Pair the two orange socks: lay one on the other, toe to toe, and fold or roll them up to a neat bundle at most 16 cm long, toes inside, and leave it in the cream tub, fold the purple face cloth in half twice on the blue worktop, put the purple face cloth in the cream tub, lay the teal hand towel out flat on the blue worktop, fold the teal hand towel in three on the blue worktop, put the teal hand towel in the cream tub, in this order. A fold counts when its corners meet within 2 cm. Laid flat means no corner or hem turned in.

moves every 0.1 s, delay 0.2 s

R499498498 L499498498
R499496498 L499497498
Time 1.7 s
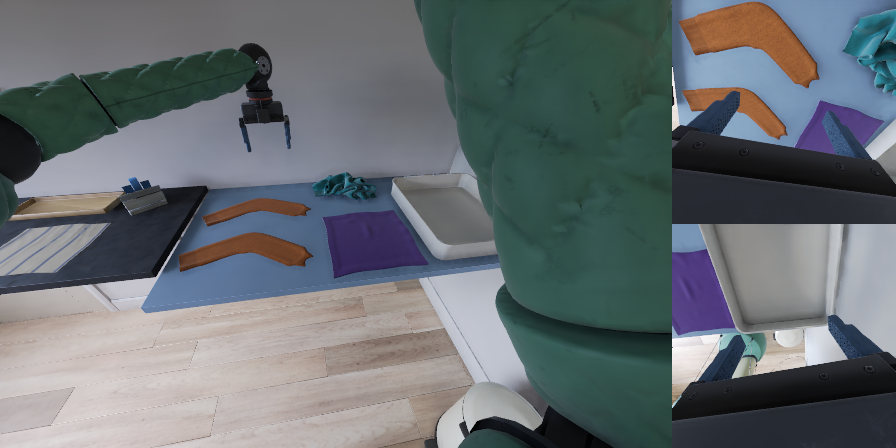C538 R615543398500600500596500526110e515459325 L445564422500600500596500527110e370527321 E485537

R500493499e500501507 L500494499e505500504
R500488499e501496507 L500489499e505495504
R500483499e500490507 L500483498e505489504
R499479498e500487507 L499479498e505486504
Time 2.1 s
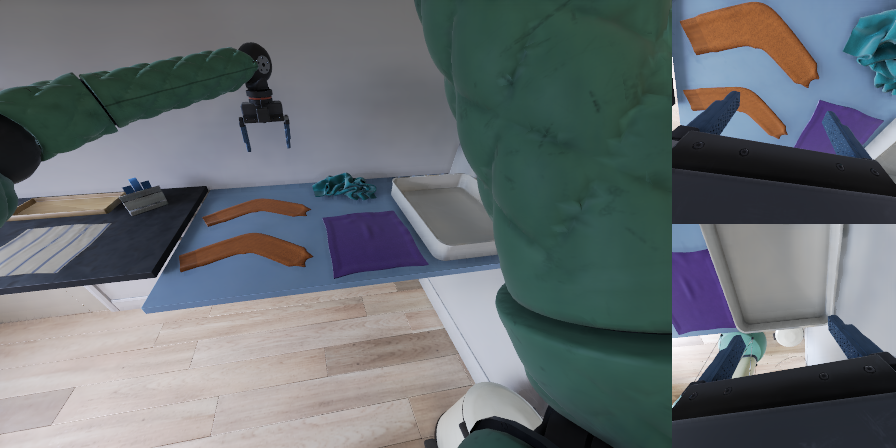C538 R615542398500600500596500526110e515459325 L445563422500600500596500527110e370527321 E485537

R499474498e499485507 L499474499e505483504
R499473498e499485507 L499473499e506483505
R499473499e500484507 L500474499e506482504
R499475499e500484507 L500476498e505483504
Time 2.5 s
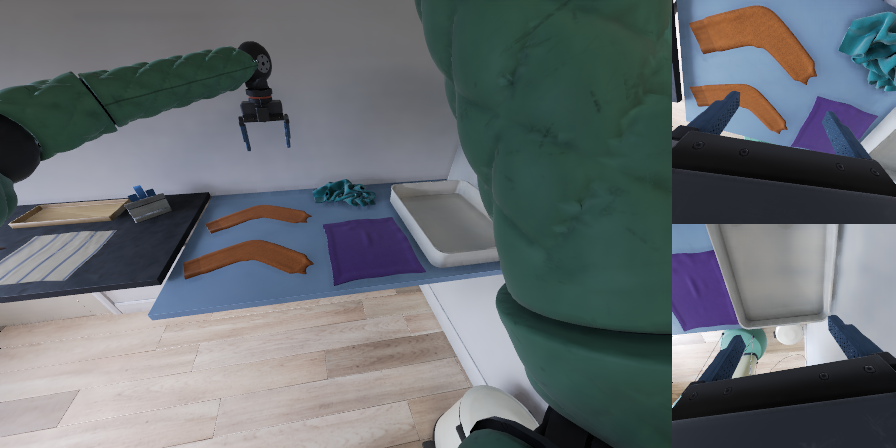C538 R615541398500600500596500526110e515459325 L445562422500600500596500527110e370526321 E485537

R500476499e500484507 L499476498e505483504
R500477498e500485507 L499476499e505483504
R499478498e500486507 L500479499e505484504
R499477499e500486507 L500478498e505484504
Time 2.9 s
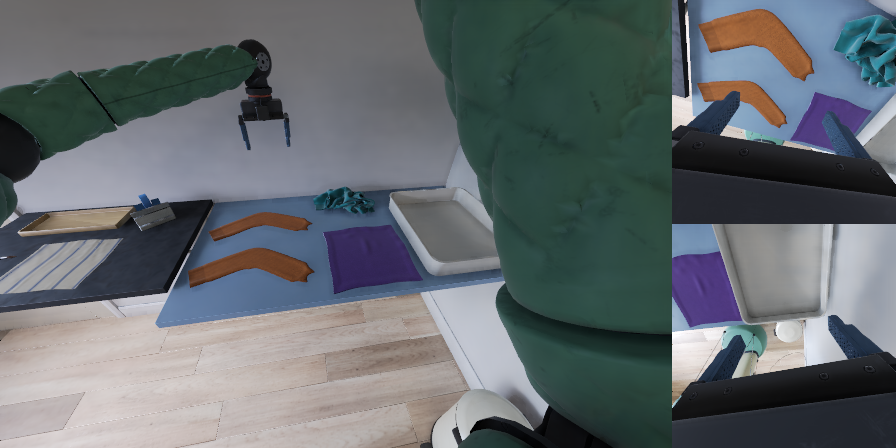C538 R615541398500600500596500526110e515459324 L445562421500600500596500527110e370526321 E485537

R499478499e500486507 L499478498e505485504
R499479498e500486508 L499479499e505485505
R499478498e500485508 L499478499e505484505
R500476498e500484507 L500477498e505483505
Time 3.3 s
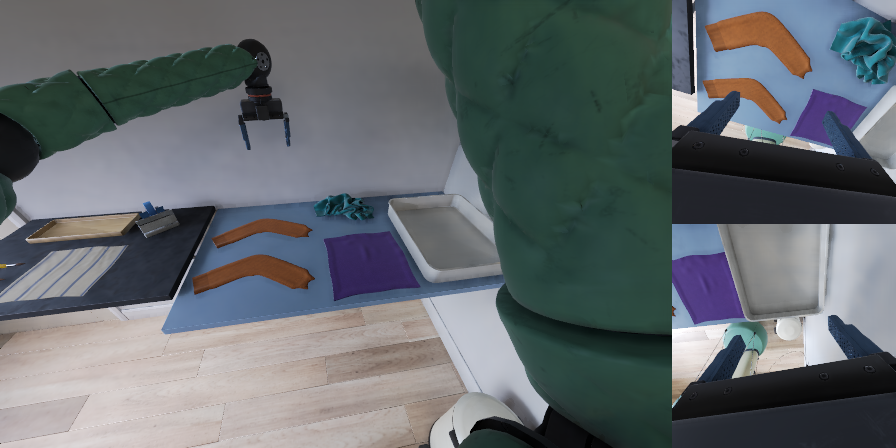C538 R615541398500600500596500526110e515459324 L445562421500600500596500527110e370526321 E485537

R500475498e501484507 L500476498e505482504
R500476498e500485507 L500476498e506483505
R499477499e500486508 L499476498e506484505
R499478499e500486508 L499478498e506484505
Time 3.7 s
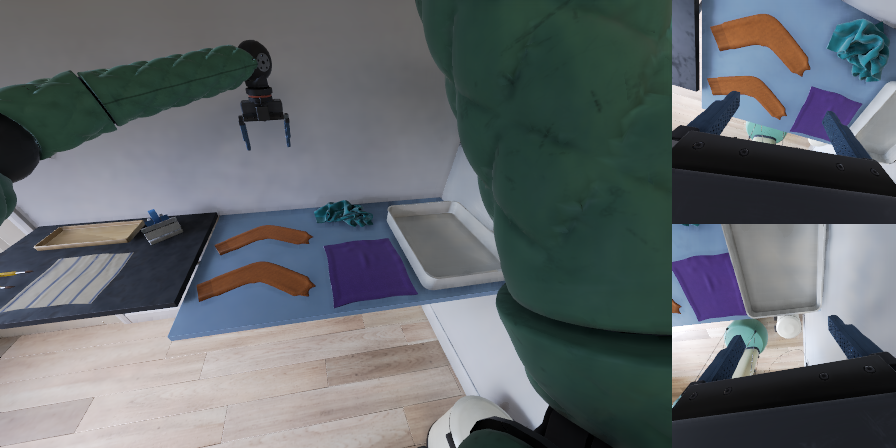C538 R615541398500600500596500526110e515459324 L445562421500600500596500527110e370526321 E485537

R499477499e500485508 L499478499e506484505
R499478498e500485508 L499478499e506484505
R499476498e500485507 L500477498e506483505
R499477498e500485507 L500478498e506483505
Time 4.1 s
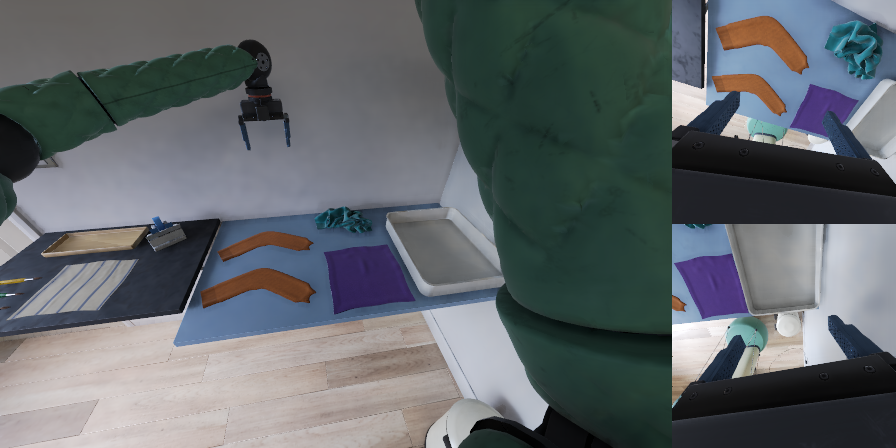C538 R615541398500600500596500526110e515459324 L445562421500600500596500527110e370526321 E485537

R500478498e501486508 L499479498e506485505
R500482498e501487509 L499482498e505487505
R499486499e500490509 L499486498e505490505
R499491499e500497509 L500491499e506495505
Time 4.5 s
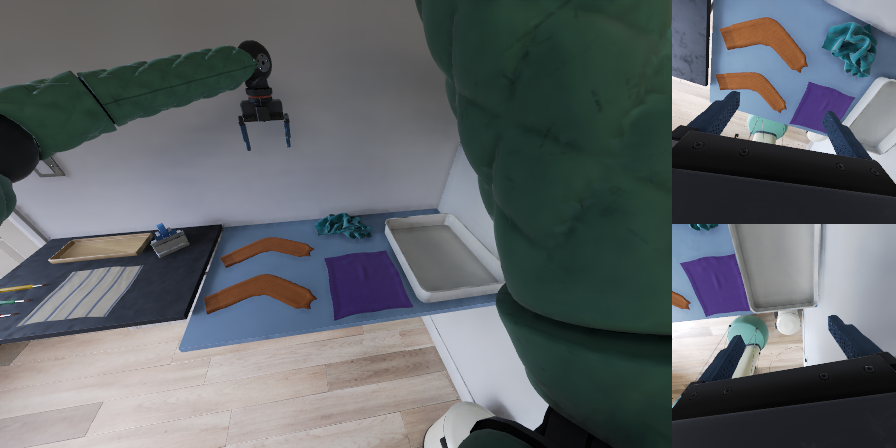C538 R615542398500600500596500526110e515459324 L445563421500600500596500527110e370526321 E485537

hold
hold
hold
hold
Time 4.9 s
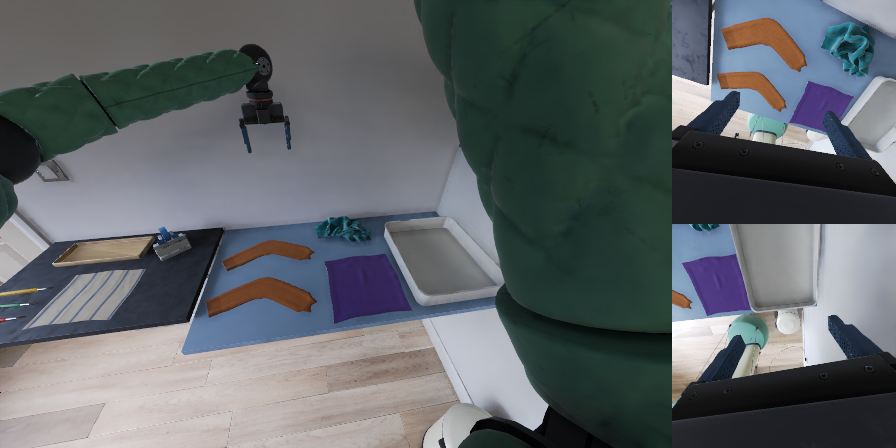C538 R615543398500600500596500526110e515459324 L445564421500600500596500527110e370527321 E485537

hold
B500502500
L499498498 B501511500
B503524500
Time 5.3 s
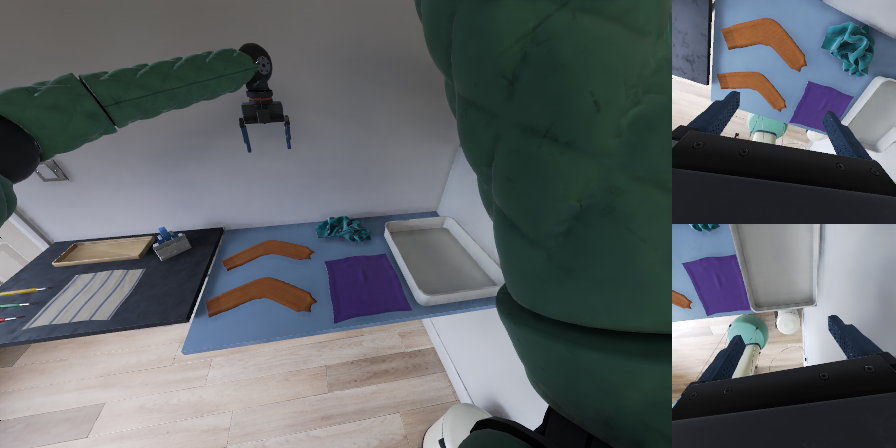C538 R615543398500600500596500526110e515459324 L445564421500600500596500527110e369527320 E485537

B505536499
B506545500
B506550500
B506551500
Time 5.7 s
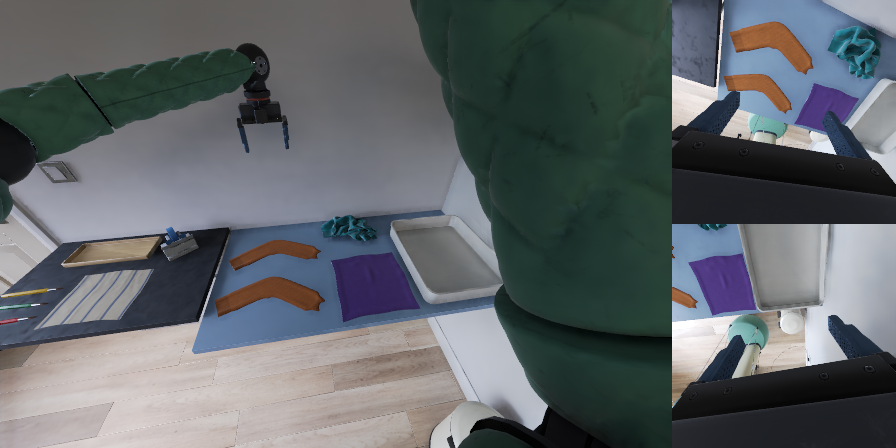C538 R613542398500600500596500526110e511459323 L443564421500600500596500527110e366527319 E485537

B506546500
B505537500
B503524501
hold
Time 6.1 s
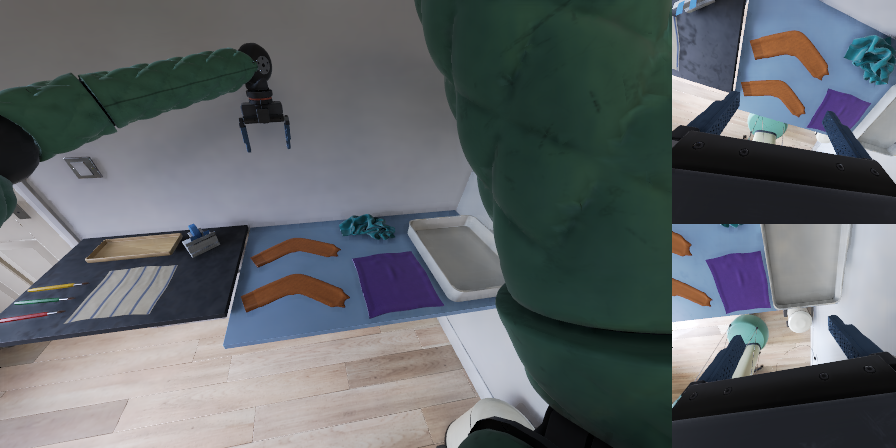C538 R615542398500600500596500526110e518459325 L446564421501600500596500527110e372527321 E485537

hold
hold
hold
hold
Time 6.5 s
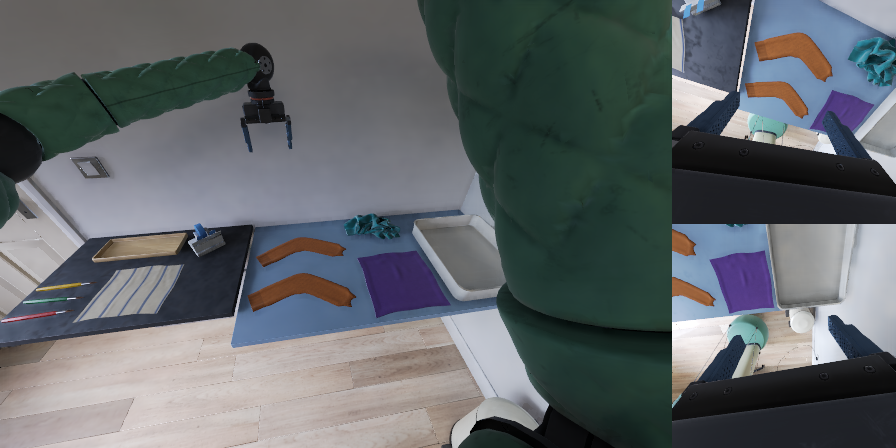C538 R615543398500600500596500526110e515459324 L446563421500600500596500527110e370526321 E485537

hold
hold
hold
hold
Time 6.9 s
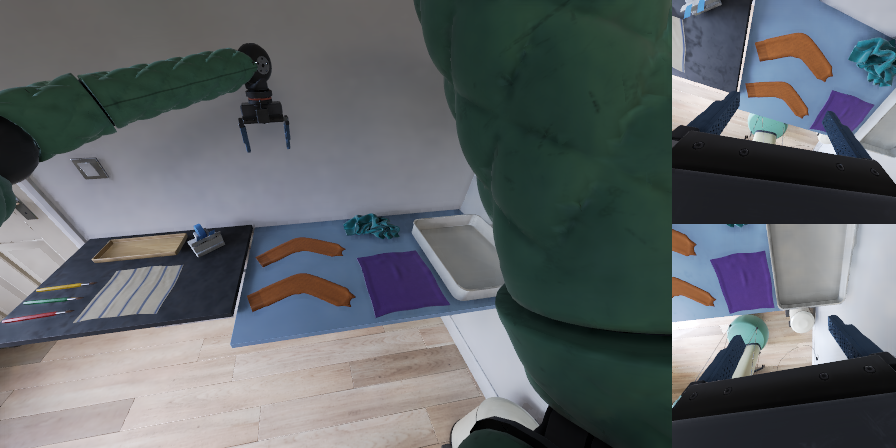C538 R615542398500600500596500526110e515459324 L445564421500600500596500527110e370527320 E485537

hold
hold
R500498499
R502499504501499497500 L498499498
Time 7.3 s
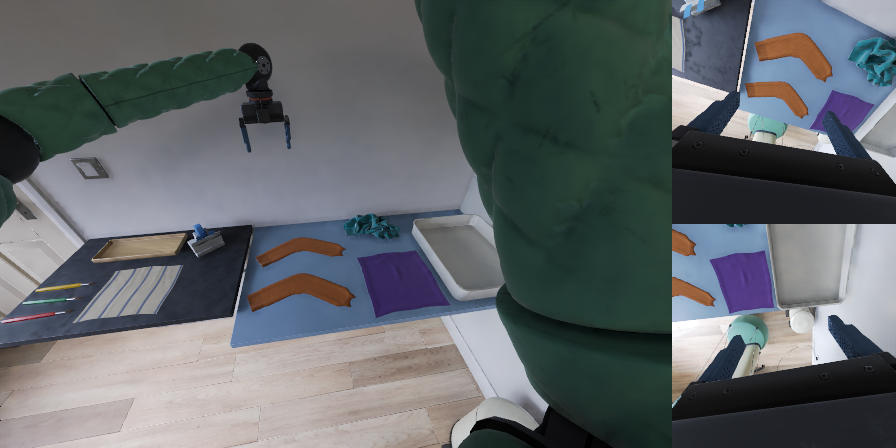C538 R615543398500600500596500526110e515459324 L445564421500600500596500527110e369527320 E485537

R507499513503498493500
R513499522506496489500
R519498532507494485500
R523497540509493482500e494524522
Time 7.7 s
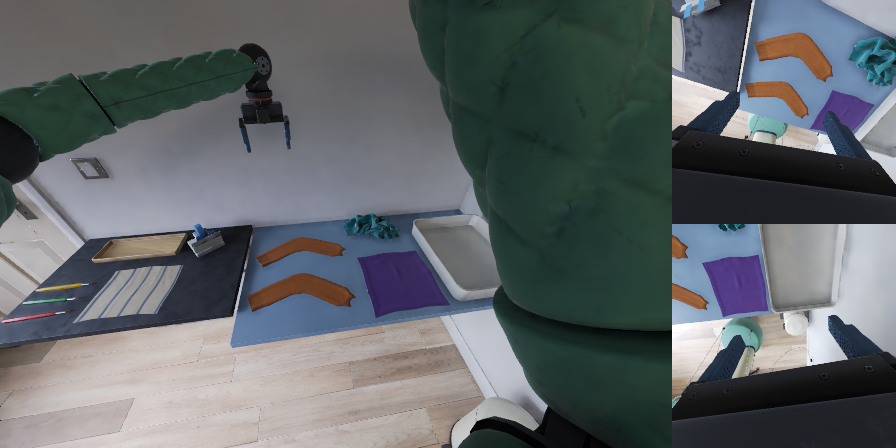C538 R618543404509600504595491529110e514462327 L445564421500600500596500527110e370527321 E485537

R525494546510492479500e494526522
R525490551511490476500e492530524
R523486556511489474500e489535526
R518482558512489473500e489537527
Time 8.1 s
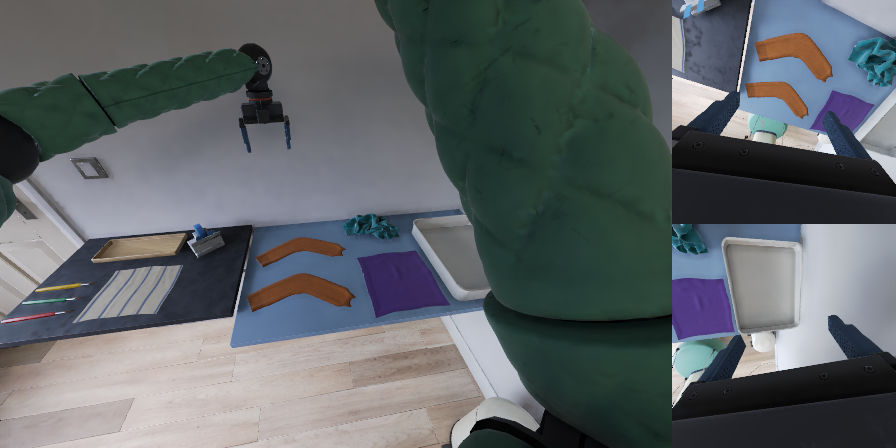C538 R629541423535592519584460537110e511470333 L445564421500600500596500527110e369527320 E485537

R513480557512489473500e489537525
R508478554511489474500
R503478548510490476500
R499479542509491479500
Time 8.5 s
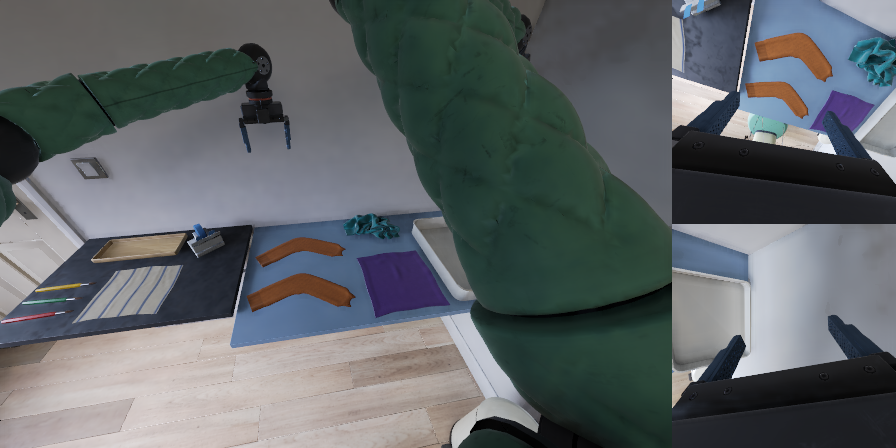C538 R635534447562568539556427540110e507481341 L445564421500600500596500527110e370527320 E485537

R496481536508492482500
R495485527506493486500
R495489518504495490500
R497492508503498494500
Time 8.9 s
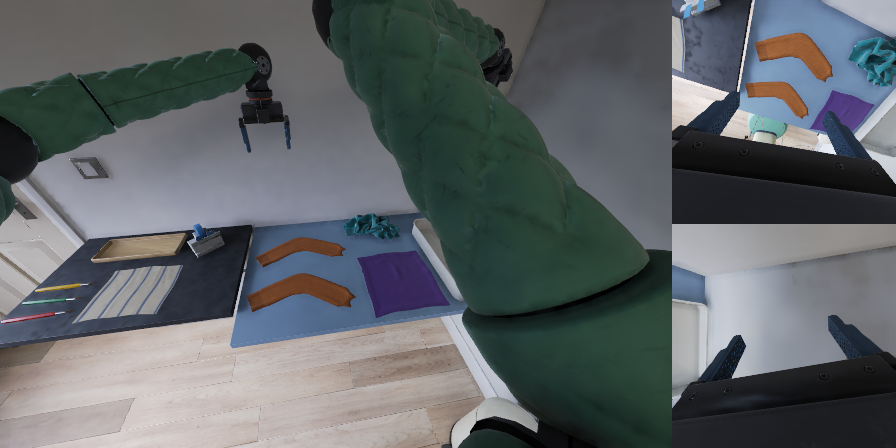C538 R634527464571546553530412536110e505489345 L445564420500600500596500527110e370527320 E485537

hold
R499498498
hold
hold
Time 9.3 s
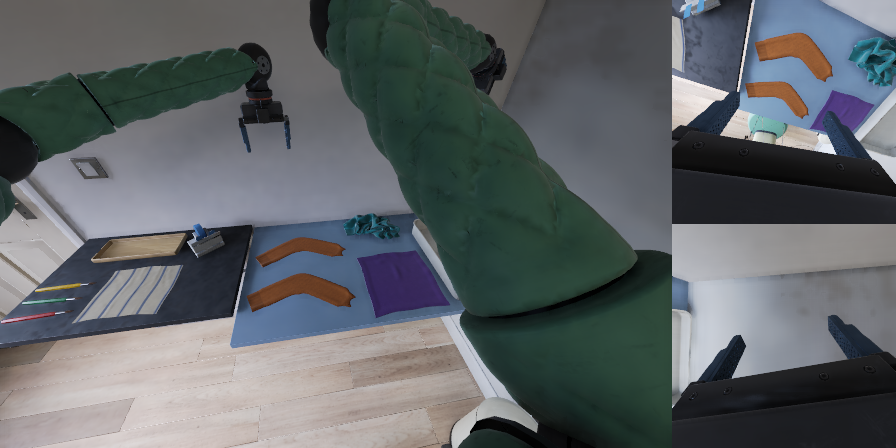C538 R634526466572541555525410535110e504491346 L445564420500600500596500527110e370527320 E485537

hold
hold
R500497497
R499496496
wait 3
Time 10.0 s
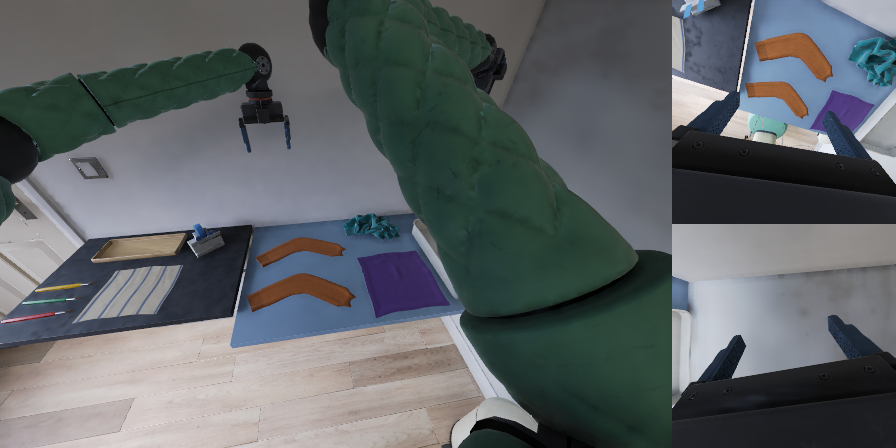C538 R633526466572541555525410535110e504490345 L445564421500600500596500527110e370527320 E485537

hold
Re499521512
Re494531515
R500498498e491540518
Re492544520
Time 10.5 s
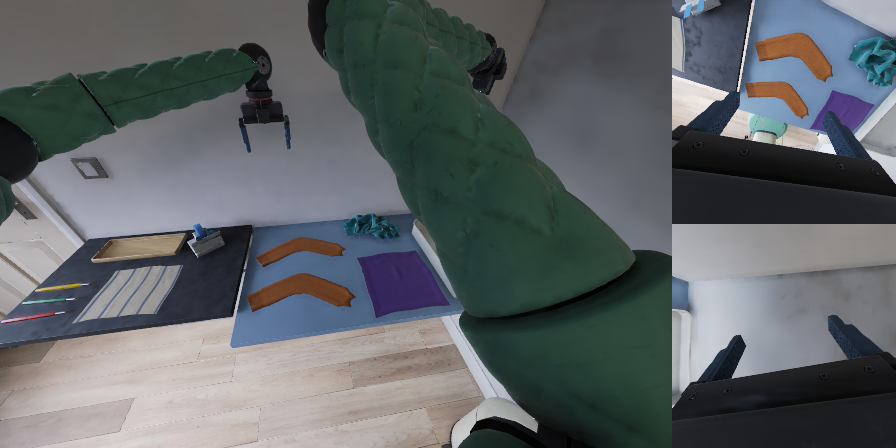C538 R633526466572541555525410535110e503493346 L445564421500600500596500527110e370527320 E485537

R500498498e492548520
Re493550520
Re495551519
Re498552519
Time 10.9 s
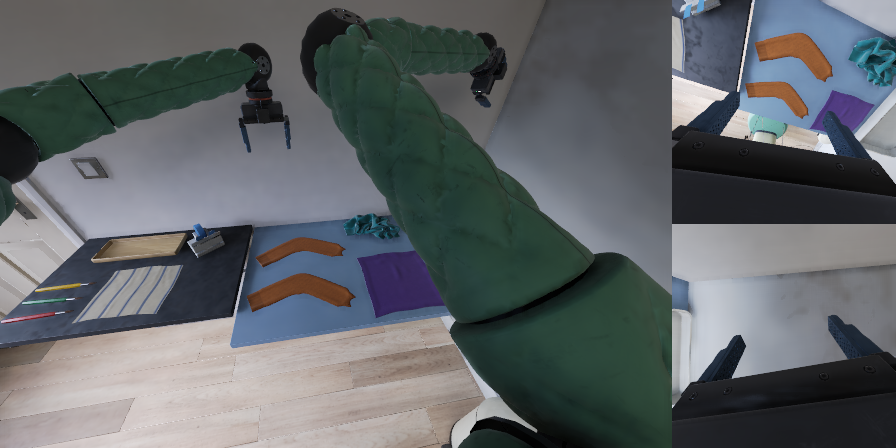C538 R634526466572541555525410535110e498507351 L446564421500600500596500527110e370527320 E485537

Re501554519
Re504552518
Re507554518
Re508554516
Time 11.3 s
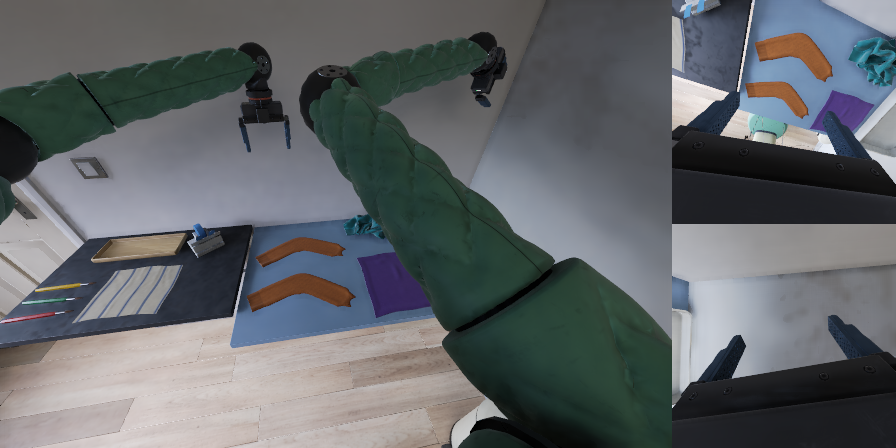C538 R633525466572541555525410535110e497524357 L445564420500600500596500527110e370526320 E485537

Re511554515
Re516552515
Re519552514
Re522552513
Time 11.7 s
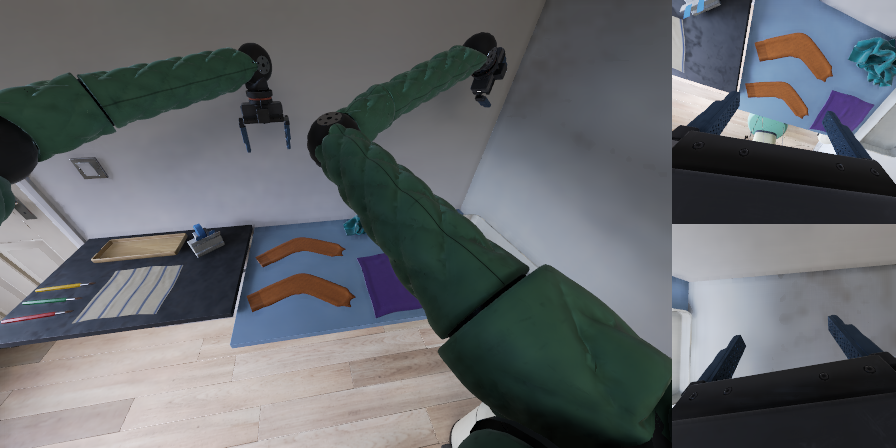C538 R633525466572541555525410535110e499543362 L446564420500600500596500527110e370527320 E485537

Re524550511 Le508505506
Re527548510
Re530547509
Re531544507
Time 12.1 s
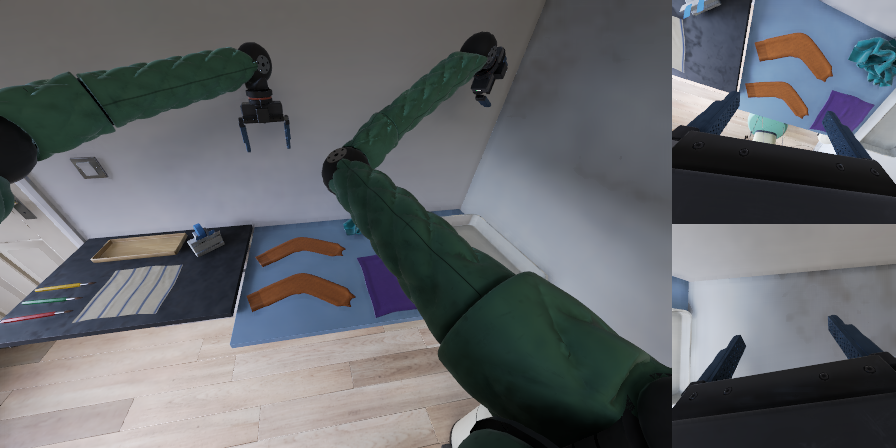C538 R633525466572541555525410535110e508562366 L446564420500600500596500527110e370526320 E485537

Re534542506
Re537540505
Re540538504
Re543536503
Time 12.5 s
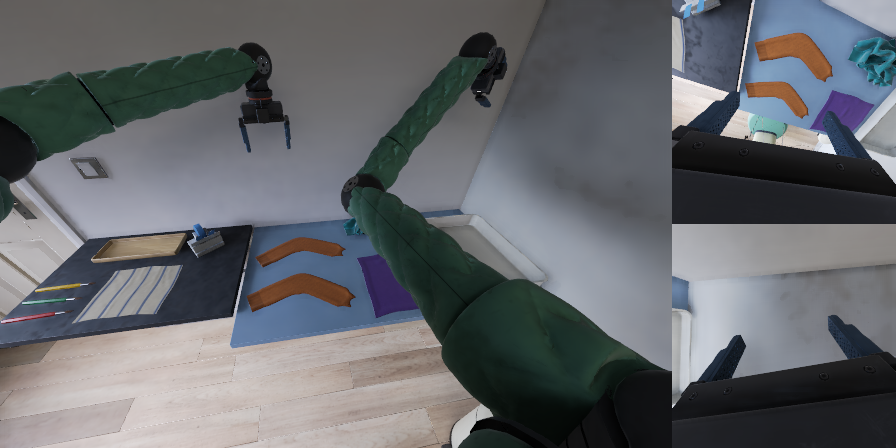C538 R633526466573541555525410535110e520579368 L445564420500600500596500527110e369526320 E485537

Re543533501
R500497498500499500500e536524500
Re521512500
hold
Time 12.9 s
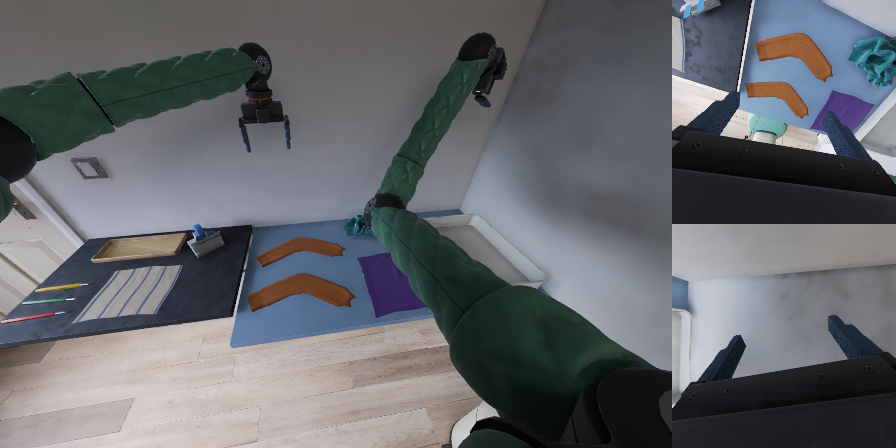C538 R633526466572541555525410535110e536592368 L445564420500600500596500527110e369526319 E485537

hold
hold
hold
R503488496502501496460 L500498499500500500460
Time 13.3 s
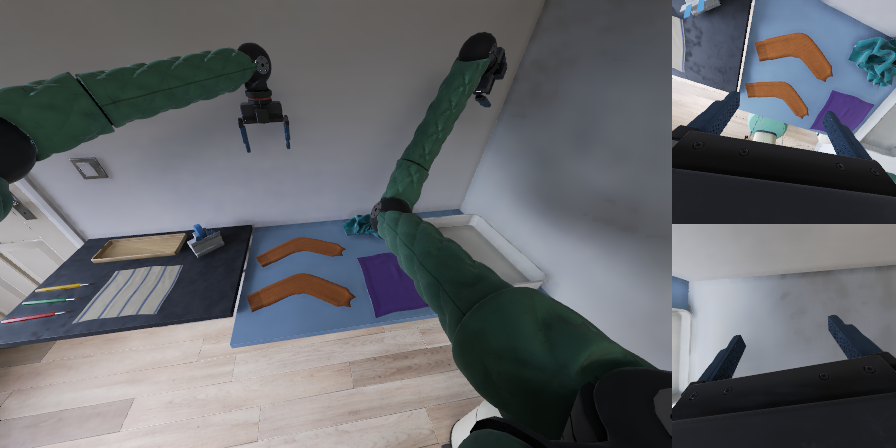C538 R633525466572541556524410535110e538593369 L445564420500600500596500527110e369526319 E485537

R507475494503502492460 L500498498500500500460
R509462490504502488460 L500498498500500500460
R509452487505503484460e520502502 L499498498500500500460
R506447486506503482471e523505501 L499498498500500500466
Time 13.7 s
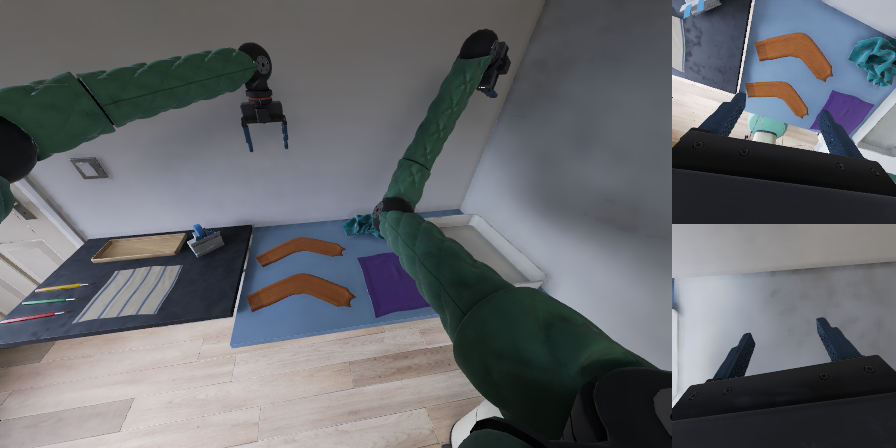C538 R636517464577532555516406532069e540593369 L445564420500600500596500527074e369526319 E485537

R503448487506503481500e523504501
R499449487506503481500e520504500
R495451487505503481500e519505499
R492452488505502481500e519505499
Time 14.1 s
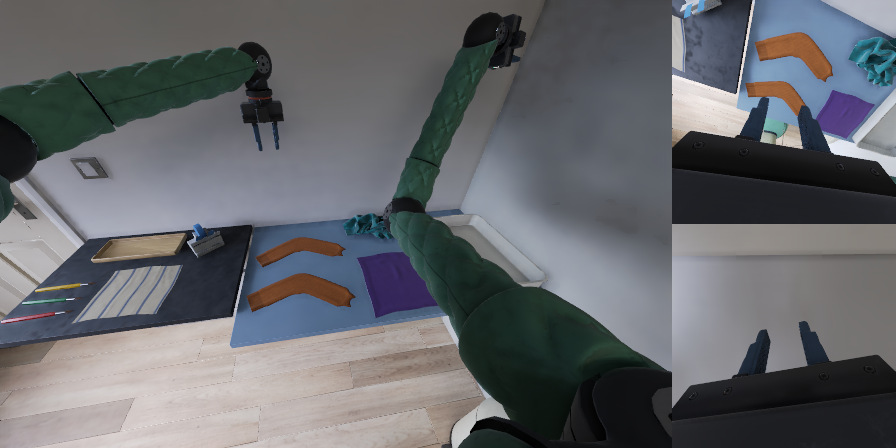C538 R637496459584506553492403524040e549594370 L445563420500600499596500527040e369526320 E485537

R488453488505502480500e519505499 L499499498
R485456488504502481500e519505499
R482459489504501481500e519506498
R479461489504501481500e519506498
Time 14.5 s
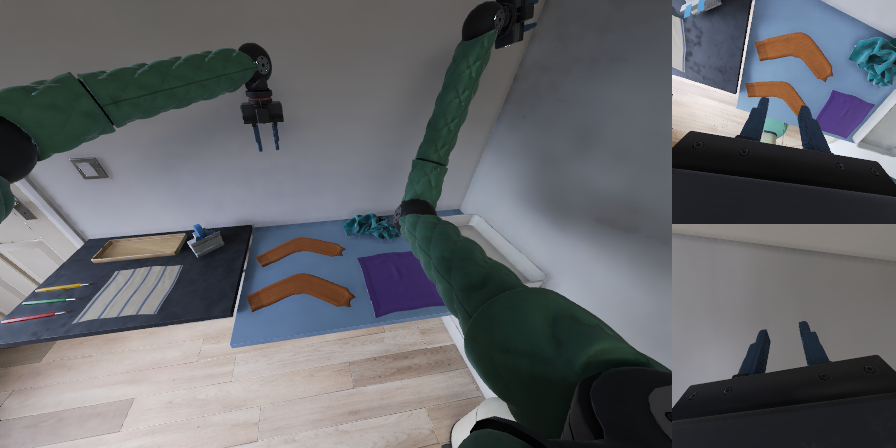C538 R633477455584479550466408519040e556595369 L445564420500600499596500527040e369526320 E485537

R476463490503501481500
R473467492503501481500
R469468493503501480500
R467473493502500480500
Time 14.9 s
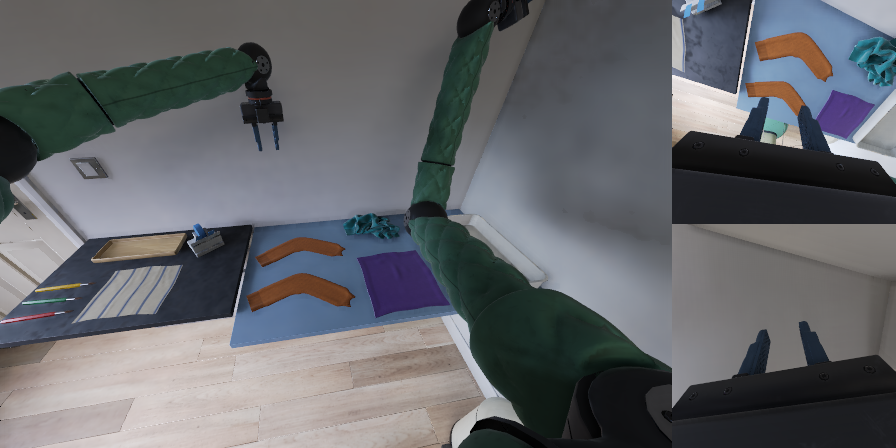C538 R623462452576455547442420516040e564596369 L445563420500600499596500527040e369526320 E485537

R465475494502500480500e521506496
R464479495502500480500e521507495
R462482496501500480500e519507495
R459486497501499481500e517507495
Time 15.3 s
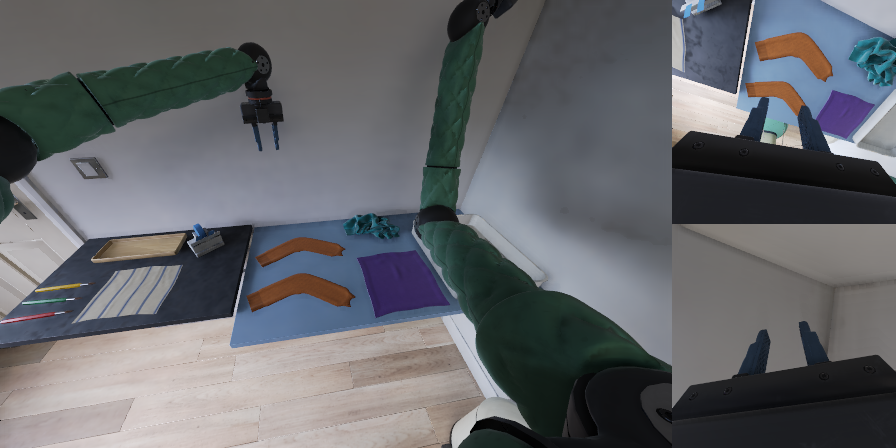C538 R609452450560434545422439514040e572599367 L445564420500600499596500527040e369526320 E485537

R459490498500499481500
R458494499500499480500
R457498500500499480500 L499501498
R456502501499499480500 L495512497500498500500
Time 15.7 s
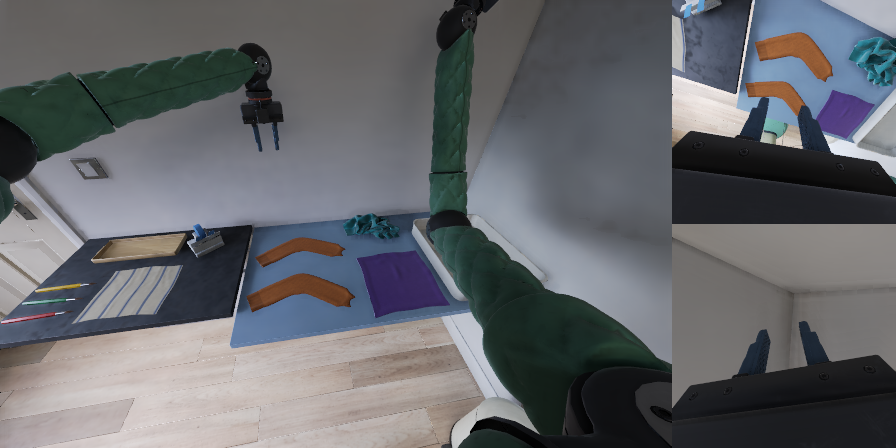C538 R591449451539420546408463514040e581602365 L445564420500600499596500527040e369526320 E485537

R456506502499499481500e517506494 L490525496500496500500
R456511503498498481500e517507493 L486537495501495500500
R456514504498498480500e516507493 L484544494501494500500
R458517503498498481500 L483547494500493499500
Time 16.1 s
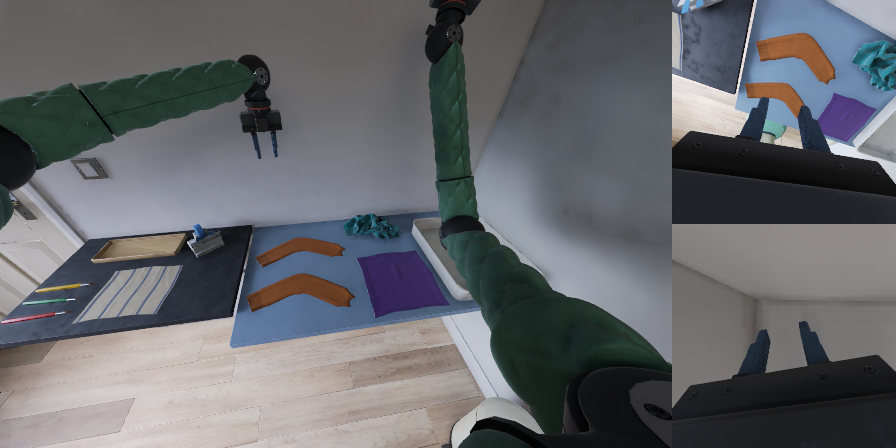C538 R572453453514413548401491512040e590604361 L442574420499600500595501531040e365532318 E485537

R459523504497498481500 L484549494500493499500
R460527504497498481500 L484549494500494500500e493528499
R462530504497498481500 L484547494500494500500e495526500
R462534504496498480500 L483548494500493500500e494527498
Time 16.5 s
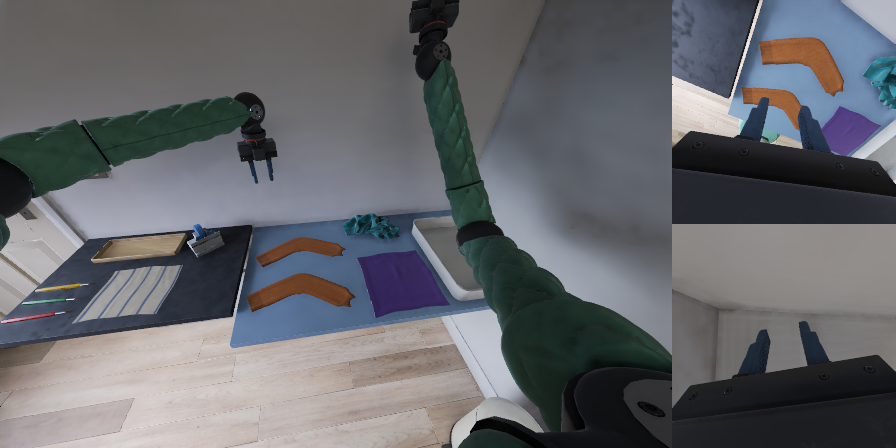C538 R556463456489415551402518510040e602605357 L435595418500600500592500540040e359542316 E485537

R465536504496498481500 L484547494500493500500
R466541504495497481500 L483549493500493500500
R466545504495497481500 L483548494501494500500
R470544503495497482500 L484547494501494500500e498527499
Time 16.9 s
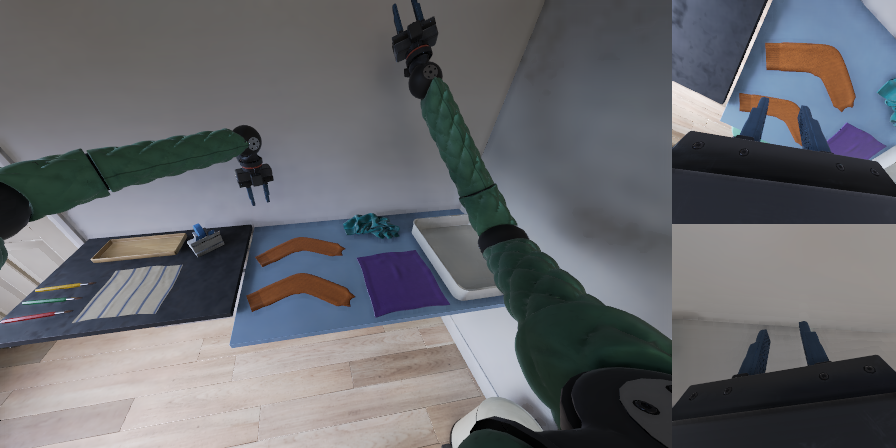C538 R540480460465425556411545504040e615603351 L428616416500600499587500550040e353552313 E485537

R471547503494497482500 L483547494500493500500e500524500
R474547501494496483500 L484546494500493500500
R474550500495496482500 L485546494500494500500
R472549500495496483500 L487536496500495500500
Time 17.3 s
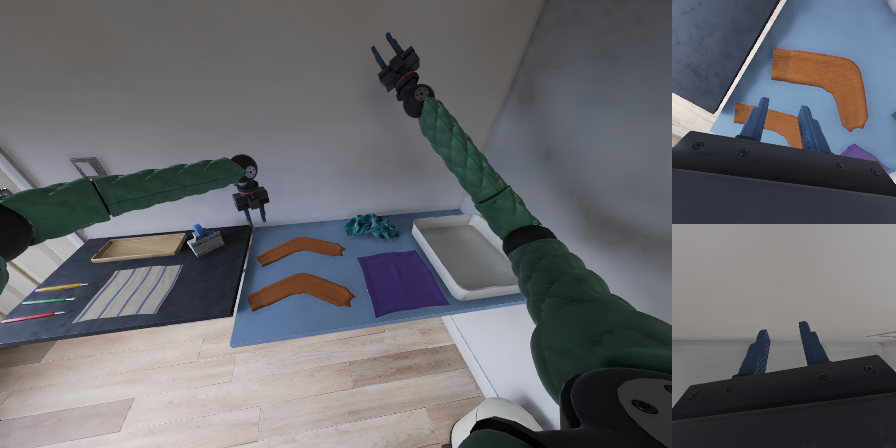C538 R528502462445441560425566496040e627600346 L421637414500600500582500558040e350562310 E485537

R472549499494496483500 L490526497501496500500
R472548497494495483500 L494513497
R471547495495494482500
R468547494495494482500
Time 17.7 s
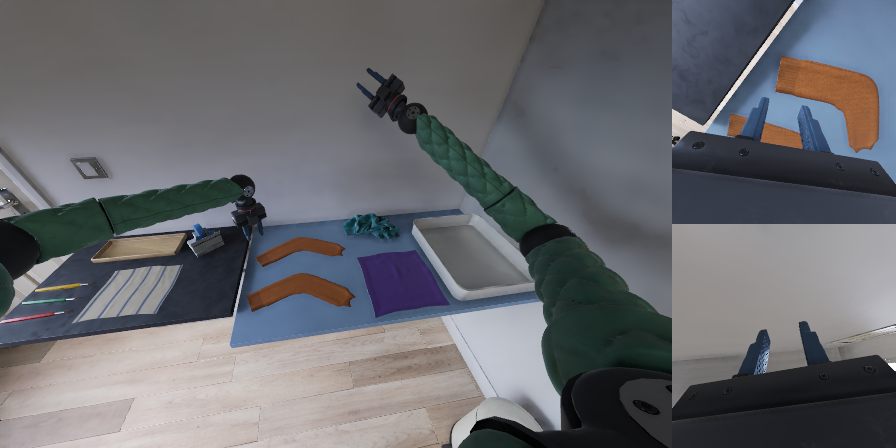C538 R517524463429462559444582486040e634596343 L418649413500600500578500562040e348569308 E485537

R468547493495494483500
R468547492495493483500
R469547491496493482500e486502509
R470547489496493482500e487497510
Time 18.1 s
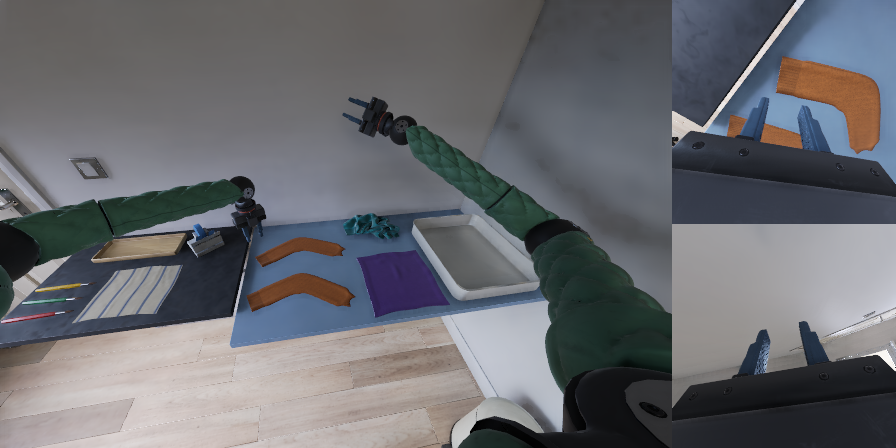C538 R504545461417485554468591476040e633594344 L417649413500600500578500562040e348569308 E485537

R473546488495493482500e486497511
R475547487495493482500e485498511
R478547487496493482500e484499511
R482546487496493482500e484499511
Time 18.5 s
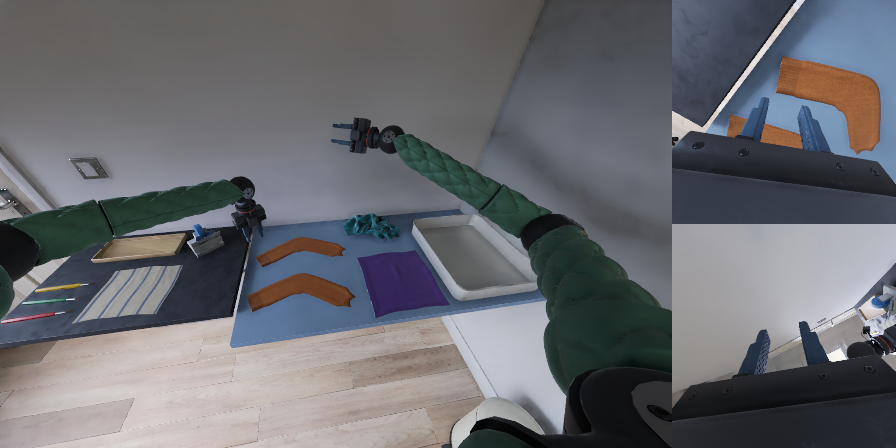C538 R493567457411511545495595468040e631591347 L418650413500600500578500562040e348569308 E485537

R484548486495493482500e484499511
R487545486496494482500
R490544486496494482500
R493545484495494481500
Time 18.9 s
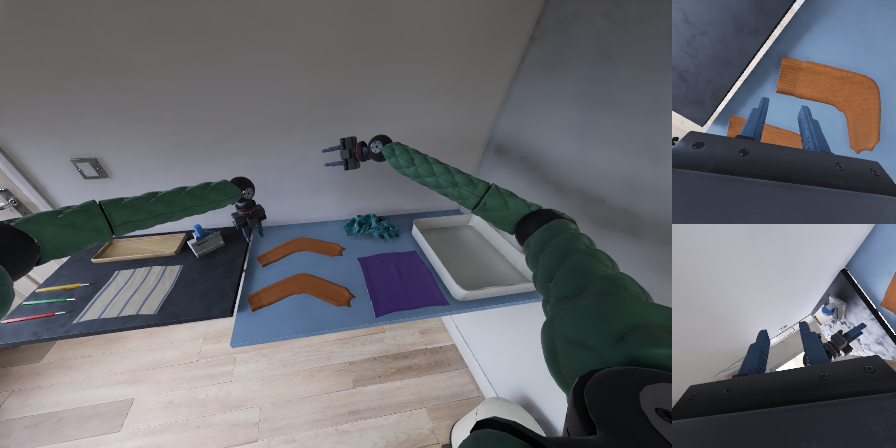C538 R486588452413536535522590463040e628589349 L418650413500600500578500562040e349569308 E485537

R496544484496494482500
R499542485496494482500e484496511
R501542485496494482500e484495511
R504539486496495481500
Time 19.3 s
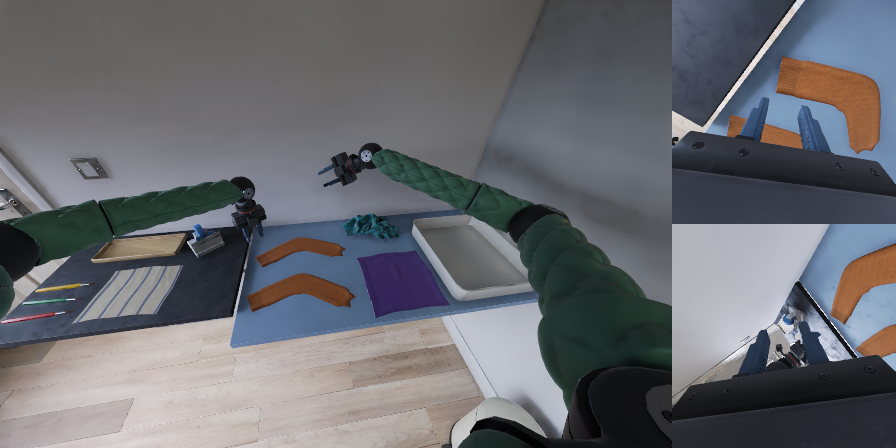C538 R484608446423559525548579461040e625587352 L418650413500600500578500562040e349569308 E485537

R506539485496495481500
R508536486496495481500
R511536486496495481500
R514533486496495482500
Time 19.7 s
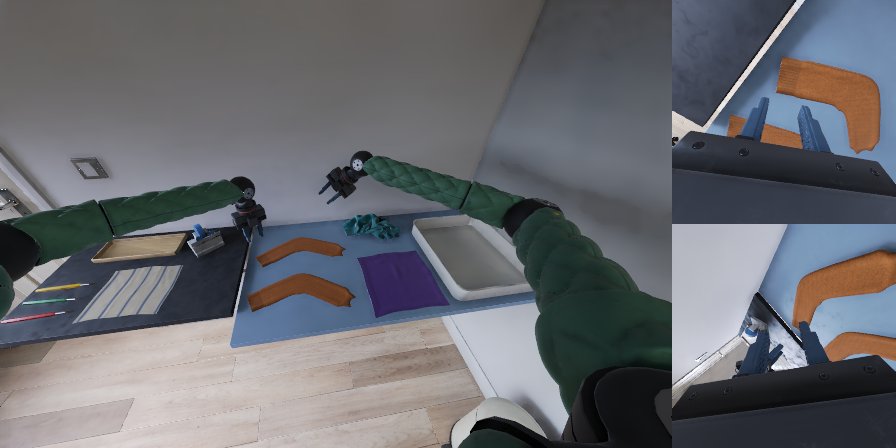C538 R487625440441579516570560462040e621585355 L418650413500600500578500562040e349569308 E485537

R516532486496496481500e483496510
R517529487497496481500e484493510
R518526488497496481500
R521525487496496481500
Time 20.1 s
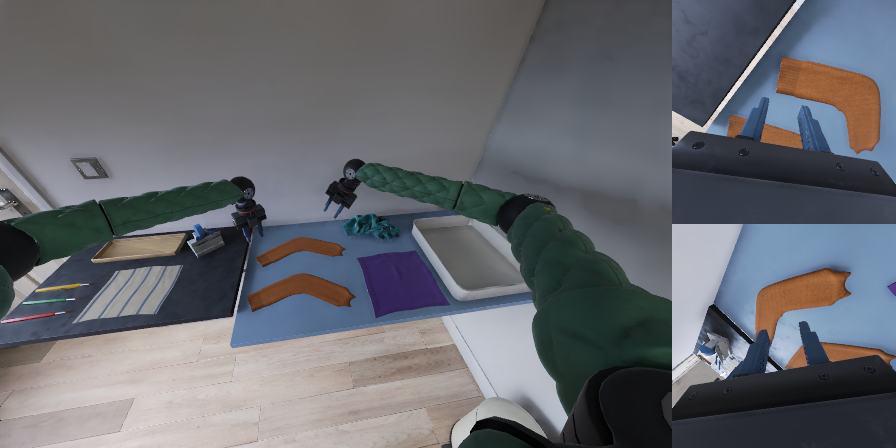C538 R494639435463593508586537464040e618582357 L418650413500600500578500562040e349569308 E485537

R522521488497496481500
R524519489497497481500
R522516491497497482500
R514509494498498488500
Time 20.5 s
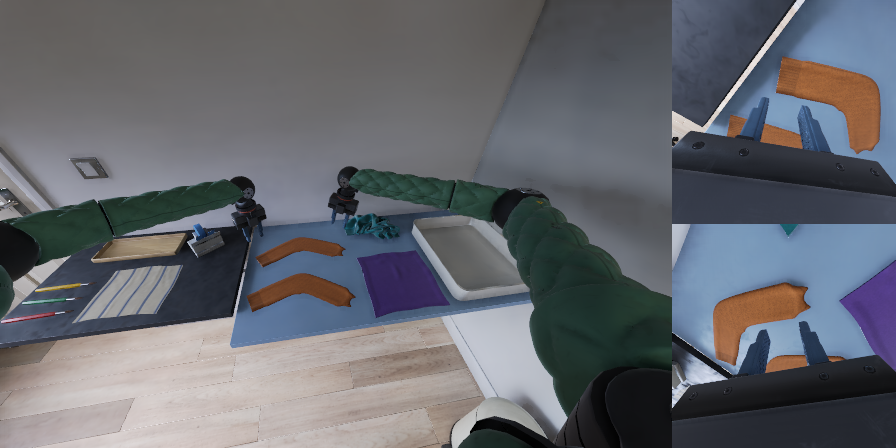C538 R503649430489599502594511468040e615580359 L418650413500600500578500562040e349569308 E485537

hold
hold
hold
hold
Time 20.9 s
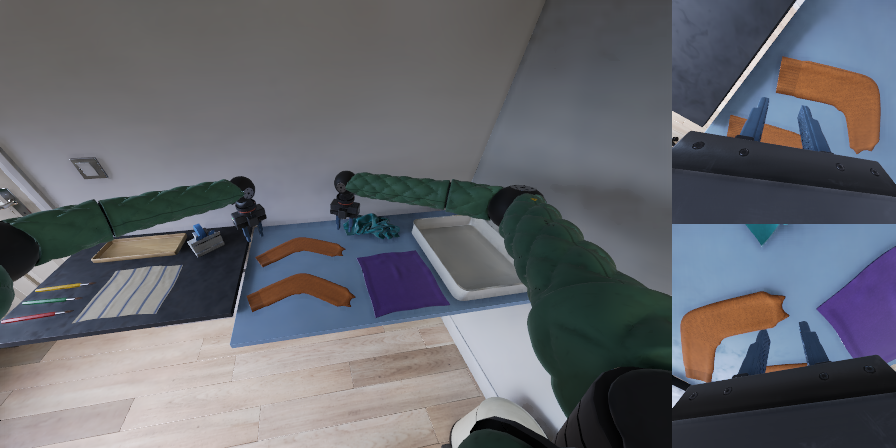C538 R507652429500600500595500469040e613579360 L418649413500600500578500562040e349569308 E485537

hold
R499499499 L498498498
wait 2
R499498499
hold
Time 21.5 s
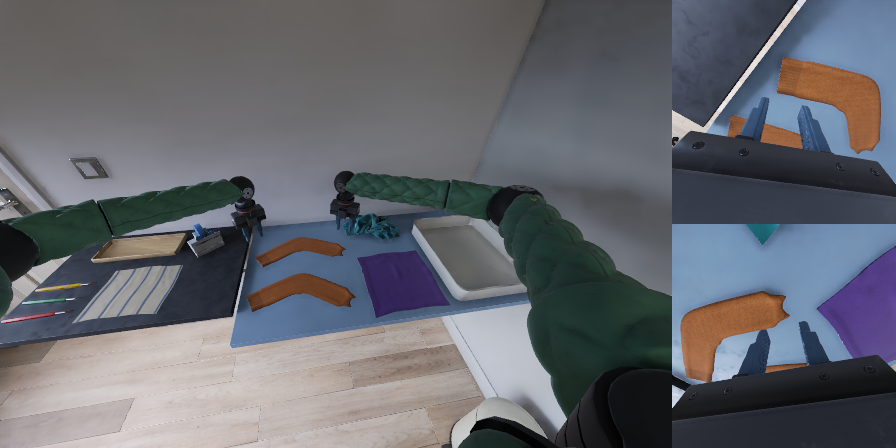C538 R507652429499600500595500469040e613579360 L418649413500600500578500562040e348569308 E485537

hold
R497507498501500501500 L499509499500500499500e508508506
R495519496501500502500 L498523499501500497500e506516503
R494532496501500503500 L497538499502500497500e506526501
R493540496501500503500 L497547499503500497500e508532502
R495545496501500502500 L498549499502500497500e510533502
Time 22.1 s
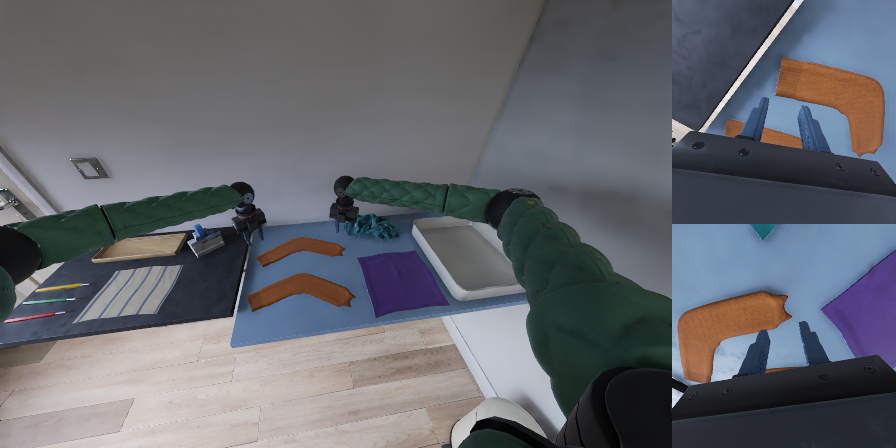C538 R505660429497600501595503469040e612583360 L417659413502600501578497562040e348573308 E485537

R497543497 L499546499e513530504
R499532498501500501500 L500533499
R500519498 L500519499
R500510499 L500510498501500500500
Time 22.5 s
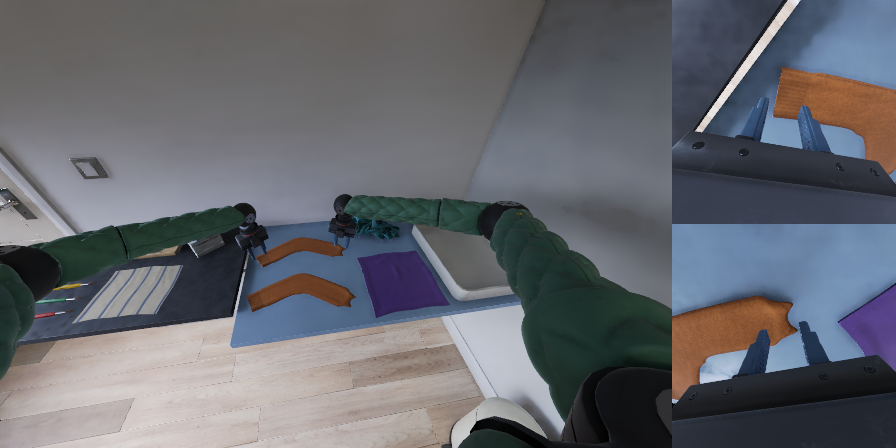C538 R504678428495600501595505470040e610591358 L417678413505600503578494562040e351583307 E485537

R500507499 L499507498
R500504499 L499505499
R499501499
hold
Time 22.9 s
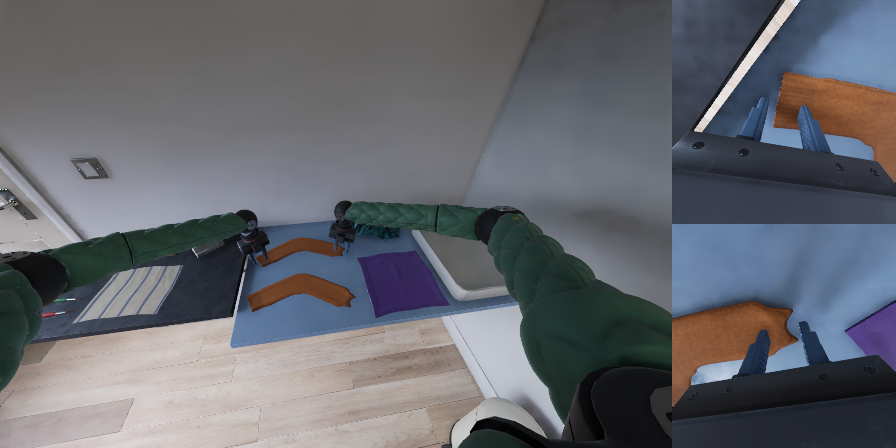C538 R504683428494600502595506470040e609594358 L416683413505600503578494562040e351586307 E485537

hold
hold
hold
hold
R500498499
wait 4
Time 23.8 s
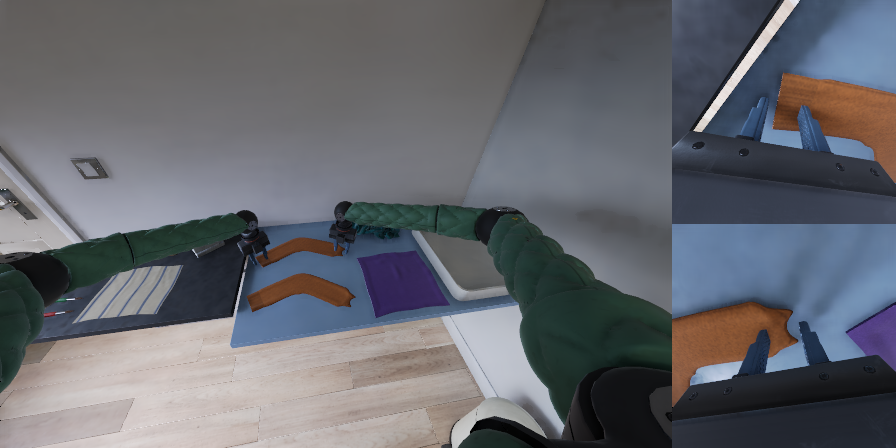C538 R504683428494600502595506469040e609594358 L417683413505600503578494562040e352586307 E485537

R500499499 L499500498
R500500499 L499501498
R499501499 L500502499
R499501499 L500501499
R500501499 L500501499
R500501499 L499501499
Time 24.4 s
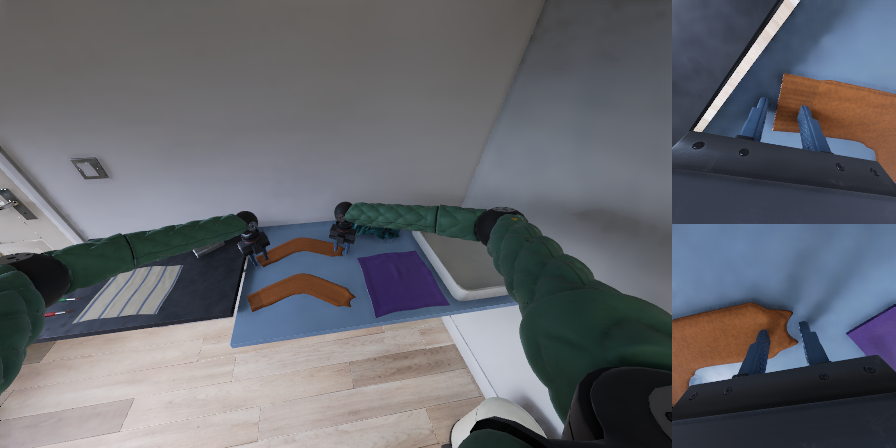C538 R504684428494600502595506470040e609594358 L417684413505600503578494562040e352587307 E485537

R499501498 L500501499
R499498498 L499498498
hold
R499498499
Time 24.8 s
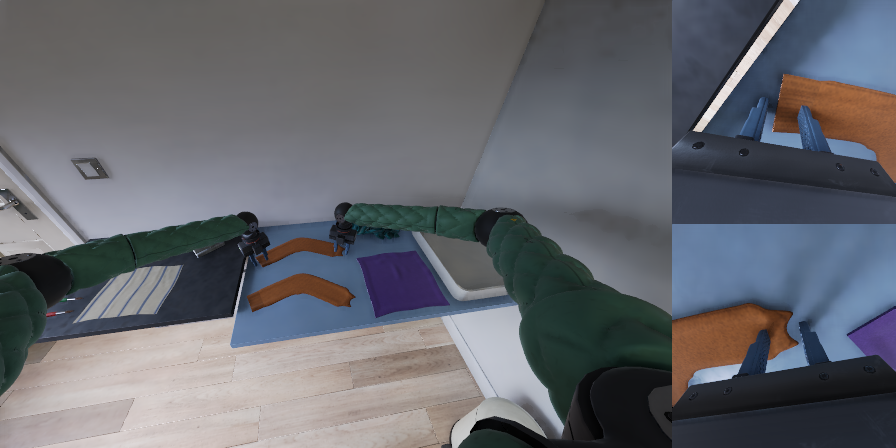C538 R504684428494600502595506470040e609595358 L416684413505600503578494562040e352587308 E485537

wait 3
R499499499 L499499499
L499500499
hold
L500500499
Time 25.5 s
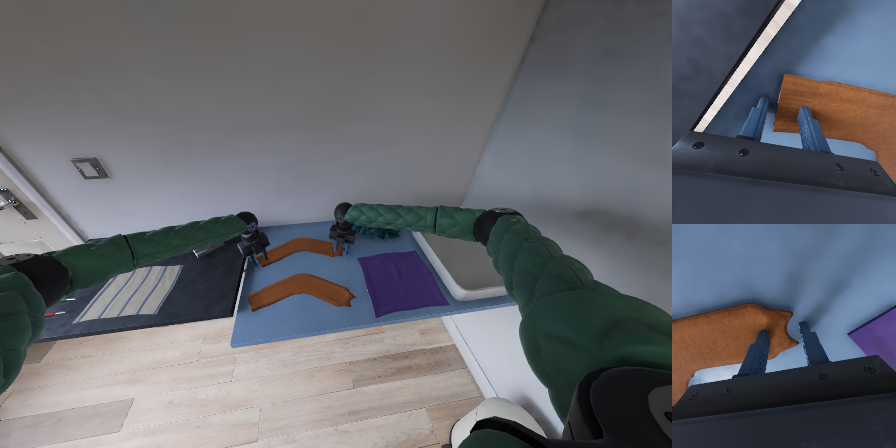C538 R504684428494600502595506469040e609595358 L416684413505600503578494562040e352587307 E485537

hold
hold
R499500499
R499501499
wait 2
R496501500500500500460 L502500501500500500460
R494501501 L505500503
R492501501 L506500504
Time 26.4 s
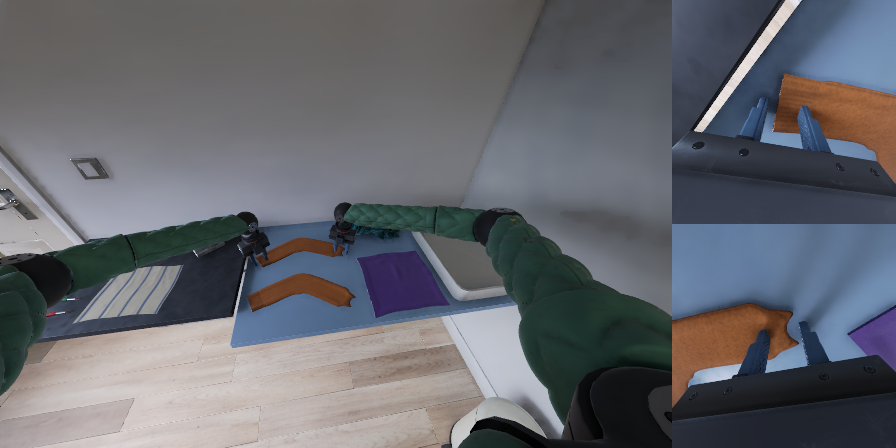C538 R504684428495600502595505469040e608595359 L416684413505600503578494562040e352587308 E485537

R494501500 L504500503
R496501499
hold
hold
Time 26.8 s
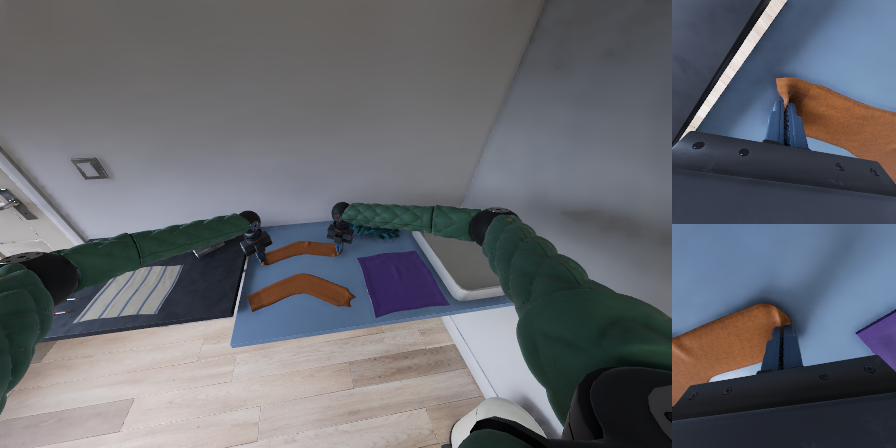C538 R501684429495600502595506469003e606595360 L419684415505600503578494562003e354588310 E485537

hold
R501491490500501501500 L500490492
R502480481 L501479485501501499500
R503471474501501501500 L501470479
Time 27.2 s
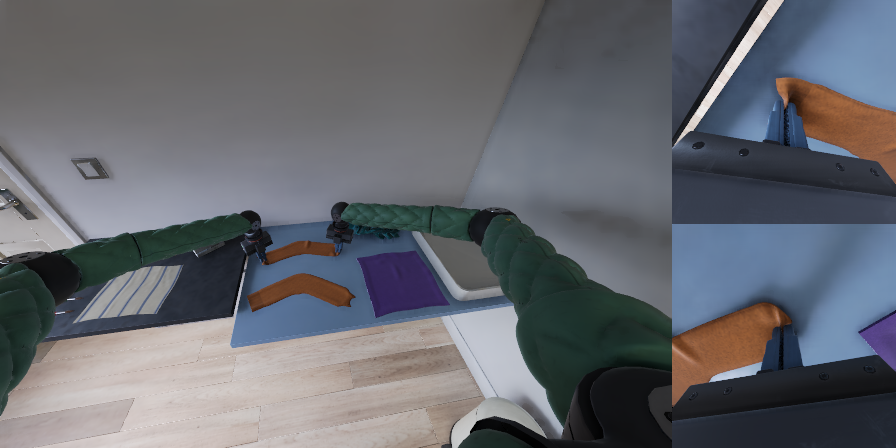C538 R501683428494600502595506469003e607595359 L419683414505600503578494562003e353587309 E485537

R502468470501502501500e514490496 L502468475501502498500e485488490
R503471467501502502500e516491495 L503471472501502498500e485489488
R503477464500502503500e517495492 L503478470502502497500e484494486
R503485462500502504500e518500490 L503485469502502497500
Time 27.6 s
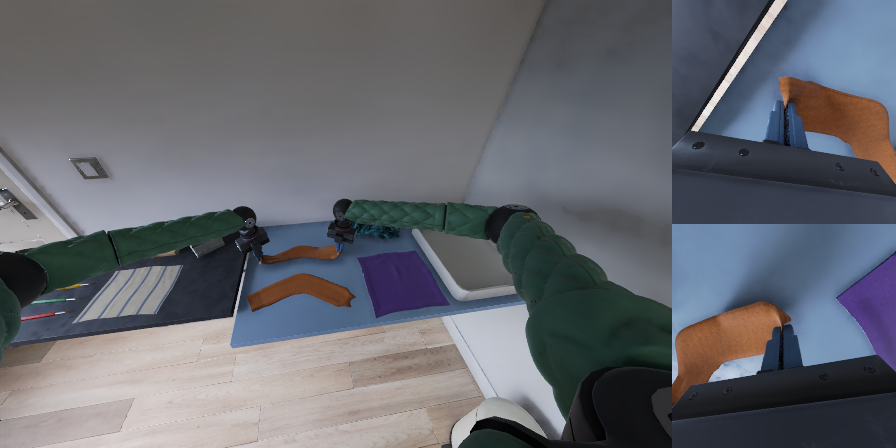C538 R503671416492600504594509467003e617590356 L420671404507600506580491560003e344581302 E485537

R503490460501503504500e518502489 L503490468502503497500
R504495459501503504500e518504488 L503495467502503496500
R504498458501503504500e516505488 L503499465502503496500
R503503459501503504500e515507488 L503503466502502496500
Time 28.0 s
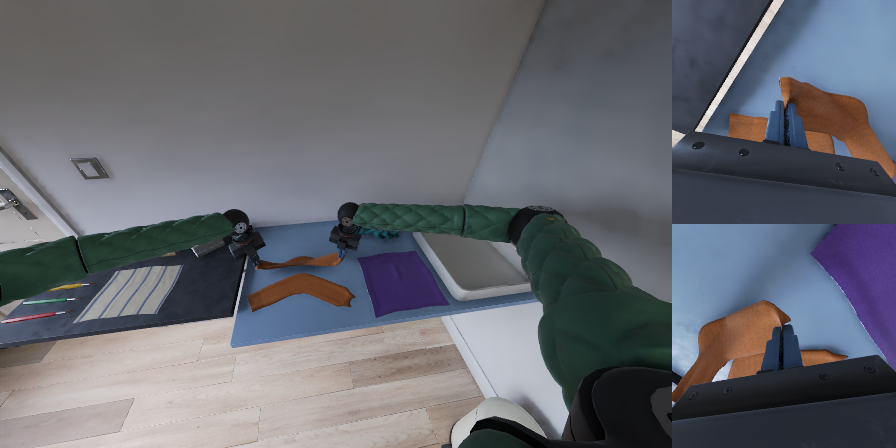C538 R504667400486599506592515463003e627589350 L421667391512599509581485556003e335579293 E485537

R503507458502503504500e514509487 L504507466502502496500
R503512459502502504500e513511487 L503511467502503496500
R503513463501502504500e511511488 L503513470502503496500
R503513469501502503500e507510491 L503514474501502497500
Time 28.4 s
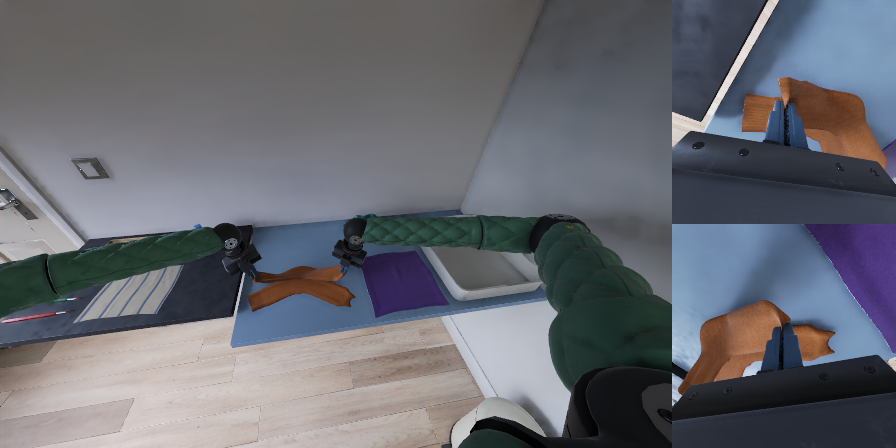C538 R506670383481598509589521460003e635592344 L423670378518598512582479553003e328582283 E485537

R503511475501502502500 L502512479501501498500
R501511480 L502511484501501499500
R501512482500501501500 L502511486
R502512484 L501511487500501500500
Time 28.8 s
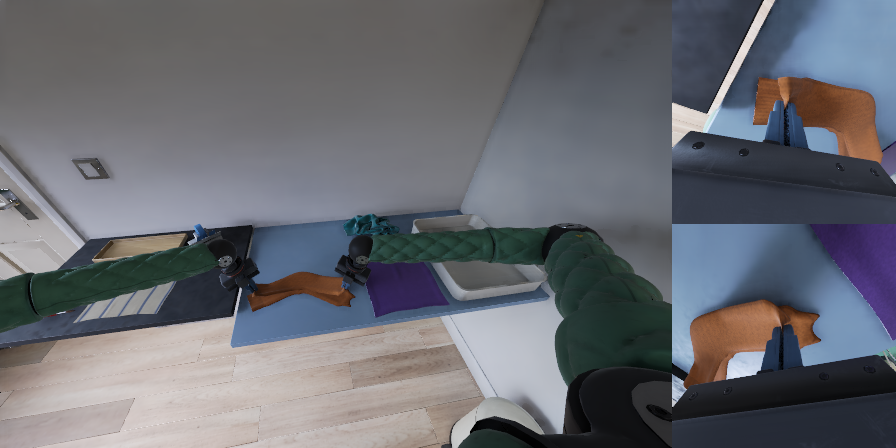C538 R506676372478597511587525458003e639595340 L424676369521597513583475551003e325585278 E485537

R502510486500501500500 L501511488
R500506491 L500506493500501499500
L500501497
hold
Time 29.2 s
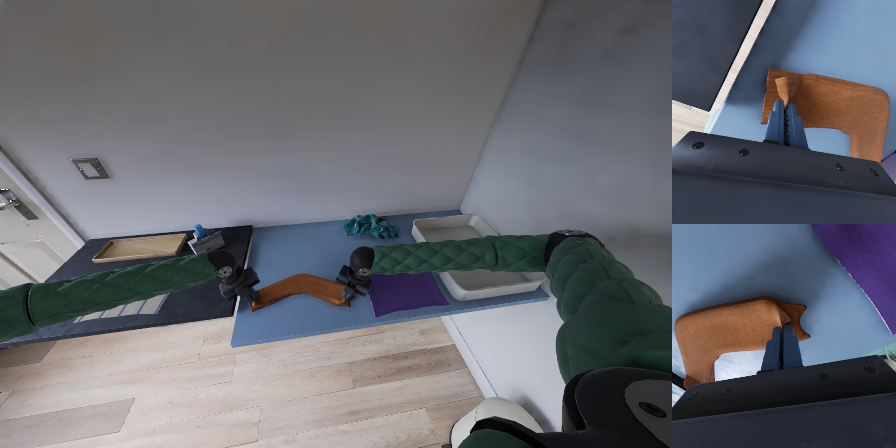C538 R507680367478597511587525457003e640598338 L424680365521597513583475550003e325587276 E485537

hold
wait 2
R501499499 L501499499
L502499499
hold
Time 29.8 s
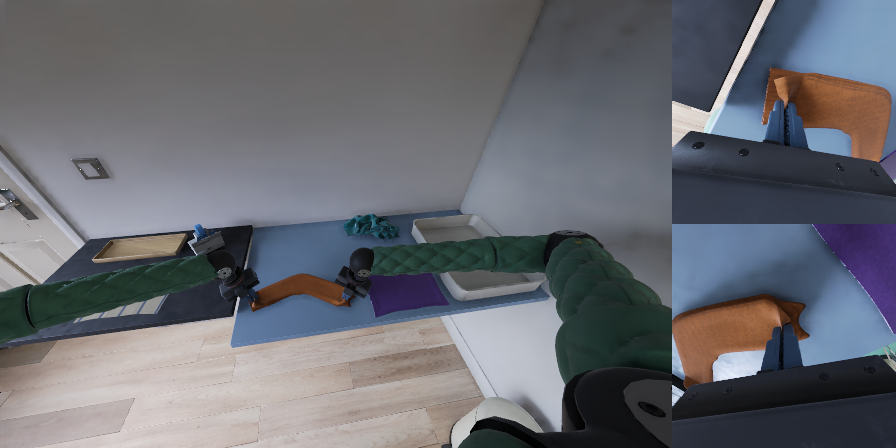C538 R507681367478597511587525457003e640598338 L425680365522597513583475550003e325587276 E485537

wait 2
R500498499500500500540 L500498499500500500540
R500498499500500500540 L500498499500500500540
R500499499500500500540 L500498499501500500540
R500499499501500500540 L500499499501500500536
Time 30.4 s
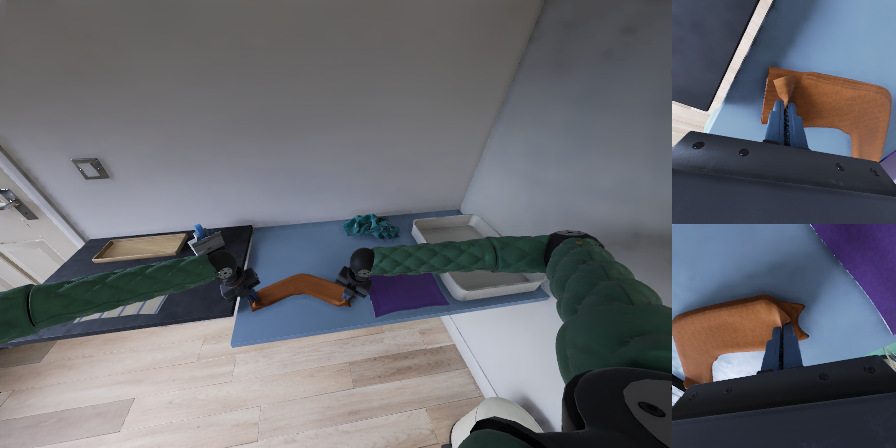C538 R507681367478597511587525457004e640597338 L425680365522597512583475550005e325587276 E485537

R500499499501500500525
hold
hold
hold
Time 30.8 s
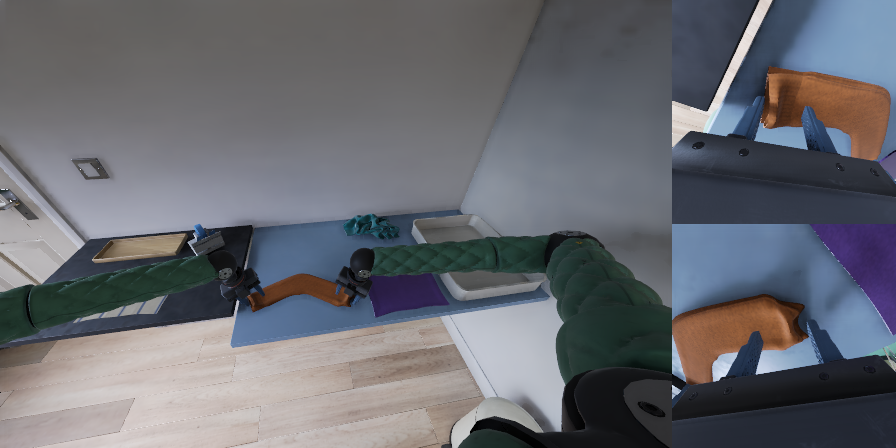C538 R507681367478597511587525457060e640598338 L425680365522597513583475550050e325588276 E485537

L499497499500500501500
R501499499498500497500 L499487499499500502500
R502501498496500493500 L498475498498500503500e502486509
R503502498495500490500 L490469493
R503502498495500489500 L479469488501500499500
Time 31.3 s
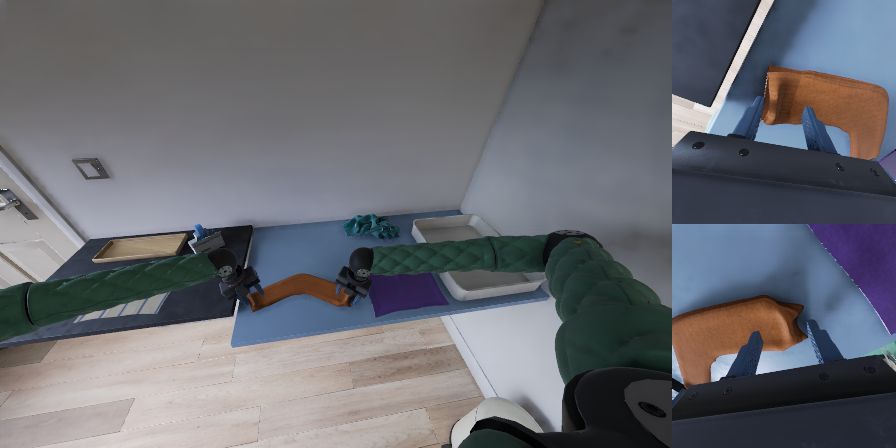C538 R508681367482598509588520457060e638598340 L425675365519597512584477550050e324584277 E485537

R502502498497501491500 L470473482503500495500
R500503497498500495500e488500509 L467480480504500493500
R501505498499500498500 L472486483504500493500
R501505500 L480490488504500495500
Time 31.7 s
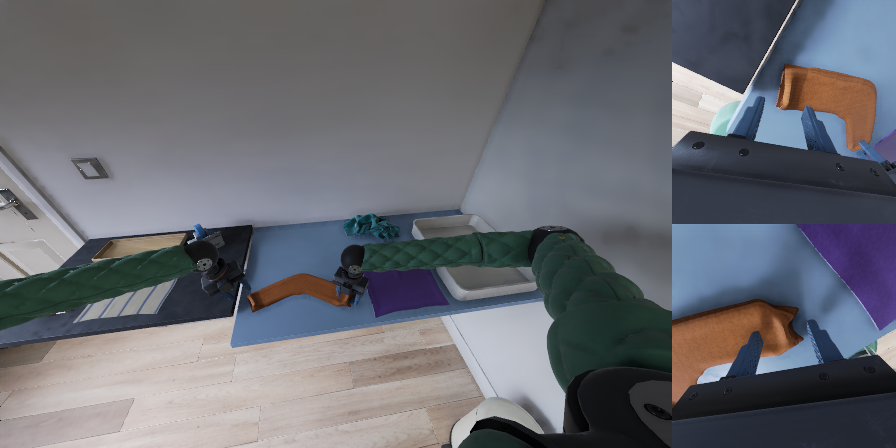C538 R509683366494600503589507456060e633598344 L414664358524596515582471549050e316579262 E485537

R501504499 L491496494502500497500
L498498498
R501501500
hold
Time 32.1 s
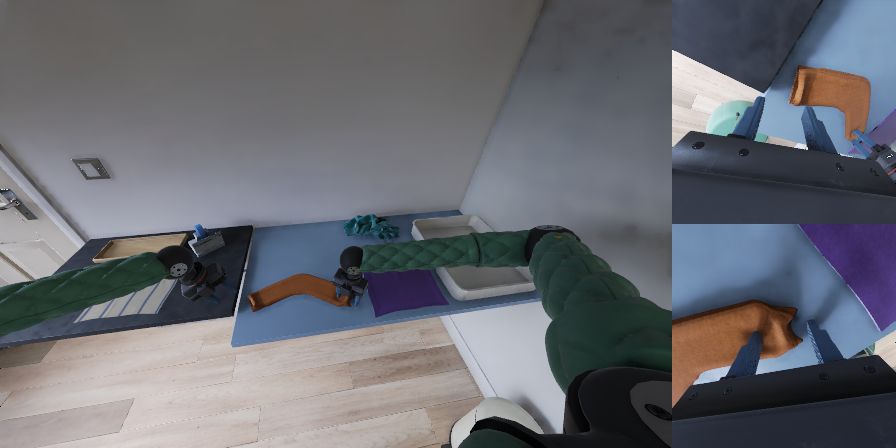C538 R509684367495600503589506455060e633598345 L408662356529594518580465548050e312578253 E485537

R500501500501500500460
R496501502501500500460
R491501504500500500460
R490501504500500500460
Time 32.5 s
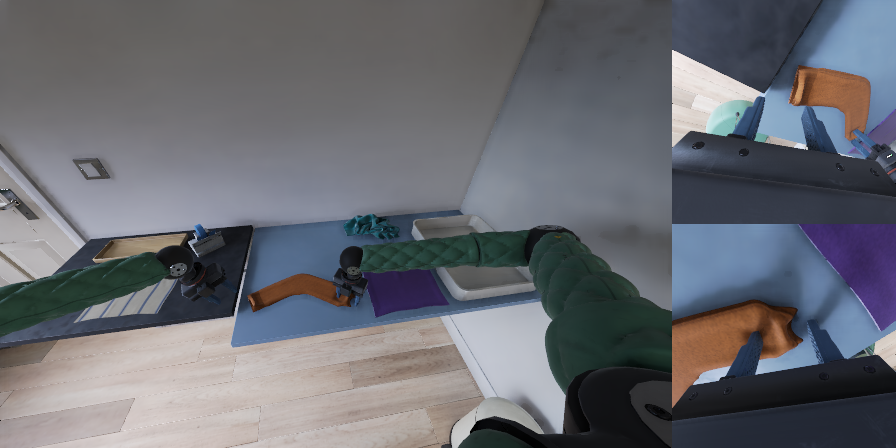C538 R508684367495600503589506455041e632598345 L408662356529594518581465548050e312578253 E485537

R491502503
R495502502
hold
hold
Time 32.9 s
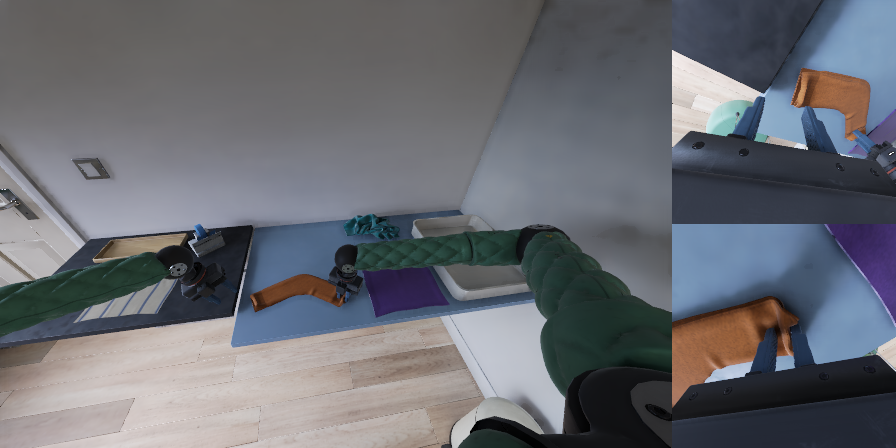C538 R505684369495600503589506455006e629599347 L408662356529594518581465548050e312578253 E485537

hold
hold
R495490503498500497500
R487477506496499494500
R479468509496497492500e464488526
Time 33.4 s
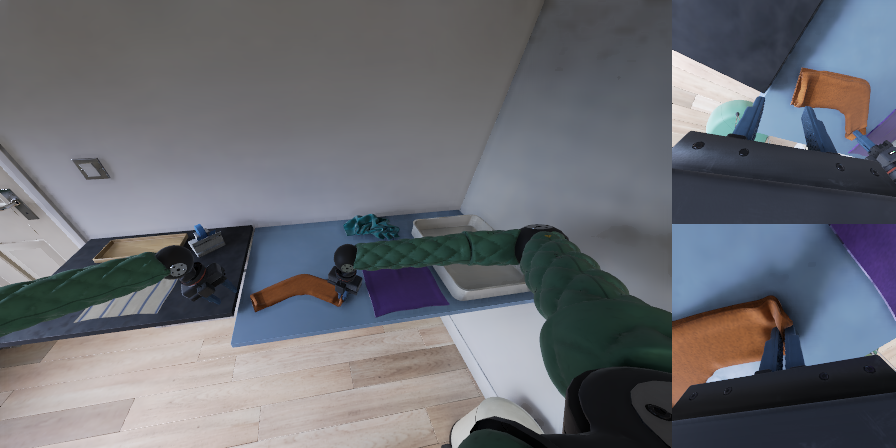C538 R504683369496600502589504455006e627599348 L408662356529594518581466548050e312578253 E485537

R475466511496495491500
R472471513496490491500
R470477514497485492500
R469482515498482493500
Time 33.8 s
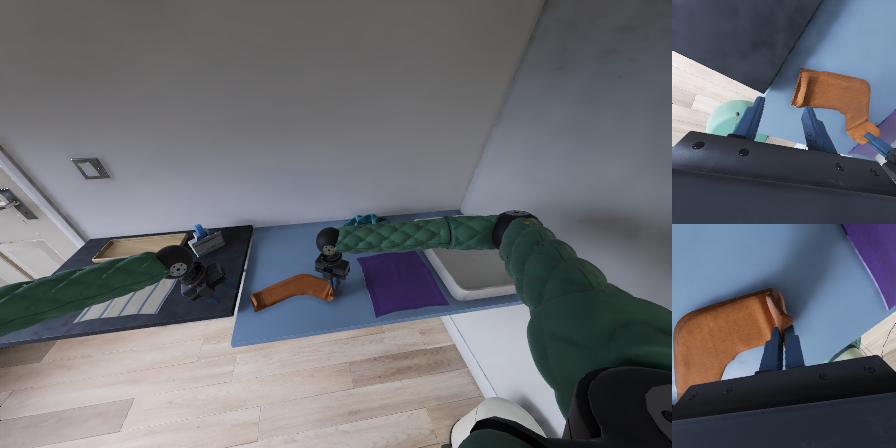C538 R494670374509600496592491463005e612594358 L409662355529594518581465548050e313578253 E485537

R469485515499481494500
R470487514499482494500
R469487514500481494500e451488517
R470489512500481494500
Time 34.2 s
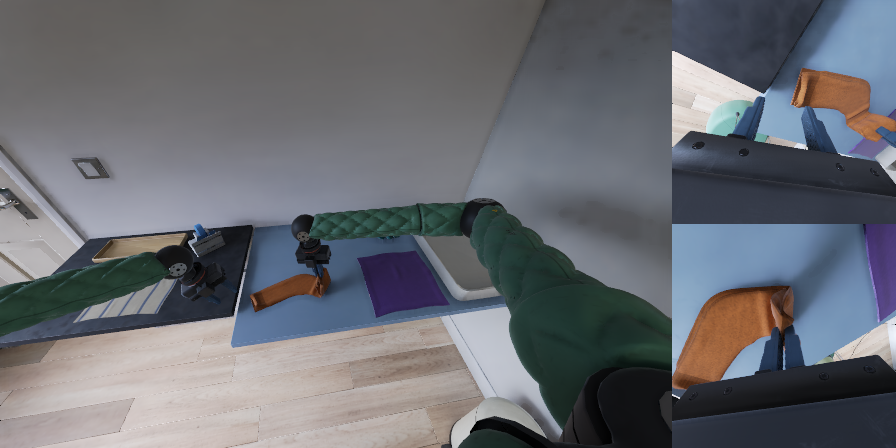C538 R480664381519598497597481489005e594590366 L409662355529594518581465548050e313578253 E485537

R470492509501481494500
R472500502501482494500
R472506496501481495500
R471513490502481495500
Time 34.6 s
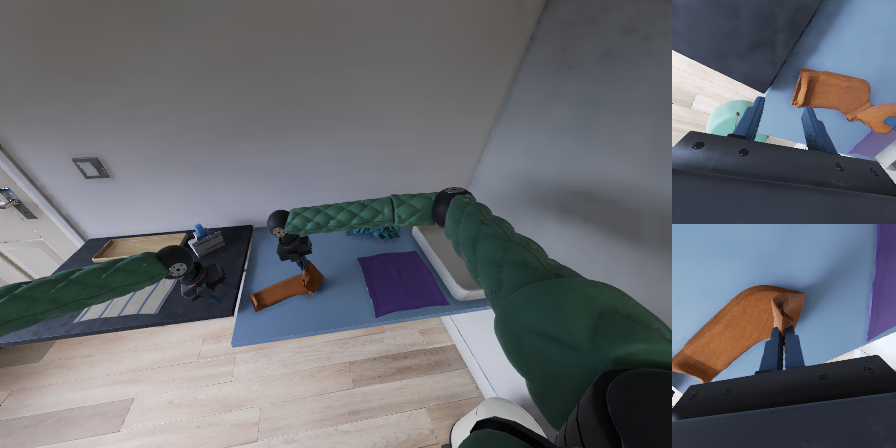C538 R467661385528596504595471515005e576585371 L409662355529594518580465548050e313578253 E485537

R472517487502482495500e457505502
R474519485502483495500e459504501
R476519486502485496500
R481518489502489498500
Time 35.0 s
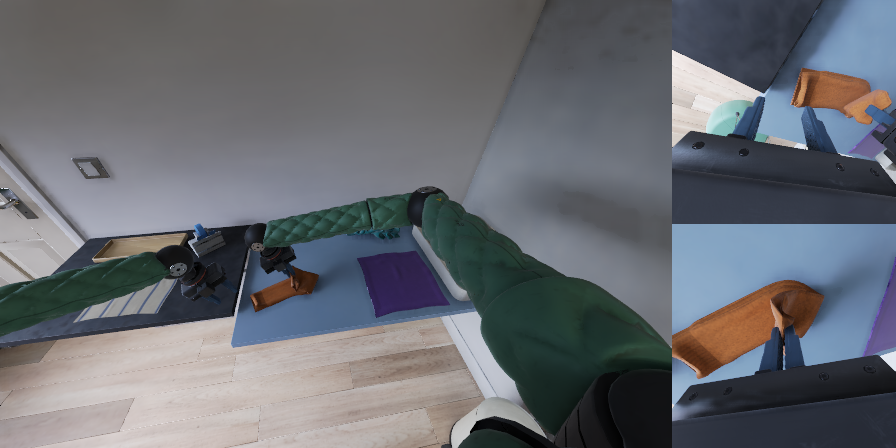C538 R455669380533593514585464539005e560586373 L409662355529594518581465548050e313578253 E485537

R487516491501494499500
R491517493500497500500
R494515495
R496509497
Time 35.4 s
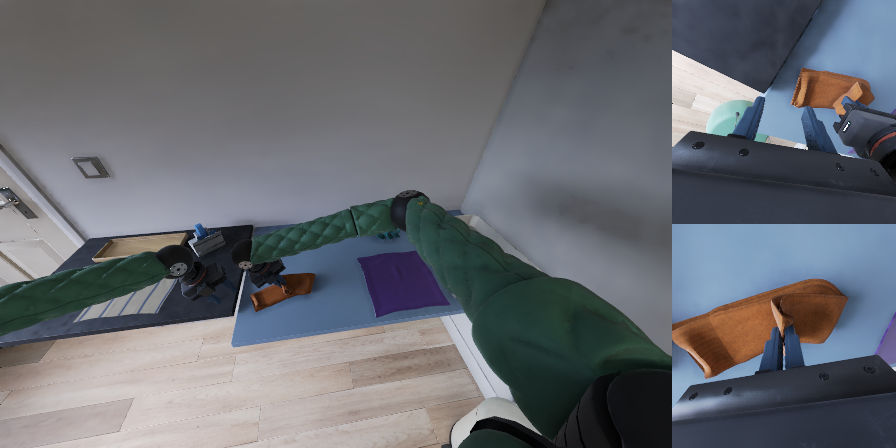C538 R448677376534592520579461547005e551590372 L409662355529594518581465548050e314578253 E485537

R499502498
hold
hold
hold
hold
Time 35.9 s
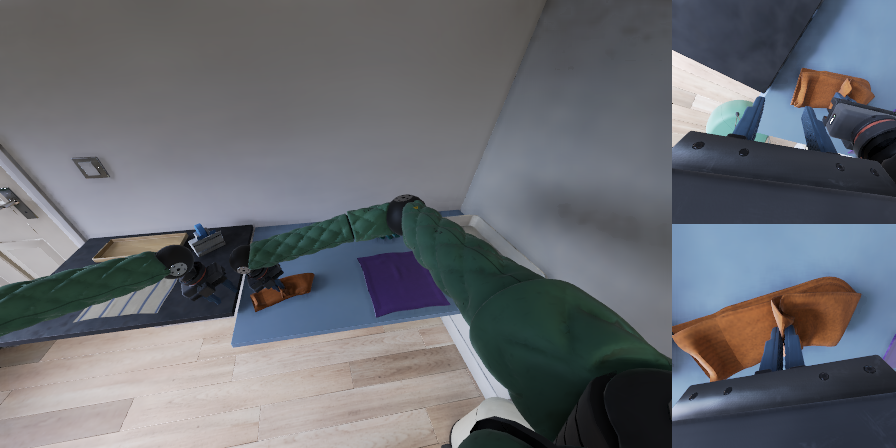C538 R447679376534592519579461547005e550592371 L409662355529594518581465548050e313578253 E485537

hold
R502499500
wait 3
R501499499500500500540
R501499499500500500540
R501498499500500500540
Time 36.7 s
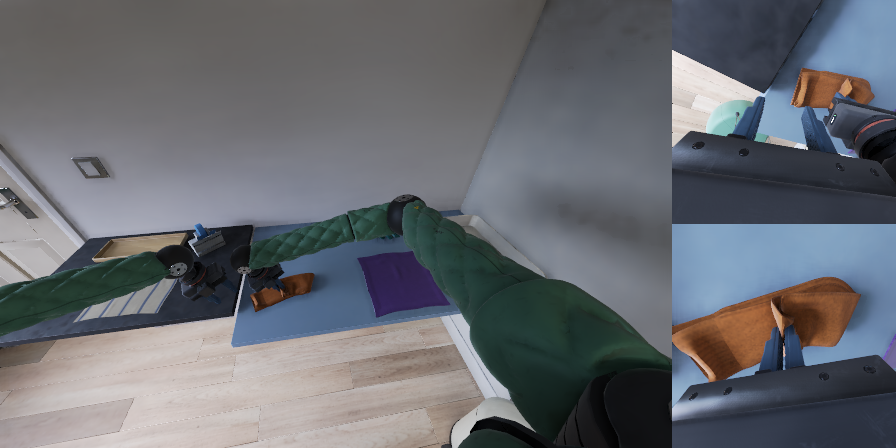C538 R447679376534592519579461547005e550592371 L409662355529594518581465548050e313578253 E485537

R501498499500500500540
hold
hold
hold
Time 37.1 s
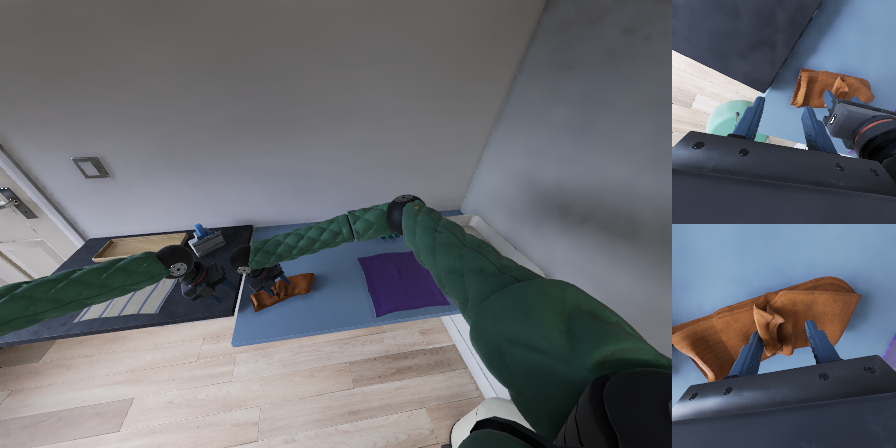C538 R447679376534592519579461547060e550592371 L409662355529594518581465548050e313578253 E485537

hold
R501491499499500502500
R501477499498500505500e508492502
R507467503496502507500e520486504
R517465510495507509500
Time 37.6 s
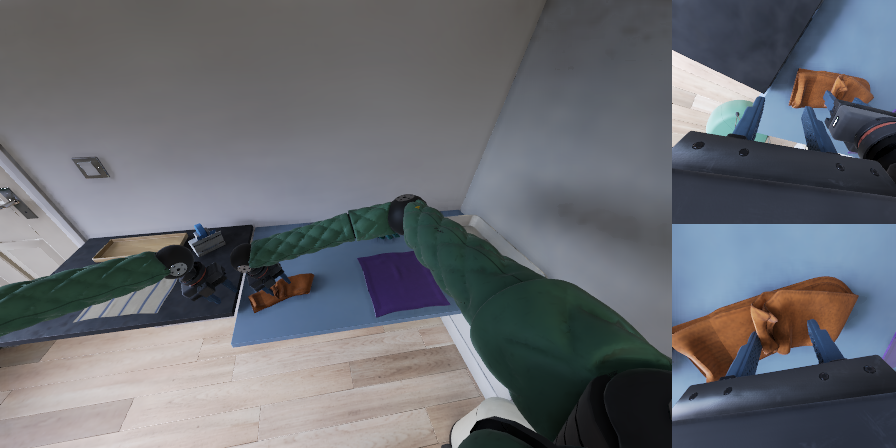C538 R448676375531593518580464548060e553590372 L409662355529594518580465548050e314578253 E485537

R528474516496512508500
R536484522498516506500
R540493523498518505500 L505504502499500502500
R541496525498518505500e539502494 L511513505497501505500e511504528
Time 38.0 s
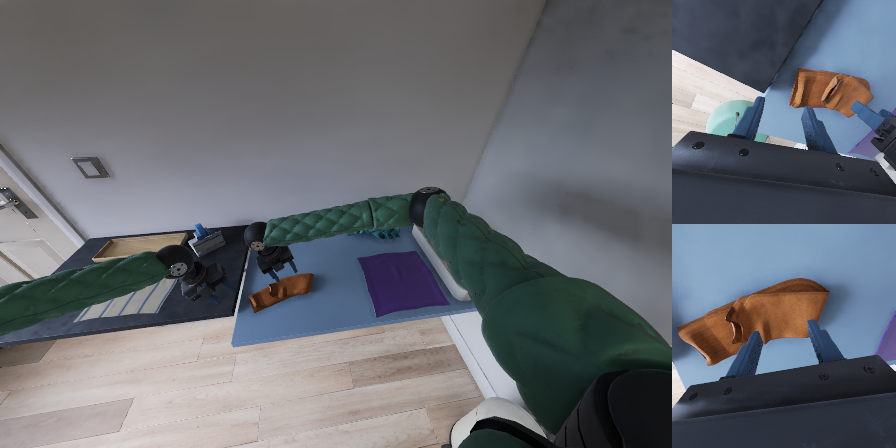C538 R457665382522597509590476536060e569587372 L409662355529594518581465548050e313578253 E485537

R541496525499518504500e538501493 L518522509495501508500
R541495525500518504500e536501492 L523529512493500511500
R542495525500518505500e536501491 L526532513492500512500
R542495524500518505500e535501490 L525530513493500512500
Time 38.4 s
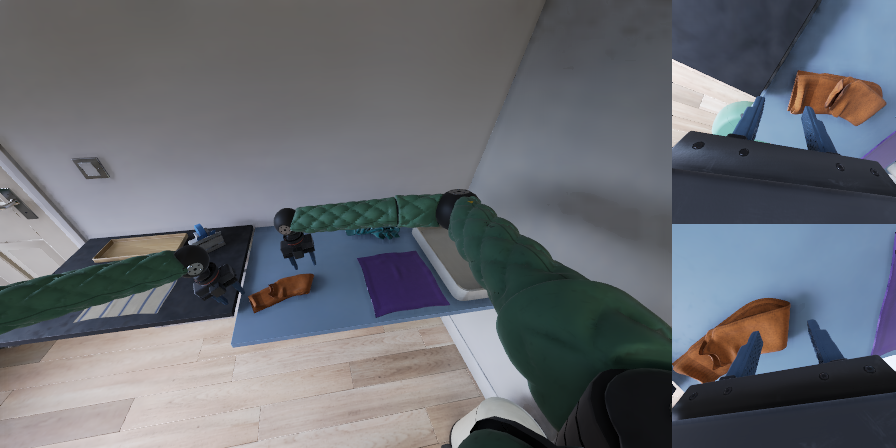C538 R474663393517599502598483511060e588587369 L416671359519597511584478550050e320580267 E485537

R541495524500519505500e533502489 L519524509495500510500
R540495523501518504500e531501489 L511515505497500506500
R540494523501518504500e530501488 L505509501
R540494523501518504500e528501488 L502507500
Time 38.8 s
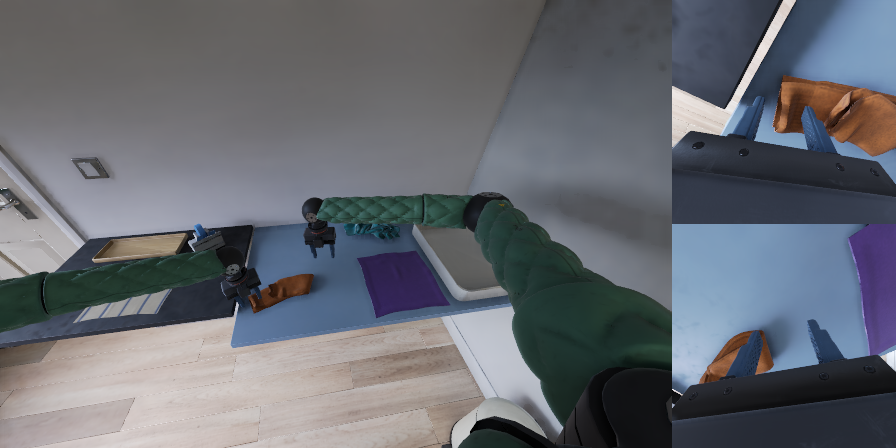C538 R491662403510599499598490484060e604586363 L423682363506600503586494551050e329584283 E485537

R541495524502518504500e528500487 L500505499
R540496524502518504500e524501488
R536496522502516504500e520501489
R527496516502512503500e512502493
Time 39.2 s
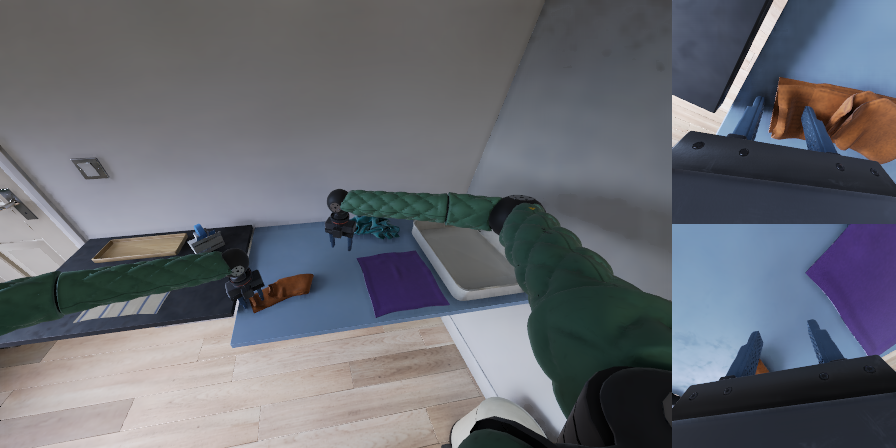C538 R509660414503600499591496458060e618585357 L423684364506600503586494551050e330586284 E485537

R517497510501508502500e505501497
hold
hold
R499498499
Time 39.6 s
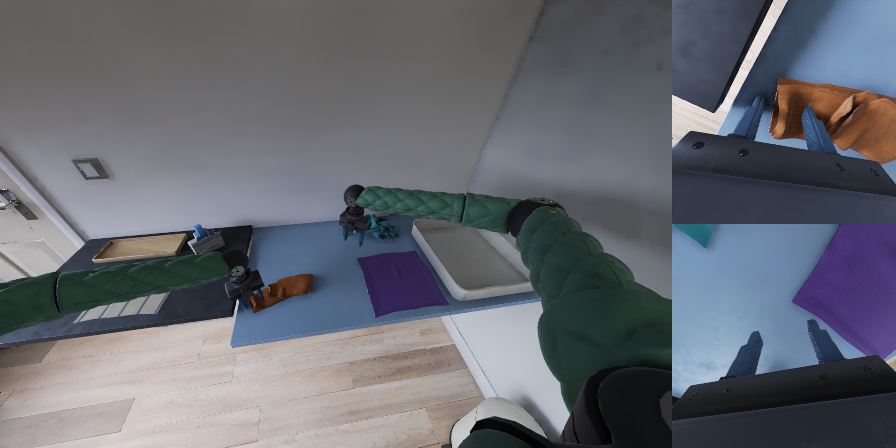C538 R516660419500600500584500447060e624584354 L423684364505600503586494551050e330586284 E485537

R500498499
hold
hold
R498498498
hold
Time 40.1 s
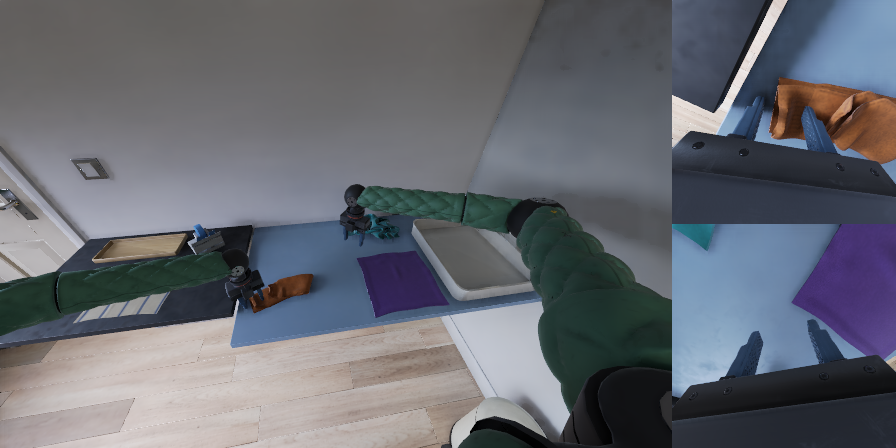C538 R516660419500600500585500447060e624584354 L423684364505600503586494551050e330586284 E485537

hold
hold
L504501502500500501460
L508501504500500501460
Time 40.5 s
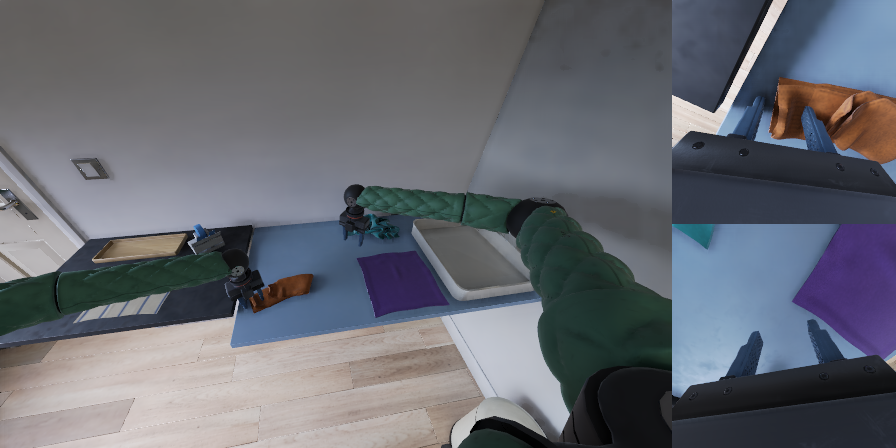C538 R516660419500600500585500447060e624584354 L423684364506600503586494551050e330586284 E485537

L509501505500500500460
L507501503500500500490
L504502501500500500495
L502502500500500500495
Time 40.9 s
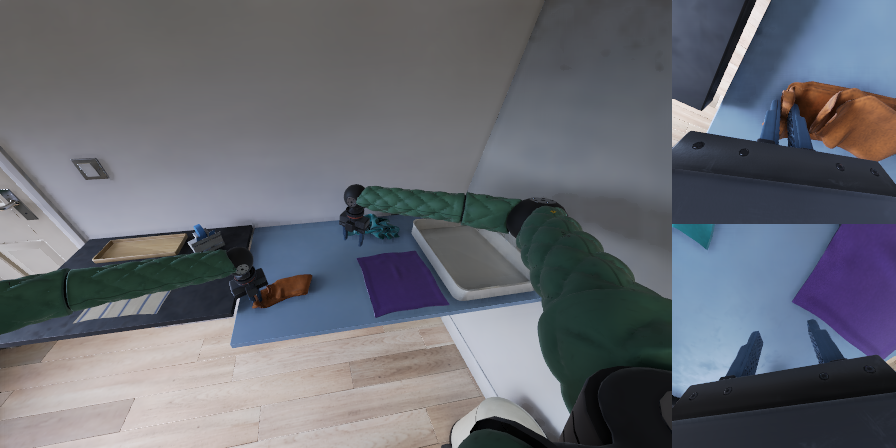C538 R516660419500600500585500447060e623584354 L426684366505600503586494551011e332586287 E485537

L500502499500500500493
L499502499500500500495
hold
hold
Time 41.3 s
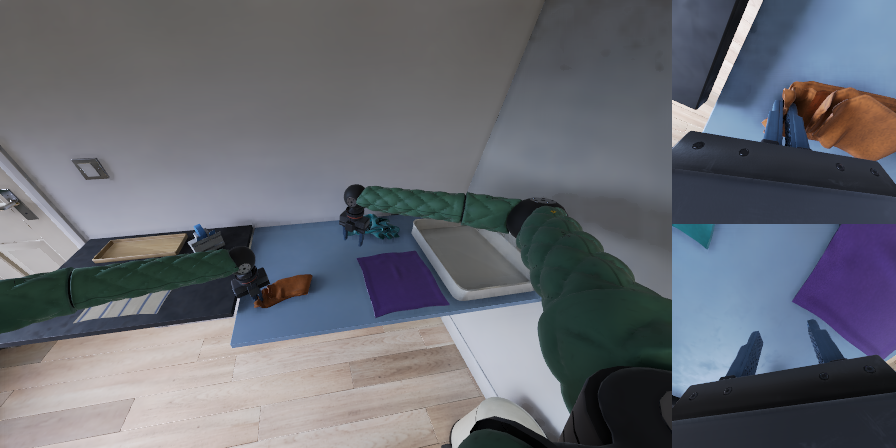C538 R516660419500600500585500447060e624584354 L427684366505600503586494551005e333587288 E485537

hold
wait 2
L504490501498501503500
L510477504496501506500
L517466507495501508500
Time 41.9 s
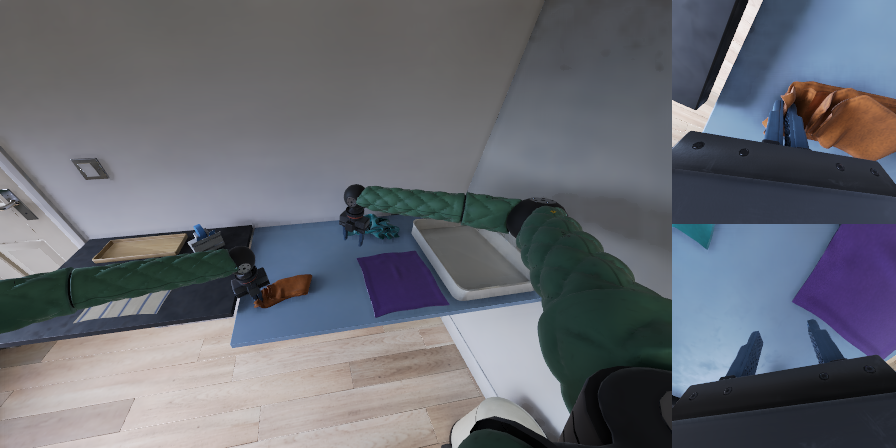C538 R516660419500600500585500447060e624584354 L427684366505600503586495551004e333586289 E485537

L521464508495502509500e526482535
L526468511494502511500e535482542
L531475514494502512500e543485546
L535487516494503512500e551494547
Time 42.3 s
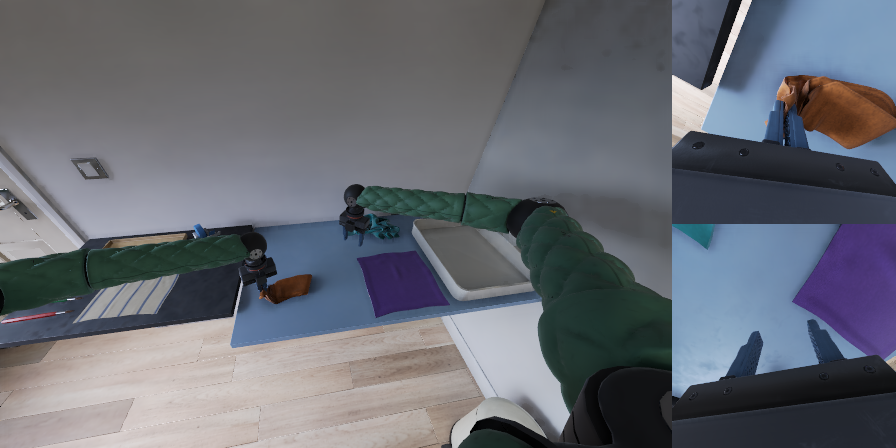C538 R516660418500600500585500447060e624584354 L435671369493600496587508549004e343578302 E485537

L536497516494503511500e553500543
L535507516495503509500e555507539
L531513515497503507500e550512531
L525515511498503505500e541512523
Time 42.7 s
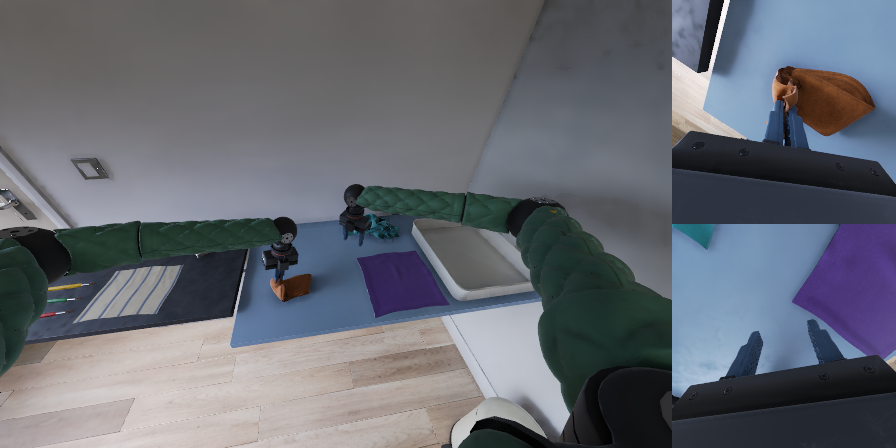C538 R516660418500600500585500447060e623584354 L449667376476596487586527544004e363576319 E485537

L519514508499502504500
L513514505
L510513504
L506508502
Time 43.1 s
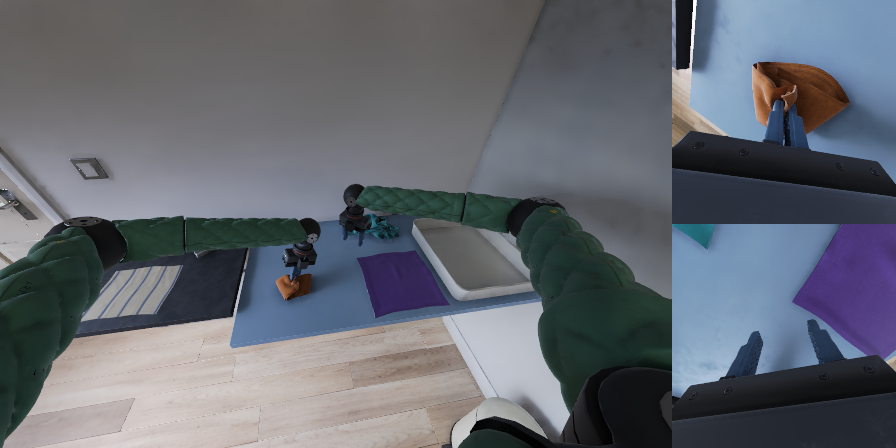C538 R515659418500600500585500447060e623584353 L459674381469594485585535540004e376580326 E485537

L501502500500501500500
hold
hold
hold
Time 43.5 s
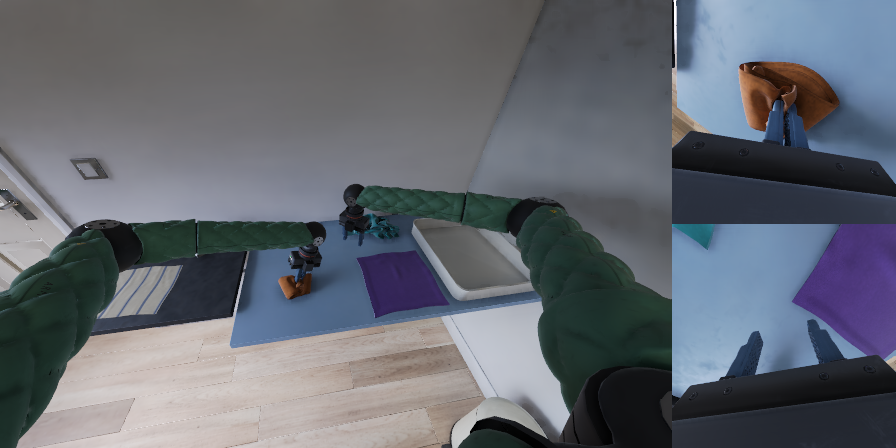C538 R515659418500600500585500447060e623584353 L461677382469594485585535539004e378581326 E485537

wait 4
R499498499500500500540 L499499499500500500540
R499498499500500500540 L499499499500500500540
R499498499500500500540 L499498498500500500540
R499498498501500500529 L499498498500500500524
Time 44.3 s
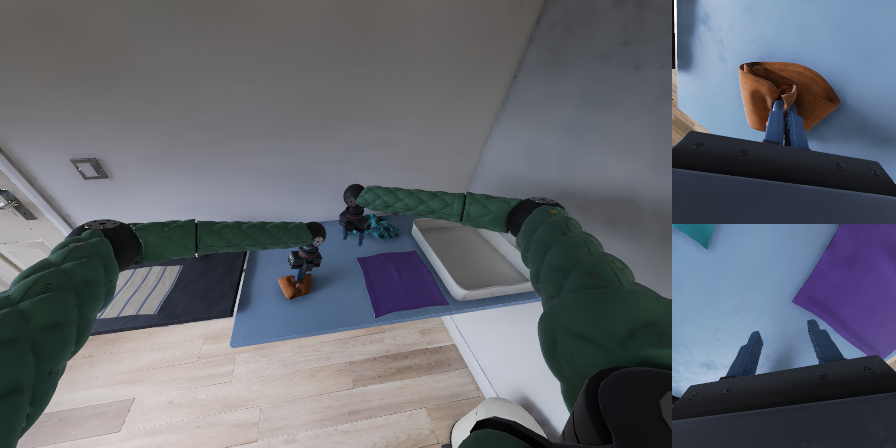C538 R515659418500600500585500447081e623584353 L461677382469594485585535539026e378581326 E485537

hold
hold
hold
hold
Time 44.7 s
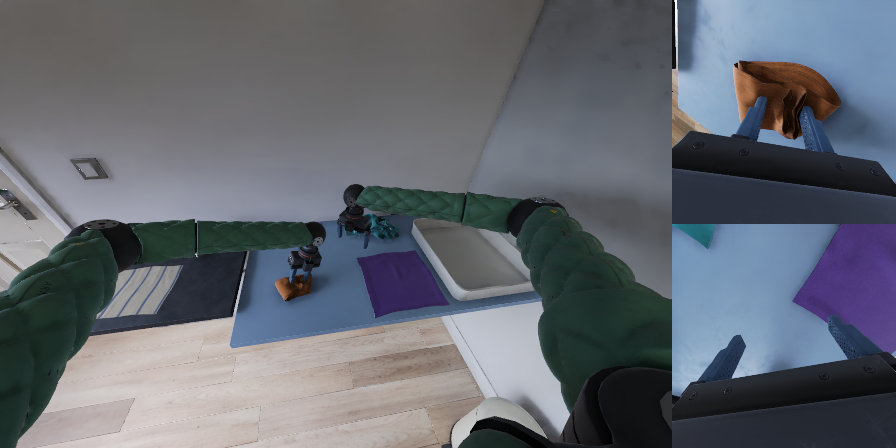C538 R515659418500600501585501447110e623584353 L461677382469594485585535539050e378581326 E485537

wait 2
R500498499 L500491499501500498500
L500477499502500496500
L493464498503500494500
L484459496504500492500e472483487
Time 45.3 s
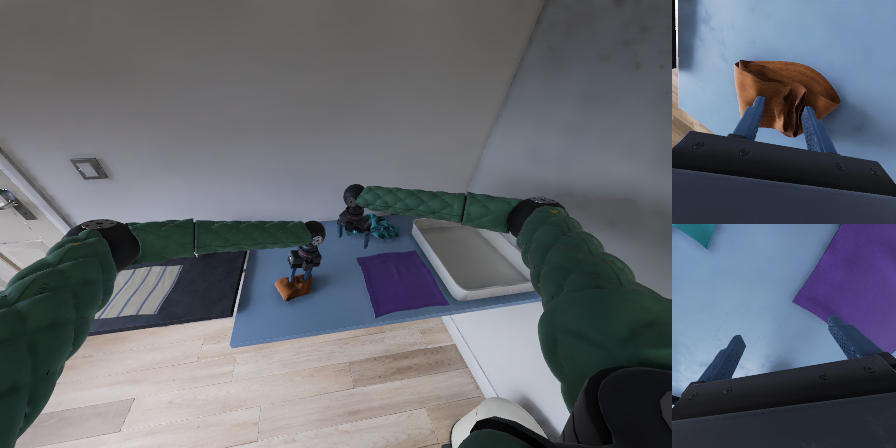C538 R515659418500600501585500447110e623584353 L461673382471595486586532540050e375580325 E485537

R492499494500502499500 L471463493504500492500e463483480
R479501485500506499500 L459471491503500494500e460488475
R466502477500509500500 L451480490502499495500e458493470
R458503471500512500500 L448482490502500495500e459492468
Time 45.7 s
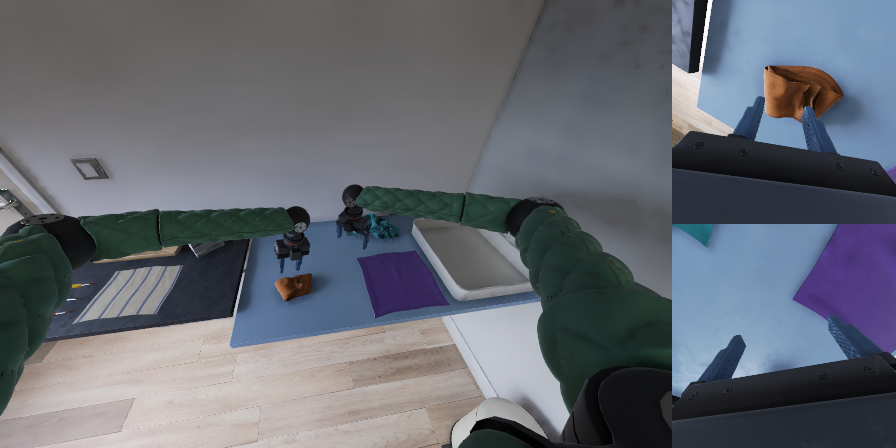C538 R512660416500600500582500443110e621585355 L450658380481598492589521541050e358572317 E485537

R454504468500513500500 L449482490501500496500
R453504467500513500500 L451483490501500496500
R454503467500513500500e464514512 L451482490502500496500
R453504466500513500500e461513512 L449482489502500496500
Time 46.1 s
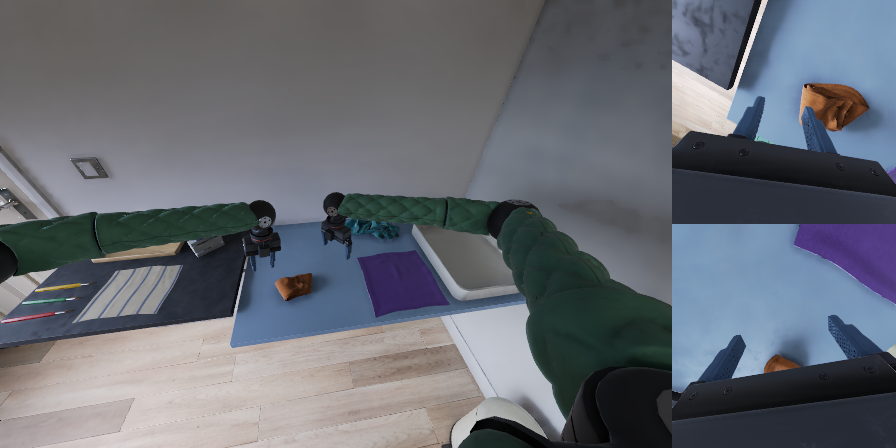C538 R494662403501600500571500429110e611590359 L429651377488599494590514541050e341567301 E485537

R453503467500513500500e461514511 L450482489502500496500
R453504467500513500500e458517510 L450482489502500496500
R454507468500513500500e457518508 L450482490502500496500
R456513469500513501500e457521505 L450482490502500496500
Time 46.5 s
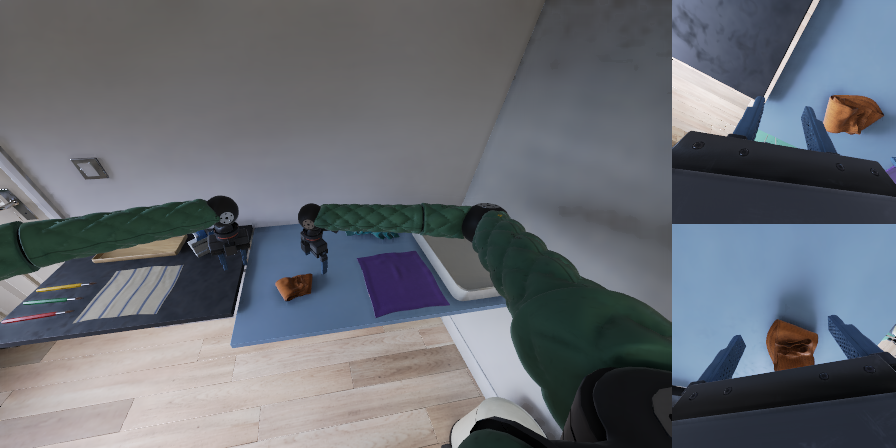C538 R474664390501600500555500417110e597595364 L408644373494600497591507542050e326564283 E485537

R466525475500510501500e464524501 L456484491501500496500
R481537485500506500500e475525497 L466487492501500497500
R494538494 L480491496
R500525499 L494495498
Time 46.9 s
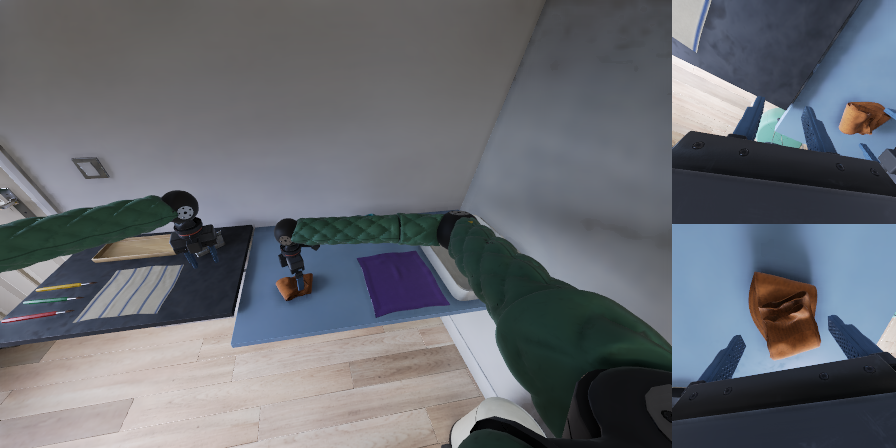C538 R460675380501600500543500410110e584604365 L390638369500600500591500542050e318562267 E485537

R502515499
R501509499 L501498499
R501506499
hold
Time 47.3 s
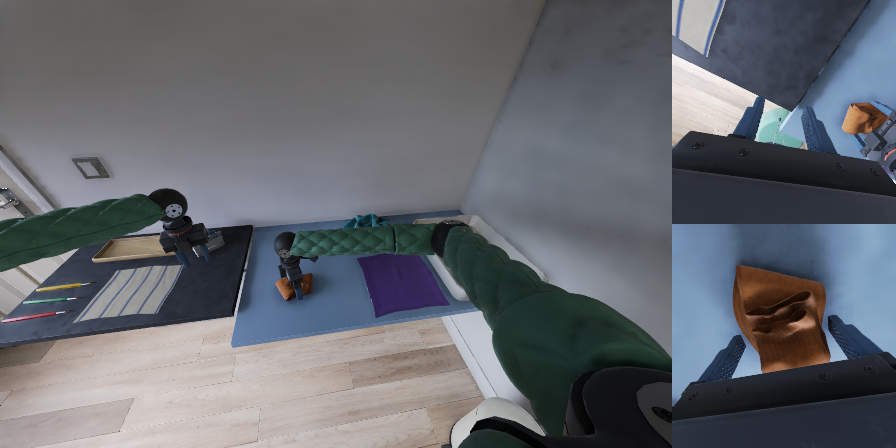C538 R459683379501600500542500409110e582608363 L387637369500600500591500542050e316561265 E485537

hold
hold
hold
hold
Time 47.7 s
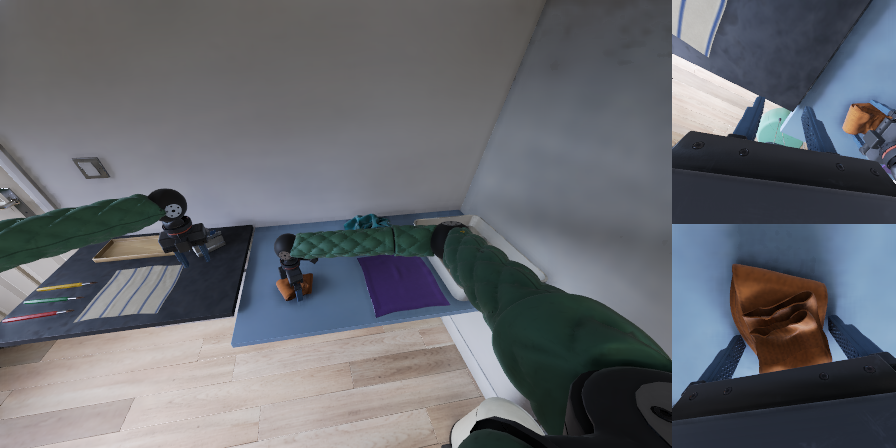C538 R459684380501600500542500409110e583609363 L387637369500600500591500542050e317561266 E485537

hold
R502499500 L503498500
hold
R502499500
L502499499
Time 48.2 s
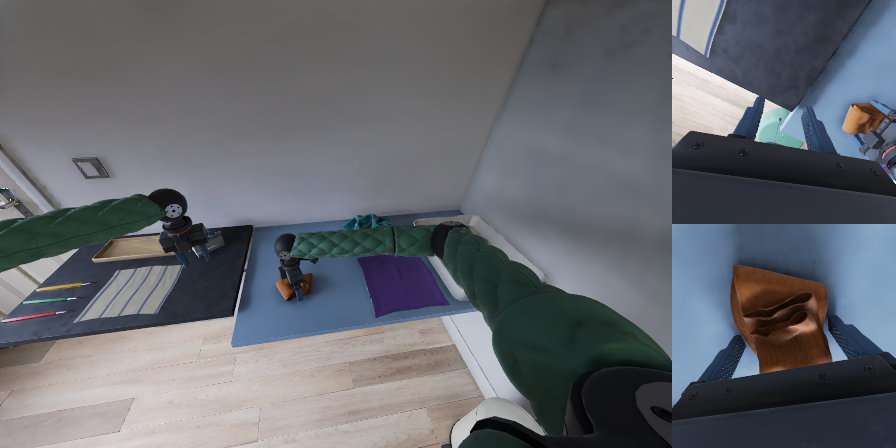C538 R459684380501600500542500409110e583609363 L388637369500600500591500542050e317561266 E485537

hold
R501499499500500500460
R501499499500500500460
R501499499500500500460
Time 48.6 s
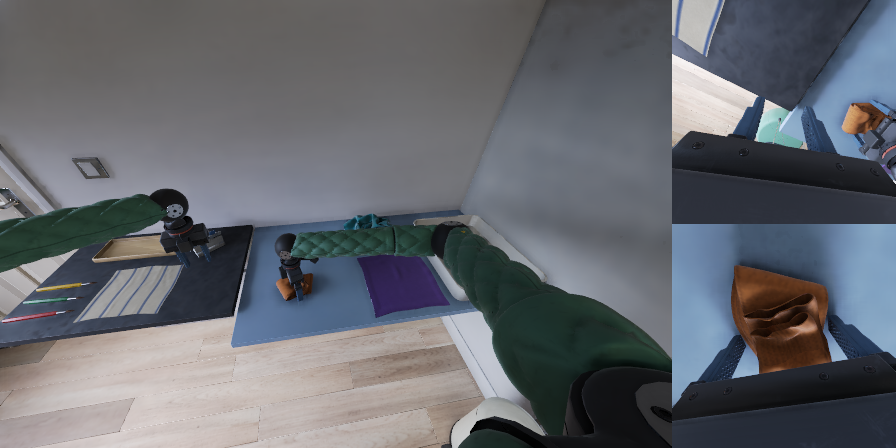C538 R459684380501600500542500409110e583609363 L388637369500600500591500542050e317561266 E485537

R501499499500500500460
R501499499500500500490
R501499500500500500490
R501499500500500500490
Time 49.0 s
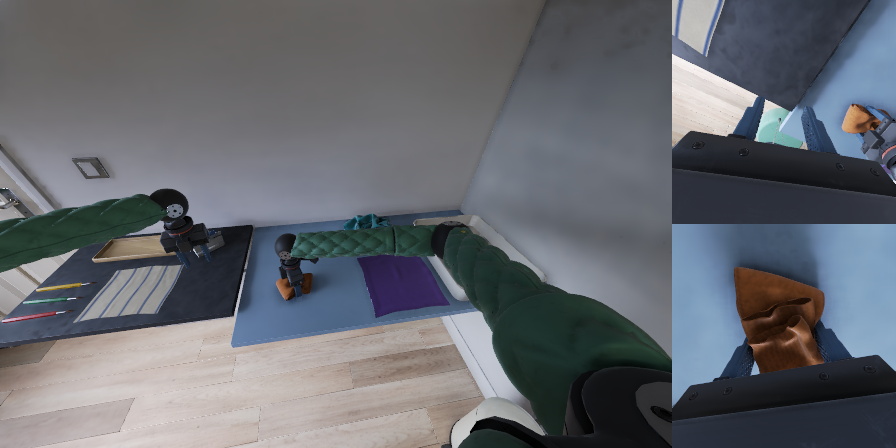C538 R459684380501600500542500409069e583609363 L388637369500600500591500542050e317561266 E485537

R501499499500500500490
R501499499500500501490
R501499499500500501490
R502499499500500500490 L501498499
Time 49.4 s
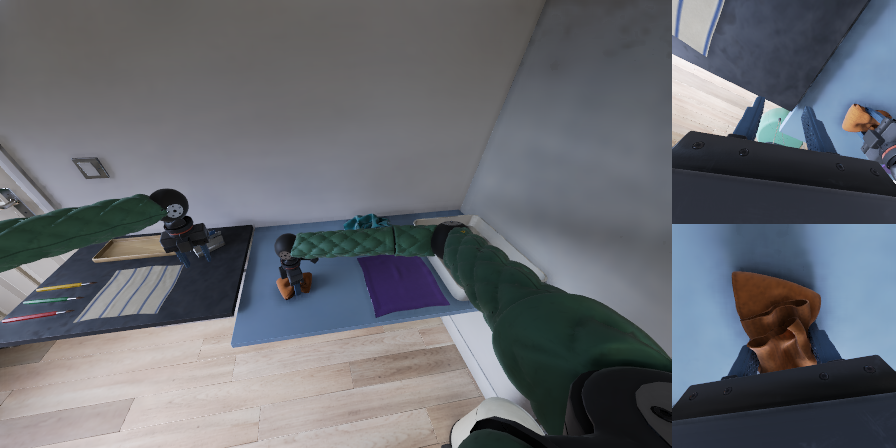C538 R459684380500600501543500409049e583609363 L388637369500600500591500542050e317561266 E485537

R501499499500500500490
R501500500500500500490
R501500500500500500490
R501499499500500500490
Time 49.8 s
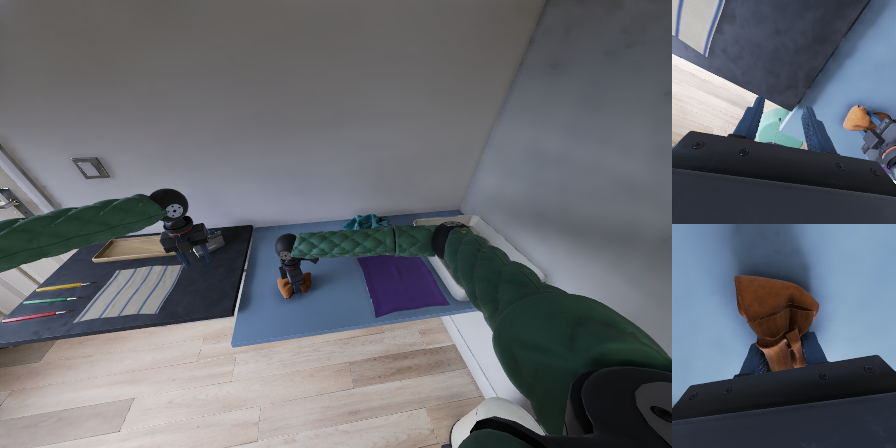C538 R459684380500600501543500409030e583609363 L388637369500600500591500542050e317561266 E485537

R501500499500500500490
R501500499500500500490
R501500499500500500490
R501500499499501500491
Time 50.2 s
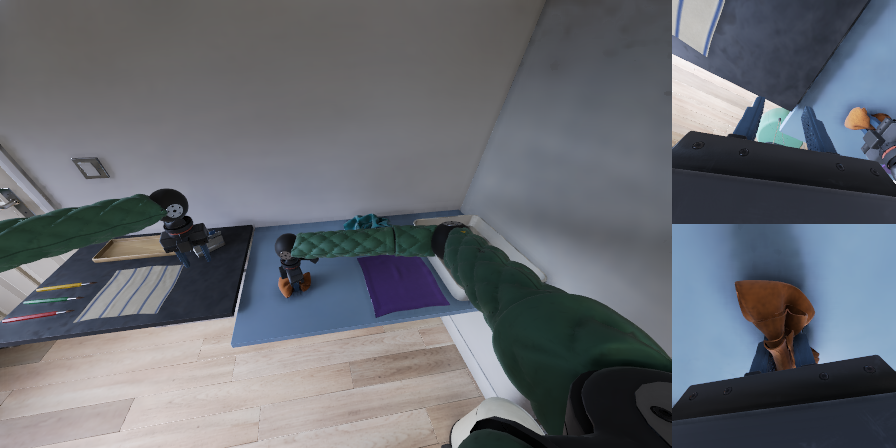C538 R459684380501600501543500410018e583609363 L388637369500600500591500542050e317561266 E485537

R502500499499501500491
R502500499500500500492
R501500499500500500492
R501500499500500500492
hold
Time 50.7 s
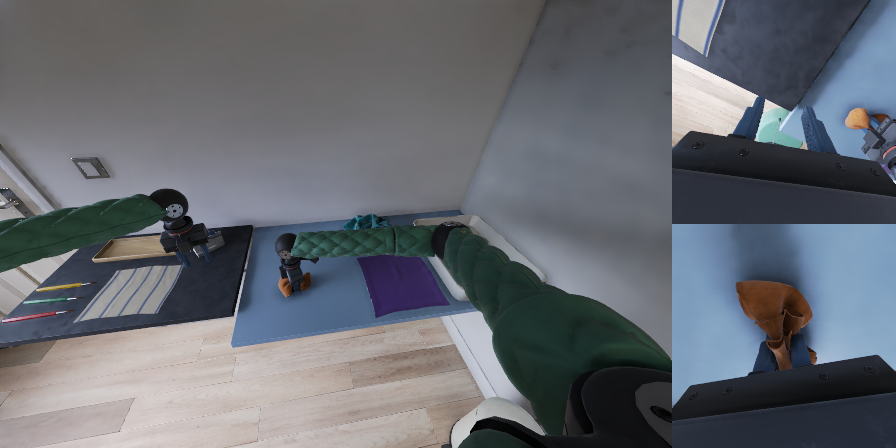C538 R459684380501600500542500409016e583609363 L388637369500600500591500542050e317561266 E485537

hold
R501487499e497494503
R501472499e498488505
R501459500e500482507
R501452499
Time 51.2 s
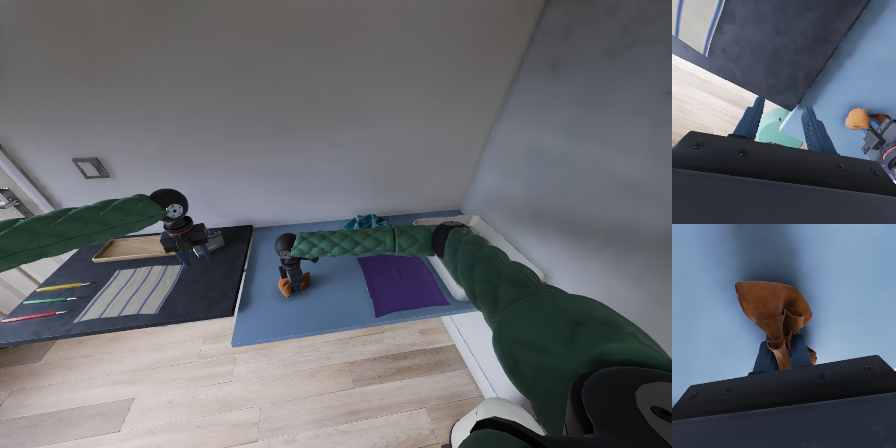C538 R459681380501600500542500409015e584606364 L388637369500600500591500542050e317561266 E485537

R501448500
R501449499500500501500
R501459499e498483506
R501471499
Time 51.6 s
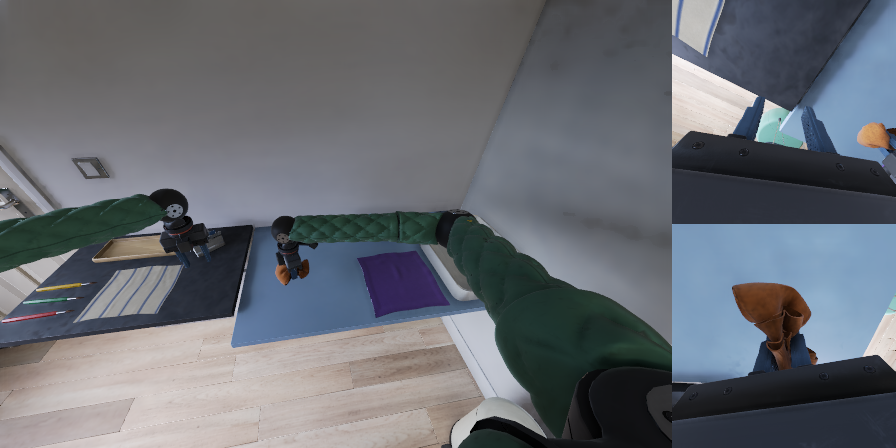C538 R460661380500600500542500409015e585598366 L388637369500600500591500542050e317561266 E485537

R501485500
hold
hold
hold
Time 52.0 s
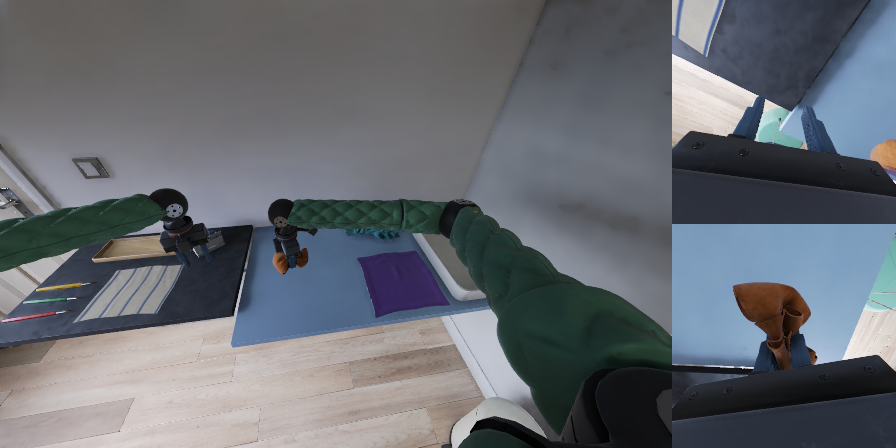C538 R460651380500600500543500409015e586593368 L388637369500600500591500542050e317561266 E485537

B501500498
B504501492
B508502483
B512502473
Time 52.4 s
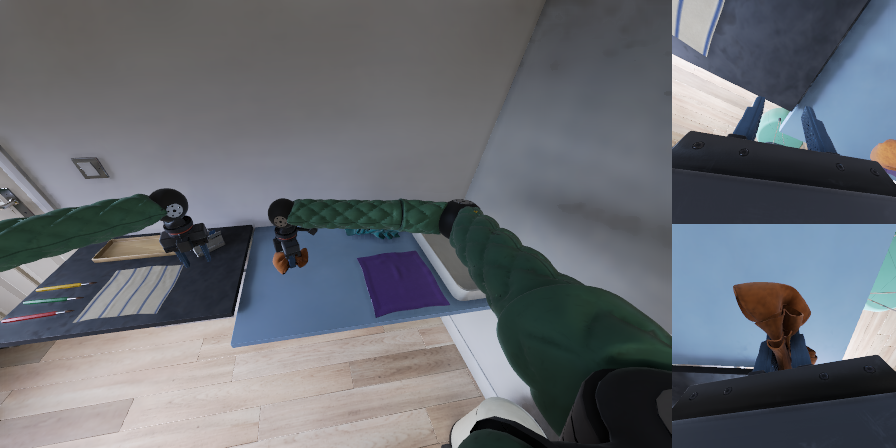C538 R460651380500600500543500410015e586593368 L388637369500600500591500542050e317561268 E485537

B516502465
R502499500 B520503458
B523504450
B525504444
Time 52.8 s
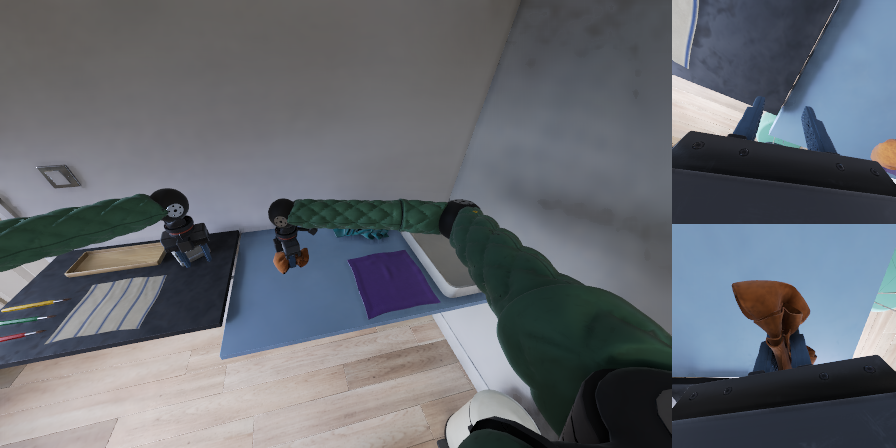C538 R460651381500600500543500410015e588593368 L388637370500600500591500542050e318562272 E485537

B528504439
B530504437
R501499500500501500500 B529503438
B529503437
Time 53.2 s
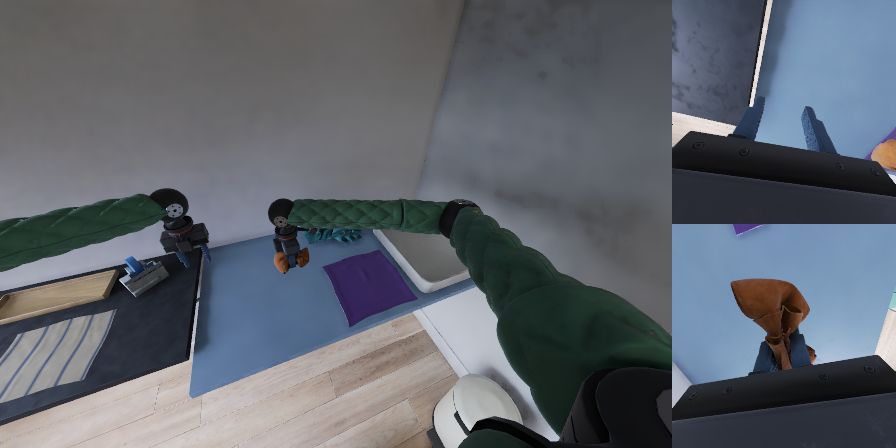C538 R460651380500600500543500410015e589593367 L388637369500600500591500542050e318561272 E485537

B528504439
B527504441
B524503447
B522503453
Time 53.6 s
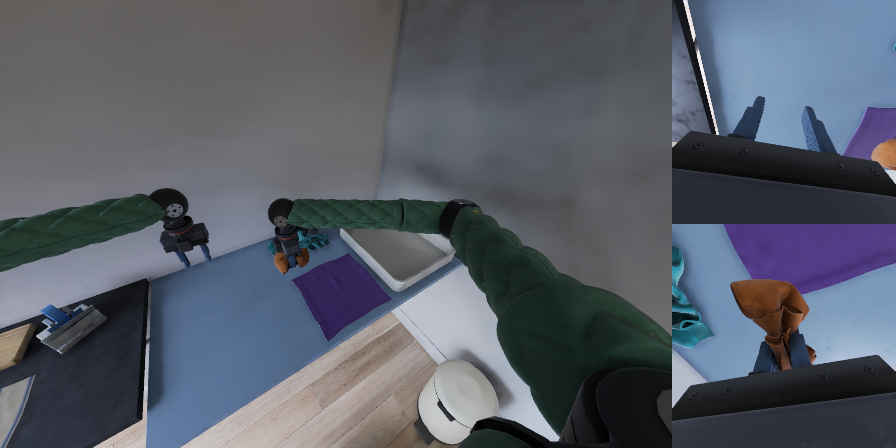C538 R460651380500600500542500409015e588593366 L388637369500600500591500542050e317561270 E485537

B518503460
B514502468
B511502477
B507501486
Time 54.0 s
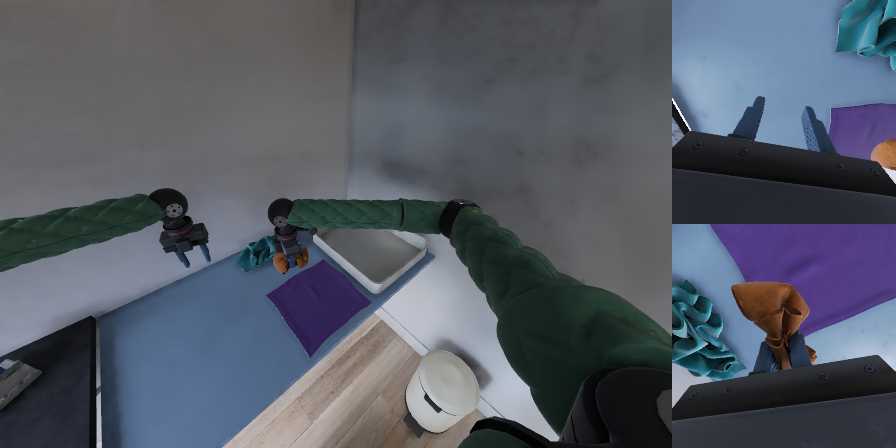C538 R460651379500600500542500409015e587593366 L388637368500600500591500542050e317561267 E485537

hold
hold
hold
hold
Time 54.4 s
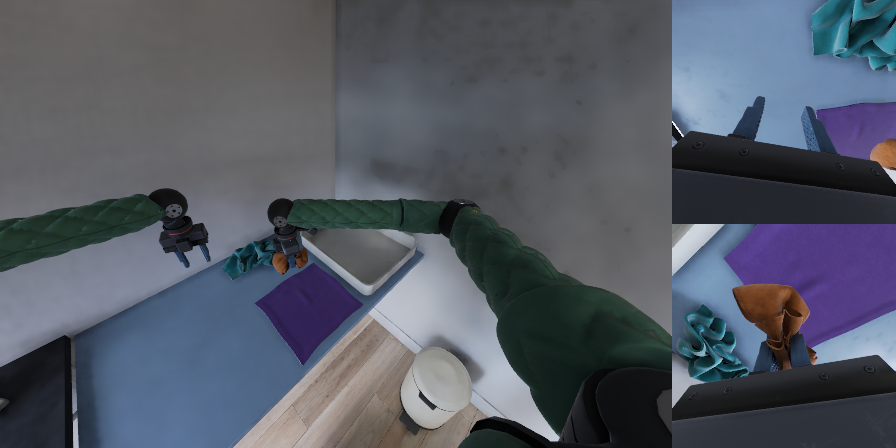C538 R459651379500600500543500409015e585593367 L388637368500600500591500542050e317561265 E485537

hold
hold
E506502
E526511
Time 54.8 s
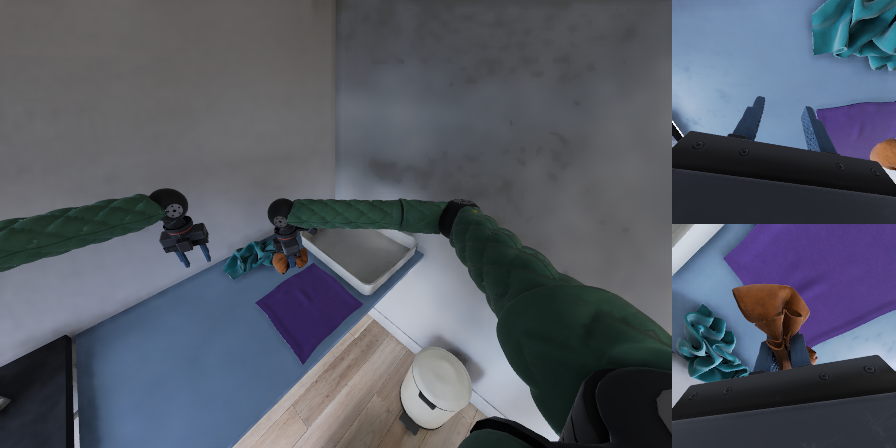C538 R459651380500600500543500409015e585593368 L388637369500600500591500542050e317561266 E485537

E556523
E580533
L501498499 E586536
E568528
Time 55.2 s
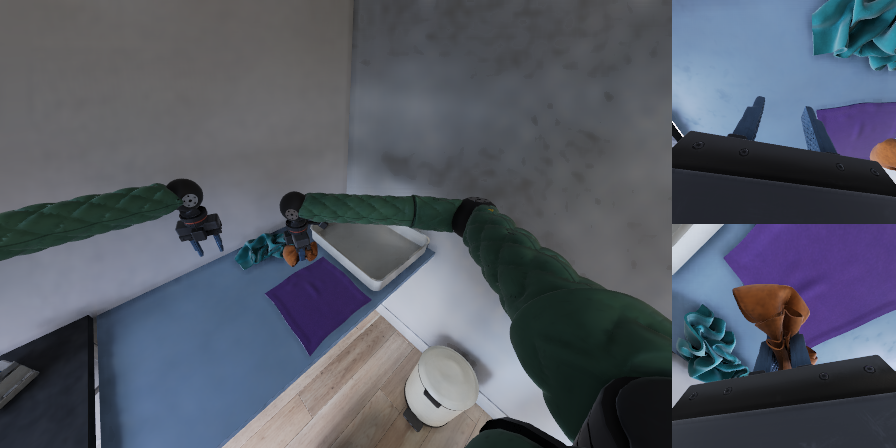C541 R480650384500600500530500405015e604592355 L408636382500600500596500529050e324560290 E492540

hold
hold
hold
hold
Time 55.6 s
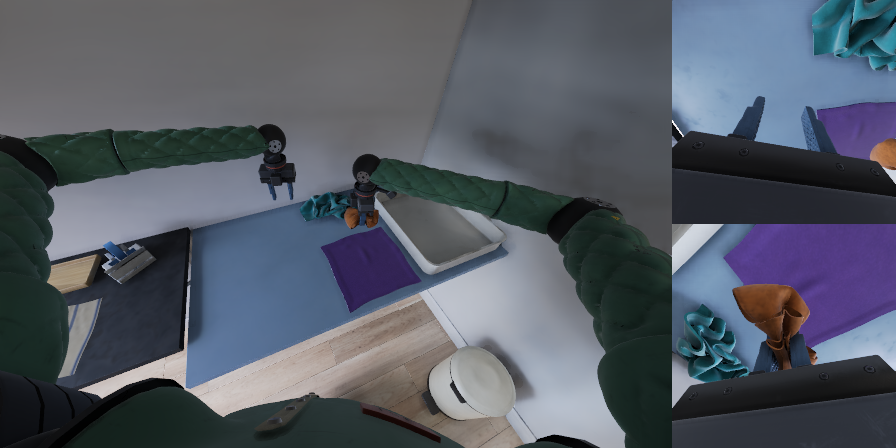C548 R525647384500600500503500400015e635589323 L454633402500600500600500502050e348557335 E508547

hold
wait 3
R503498499 L501498499500500500490
R516498500500499500500
R532498500500498500500
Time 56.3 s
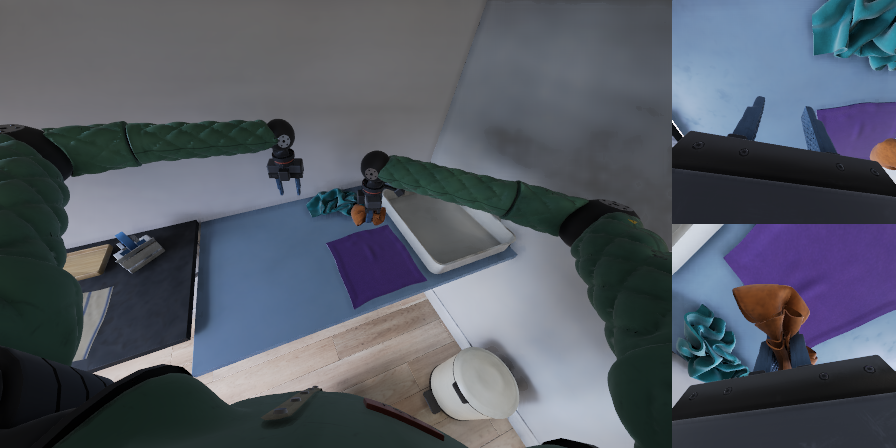C548 R527646383500600500502500400015e637589321 L456632402500600500600500501050e350557337 E509547

R546498501500497500500 L501498498
R553499502500496500500e529493477
R557499503500496500500e529491476
R556498503500496500500e528492475 L502499497500501500500
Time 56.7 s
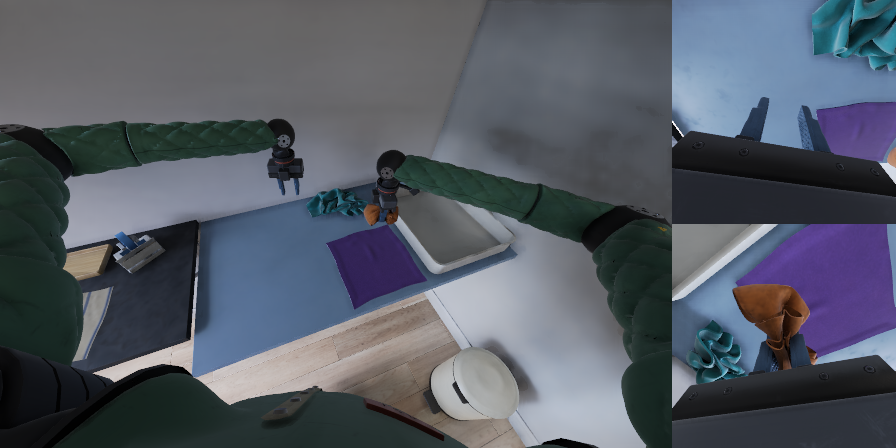C548 R544646384500600500508500400015e648586312 L456632402500600500600500501040e350557337 E509547

R556498503500496500500e526493475 L507503489500505500500
R557498503500496500500 L515506479500510500500
R556499502500496500500 L523509470500514500500
R558499502500496500500 L527511463500517500500
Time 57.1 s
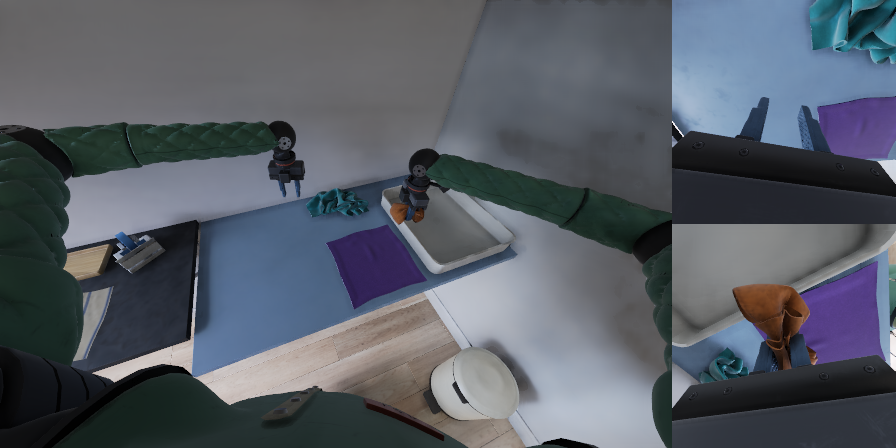C548 R567646386500600500514500401015e660582300 L459634398500600500600500494040e350558337 E509547

R558499502500496500500e518493477 L529512460500518500500e515507513
R556498503500496499500e516491480 L529512461500518500500
R556498503501496499500e514493481 L528512461500518500500
R555499503500496500500e512496482 L527513461500518500500
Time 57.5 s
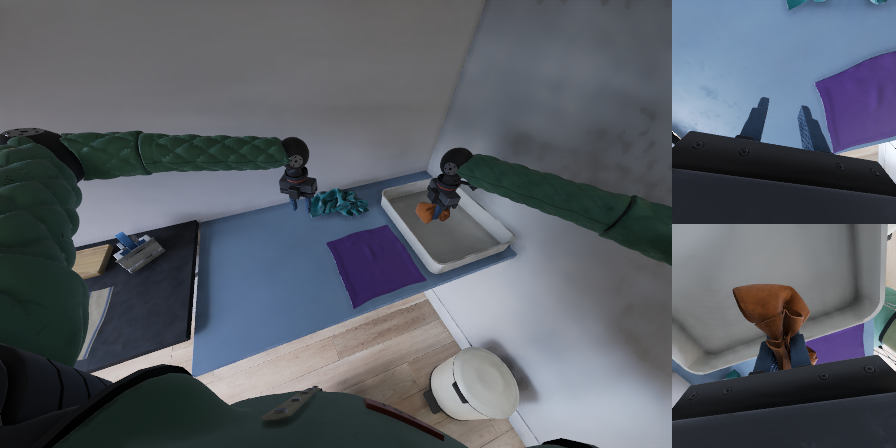C548 R591646388500600500521500402015e670579289 L471639383500600500595500469040e354560341 E509547

R555498503500495500500e511497482 L528512461500518500500
R554498503500495500500e509496485 L527512461500518500500
R555499502500495499500e508496486 L527512461500518499500
R553502502500496499500e506498489 L527512461500519499500
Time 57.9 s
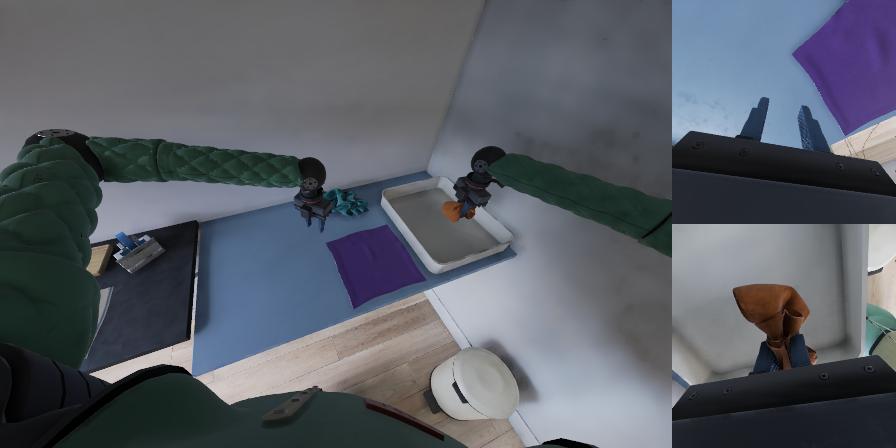C548 R615646390499600500527500404015e676576279 L482645367499600501583501445040e361563346 E509547

R545517502501496500500e502505494 L527512461500519500500
R533533502501497500500 L527513461499518500500
R517544501 L527512462499518500500
R505548500 L527513461500518500500
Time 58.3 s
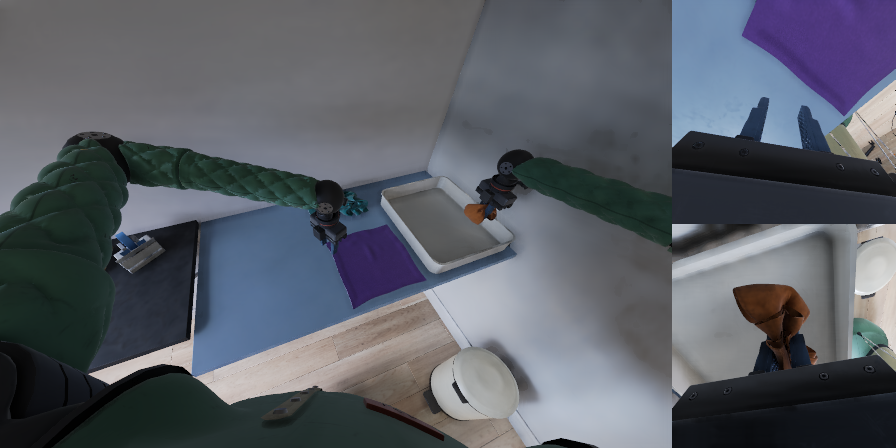C548 R634654391499600500532500405015e678577273 L494651351500600501565501424040e371568353 E509547

R498539499 L525512462500518499500
R498530498e492513510 L525512461500517499500
R498521499 L521509469500514500500
R498517499 L515506477500510500500e525506509
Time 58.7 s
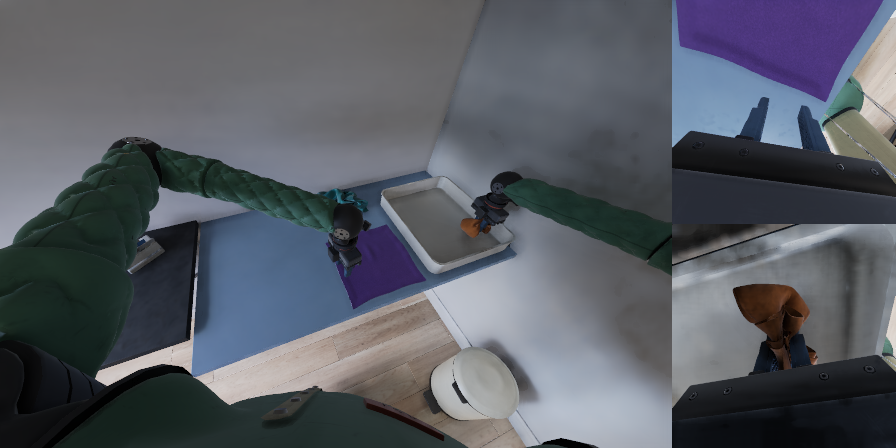C548 R636672391500600500533500405015e676583274 L505657334500600500543500410040e385574358 E509547

R498509499 L507502488500505500500
R498502499 L501500495500502499500
R499498499500499499500
R499498499
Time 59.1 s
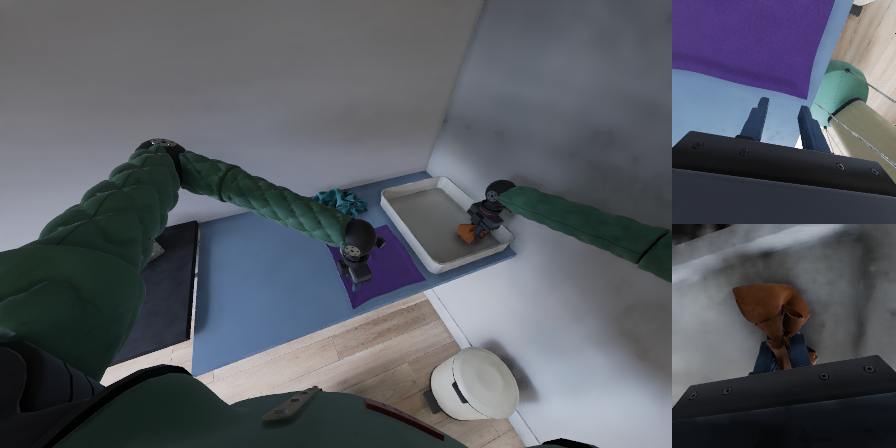C548 R635677391500600500533501405015e675585275 L510659328500600501534500406040e392575361 E509547

hold
hold
L499499500
hold
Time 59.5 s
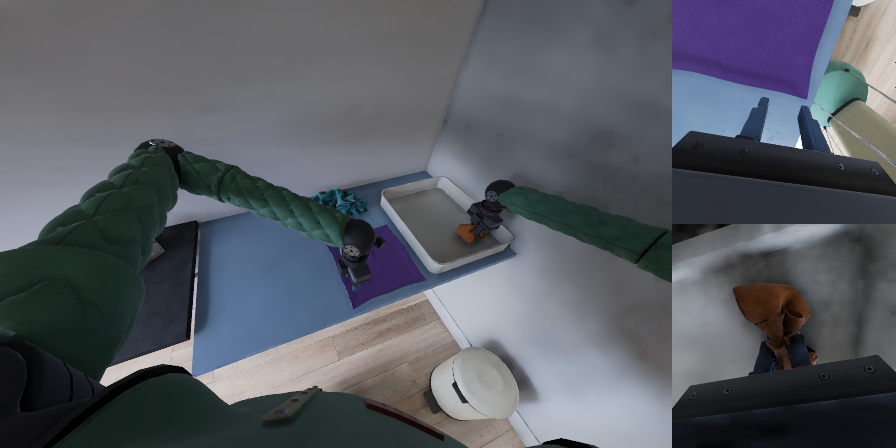C548 R636677391500600500533500406015e675585275 L510659328500600500534500406040e392575361 E509547

L498499500
hold
hold
hold
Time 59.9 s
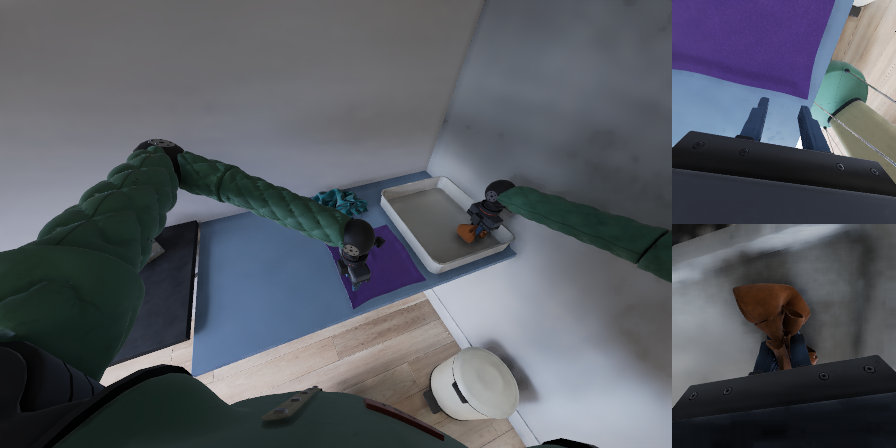C548 R636677391500600500533500406015e675585275 L510659329500600500534500406040e391575361 E509547

R499498499500500500540
R499498499500500500540
R499498499500500500540
R499498499500500500540
R499498499500500500538
hold
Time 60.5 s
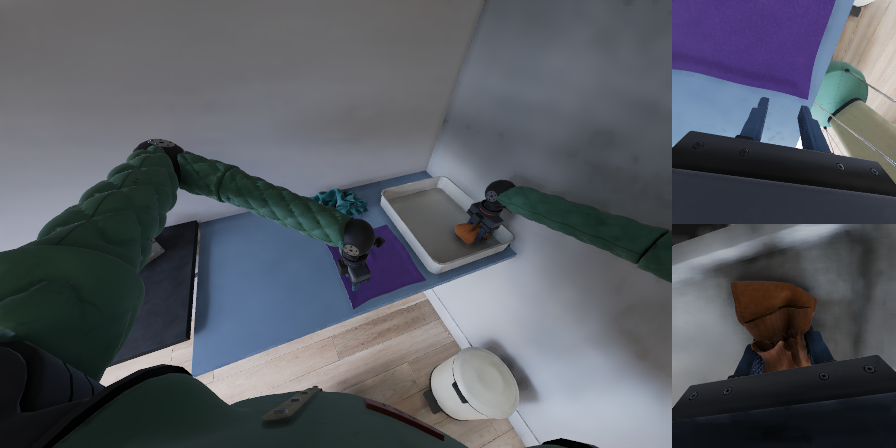C548 R635677391500600500533500406066e675585275 L510659329500600500534500406040e391575361 E509547

hold
hold
hold
hold
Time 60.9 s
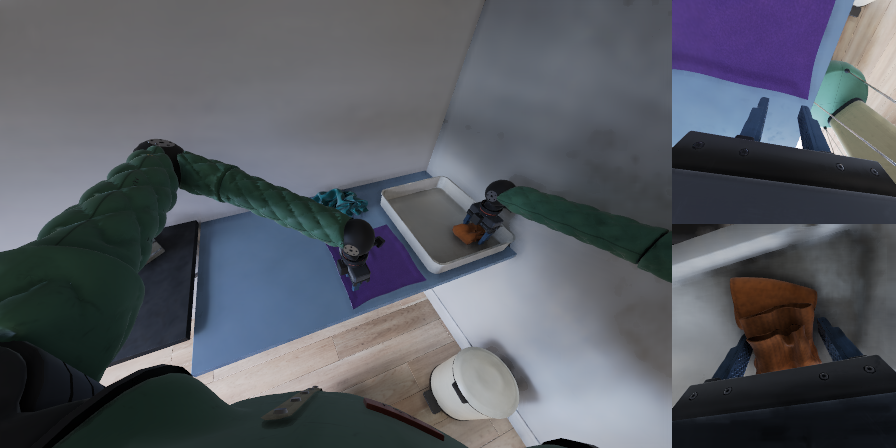C548 R635677391500600500533500406085e675585275 L509659329500600500534500406040e391575361 E509547

R499490500
R499476500
R499461499
R499452498
R499451499e502485503
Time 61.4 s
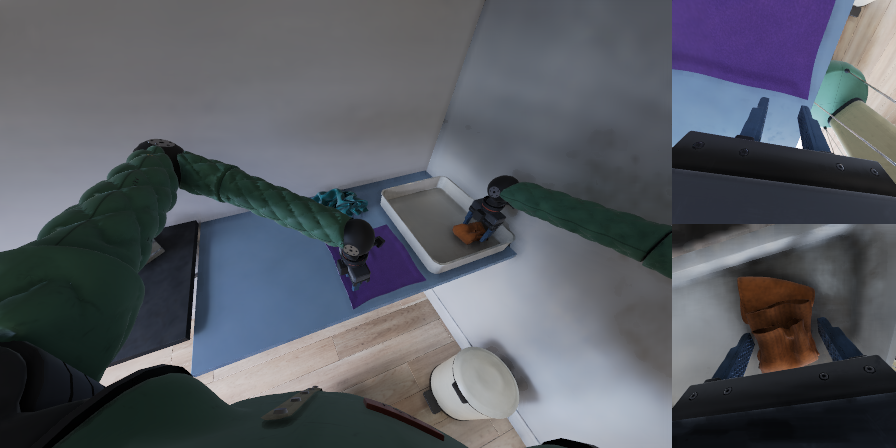C548 R635669391500600500533500406085e676582274 L509659329500600500534500406040e391575360 E509547

R499461499e500488506
R499475500e498494507
hold
R499496500
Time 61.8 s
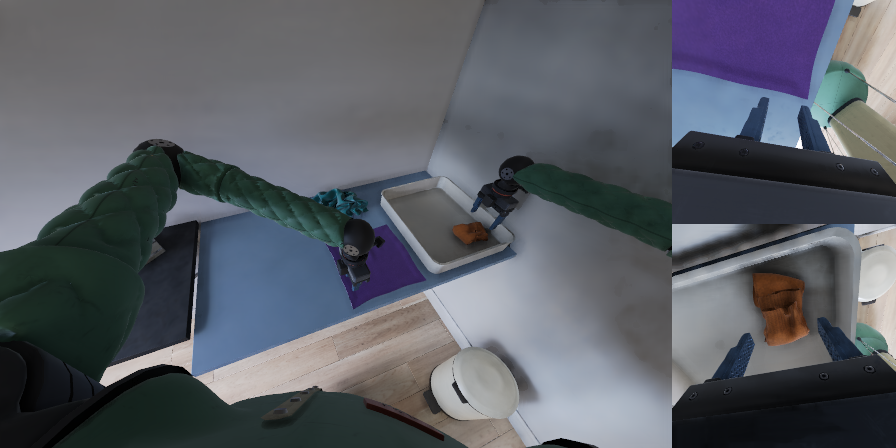C548 R636653391500600500533500406085e678576273 L510659329500600500534500406040e391575361 E509547

hold
hold
hold
hold
R498497499
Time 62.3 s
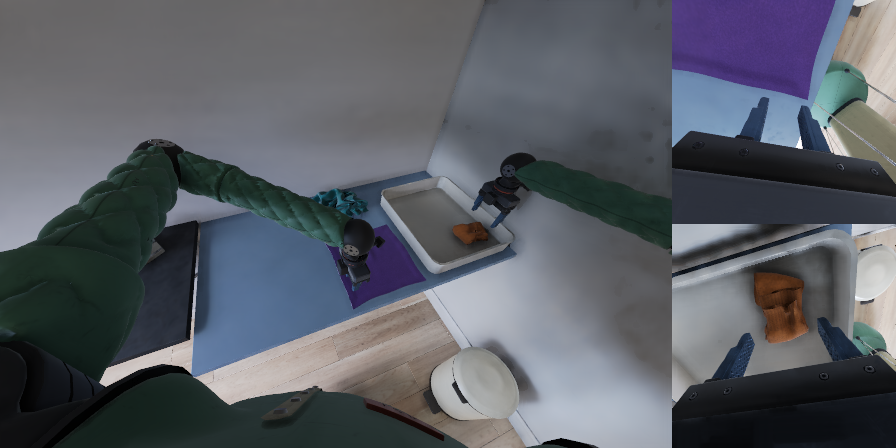C548 R635653391500600500533500406085e678576273 L509659329500600500534500406040e391575361 E509547

hold
hold
R498498499
hold
R497498498500500500460 L500500498
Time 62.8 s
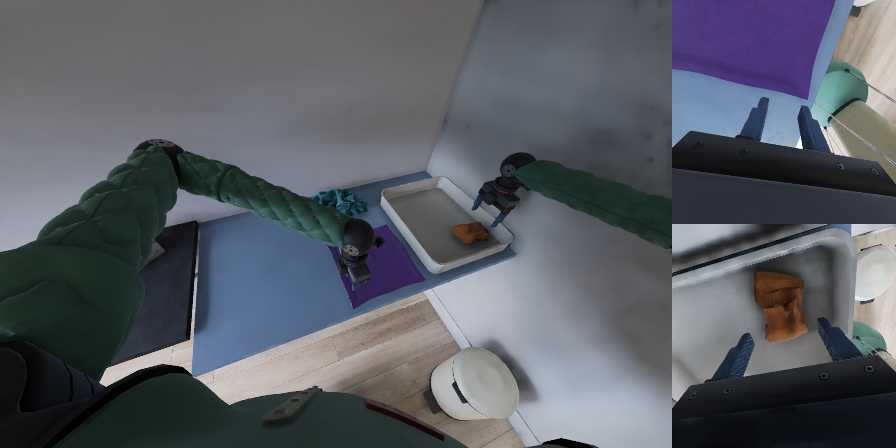C548 R635652391500600500533500406085e678576273 L509659329500600500534500406040e391575361 E509547

R487498490500500500460 L504507493501500501500
R475498481500499500460 L508515486503500502500
R464498474500499500479 L511525482504499502500
R457498469 L511533482503499501500
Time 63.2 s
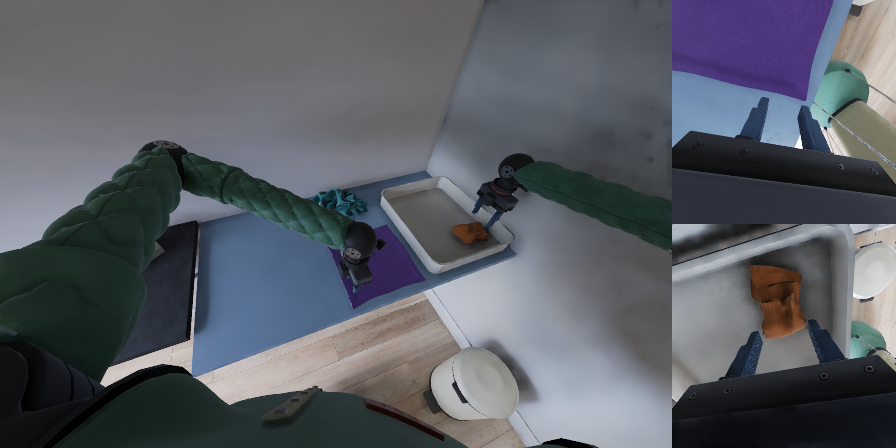C548 R630652387500600500534500406043e679576271 L511662326499600502534502406040e396578362 E509547

R455499467e500503500 L506532488502500500500e518522499
R454499467e498503503 L501527495
R455498468e498504503 L499517499
R453499467 L499511499500500500500
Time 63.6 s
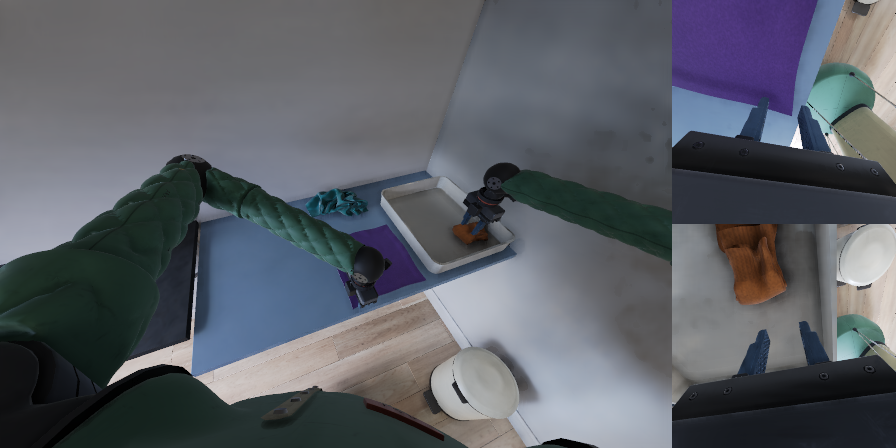C548 R612652374500600500534500406041e679576269 L514675322498600505534506406040e403587362 E509547

R454499466 L500506500
R455499467 L500505500
R454498467 L499503499
R455499468e493507513
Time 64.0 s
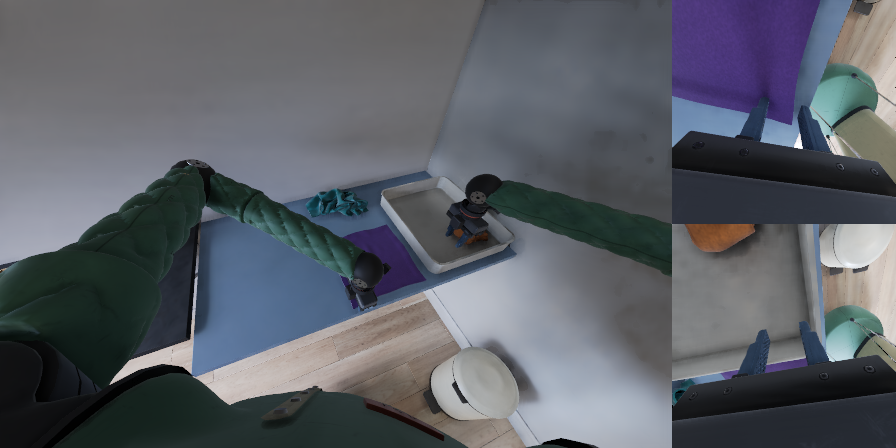C548 R593652360500600500534500406041e679579270 L515680322498600505534506406040e403589361 E509547

R455504467500499501500 L499501499
R458510469501499501500
R470526475502500501500
R483540483504500501500
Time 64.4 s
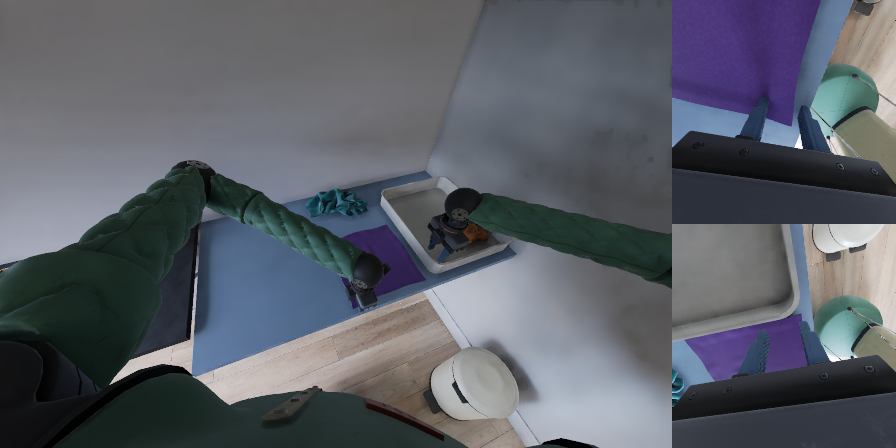C548 R574655347499600501535501406041e676583274 L515680322498600506534506406040e404589362 E509547

R491547489503499502500e495522497
R496543494502499501500e496518498
R499530497e495513501
R499518499501500500500
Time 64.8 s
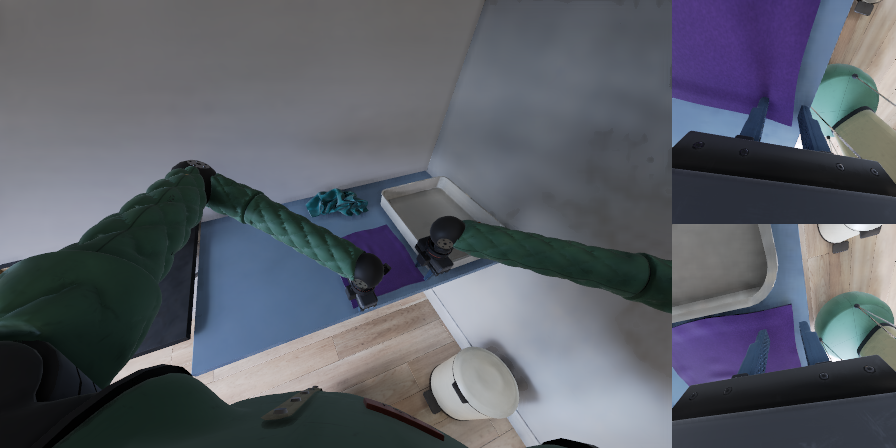C548 R570673342498600505535505407041e674591273 L515679322498600506534506406040e404589362 E509547

R499510500
R499507499
R499503499
hold
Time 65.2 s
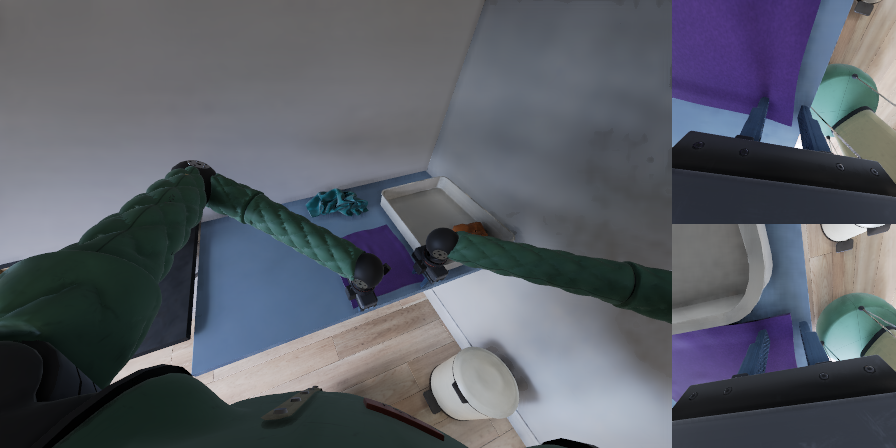C548 R570679342498600506535506407041e674594273 L515680322498600506534506406040e404589362 E509547

hold
R498500503500500500460 L497500503500500500460
R496500507 L496500507
R495500510 L495501509
R495500509 L496501507
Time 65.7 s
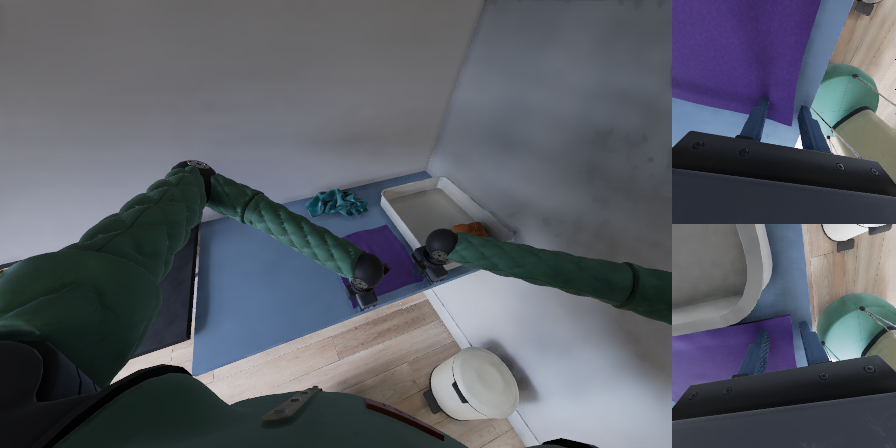C548 R570680343498600506535506407041e673595274 L515680323497600506534507406023e403589362 E509547

L497501504
hold
hold
hold
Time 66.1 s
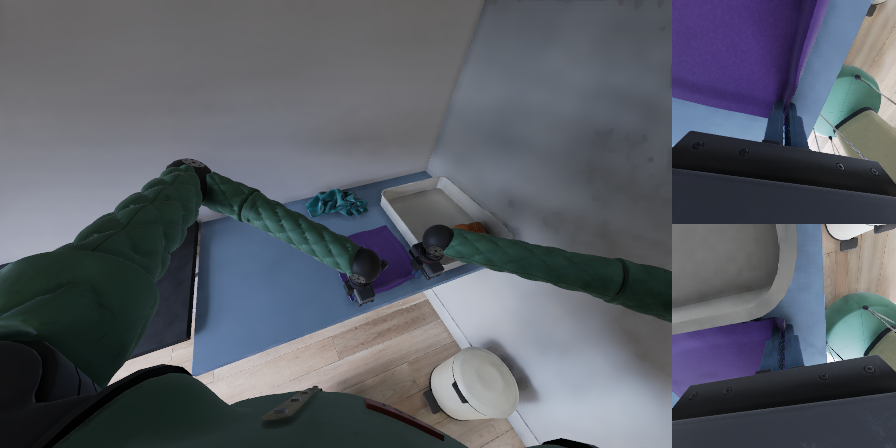C548 R568679346498600506535507407005e672595276 L514679326498600506534506406004e402588361 E509547

hold
R497488506497500499500 L496489506497500499500
R494476514494500498500 L494476513495499498500
R491466520492500497500e486489532 L492467519493499497500
R490464521492499496500e484487535 L491465520492500497500
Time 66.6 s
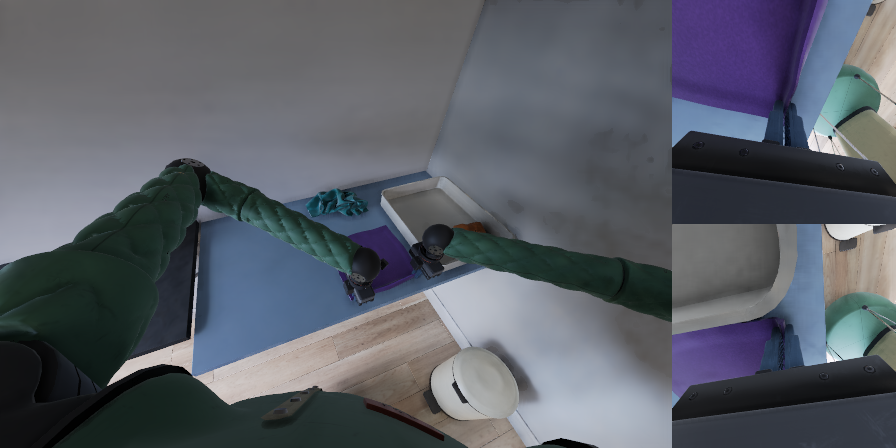C548 R568676348498600504535504406005e670594279 L513676328498600503534504406004e397585361 E509547

R489466526492499496500e480489537 L490466524492500497500
R487471530491499496500e475493540 L489471528491499496500
R486479534491500496500e470497542 L488480533491499496500
R485488537492499497500e467499542 L486489535492499497500
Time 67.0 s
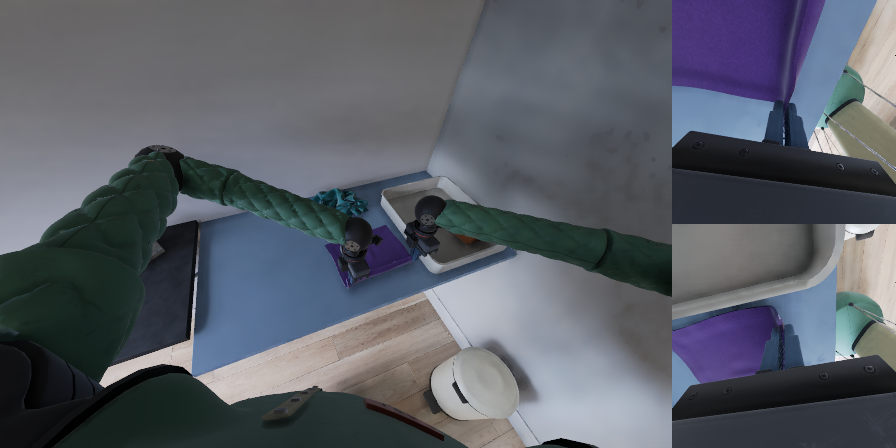C548 R564663358503600492536491407004e663589293 L510663337503600492535492407004e386575358 E509547

R484497538493499497500e464503540 L486497537493499497500
R484503539494499497500e461505539 L486504537493498497500
R484511537494499497500e461508535 L487511535494498498500
R485516535495499497500e461509532 L488516533495499498500
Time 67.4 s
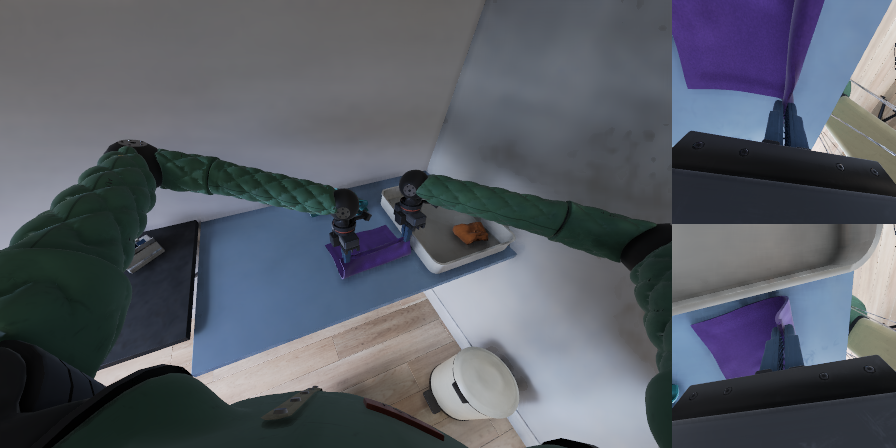C548 R558659374508598480536479409004e650589309 L504659353508598481536479409004e378574354 E509547

R488517529497499498500e465509526 L489518528496500498500
R491516524498500499500 L491517523497499498500
R493516518499500499500 L494515517
R494516514499499499500 L495515513
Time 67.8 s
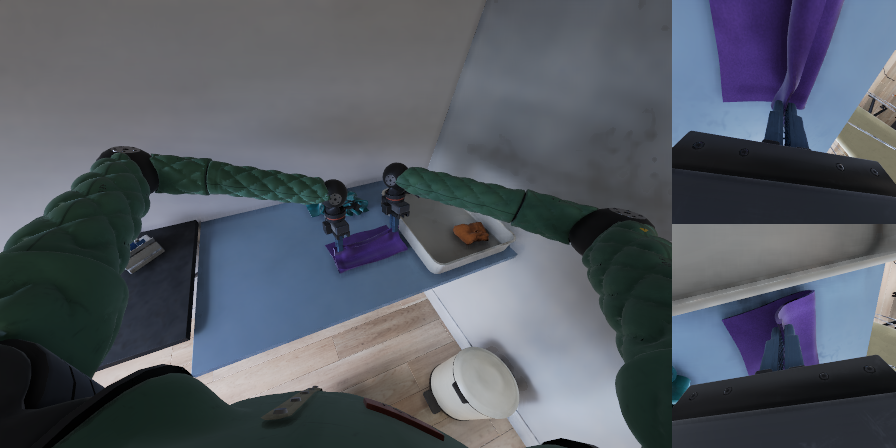C548 R552666388511596473536471412004e637592319 L500667366511596473536471411004e376577352 E509547

R496515511 L497515510500500500500
R496514509 L497514509
R498508506 L498508505
hold
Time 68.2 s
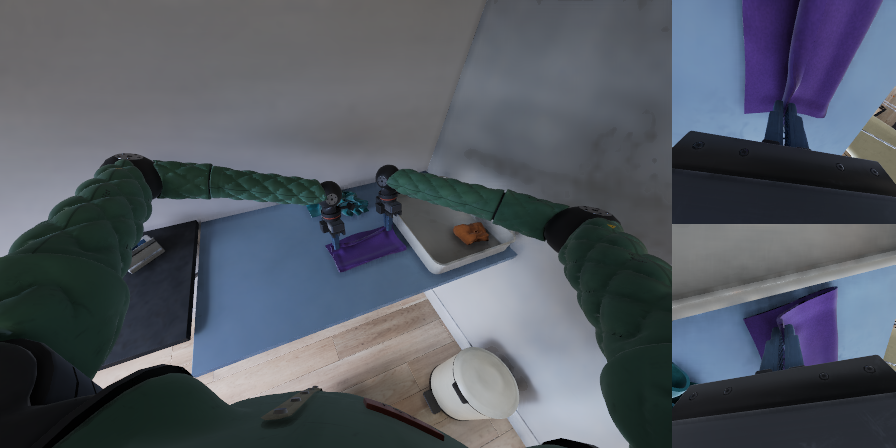C548 R550674395512595472537469412004e631595322 L498674372512595472537470412004e377581352 E509547

L501499499
R501498498
hold
hold
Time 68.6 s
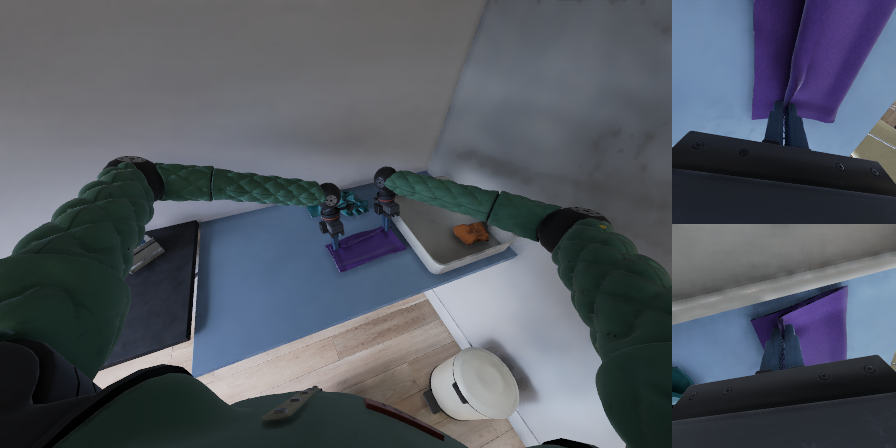C548 R549675396512595472537470412004e630596322 L497675373512596473537470412004e377581352 E509547

R501499499
R502500499 L501498498
hold
hold
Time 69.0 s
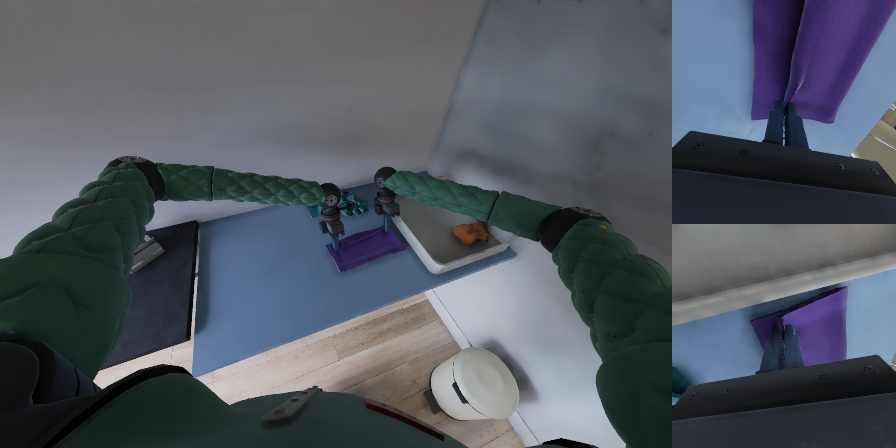C548 R550675396512595472537470412004e631596322 L497675373512595473537470412004e377581352 E509547

hold
R500498499500500500540 L500499499500500500529
R500498499500500500540
R500499499500500500536
hold
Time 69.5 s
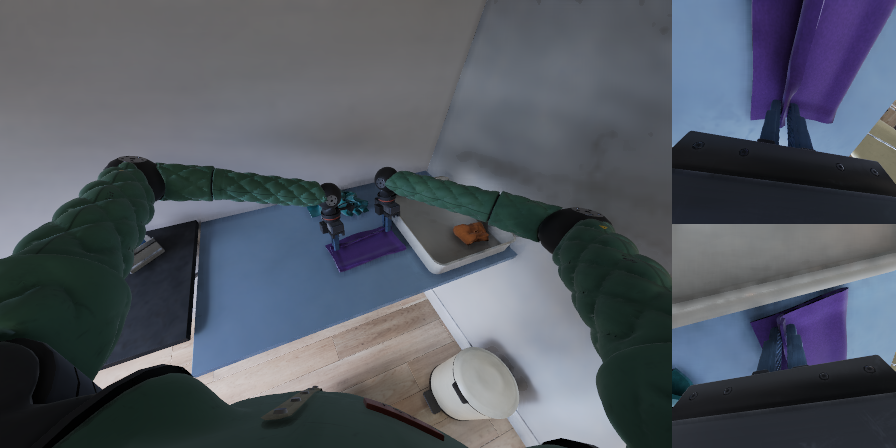C548 R550675396512595472537470412030e631596322 L497675373512596473537470412032e377581352 E509547

hold
R501498499
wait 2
R500493499501500501500 L501494499501500501500e506497504
R500479499504500502500 L501482499503500502500e504489505
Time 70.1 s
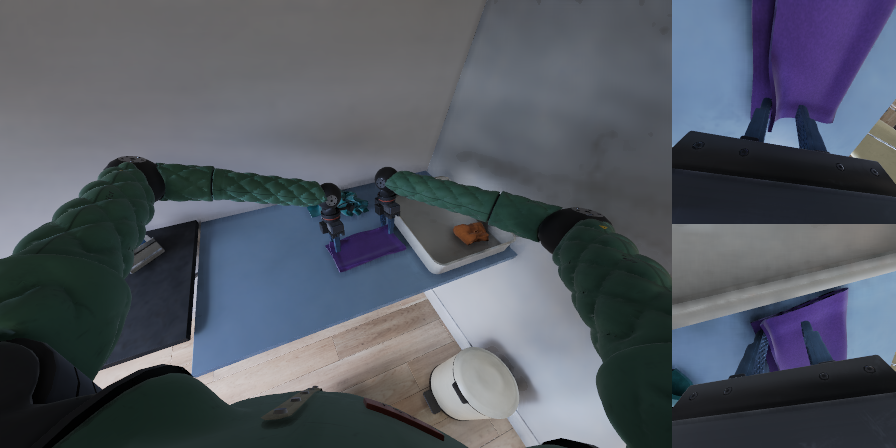C548 R550675396512595472537470412045e631596322 L497675373512595473537470412033e377581352 E509547

R499469496506498502500 L500472499505498503500e501485504
R495467488508493501500 L498471501506492505500e499484503
R489477481508488500500 L496479502505488506500e501488503
R486487478507484498500 L494488503503485506500e504494503
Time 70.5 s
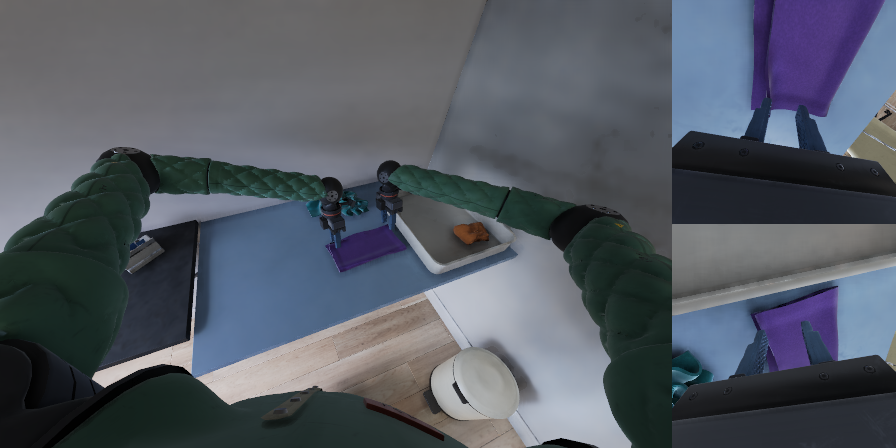C548 R549665394511597480541478412045e636591320 L497666373509597479543478412033e375574353 E509547

R485496476506482497500 L494495505501483506500e503498502
R485499476505482497500 L494498505500483505500e504500502
R484499475505482498500 L494498504499482505500
R485498475506482499500e500497501 L494497503499482506500
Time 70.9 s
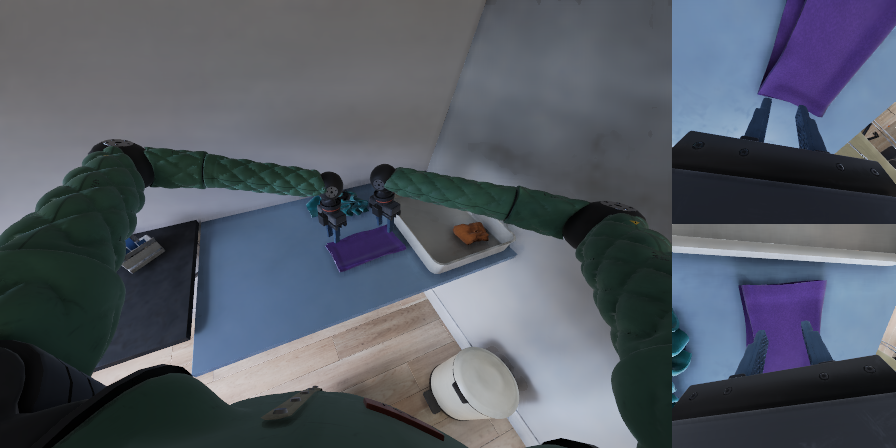C548 R543662385517598494562484423045e638588320 L495663375505598483564484425033e375572353 E509547

R485497475506482499500e501496501 L494496503499483506500
R486497475506482499500e500498501 L494497503499484505500
R485499475506482500500e499501500 L494498504499483505500
R485498476506483500500e501501499 L494497504498483505500
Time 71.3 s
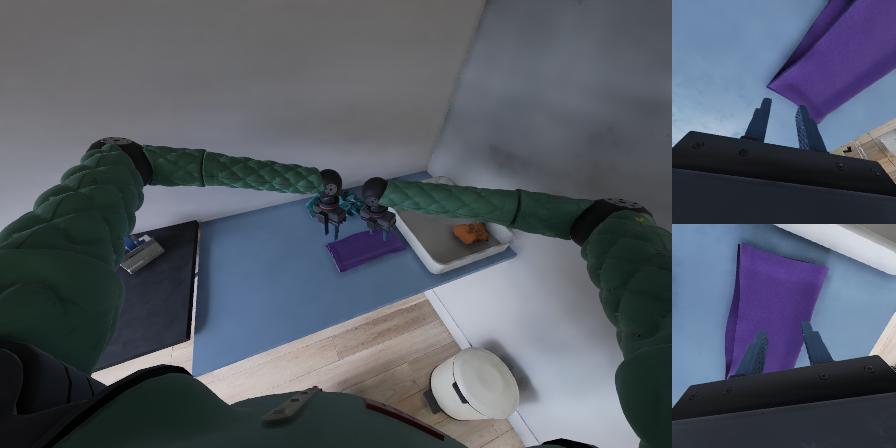C548 R536661374519598508580489441045e639586320 L492662377501598482582489444033e375570353 E509547

R485498475506482500500e501501499 L494497504498483505500
R486499475506482501500e502501498 L494498504497484505500
R486498476506483501500e504501497 L494497504497484504500
R486498476506482502500e503500497 L495497503497484504500
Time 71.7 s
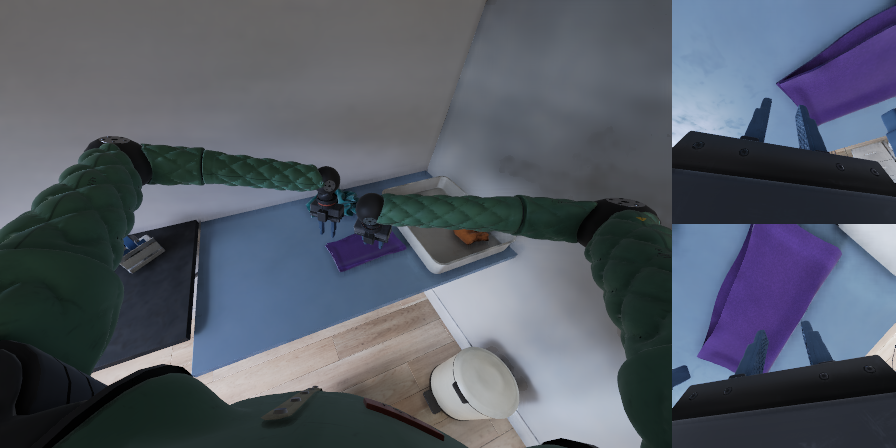C548 R530661364515597521593494464045e641586319 L489662379499598479594494466033e375570353 E509547

R485499476506482502500 L495498503497484504500
R484500478505482502500 L496499502497483503500
R482501483504482501500 L497500500497482501500
R481503488502482499500 L499503498498482499500
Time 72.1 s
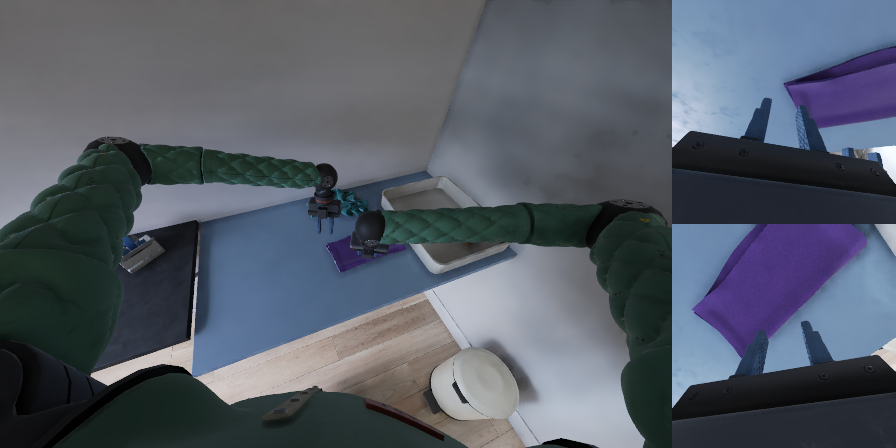C548 R523661355505594532599498489045e642586318 L487662381500597474600498491033e374571353 E509547

R479505491501482499500e488498510 L501505497499481498500e495508496
R479506496501483498500 L504505495500482497500
R478506498501484498500 L505505494501481496500
R479507498501484497500 L505507493501481496500
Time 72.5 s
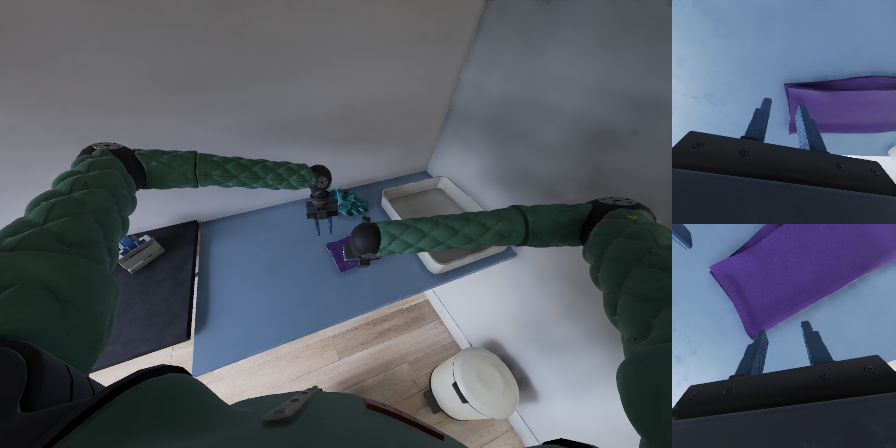C548 R514664351498594535599496516045e638585321 L487664380509596473598496518033e370573350 E509547

R479510499501485497500 L506511492501482497500
R480519504501487498500e480504512 L507520490501485497500
R483526507500490499500 L507526489501489498500
R490523507500495500500 L505523492501494499500e506515500
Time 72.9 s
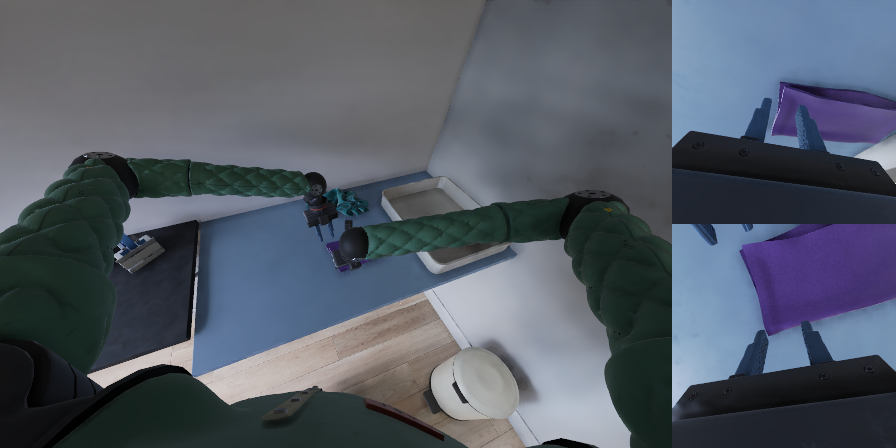C548 R505669352494593536593492537045e630586327 L490670377520595478590491543033e366578347 E509547

R496517505500498500500 L504517494e507509502
R499510503 L503511496
R500506501 L502506497
R500503500
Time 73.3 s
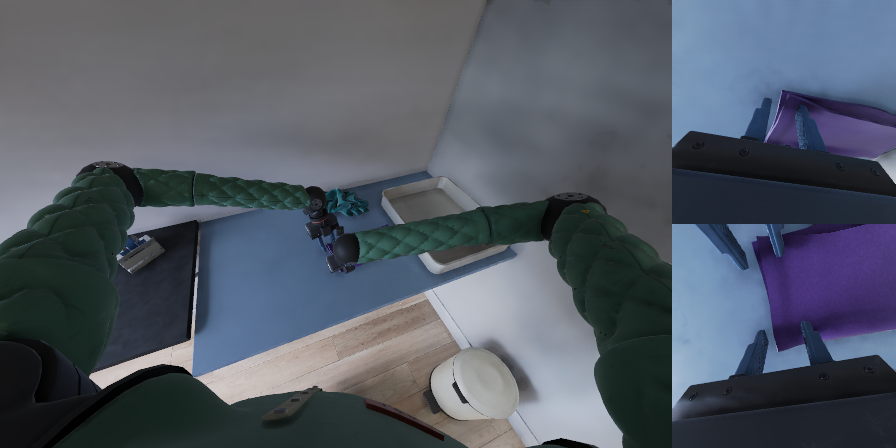C548 R502678355493593535591492541045e626590328 L491678375522595480587489547033e367582346 E509547

L500501498
hold
hold
R504500501500500501460 L503501499500501500467
R509500503500500501460 L506501501
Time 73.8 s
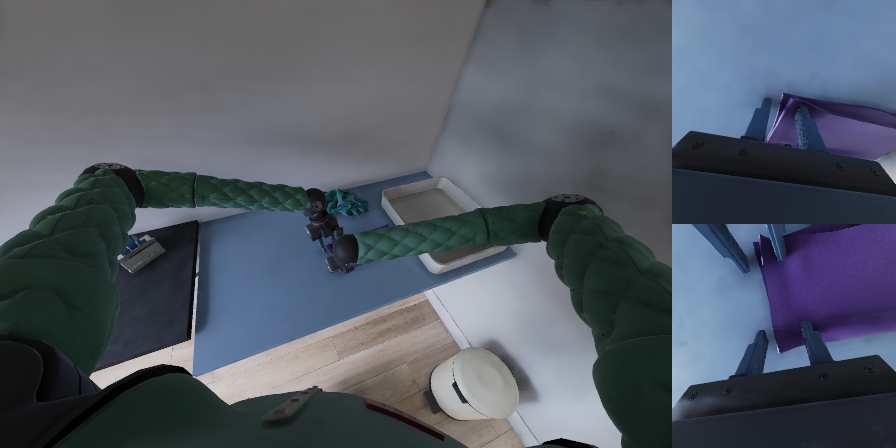C548 R502679355493593535591491541045e626591328 L491679375523595481587489547033e367582347 E509547

R511501504500500500460 L507501502
R509501503500500500465 L506502501
R505501501 L504502500
L502502499
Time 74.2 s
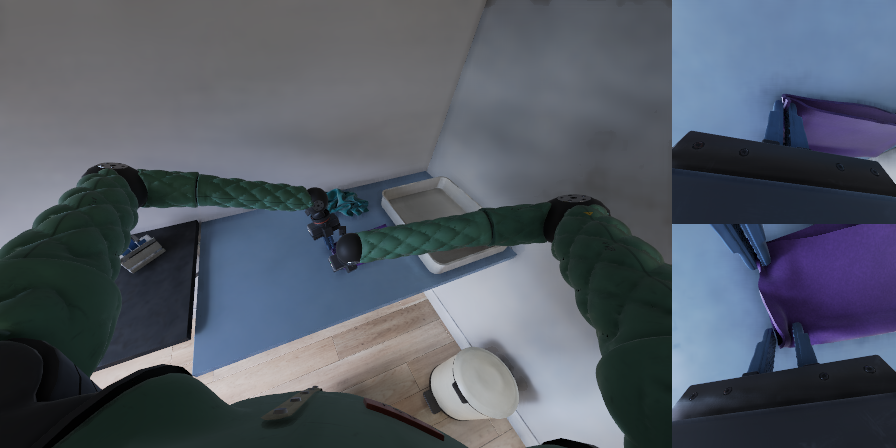C548 R505678357493593536591491541009e629589327 L493679376523595481588488547004e369583348 E509547

hold
hold
R507490501498499503500 L507490501499500503500
R513478503497498505500e521484491 L514477504497501506500
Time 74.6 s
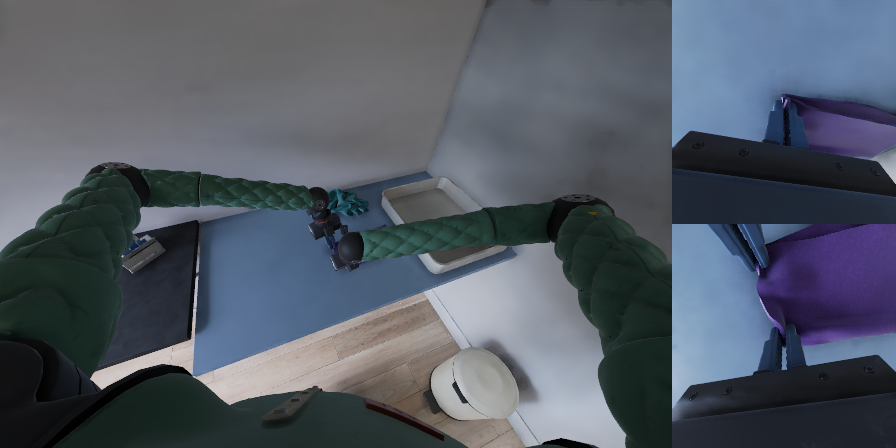C548 R506678358493593536591491541008e629589327 L494679377523595480588488547004e370583348 E509547

R519469505497498507500e528477487 L521467507497502507500
R520463506497498507500e531474485 L523462508497503508500
R522464507496497508500e530476482 L525464508497503508500
R525468509496497508500 L528467510497503507500
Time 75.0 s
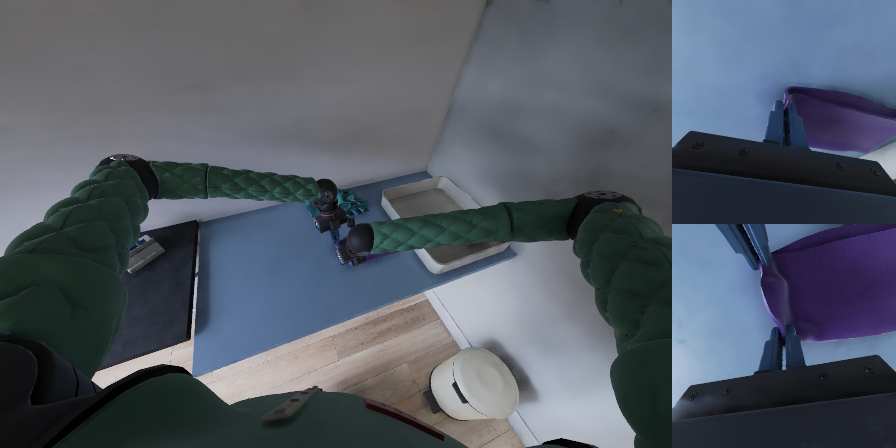C548 R511669359485594532590499544007e640580320 L500669378515596477589497545004e379577354 E509547

R529475511496497508500 L533474513497502506500e548490521
R532483512496497507500 L536482515498502505500e550493519
R534490513497497506500 L539491515498502505500e554499517
R535497513497498506500 L541498516498501504500e557504515
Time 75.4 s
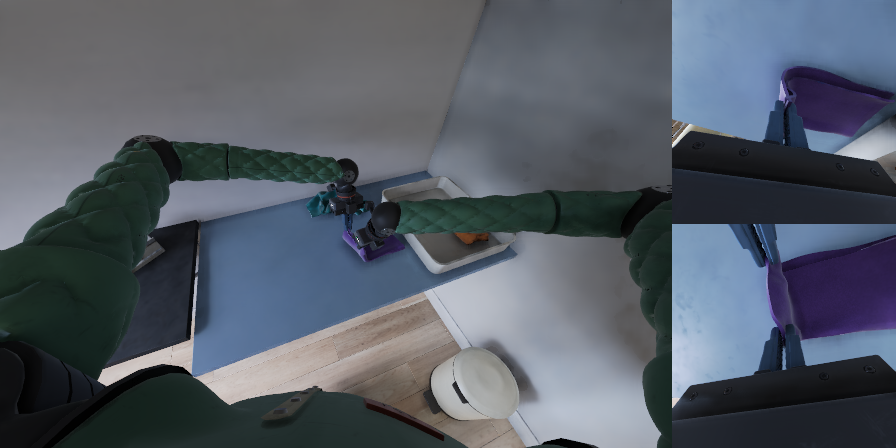C548 R522657364474593526587511547007e654572311 L512657384505596472590508542004e396571362 E509547

R534505512497498506500 L539506515499501503500
R533511512497498505500 L536512514499501503500
R531516512498499504500 L535518514500501503500
R527518510499499503500 L531520513500501502500
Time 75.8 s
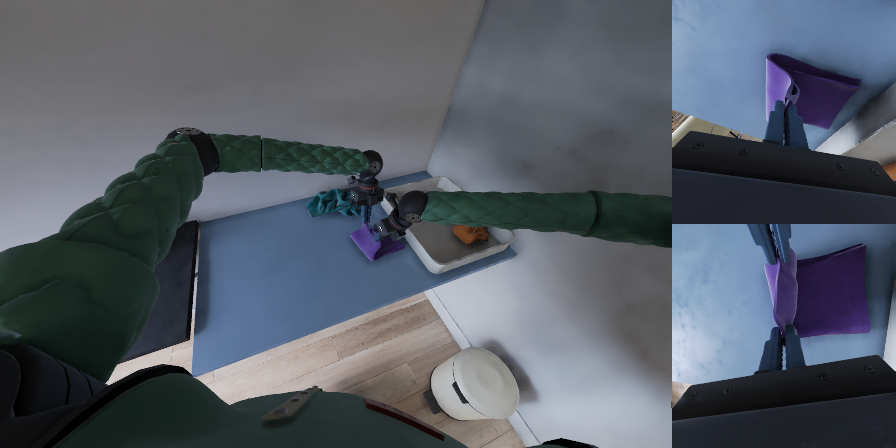C548 R537657370465591521584521549006e663570299 L529657391499595469591514540004e417573367 E509547

R522516508499499502500e504506493 L525519510500501501500
R516514506499499502500e501505497 L518516508500501501500
R512513504 L514515506
R510514503 L512515504
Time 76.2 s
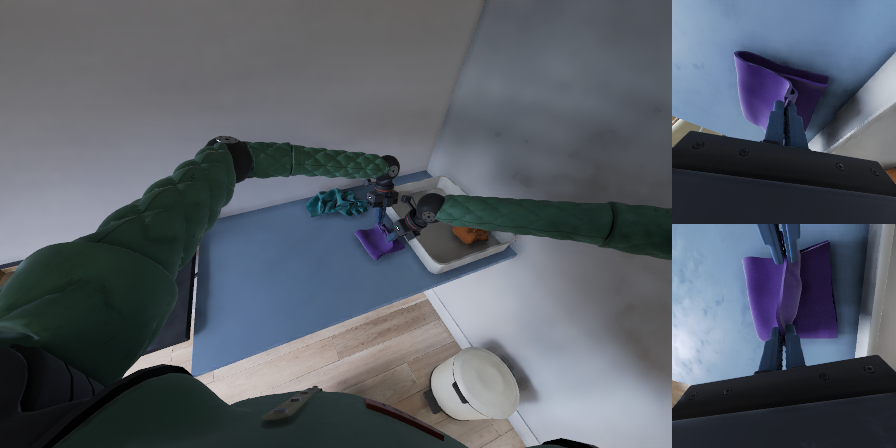C548 R548665374461590519583525550006e666572294 L541666396496594467591518539004e432578367 E509547

R509514503 L510515504
R508513502 L509514504
R504507500 L505509502e519507498
R501502499 Le513503499
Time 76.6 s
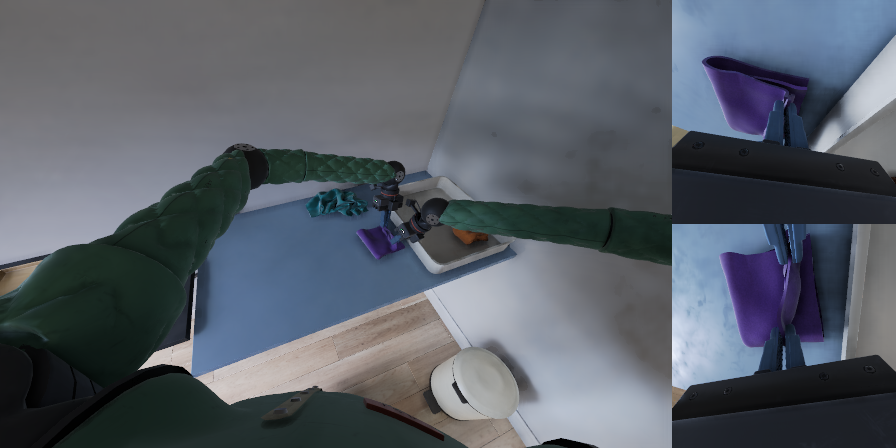C548 R552671376460590519583526550006e666575293 L547673398495594467591518538004e439583367 E509547

hold
hold
R498498498499500500524 L498498500500500500524
L499499500
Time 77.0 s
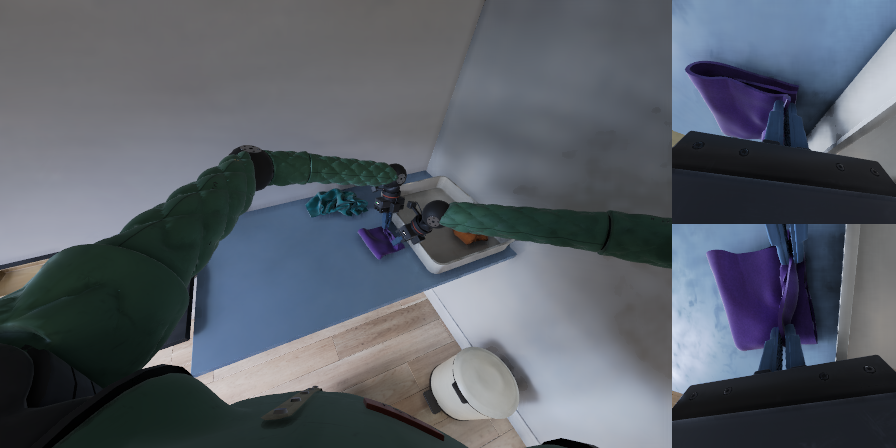C548 R553673377460590519583526550006e666576293 L548675399495594467591518538004e440582367 E509547

hold
hold
R499498499
hold
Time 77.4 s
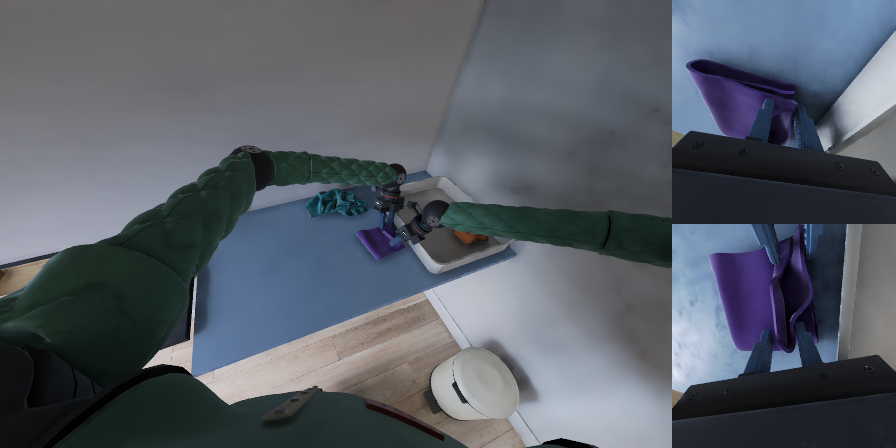C548 R553673376460590518583526550030e666576293 L548675399495594467591518538028e440583367 E509547

R499498499 L499497499
R500487497501501498500 L498486501501500499500
R501474494502502496500 L496473504502499498500
R500467493502506494500e501483503 L487463505503499497500
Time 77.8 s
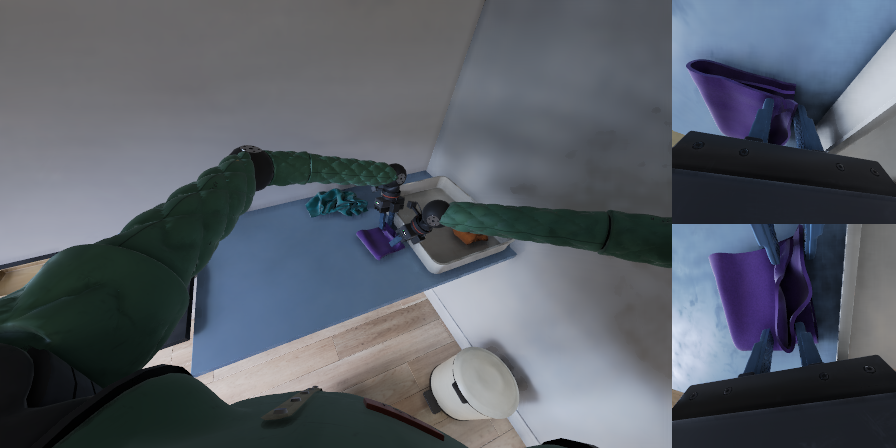C548 R553672376461590518583526550030e667575292 L548674399495594467591518538028e439582367 E509547

R499469493501511492500 L475461504503499496500
R497479497499514492500 L461472501504500497500e463485501
R495491500497516493500 L451485498504501499500e458488498
R495497502496517495500 L447493496504501500500e456493495
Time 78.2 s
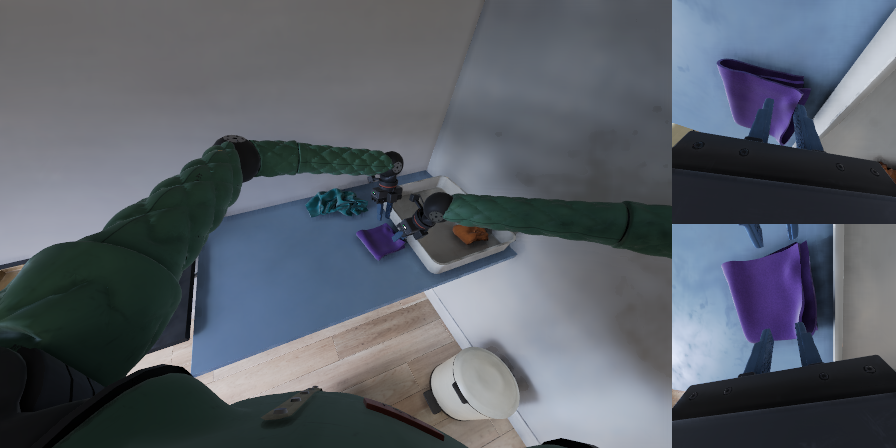C548 R554660374472593524590517540030e667568293 L540660401500596472591512540028e424573368 E509547

R496497502496517495500 L446495496504501500500e456495493
R496496501496517495500 L446494495504501500500e455493491
R496497501496517495500 L445493495504501500500
R496497501495517495500 L444492495504502500500
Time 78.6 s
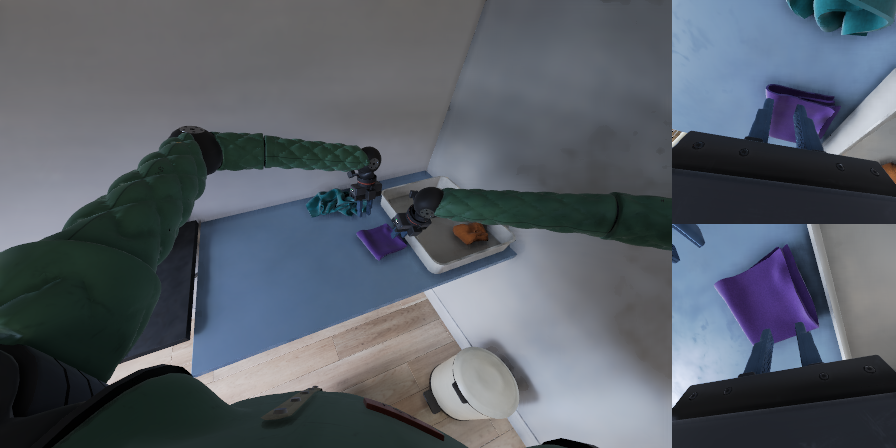C548 R553659375485596524598511516030e663568299 L519657399500598478592509539028e403568365 E509547

R495496501495517495500 L444493495504502500500
R495497502495517496500 L445494495505501501500e457492483
R495498503495518497500 L445494496505501501500e459490482
R495499504495518498500 L447494495504501500500e460493480
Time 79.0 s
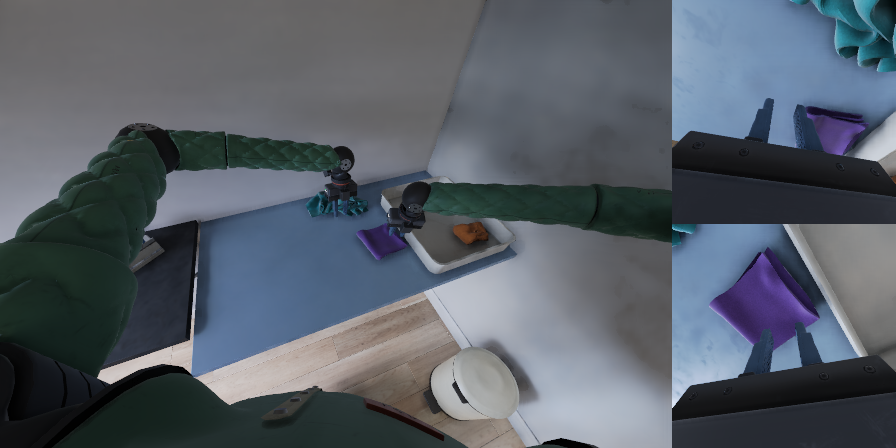C548 R552658376497598519599505489030e658568306 L496655398500599485592506538028e381564357 E509547

R495500505495517499500 L446494495504501500500
R494501505496517500500e484505515 L446493495504502500500
R494502506497518500500 L447493495504502500500
R494502507497518501500 L445494495504501500500
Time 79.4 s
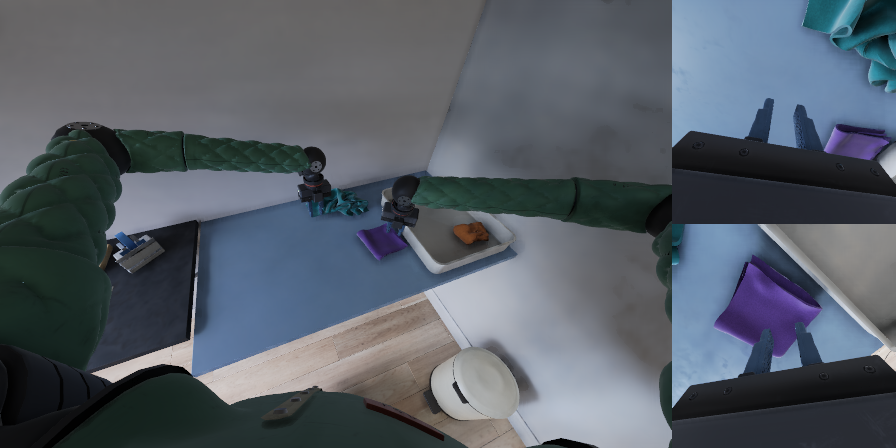C548 R550658378504599512593501464030e653569312 L473652396499600492593503537028e361560346 E509547

R493503507498518502500 L447494495505501500500e465497471
R494502507498518502500 L457494496504501500500e473497476
R494503507498518502500 L468495497503501500500e482497483
R494503508498518502500 L482497498
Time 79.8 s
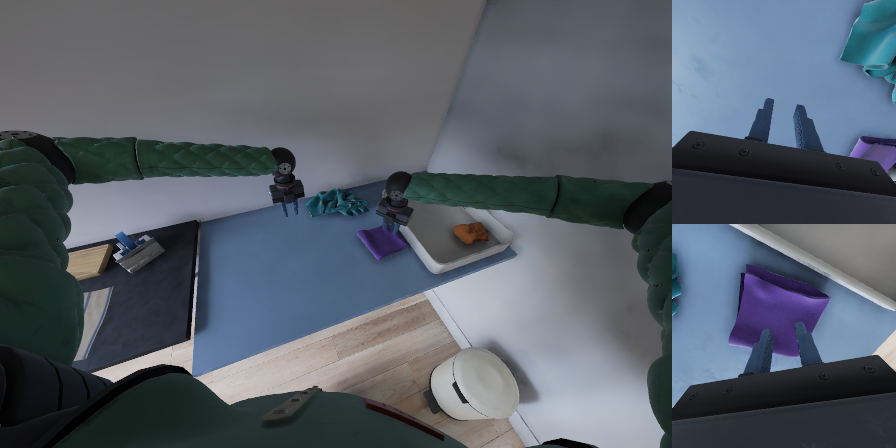C548 R547659382504600506580500440030e649572315 L450651395500600499594500535028e344558332 E509547

R495502508498518503500
R495502507498518503500
R494503507498518503500
R494502505499515502500e490507507 L500498498
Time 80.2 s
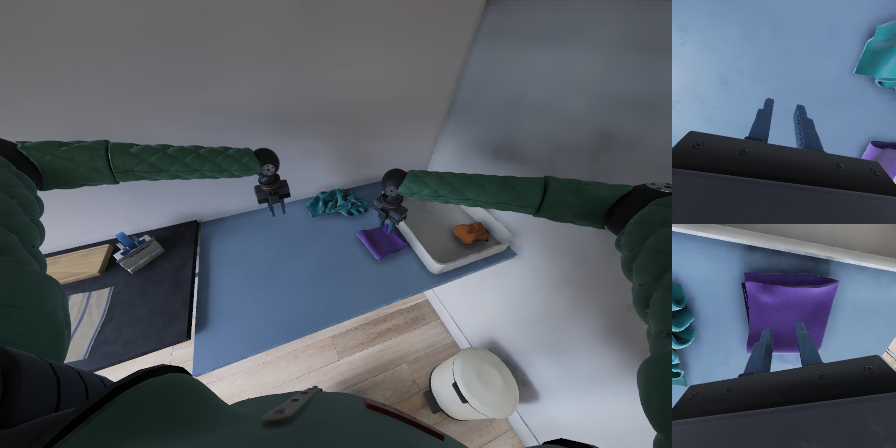C548 R545661385502600502561500421030e646576317 L444650394500600500594500534028e341558329 E509547

R496501504500511501500
R498499501500506501500
hold
R501499499
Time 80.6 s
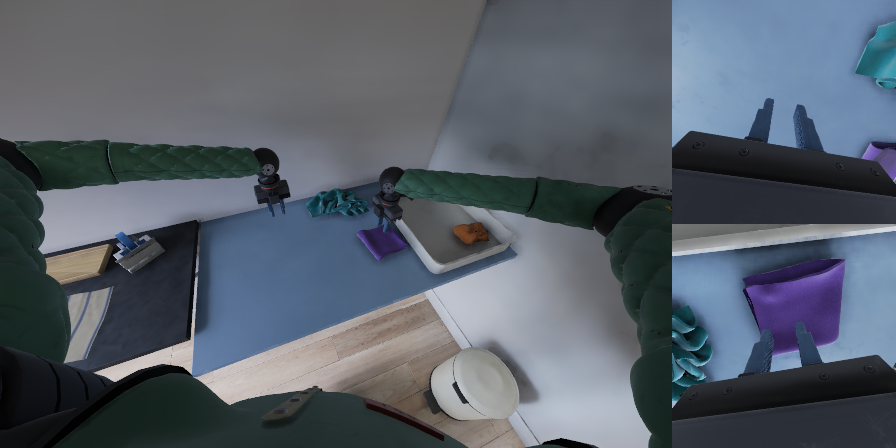C548 R542662388500600500544500410030e644578318 L443650394500600500594500534028e341558328 E509547

hold
R501500499500500500530
R503507499
R506516499
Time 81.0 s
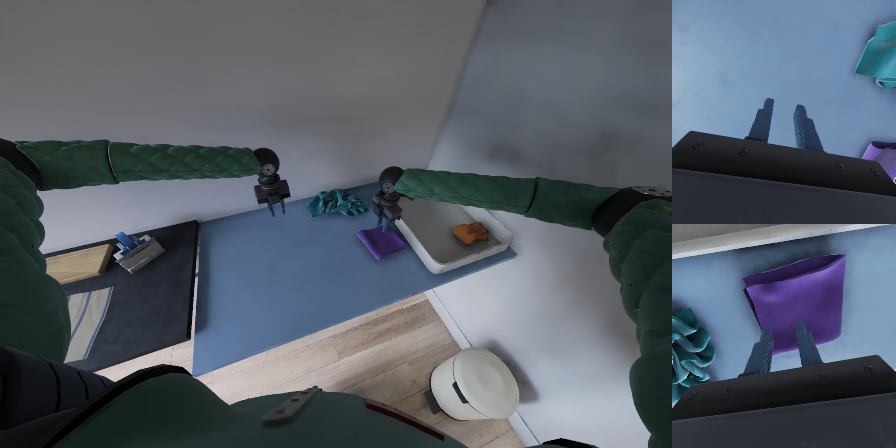C548 R542662388499600500543500410030e644578318 L443650394500600500594500534028e341558329 E509547

R508523498
R508526498501500500500
R506520499e495510501
R503512499
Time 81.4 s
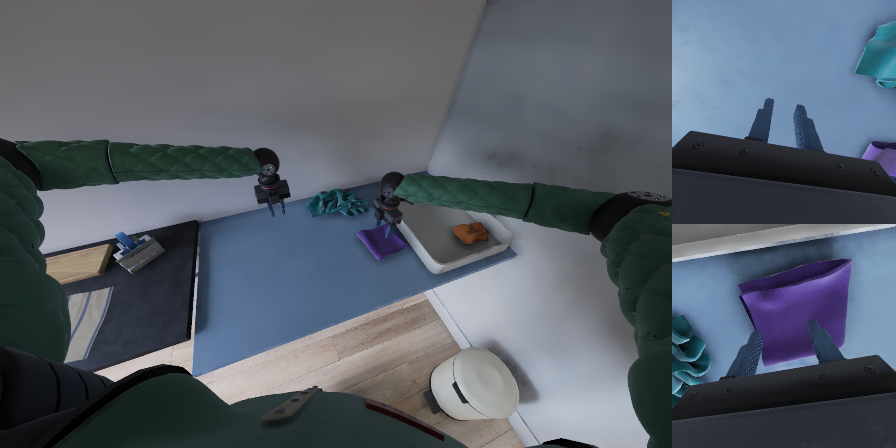C548 R544670388500600500543500410060e645583317 L443650394500600500594500534028e341558329 E509547

R501506499
R501506498
R501504499
hold
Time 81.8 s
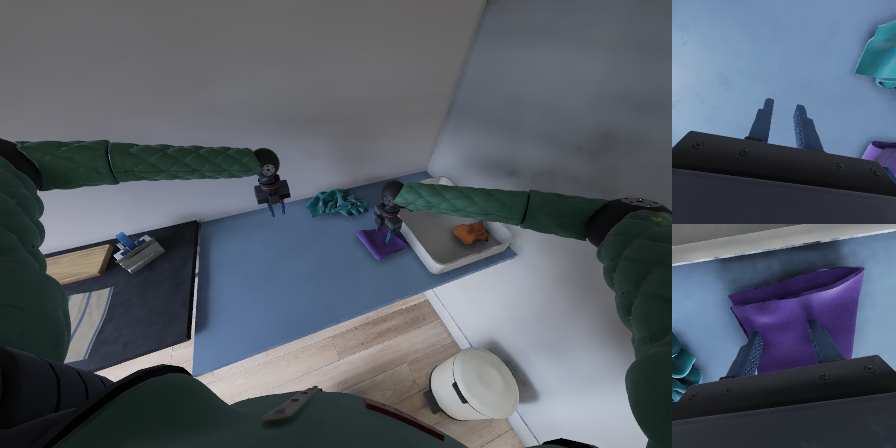C548 R545676388500600500543501410060e644584317 L443650394500600500594500534028e341558329 E509547

hold
R502486501500500499490
R504474506499500499490
R510473522499501500490e494487509
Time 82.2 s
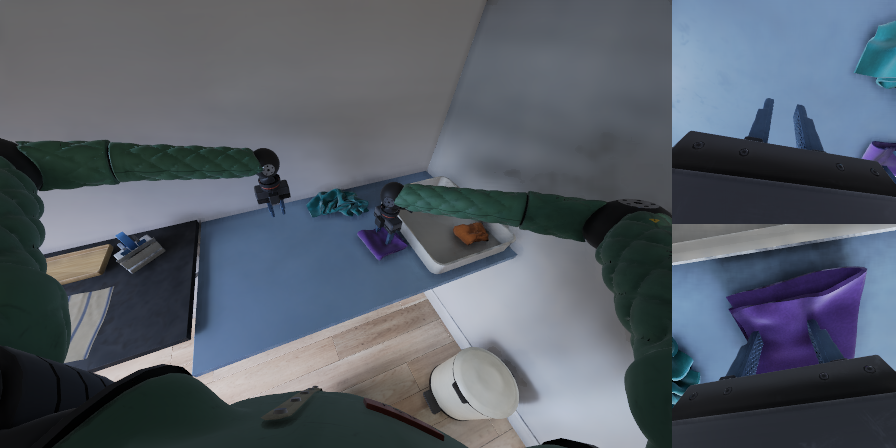C548 R545676388500600500543500410060e644584317 L443650394500600500594500534028e341558329 E509547

R516482535500502500492
R516487535500502500500
R512492527500502500500
R507496514
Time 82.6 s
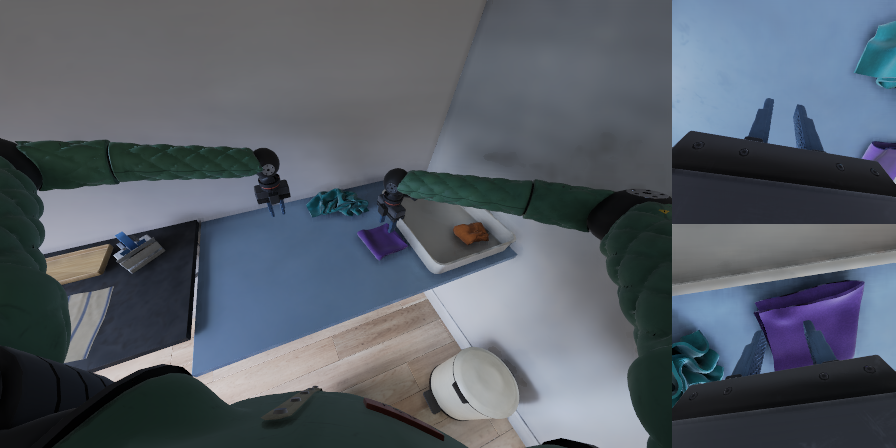C548 R550667399500600500542499409042e643579319 L443650394500600500594500534028e341558329 E509547

hold
hold
hold
hold
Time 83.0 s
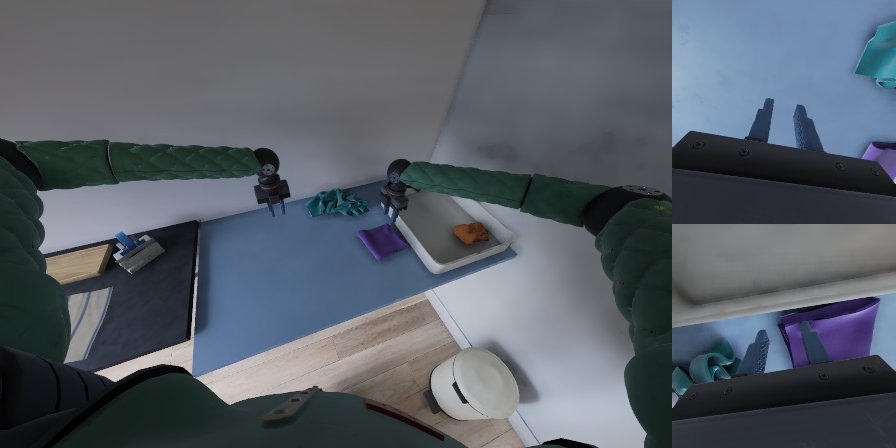C548 R552666404500600499541499409042e642579320 L443650394500600500594500534028e341558328 E509547

hold
R500506499498503499488
R499513499495507498500
R498518499494508498500
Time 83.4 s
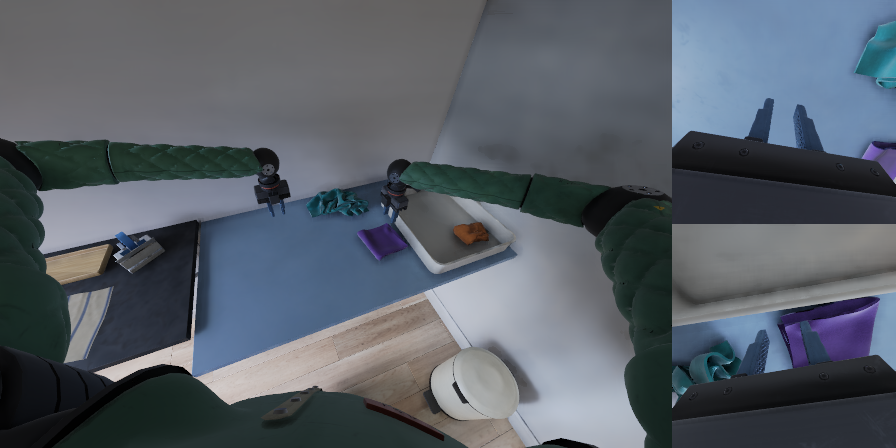C548 R552667404501600498539498408042e641579321 L443650394500600500594500534028e341558329 E509547

R498518500494509498500e479513512
R500514500495506498500e483510509
R500509499497503499500e487507507
R500507498
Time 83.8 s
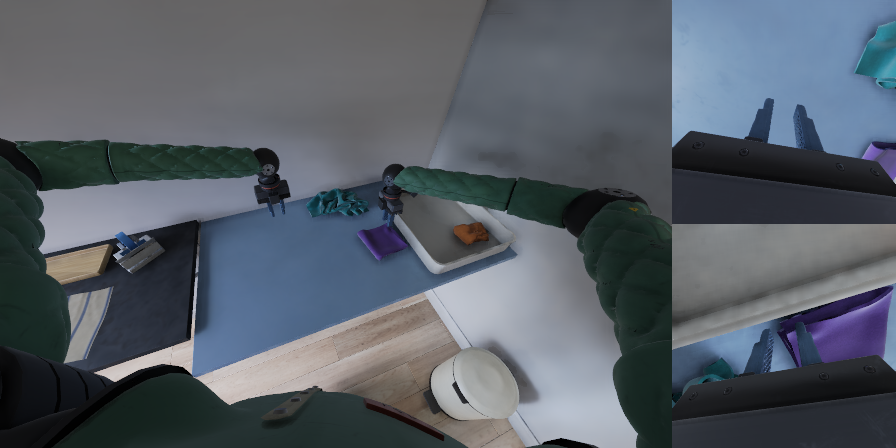C548 R551675404503599489528489405030e636583323 L443650394500600500594500534028e341558328 E509547

R501505499
R501503499
hold
hold
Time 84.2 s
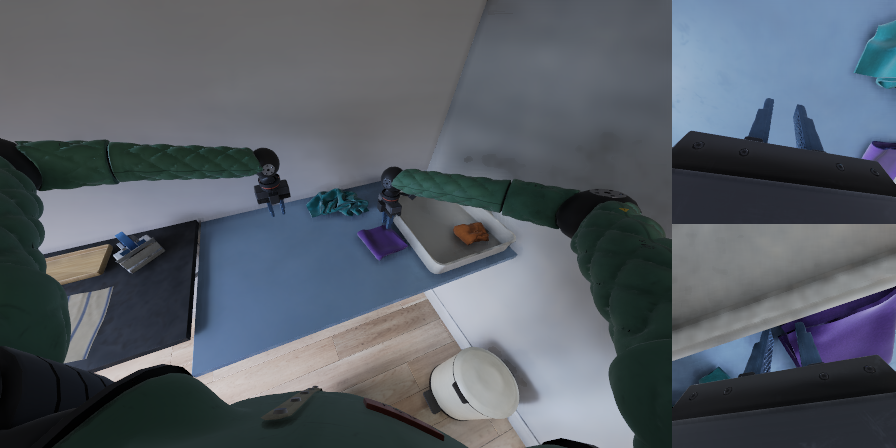C548 R551677404504599488527488405030e635584324 L443650394500600500594500534028e341558328 E509547

hold
R502500496501500500470
R503499493
R503499492 L501498499
R502499492
hold
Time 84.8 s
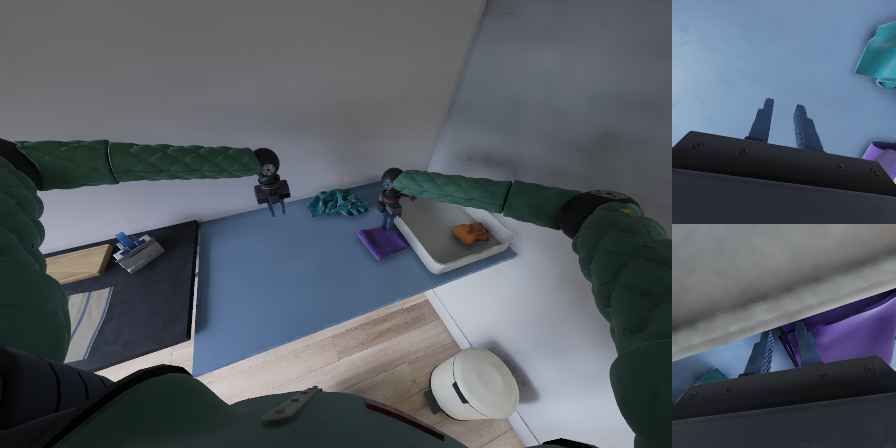C548 R552677403504599489527488404016e636584323 L443650394500600500594500534028e341558328 E509547

hold
hold
hold
hold
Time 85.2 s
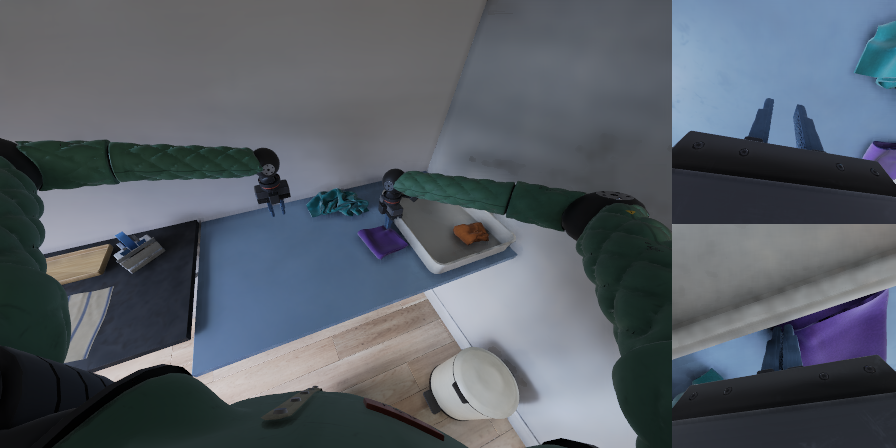C548 R552677402504599489527488404002e637584323 L443650394500600500594500534028e341558329 E509547

R499494499
R498488501501500501500
R496489503505500502500
R495495504508500503500
R496501503508500503500
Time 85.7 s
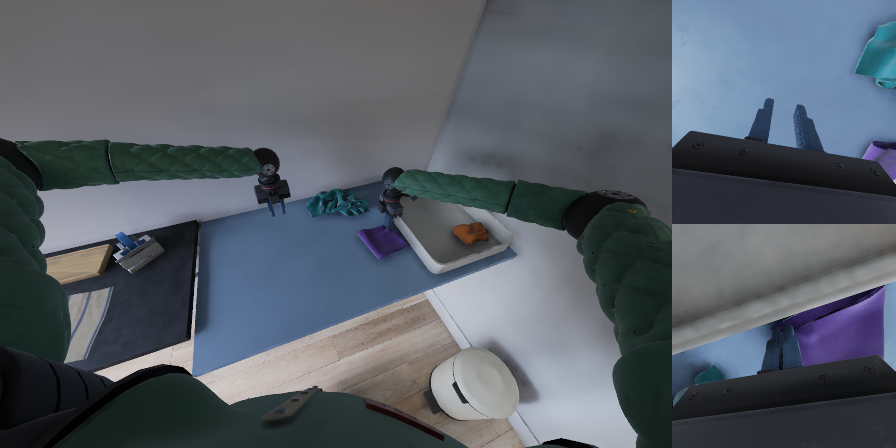C548 R551674402503599490527490404002e638583322 L443650394500600500594500534028e341558329 E509547

R498504502507500503500
R499505501506500502500
R500505500505500501500e497504501
R500504499
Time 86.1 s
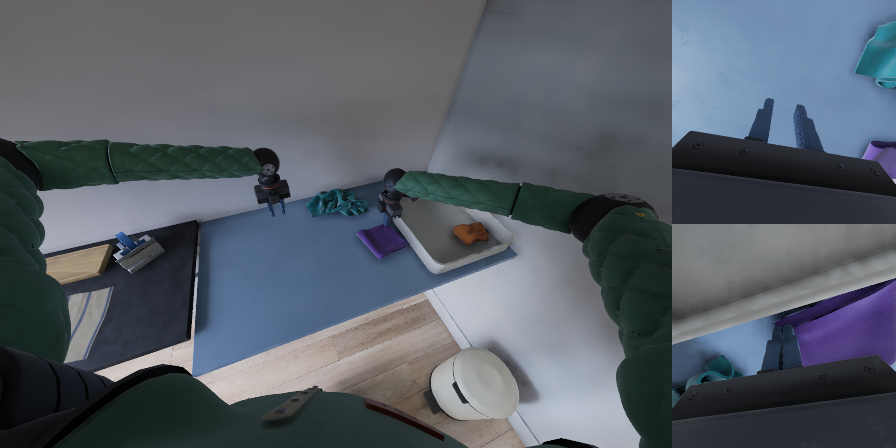C548 R550675404499600501528501404002e640585320 L443650394500600500594500534028e341558329 E509547

hold
hold
hold
R501499499
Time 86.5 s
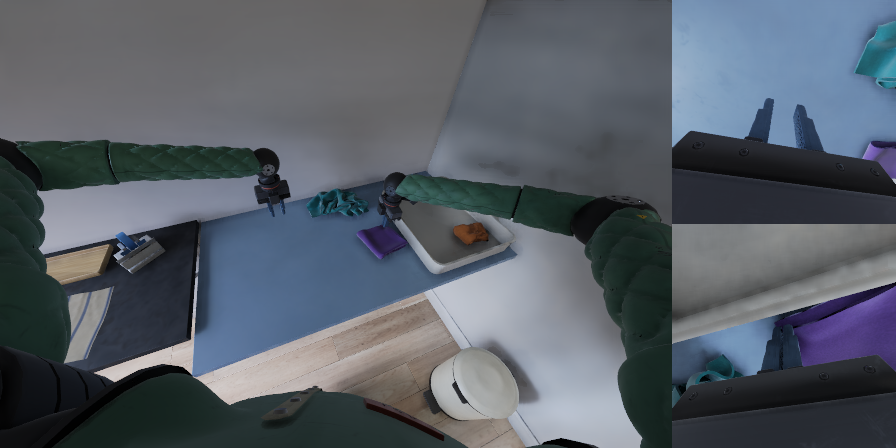C548 R549677404499600504528504404002e640585320 L443650394500600500594500534028e341558329 E509547

hold
hold
hold
R501498499
hold
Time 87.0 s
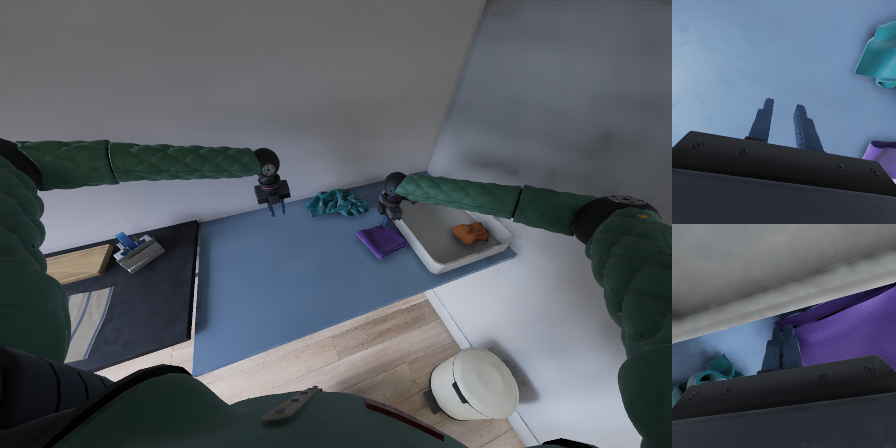C548 R549677404498600504528504404002e640585320 L443650394500600500594500534028e341558329 E509547

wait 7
R501499499500500500540
R501499499500500500540
R500499499500500500540
R500499499500500500539
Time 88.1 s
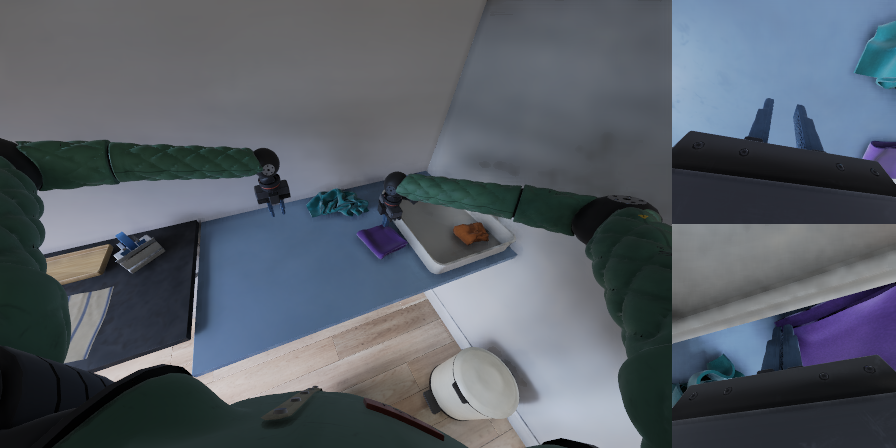C548 R550676404498600504528504404002e640584320 L443650394500600500594500534028e341558329 E509547

hold
hold
hold
hold
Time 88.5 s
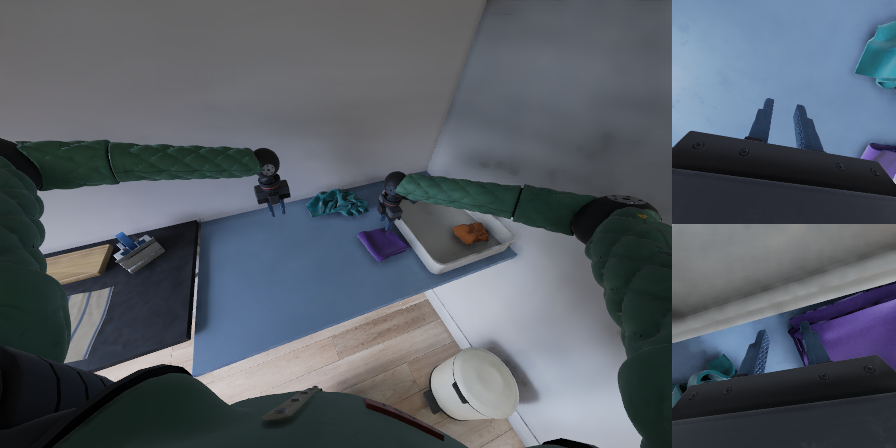C548 R549676404499600504528504404045e640584320 L443650394500600500594500534028e341558329 E509547

R501495499
R502487499499500500500
R501479497498499499500
R497476492497494499500
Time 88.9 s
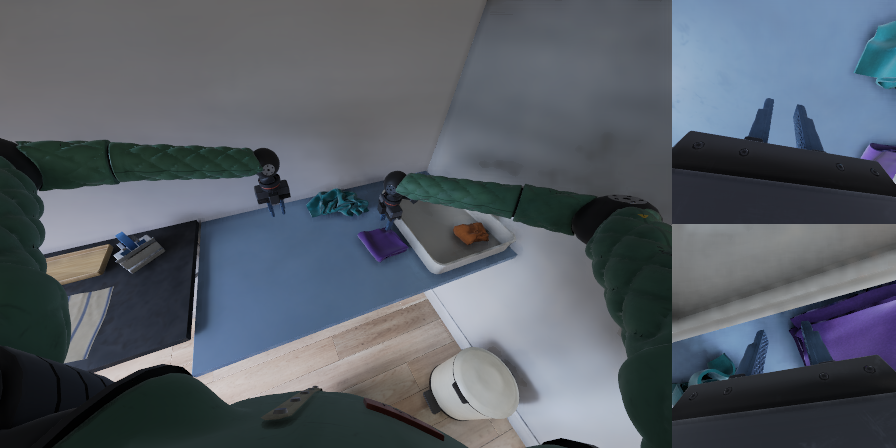C548 R550674404499600503528503404045e641584320 L443650394500600500594500534028e341558329 E509547

R494478488498491499500
R495485489499491499500
R497492492500494500500
R499497496500497500500
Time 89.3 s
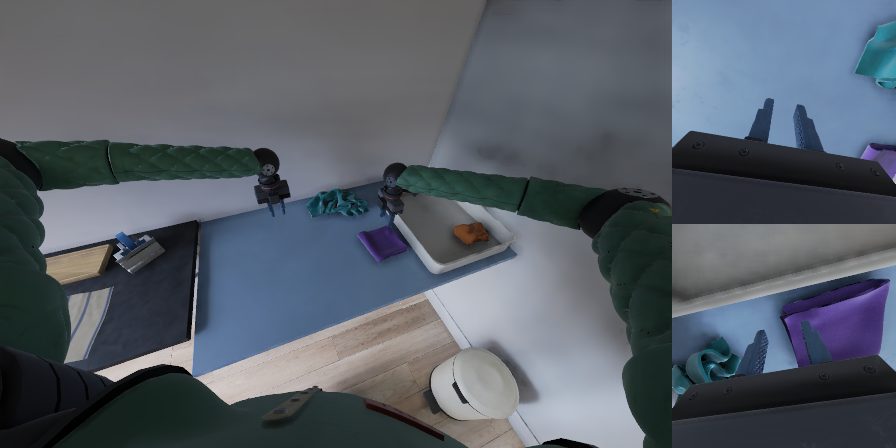C548 R548666400500600500538500407045e642580320 L443650394500600500594500534028e341558329 E509547

hold
hold
hold
hold
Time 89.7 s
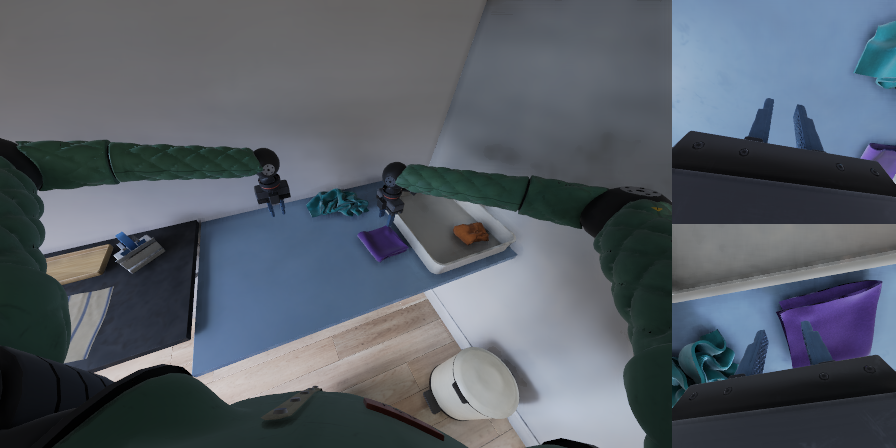C548 R547666400500600500540500408045e642579320 L443650394500600500594500534028e341558329 E509547

hold
hold
R500498499
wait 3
R498506488500499501515e497505501
R496514477500498501500e500508498
R495519470500498500500e500511497
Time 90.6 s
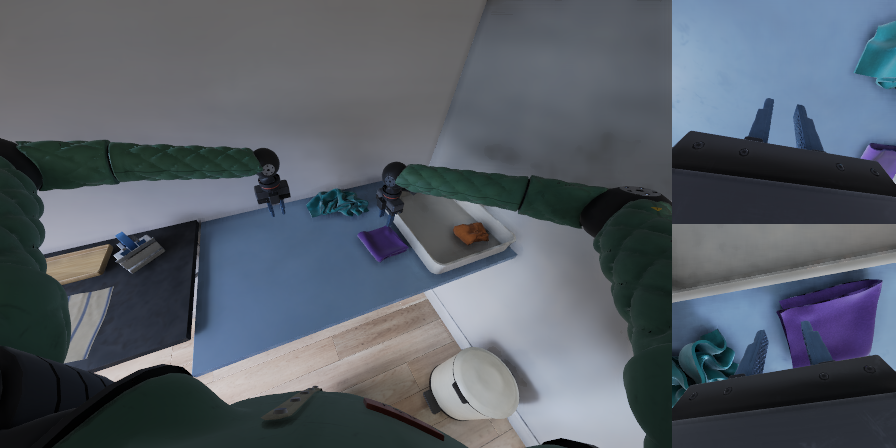C548 R547666398500600500540500409045e642580320 L443650394500600500594500534028e341558329 E509547

R494517472500498500500
R495513480
R498509489500499500500
R500507495
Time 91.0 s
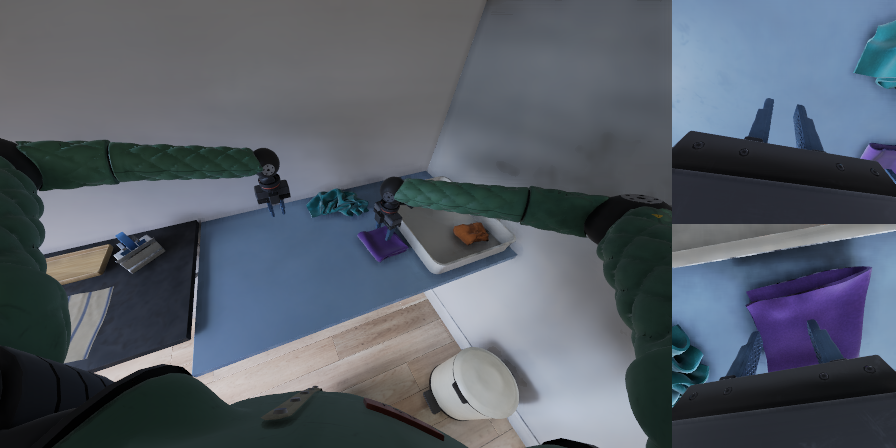C548 R544674388500600500543500410060e644583317 L443650394500600500594500534028e341558329 E509547

R501506498
R501504499
hold
hold
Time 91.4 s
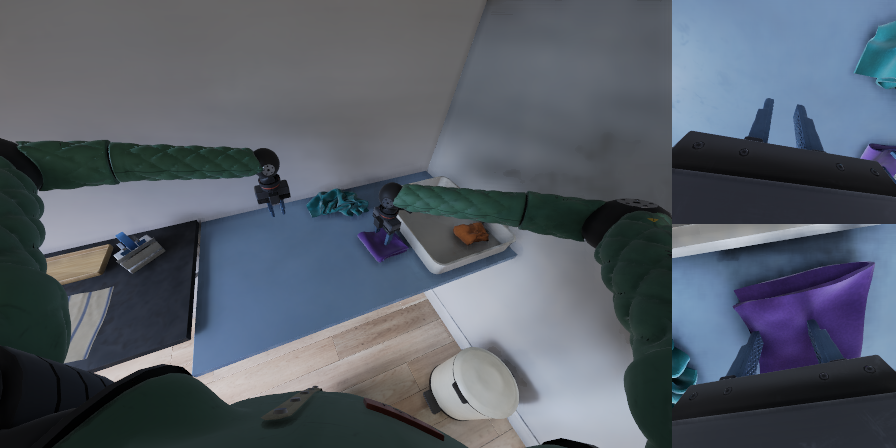C548 R544677387500600500543500410060e644585317 L443650394500600500594500534028e341558329 E509547

R501500499500500500490
R501500499500500500490
R501500499500500500490
R501500499500500500490
R501500499500500500490
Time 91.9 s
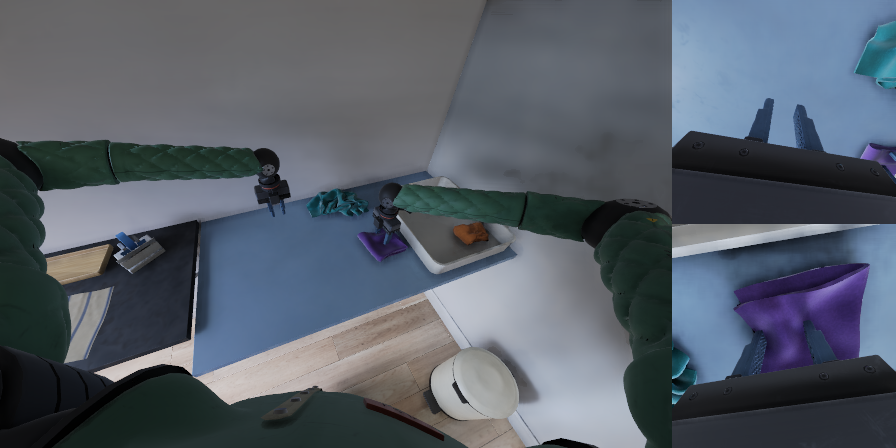C548 R544677387500600500543500410050e644585317 L443650394500600500594500534028e341558329 E509547

R501500499500500500490
R501500499500500500490
R501500499500500500490
R501500499500500501490
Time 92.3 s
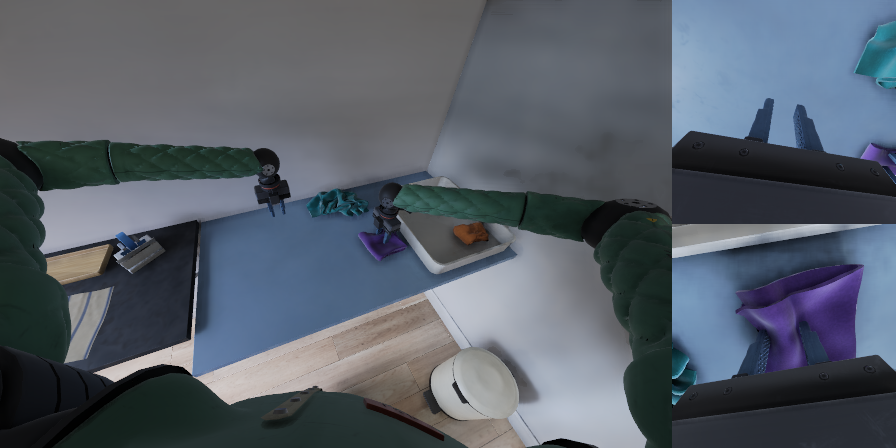C548 R544677387500600500543500410041e644585317 L443650394500600500594500534028e341558329 E509547

R501500499500500501490
R501500499500500500490
R501500499500500500490
R501500499500500500490
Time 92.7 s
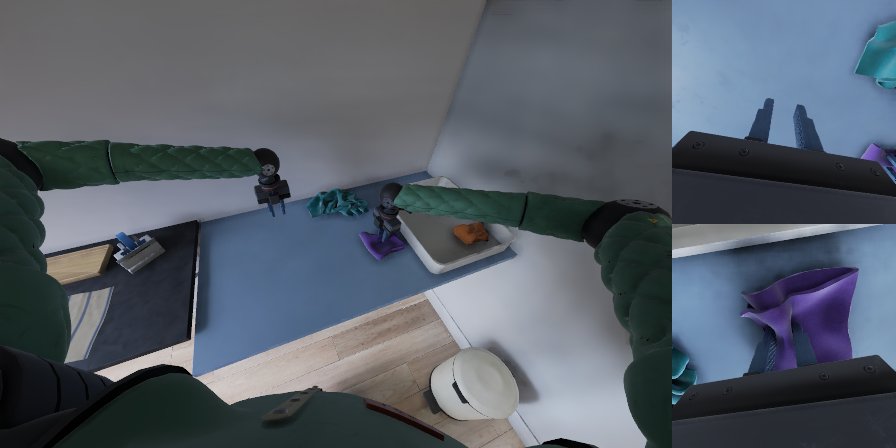C548 R544677387500600500543500410023e644585317 L443650394500600500594500534028e341558329 E509547

R501500499500500500490
R501500499500500500491
R501501499500500500491
R501501499500500500491
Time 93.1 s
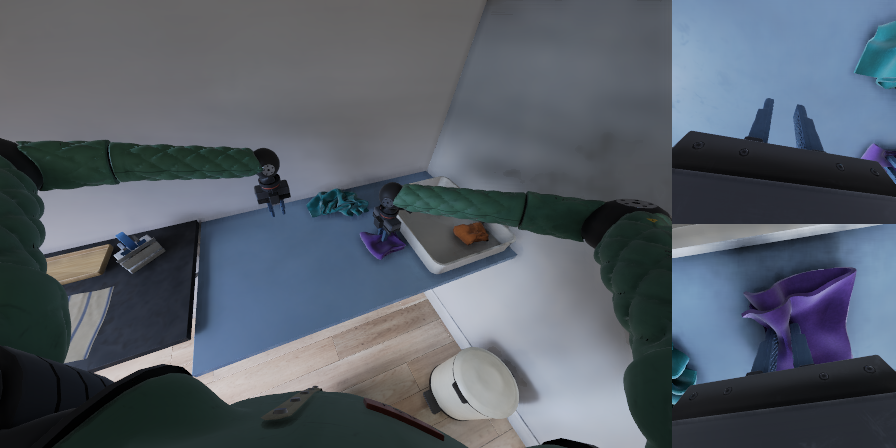C548 R544677387500600499543500410017e644585317 L443650394500600500594500534028e341558329 E509547

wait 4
R502485499
R503469499501500500500e503485502
R504454500
R504446500
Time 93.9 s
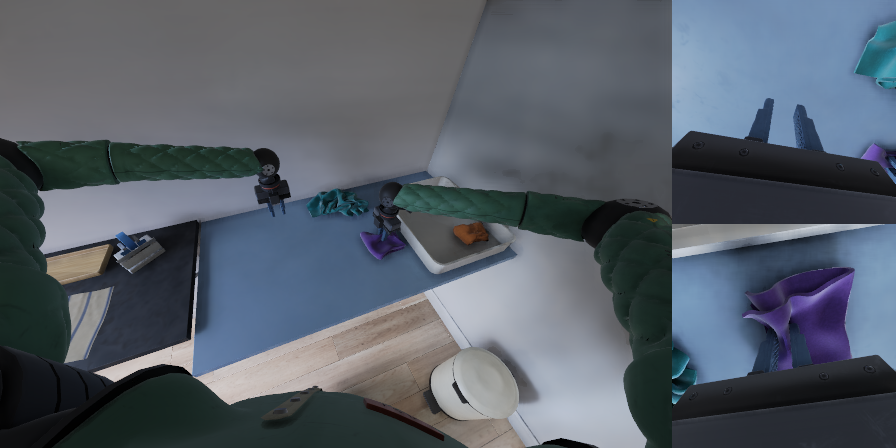C548 R544673387500600500543500410016e645581317 L443650394500600500594500534028e341558329 E509547

R505444501e504476502
R509447503e504477501
R520455510e506481498
R532465518500501500500e509485494
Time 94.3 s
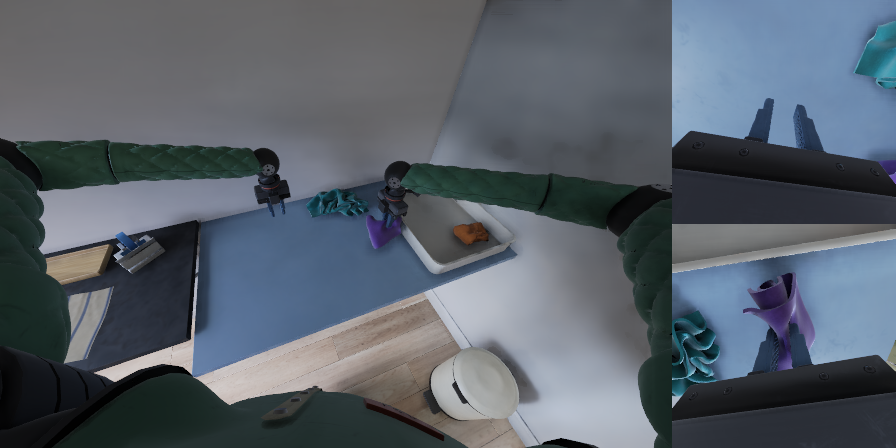C548 R546651388500600501543501410016e649571316 L443650394500600500594500534028e341558329 E509547

R542481523500502500500e509491493
R548492527500502500500e508495493
R547499526500502500500
R548498528501502500500
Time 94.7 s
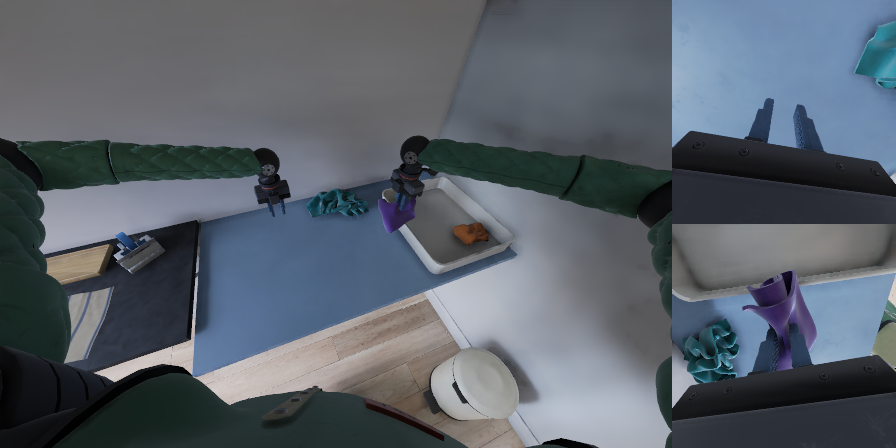C548 R560639396500600500542500409016e655565311 L443650394500600500594500534028e341558329 E509547

R548498527501502500500
R548498527500503499500
R548499526e497500503
R548499527501502500500e497500503
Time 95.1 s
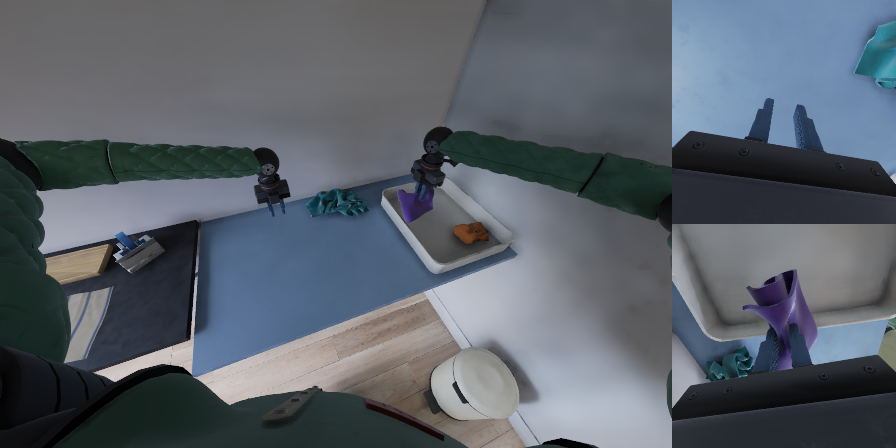C548 R580639408499600500539501408016e658565308 L443650394500600500594500534028e340558328 E509547

R548498528501502500500e494503506
R546499526500503500500e491505509
R548499527e489505511
R547503527501502499500e487506513
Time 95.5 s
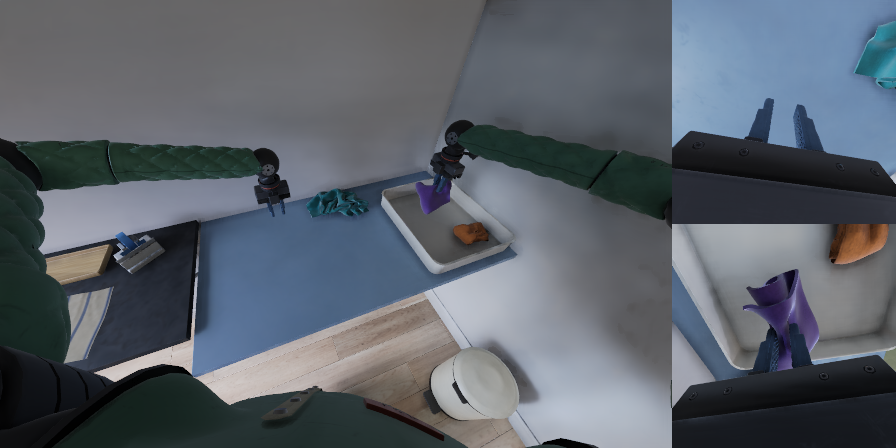C548 R600640420499600500537500407016e658564308 L443650394500600500594500534028e340558329 E509547

R538517523501502499500e483512517
R529531518501502499500e481518517
R516543512e479525517
R504546506e479527515
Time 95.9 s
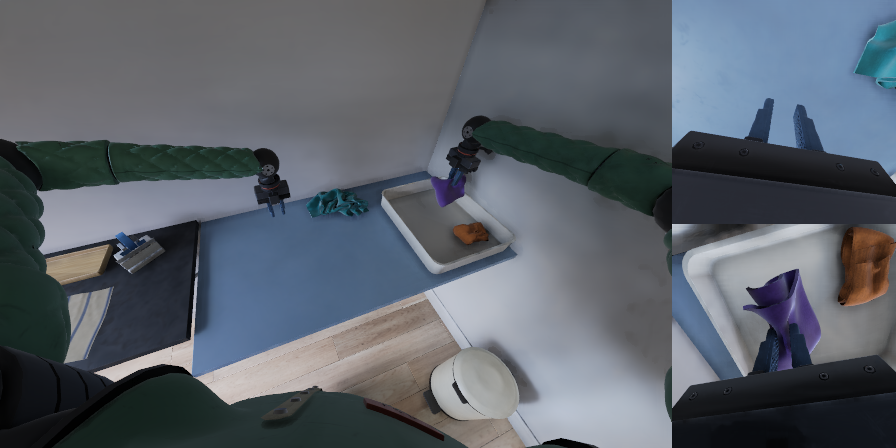C548 R618644431499600500535500406016e654567311 L443650394500600500594500534028e340558329 E509547

R498542505e477526516
R496535507e475524517
R496529508e474521518
R496526508e473520519
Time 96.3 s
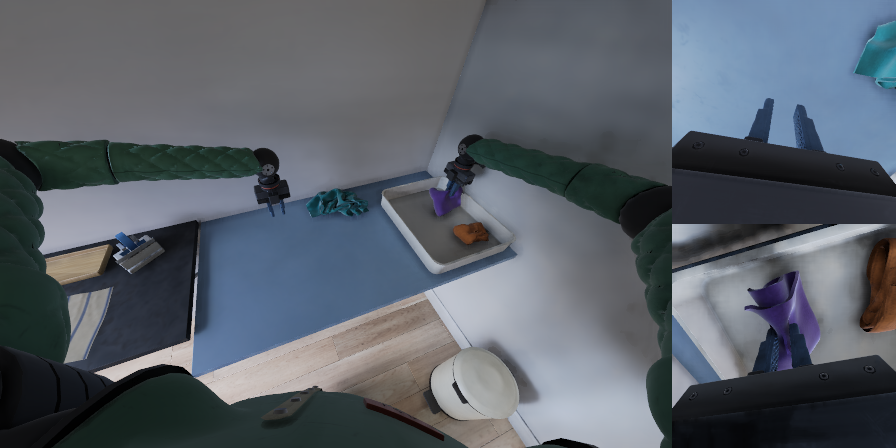C548 R620663435500600500534500406016e648576314 L443650394500600500594500534028e340558328 E509547

R497522505e476518516
R498516501
R501508499
hold
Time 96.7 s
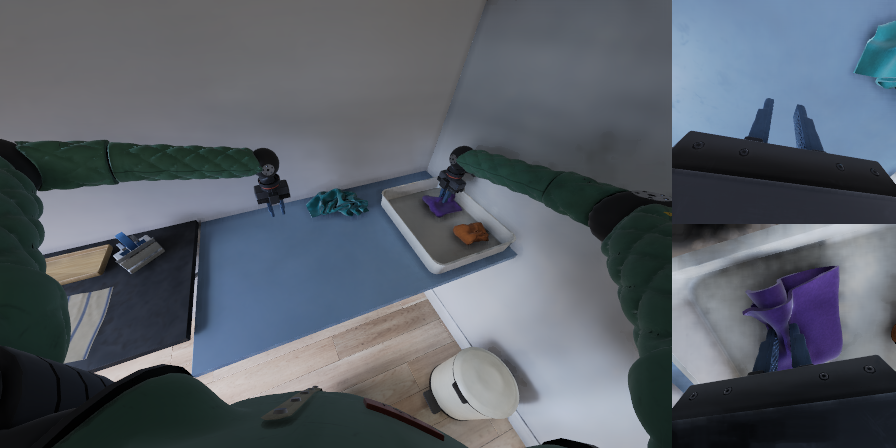C548 R619674438500600500534500406016e643581318 L443650394500600500594500534028e340558328 E509547

R501505498
hold
R501499499500500500500
hold
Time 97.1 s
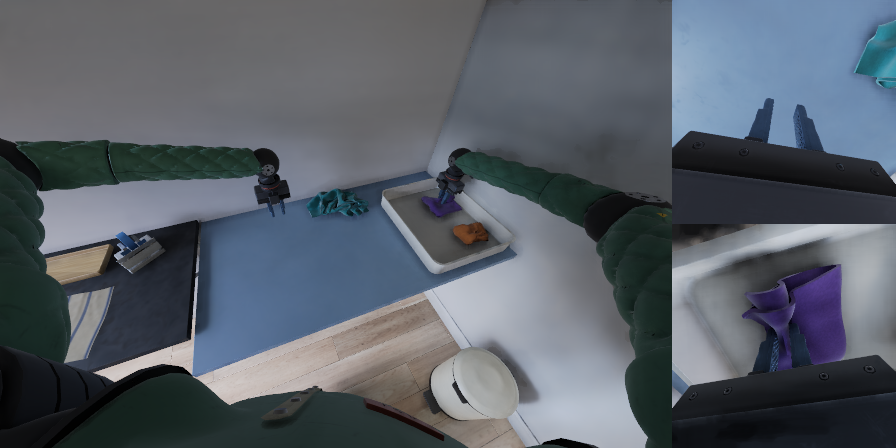C548 R619674439500600501534501406016e643581319 L443650394500600500594500534028e341558329 E509547

hold
hold
hold
hold
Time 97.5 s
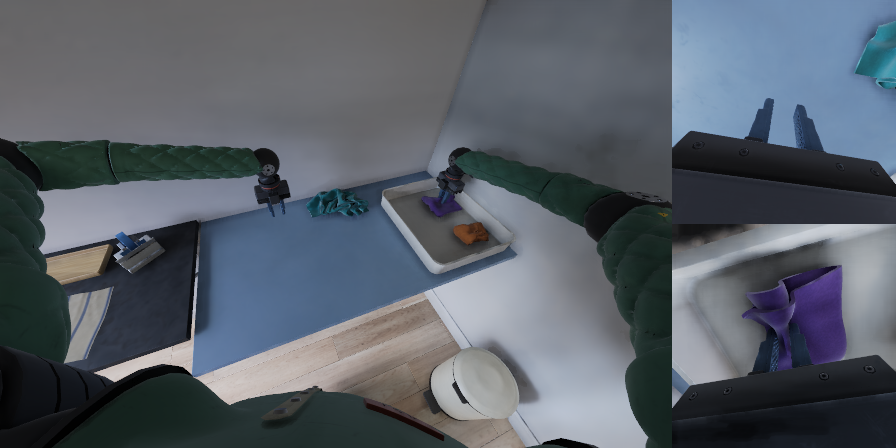C548 R619674439500600501534501406016e643581318 L443650394500600500594500534028e341558328 E509547

R500498498
hold
hold
hold
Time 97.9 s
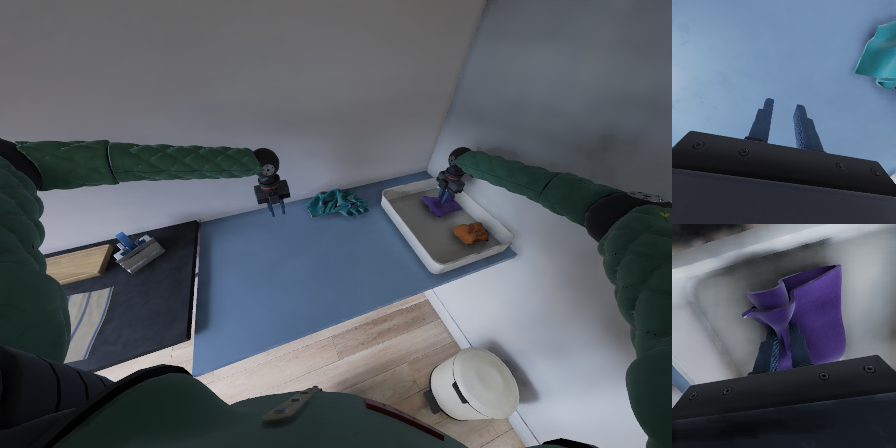C548 R619673439500600501534501406016e643581318 L443650394500600500594500534028e340558328 E509547

hold
R500498498
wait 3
R501499499500500500540
R501499499500500500540
R500499498500500500540
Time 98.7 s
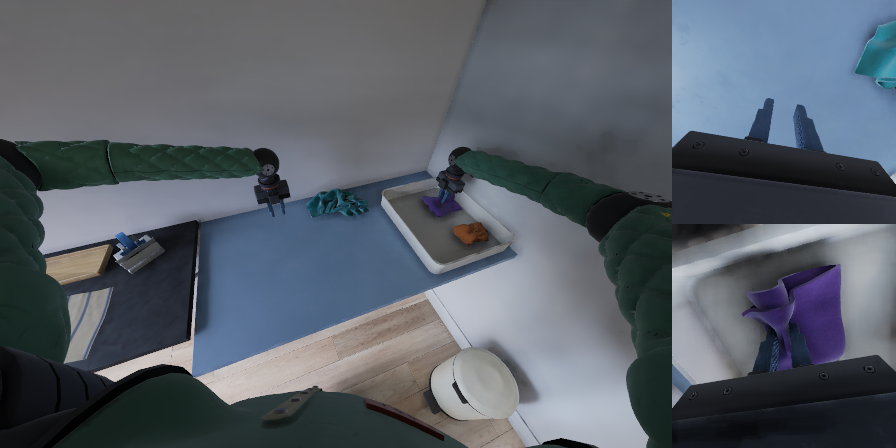C548 R619673438500600501534501406016e644581318 L443650394500600500594500534028e340558328 E509547

R500499498500500500533
hold
hold
hold
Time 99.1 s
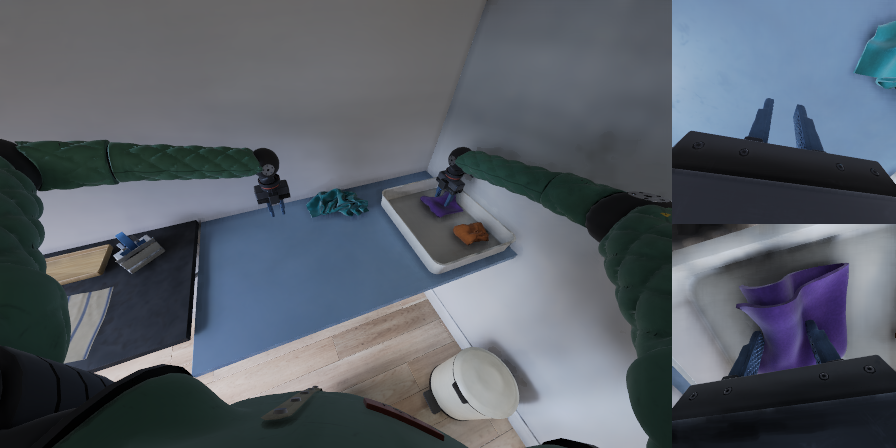C548 R619673438501600501535500406062e644581318 L443650394500600500594500534028e340558328 E509547

hold
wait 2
R501497499
R501491499500501501500
R501481498
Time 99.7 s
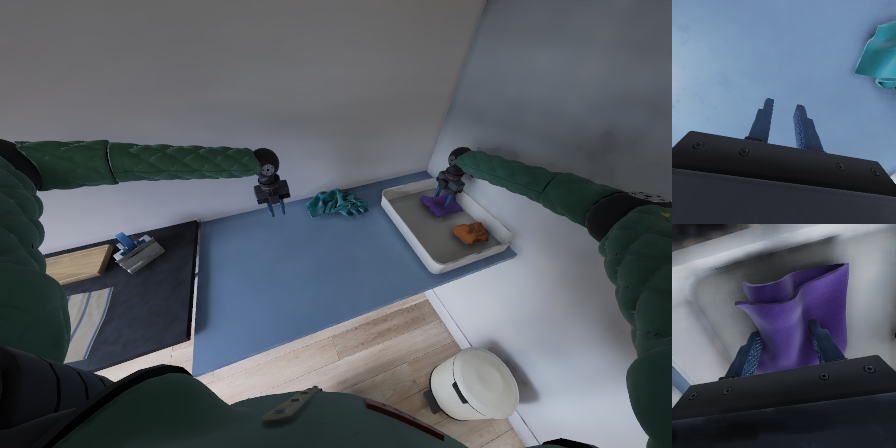C548 R619673438500600501535501406062e644581318 L443650394500600500594500534028e340558328 E509547

R501467498
R500457499500500500500
R499462499e495486508
R500473498
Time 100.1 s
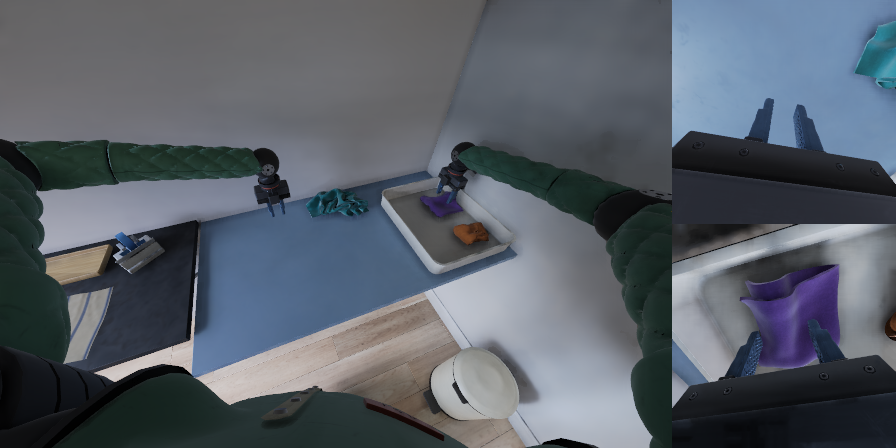C548 R619663438500600501534501406062e647576316 L443650394500600500594500534028e340558328 E509547

R501486499
hold
hold
hold
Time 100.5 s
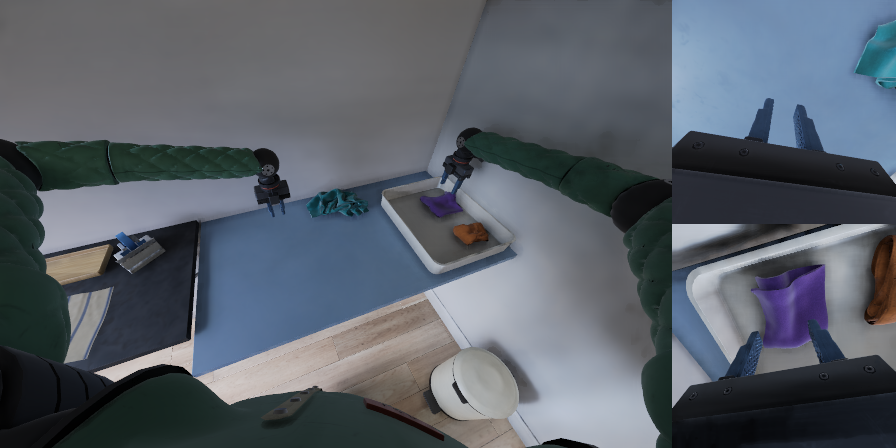C548 R619654438500600500534500406062e648572316 L443650394500600500594500534028e340558329 E509547

R507510502500500500460
R513522505500500500460
R513528505499500500460
R509524503500500500460
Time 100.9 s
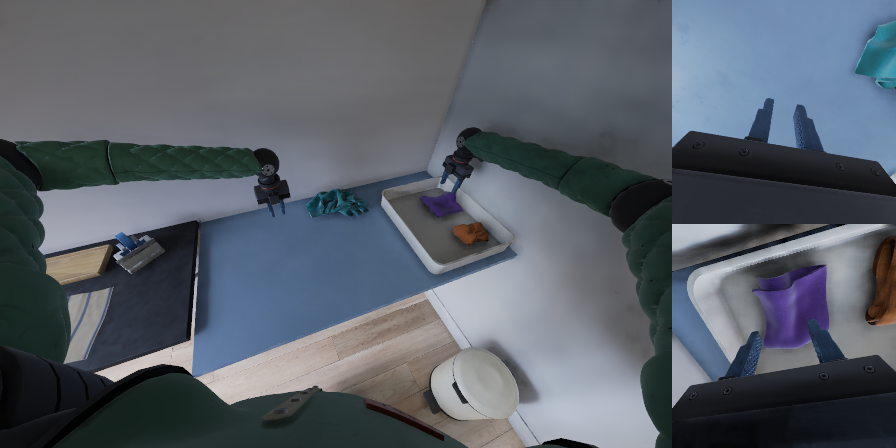C548 R621658439500600500534500406062e646575317 L443650394500600500594500534028e340558328 E509547

R505519501500500500476
R503516499
R500514499e482510512
R500513499
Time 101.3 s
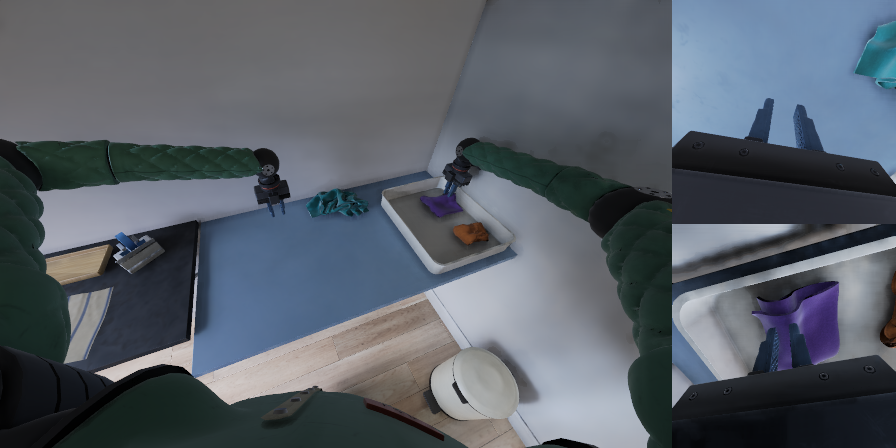C548 R624668441499600499534499406012e643580318 L443650394500600500594500534028e340558328 E509547

R500513499
R500514499
R501510498
hold
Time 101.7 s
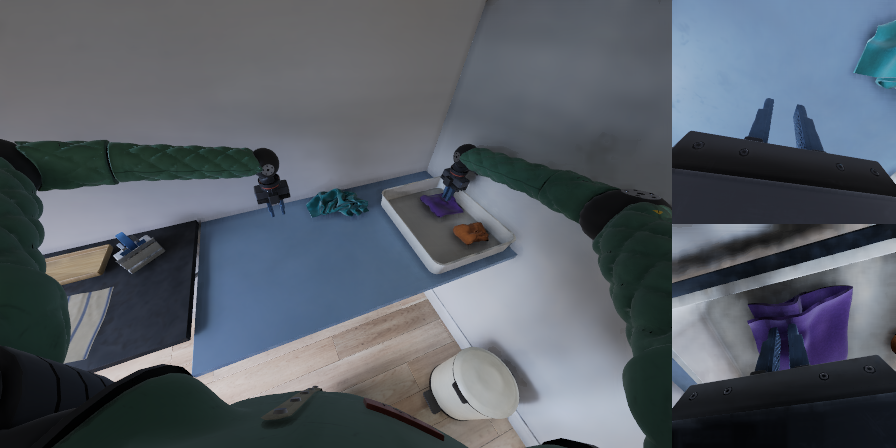C548 R624673441500600499534500406012e641582320 L443650394500600500594500534028e341558329 E509547

hold
hold
R502489498500499499522 L501498499500500500512
R502473498500497499500
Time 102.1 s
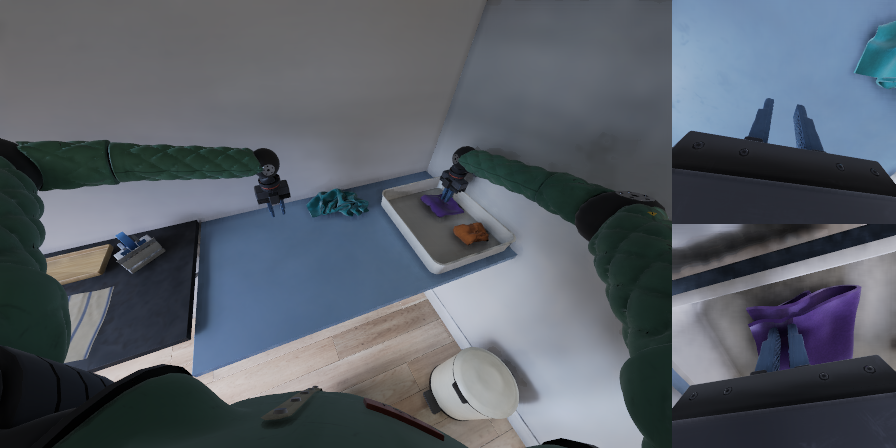C548 R624674441499600500534500406012e641582320 L443650394500600500594500534028e341558329 E509547

R500457498501494500500
R495448497501492500500e503478503
R485453496501488499500
R474466495500484499500
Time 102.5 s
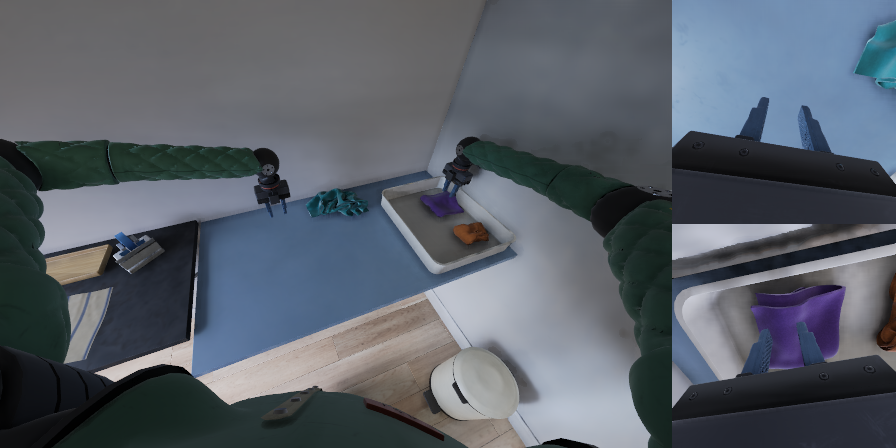C548 R623659440500600501541500409034e645574317 L443650394500600500594500534040e340558328 E509547

R465482495500482499500
R462493495500481499500
R461499495501481499500e485501513
R461499495501481499500
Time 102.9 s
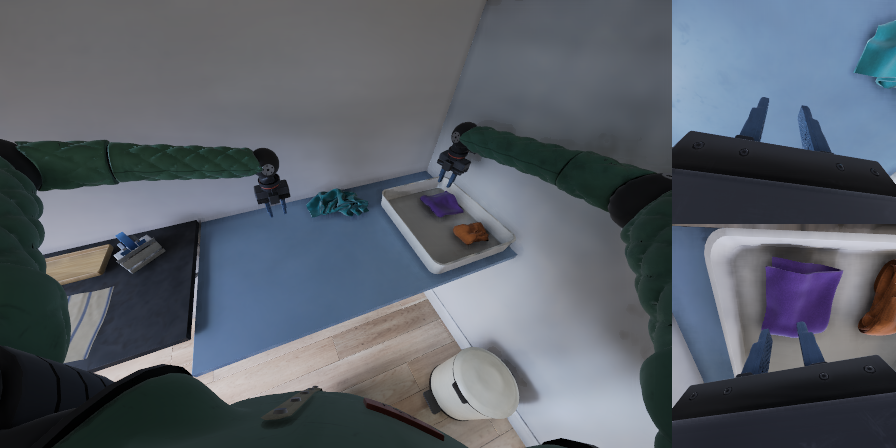C548 R610650439502600501563500422034e646570318 L443650394500600500594500534040e341558329 E509547

R463498494501482499500
R462498493501482499500
R462498493501481500500
R461499494501481500500e482505513
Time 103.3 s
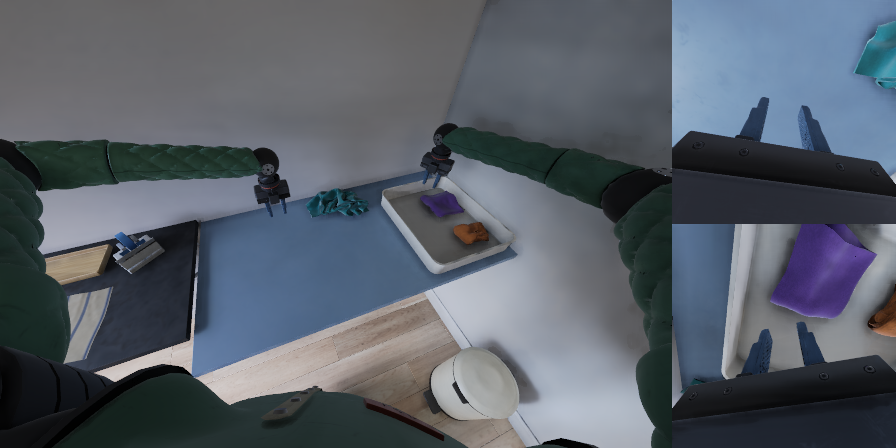C548 R594650437503600504582500442034e643569320 L443650394500600500594500534040e340558328 E509547

R461499495502481500500e481502515
R463498495502482499500 L502500501
R462498494502481500500 L511504509
R462499493501481500500 L522508520501500499500
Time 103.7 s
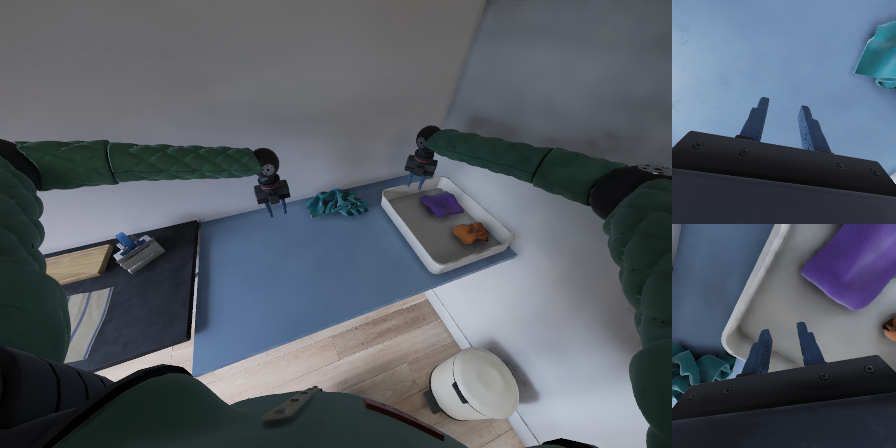C548 R577650435503600507594500467034e639569324 L443650394500600500594500534040e341558329 E509547

R463500494501482500500 L531513529
R462500494502482500500e479504514 L535516534501500498500e540513534
R461502494502481501500e479504513 L537517536e544512535
R461505493503481501500e480508512 L536516535501500498500
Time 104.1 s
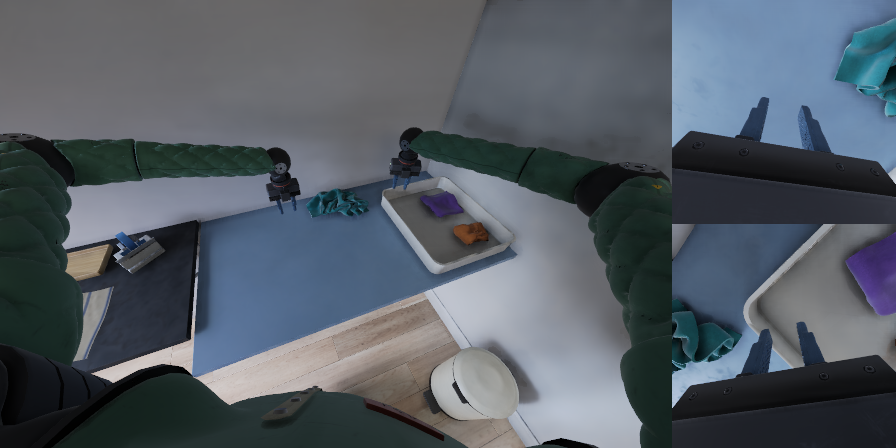C548 R560651433501600509600500494034e634570327 L455656406502600501594498534040e353561339 E509547

R459514491503482503500e480516510 L535519534501500498500
R460522491504483504500 L533525531501500498500
R464531493504484505500 L523532521
R469539495503486504500 L512536511501500499500
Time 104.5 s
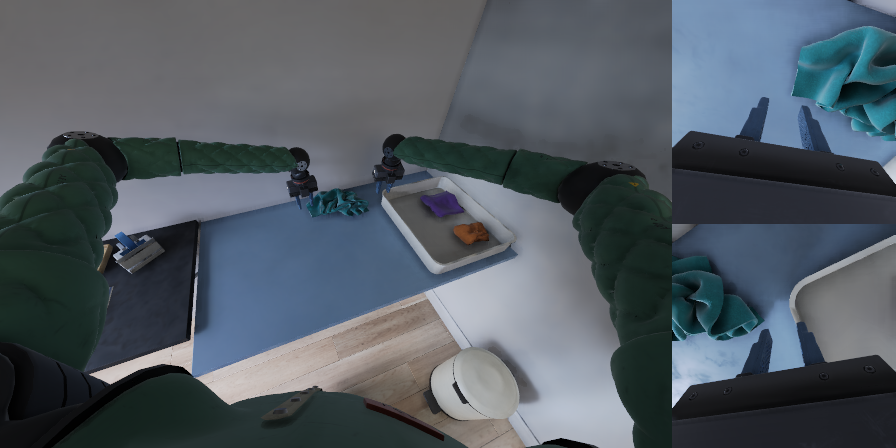C548 R543657430494599513598503521034e629573330 L469665421505600501594495534040e369567350 E509547

R480542498502492503500e477530506 L503528504
R491540501e479526505 L500517500
R497529501 L501508498
R500517501501500500500 L501507498
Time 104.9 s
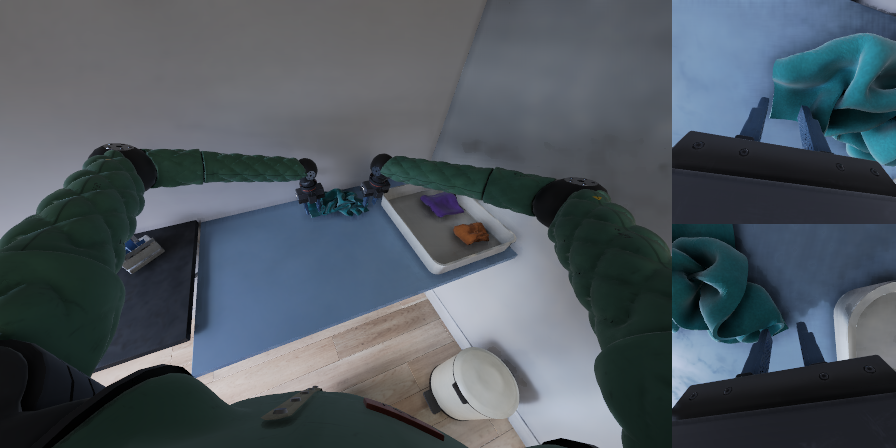C548 R534675429488598515594506534034e623584331 L472678424506600501594494534040e375574352 E509547

R501509500 L501503499
R501508500
R501508500
hold
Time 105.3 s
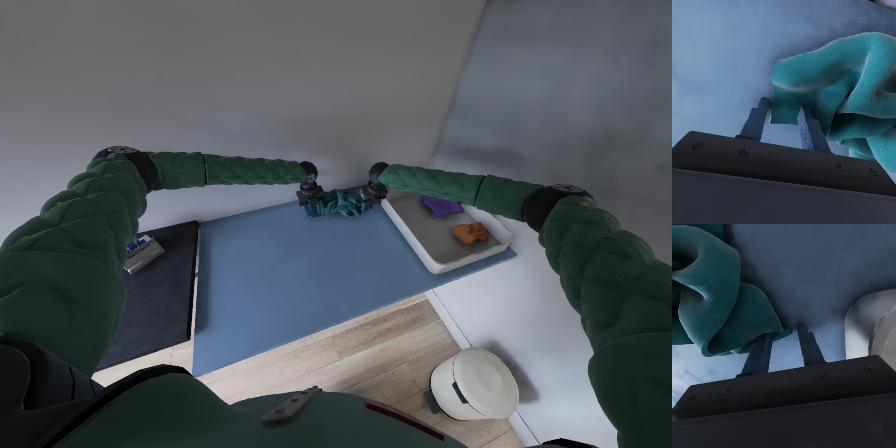C548 R533679431488598516594506535034e621587332 L472679424506600502594494534040e375576353 E509547

hold
hold
R499507498500500499466 L503501500500501501460
R496507497 L506501501e513502506
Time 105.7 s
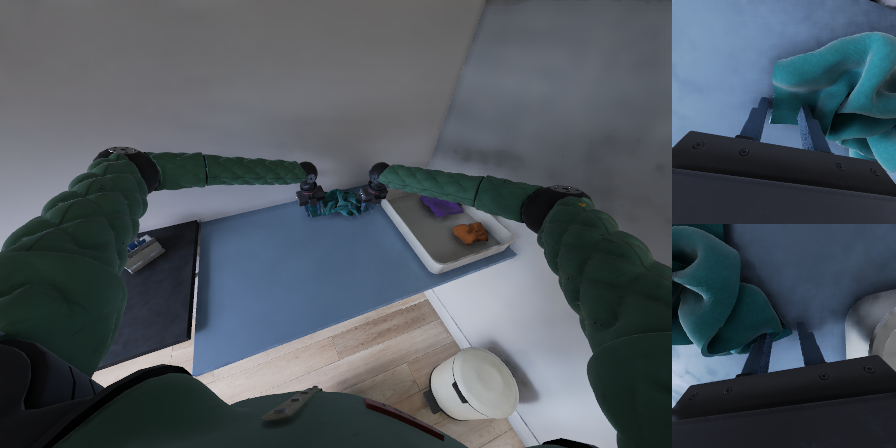C548 R533679432487598515594507535035e621588332 L472680425506600502594494534040e375576353 E509547

R494507497 L508501501
R494507496 L507501501
R500508497 L503501500
hold
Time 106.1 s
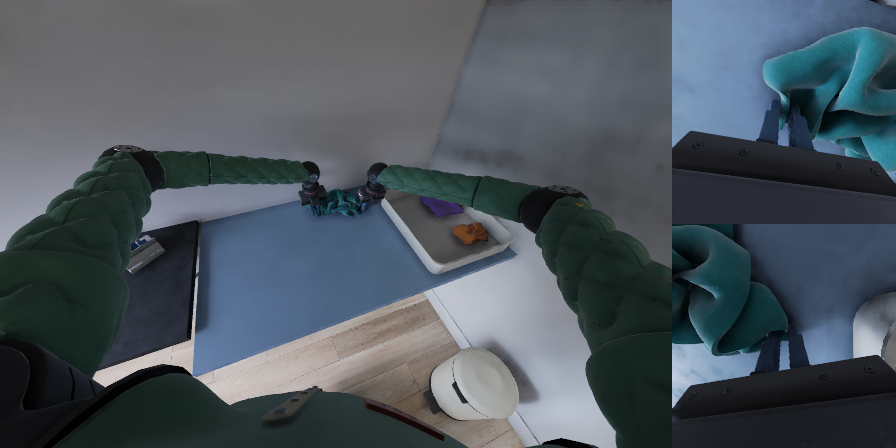C548 R531679431487598516593507535005e620588333 L475680426506600502594494533005e378576354 E509547

hold
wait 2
R504496490497502497500 L495489491500502501500
R507482482495504496500 L490475482500505501500
R508466476494505496500e508481501 L485461474500508502500e479480492
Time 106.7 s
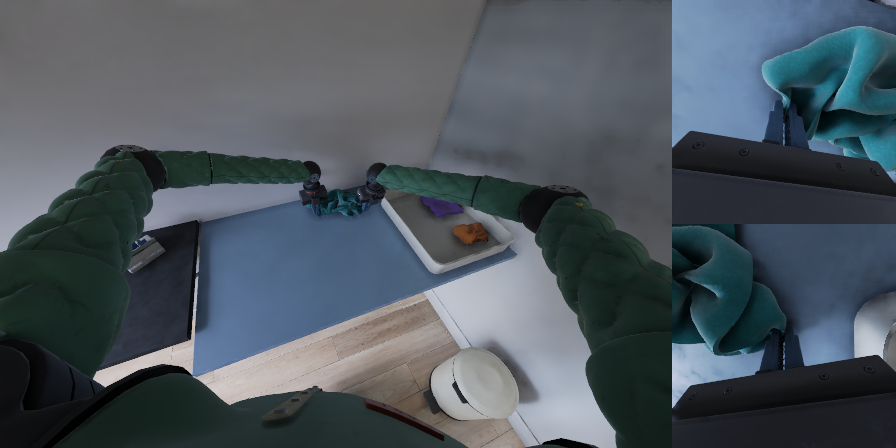C548 R531679431487598516594506534004e621587332 L475679425505600502594494533004e377575354 E509547

R509453471494506495500e511474501 L483452469499509502500e479475490
R511449469494507495500e511474499 L482449467499510502500e476476489
R511453468493506496500e511478498 L483453467499510503500e480480488
R513456467493507497500e513480495 L482456466499510503500e477481487
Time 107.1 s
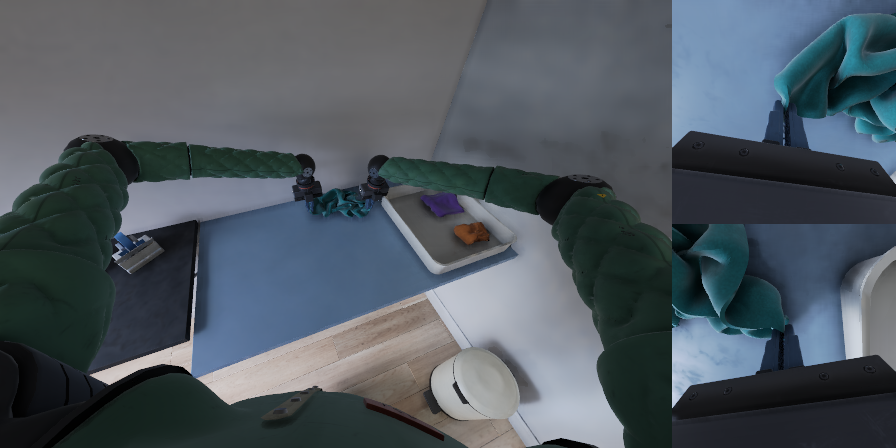C548 R534665419495600509596502527004e628576329 L468663413503600501597496522004e364564346 E509547

R514459466495507497500e516481493 L482459465499511502500e478483483
R515461463496507498500 L481461462499511501500e475485481
R515463460497507499500 L481463459499512501500e475486480
R516464457498508499500 L480464457499512501500e474488478
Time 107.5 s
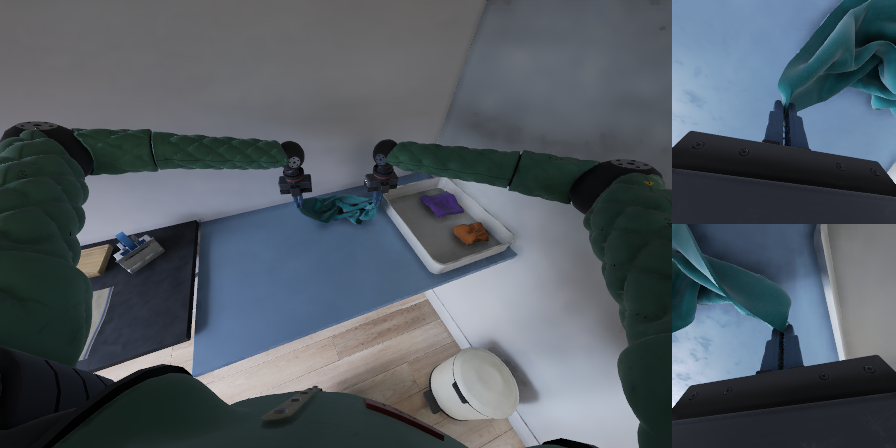C548 R539647406500600502598500517004e638566325 L460645400501600501600499507004e351555338 E509547

R517466455499508500500 L480466455499512501500
R516466455499508500500 L480468455499512501500
R517469455499508500500 L480470455499513500500e476491473
R517468455499508500500 L480468455500513500500
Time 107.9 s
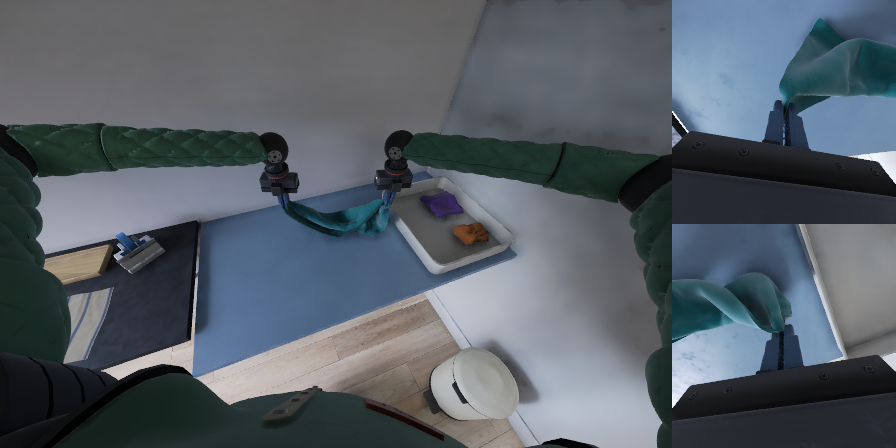C548 R546633389501600500600499507004e650560316 L452632382500600501600500490004e338551326 E509547

R517468455499508500500 L480468455499512500500
R516468455499508500500e521485477 L481468456499512501500
R516470456499508500500 L480469456499513501500
R513477466499508500500 L478477463499512500500
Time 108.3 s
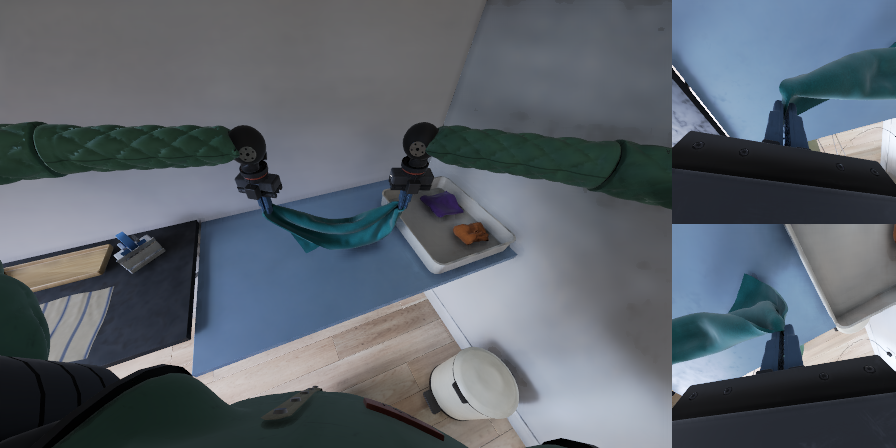C548 R552620370501600500600499495004e662554305 L443618364501600501596500473004e326547311 E509547

R508490481499507500500 L477490475499510500500
R499509507 L479510498500507501500
R490527530 L484527519e500506501
R486536542 L487535529e506506510
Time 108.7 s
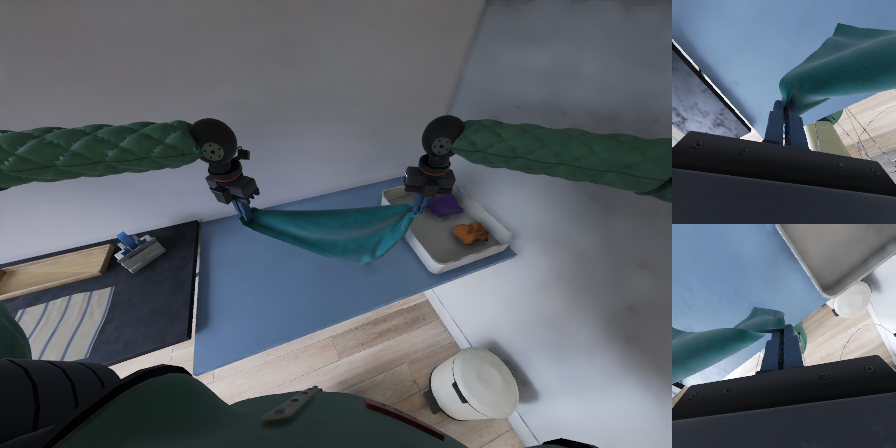C548 R556613360500600499599500485004e665552301 L434611352501600501591500458004e318548300 E509547

R486537543 L488536530500500500500e506507511
R486534539 L489534526
R486533537 L488532524
R486533538e468520528 L488533524
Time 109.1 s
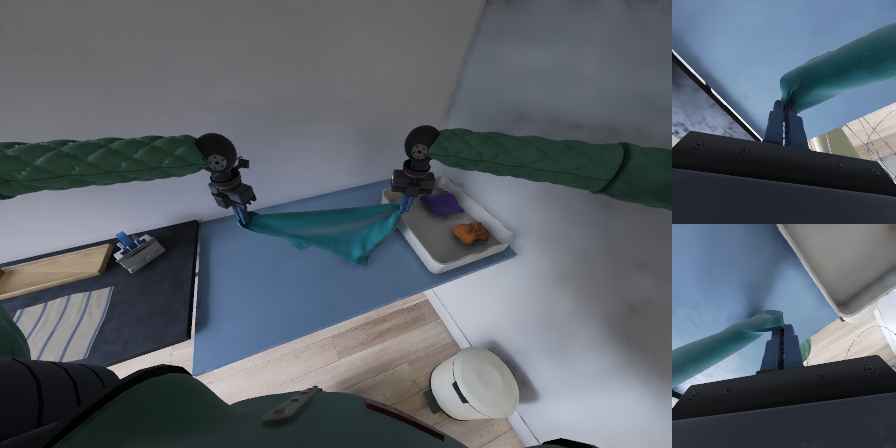C548 R550629376501600497599499485004e655560311 L428627362500600499590500457004e320551300 E509547

R486533540e466518528 L488534526
R486536542e465519527 L488535528
R486536542 L488535529
R486535542 L488535529e512509519
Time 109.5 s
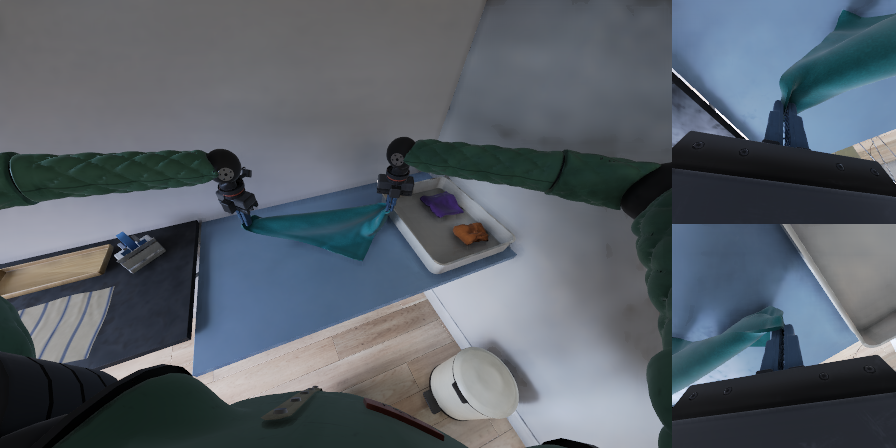C548 R544644394501600498599499485004e643567323 L422642374500600500590500457004e322555305 E509547

R486534540 L488534527e513507520
R486534540 L488533527
R486533539 L488532526
R486530539e452520521 L489529525
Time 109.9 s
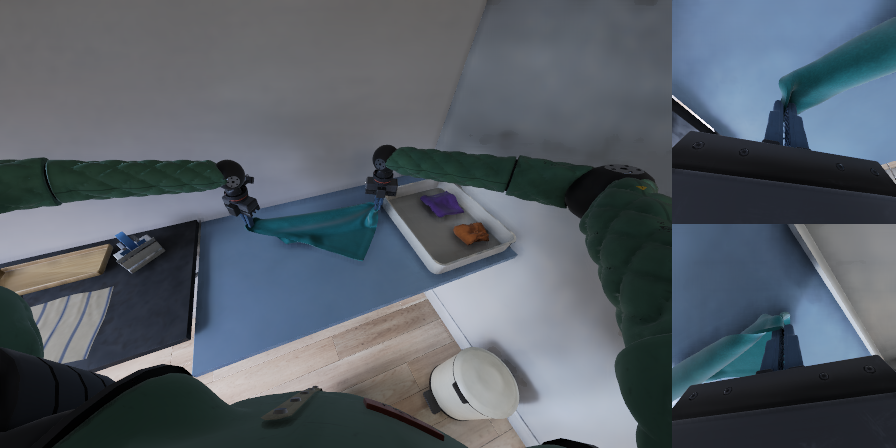C548 R538659411500600498599499485004e628575331 L417657386500600500590500457004e327557310 E509547

R487527537 L490526524
R489518533 L491519522
R490513530 L491513520
R492508527 L493508518
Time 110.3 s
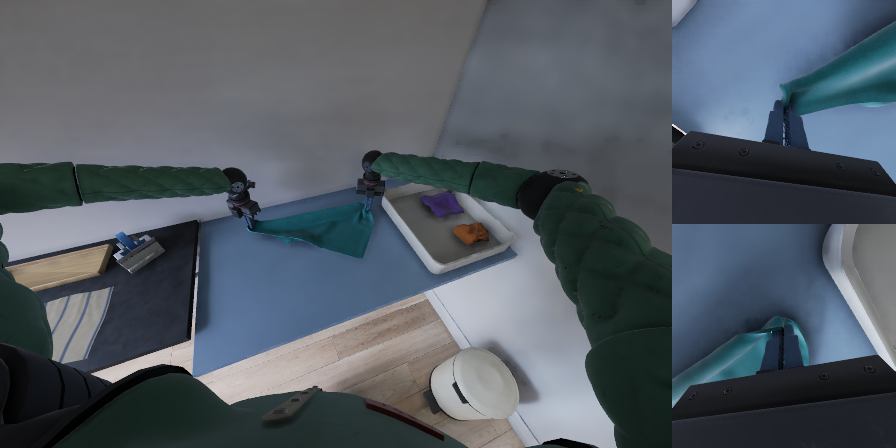C548 R532672428501600498599499485004e611583338 L412671397500600500590500457004e331562316 E509547

R493506522 L494505514
R496503513 L497502508
L499500502
hold
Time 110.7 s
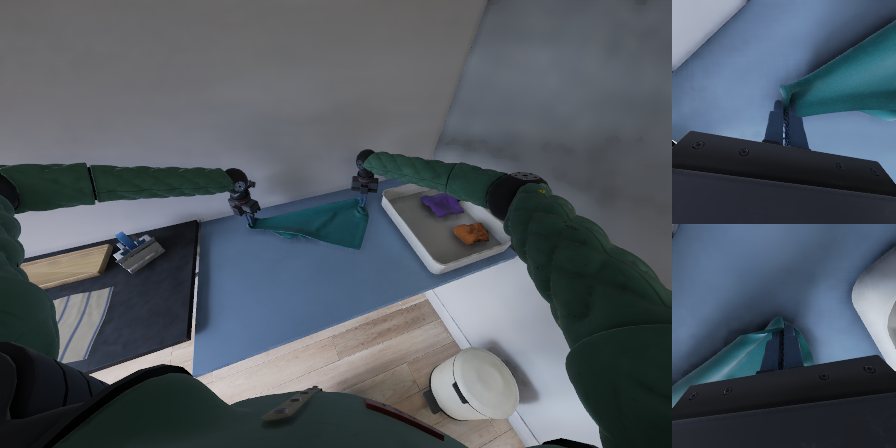C548 R528676439500600498599499485004e601586341 L409675404500600500590500457004e333563318 E509547

hold
hold
hold
hold
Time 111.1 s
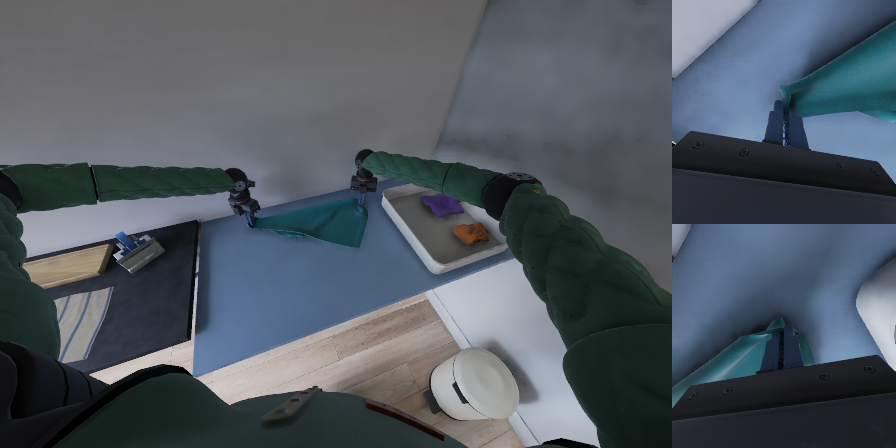C548 R528676439500600499599499485004e601586341 L409675405500600500590500457004e333563319 E509547

L500498499
hold
hold
R501499499500501500537
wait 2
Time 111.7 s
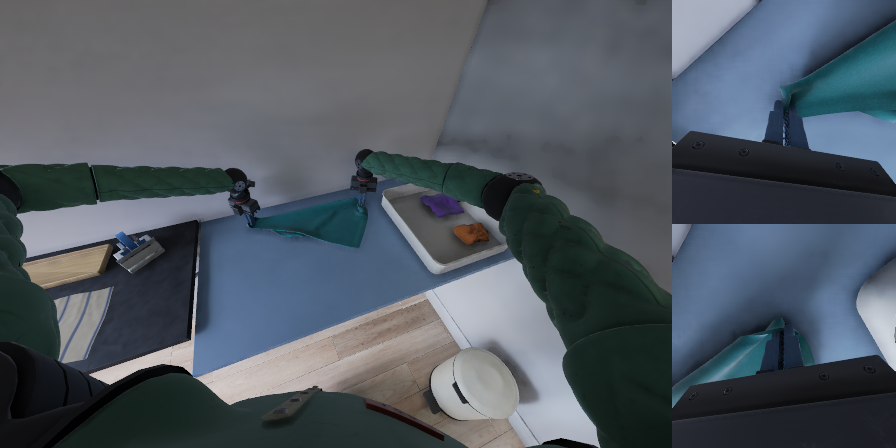C548 R528677439501600499599499484010e601586341 L409675405500600500590500457004e333563318 E509547

hold
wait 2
R500496499
R500485499e492494503
R500471497
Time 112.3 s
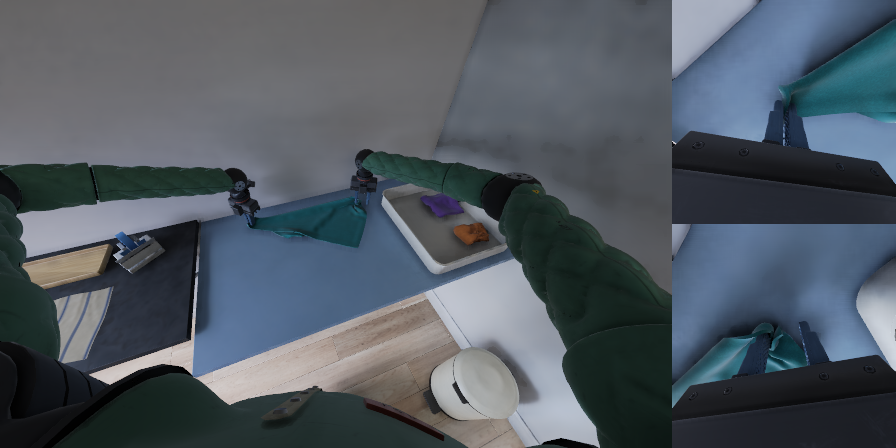C548 R528677439501600499599499484041e601585341 L409675405500600500590500457004e333563318 E509547

R500466486501501500500
R497471470501503501500
R496484458501504502500e523497492
R494496450500505502500e522503490
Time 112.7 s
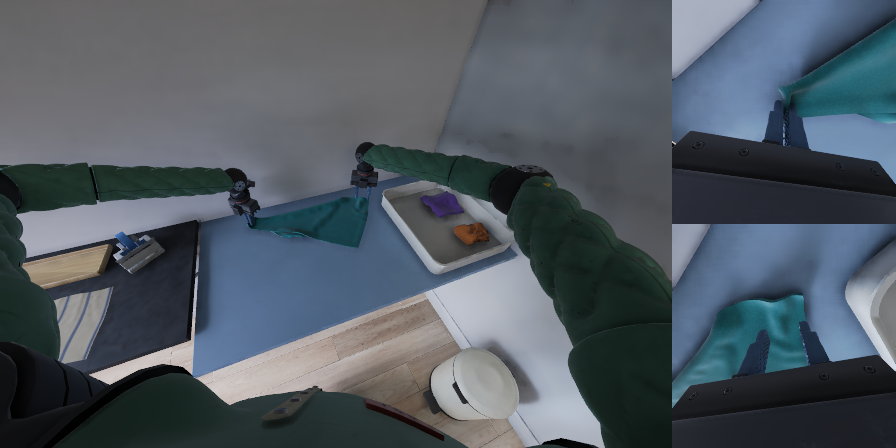C548 R528666435501600500599499483041e609579339 L409675405500600500590500457004e333563318 E509547

R493503446500506502500e521507489
R493504445500506502500e520509488 L500499499
R493505444500506502500e519509488
R493505443500506502500e517510488
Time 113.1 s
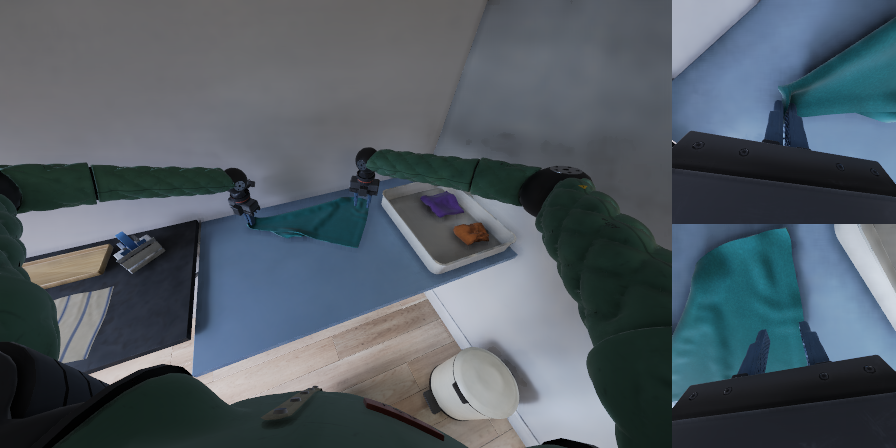C548 R524664415498600501597502475041e622578334 L409675405500600500590500457004e333563319 E509547

R493506444500505502500e516510488
R493508447500505502500
R495518458500504501500
R497527472500503501500
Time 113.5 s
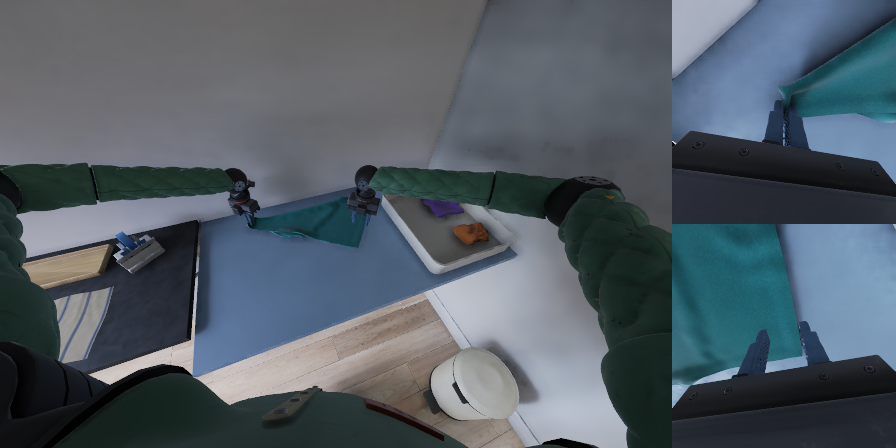C548 R521667392496600502594505468041e631582327 L409675405500600500590500457004e333564319 E509547

R499525486
R500519494
R500510499e492507503
R500508499e493505503
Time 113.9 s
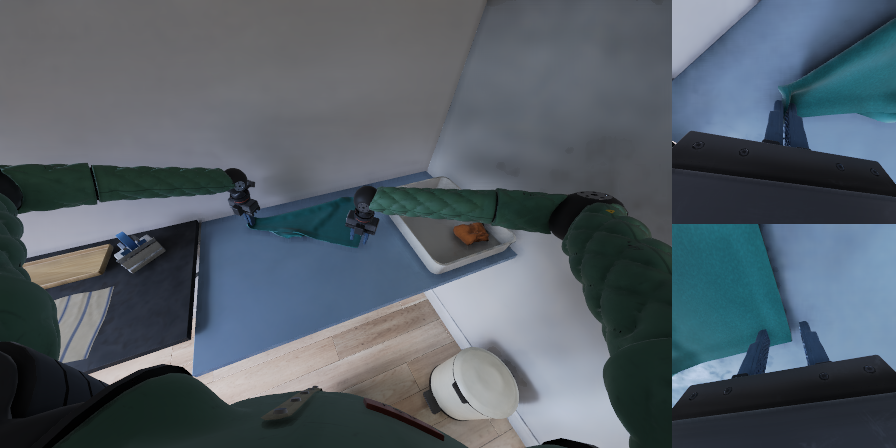C548 R520677382495600503593506464041e632588325 L409675405500600500590500457004e333564319 E509547

hold
R501501498
hold
hold
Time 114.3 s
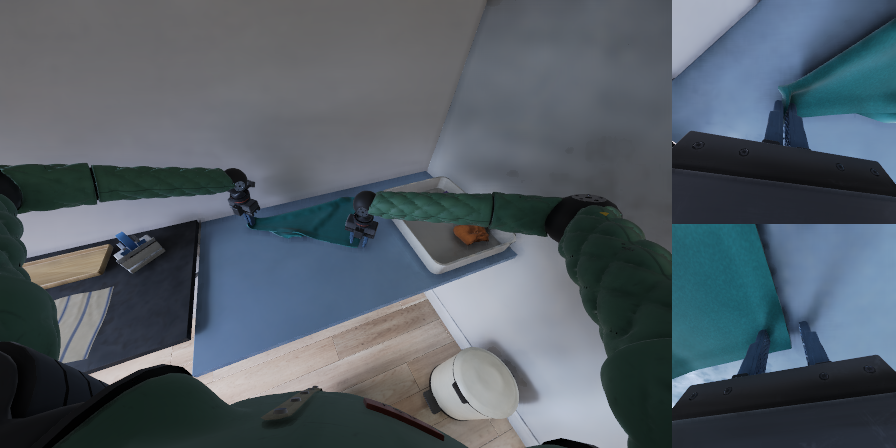C548 R520680382494600503593506464041e631589325 L409675405500600500590500457004e333564319 E509547

R498501500499500500460
R495501501
R494501501
R495501501
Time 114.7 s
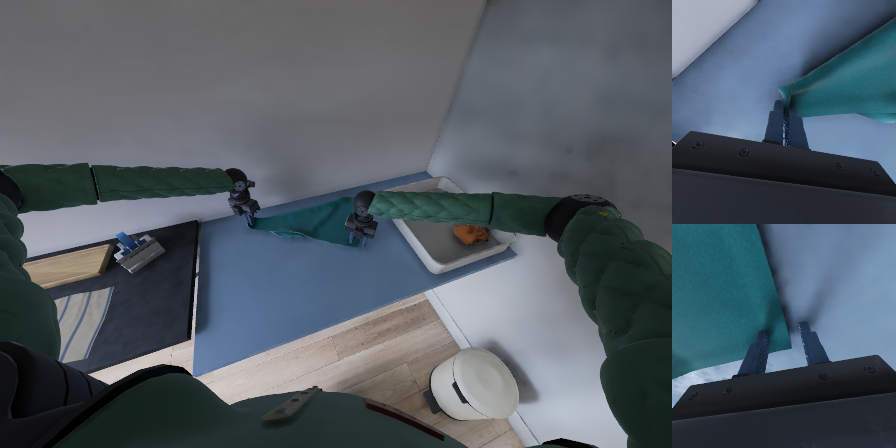C548 R519680382494600502593506464035e630589326 L409675405500600500590500457004e333564319 E509547

R498501500
hold
hold
hold
hold
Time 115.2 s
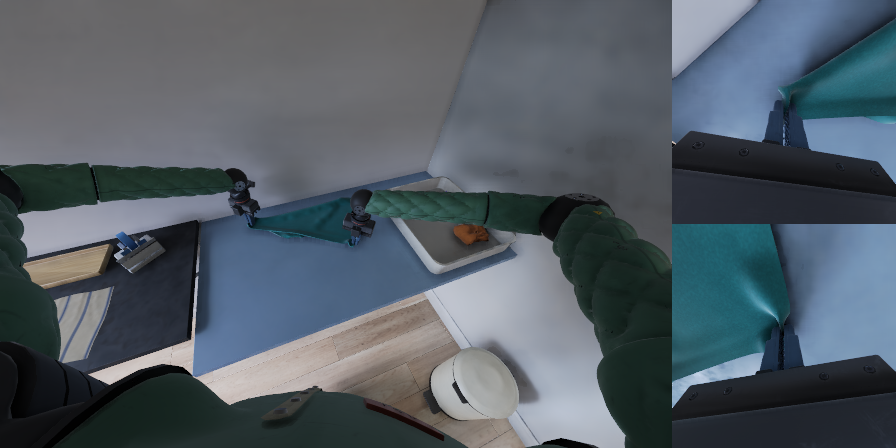C548 R517679383494600502593506464004e629589327 L409675405500600500590500457004e333564319 E509547

R502488505500497499500 L502484499500497500500
R504472513500495498500 L503470499500494500500
R506457519500492498500e493475511 L505458499500492500500e498487502
R507450522500490497500e493471512 L505452498500490500500
R507448525499490497500e490470513 L506450498500489500500
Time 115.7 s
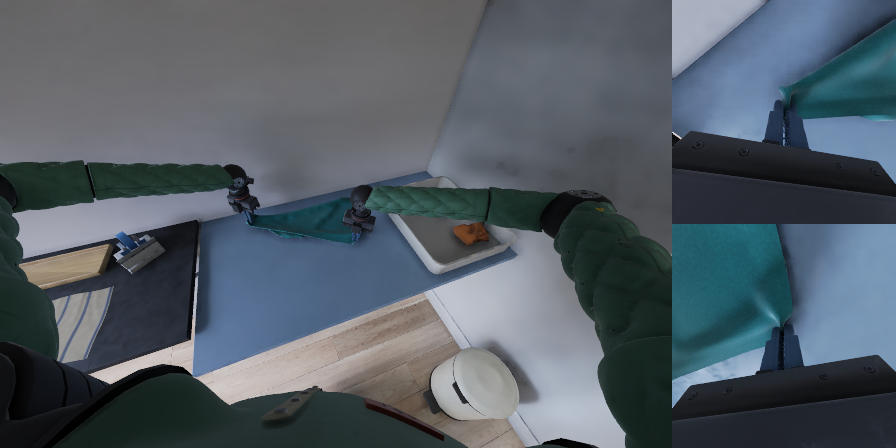C548 R518672386496600502595504469004e629583328 L409667405500600500593500462004e331560317 E509547

R506448527499489497500e489472512 L506451498499489500500
R506450529500488498500e487475512 L506454499499489501500
R505452531500487499500e485477512 L507454499500489501500
R505453534500486499500e485478511 L507455498500488500500
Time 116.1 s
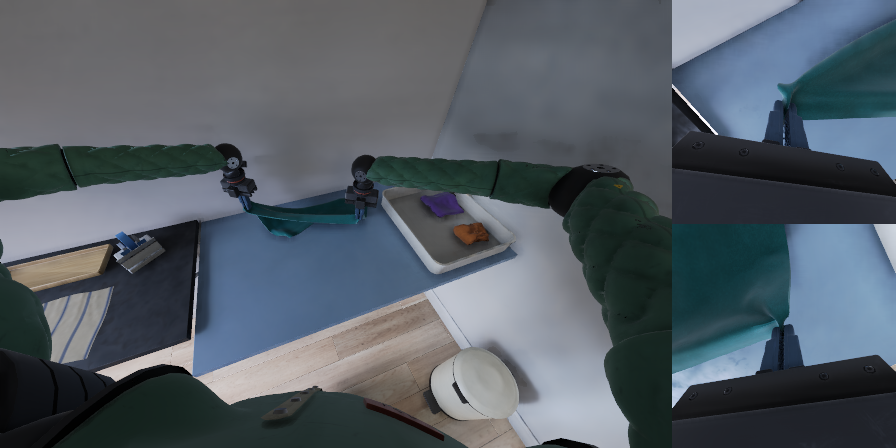C548 R521651398499600500599501484004e627570333 L412647405501600500597499477004e330554315 E509547

R504454534500485499500e480480513 L507456497500488500500
R503456534500485500500e480481512 L507458497500489500500
R503456535501485500500 L507458498500489500500
R503455537501485500500 L507458498499488500500
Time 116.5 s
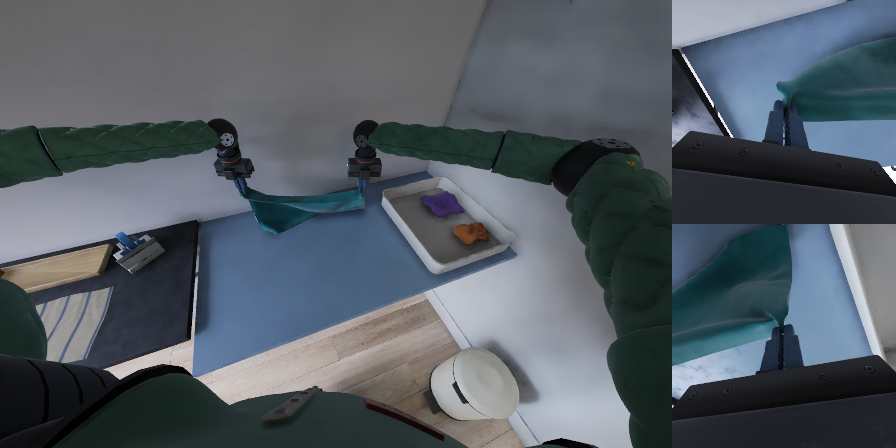C548 R522631413500600500600500505004e622559336 L414629404500600500600500494004e328548313 E509547

R503456537501485500500 L507458498499488500500e507487509
R503456537501485500500 L508458497500488500500e506485507
R504459533501485500500 L508461495500489500500
R507477517500488500500 L510478485500490499500
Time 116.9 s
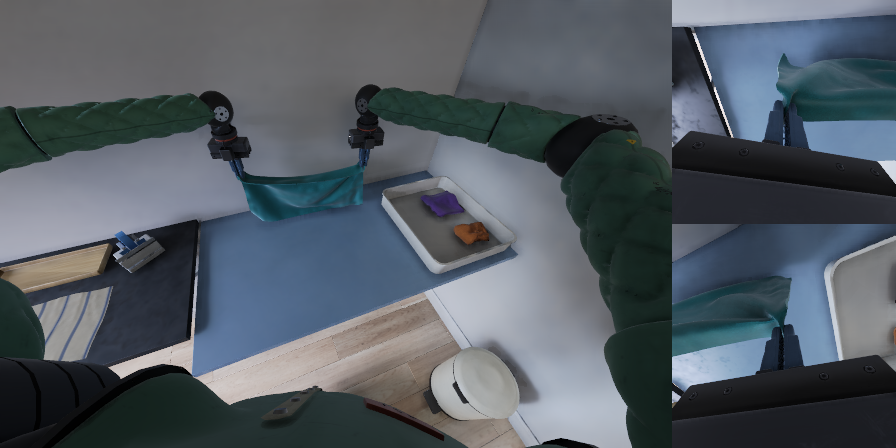C548 R523614429500600500596500527004e614551340 L417612404500600500599500511004e329544313 E509547

R511494499500491502500 L513496475501491498500
R514519478499496503500 L515518465501494497500
R516531466498500504500e525522488 L515531462501497496500
R515538461498501504500 L515538460501498496500
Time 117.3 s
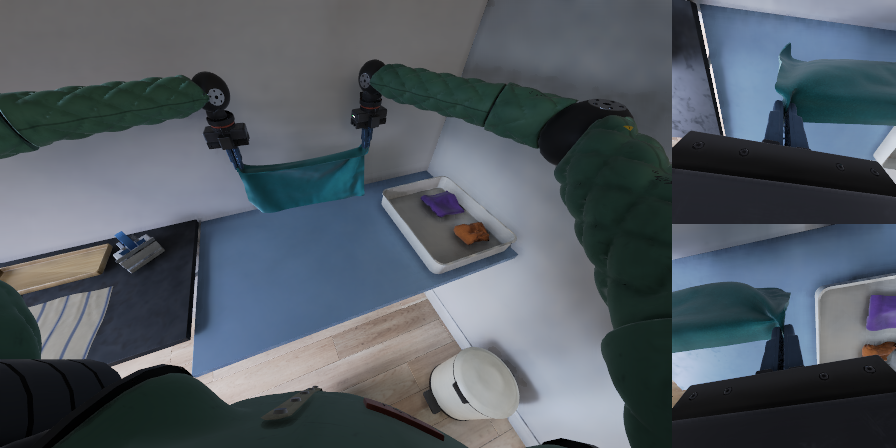C548 R526606434498600500591502542004e617550339 L422605396502600501597498525004e327543309 E509547

R514538460498501504500 L514538460500499496500
R514540460498502504500 L513539461500499496500
R514539461498502504500e524526483 L513539461501498496500e496512493
R515539461498502504500e523525482 L514538460501498496500e495511495
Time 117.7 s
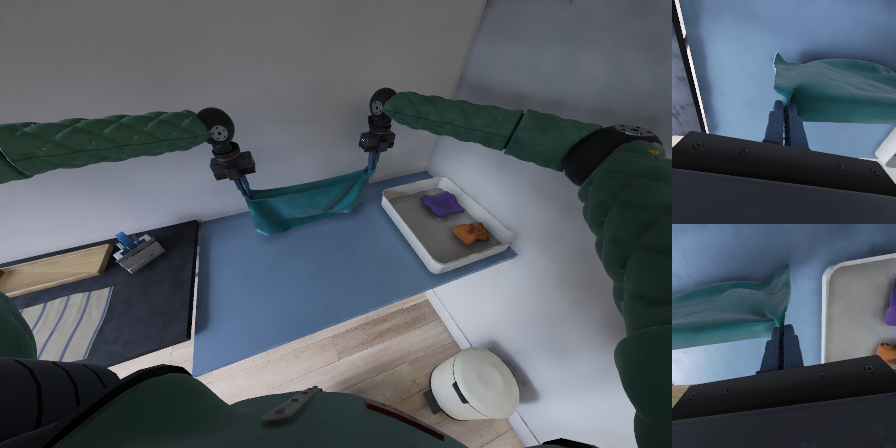C548 R532623418493600498591508540004e631560331 L427622380508600502596492527004e322550304 E509547

R515538460498501504500e523524481 L515537460501498496500e498512495
R515539460498501504500 L515538460501498496500e497513496
R515538460498502504500 L514539460501498496500
R515539461498502504500 L514538461501499496500
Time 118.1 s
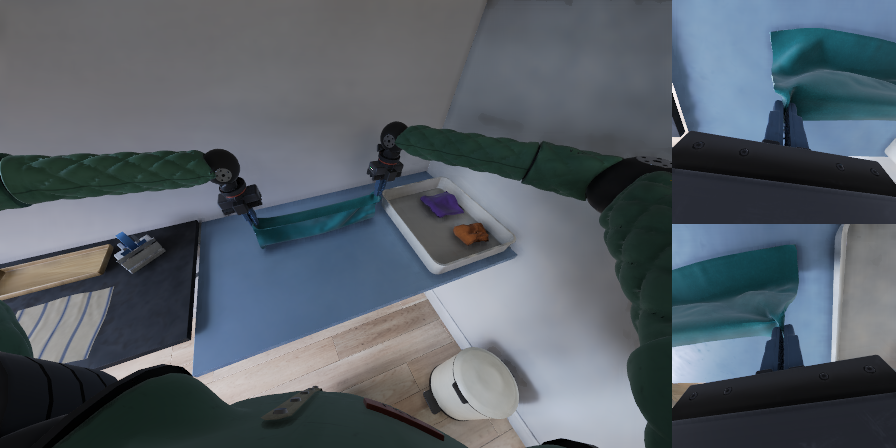C548 R538640402487599495592513538004e643569322 L433639364513599504595487529004e320555300 E509547

R515540460498502504500 L514539460502499496500
R514538461499502504500 L515537461502498496500
R514537461499501504500e517521477 L515537461501498496500
R514535462499501503500e516518478 L514535462501498496500e504515505
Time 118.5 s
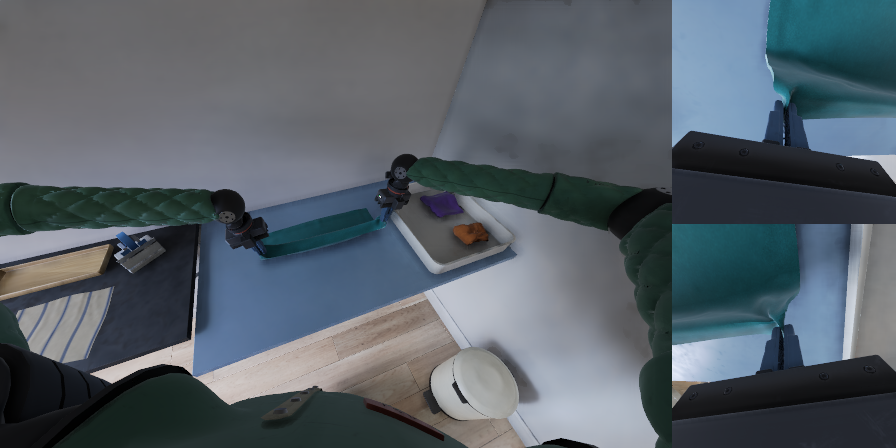C548 R544657386482598494592519535004e653579311 L439656348518598506593481531004e319562298 E509547

R513530466498501503500e514516479 L512530465501499497500e505514507
R511523471499501502500e511512483 L510522471501499498500e505512507
R510516474 L510515474
R509510477 L508510477
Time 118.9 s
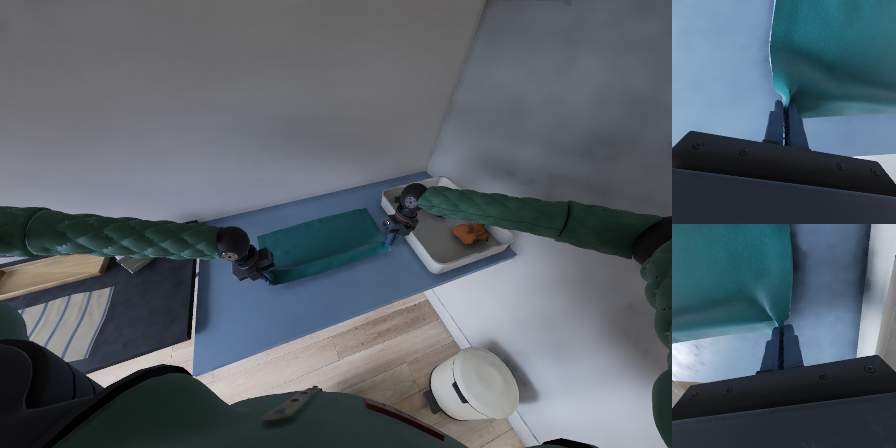C548 R549672371478597492591524533004e660585301 L444671333522597508592476532004e320568300 E509547

R507508480 L507508480
R504504487 L505504487
hold
R501499499
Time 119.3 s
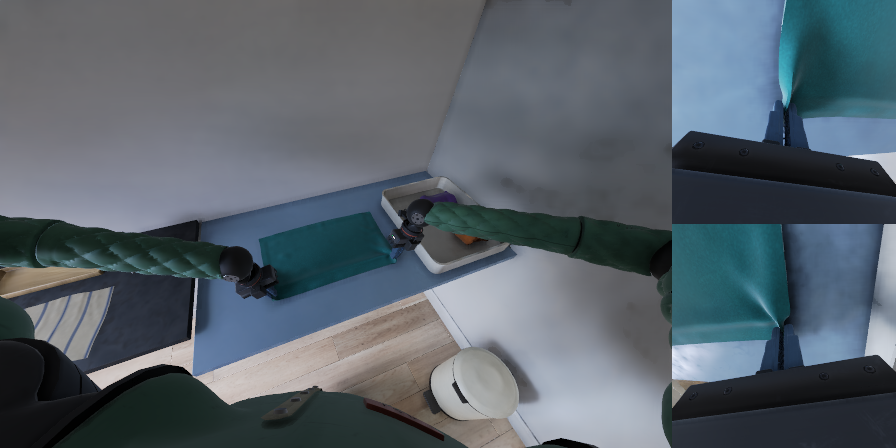C548 R552677362477597492591524533004e663586296 L447676325523597508591476533004e321571301 E509547

hold
R501499499500500501500
hold
R501499499500500500536 L501499499500500500536
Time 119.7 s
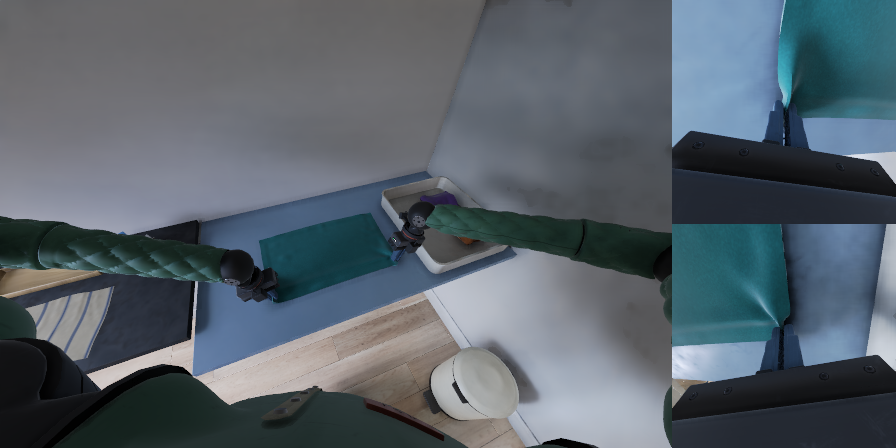C548 R552677362477597492591524533004e663587296 L447676324523597508591476533004e321571301 E509547

hold
hold
L500498499
hold
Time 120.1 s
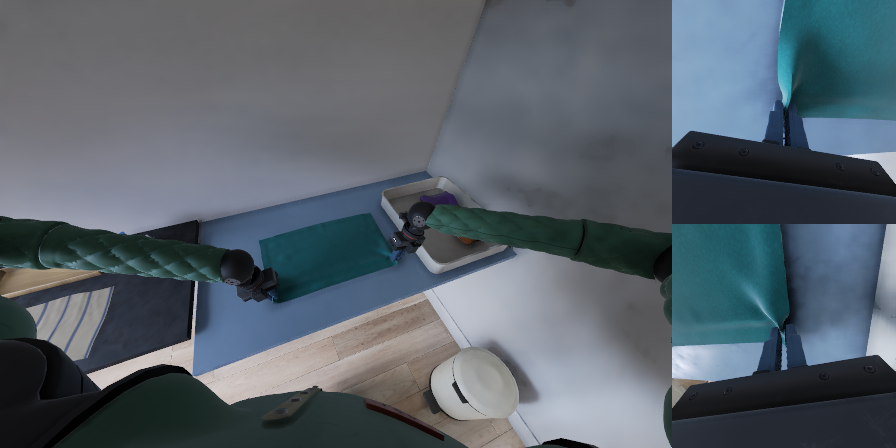C548 R552677362477597492591524533030e663587296 L447676324523597508591476533019e321571301 E509547

hold
hold
hold
R500491499500500499500 L501492499500500501500
R500476499501500497500 L501479499499500503500
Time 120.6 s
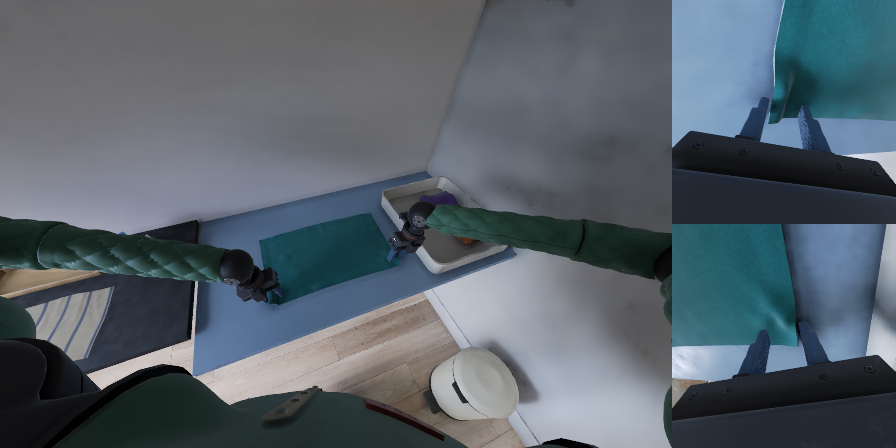C548 R552677362477597492591524533040e663587296 L447676324523597508591476533040e321571301 E509547

R501469499502500495500 L508473507498500505500
R502473499502500495500e498485508 L520476519498500506500e524495540
R502485500501500497500 L531485531498500505500e535498553
R502493501500500498500 L537493537498500504500e541500556
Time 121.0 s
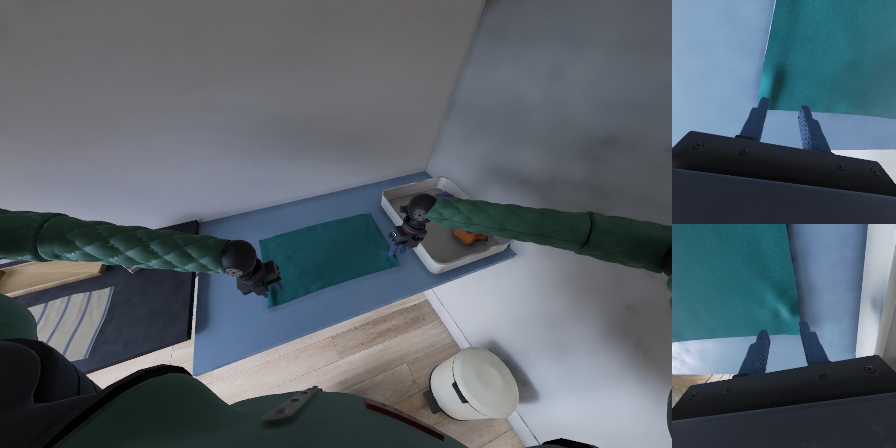C548 R553667362483598494593518533040e664581298 L451667329517598506593482533040e325569308 E509547

R502499500500500498500 L538499538499501503500
R502499499 L537499538500501503500
R502499498501500499500 L537499537500500503500
L538499537500500503500e545502542
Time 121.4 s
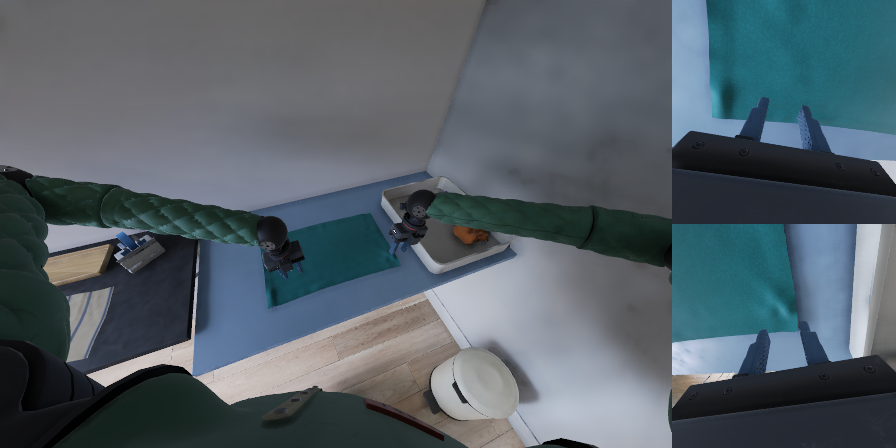C548 R553666362486599494593515533040e663580298 L466666344512599504594487533040e341570328 E509547

R502499499501500499500 L537499537499500502500e545499538
R502500500 L538499539499500502500
R502500500500501499500 L536500538500500502500
R501500500500501498500 L537500538500500503500
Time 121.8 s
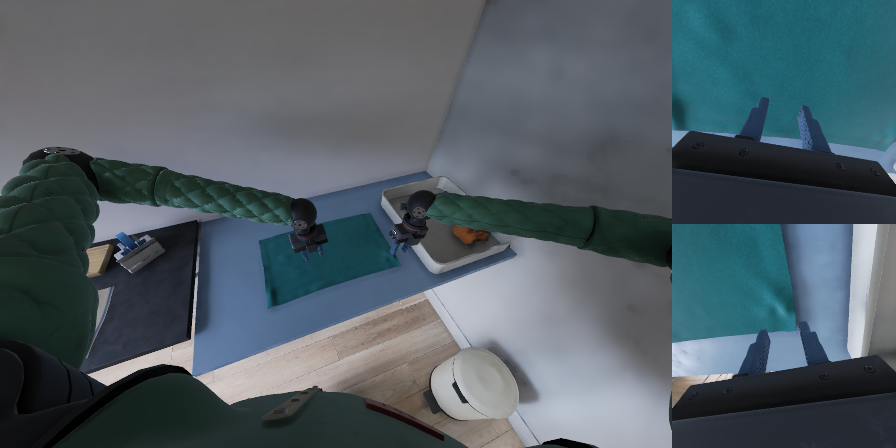C548 R553666362487599496593514533040e663580298 L482666361508600502594492533040e359570344 E509547

R501499500501500498500 L536499538500500503500e548502528
L537499539500500502500e549501526
R501499499501500499500 L536499538500500502500e546503522
R501500499 L537499538499500502500e550505521
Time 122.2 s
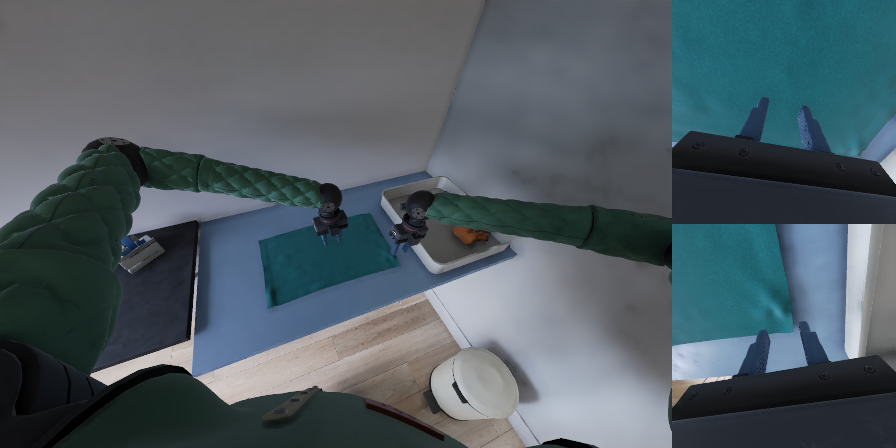C548 R554666362489599496594512533040e663579298 L498667378504600501594496533040e378570355 E509547

R501500499500500499500 L537500538499500502500e550505519
R501500500500500498500 L537499539500500502500
R501499500 L536499539500500503500
L535499538500501503500
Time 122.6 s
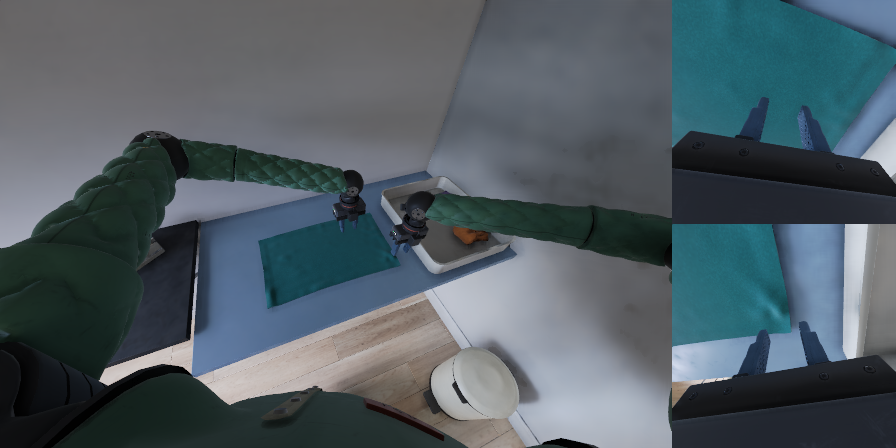C548 R554667362491600497594510533040e662579298 L514667395500600499594500533040e397571363 E509547

R501500499501500499500 L536500538500501502500e556507511
R500502500501500498500 L535502537500500502500e556508508
R500510499 L531509533500500502500e555513505
R500522499 L522521524e545520501
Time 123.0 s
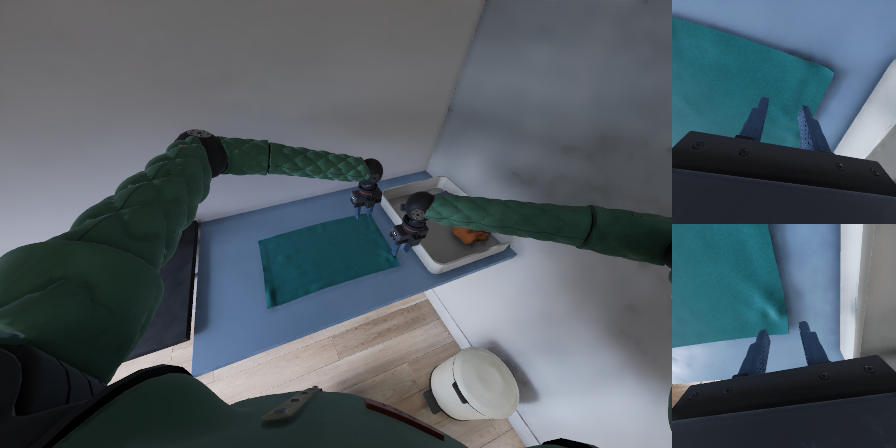C548 R555668362492600497594508533040e662579299 L529668411496600498594504533040e418573367 E509547

R500526499 L511526513
R498519499 L503520504501500500500
R498511499 L499512500
R499508499 L498509499
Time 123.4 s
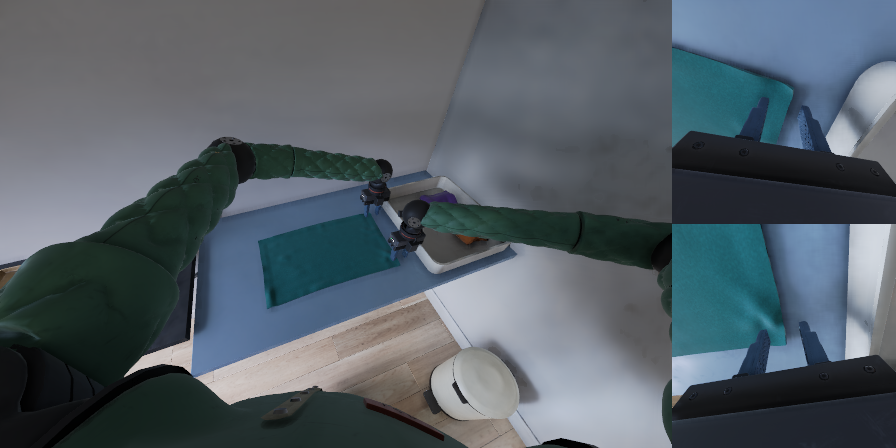C548 R555677362493600497594508533040e660584299 L535677418495600497594506532040e430578367 E509547

R499505499 L498506499
R499502499 L499502499
hold
hold
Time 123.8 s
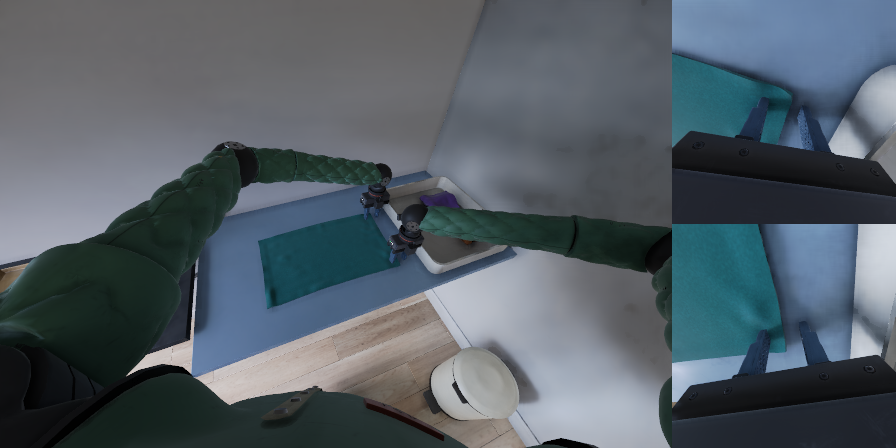C548 R555680363493600498594507533040e660585299 L536680418495600498594505532040e431580367 E509547

R495501498500500499460 L495501498500500500460
R491501496 L490501496
R488501495500500500500 L488501496
R491501496 L489501496
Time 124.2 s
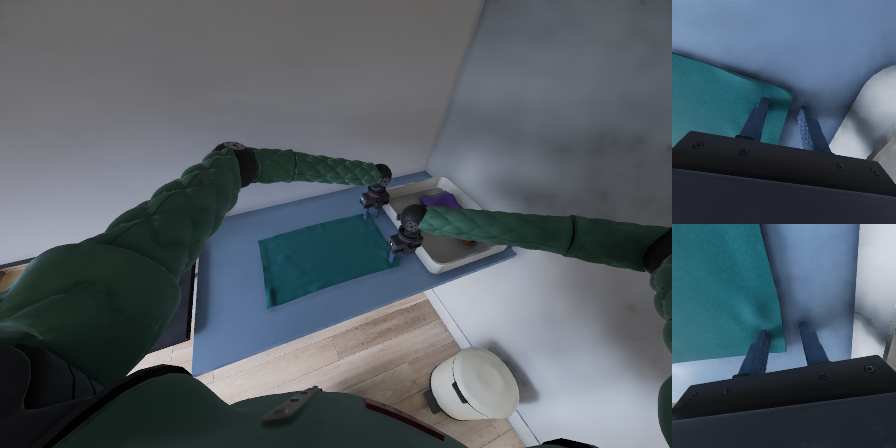C548 R553679362493600498594507533019e658586300 L534680418495600498594506532037e429580367 E509547

R495503497 L494502497
L496504497
hold
hold
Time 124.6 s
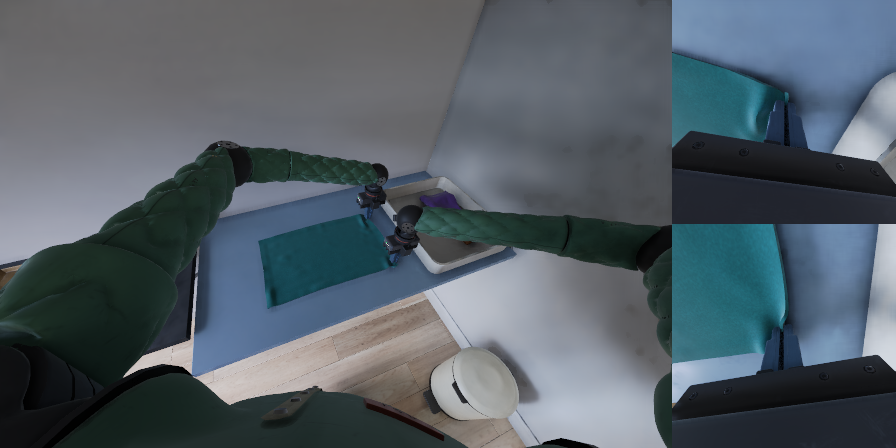C548 R551679362494600498594507533003e658586301 L532679418495600498594506532003e427580368 E509547

hold
hold
R491491496501500498500e493496509 L491492496501500498500e493498500
R484479494501500496500e489491515 L484480493501500496500e480491501
R477469492502500494500e486489520 L477469493501500495500
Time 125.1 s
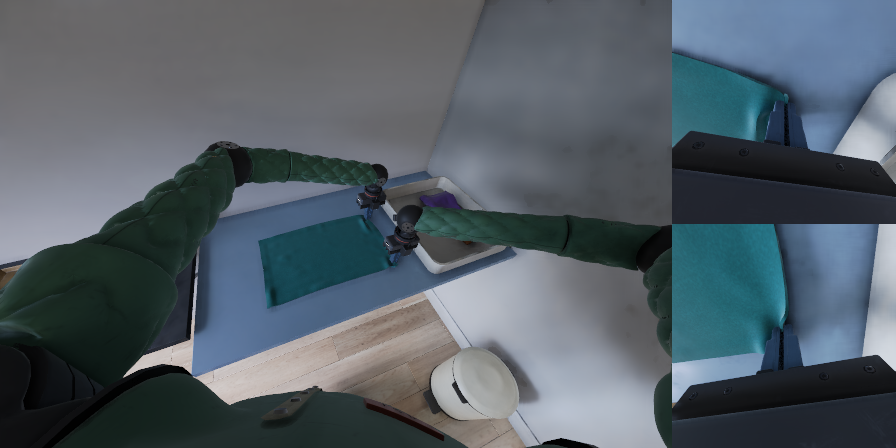C548 R550678361494600498594506533003e657585302 L531678417496600499595505532003e424579367 E509547

R474464490502500493500e484488522 L475464491502500494500
R472466489502500493500e480489524 L473465490502500494500
R470470489502500494500e475492526 L470470489501500494500
R467477488502501494500e471495528 L467477489501500494500
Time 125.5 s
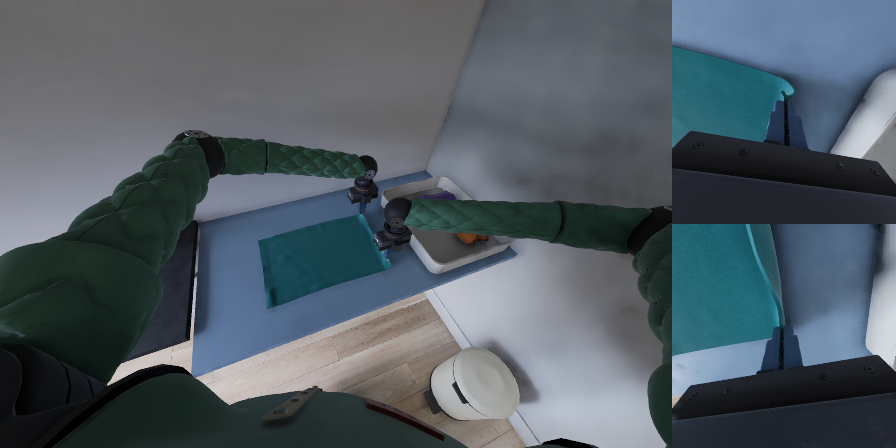C548 R540665357503600501594497533003e651580310 L521665413504600502595496532003e407571365 E509547

R463482487502501494500e465498531 L464482489502500494500
R460488487502500494500 L461488488502500494500
R459493486502500494500 L459493487501501495500
R459499486501500495500 L460499486501501495500
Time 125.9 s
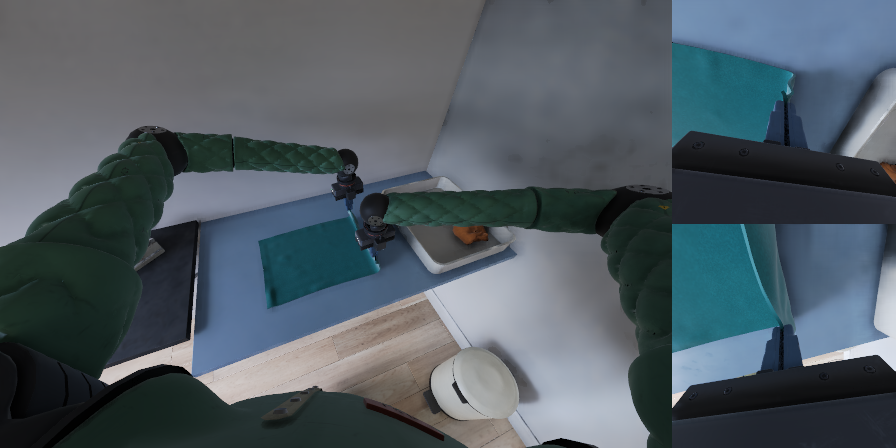C548 R525657352512599504594487532003e638578322 L506657409512599504594487532003e386568359 E509547

R459505485501500495500 L461505486501500495500e462505480
R461511485502500496500 L462511487501500496500
R463515486502501497500e457514519 L464514488502500497500
R466518487501501497500 L467518488501500497500
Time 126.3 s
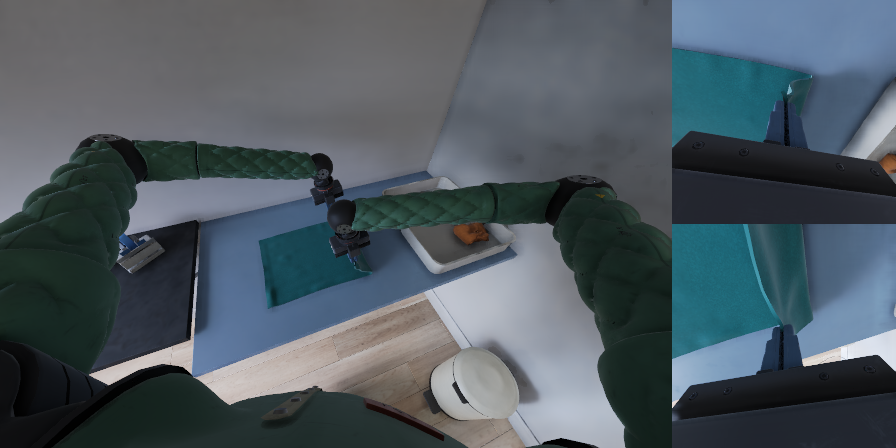C548 R508659347519598506593480531003e621582333 L490659404519598506593480531003e369569350 E509547

R469518488501500497500 L469518489501500497500
R475516491 L475516491
R481513493 L482513493501500499500
R486514494500500500500 L487514494
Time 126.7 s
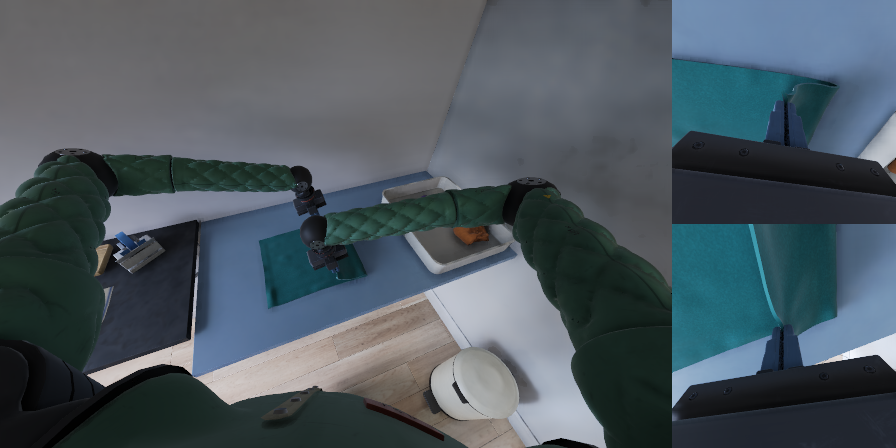C548 R495667342523597507592476530003e606588339 L477667399523597507592476531003e358572341 E509547

R488515494 L488514494500500499500e495505495
R488515494 L488515494e497506496
R490513495 L490513496
R494507497 L494508497
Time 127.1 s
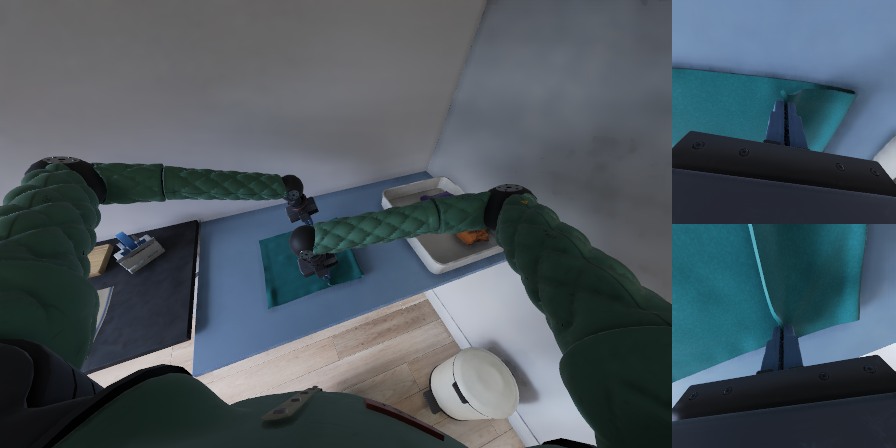C548 R489674340523597507592476530003e599594339 L471674397524597507592475531003e354574338 E509547

R498502498
hold
hold
R501498499
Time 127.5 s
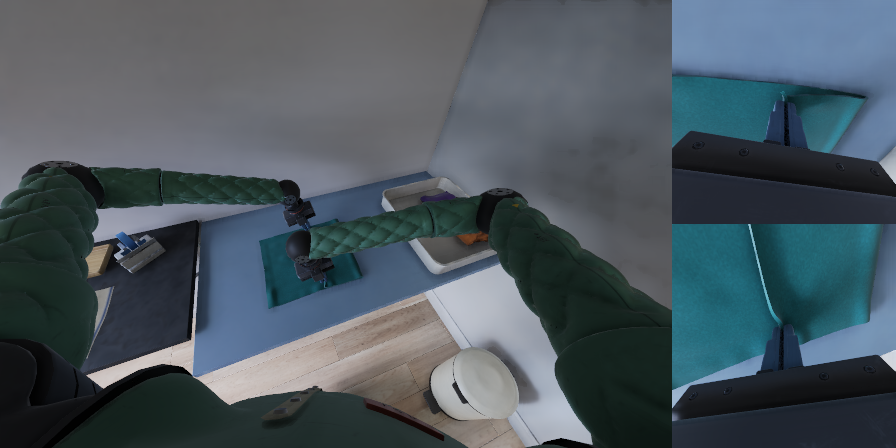C548 R488676340523597507592476530003e598595339 L470677397524597507592475531003e353575337 E509547

hold
R500499499501500499537 L500498499500500500537
hold
R501498499500500500500
hold
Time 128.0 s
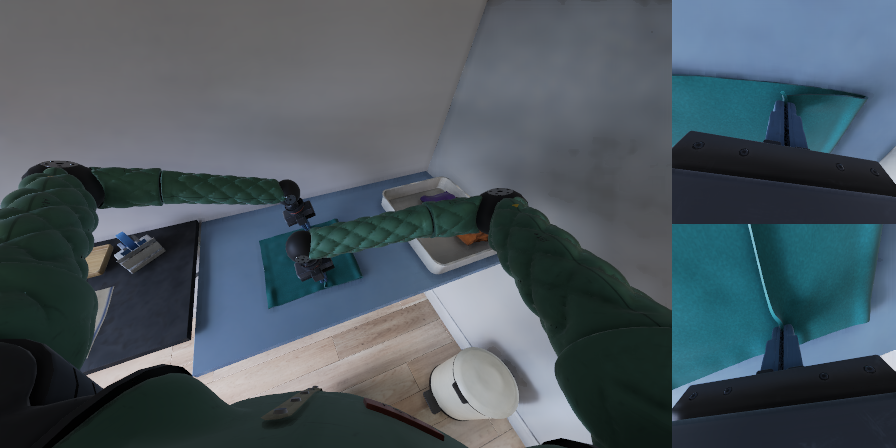C548 R487676340524597508592475530018e597595340 L469676397524597507592475531022e353575337 E509547

R501499499
hold
L501499499
hold
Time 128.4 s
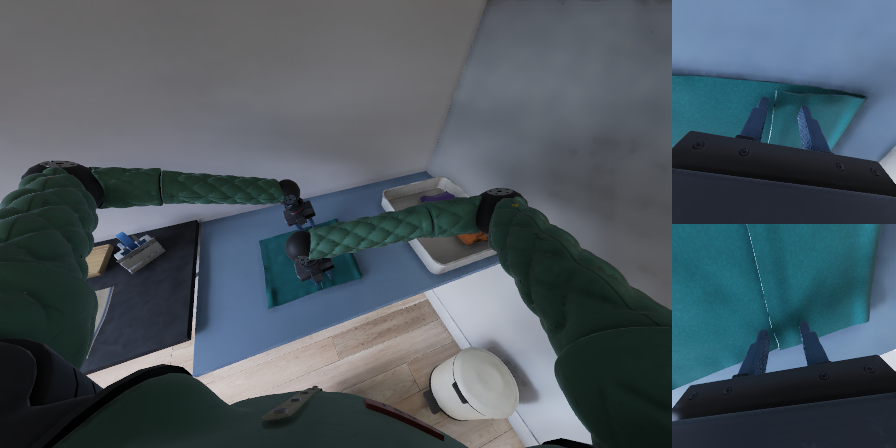C548 R488676340524597508592475530040e597595339 L469676397524597507592475531040e353575337 E509547

R501491499500500501500 L501491499500500502500
R501477499499500504500e508490501 L501477499499500504500
R492470496498500506500 L493469495499501505500
R477472490498500506500 L477472489498501507500
R463483484498500505500 L462483484498500506500e482487486
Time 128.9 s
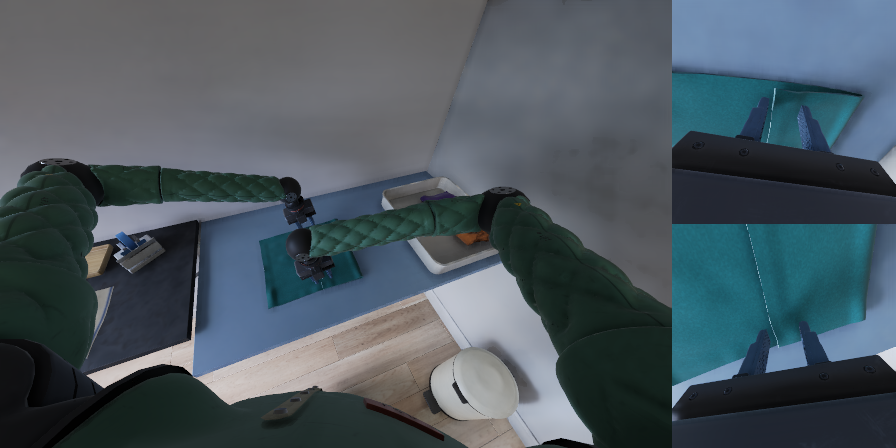C548 R487670339520598507593479531040e599592340 L469670397521598506593478531040e352571337 E509547

R454494482499500504500 L454494481498500505500e476491479
R451501482499500504500 L450501480499500504500e473495474
R450504481499500504500 L449504479499500504500e472497471
R451505480499500504500 L451504479498500504500e475497472
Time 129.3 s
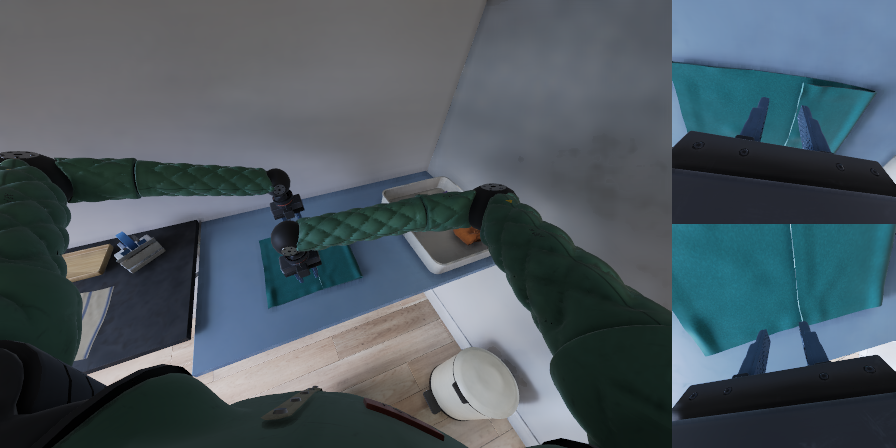C548 R471665334513599504594486531040e585596342 L453665391513599504594487531040e341567327 E509547

R452506481499500504500 L451505479498500504500e477497472
R459513483499500504500 L458513482499500504500
R472524488 L471524487
R486525495 L487526493499500502500
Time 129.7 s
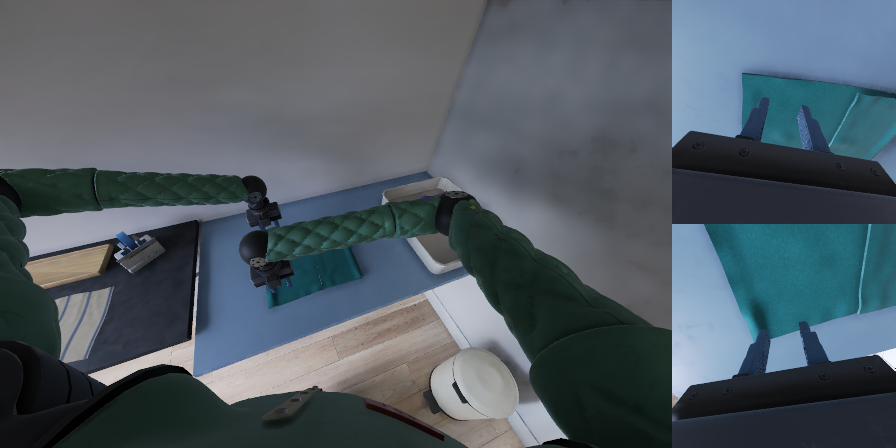C548 R450668326508600502595492531040e568603342 L432668382508600502595492531040e330565314 E509547

R496520498 L495520497
R500511499e498504498 L501511499
R501508498 L501508499
R501505498 L500505499
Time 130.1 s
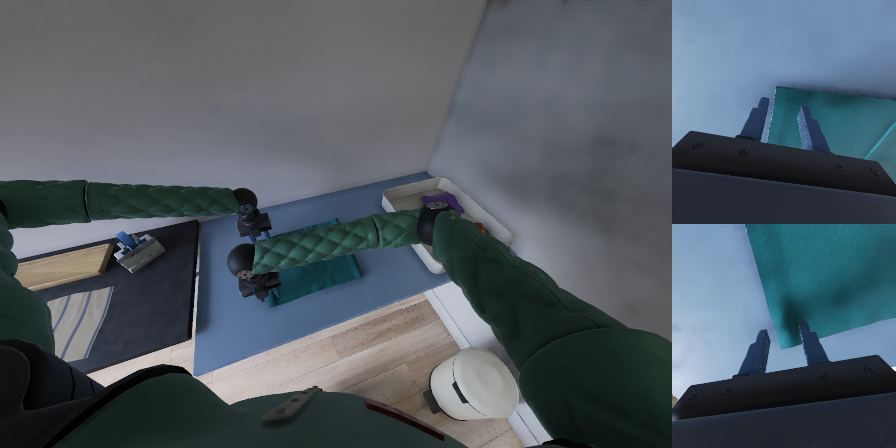C548 R445678324507600502595493531040e565608340 L426678380505600501595495531040e331568314 E509547

R500502499
hold
hold
R503486500500500502489 L503486500500500501488
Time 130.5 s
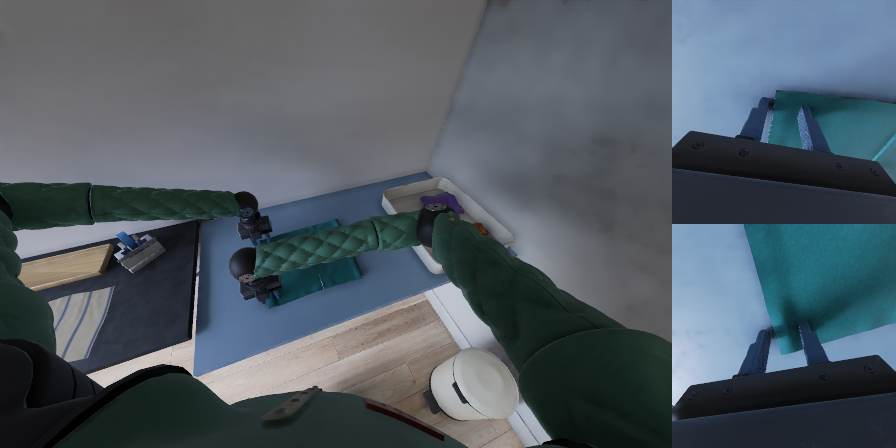C548 R445680324507600502595493531039e564609341 L426680380506600502595494531040e331569314 E509547

R509474502499500503500 L509474502500500502500
R526476508 L527476509e516496522
R543488513 L544487514e530502537
R552496516 L553495518e537507542
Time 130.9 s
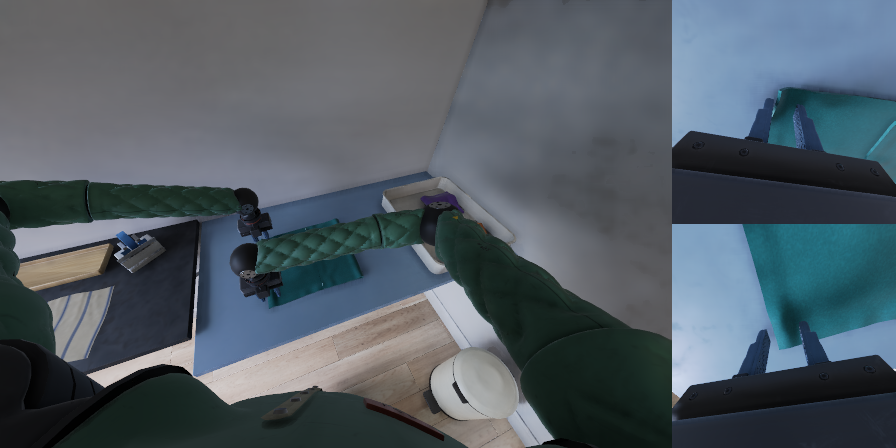C548 R448673325504600501595496531030e572606341 L429674381504600502595495531028e333567317 E509547

R553498517500501500500 L553497519e538508540
R552499516 L553498519500501499500e541509539
R550499515 L551498518e541509536
R548502515 L548501516e541509533
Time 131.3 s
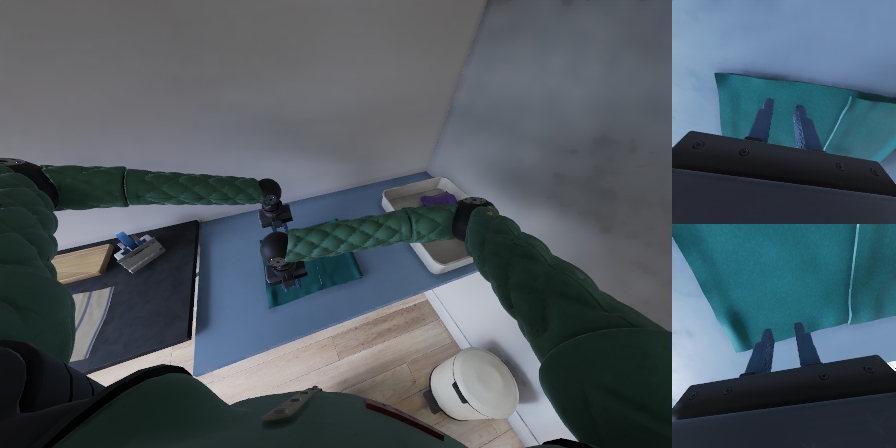C548 R468672332504600501595496531029e593601338 L450672389504600501595496531028e347569333 E509547

R541506513 L541506514
R524509506 L525509508501500500500
R508511501 L509510502
R500510499e497503500 L500510499
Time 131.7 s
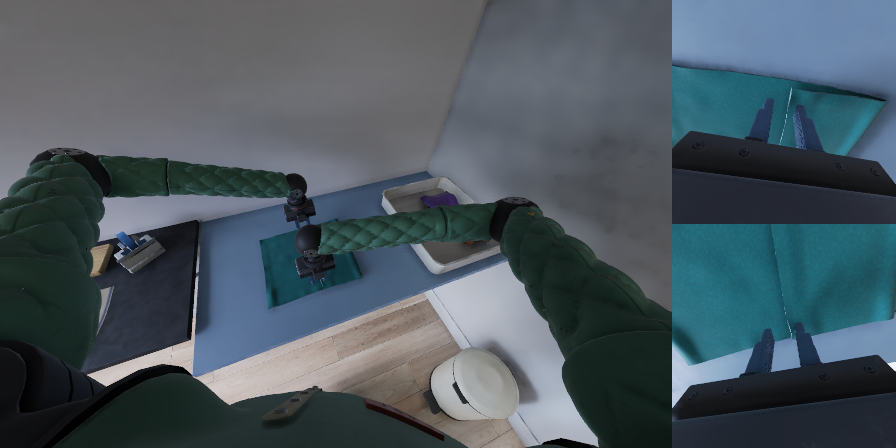C548 R486674338504600501595496530029e608599334 L468674396505600501595495530028e361572344 E509547

R499508499 L499508498
L500504499
R502501499
hold
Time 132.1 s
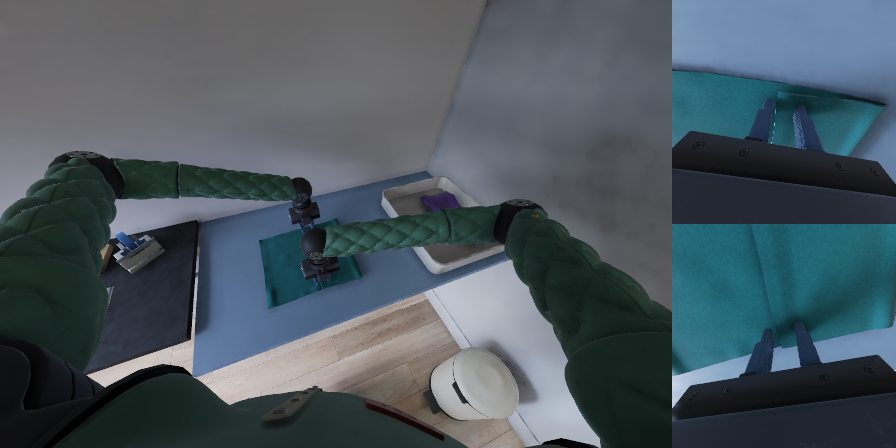C548 R487678338504600501595496531029e608600334 L469678396505600502595495530028e362574344 E509547

L501499499
hold
hold
R504499500500501500490 L503499500500500500490
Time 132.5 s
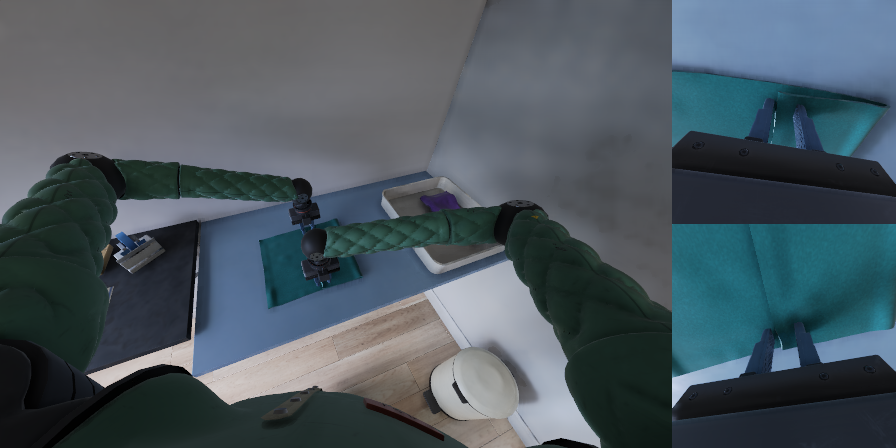C548 R487678339504600501595496530029e608600334 L469678397505600502595495530028e362574344 E509547

R506499501500501500490 L506499500500500500490
R507499501500500500490 L508499501500500500490
R506499500500500500490 L507499501500500500491
R504500500500500500491 L504499500500500500491
R501500499500500500495 L501499499500500500495
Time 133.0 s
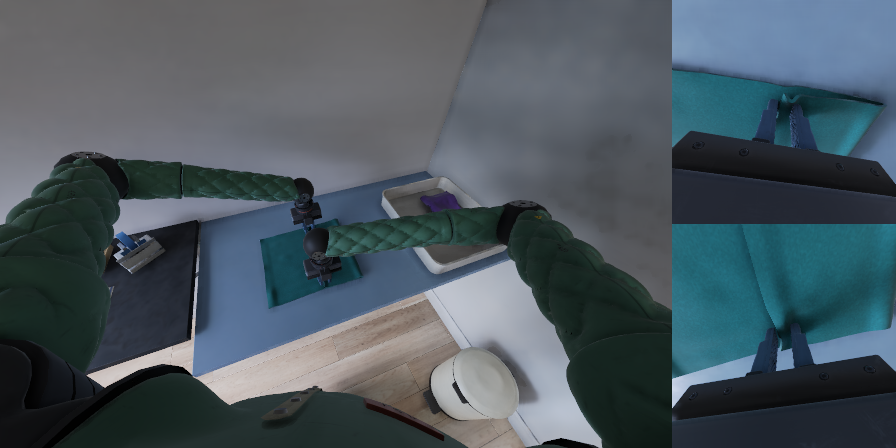C548 R489678339504600501595495530015e610599333 L471678397505600502595495530018e363575345 E509547

R500499499500500500495
hold
hold
hold
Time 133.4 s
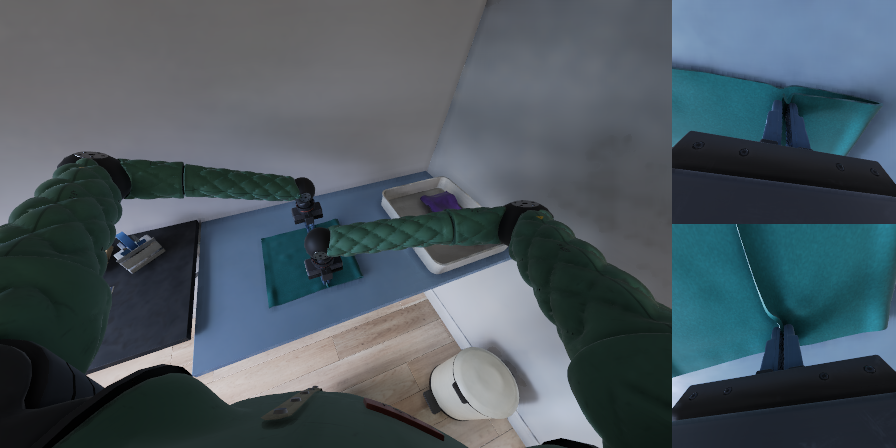C548 R489678339505600501595495530003e610599333 L472678397505600501595495530004e364575345 E509547

R500492498501500498490 L499492498501500499500
R499486498502500496500 L498485498502500497500
R496483497503500494500 L495482497502500494500
R494486496503500493500 L493485496502500493500e486498490
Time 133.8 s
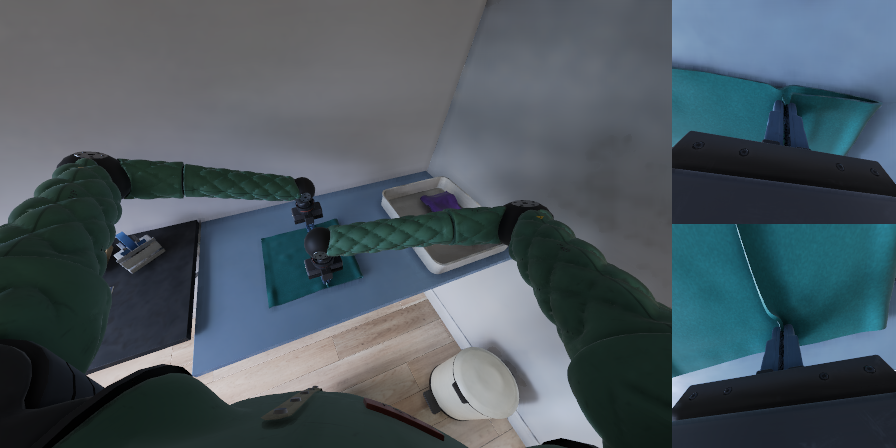C548 R489676339506600502595493530003e608598334 L471677397506600502595493530004e361574344 E509547

R493495497502500493500 L490495496502500493500e486501489
R493504497502500493500 L491503496502500494500e489506490
R496509498 L495509497501500496500e494507494
R499510499501500498500 L499510498501500498500
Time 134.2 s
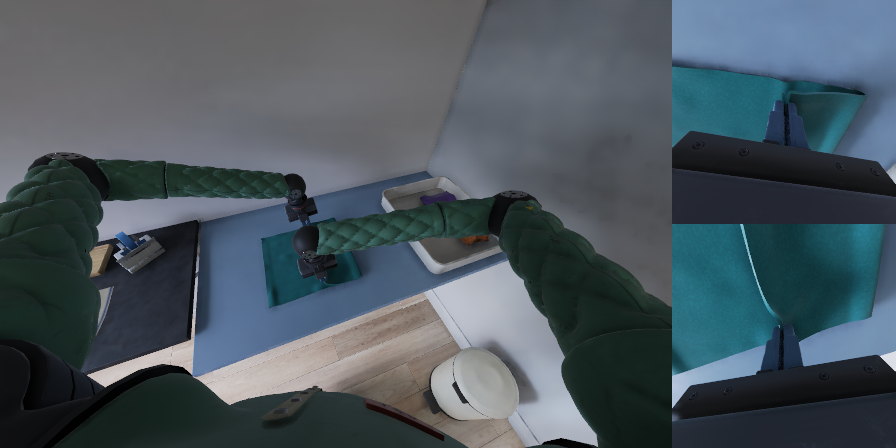C548 R487673339516599505594483529003e600596338 L468673396516599505594483530004e354573338 E509547

R502507499 L501506499
L501502498
hold
hold
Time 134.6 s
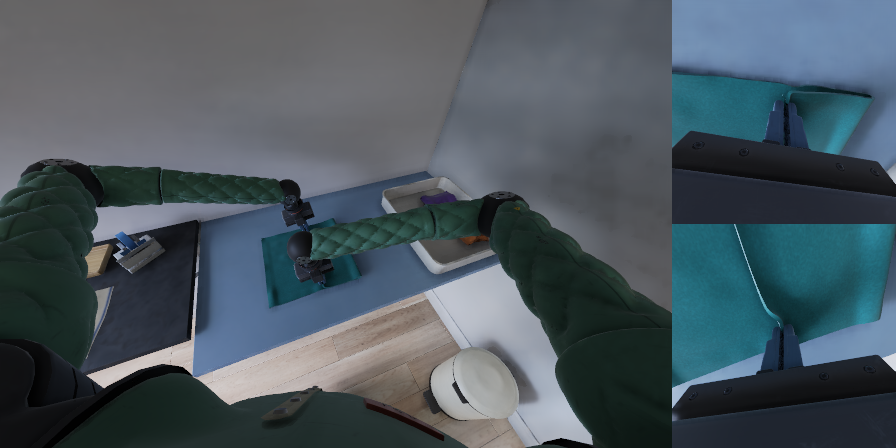C548 R486677338519598506594480529003e599597338 L467677396519598506594480529004e353575337 E509547

hold
R500498499500500500537 L501498499500500500536
hold
R501499499
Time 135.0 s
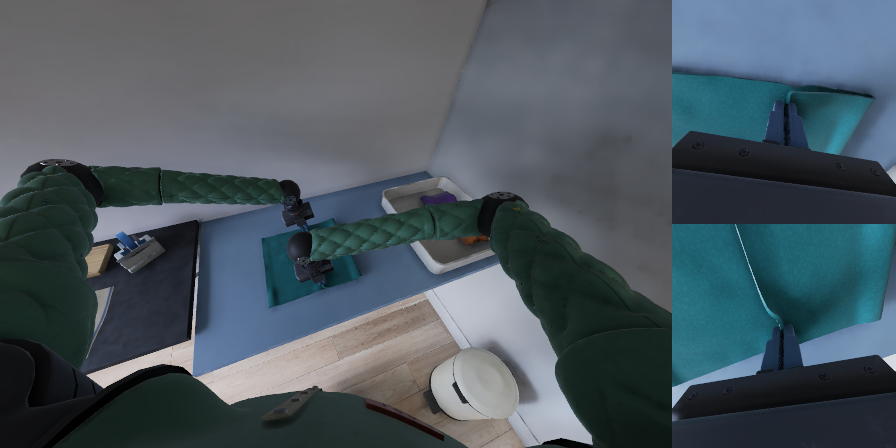C548 R486677338519598506594480529003e599597338 L467677396519598506594480529004e353575337 E509547

hold
hold
hold
hold
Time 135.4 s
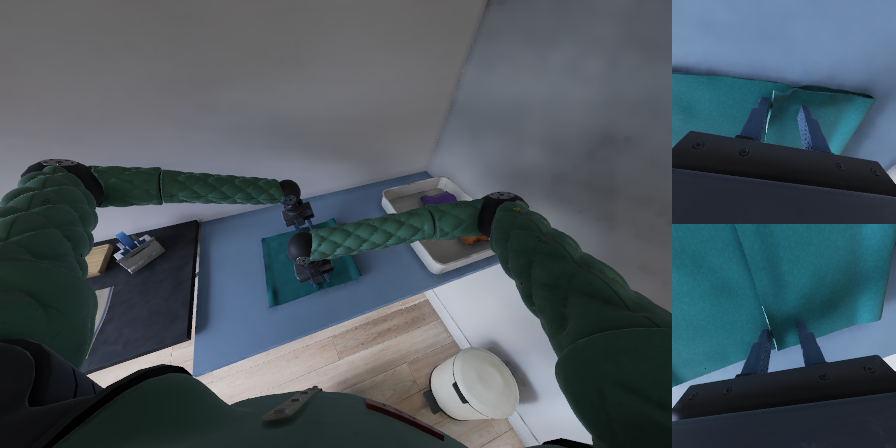C548 R486677338519598506594480529040e599597338 L467677396519598506594480529040e353575337 E509547

hold
R501498499
R501488499500499502500 L501488499500500502500
R499475499499500503500e507489502 L500475499499500504500
R488471495498500504500e497489505 L489470495499500505500
R473476490498500505500 L473475490498500505500
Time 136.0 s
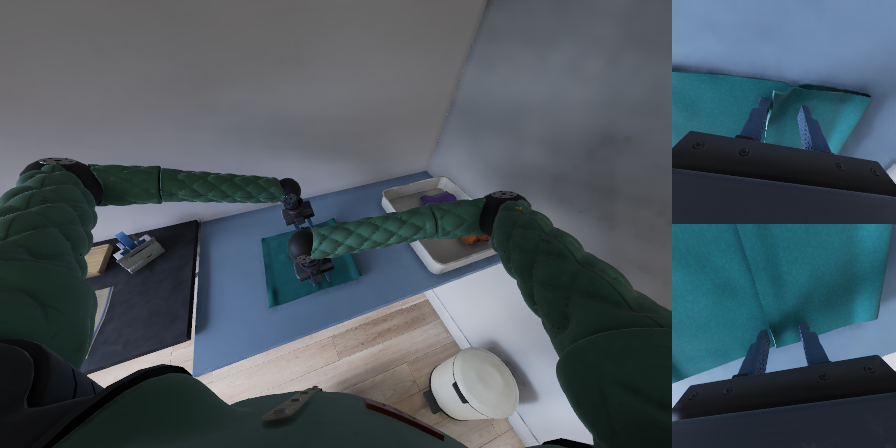C548 R486672338517598506594482529040e600595338 L467672396516599506594483529040e353572338 E509547

R460485485499500504500 L461486486498500504500
R453495483499500503500 L455495485499500503500e476494478
R452501482499500503500 L453501483499500503500e474494475
R453503483499500503500 L453502483499500503500e475495474
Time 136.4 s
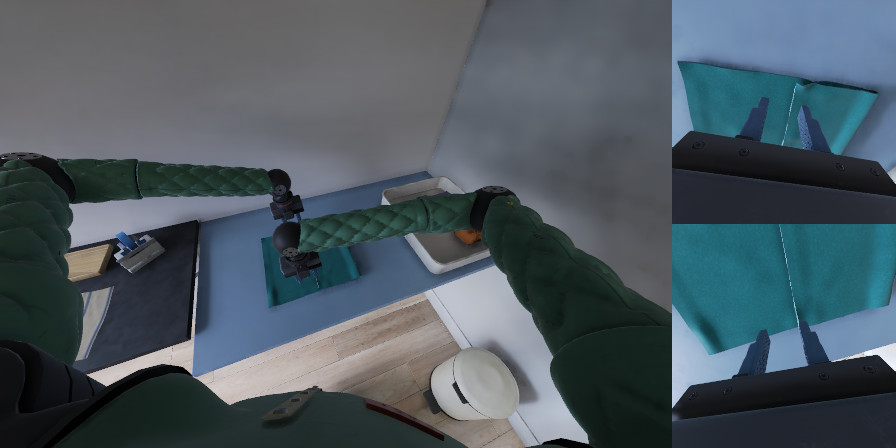C548 R470666333511599503595488530040e588596342 L452666391511599504595489530040e343567330 E509547

R452504483499500503500 L454504483499500503500
R454507483500500503500 L456507484499500503500
R465516487500500503500 L467516487
R480525492e480517494 L480525491
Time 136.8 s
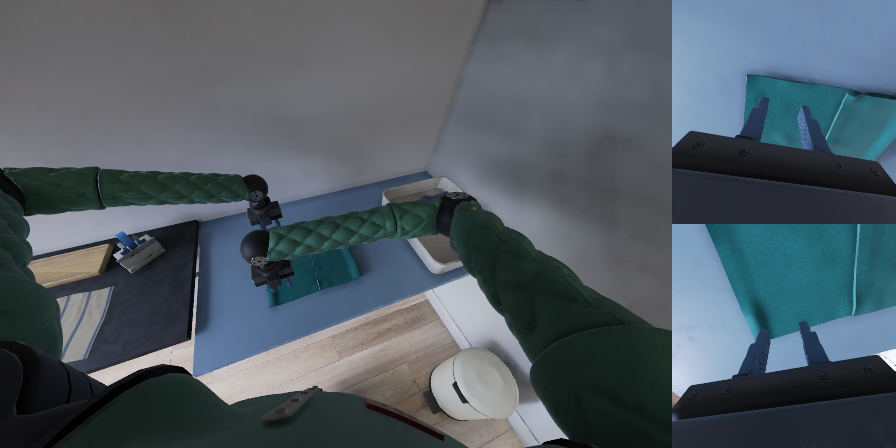C548 R451668326507600502595492530040e571602342 L433668384507600503595493530040e332565317 E509547

R493524497e490512495 L493524496
R499515499e496507497 L499515499500500501500
R501509499 L501508500
R501507498 L501506499
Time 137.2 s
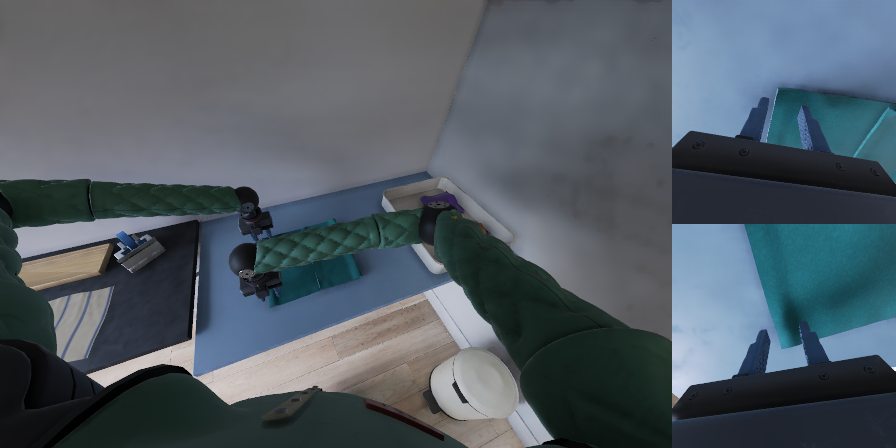C548 R445678325506600502595494530040e566608341 L427678383506600502595494530040e332568315 E509547

R501504498 L500504498
hold
hold
hold
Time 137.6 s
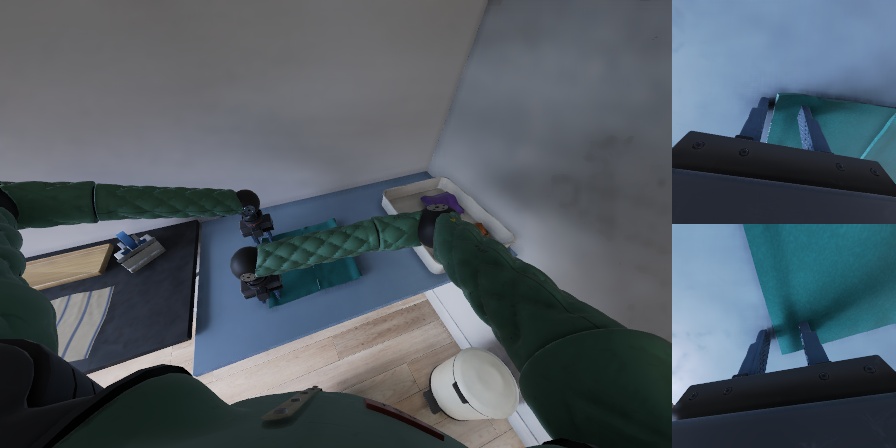C548 R445680325506600502595494530040e565609340 L427680383506600502595494530040e332569315 E509547

R505500501500500500460 L505500500500500501460
R509500502 L509500501
R511500502 L511500502
R509501502 L509500502
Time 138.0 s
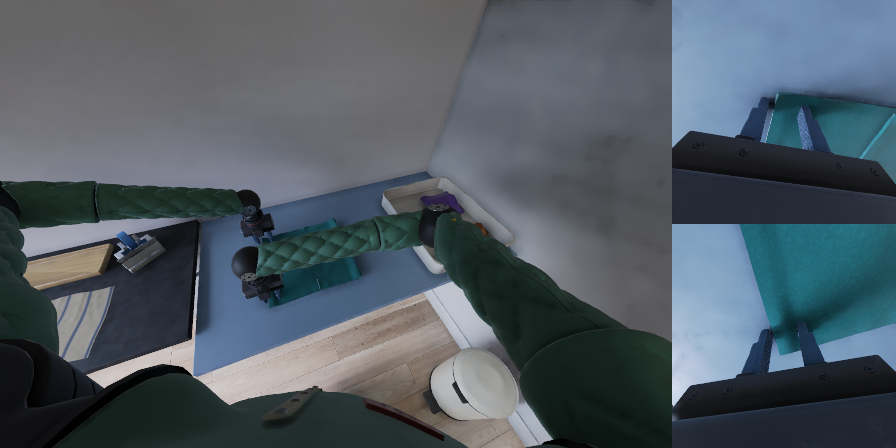C548 R447679325506600502595493530013e567608341 L429680383506600502595494530030e333569317 E509547

R506501501 L505500500
hold
L501501499
hold
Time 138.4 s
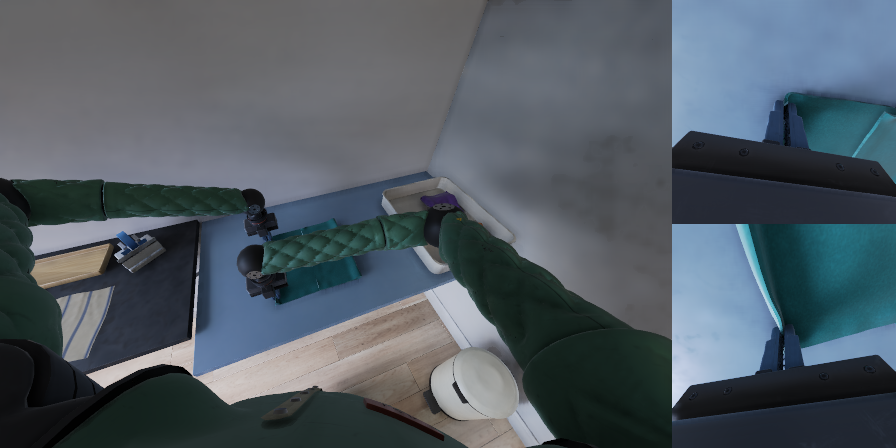C548 R449679326506600502595494530004e569608340 L431679384505600502595494530004e334570318 E509547

R502499499500500501500 L502499499499500500500
R508490501499500502500 L508489501499500502500e508495511
R515478504499500504500 L515478504499500504500
R521469506498500505500 L520468506498500505500
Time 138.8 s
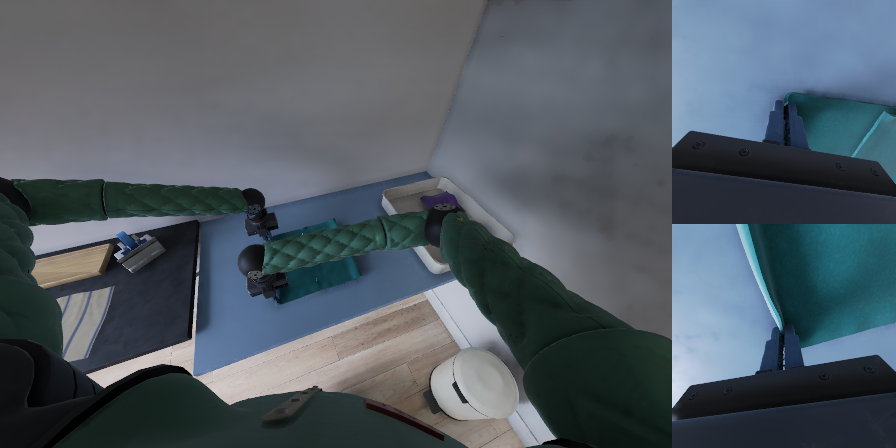C548 R450678326505600502595495530004e572608340 L432678384505600501595495530004e335569320 E509547

R523465506498499506500e533485501 L522465505498500506500
R526466508498499506500e536484500 L526465507498500506500
R528470509498499506500e540488496 L528470508498500506500
R531477510498500506500e543492492 L531476510498499506500
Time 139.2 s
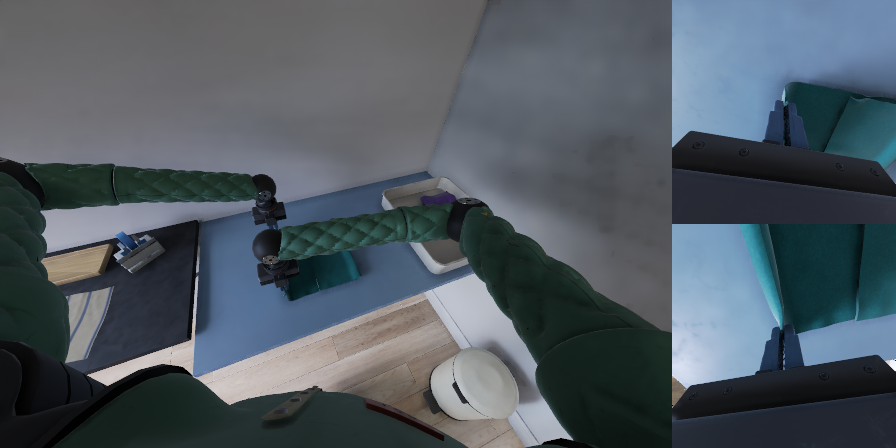C548 R459665330497600499595504531004e586601340 L441665387497600499595503530004e341565328 E509547

R535481512498500506500e546492489 L534480511498499506500
R537488513498500506500e547494486 L536487512498500506500
R540492513498499505500 L538492512498500506500
R540498513498499505500 L539498512498499506500
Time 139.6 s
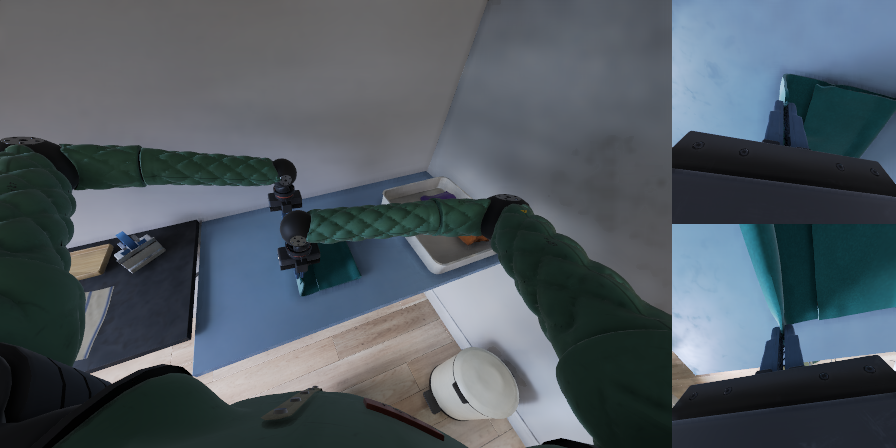C548 R473657335488599496594513531004e605597336 L455657392489599496595512530004e354562340 E509547

R539504512498500505500 L539503512499499505500e547504531
R538510512499500505500 L538509512499500504500
R537514512499499504500 L536513512499500504500
R535517512499499503500 L533516510499500504500
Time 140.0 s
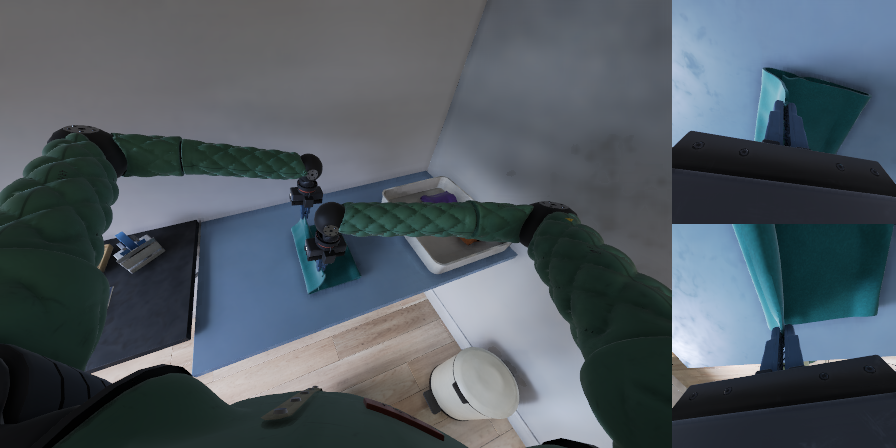C548 R489658340481598494593520531004e624597326 L471658398482598493593519531004e371563352 E509547

R532517511499500503500 L530517509500500503500
R526515508 L525516507500500502500
R520513505500500501500e514502488 L520513506
R515513504e509501492 L515512505
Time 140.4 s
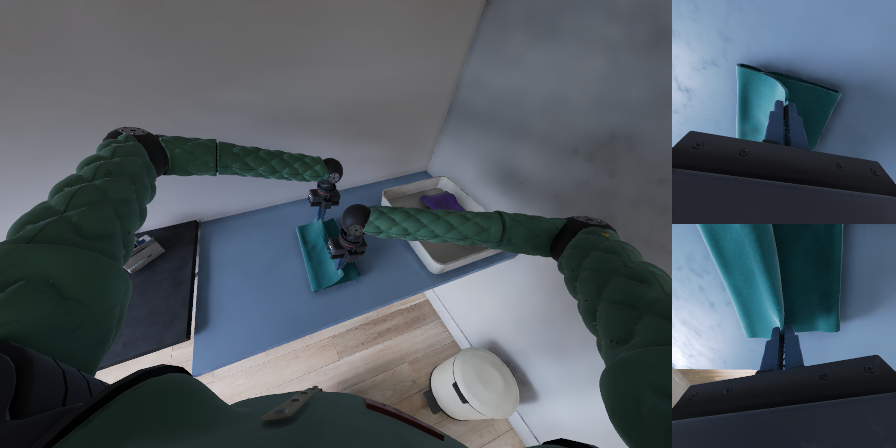C548 R502666345477597492592524531004e636599317 L483666402477597492592524530004e386568359 E509547

R514514504 L513514503500499501500
R512515503 L511514503
R510513503 L510512503e519508505
R506508502500500501500 L506507501e515506504
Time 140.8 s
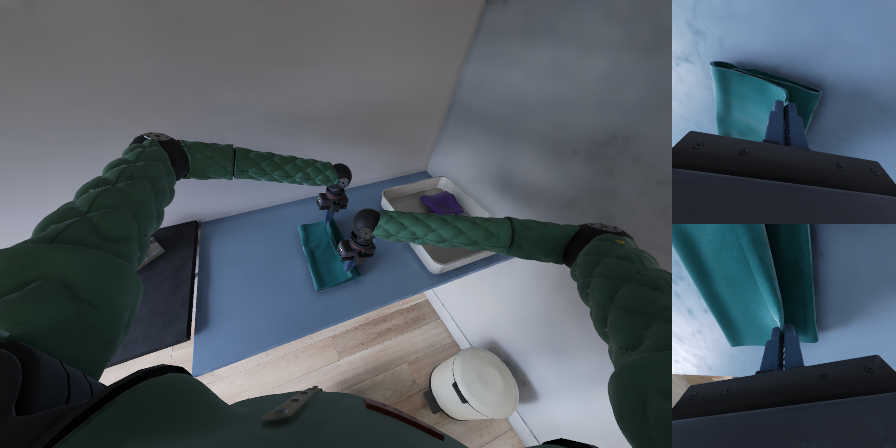C548 R508672347477597492592524531004e640600314 L489672404477597491592525531004e394573361 E509547

R502501500
hold
hold
L500499499
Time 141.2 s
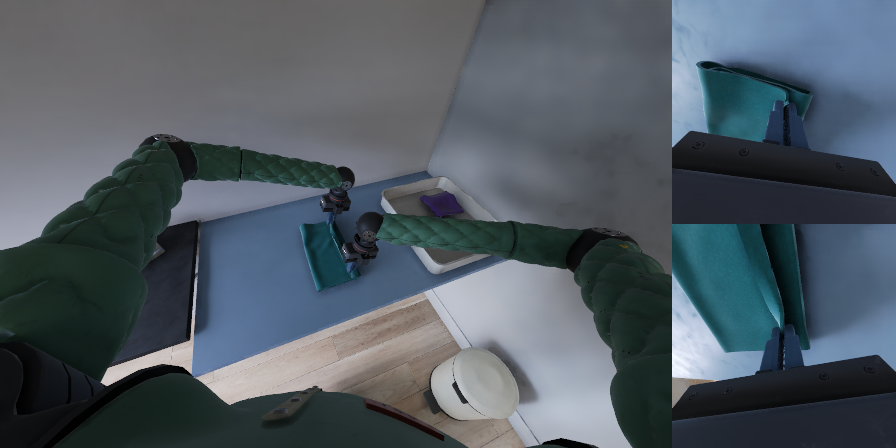C548 R510675348476597492592525531004e640601312 L490675405477597491592525531004e395573362 E509547

hold
R500499500
R499499500
hold
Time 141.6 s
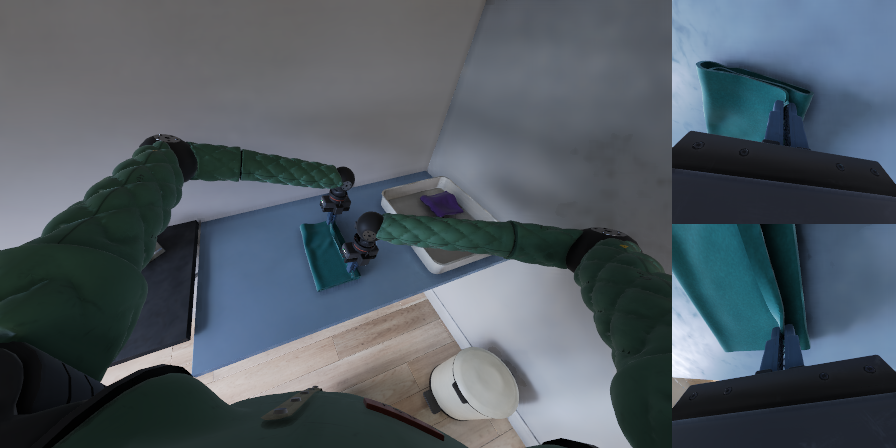C548 R510675348476597492592525531004e641601312 L491675405477597491592525531004e396573362 E509547

hold
hold
R500499499500500500540 L500498499500500500540
R500499499500500500540 L500498499500500500540
R500499499500500500540 L500499499500500500538
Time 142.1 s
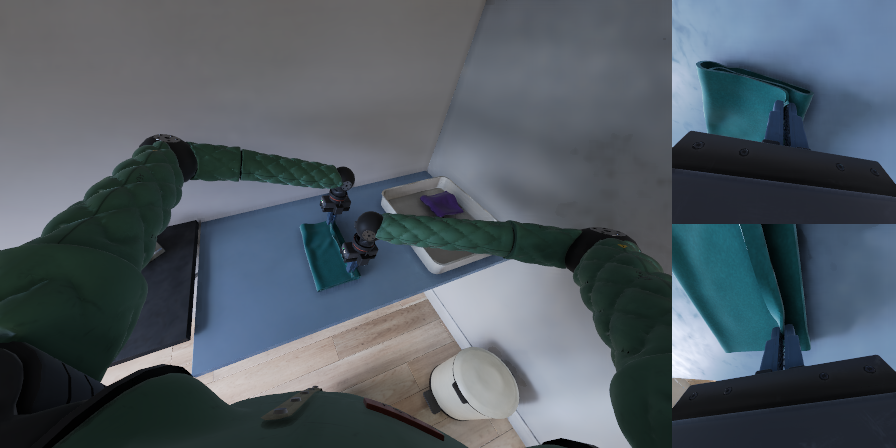C548 R510675348476597492592525531004e640601312 L491675405477597491592525531007e396573362 E509547

R500499499500500500526
hold
hold
hold
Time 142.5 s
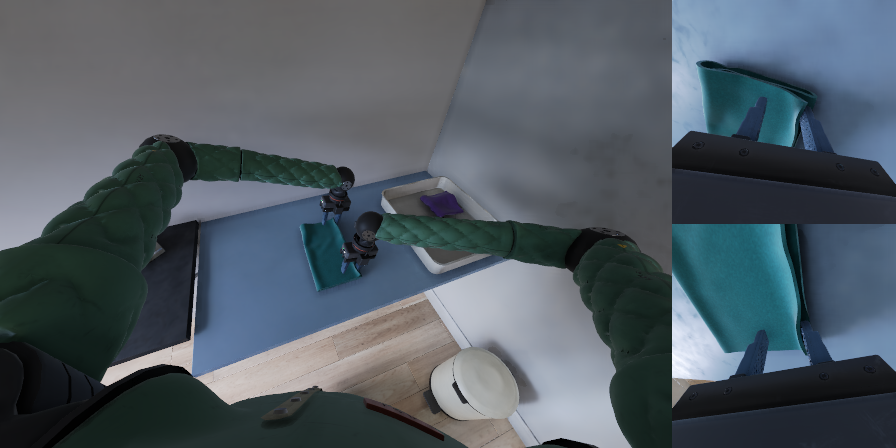C548 R510675348476597492592525531045e640601312 L491675405477597491592525531045e396573362 E509547

hold
R500490499500500499500 L500490499501500499500
R500476499501500496500 L500475499502500496500
R499469498502496494500 L498469499502504494500
R497473496503490493500 L496472499502510493500
R496484496502485494500 L495484500502515494500e490494497
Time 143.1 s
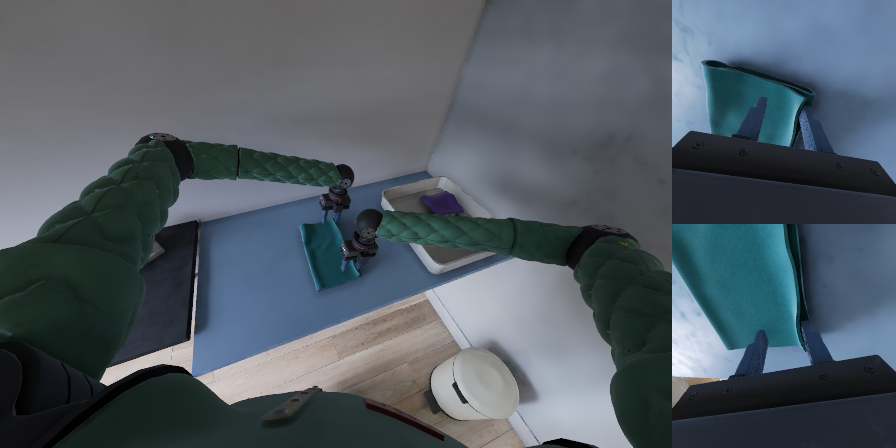C548 R510669348480598493592521532046e639597315 L490669405480598493593521531045e390570360 E509547

R496494496502483495500 L495494501501517496500e494497498
R496500496502482496500 L496500500500519496500e496503498
R497501496502482497500 L496500501500519496500e494504497
R496500496502482497500 L495500500500519496500e494503497
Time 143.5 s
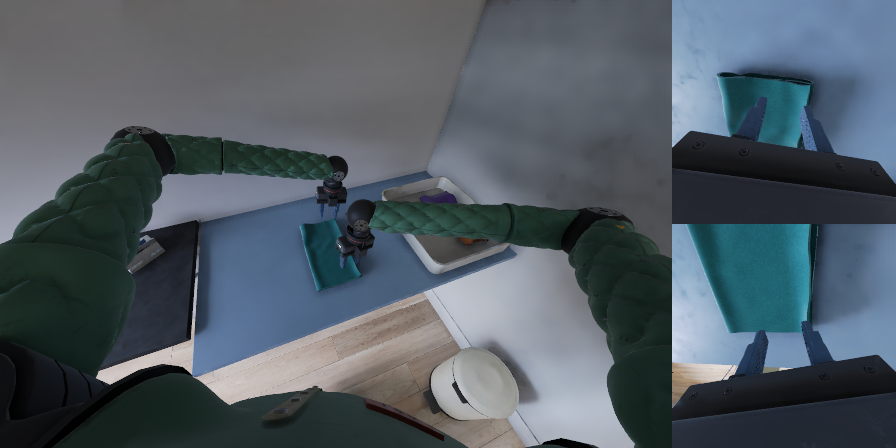C548 R509663347489599493584513552046e635592321 L489663405487599499599513510045e385567359 E509547

R496501495503482497500 L496500499500518496500
R496501495503482497500e490492510 L496500499500518496500
R496501495503482497500 L495500500499519496500
R497500496503482498500 L495501500499519496500
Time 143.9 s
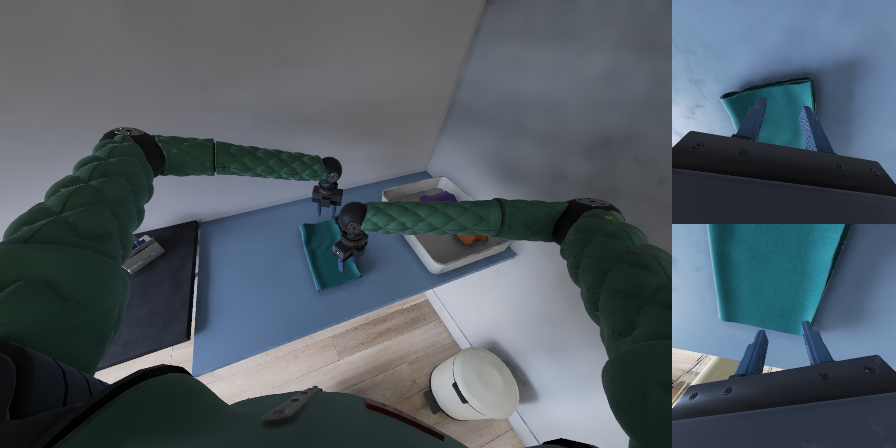C548 R507665345495600495568507573046e630589325 L487664405493600501598507482045e380567356 E509547

R497501495503482498500 L496501500499518496500
R497500495504482498500 L496501500498519497500
R496501495504482498500 L496500500498518497500e500501500
R497501496504482499500 L496501500498518497500
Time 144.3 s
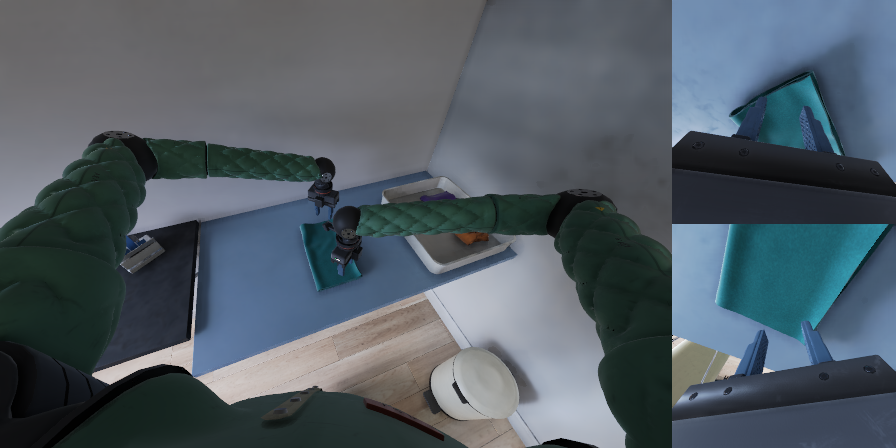C548 R505665344500600499546501589046e627586328 L485665406500600500589500455045e376568354 E509547

R497501495504482499500 L495500500498518497500
R497500495504482499500e494493505 L496500500498519497500
R496500495504482499500e494493505 L496500500498519497500
R496501496504482500500e496493504 L496501500497519497500
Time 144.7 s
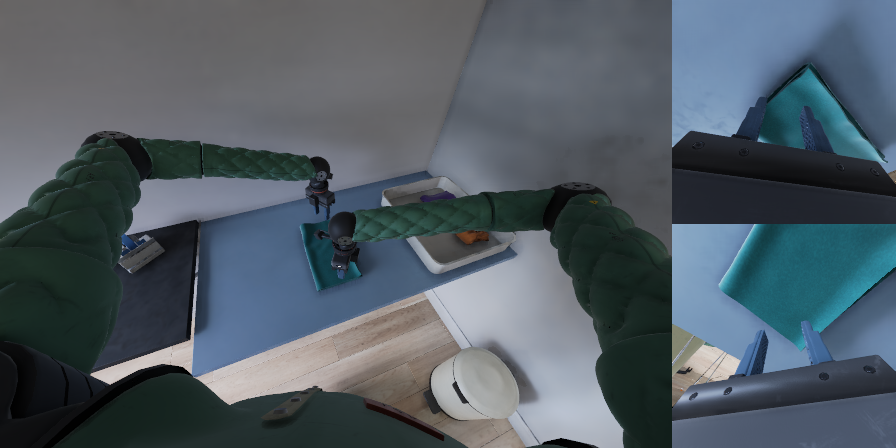C548 R503666342501600505520495598046e624583331 L483666406504600496574495433045e374568353 E509547

R496501495504482500500 L495501500497519498500
R497501496504482500500 L496501500497518498500
R497501496504482501500 L496501500497518498500
R497508496503484501500 L496508499497517499500
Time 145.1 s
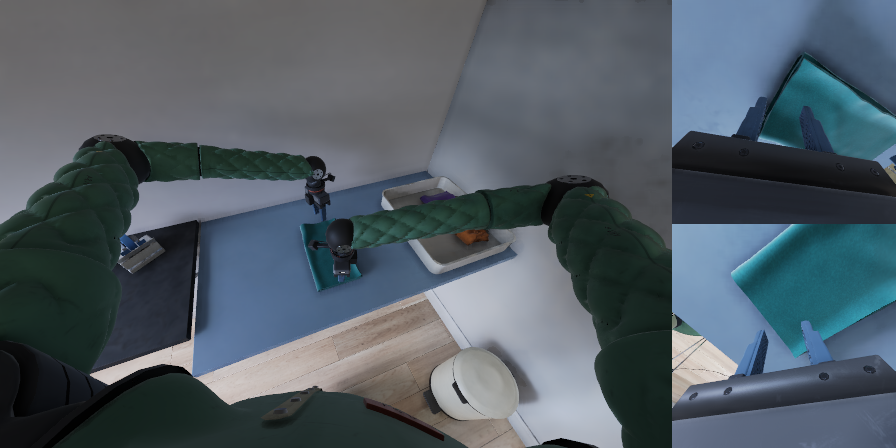C548 R502667341500599511493489599046e623580332 L481667407506599491552489415045e374569352 E509547

R498520496503487501500 L497519500497514499500
R499525497502491501500 L498524499498509500500
R500520498501496500500 L500519499e512512504
R500512498 L501511499e510507504
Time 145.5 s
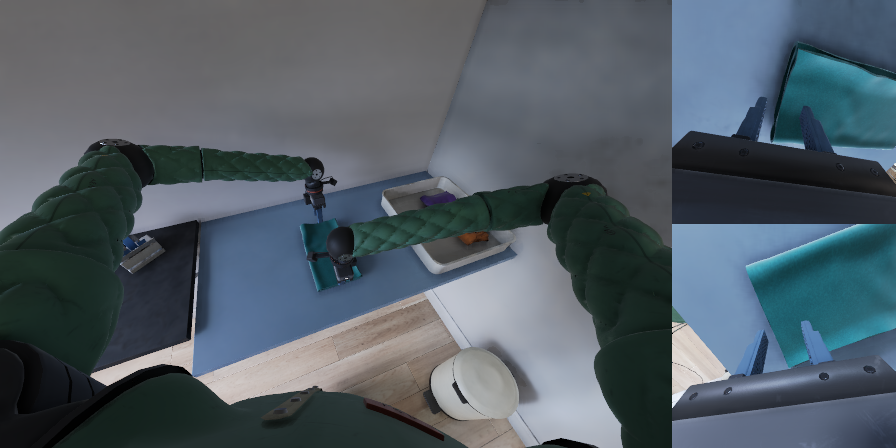C548 R500673340496599515472485595046e623583332 L479673407505599485531484406045e376574353 E509547

R501509498 L501509498e509508503
R501506499 L500506498e507508502
hold
L500501499500500500500
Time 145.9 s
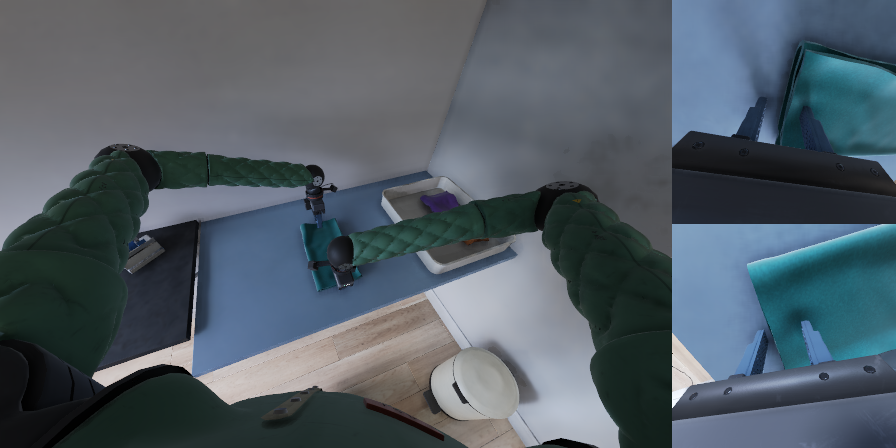C548 R500679340496599515470484594046e622585332 L479679407505599485529484406045e377575353 E509547

hold
hold
L501494497
L502489495
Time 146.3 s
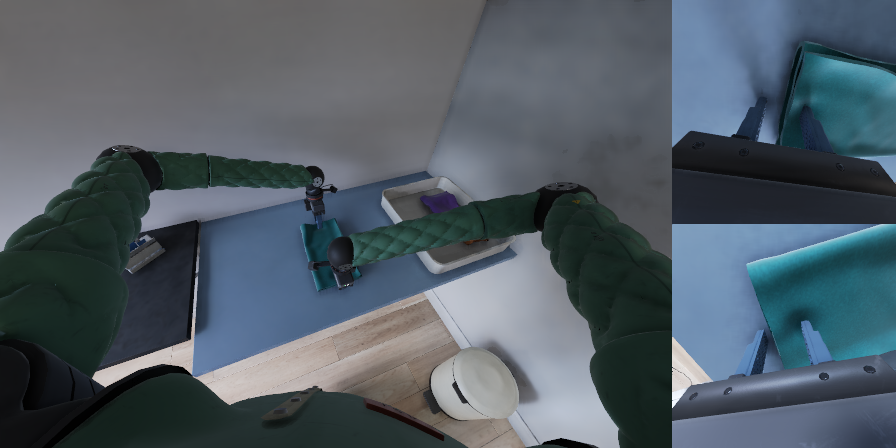C548 R500679340496599515470484594046e622585332 L479679408505599484529484406045e377575354 E509547

L503493492
L504499491
L503505493
L501506497
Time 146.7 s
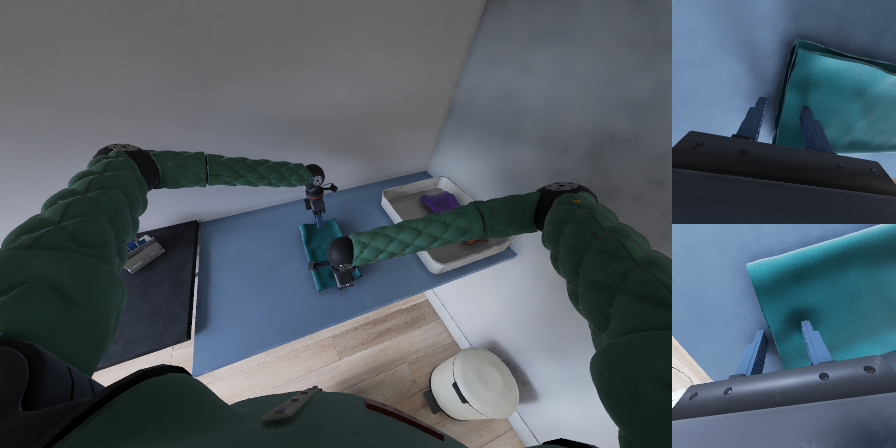C548 R500679340496599515470484594046e622585332 L479677405505599485529484406045e376575353 E509547

L500504499
L501501499
hold
hold
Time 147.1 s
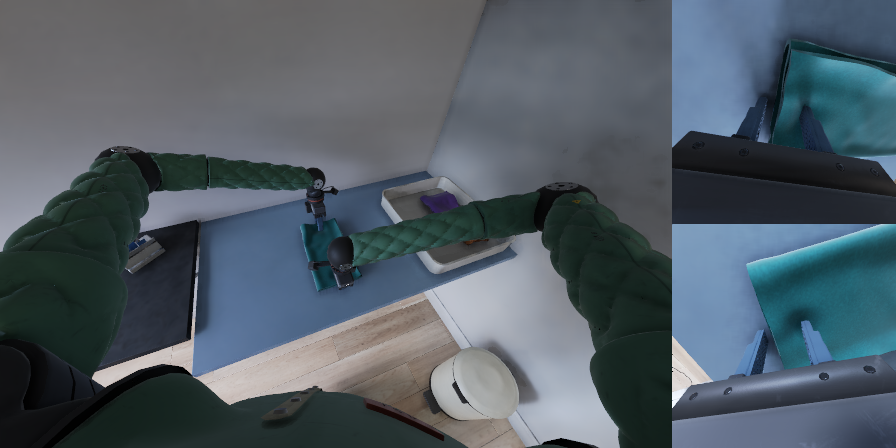C548 R500679340496599515470484594046e622585332 L480679405505599485529484406045e376576353 E509547

R499501504500500500460 L502500494500500500460
R497501509500500500460 L503500489500500500460
R497502512500500500460 L504500487500500500460
R497502510500500500463 L504500488
R499502504 L502501493501500500490
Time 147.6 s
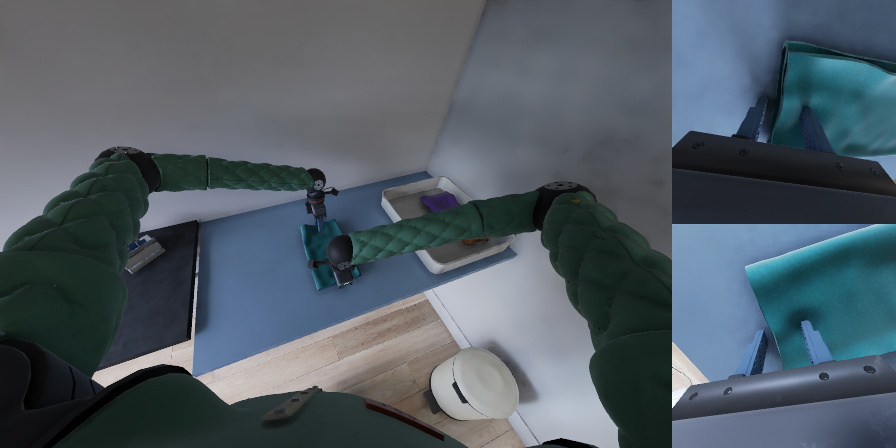C548 R499679343496599515470484594028e620585333 L480679402505599484529484406035e375576353 E509547

L501502497501500500495e506502503
R501503500e499500501
L501502498500500500493
hold
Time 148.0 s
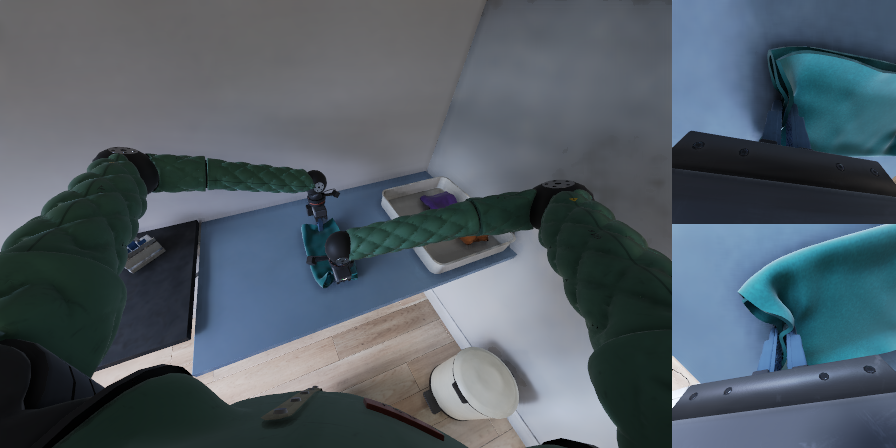C548 R499678345496599516470484594009e620584334 L481678400505599485529484406008e375575353 E509547

hold
hold
R504488500 L504487499
R508472501 L507471501500500501500
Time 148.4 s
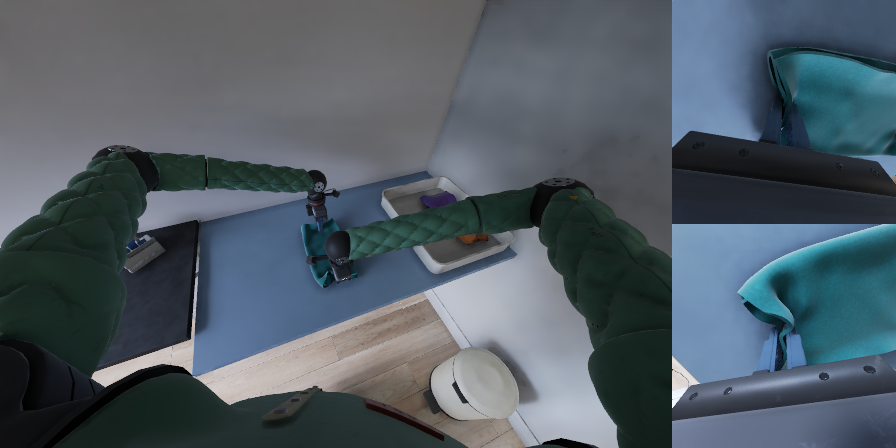C548 R499678345496599516470484594009e620584334 L481678400506599485529484406008e375575353 E509547

R511457502 L511456502e506482506
R512447501500501501500 L512446501e507477507
R514444501 L514443502e508477507
R516446502 L516445503e512481508
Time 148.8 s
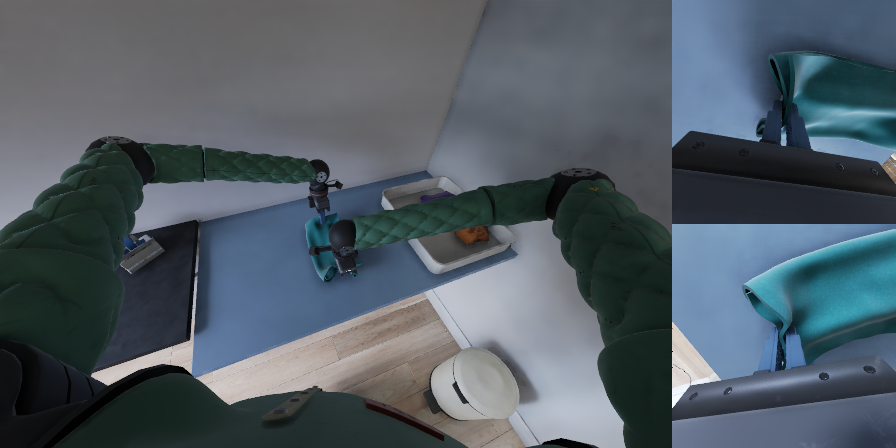C548 R503662346495599515470484594007e626573332 L485662400505599485530484406008e375567353 E509547

R523449506 L523449506e520484511
R531456508 L530456508e528487514
R540465510 L539466510e539490518
R547473513 L546472512e547494520
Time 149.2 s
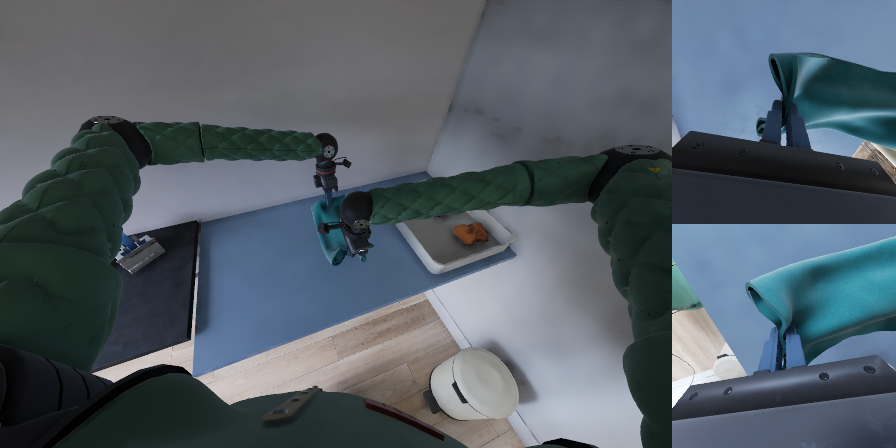C548 R512642348495599515470484594007e636560327 L494642403505599485530484406008e381559357 E509547

R551483513500499500500 L550482513500499500500e550498519
R552491513500499500500 L551491513
R553496514 L551496514
R552498515e533498465 L551497514
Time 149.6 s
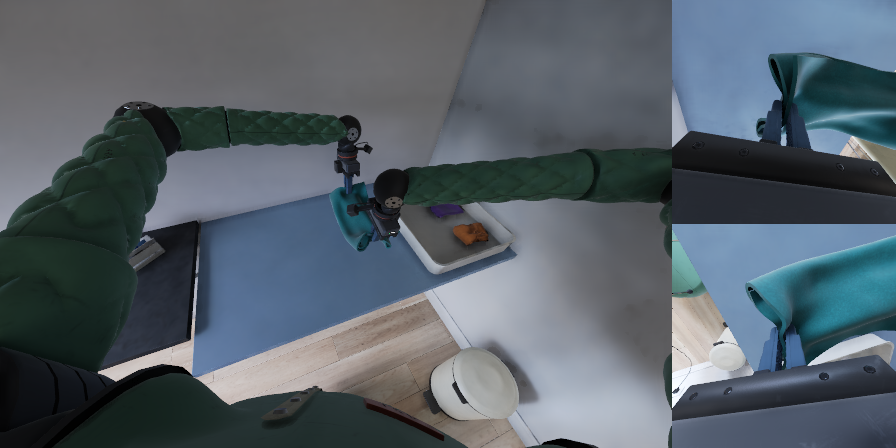C548 R532634354494599515470484594007e653553312 L514634409505599484530483406008e399556364 E509547

R553499515e528497466 L552499514501499500500
R552498514500499499500e526498467 L551499514e561507509
R553499514e524500468 L551499514e564508507
R551499514e519501470 L550498514500499500500e564508503
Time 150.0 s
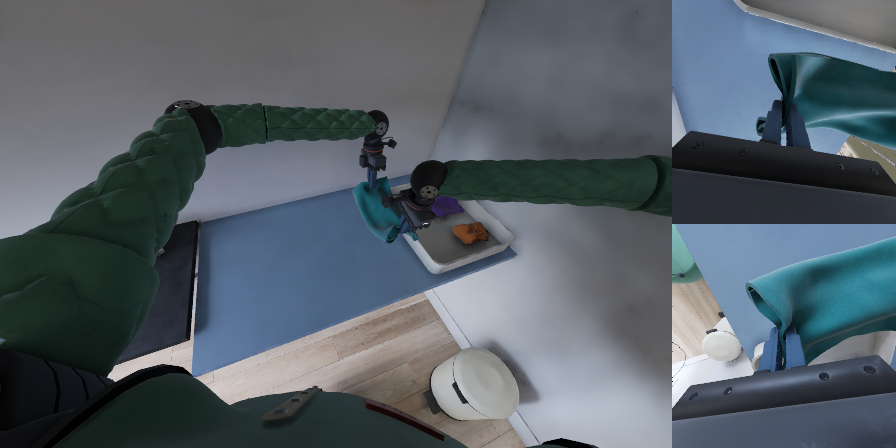C548 R555633361494599515469484594007e667551296 L537633416504599484531484406008e421557369 E509547

R552498515e518502470 L551498514e567510500
R552498515e516502473 L550498514e568510497
R552498515e514501474 L551499514501499499500e572511494
R550501514e511503479 L549501514e573512490
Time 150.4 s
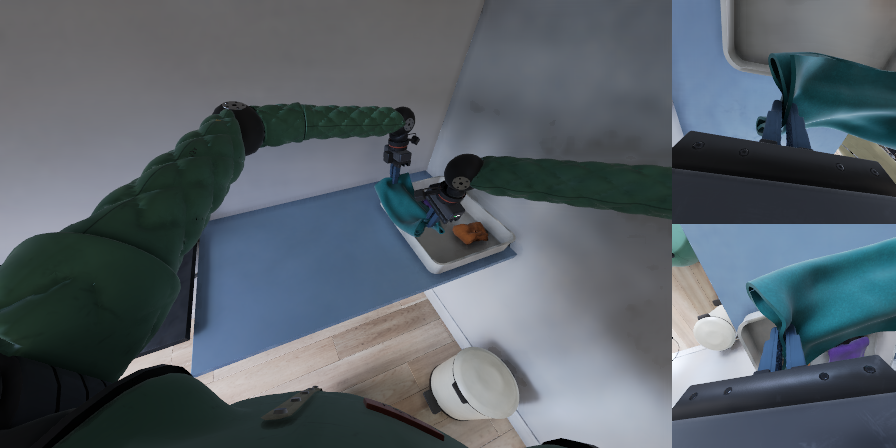C548 R577634368494599515469484594007e675551282 L558634422504599484532483407008e445559370 E509547

R545512513500499500500e508507485 L544512512
R536527510 L534526510
R521541506 L519542506
R505550501 L505550502
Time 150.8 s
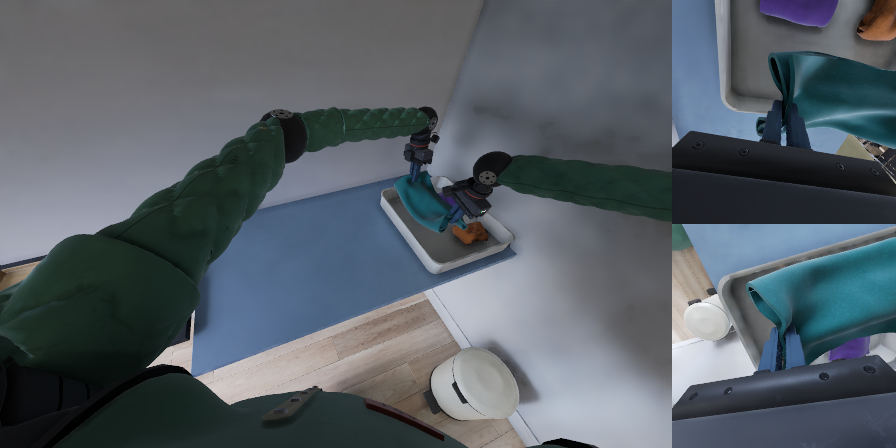C548 R596640374494599514468484593007e679553273 L577640428505599484532483407008e470564366 E509547

R497553500e492521515 L497554500e529536486
R497552499e491521516 L497552498e531534484
R498542498e492520513 L498541498
R499533497e493517511 L499531497
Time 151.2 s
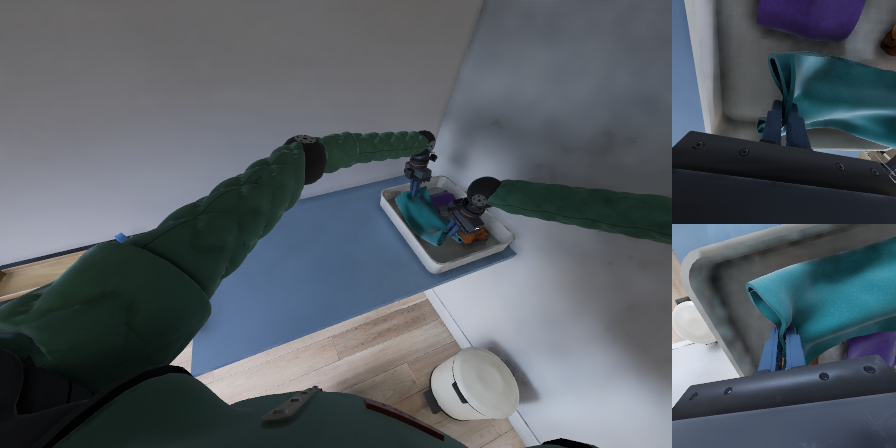C548 R598662374494599514468485593007e677561276 L579662429505599484533483407008e477576361 E509547

R499523498 L498522498
R498518499 L498517499
R498510499 L498510499
hold
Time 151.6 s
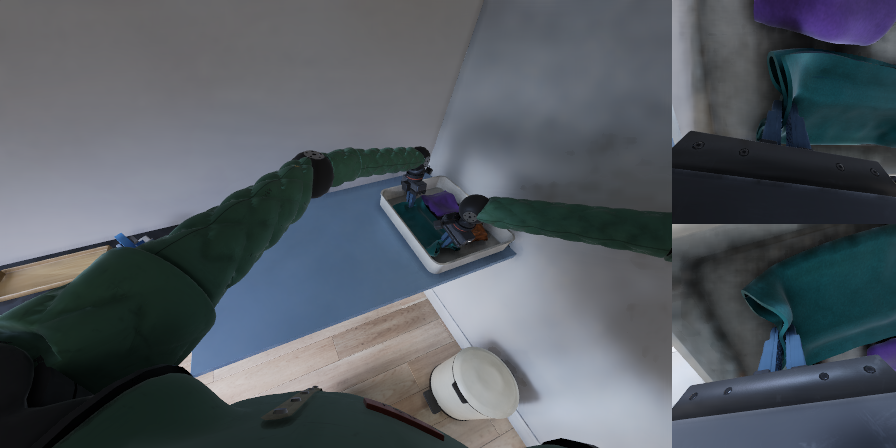C548 R598674374494599515468484593007e676566279 L579674428505599484533483407008e480583359 E509547

hold
hold
hold
R499499499500500500538 L499498498500500500537
hold
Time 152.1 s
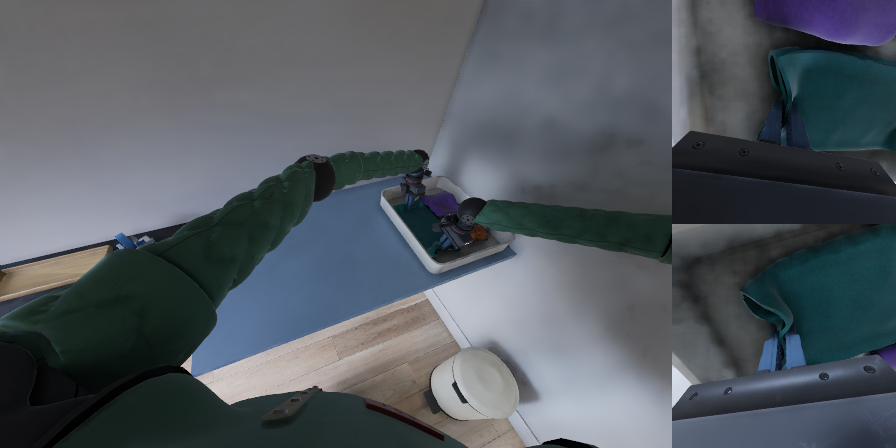C548 R598675374494599515468484593007e676566279 L579675429505599484532484407008e481584359 E509547

hold
hold
hold
hold
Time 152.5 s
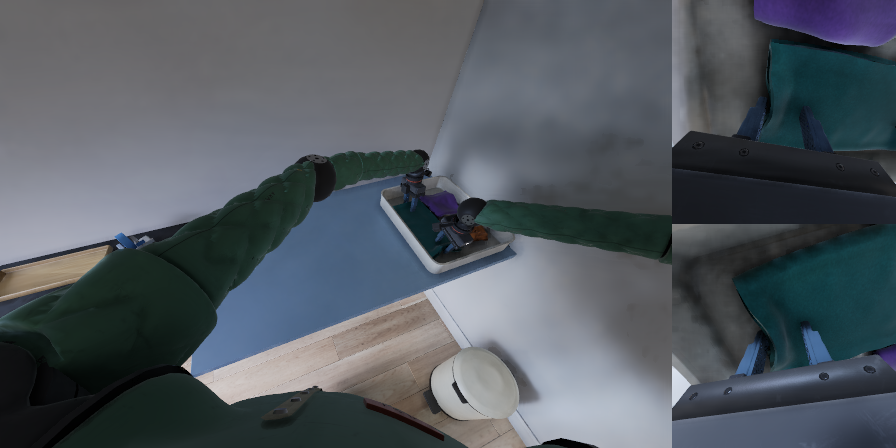C548 R598675374494599515468484593045e676566279 L579675428505599484533483407045e481584358 E509547

R499498498 L498497499
R500498495 L497497501
R502497492 L496497503
R502497491 L496497503
R502497492 L496496503
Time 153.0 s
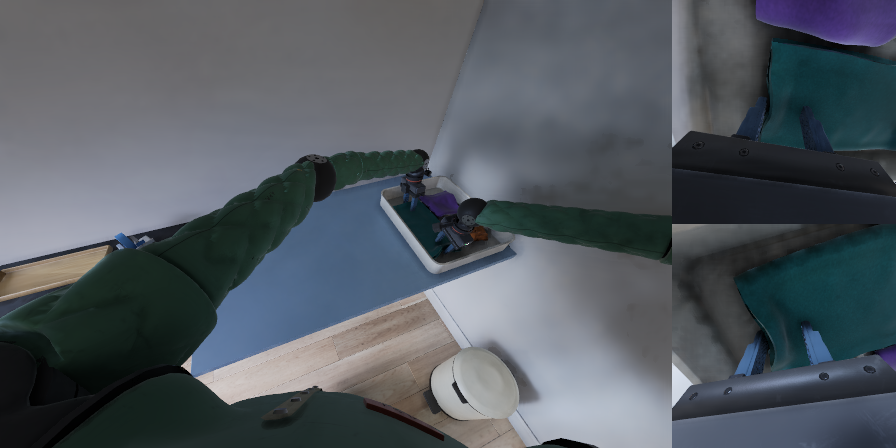C548 R598675373494599515468484593045e676566277 L578675429505599484532483407045e482584358 E509547

R502498491 L496497503
R502496492 L496495503
R501492492 L497491503501500500500
R500481494499500499500 L497480503502499501500
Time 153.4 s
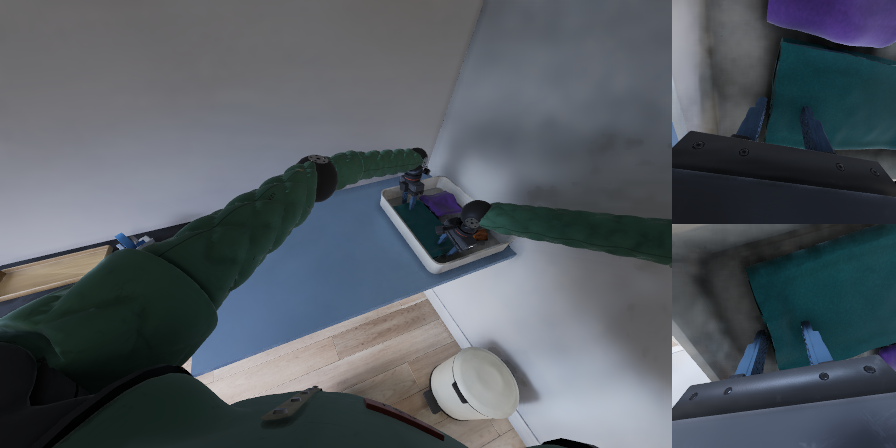C548 R600674370494599515468484593045e678566274 L578674431505599484532483407045e482584358 E509547

R500465496497500498500e500485503 L497465501504499501500
R499451499496500498500 L498451499505500501500
R498444500495500498500 L498444498505501501500e500470507
R499445497495500498500 L496444495505500502500e497469506
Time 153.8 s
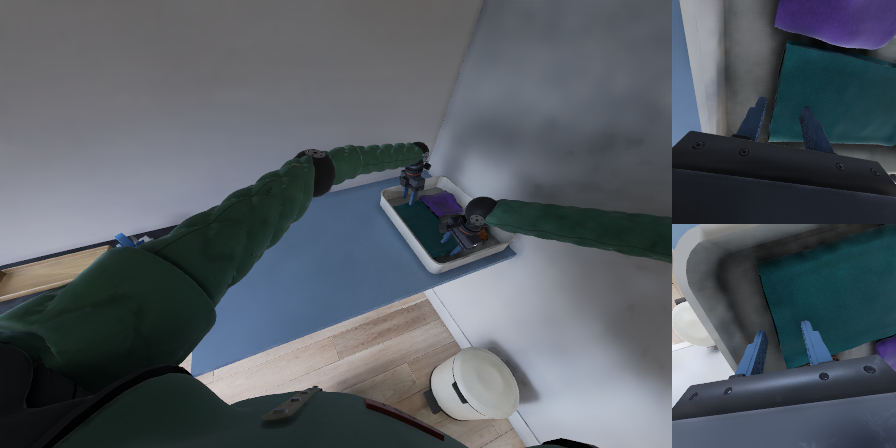C548 R600664368496599512468487594045e679560272 L577664433504599488533488407045e476576362 E509547

R503445496495500498500 L489444492505500502500e485469507
R506451494495500498500 L480451484504500501500e472472509
R508461491496500498500 L468461476503500501500
R510470488497500499500 L462471470502500501500
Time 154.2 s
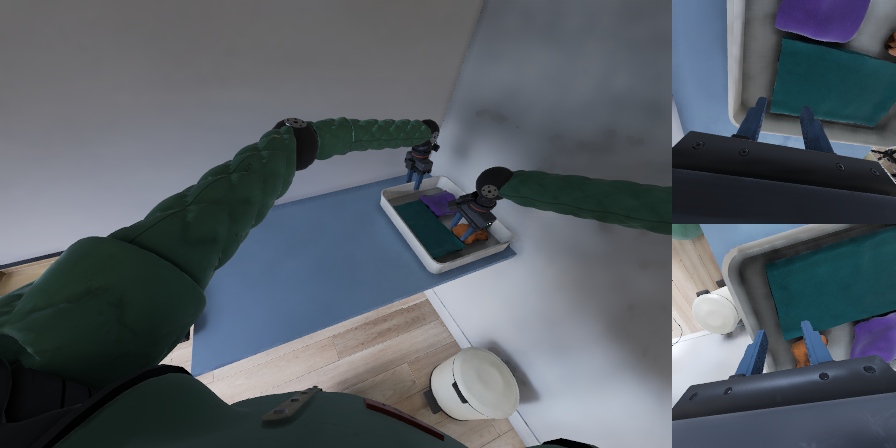C548 R601642367498600506467494594045e680551270 L574641430501600496533496406045e463559367 E509547

R512473487498500499500 L459473468501500501500
R511477488498500499500 L463477471501500501500
R509482490 L470483477e474489501
R505488493e500496499 L480489484
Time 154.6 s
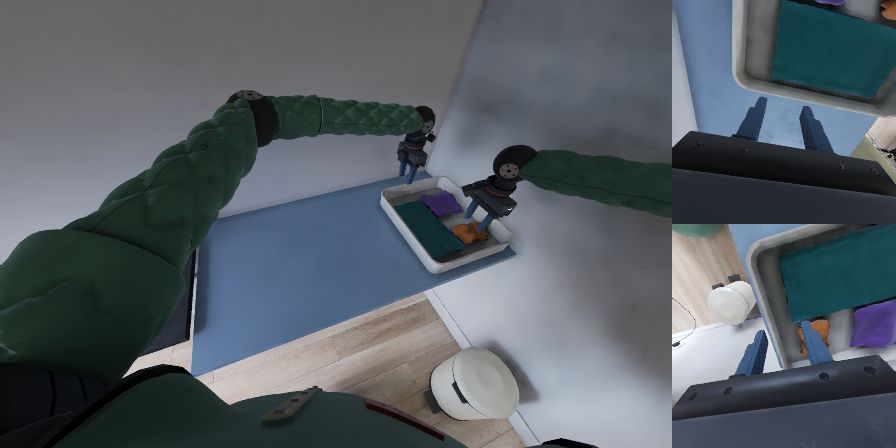C548 R606629362500600502467498595045e684548263 L559629418500600500533500406045e441550370 E509547

R502494497499500500500 L491495492
hold
hold
L498498499
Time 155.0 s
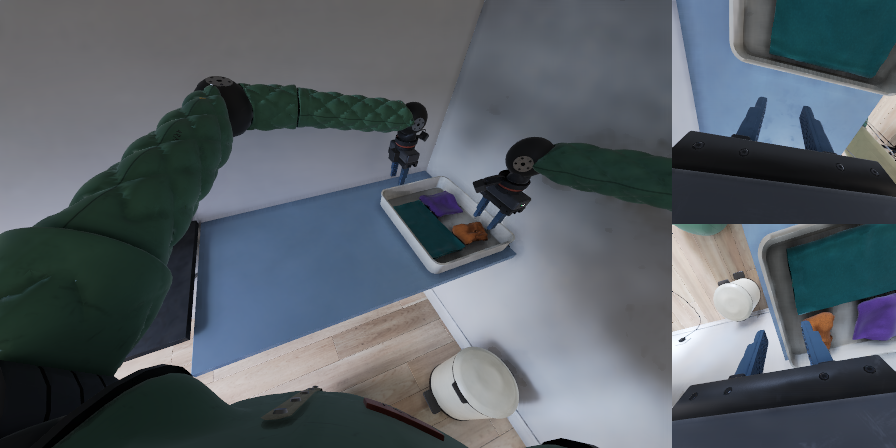C548 R609625361500600500467500595045e684547262 L553625414500600500533500406045e435547371 E509547

hold
R499497498
R498497498 L497497498
R498497498 L497497498
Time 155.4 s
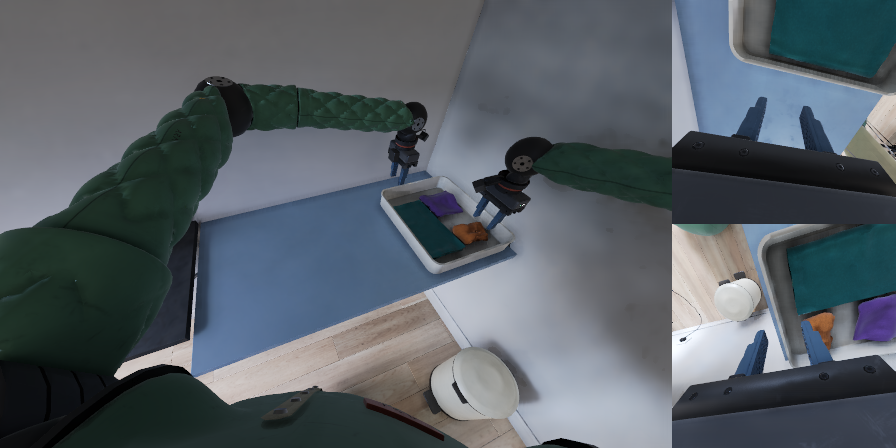C548 R609625360500600500467500594045e684547261 L553625413500600500533500406045e434546370 E509547

hold
hold
hold
hold
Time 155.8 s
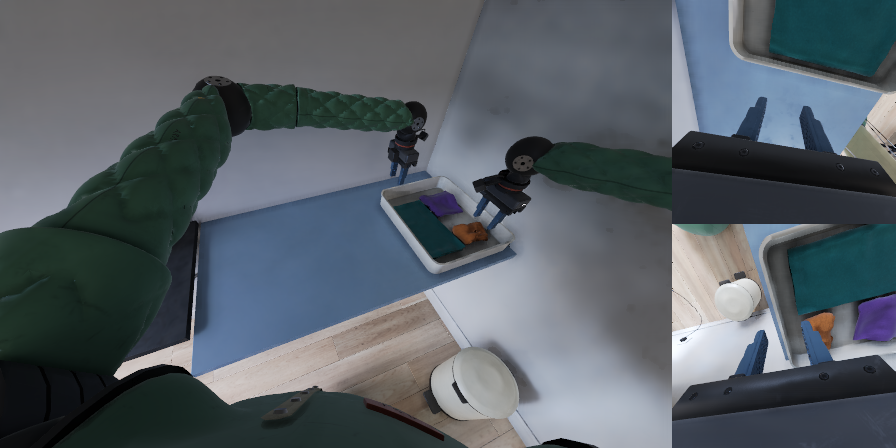C548 R608625360500600500467500594045e684547261 L552625413500600500533500406045e434546370 E509547

L498498499
hold
hold
hold
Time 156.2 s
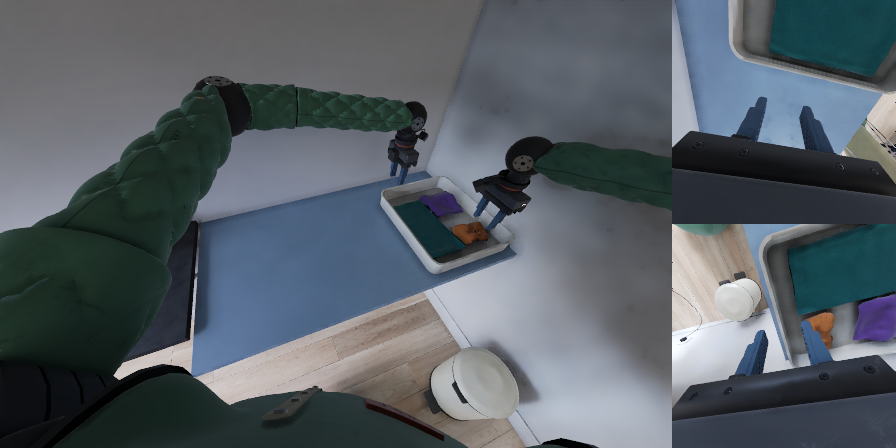C548 R608625360500600500467500594045e684547261 L552625413500600500533500406045e434546370 E509547

hold
hold
hold
hold
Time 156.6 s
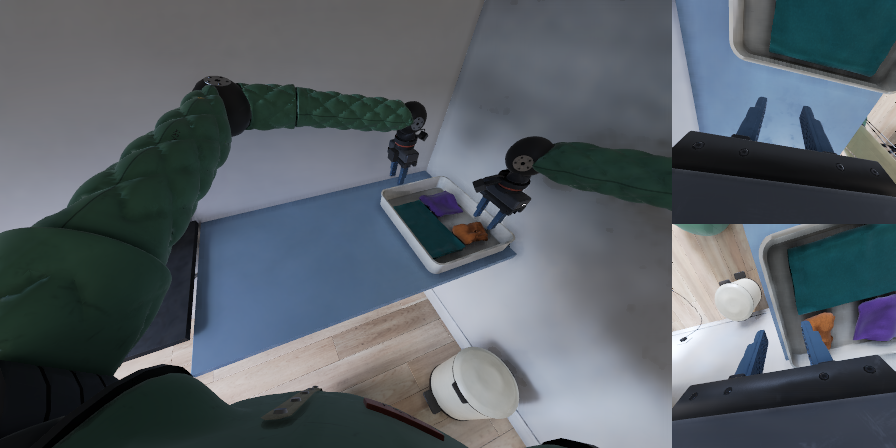C548 R608625360500600500467500594045e684547261 L552625413500600500533500406045e434546370 E509547

done
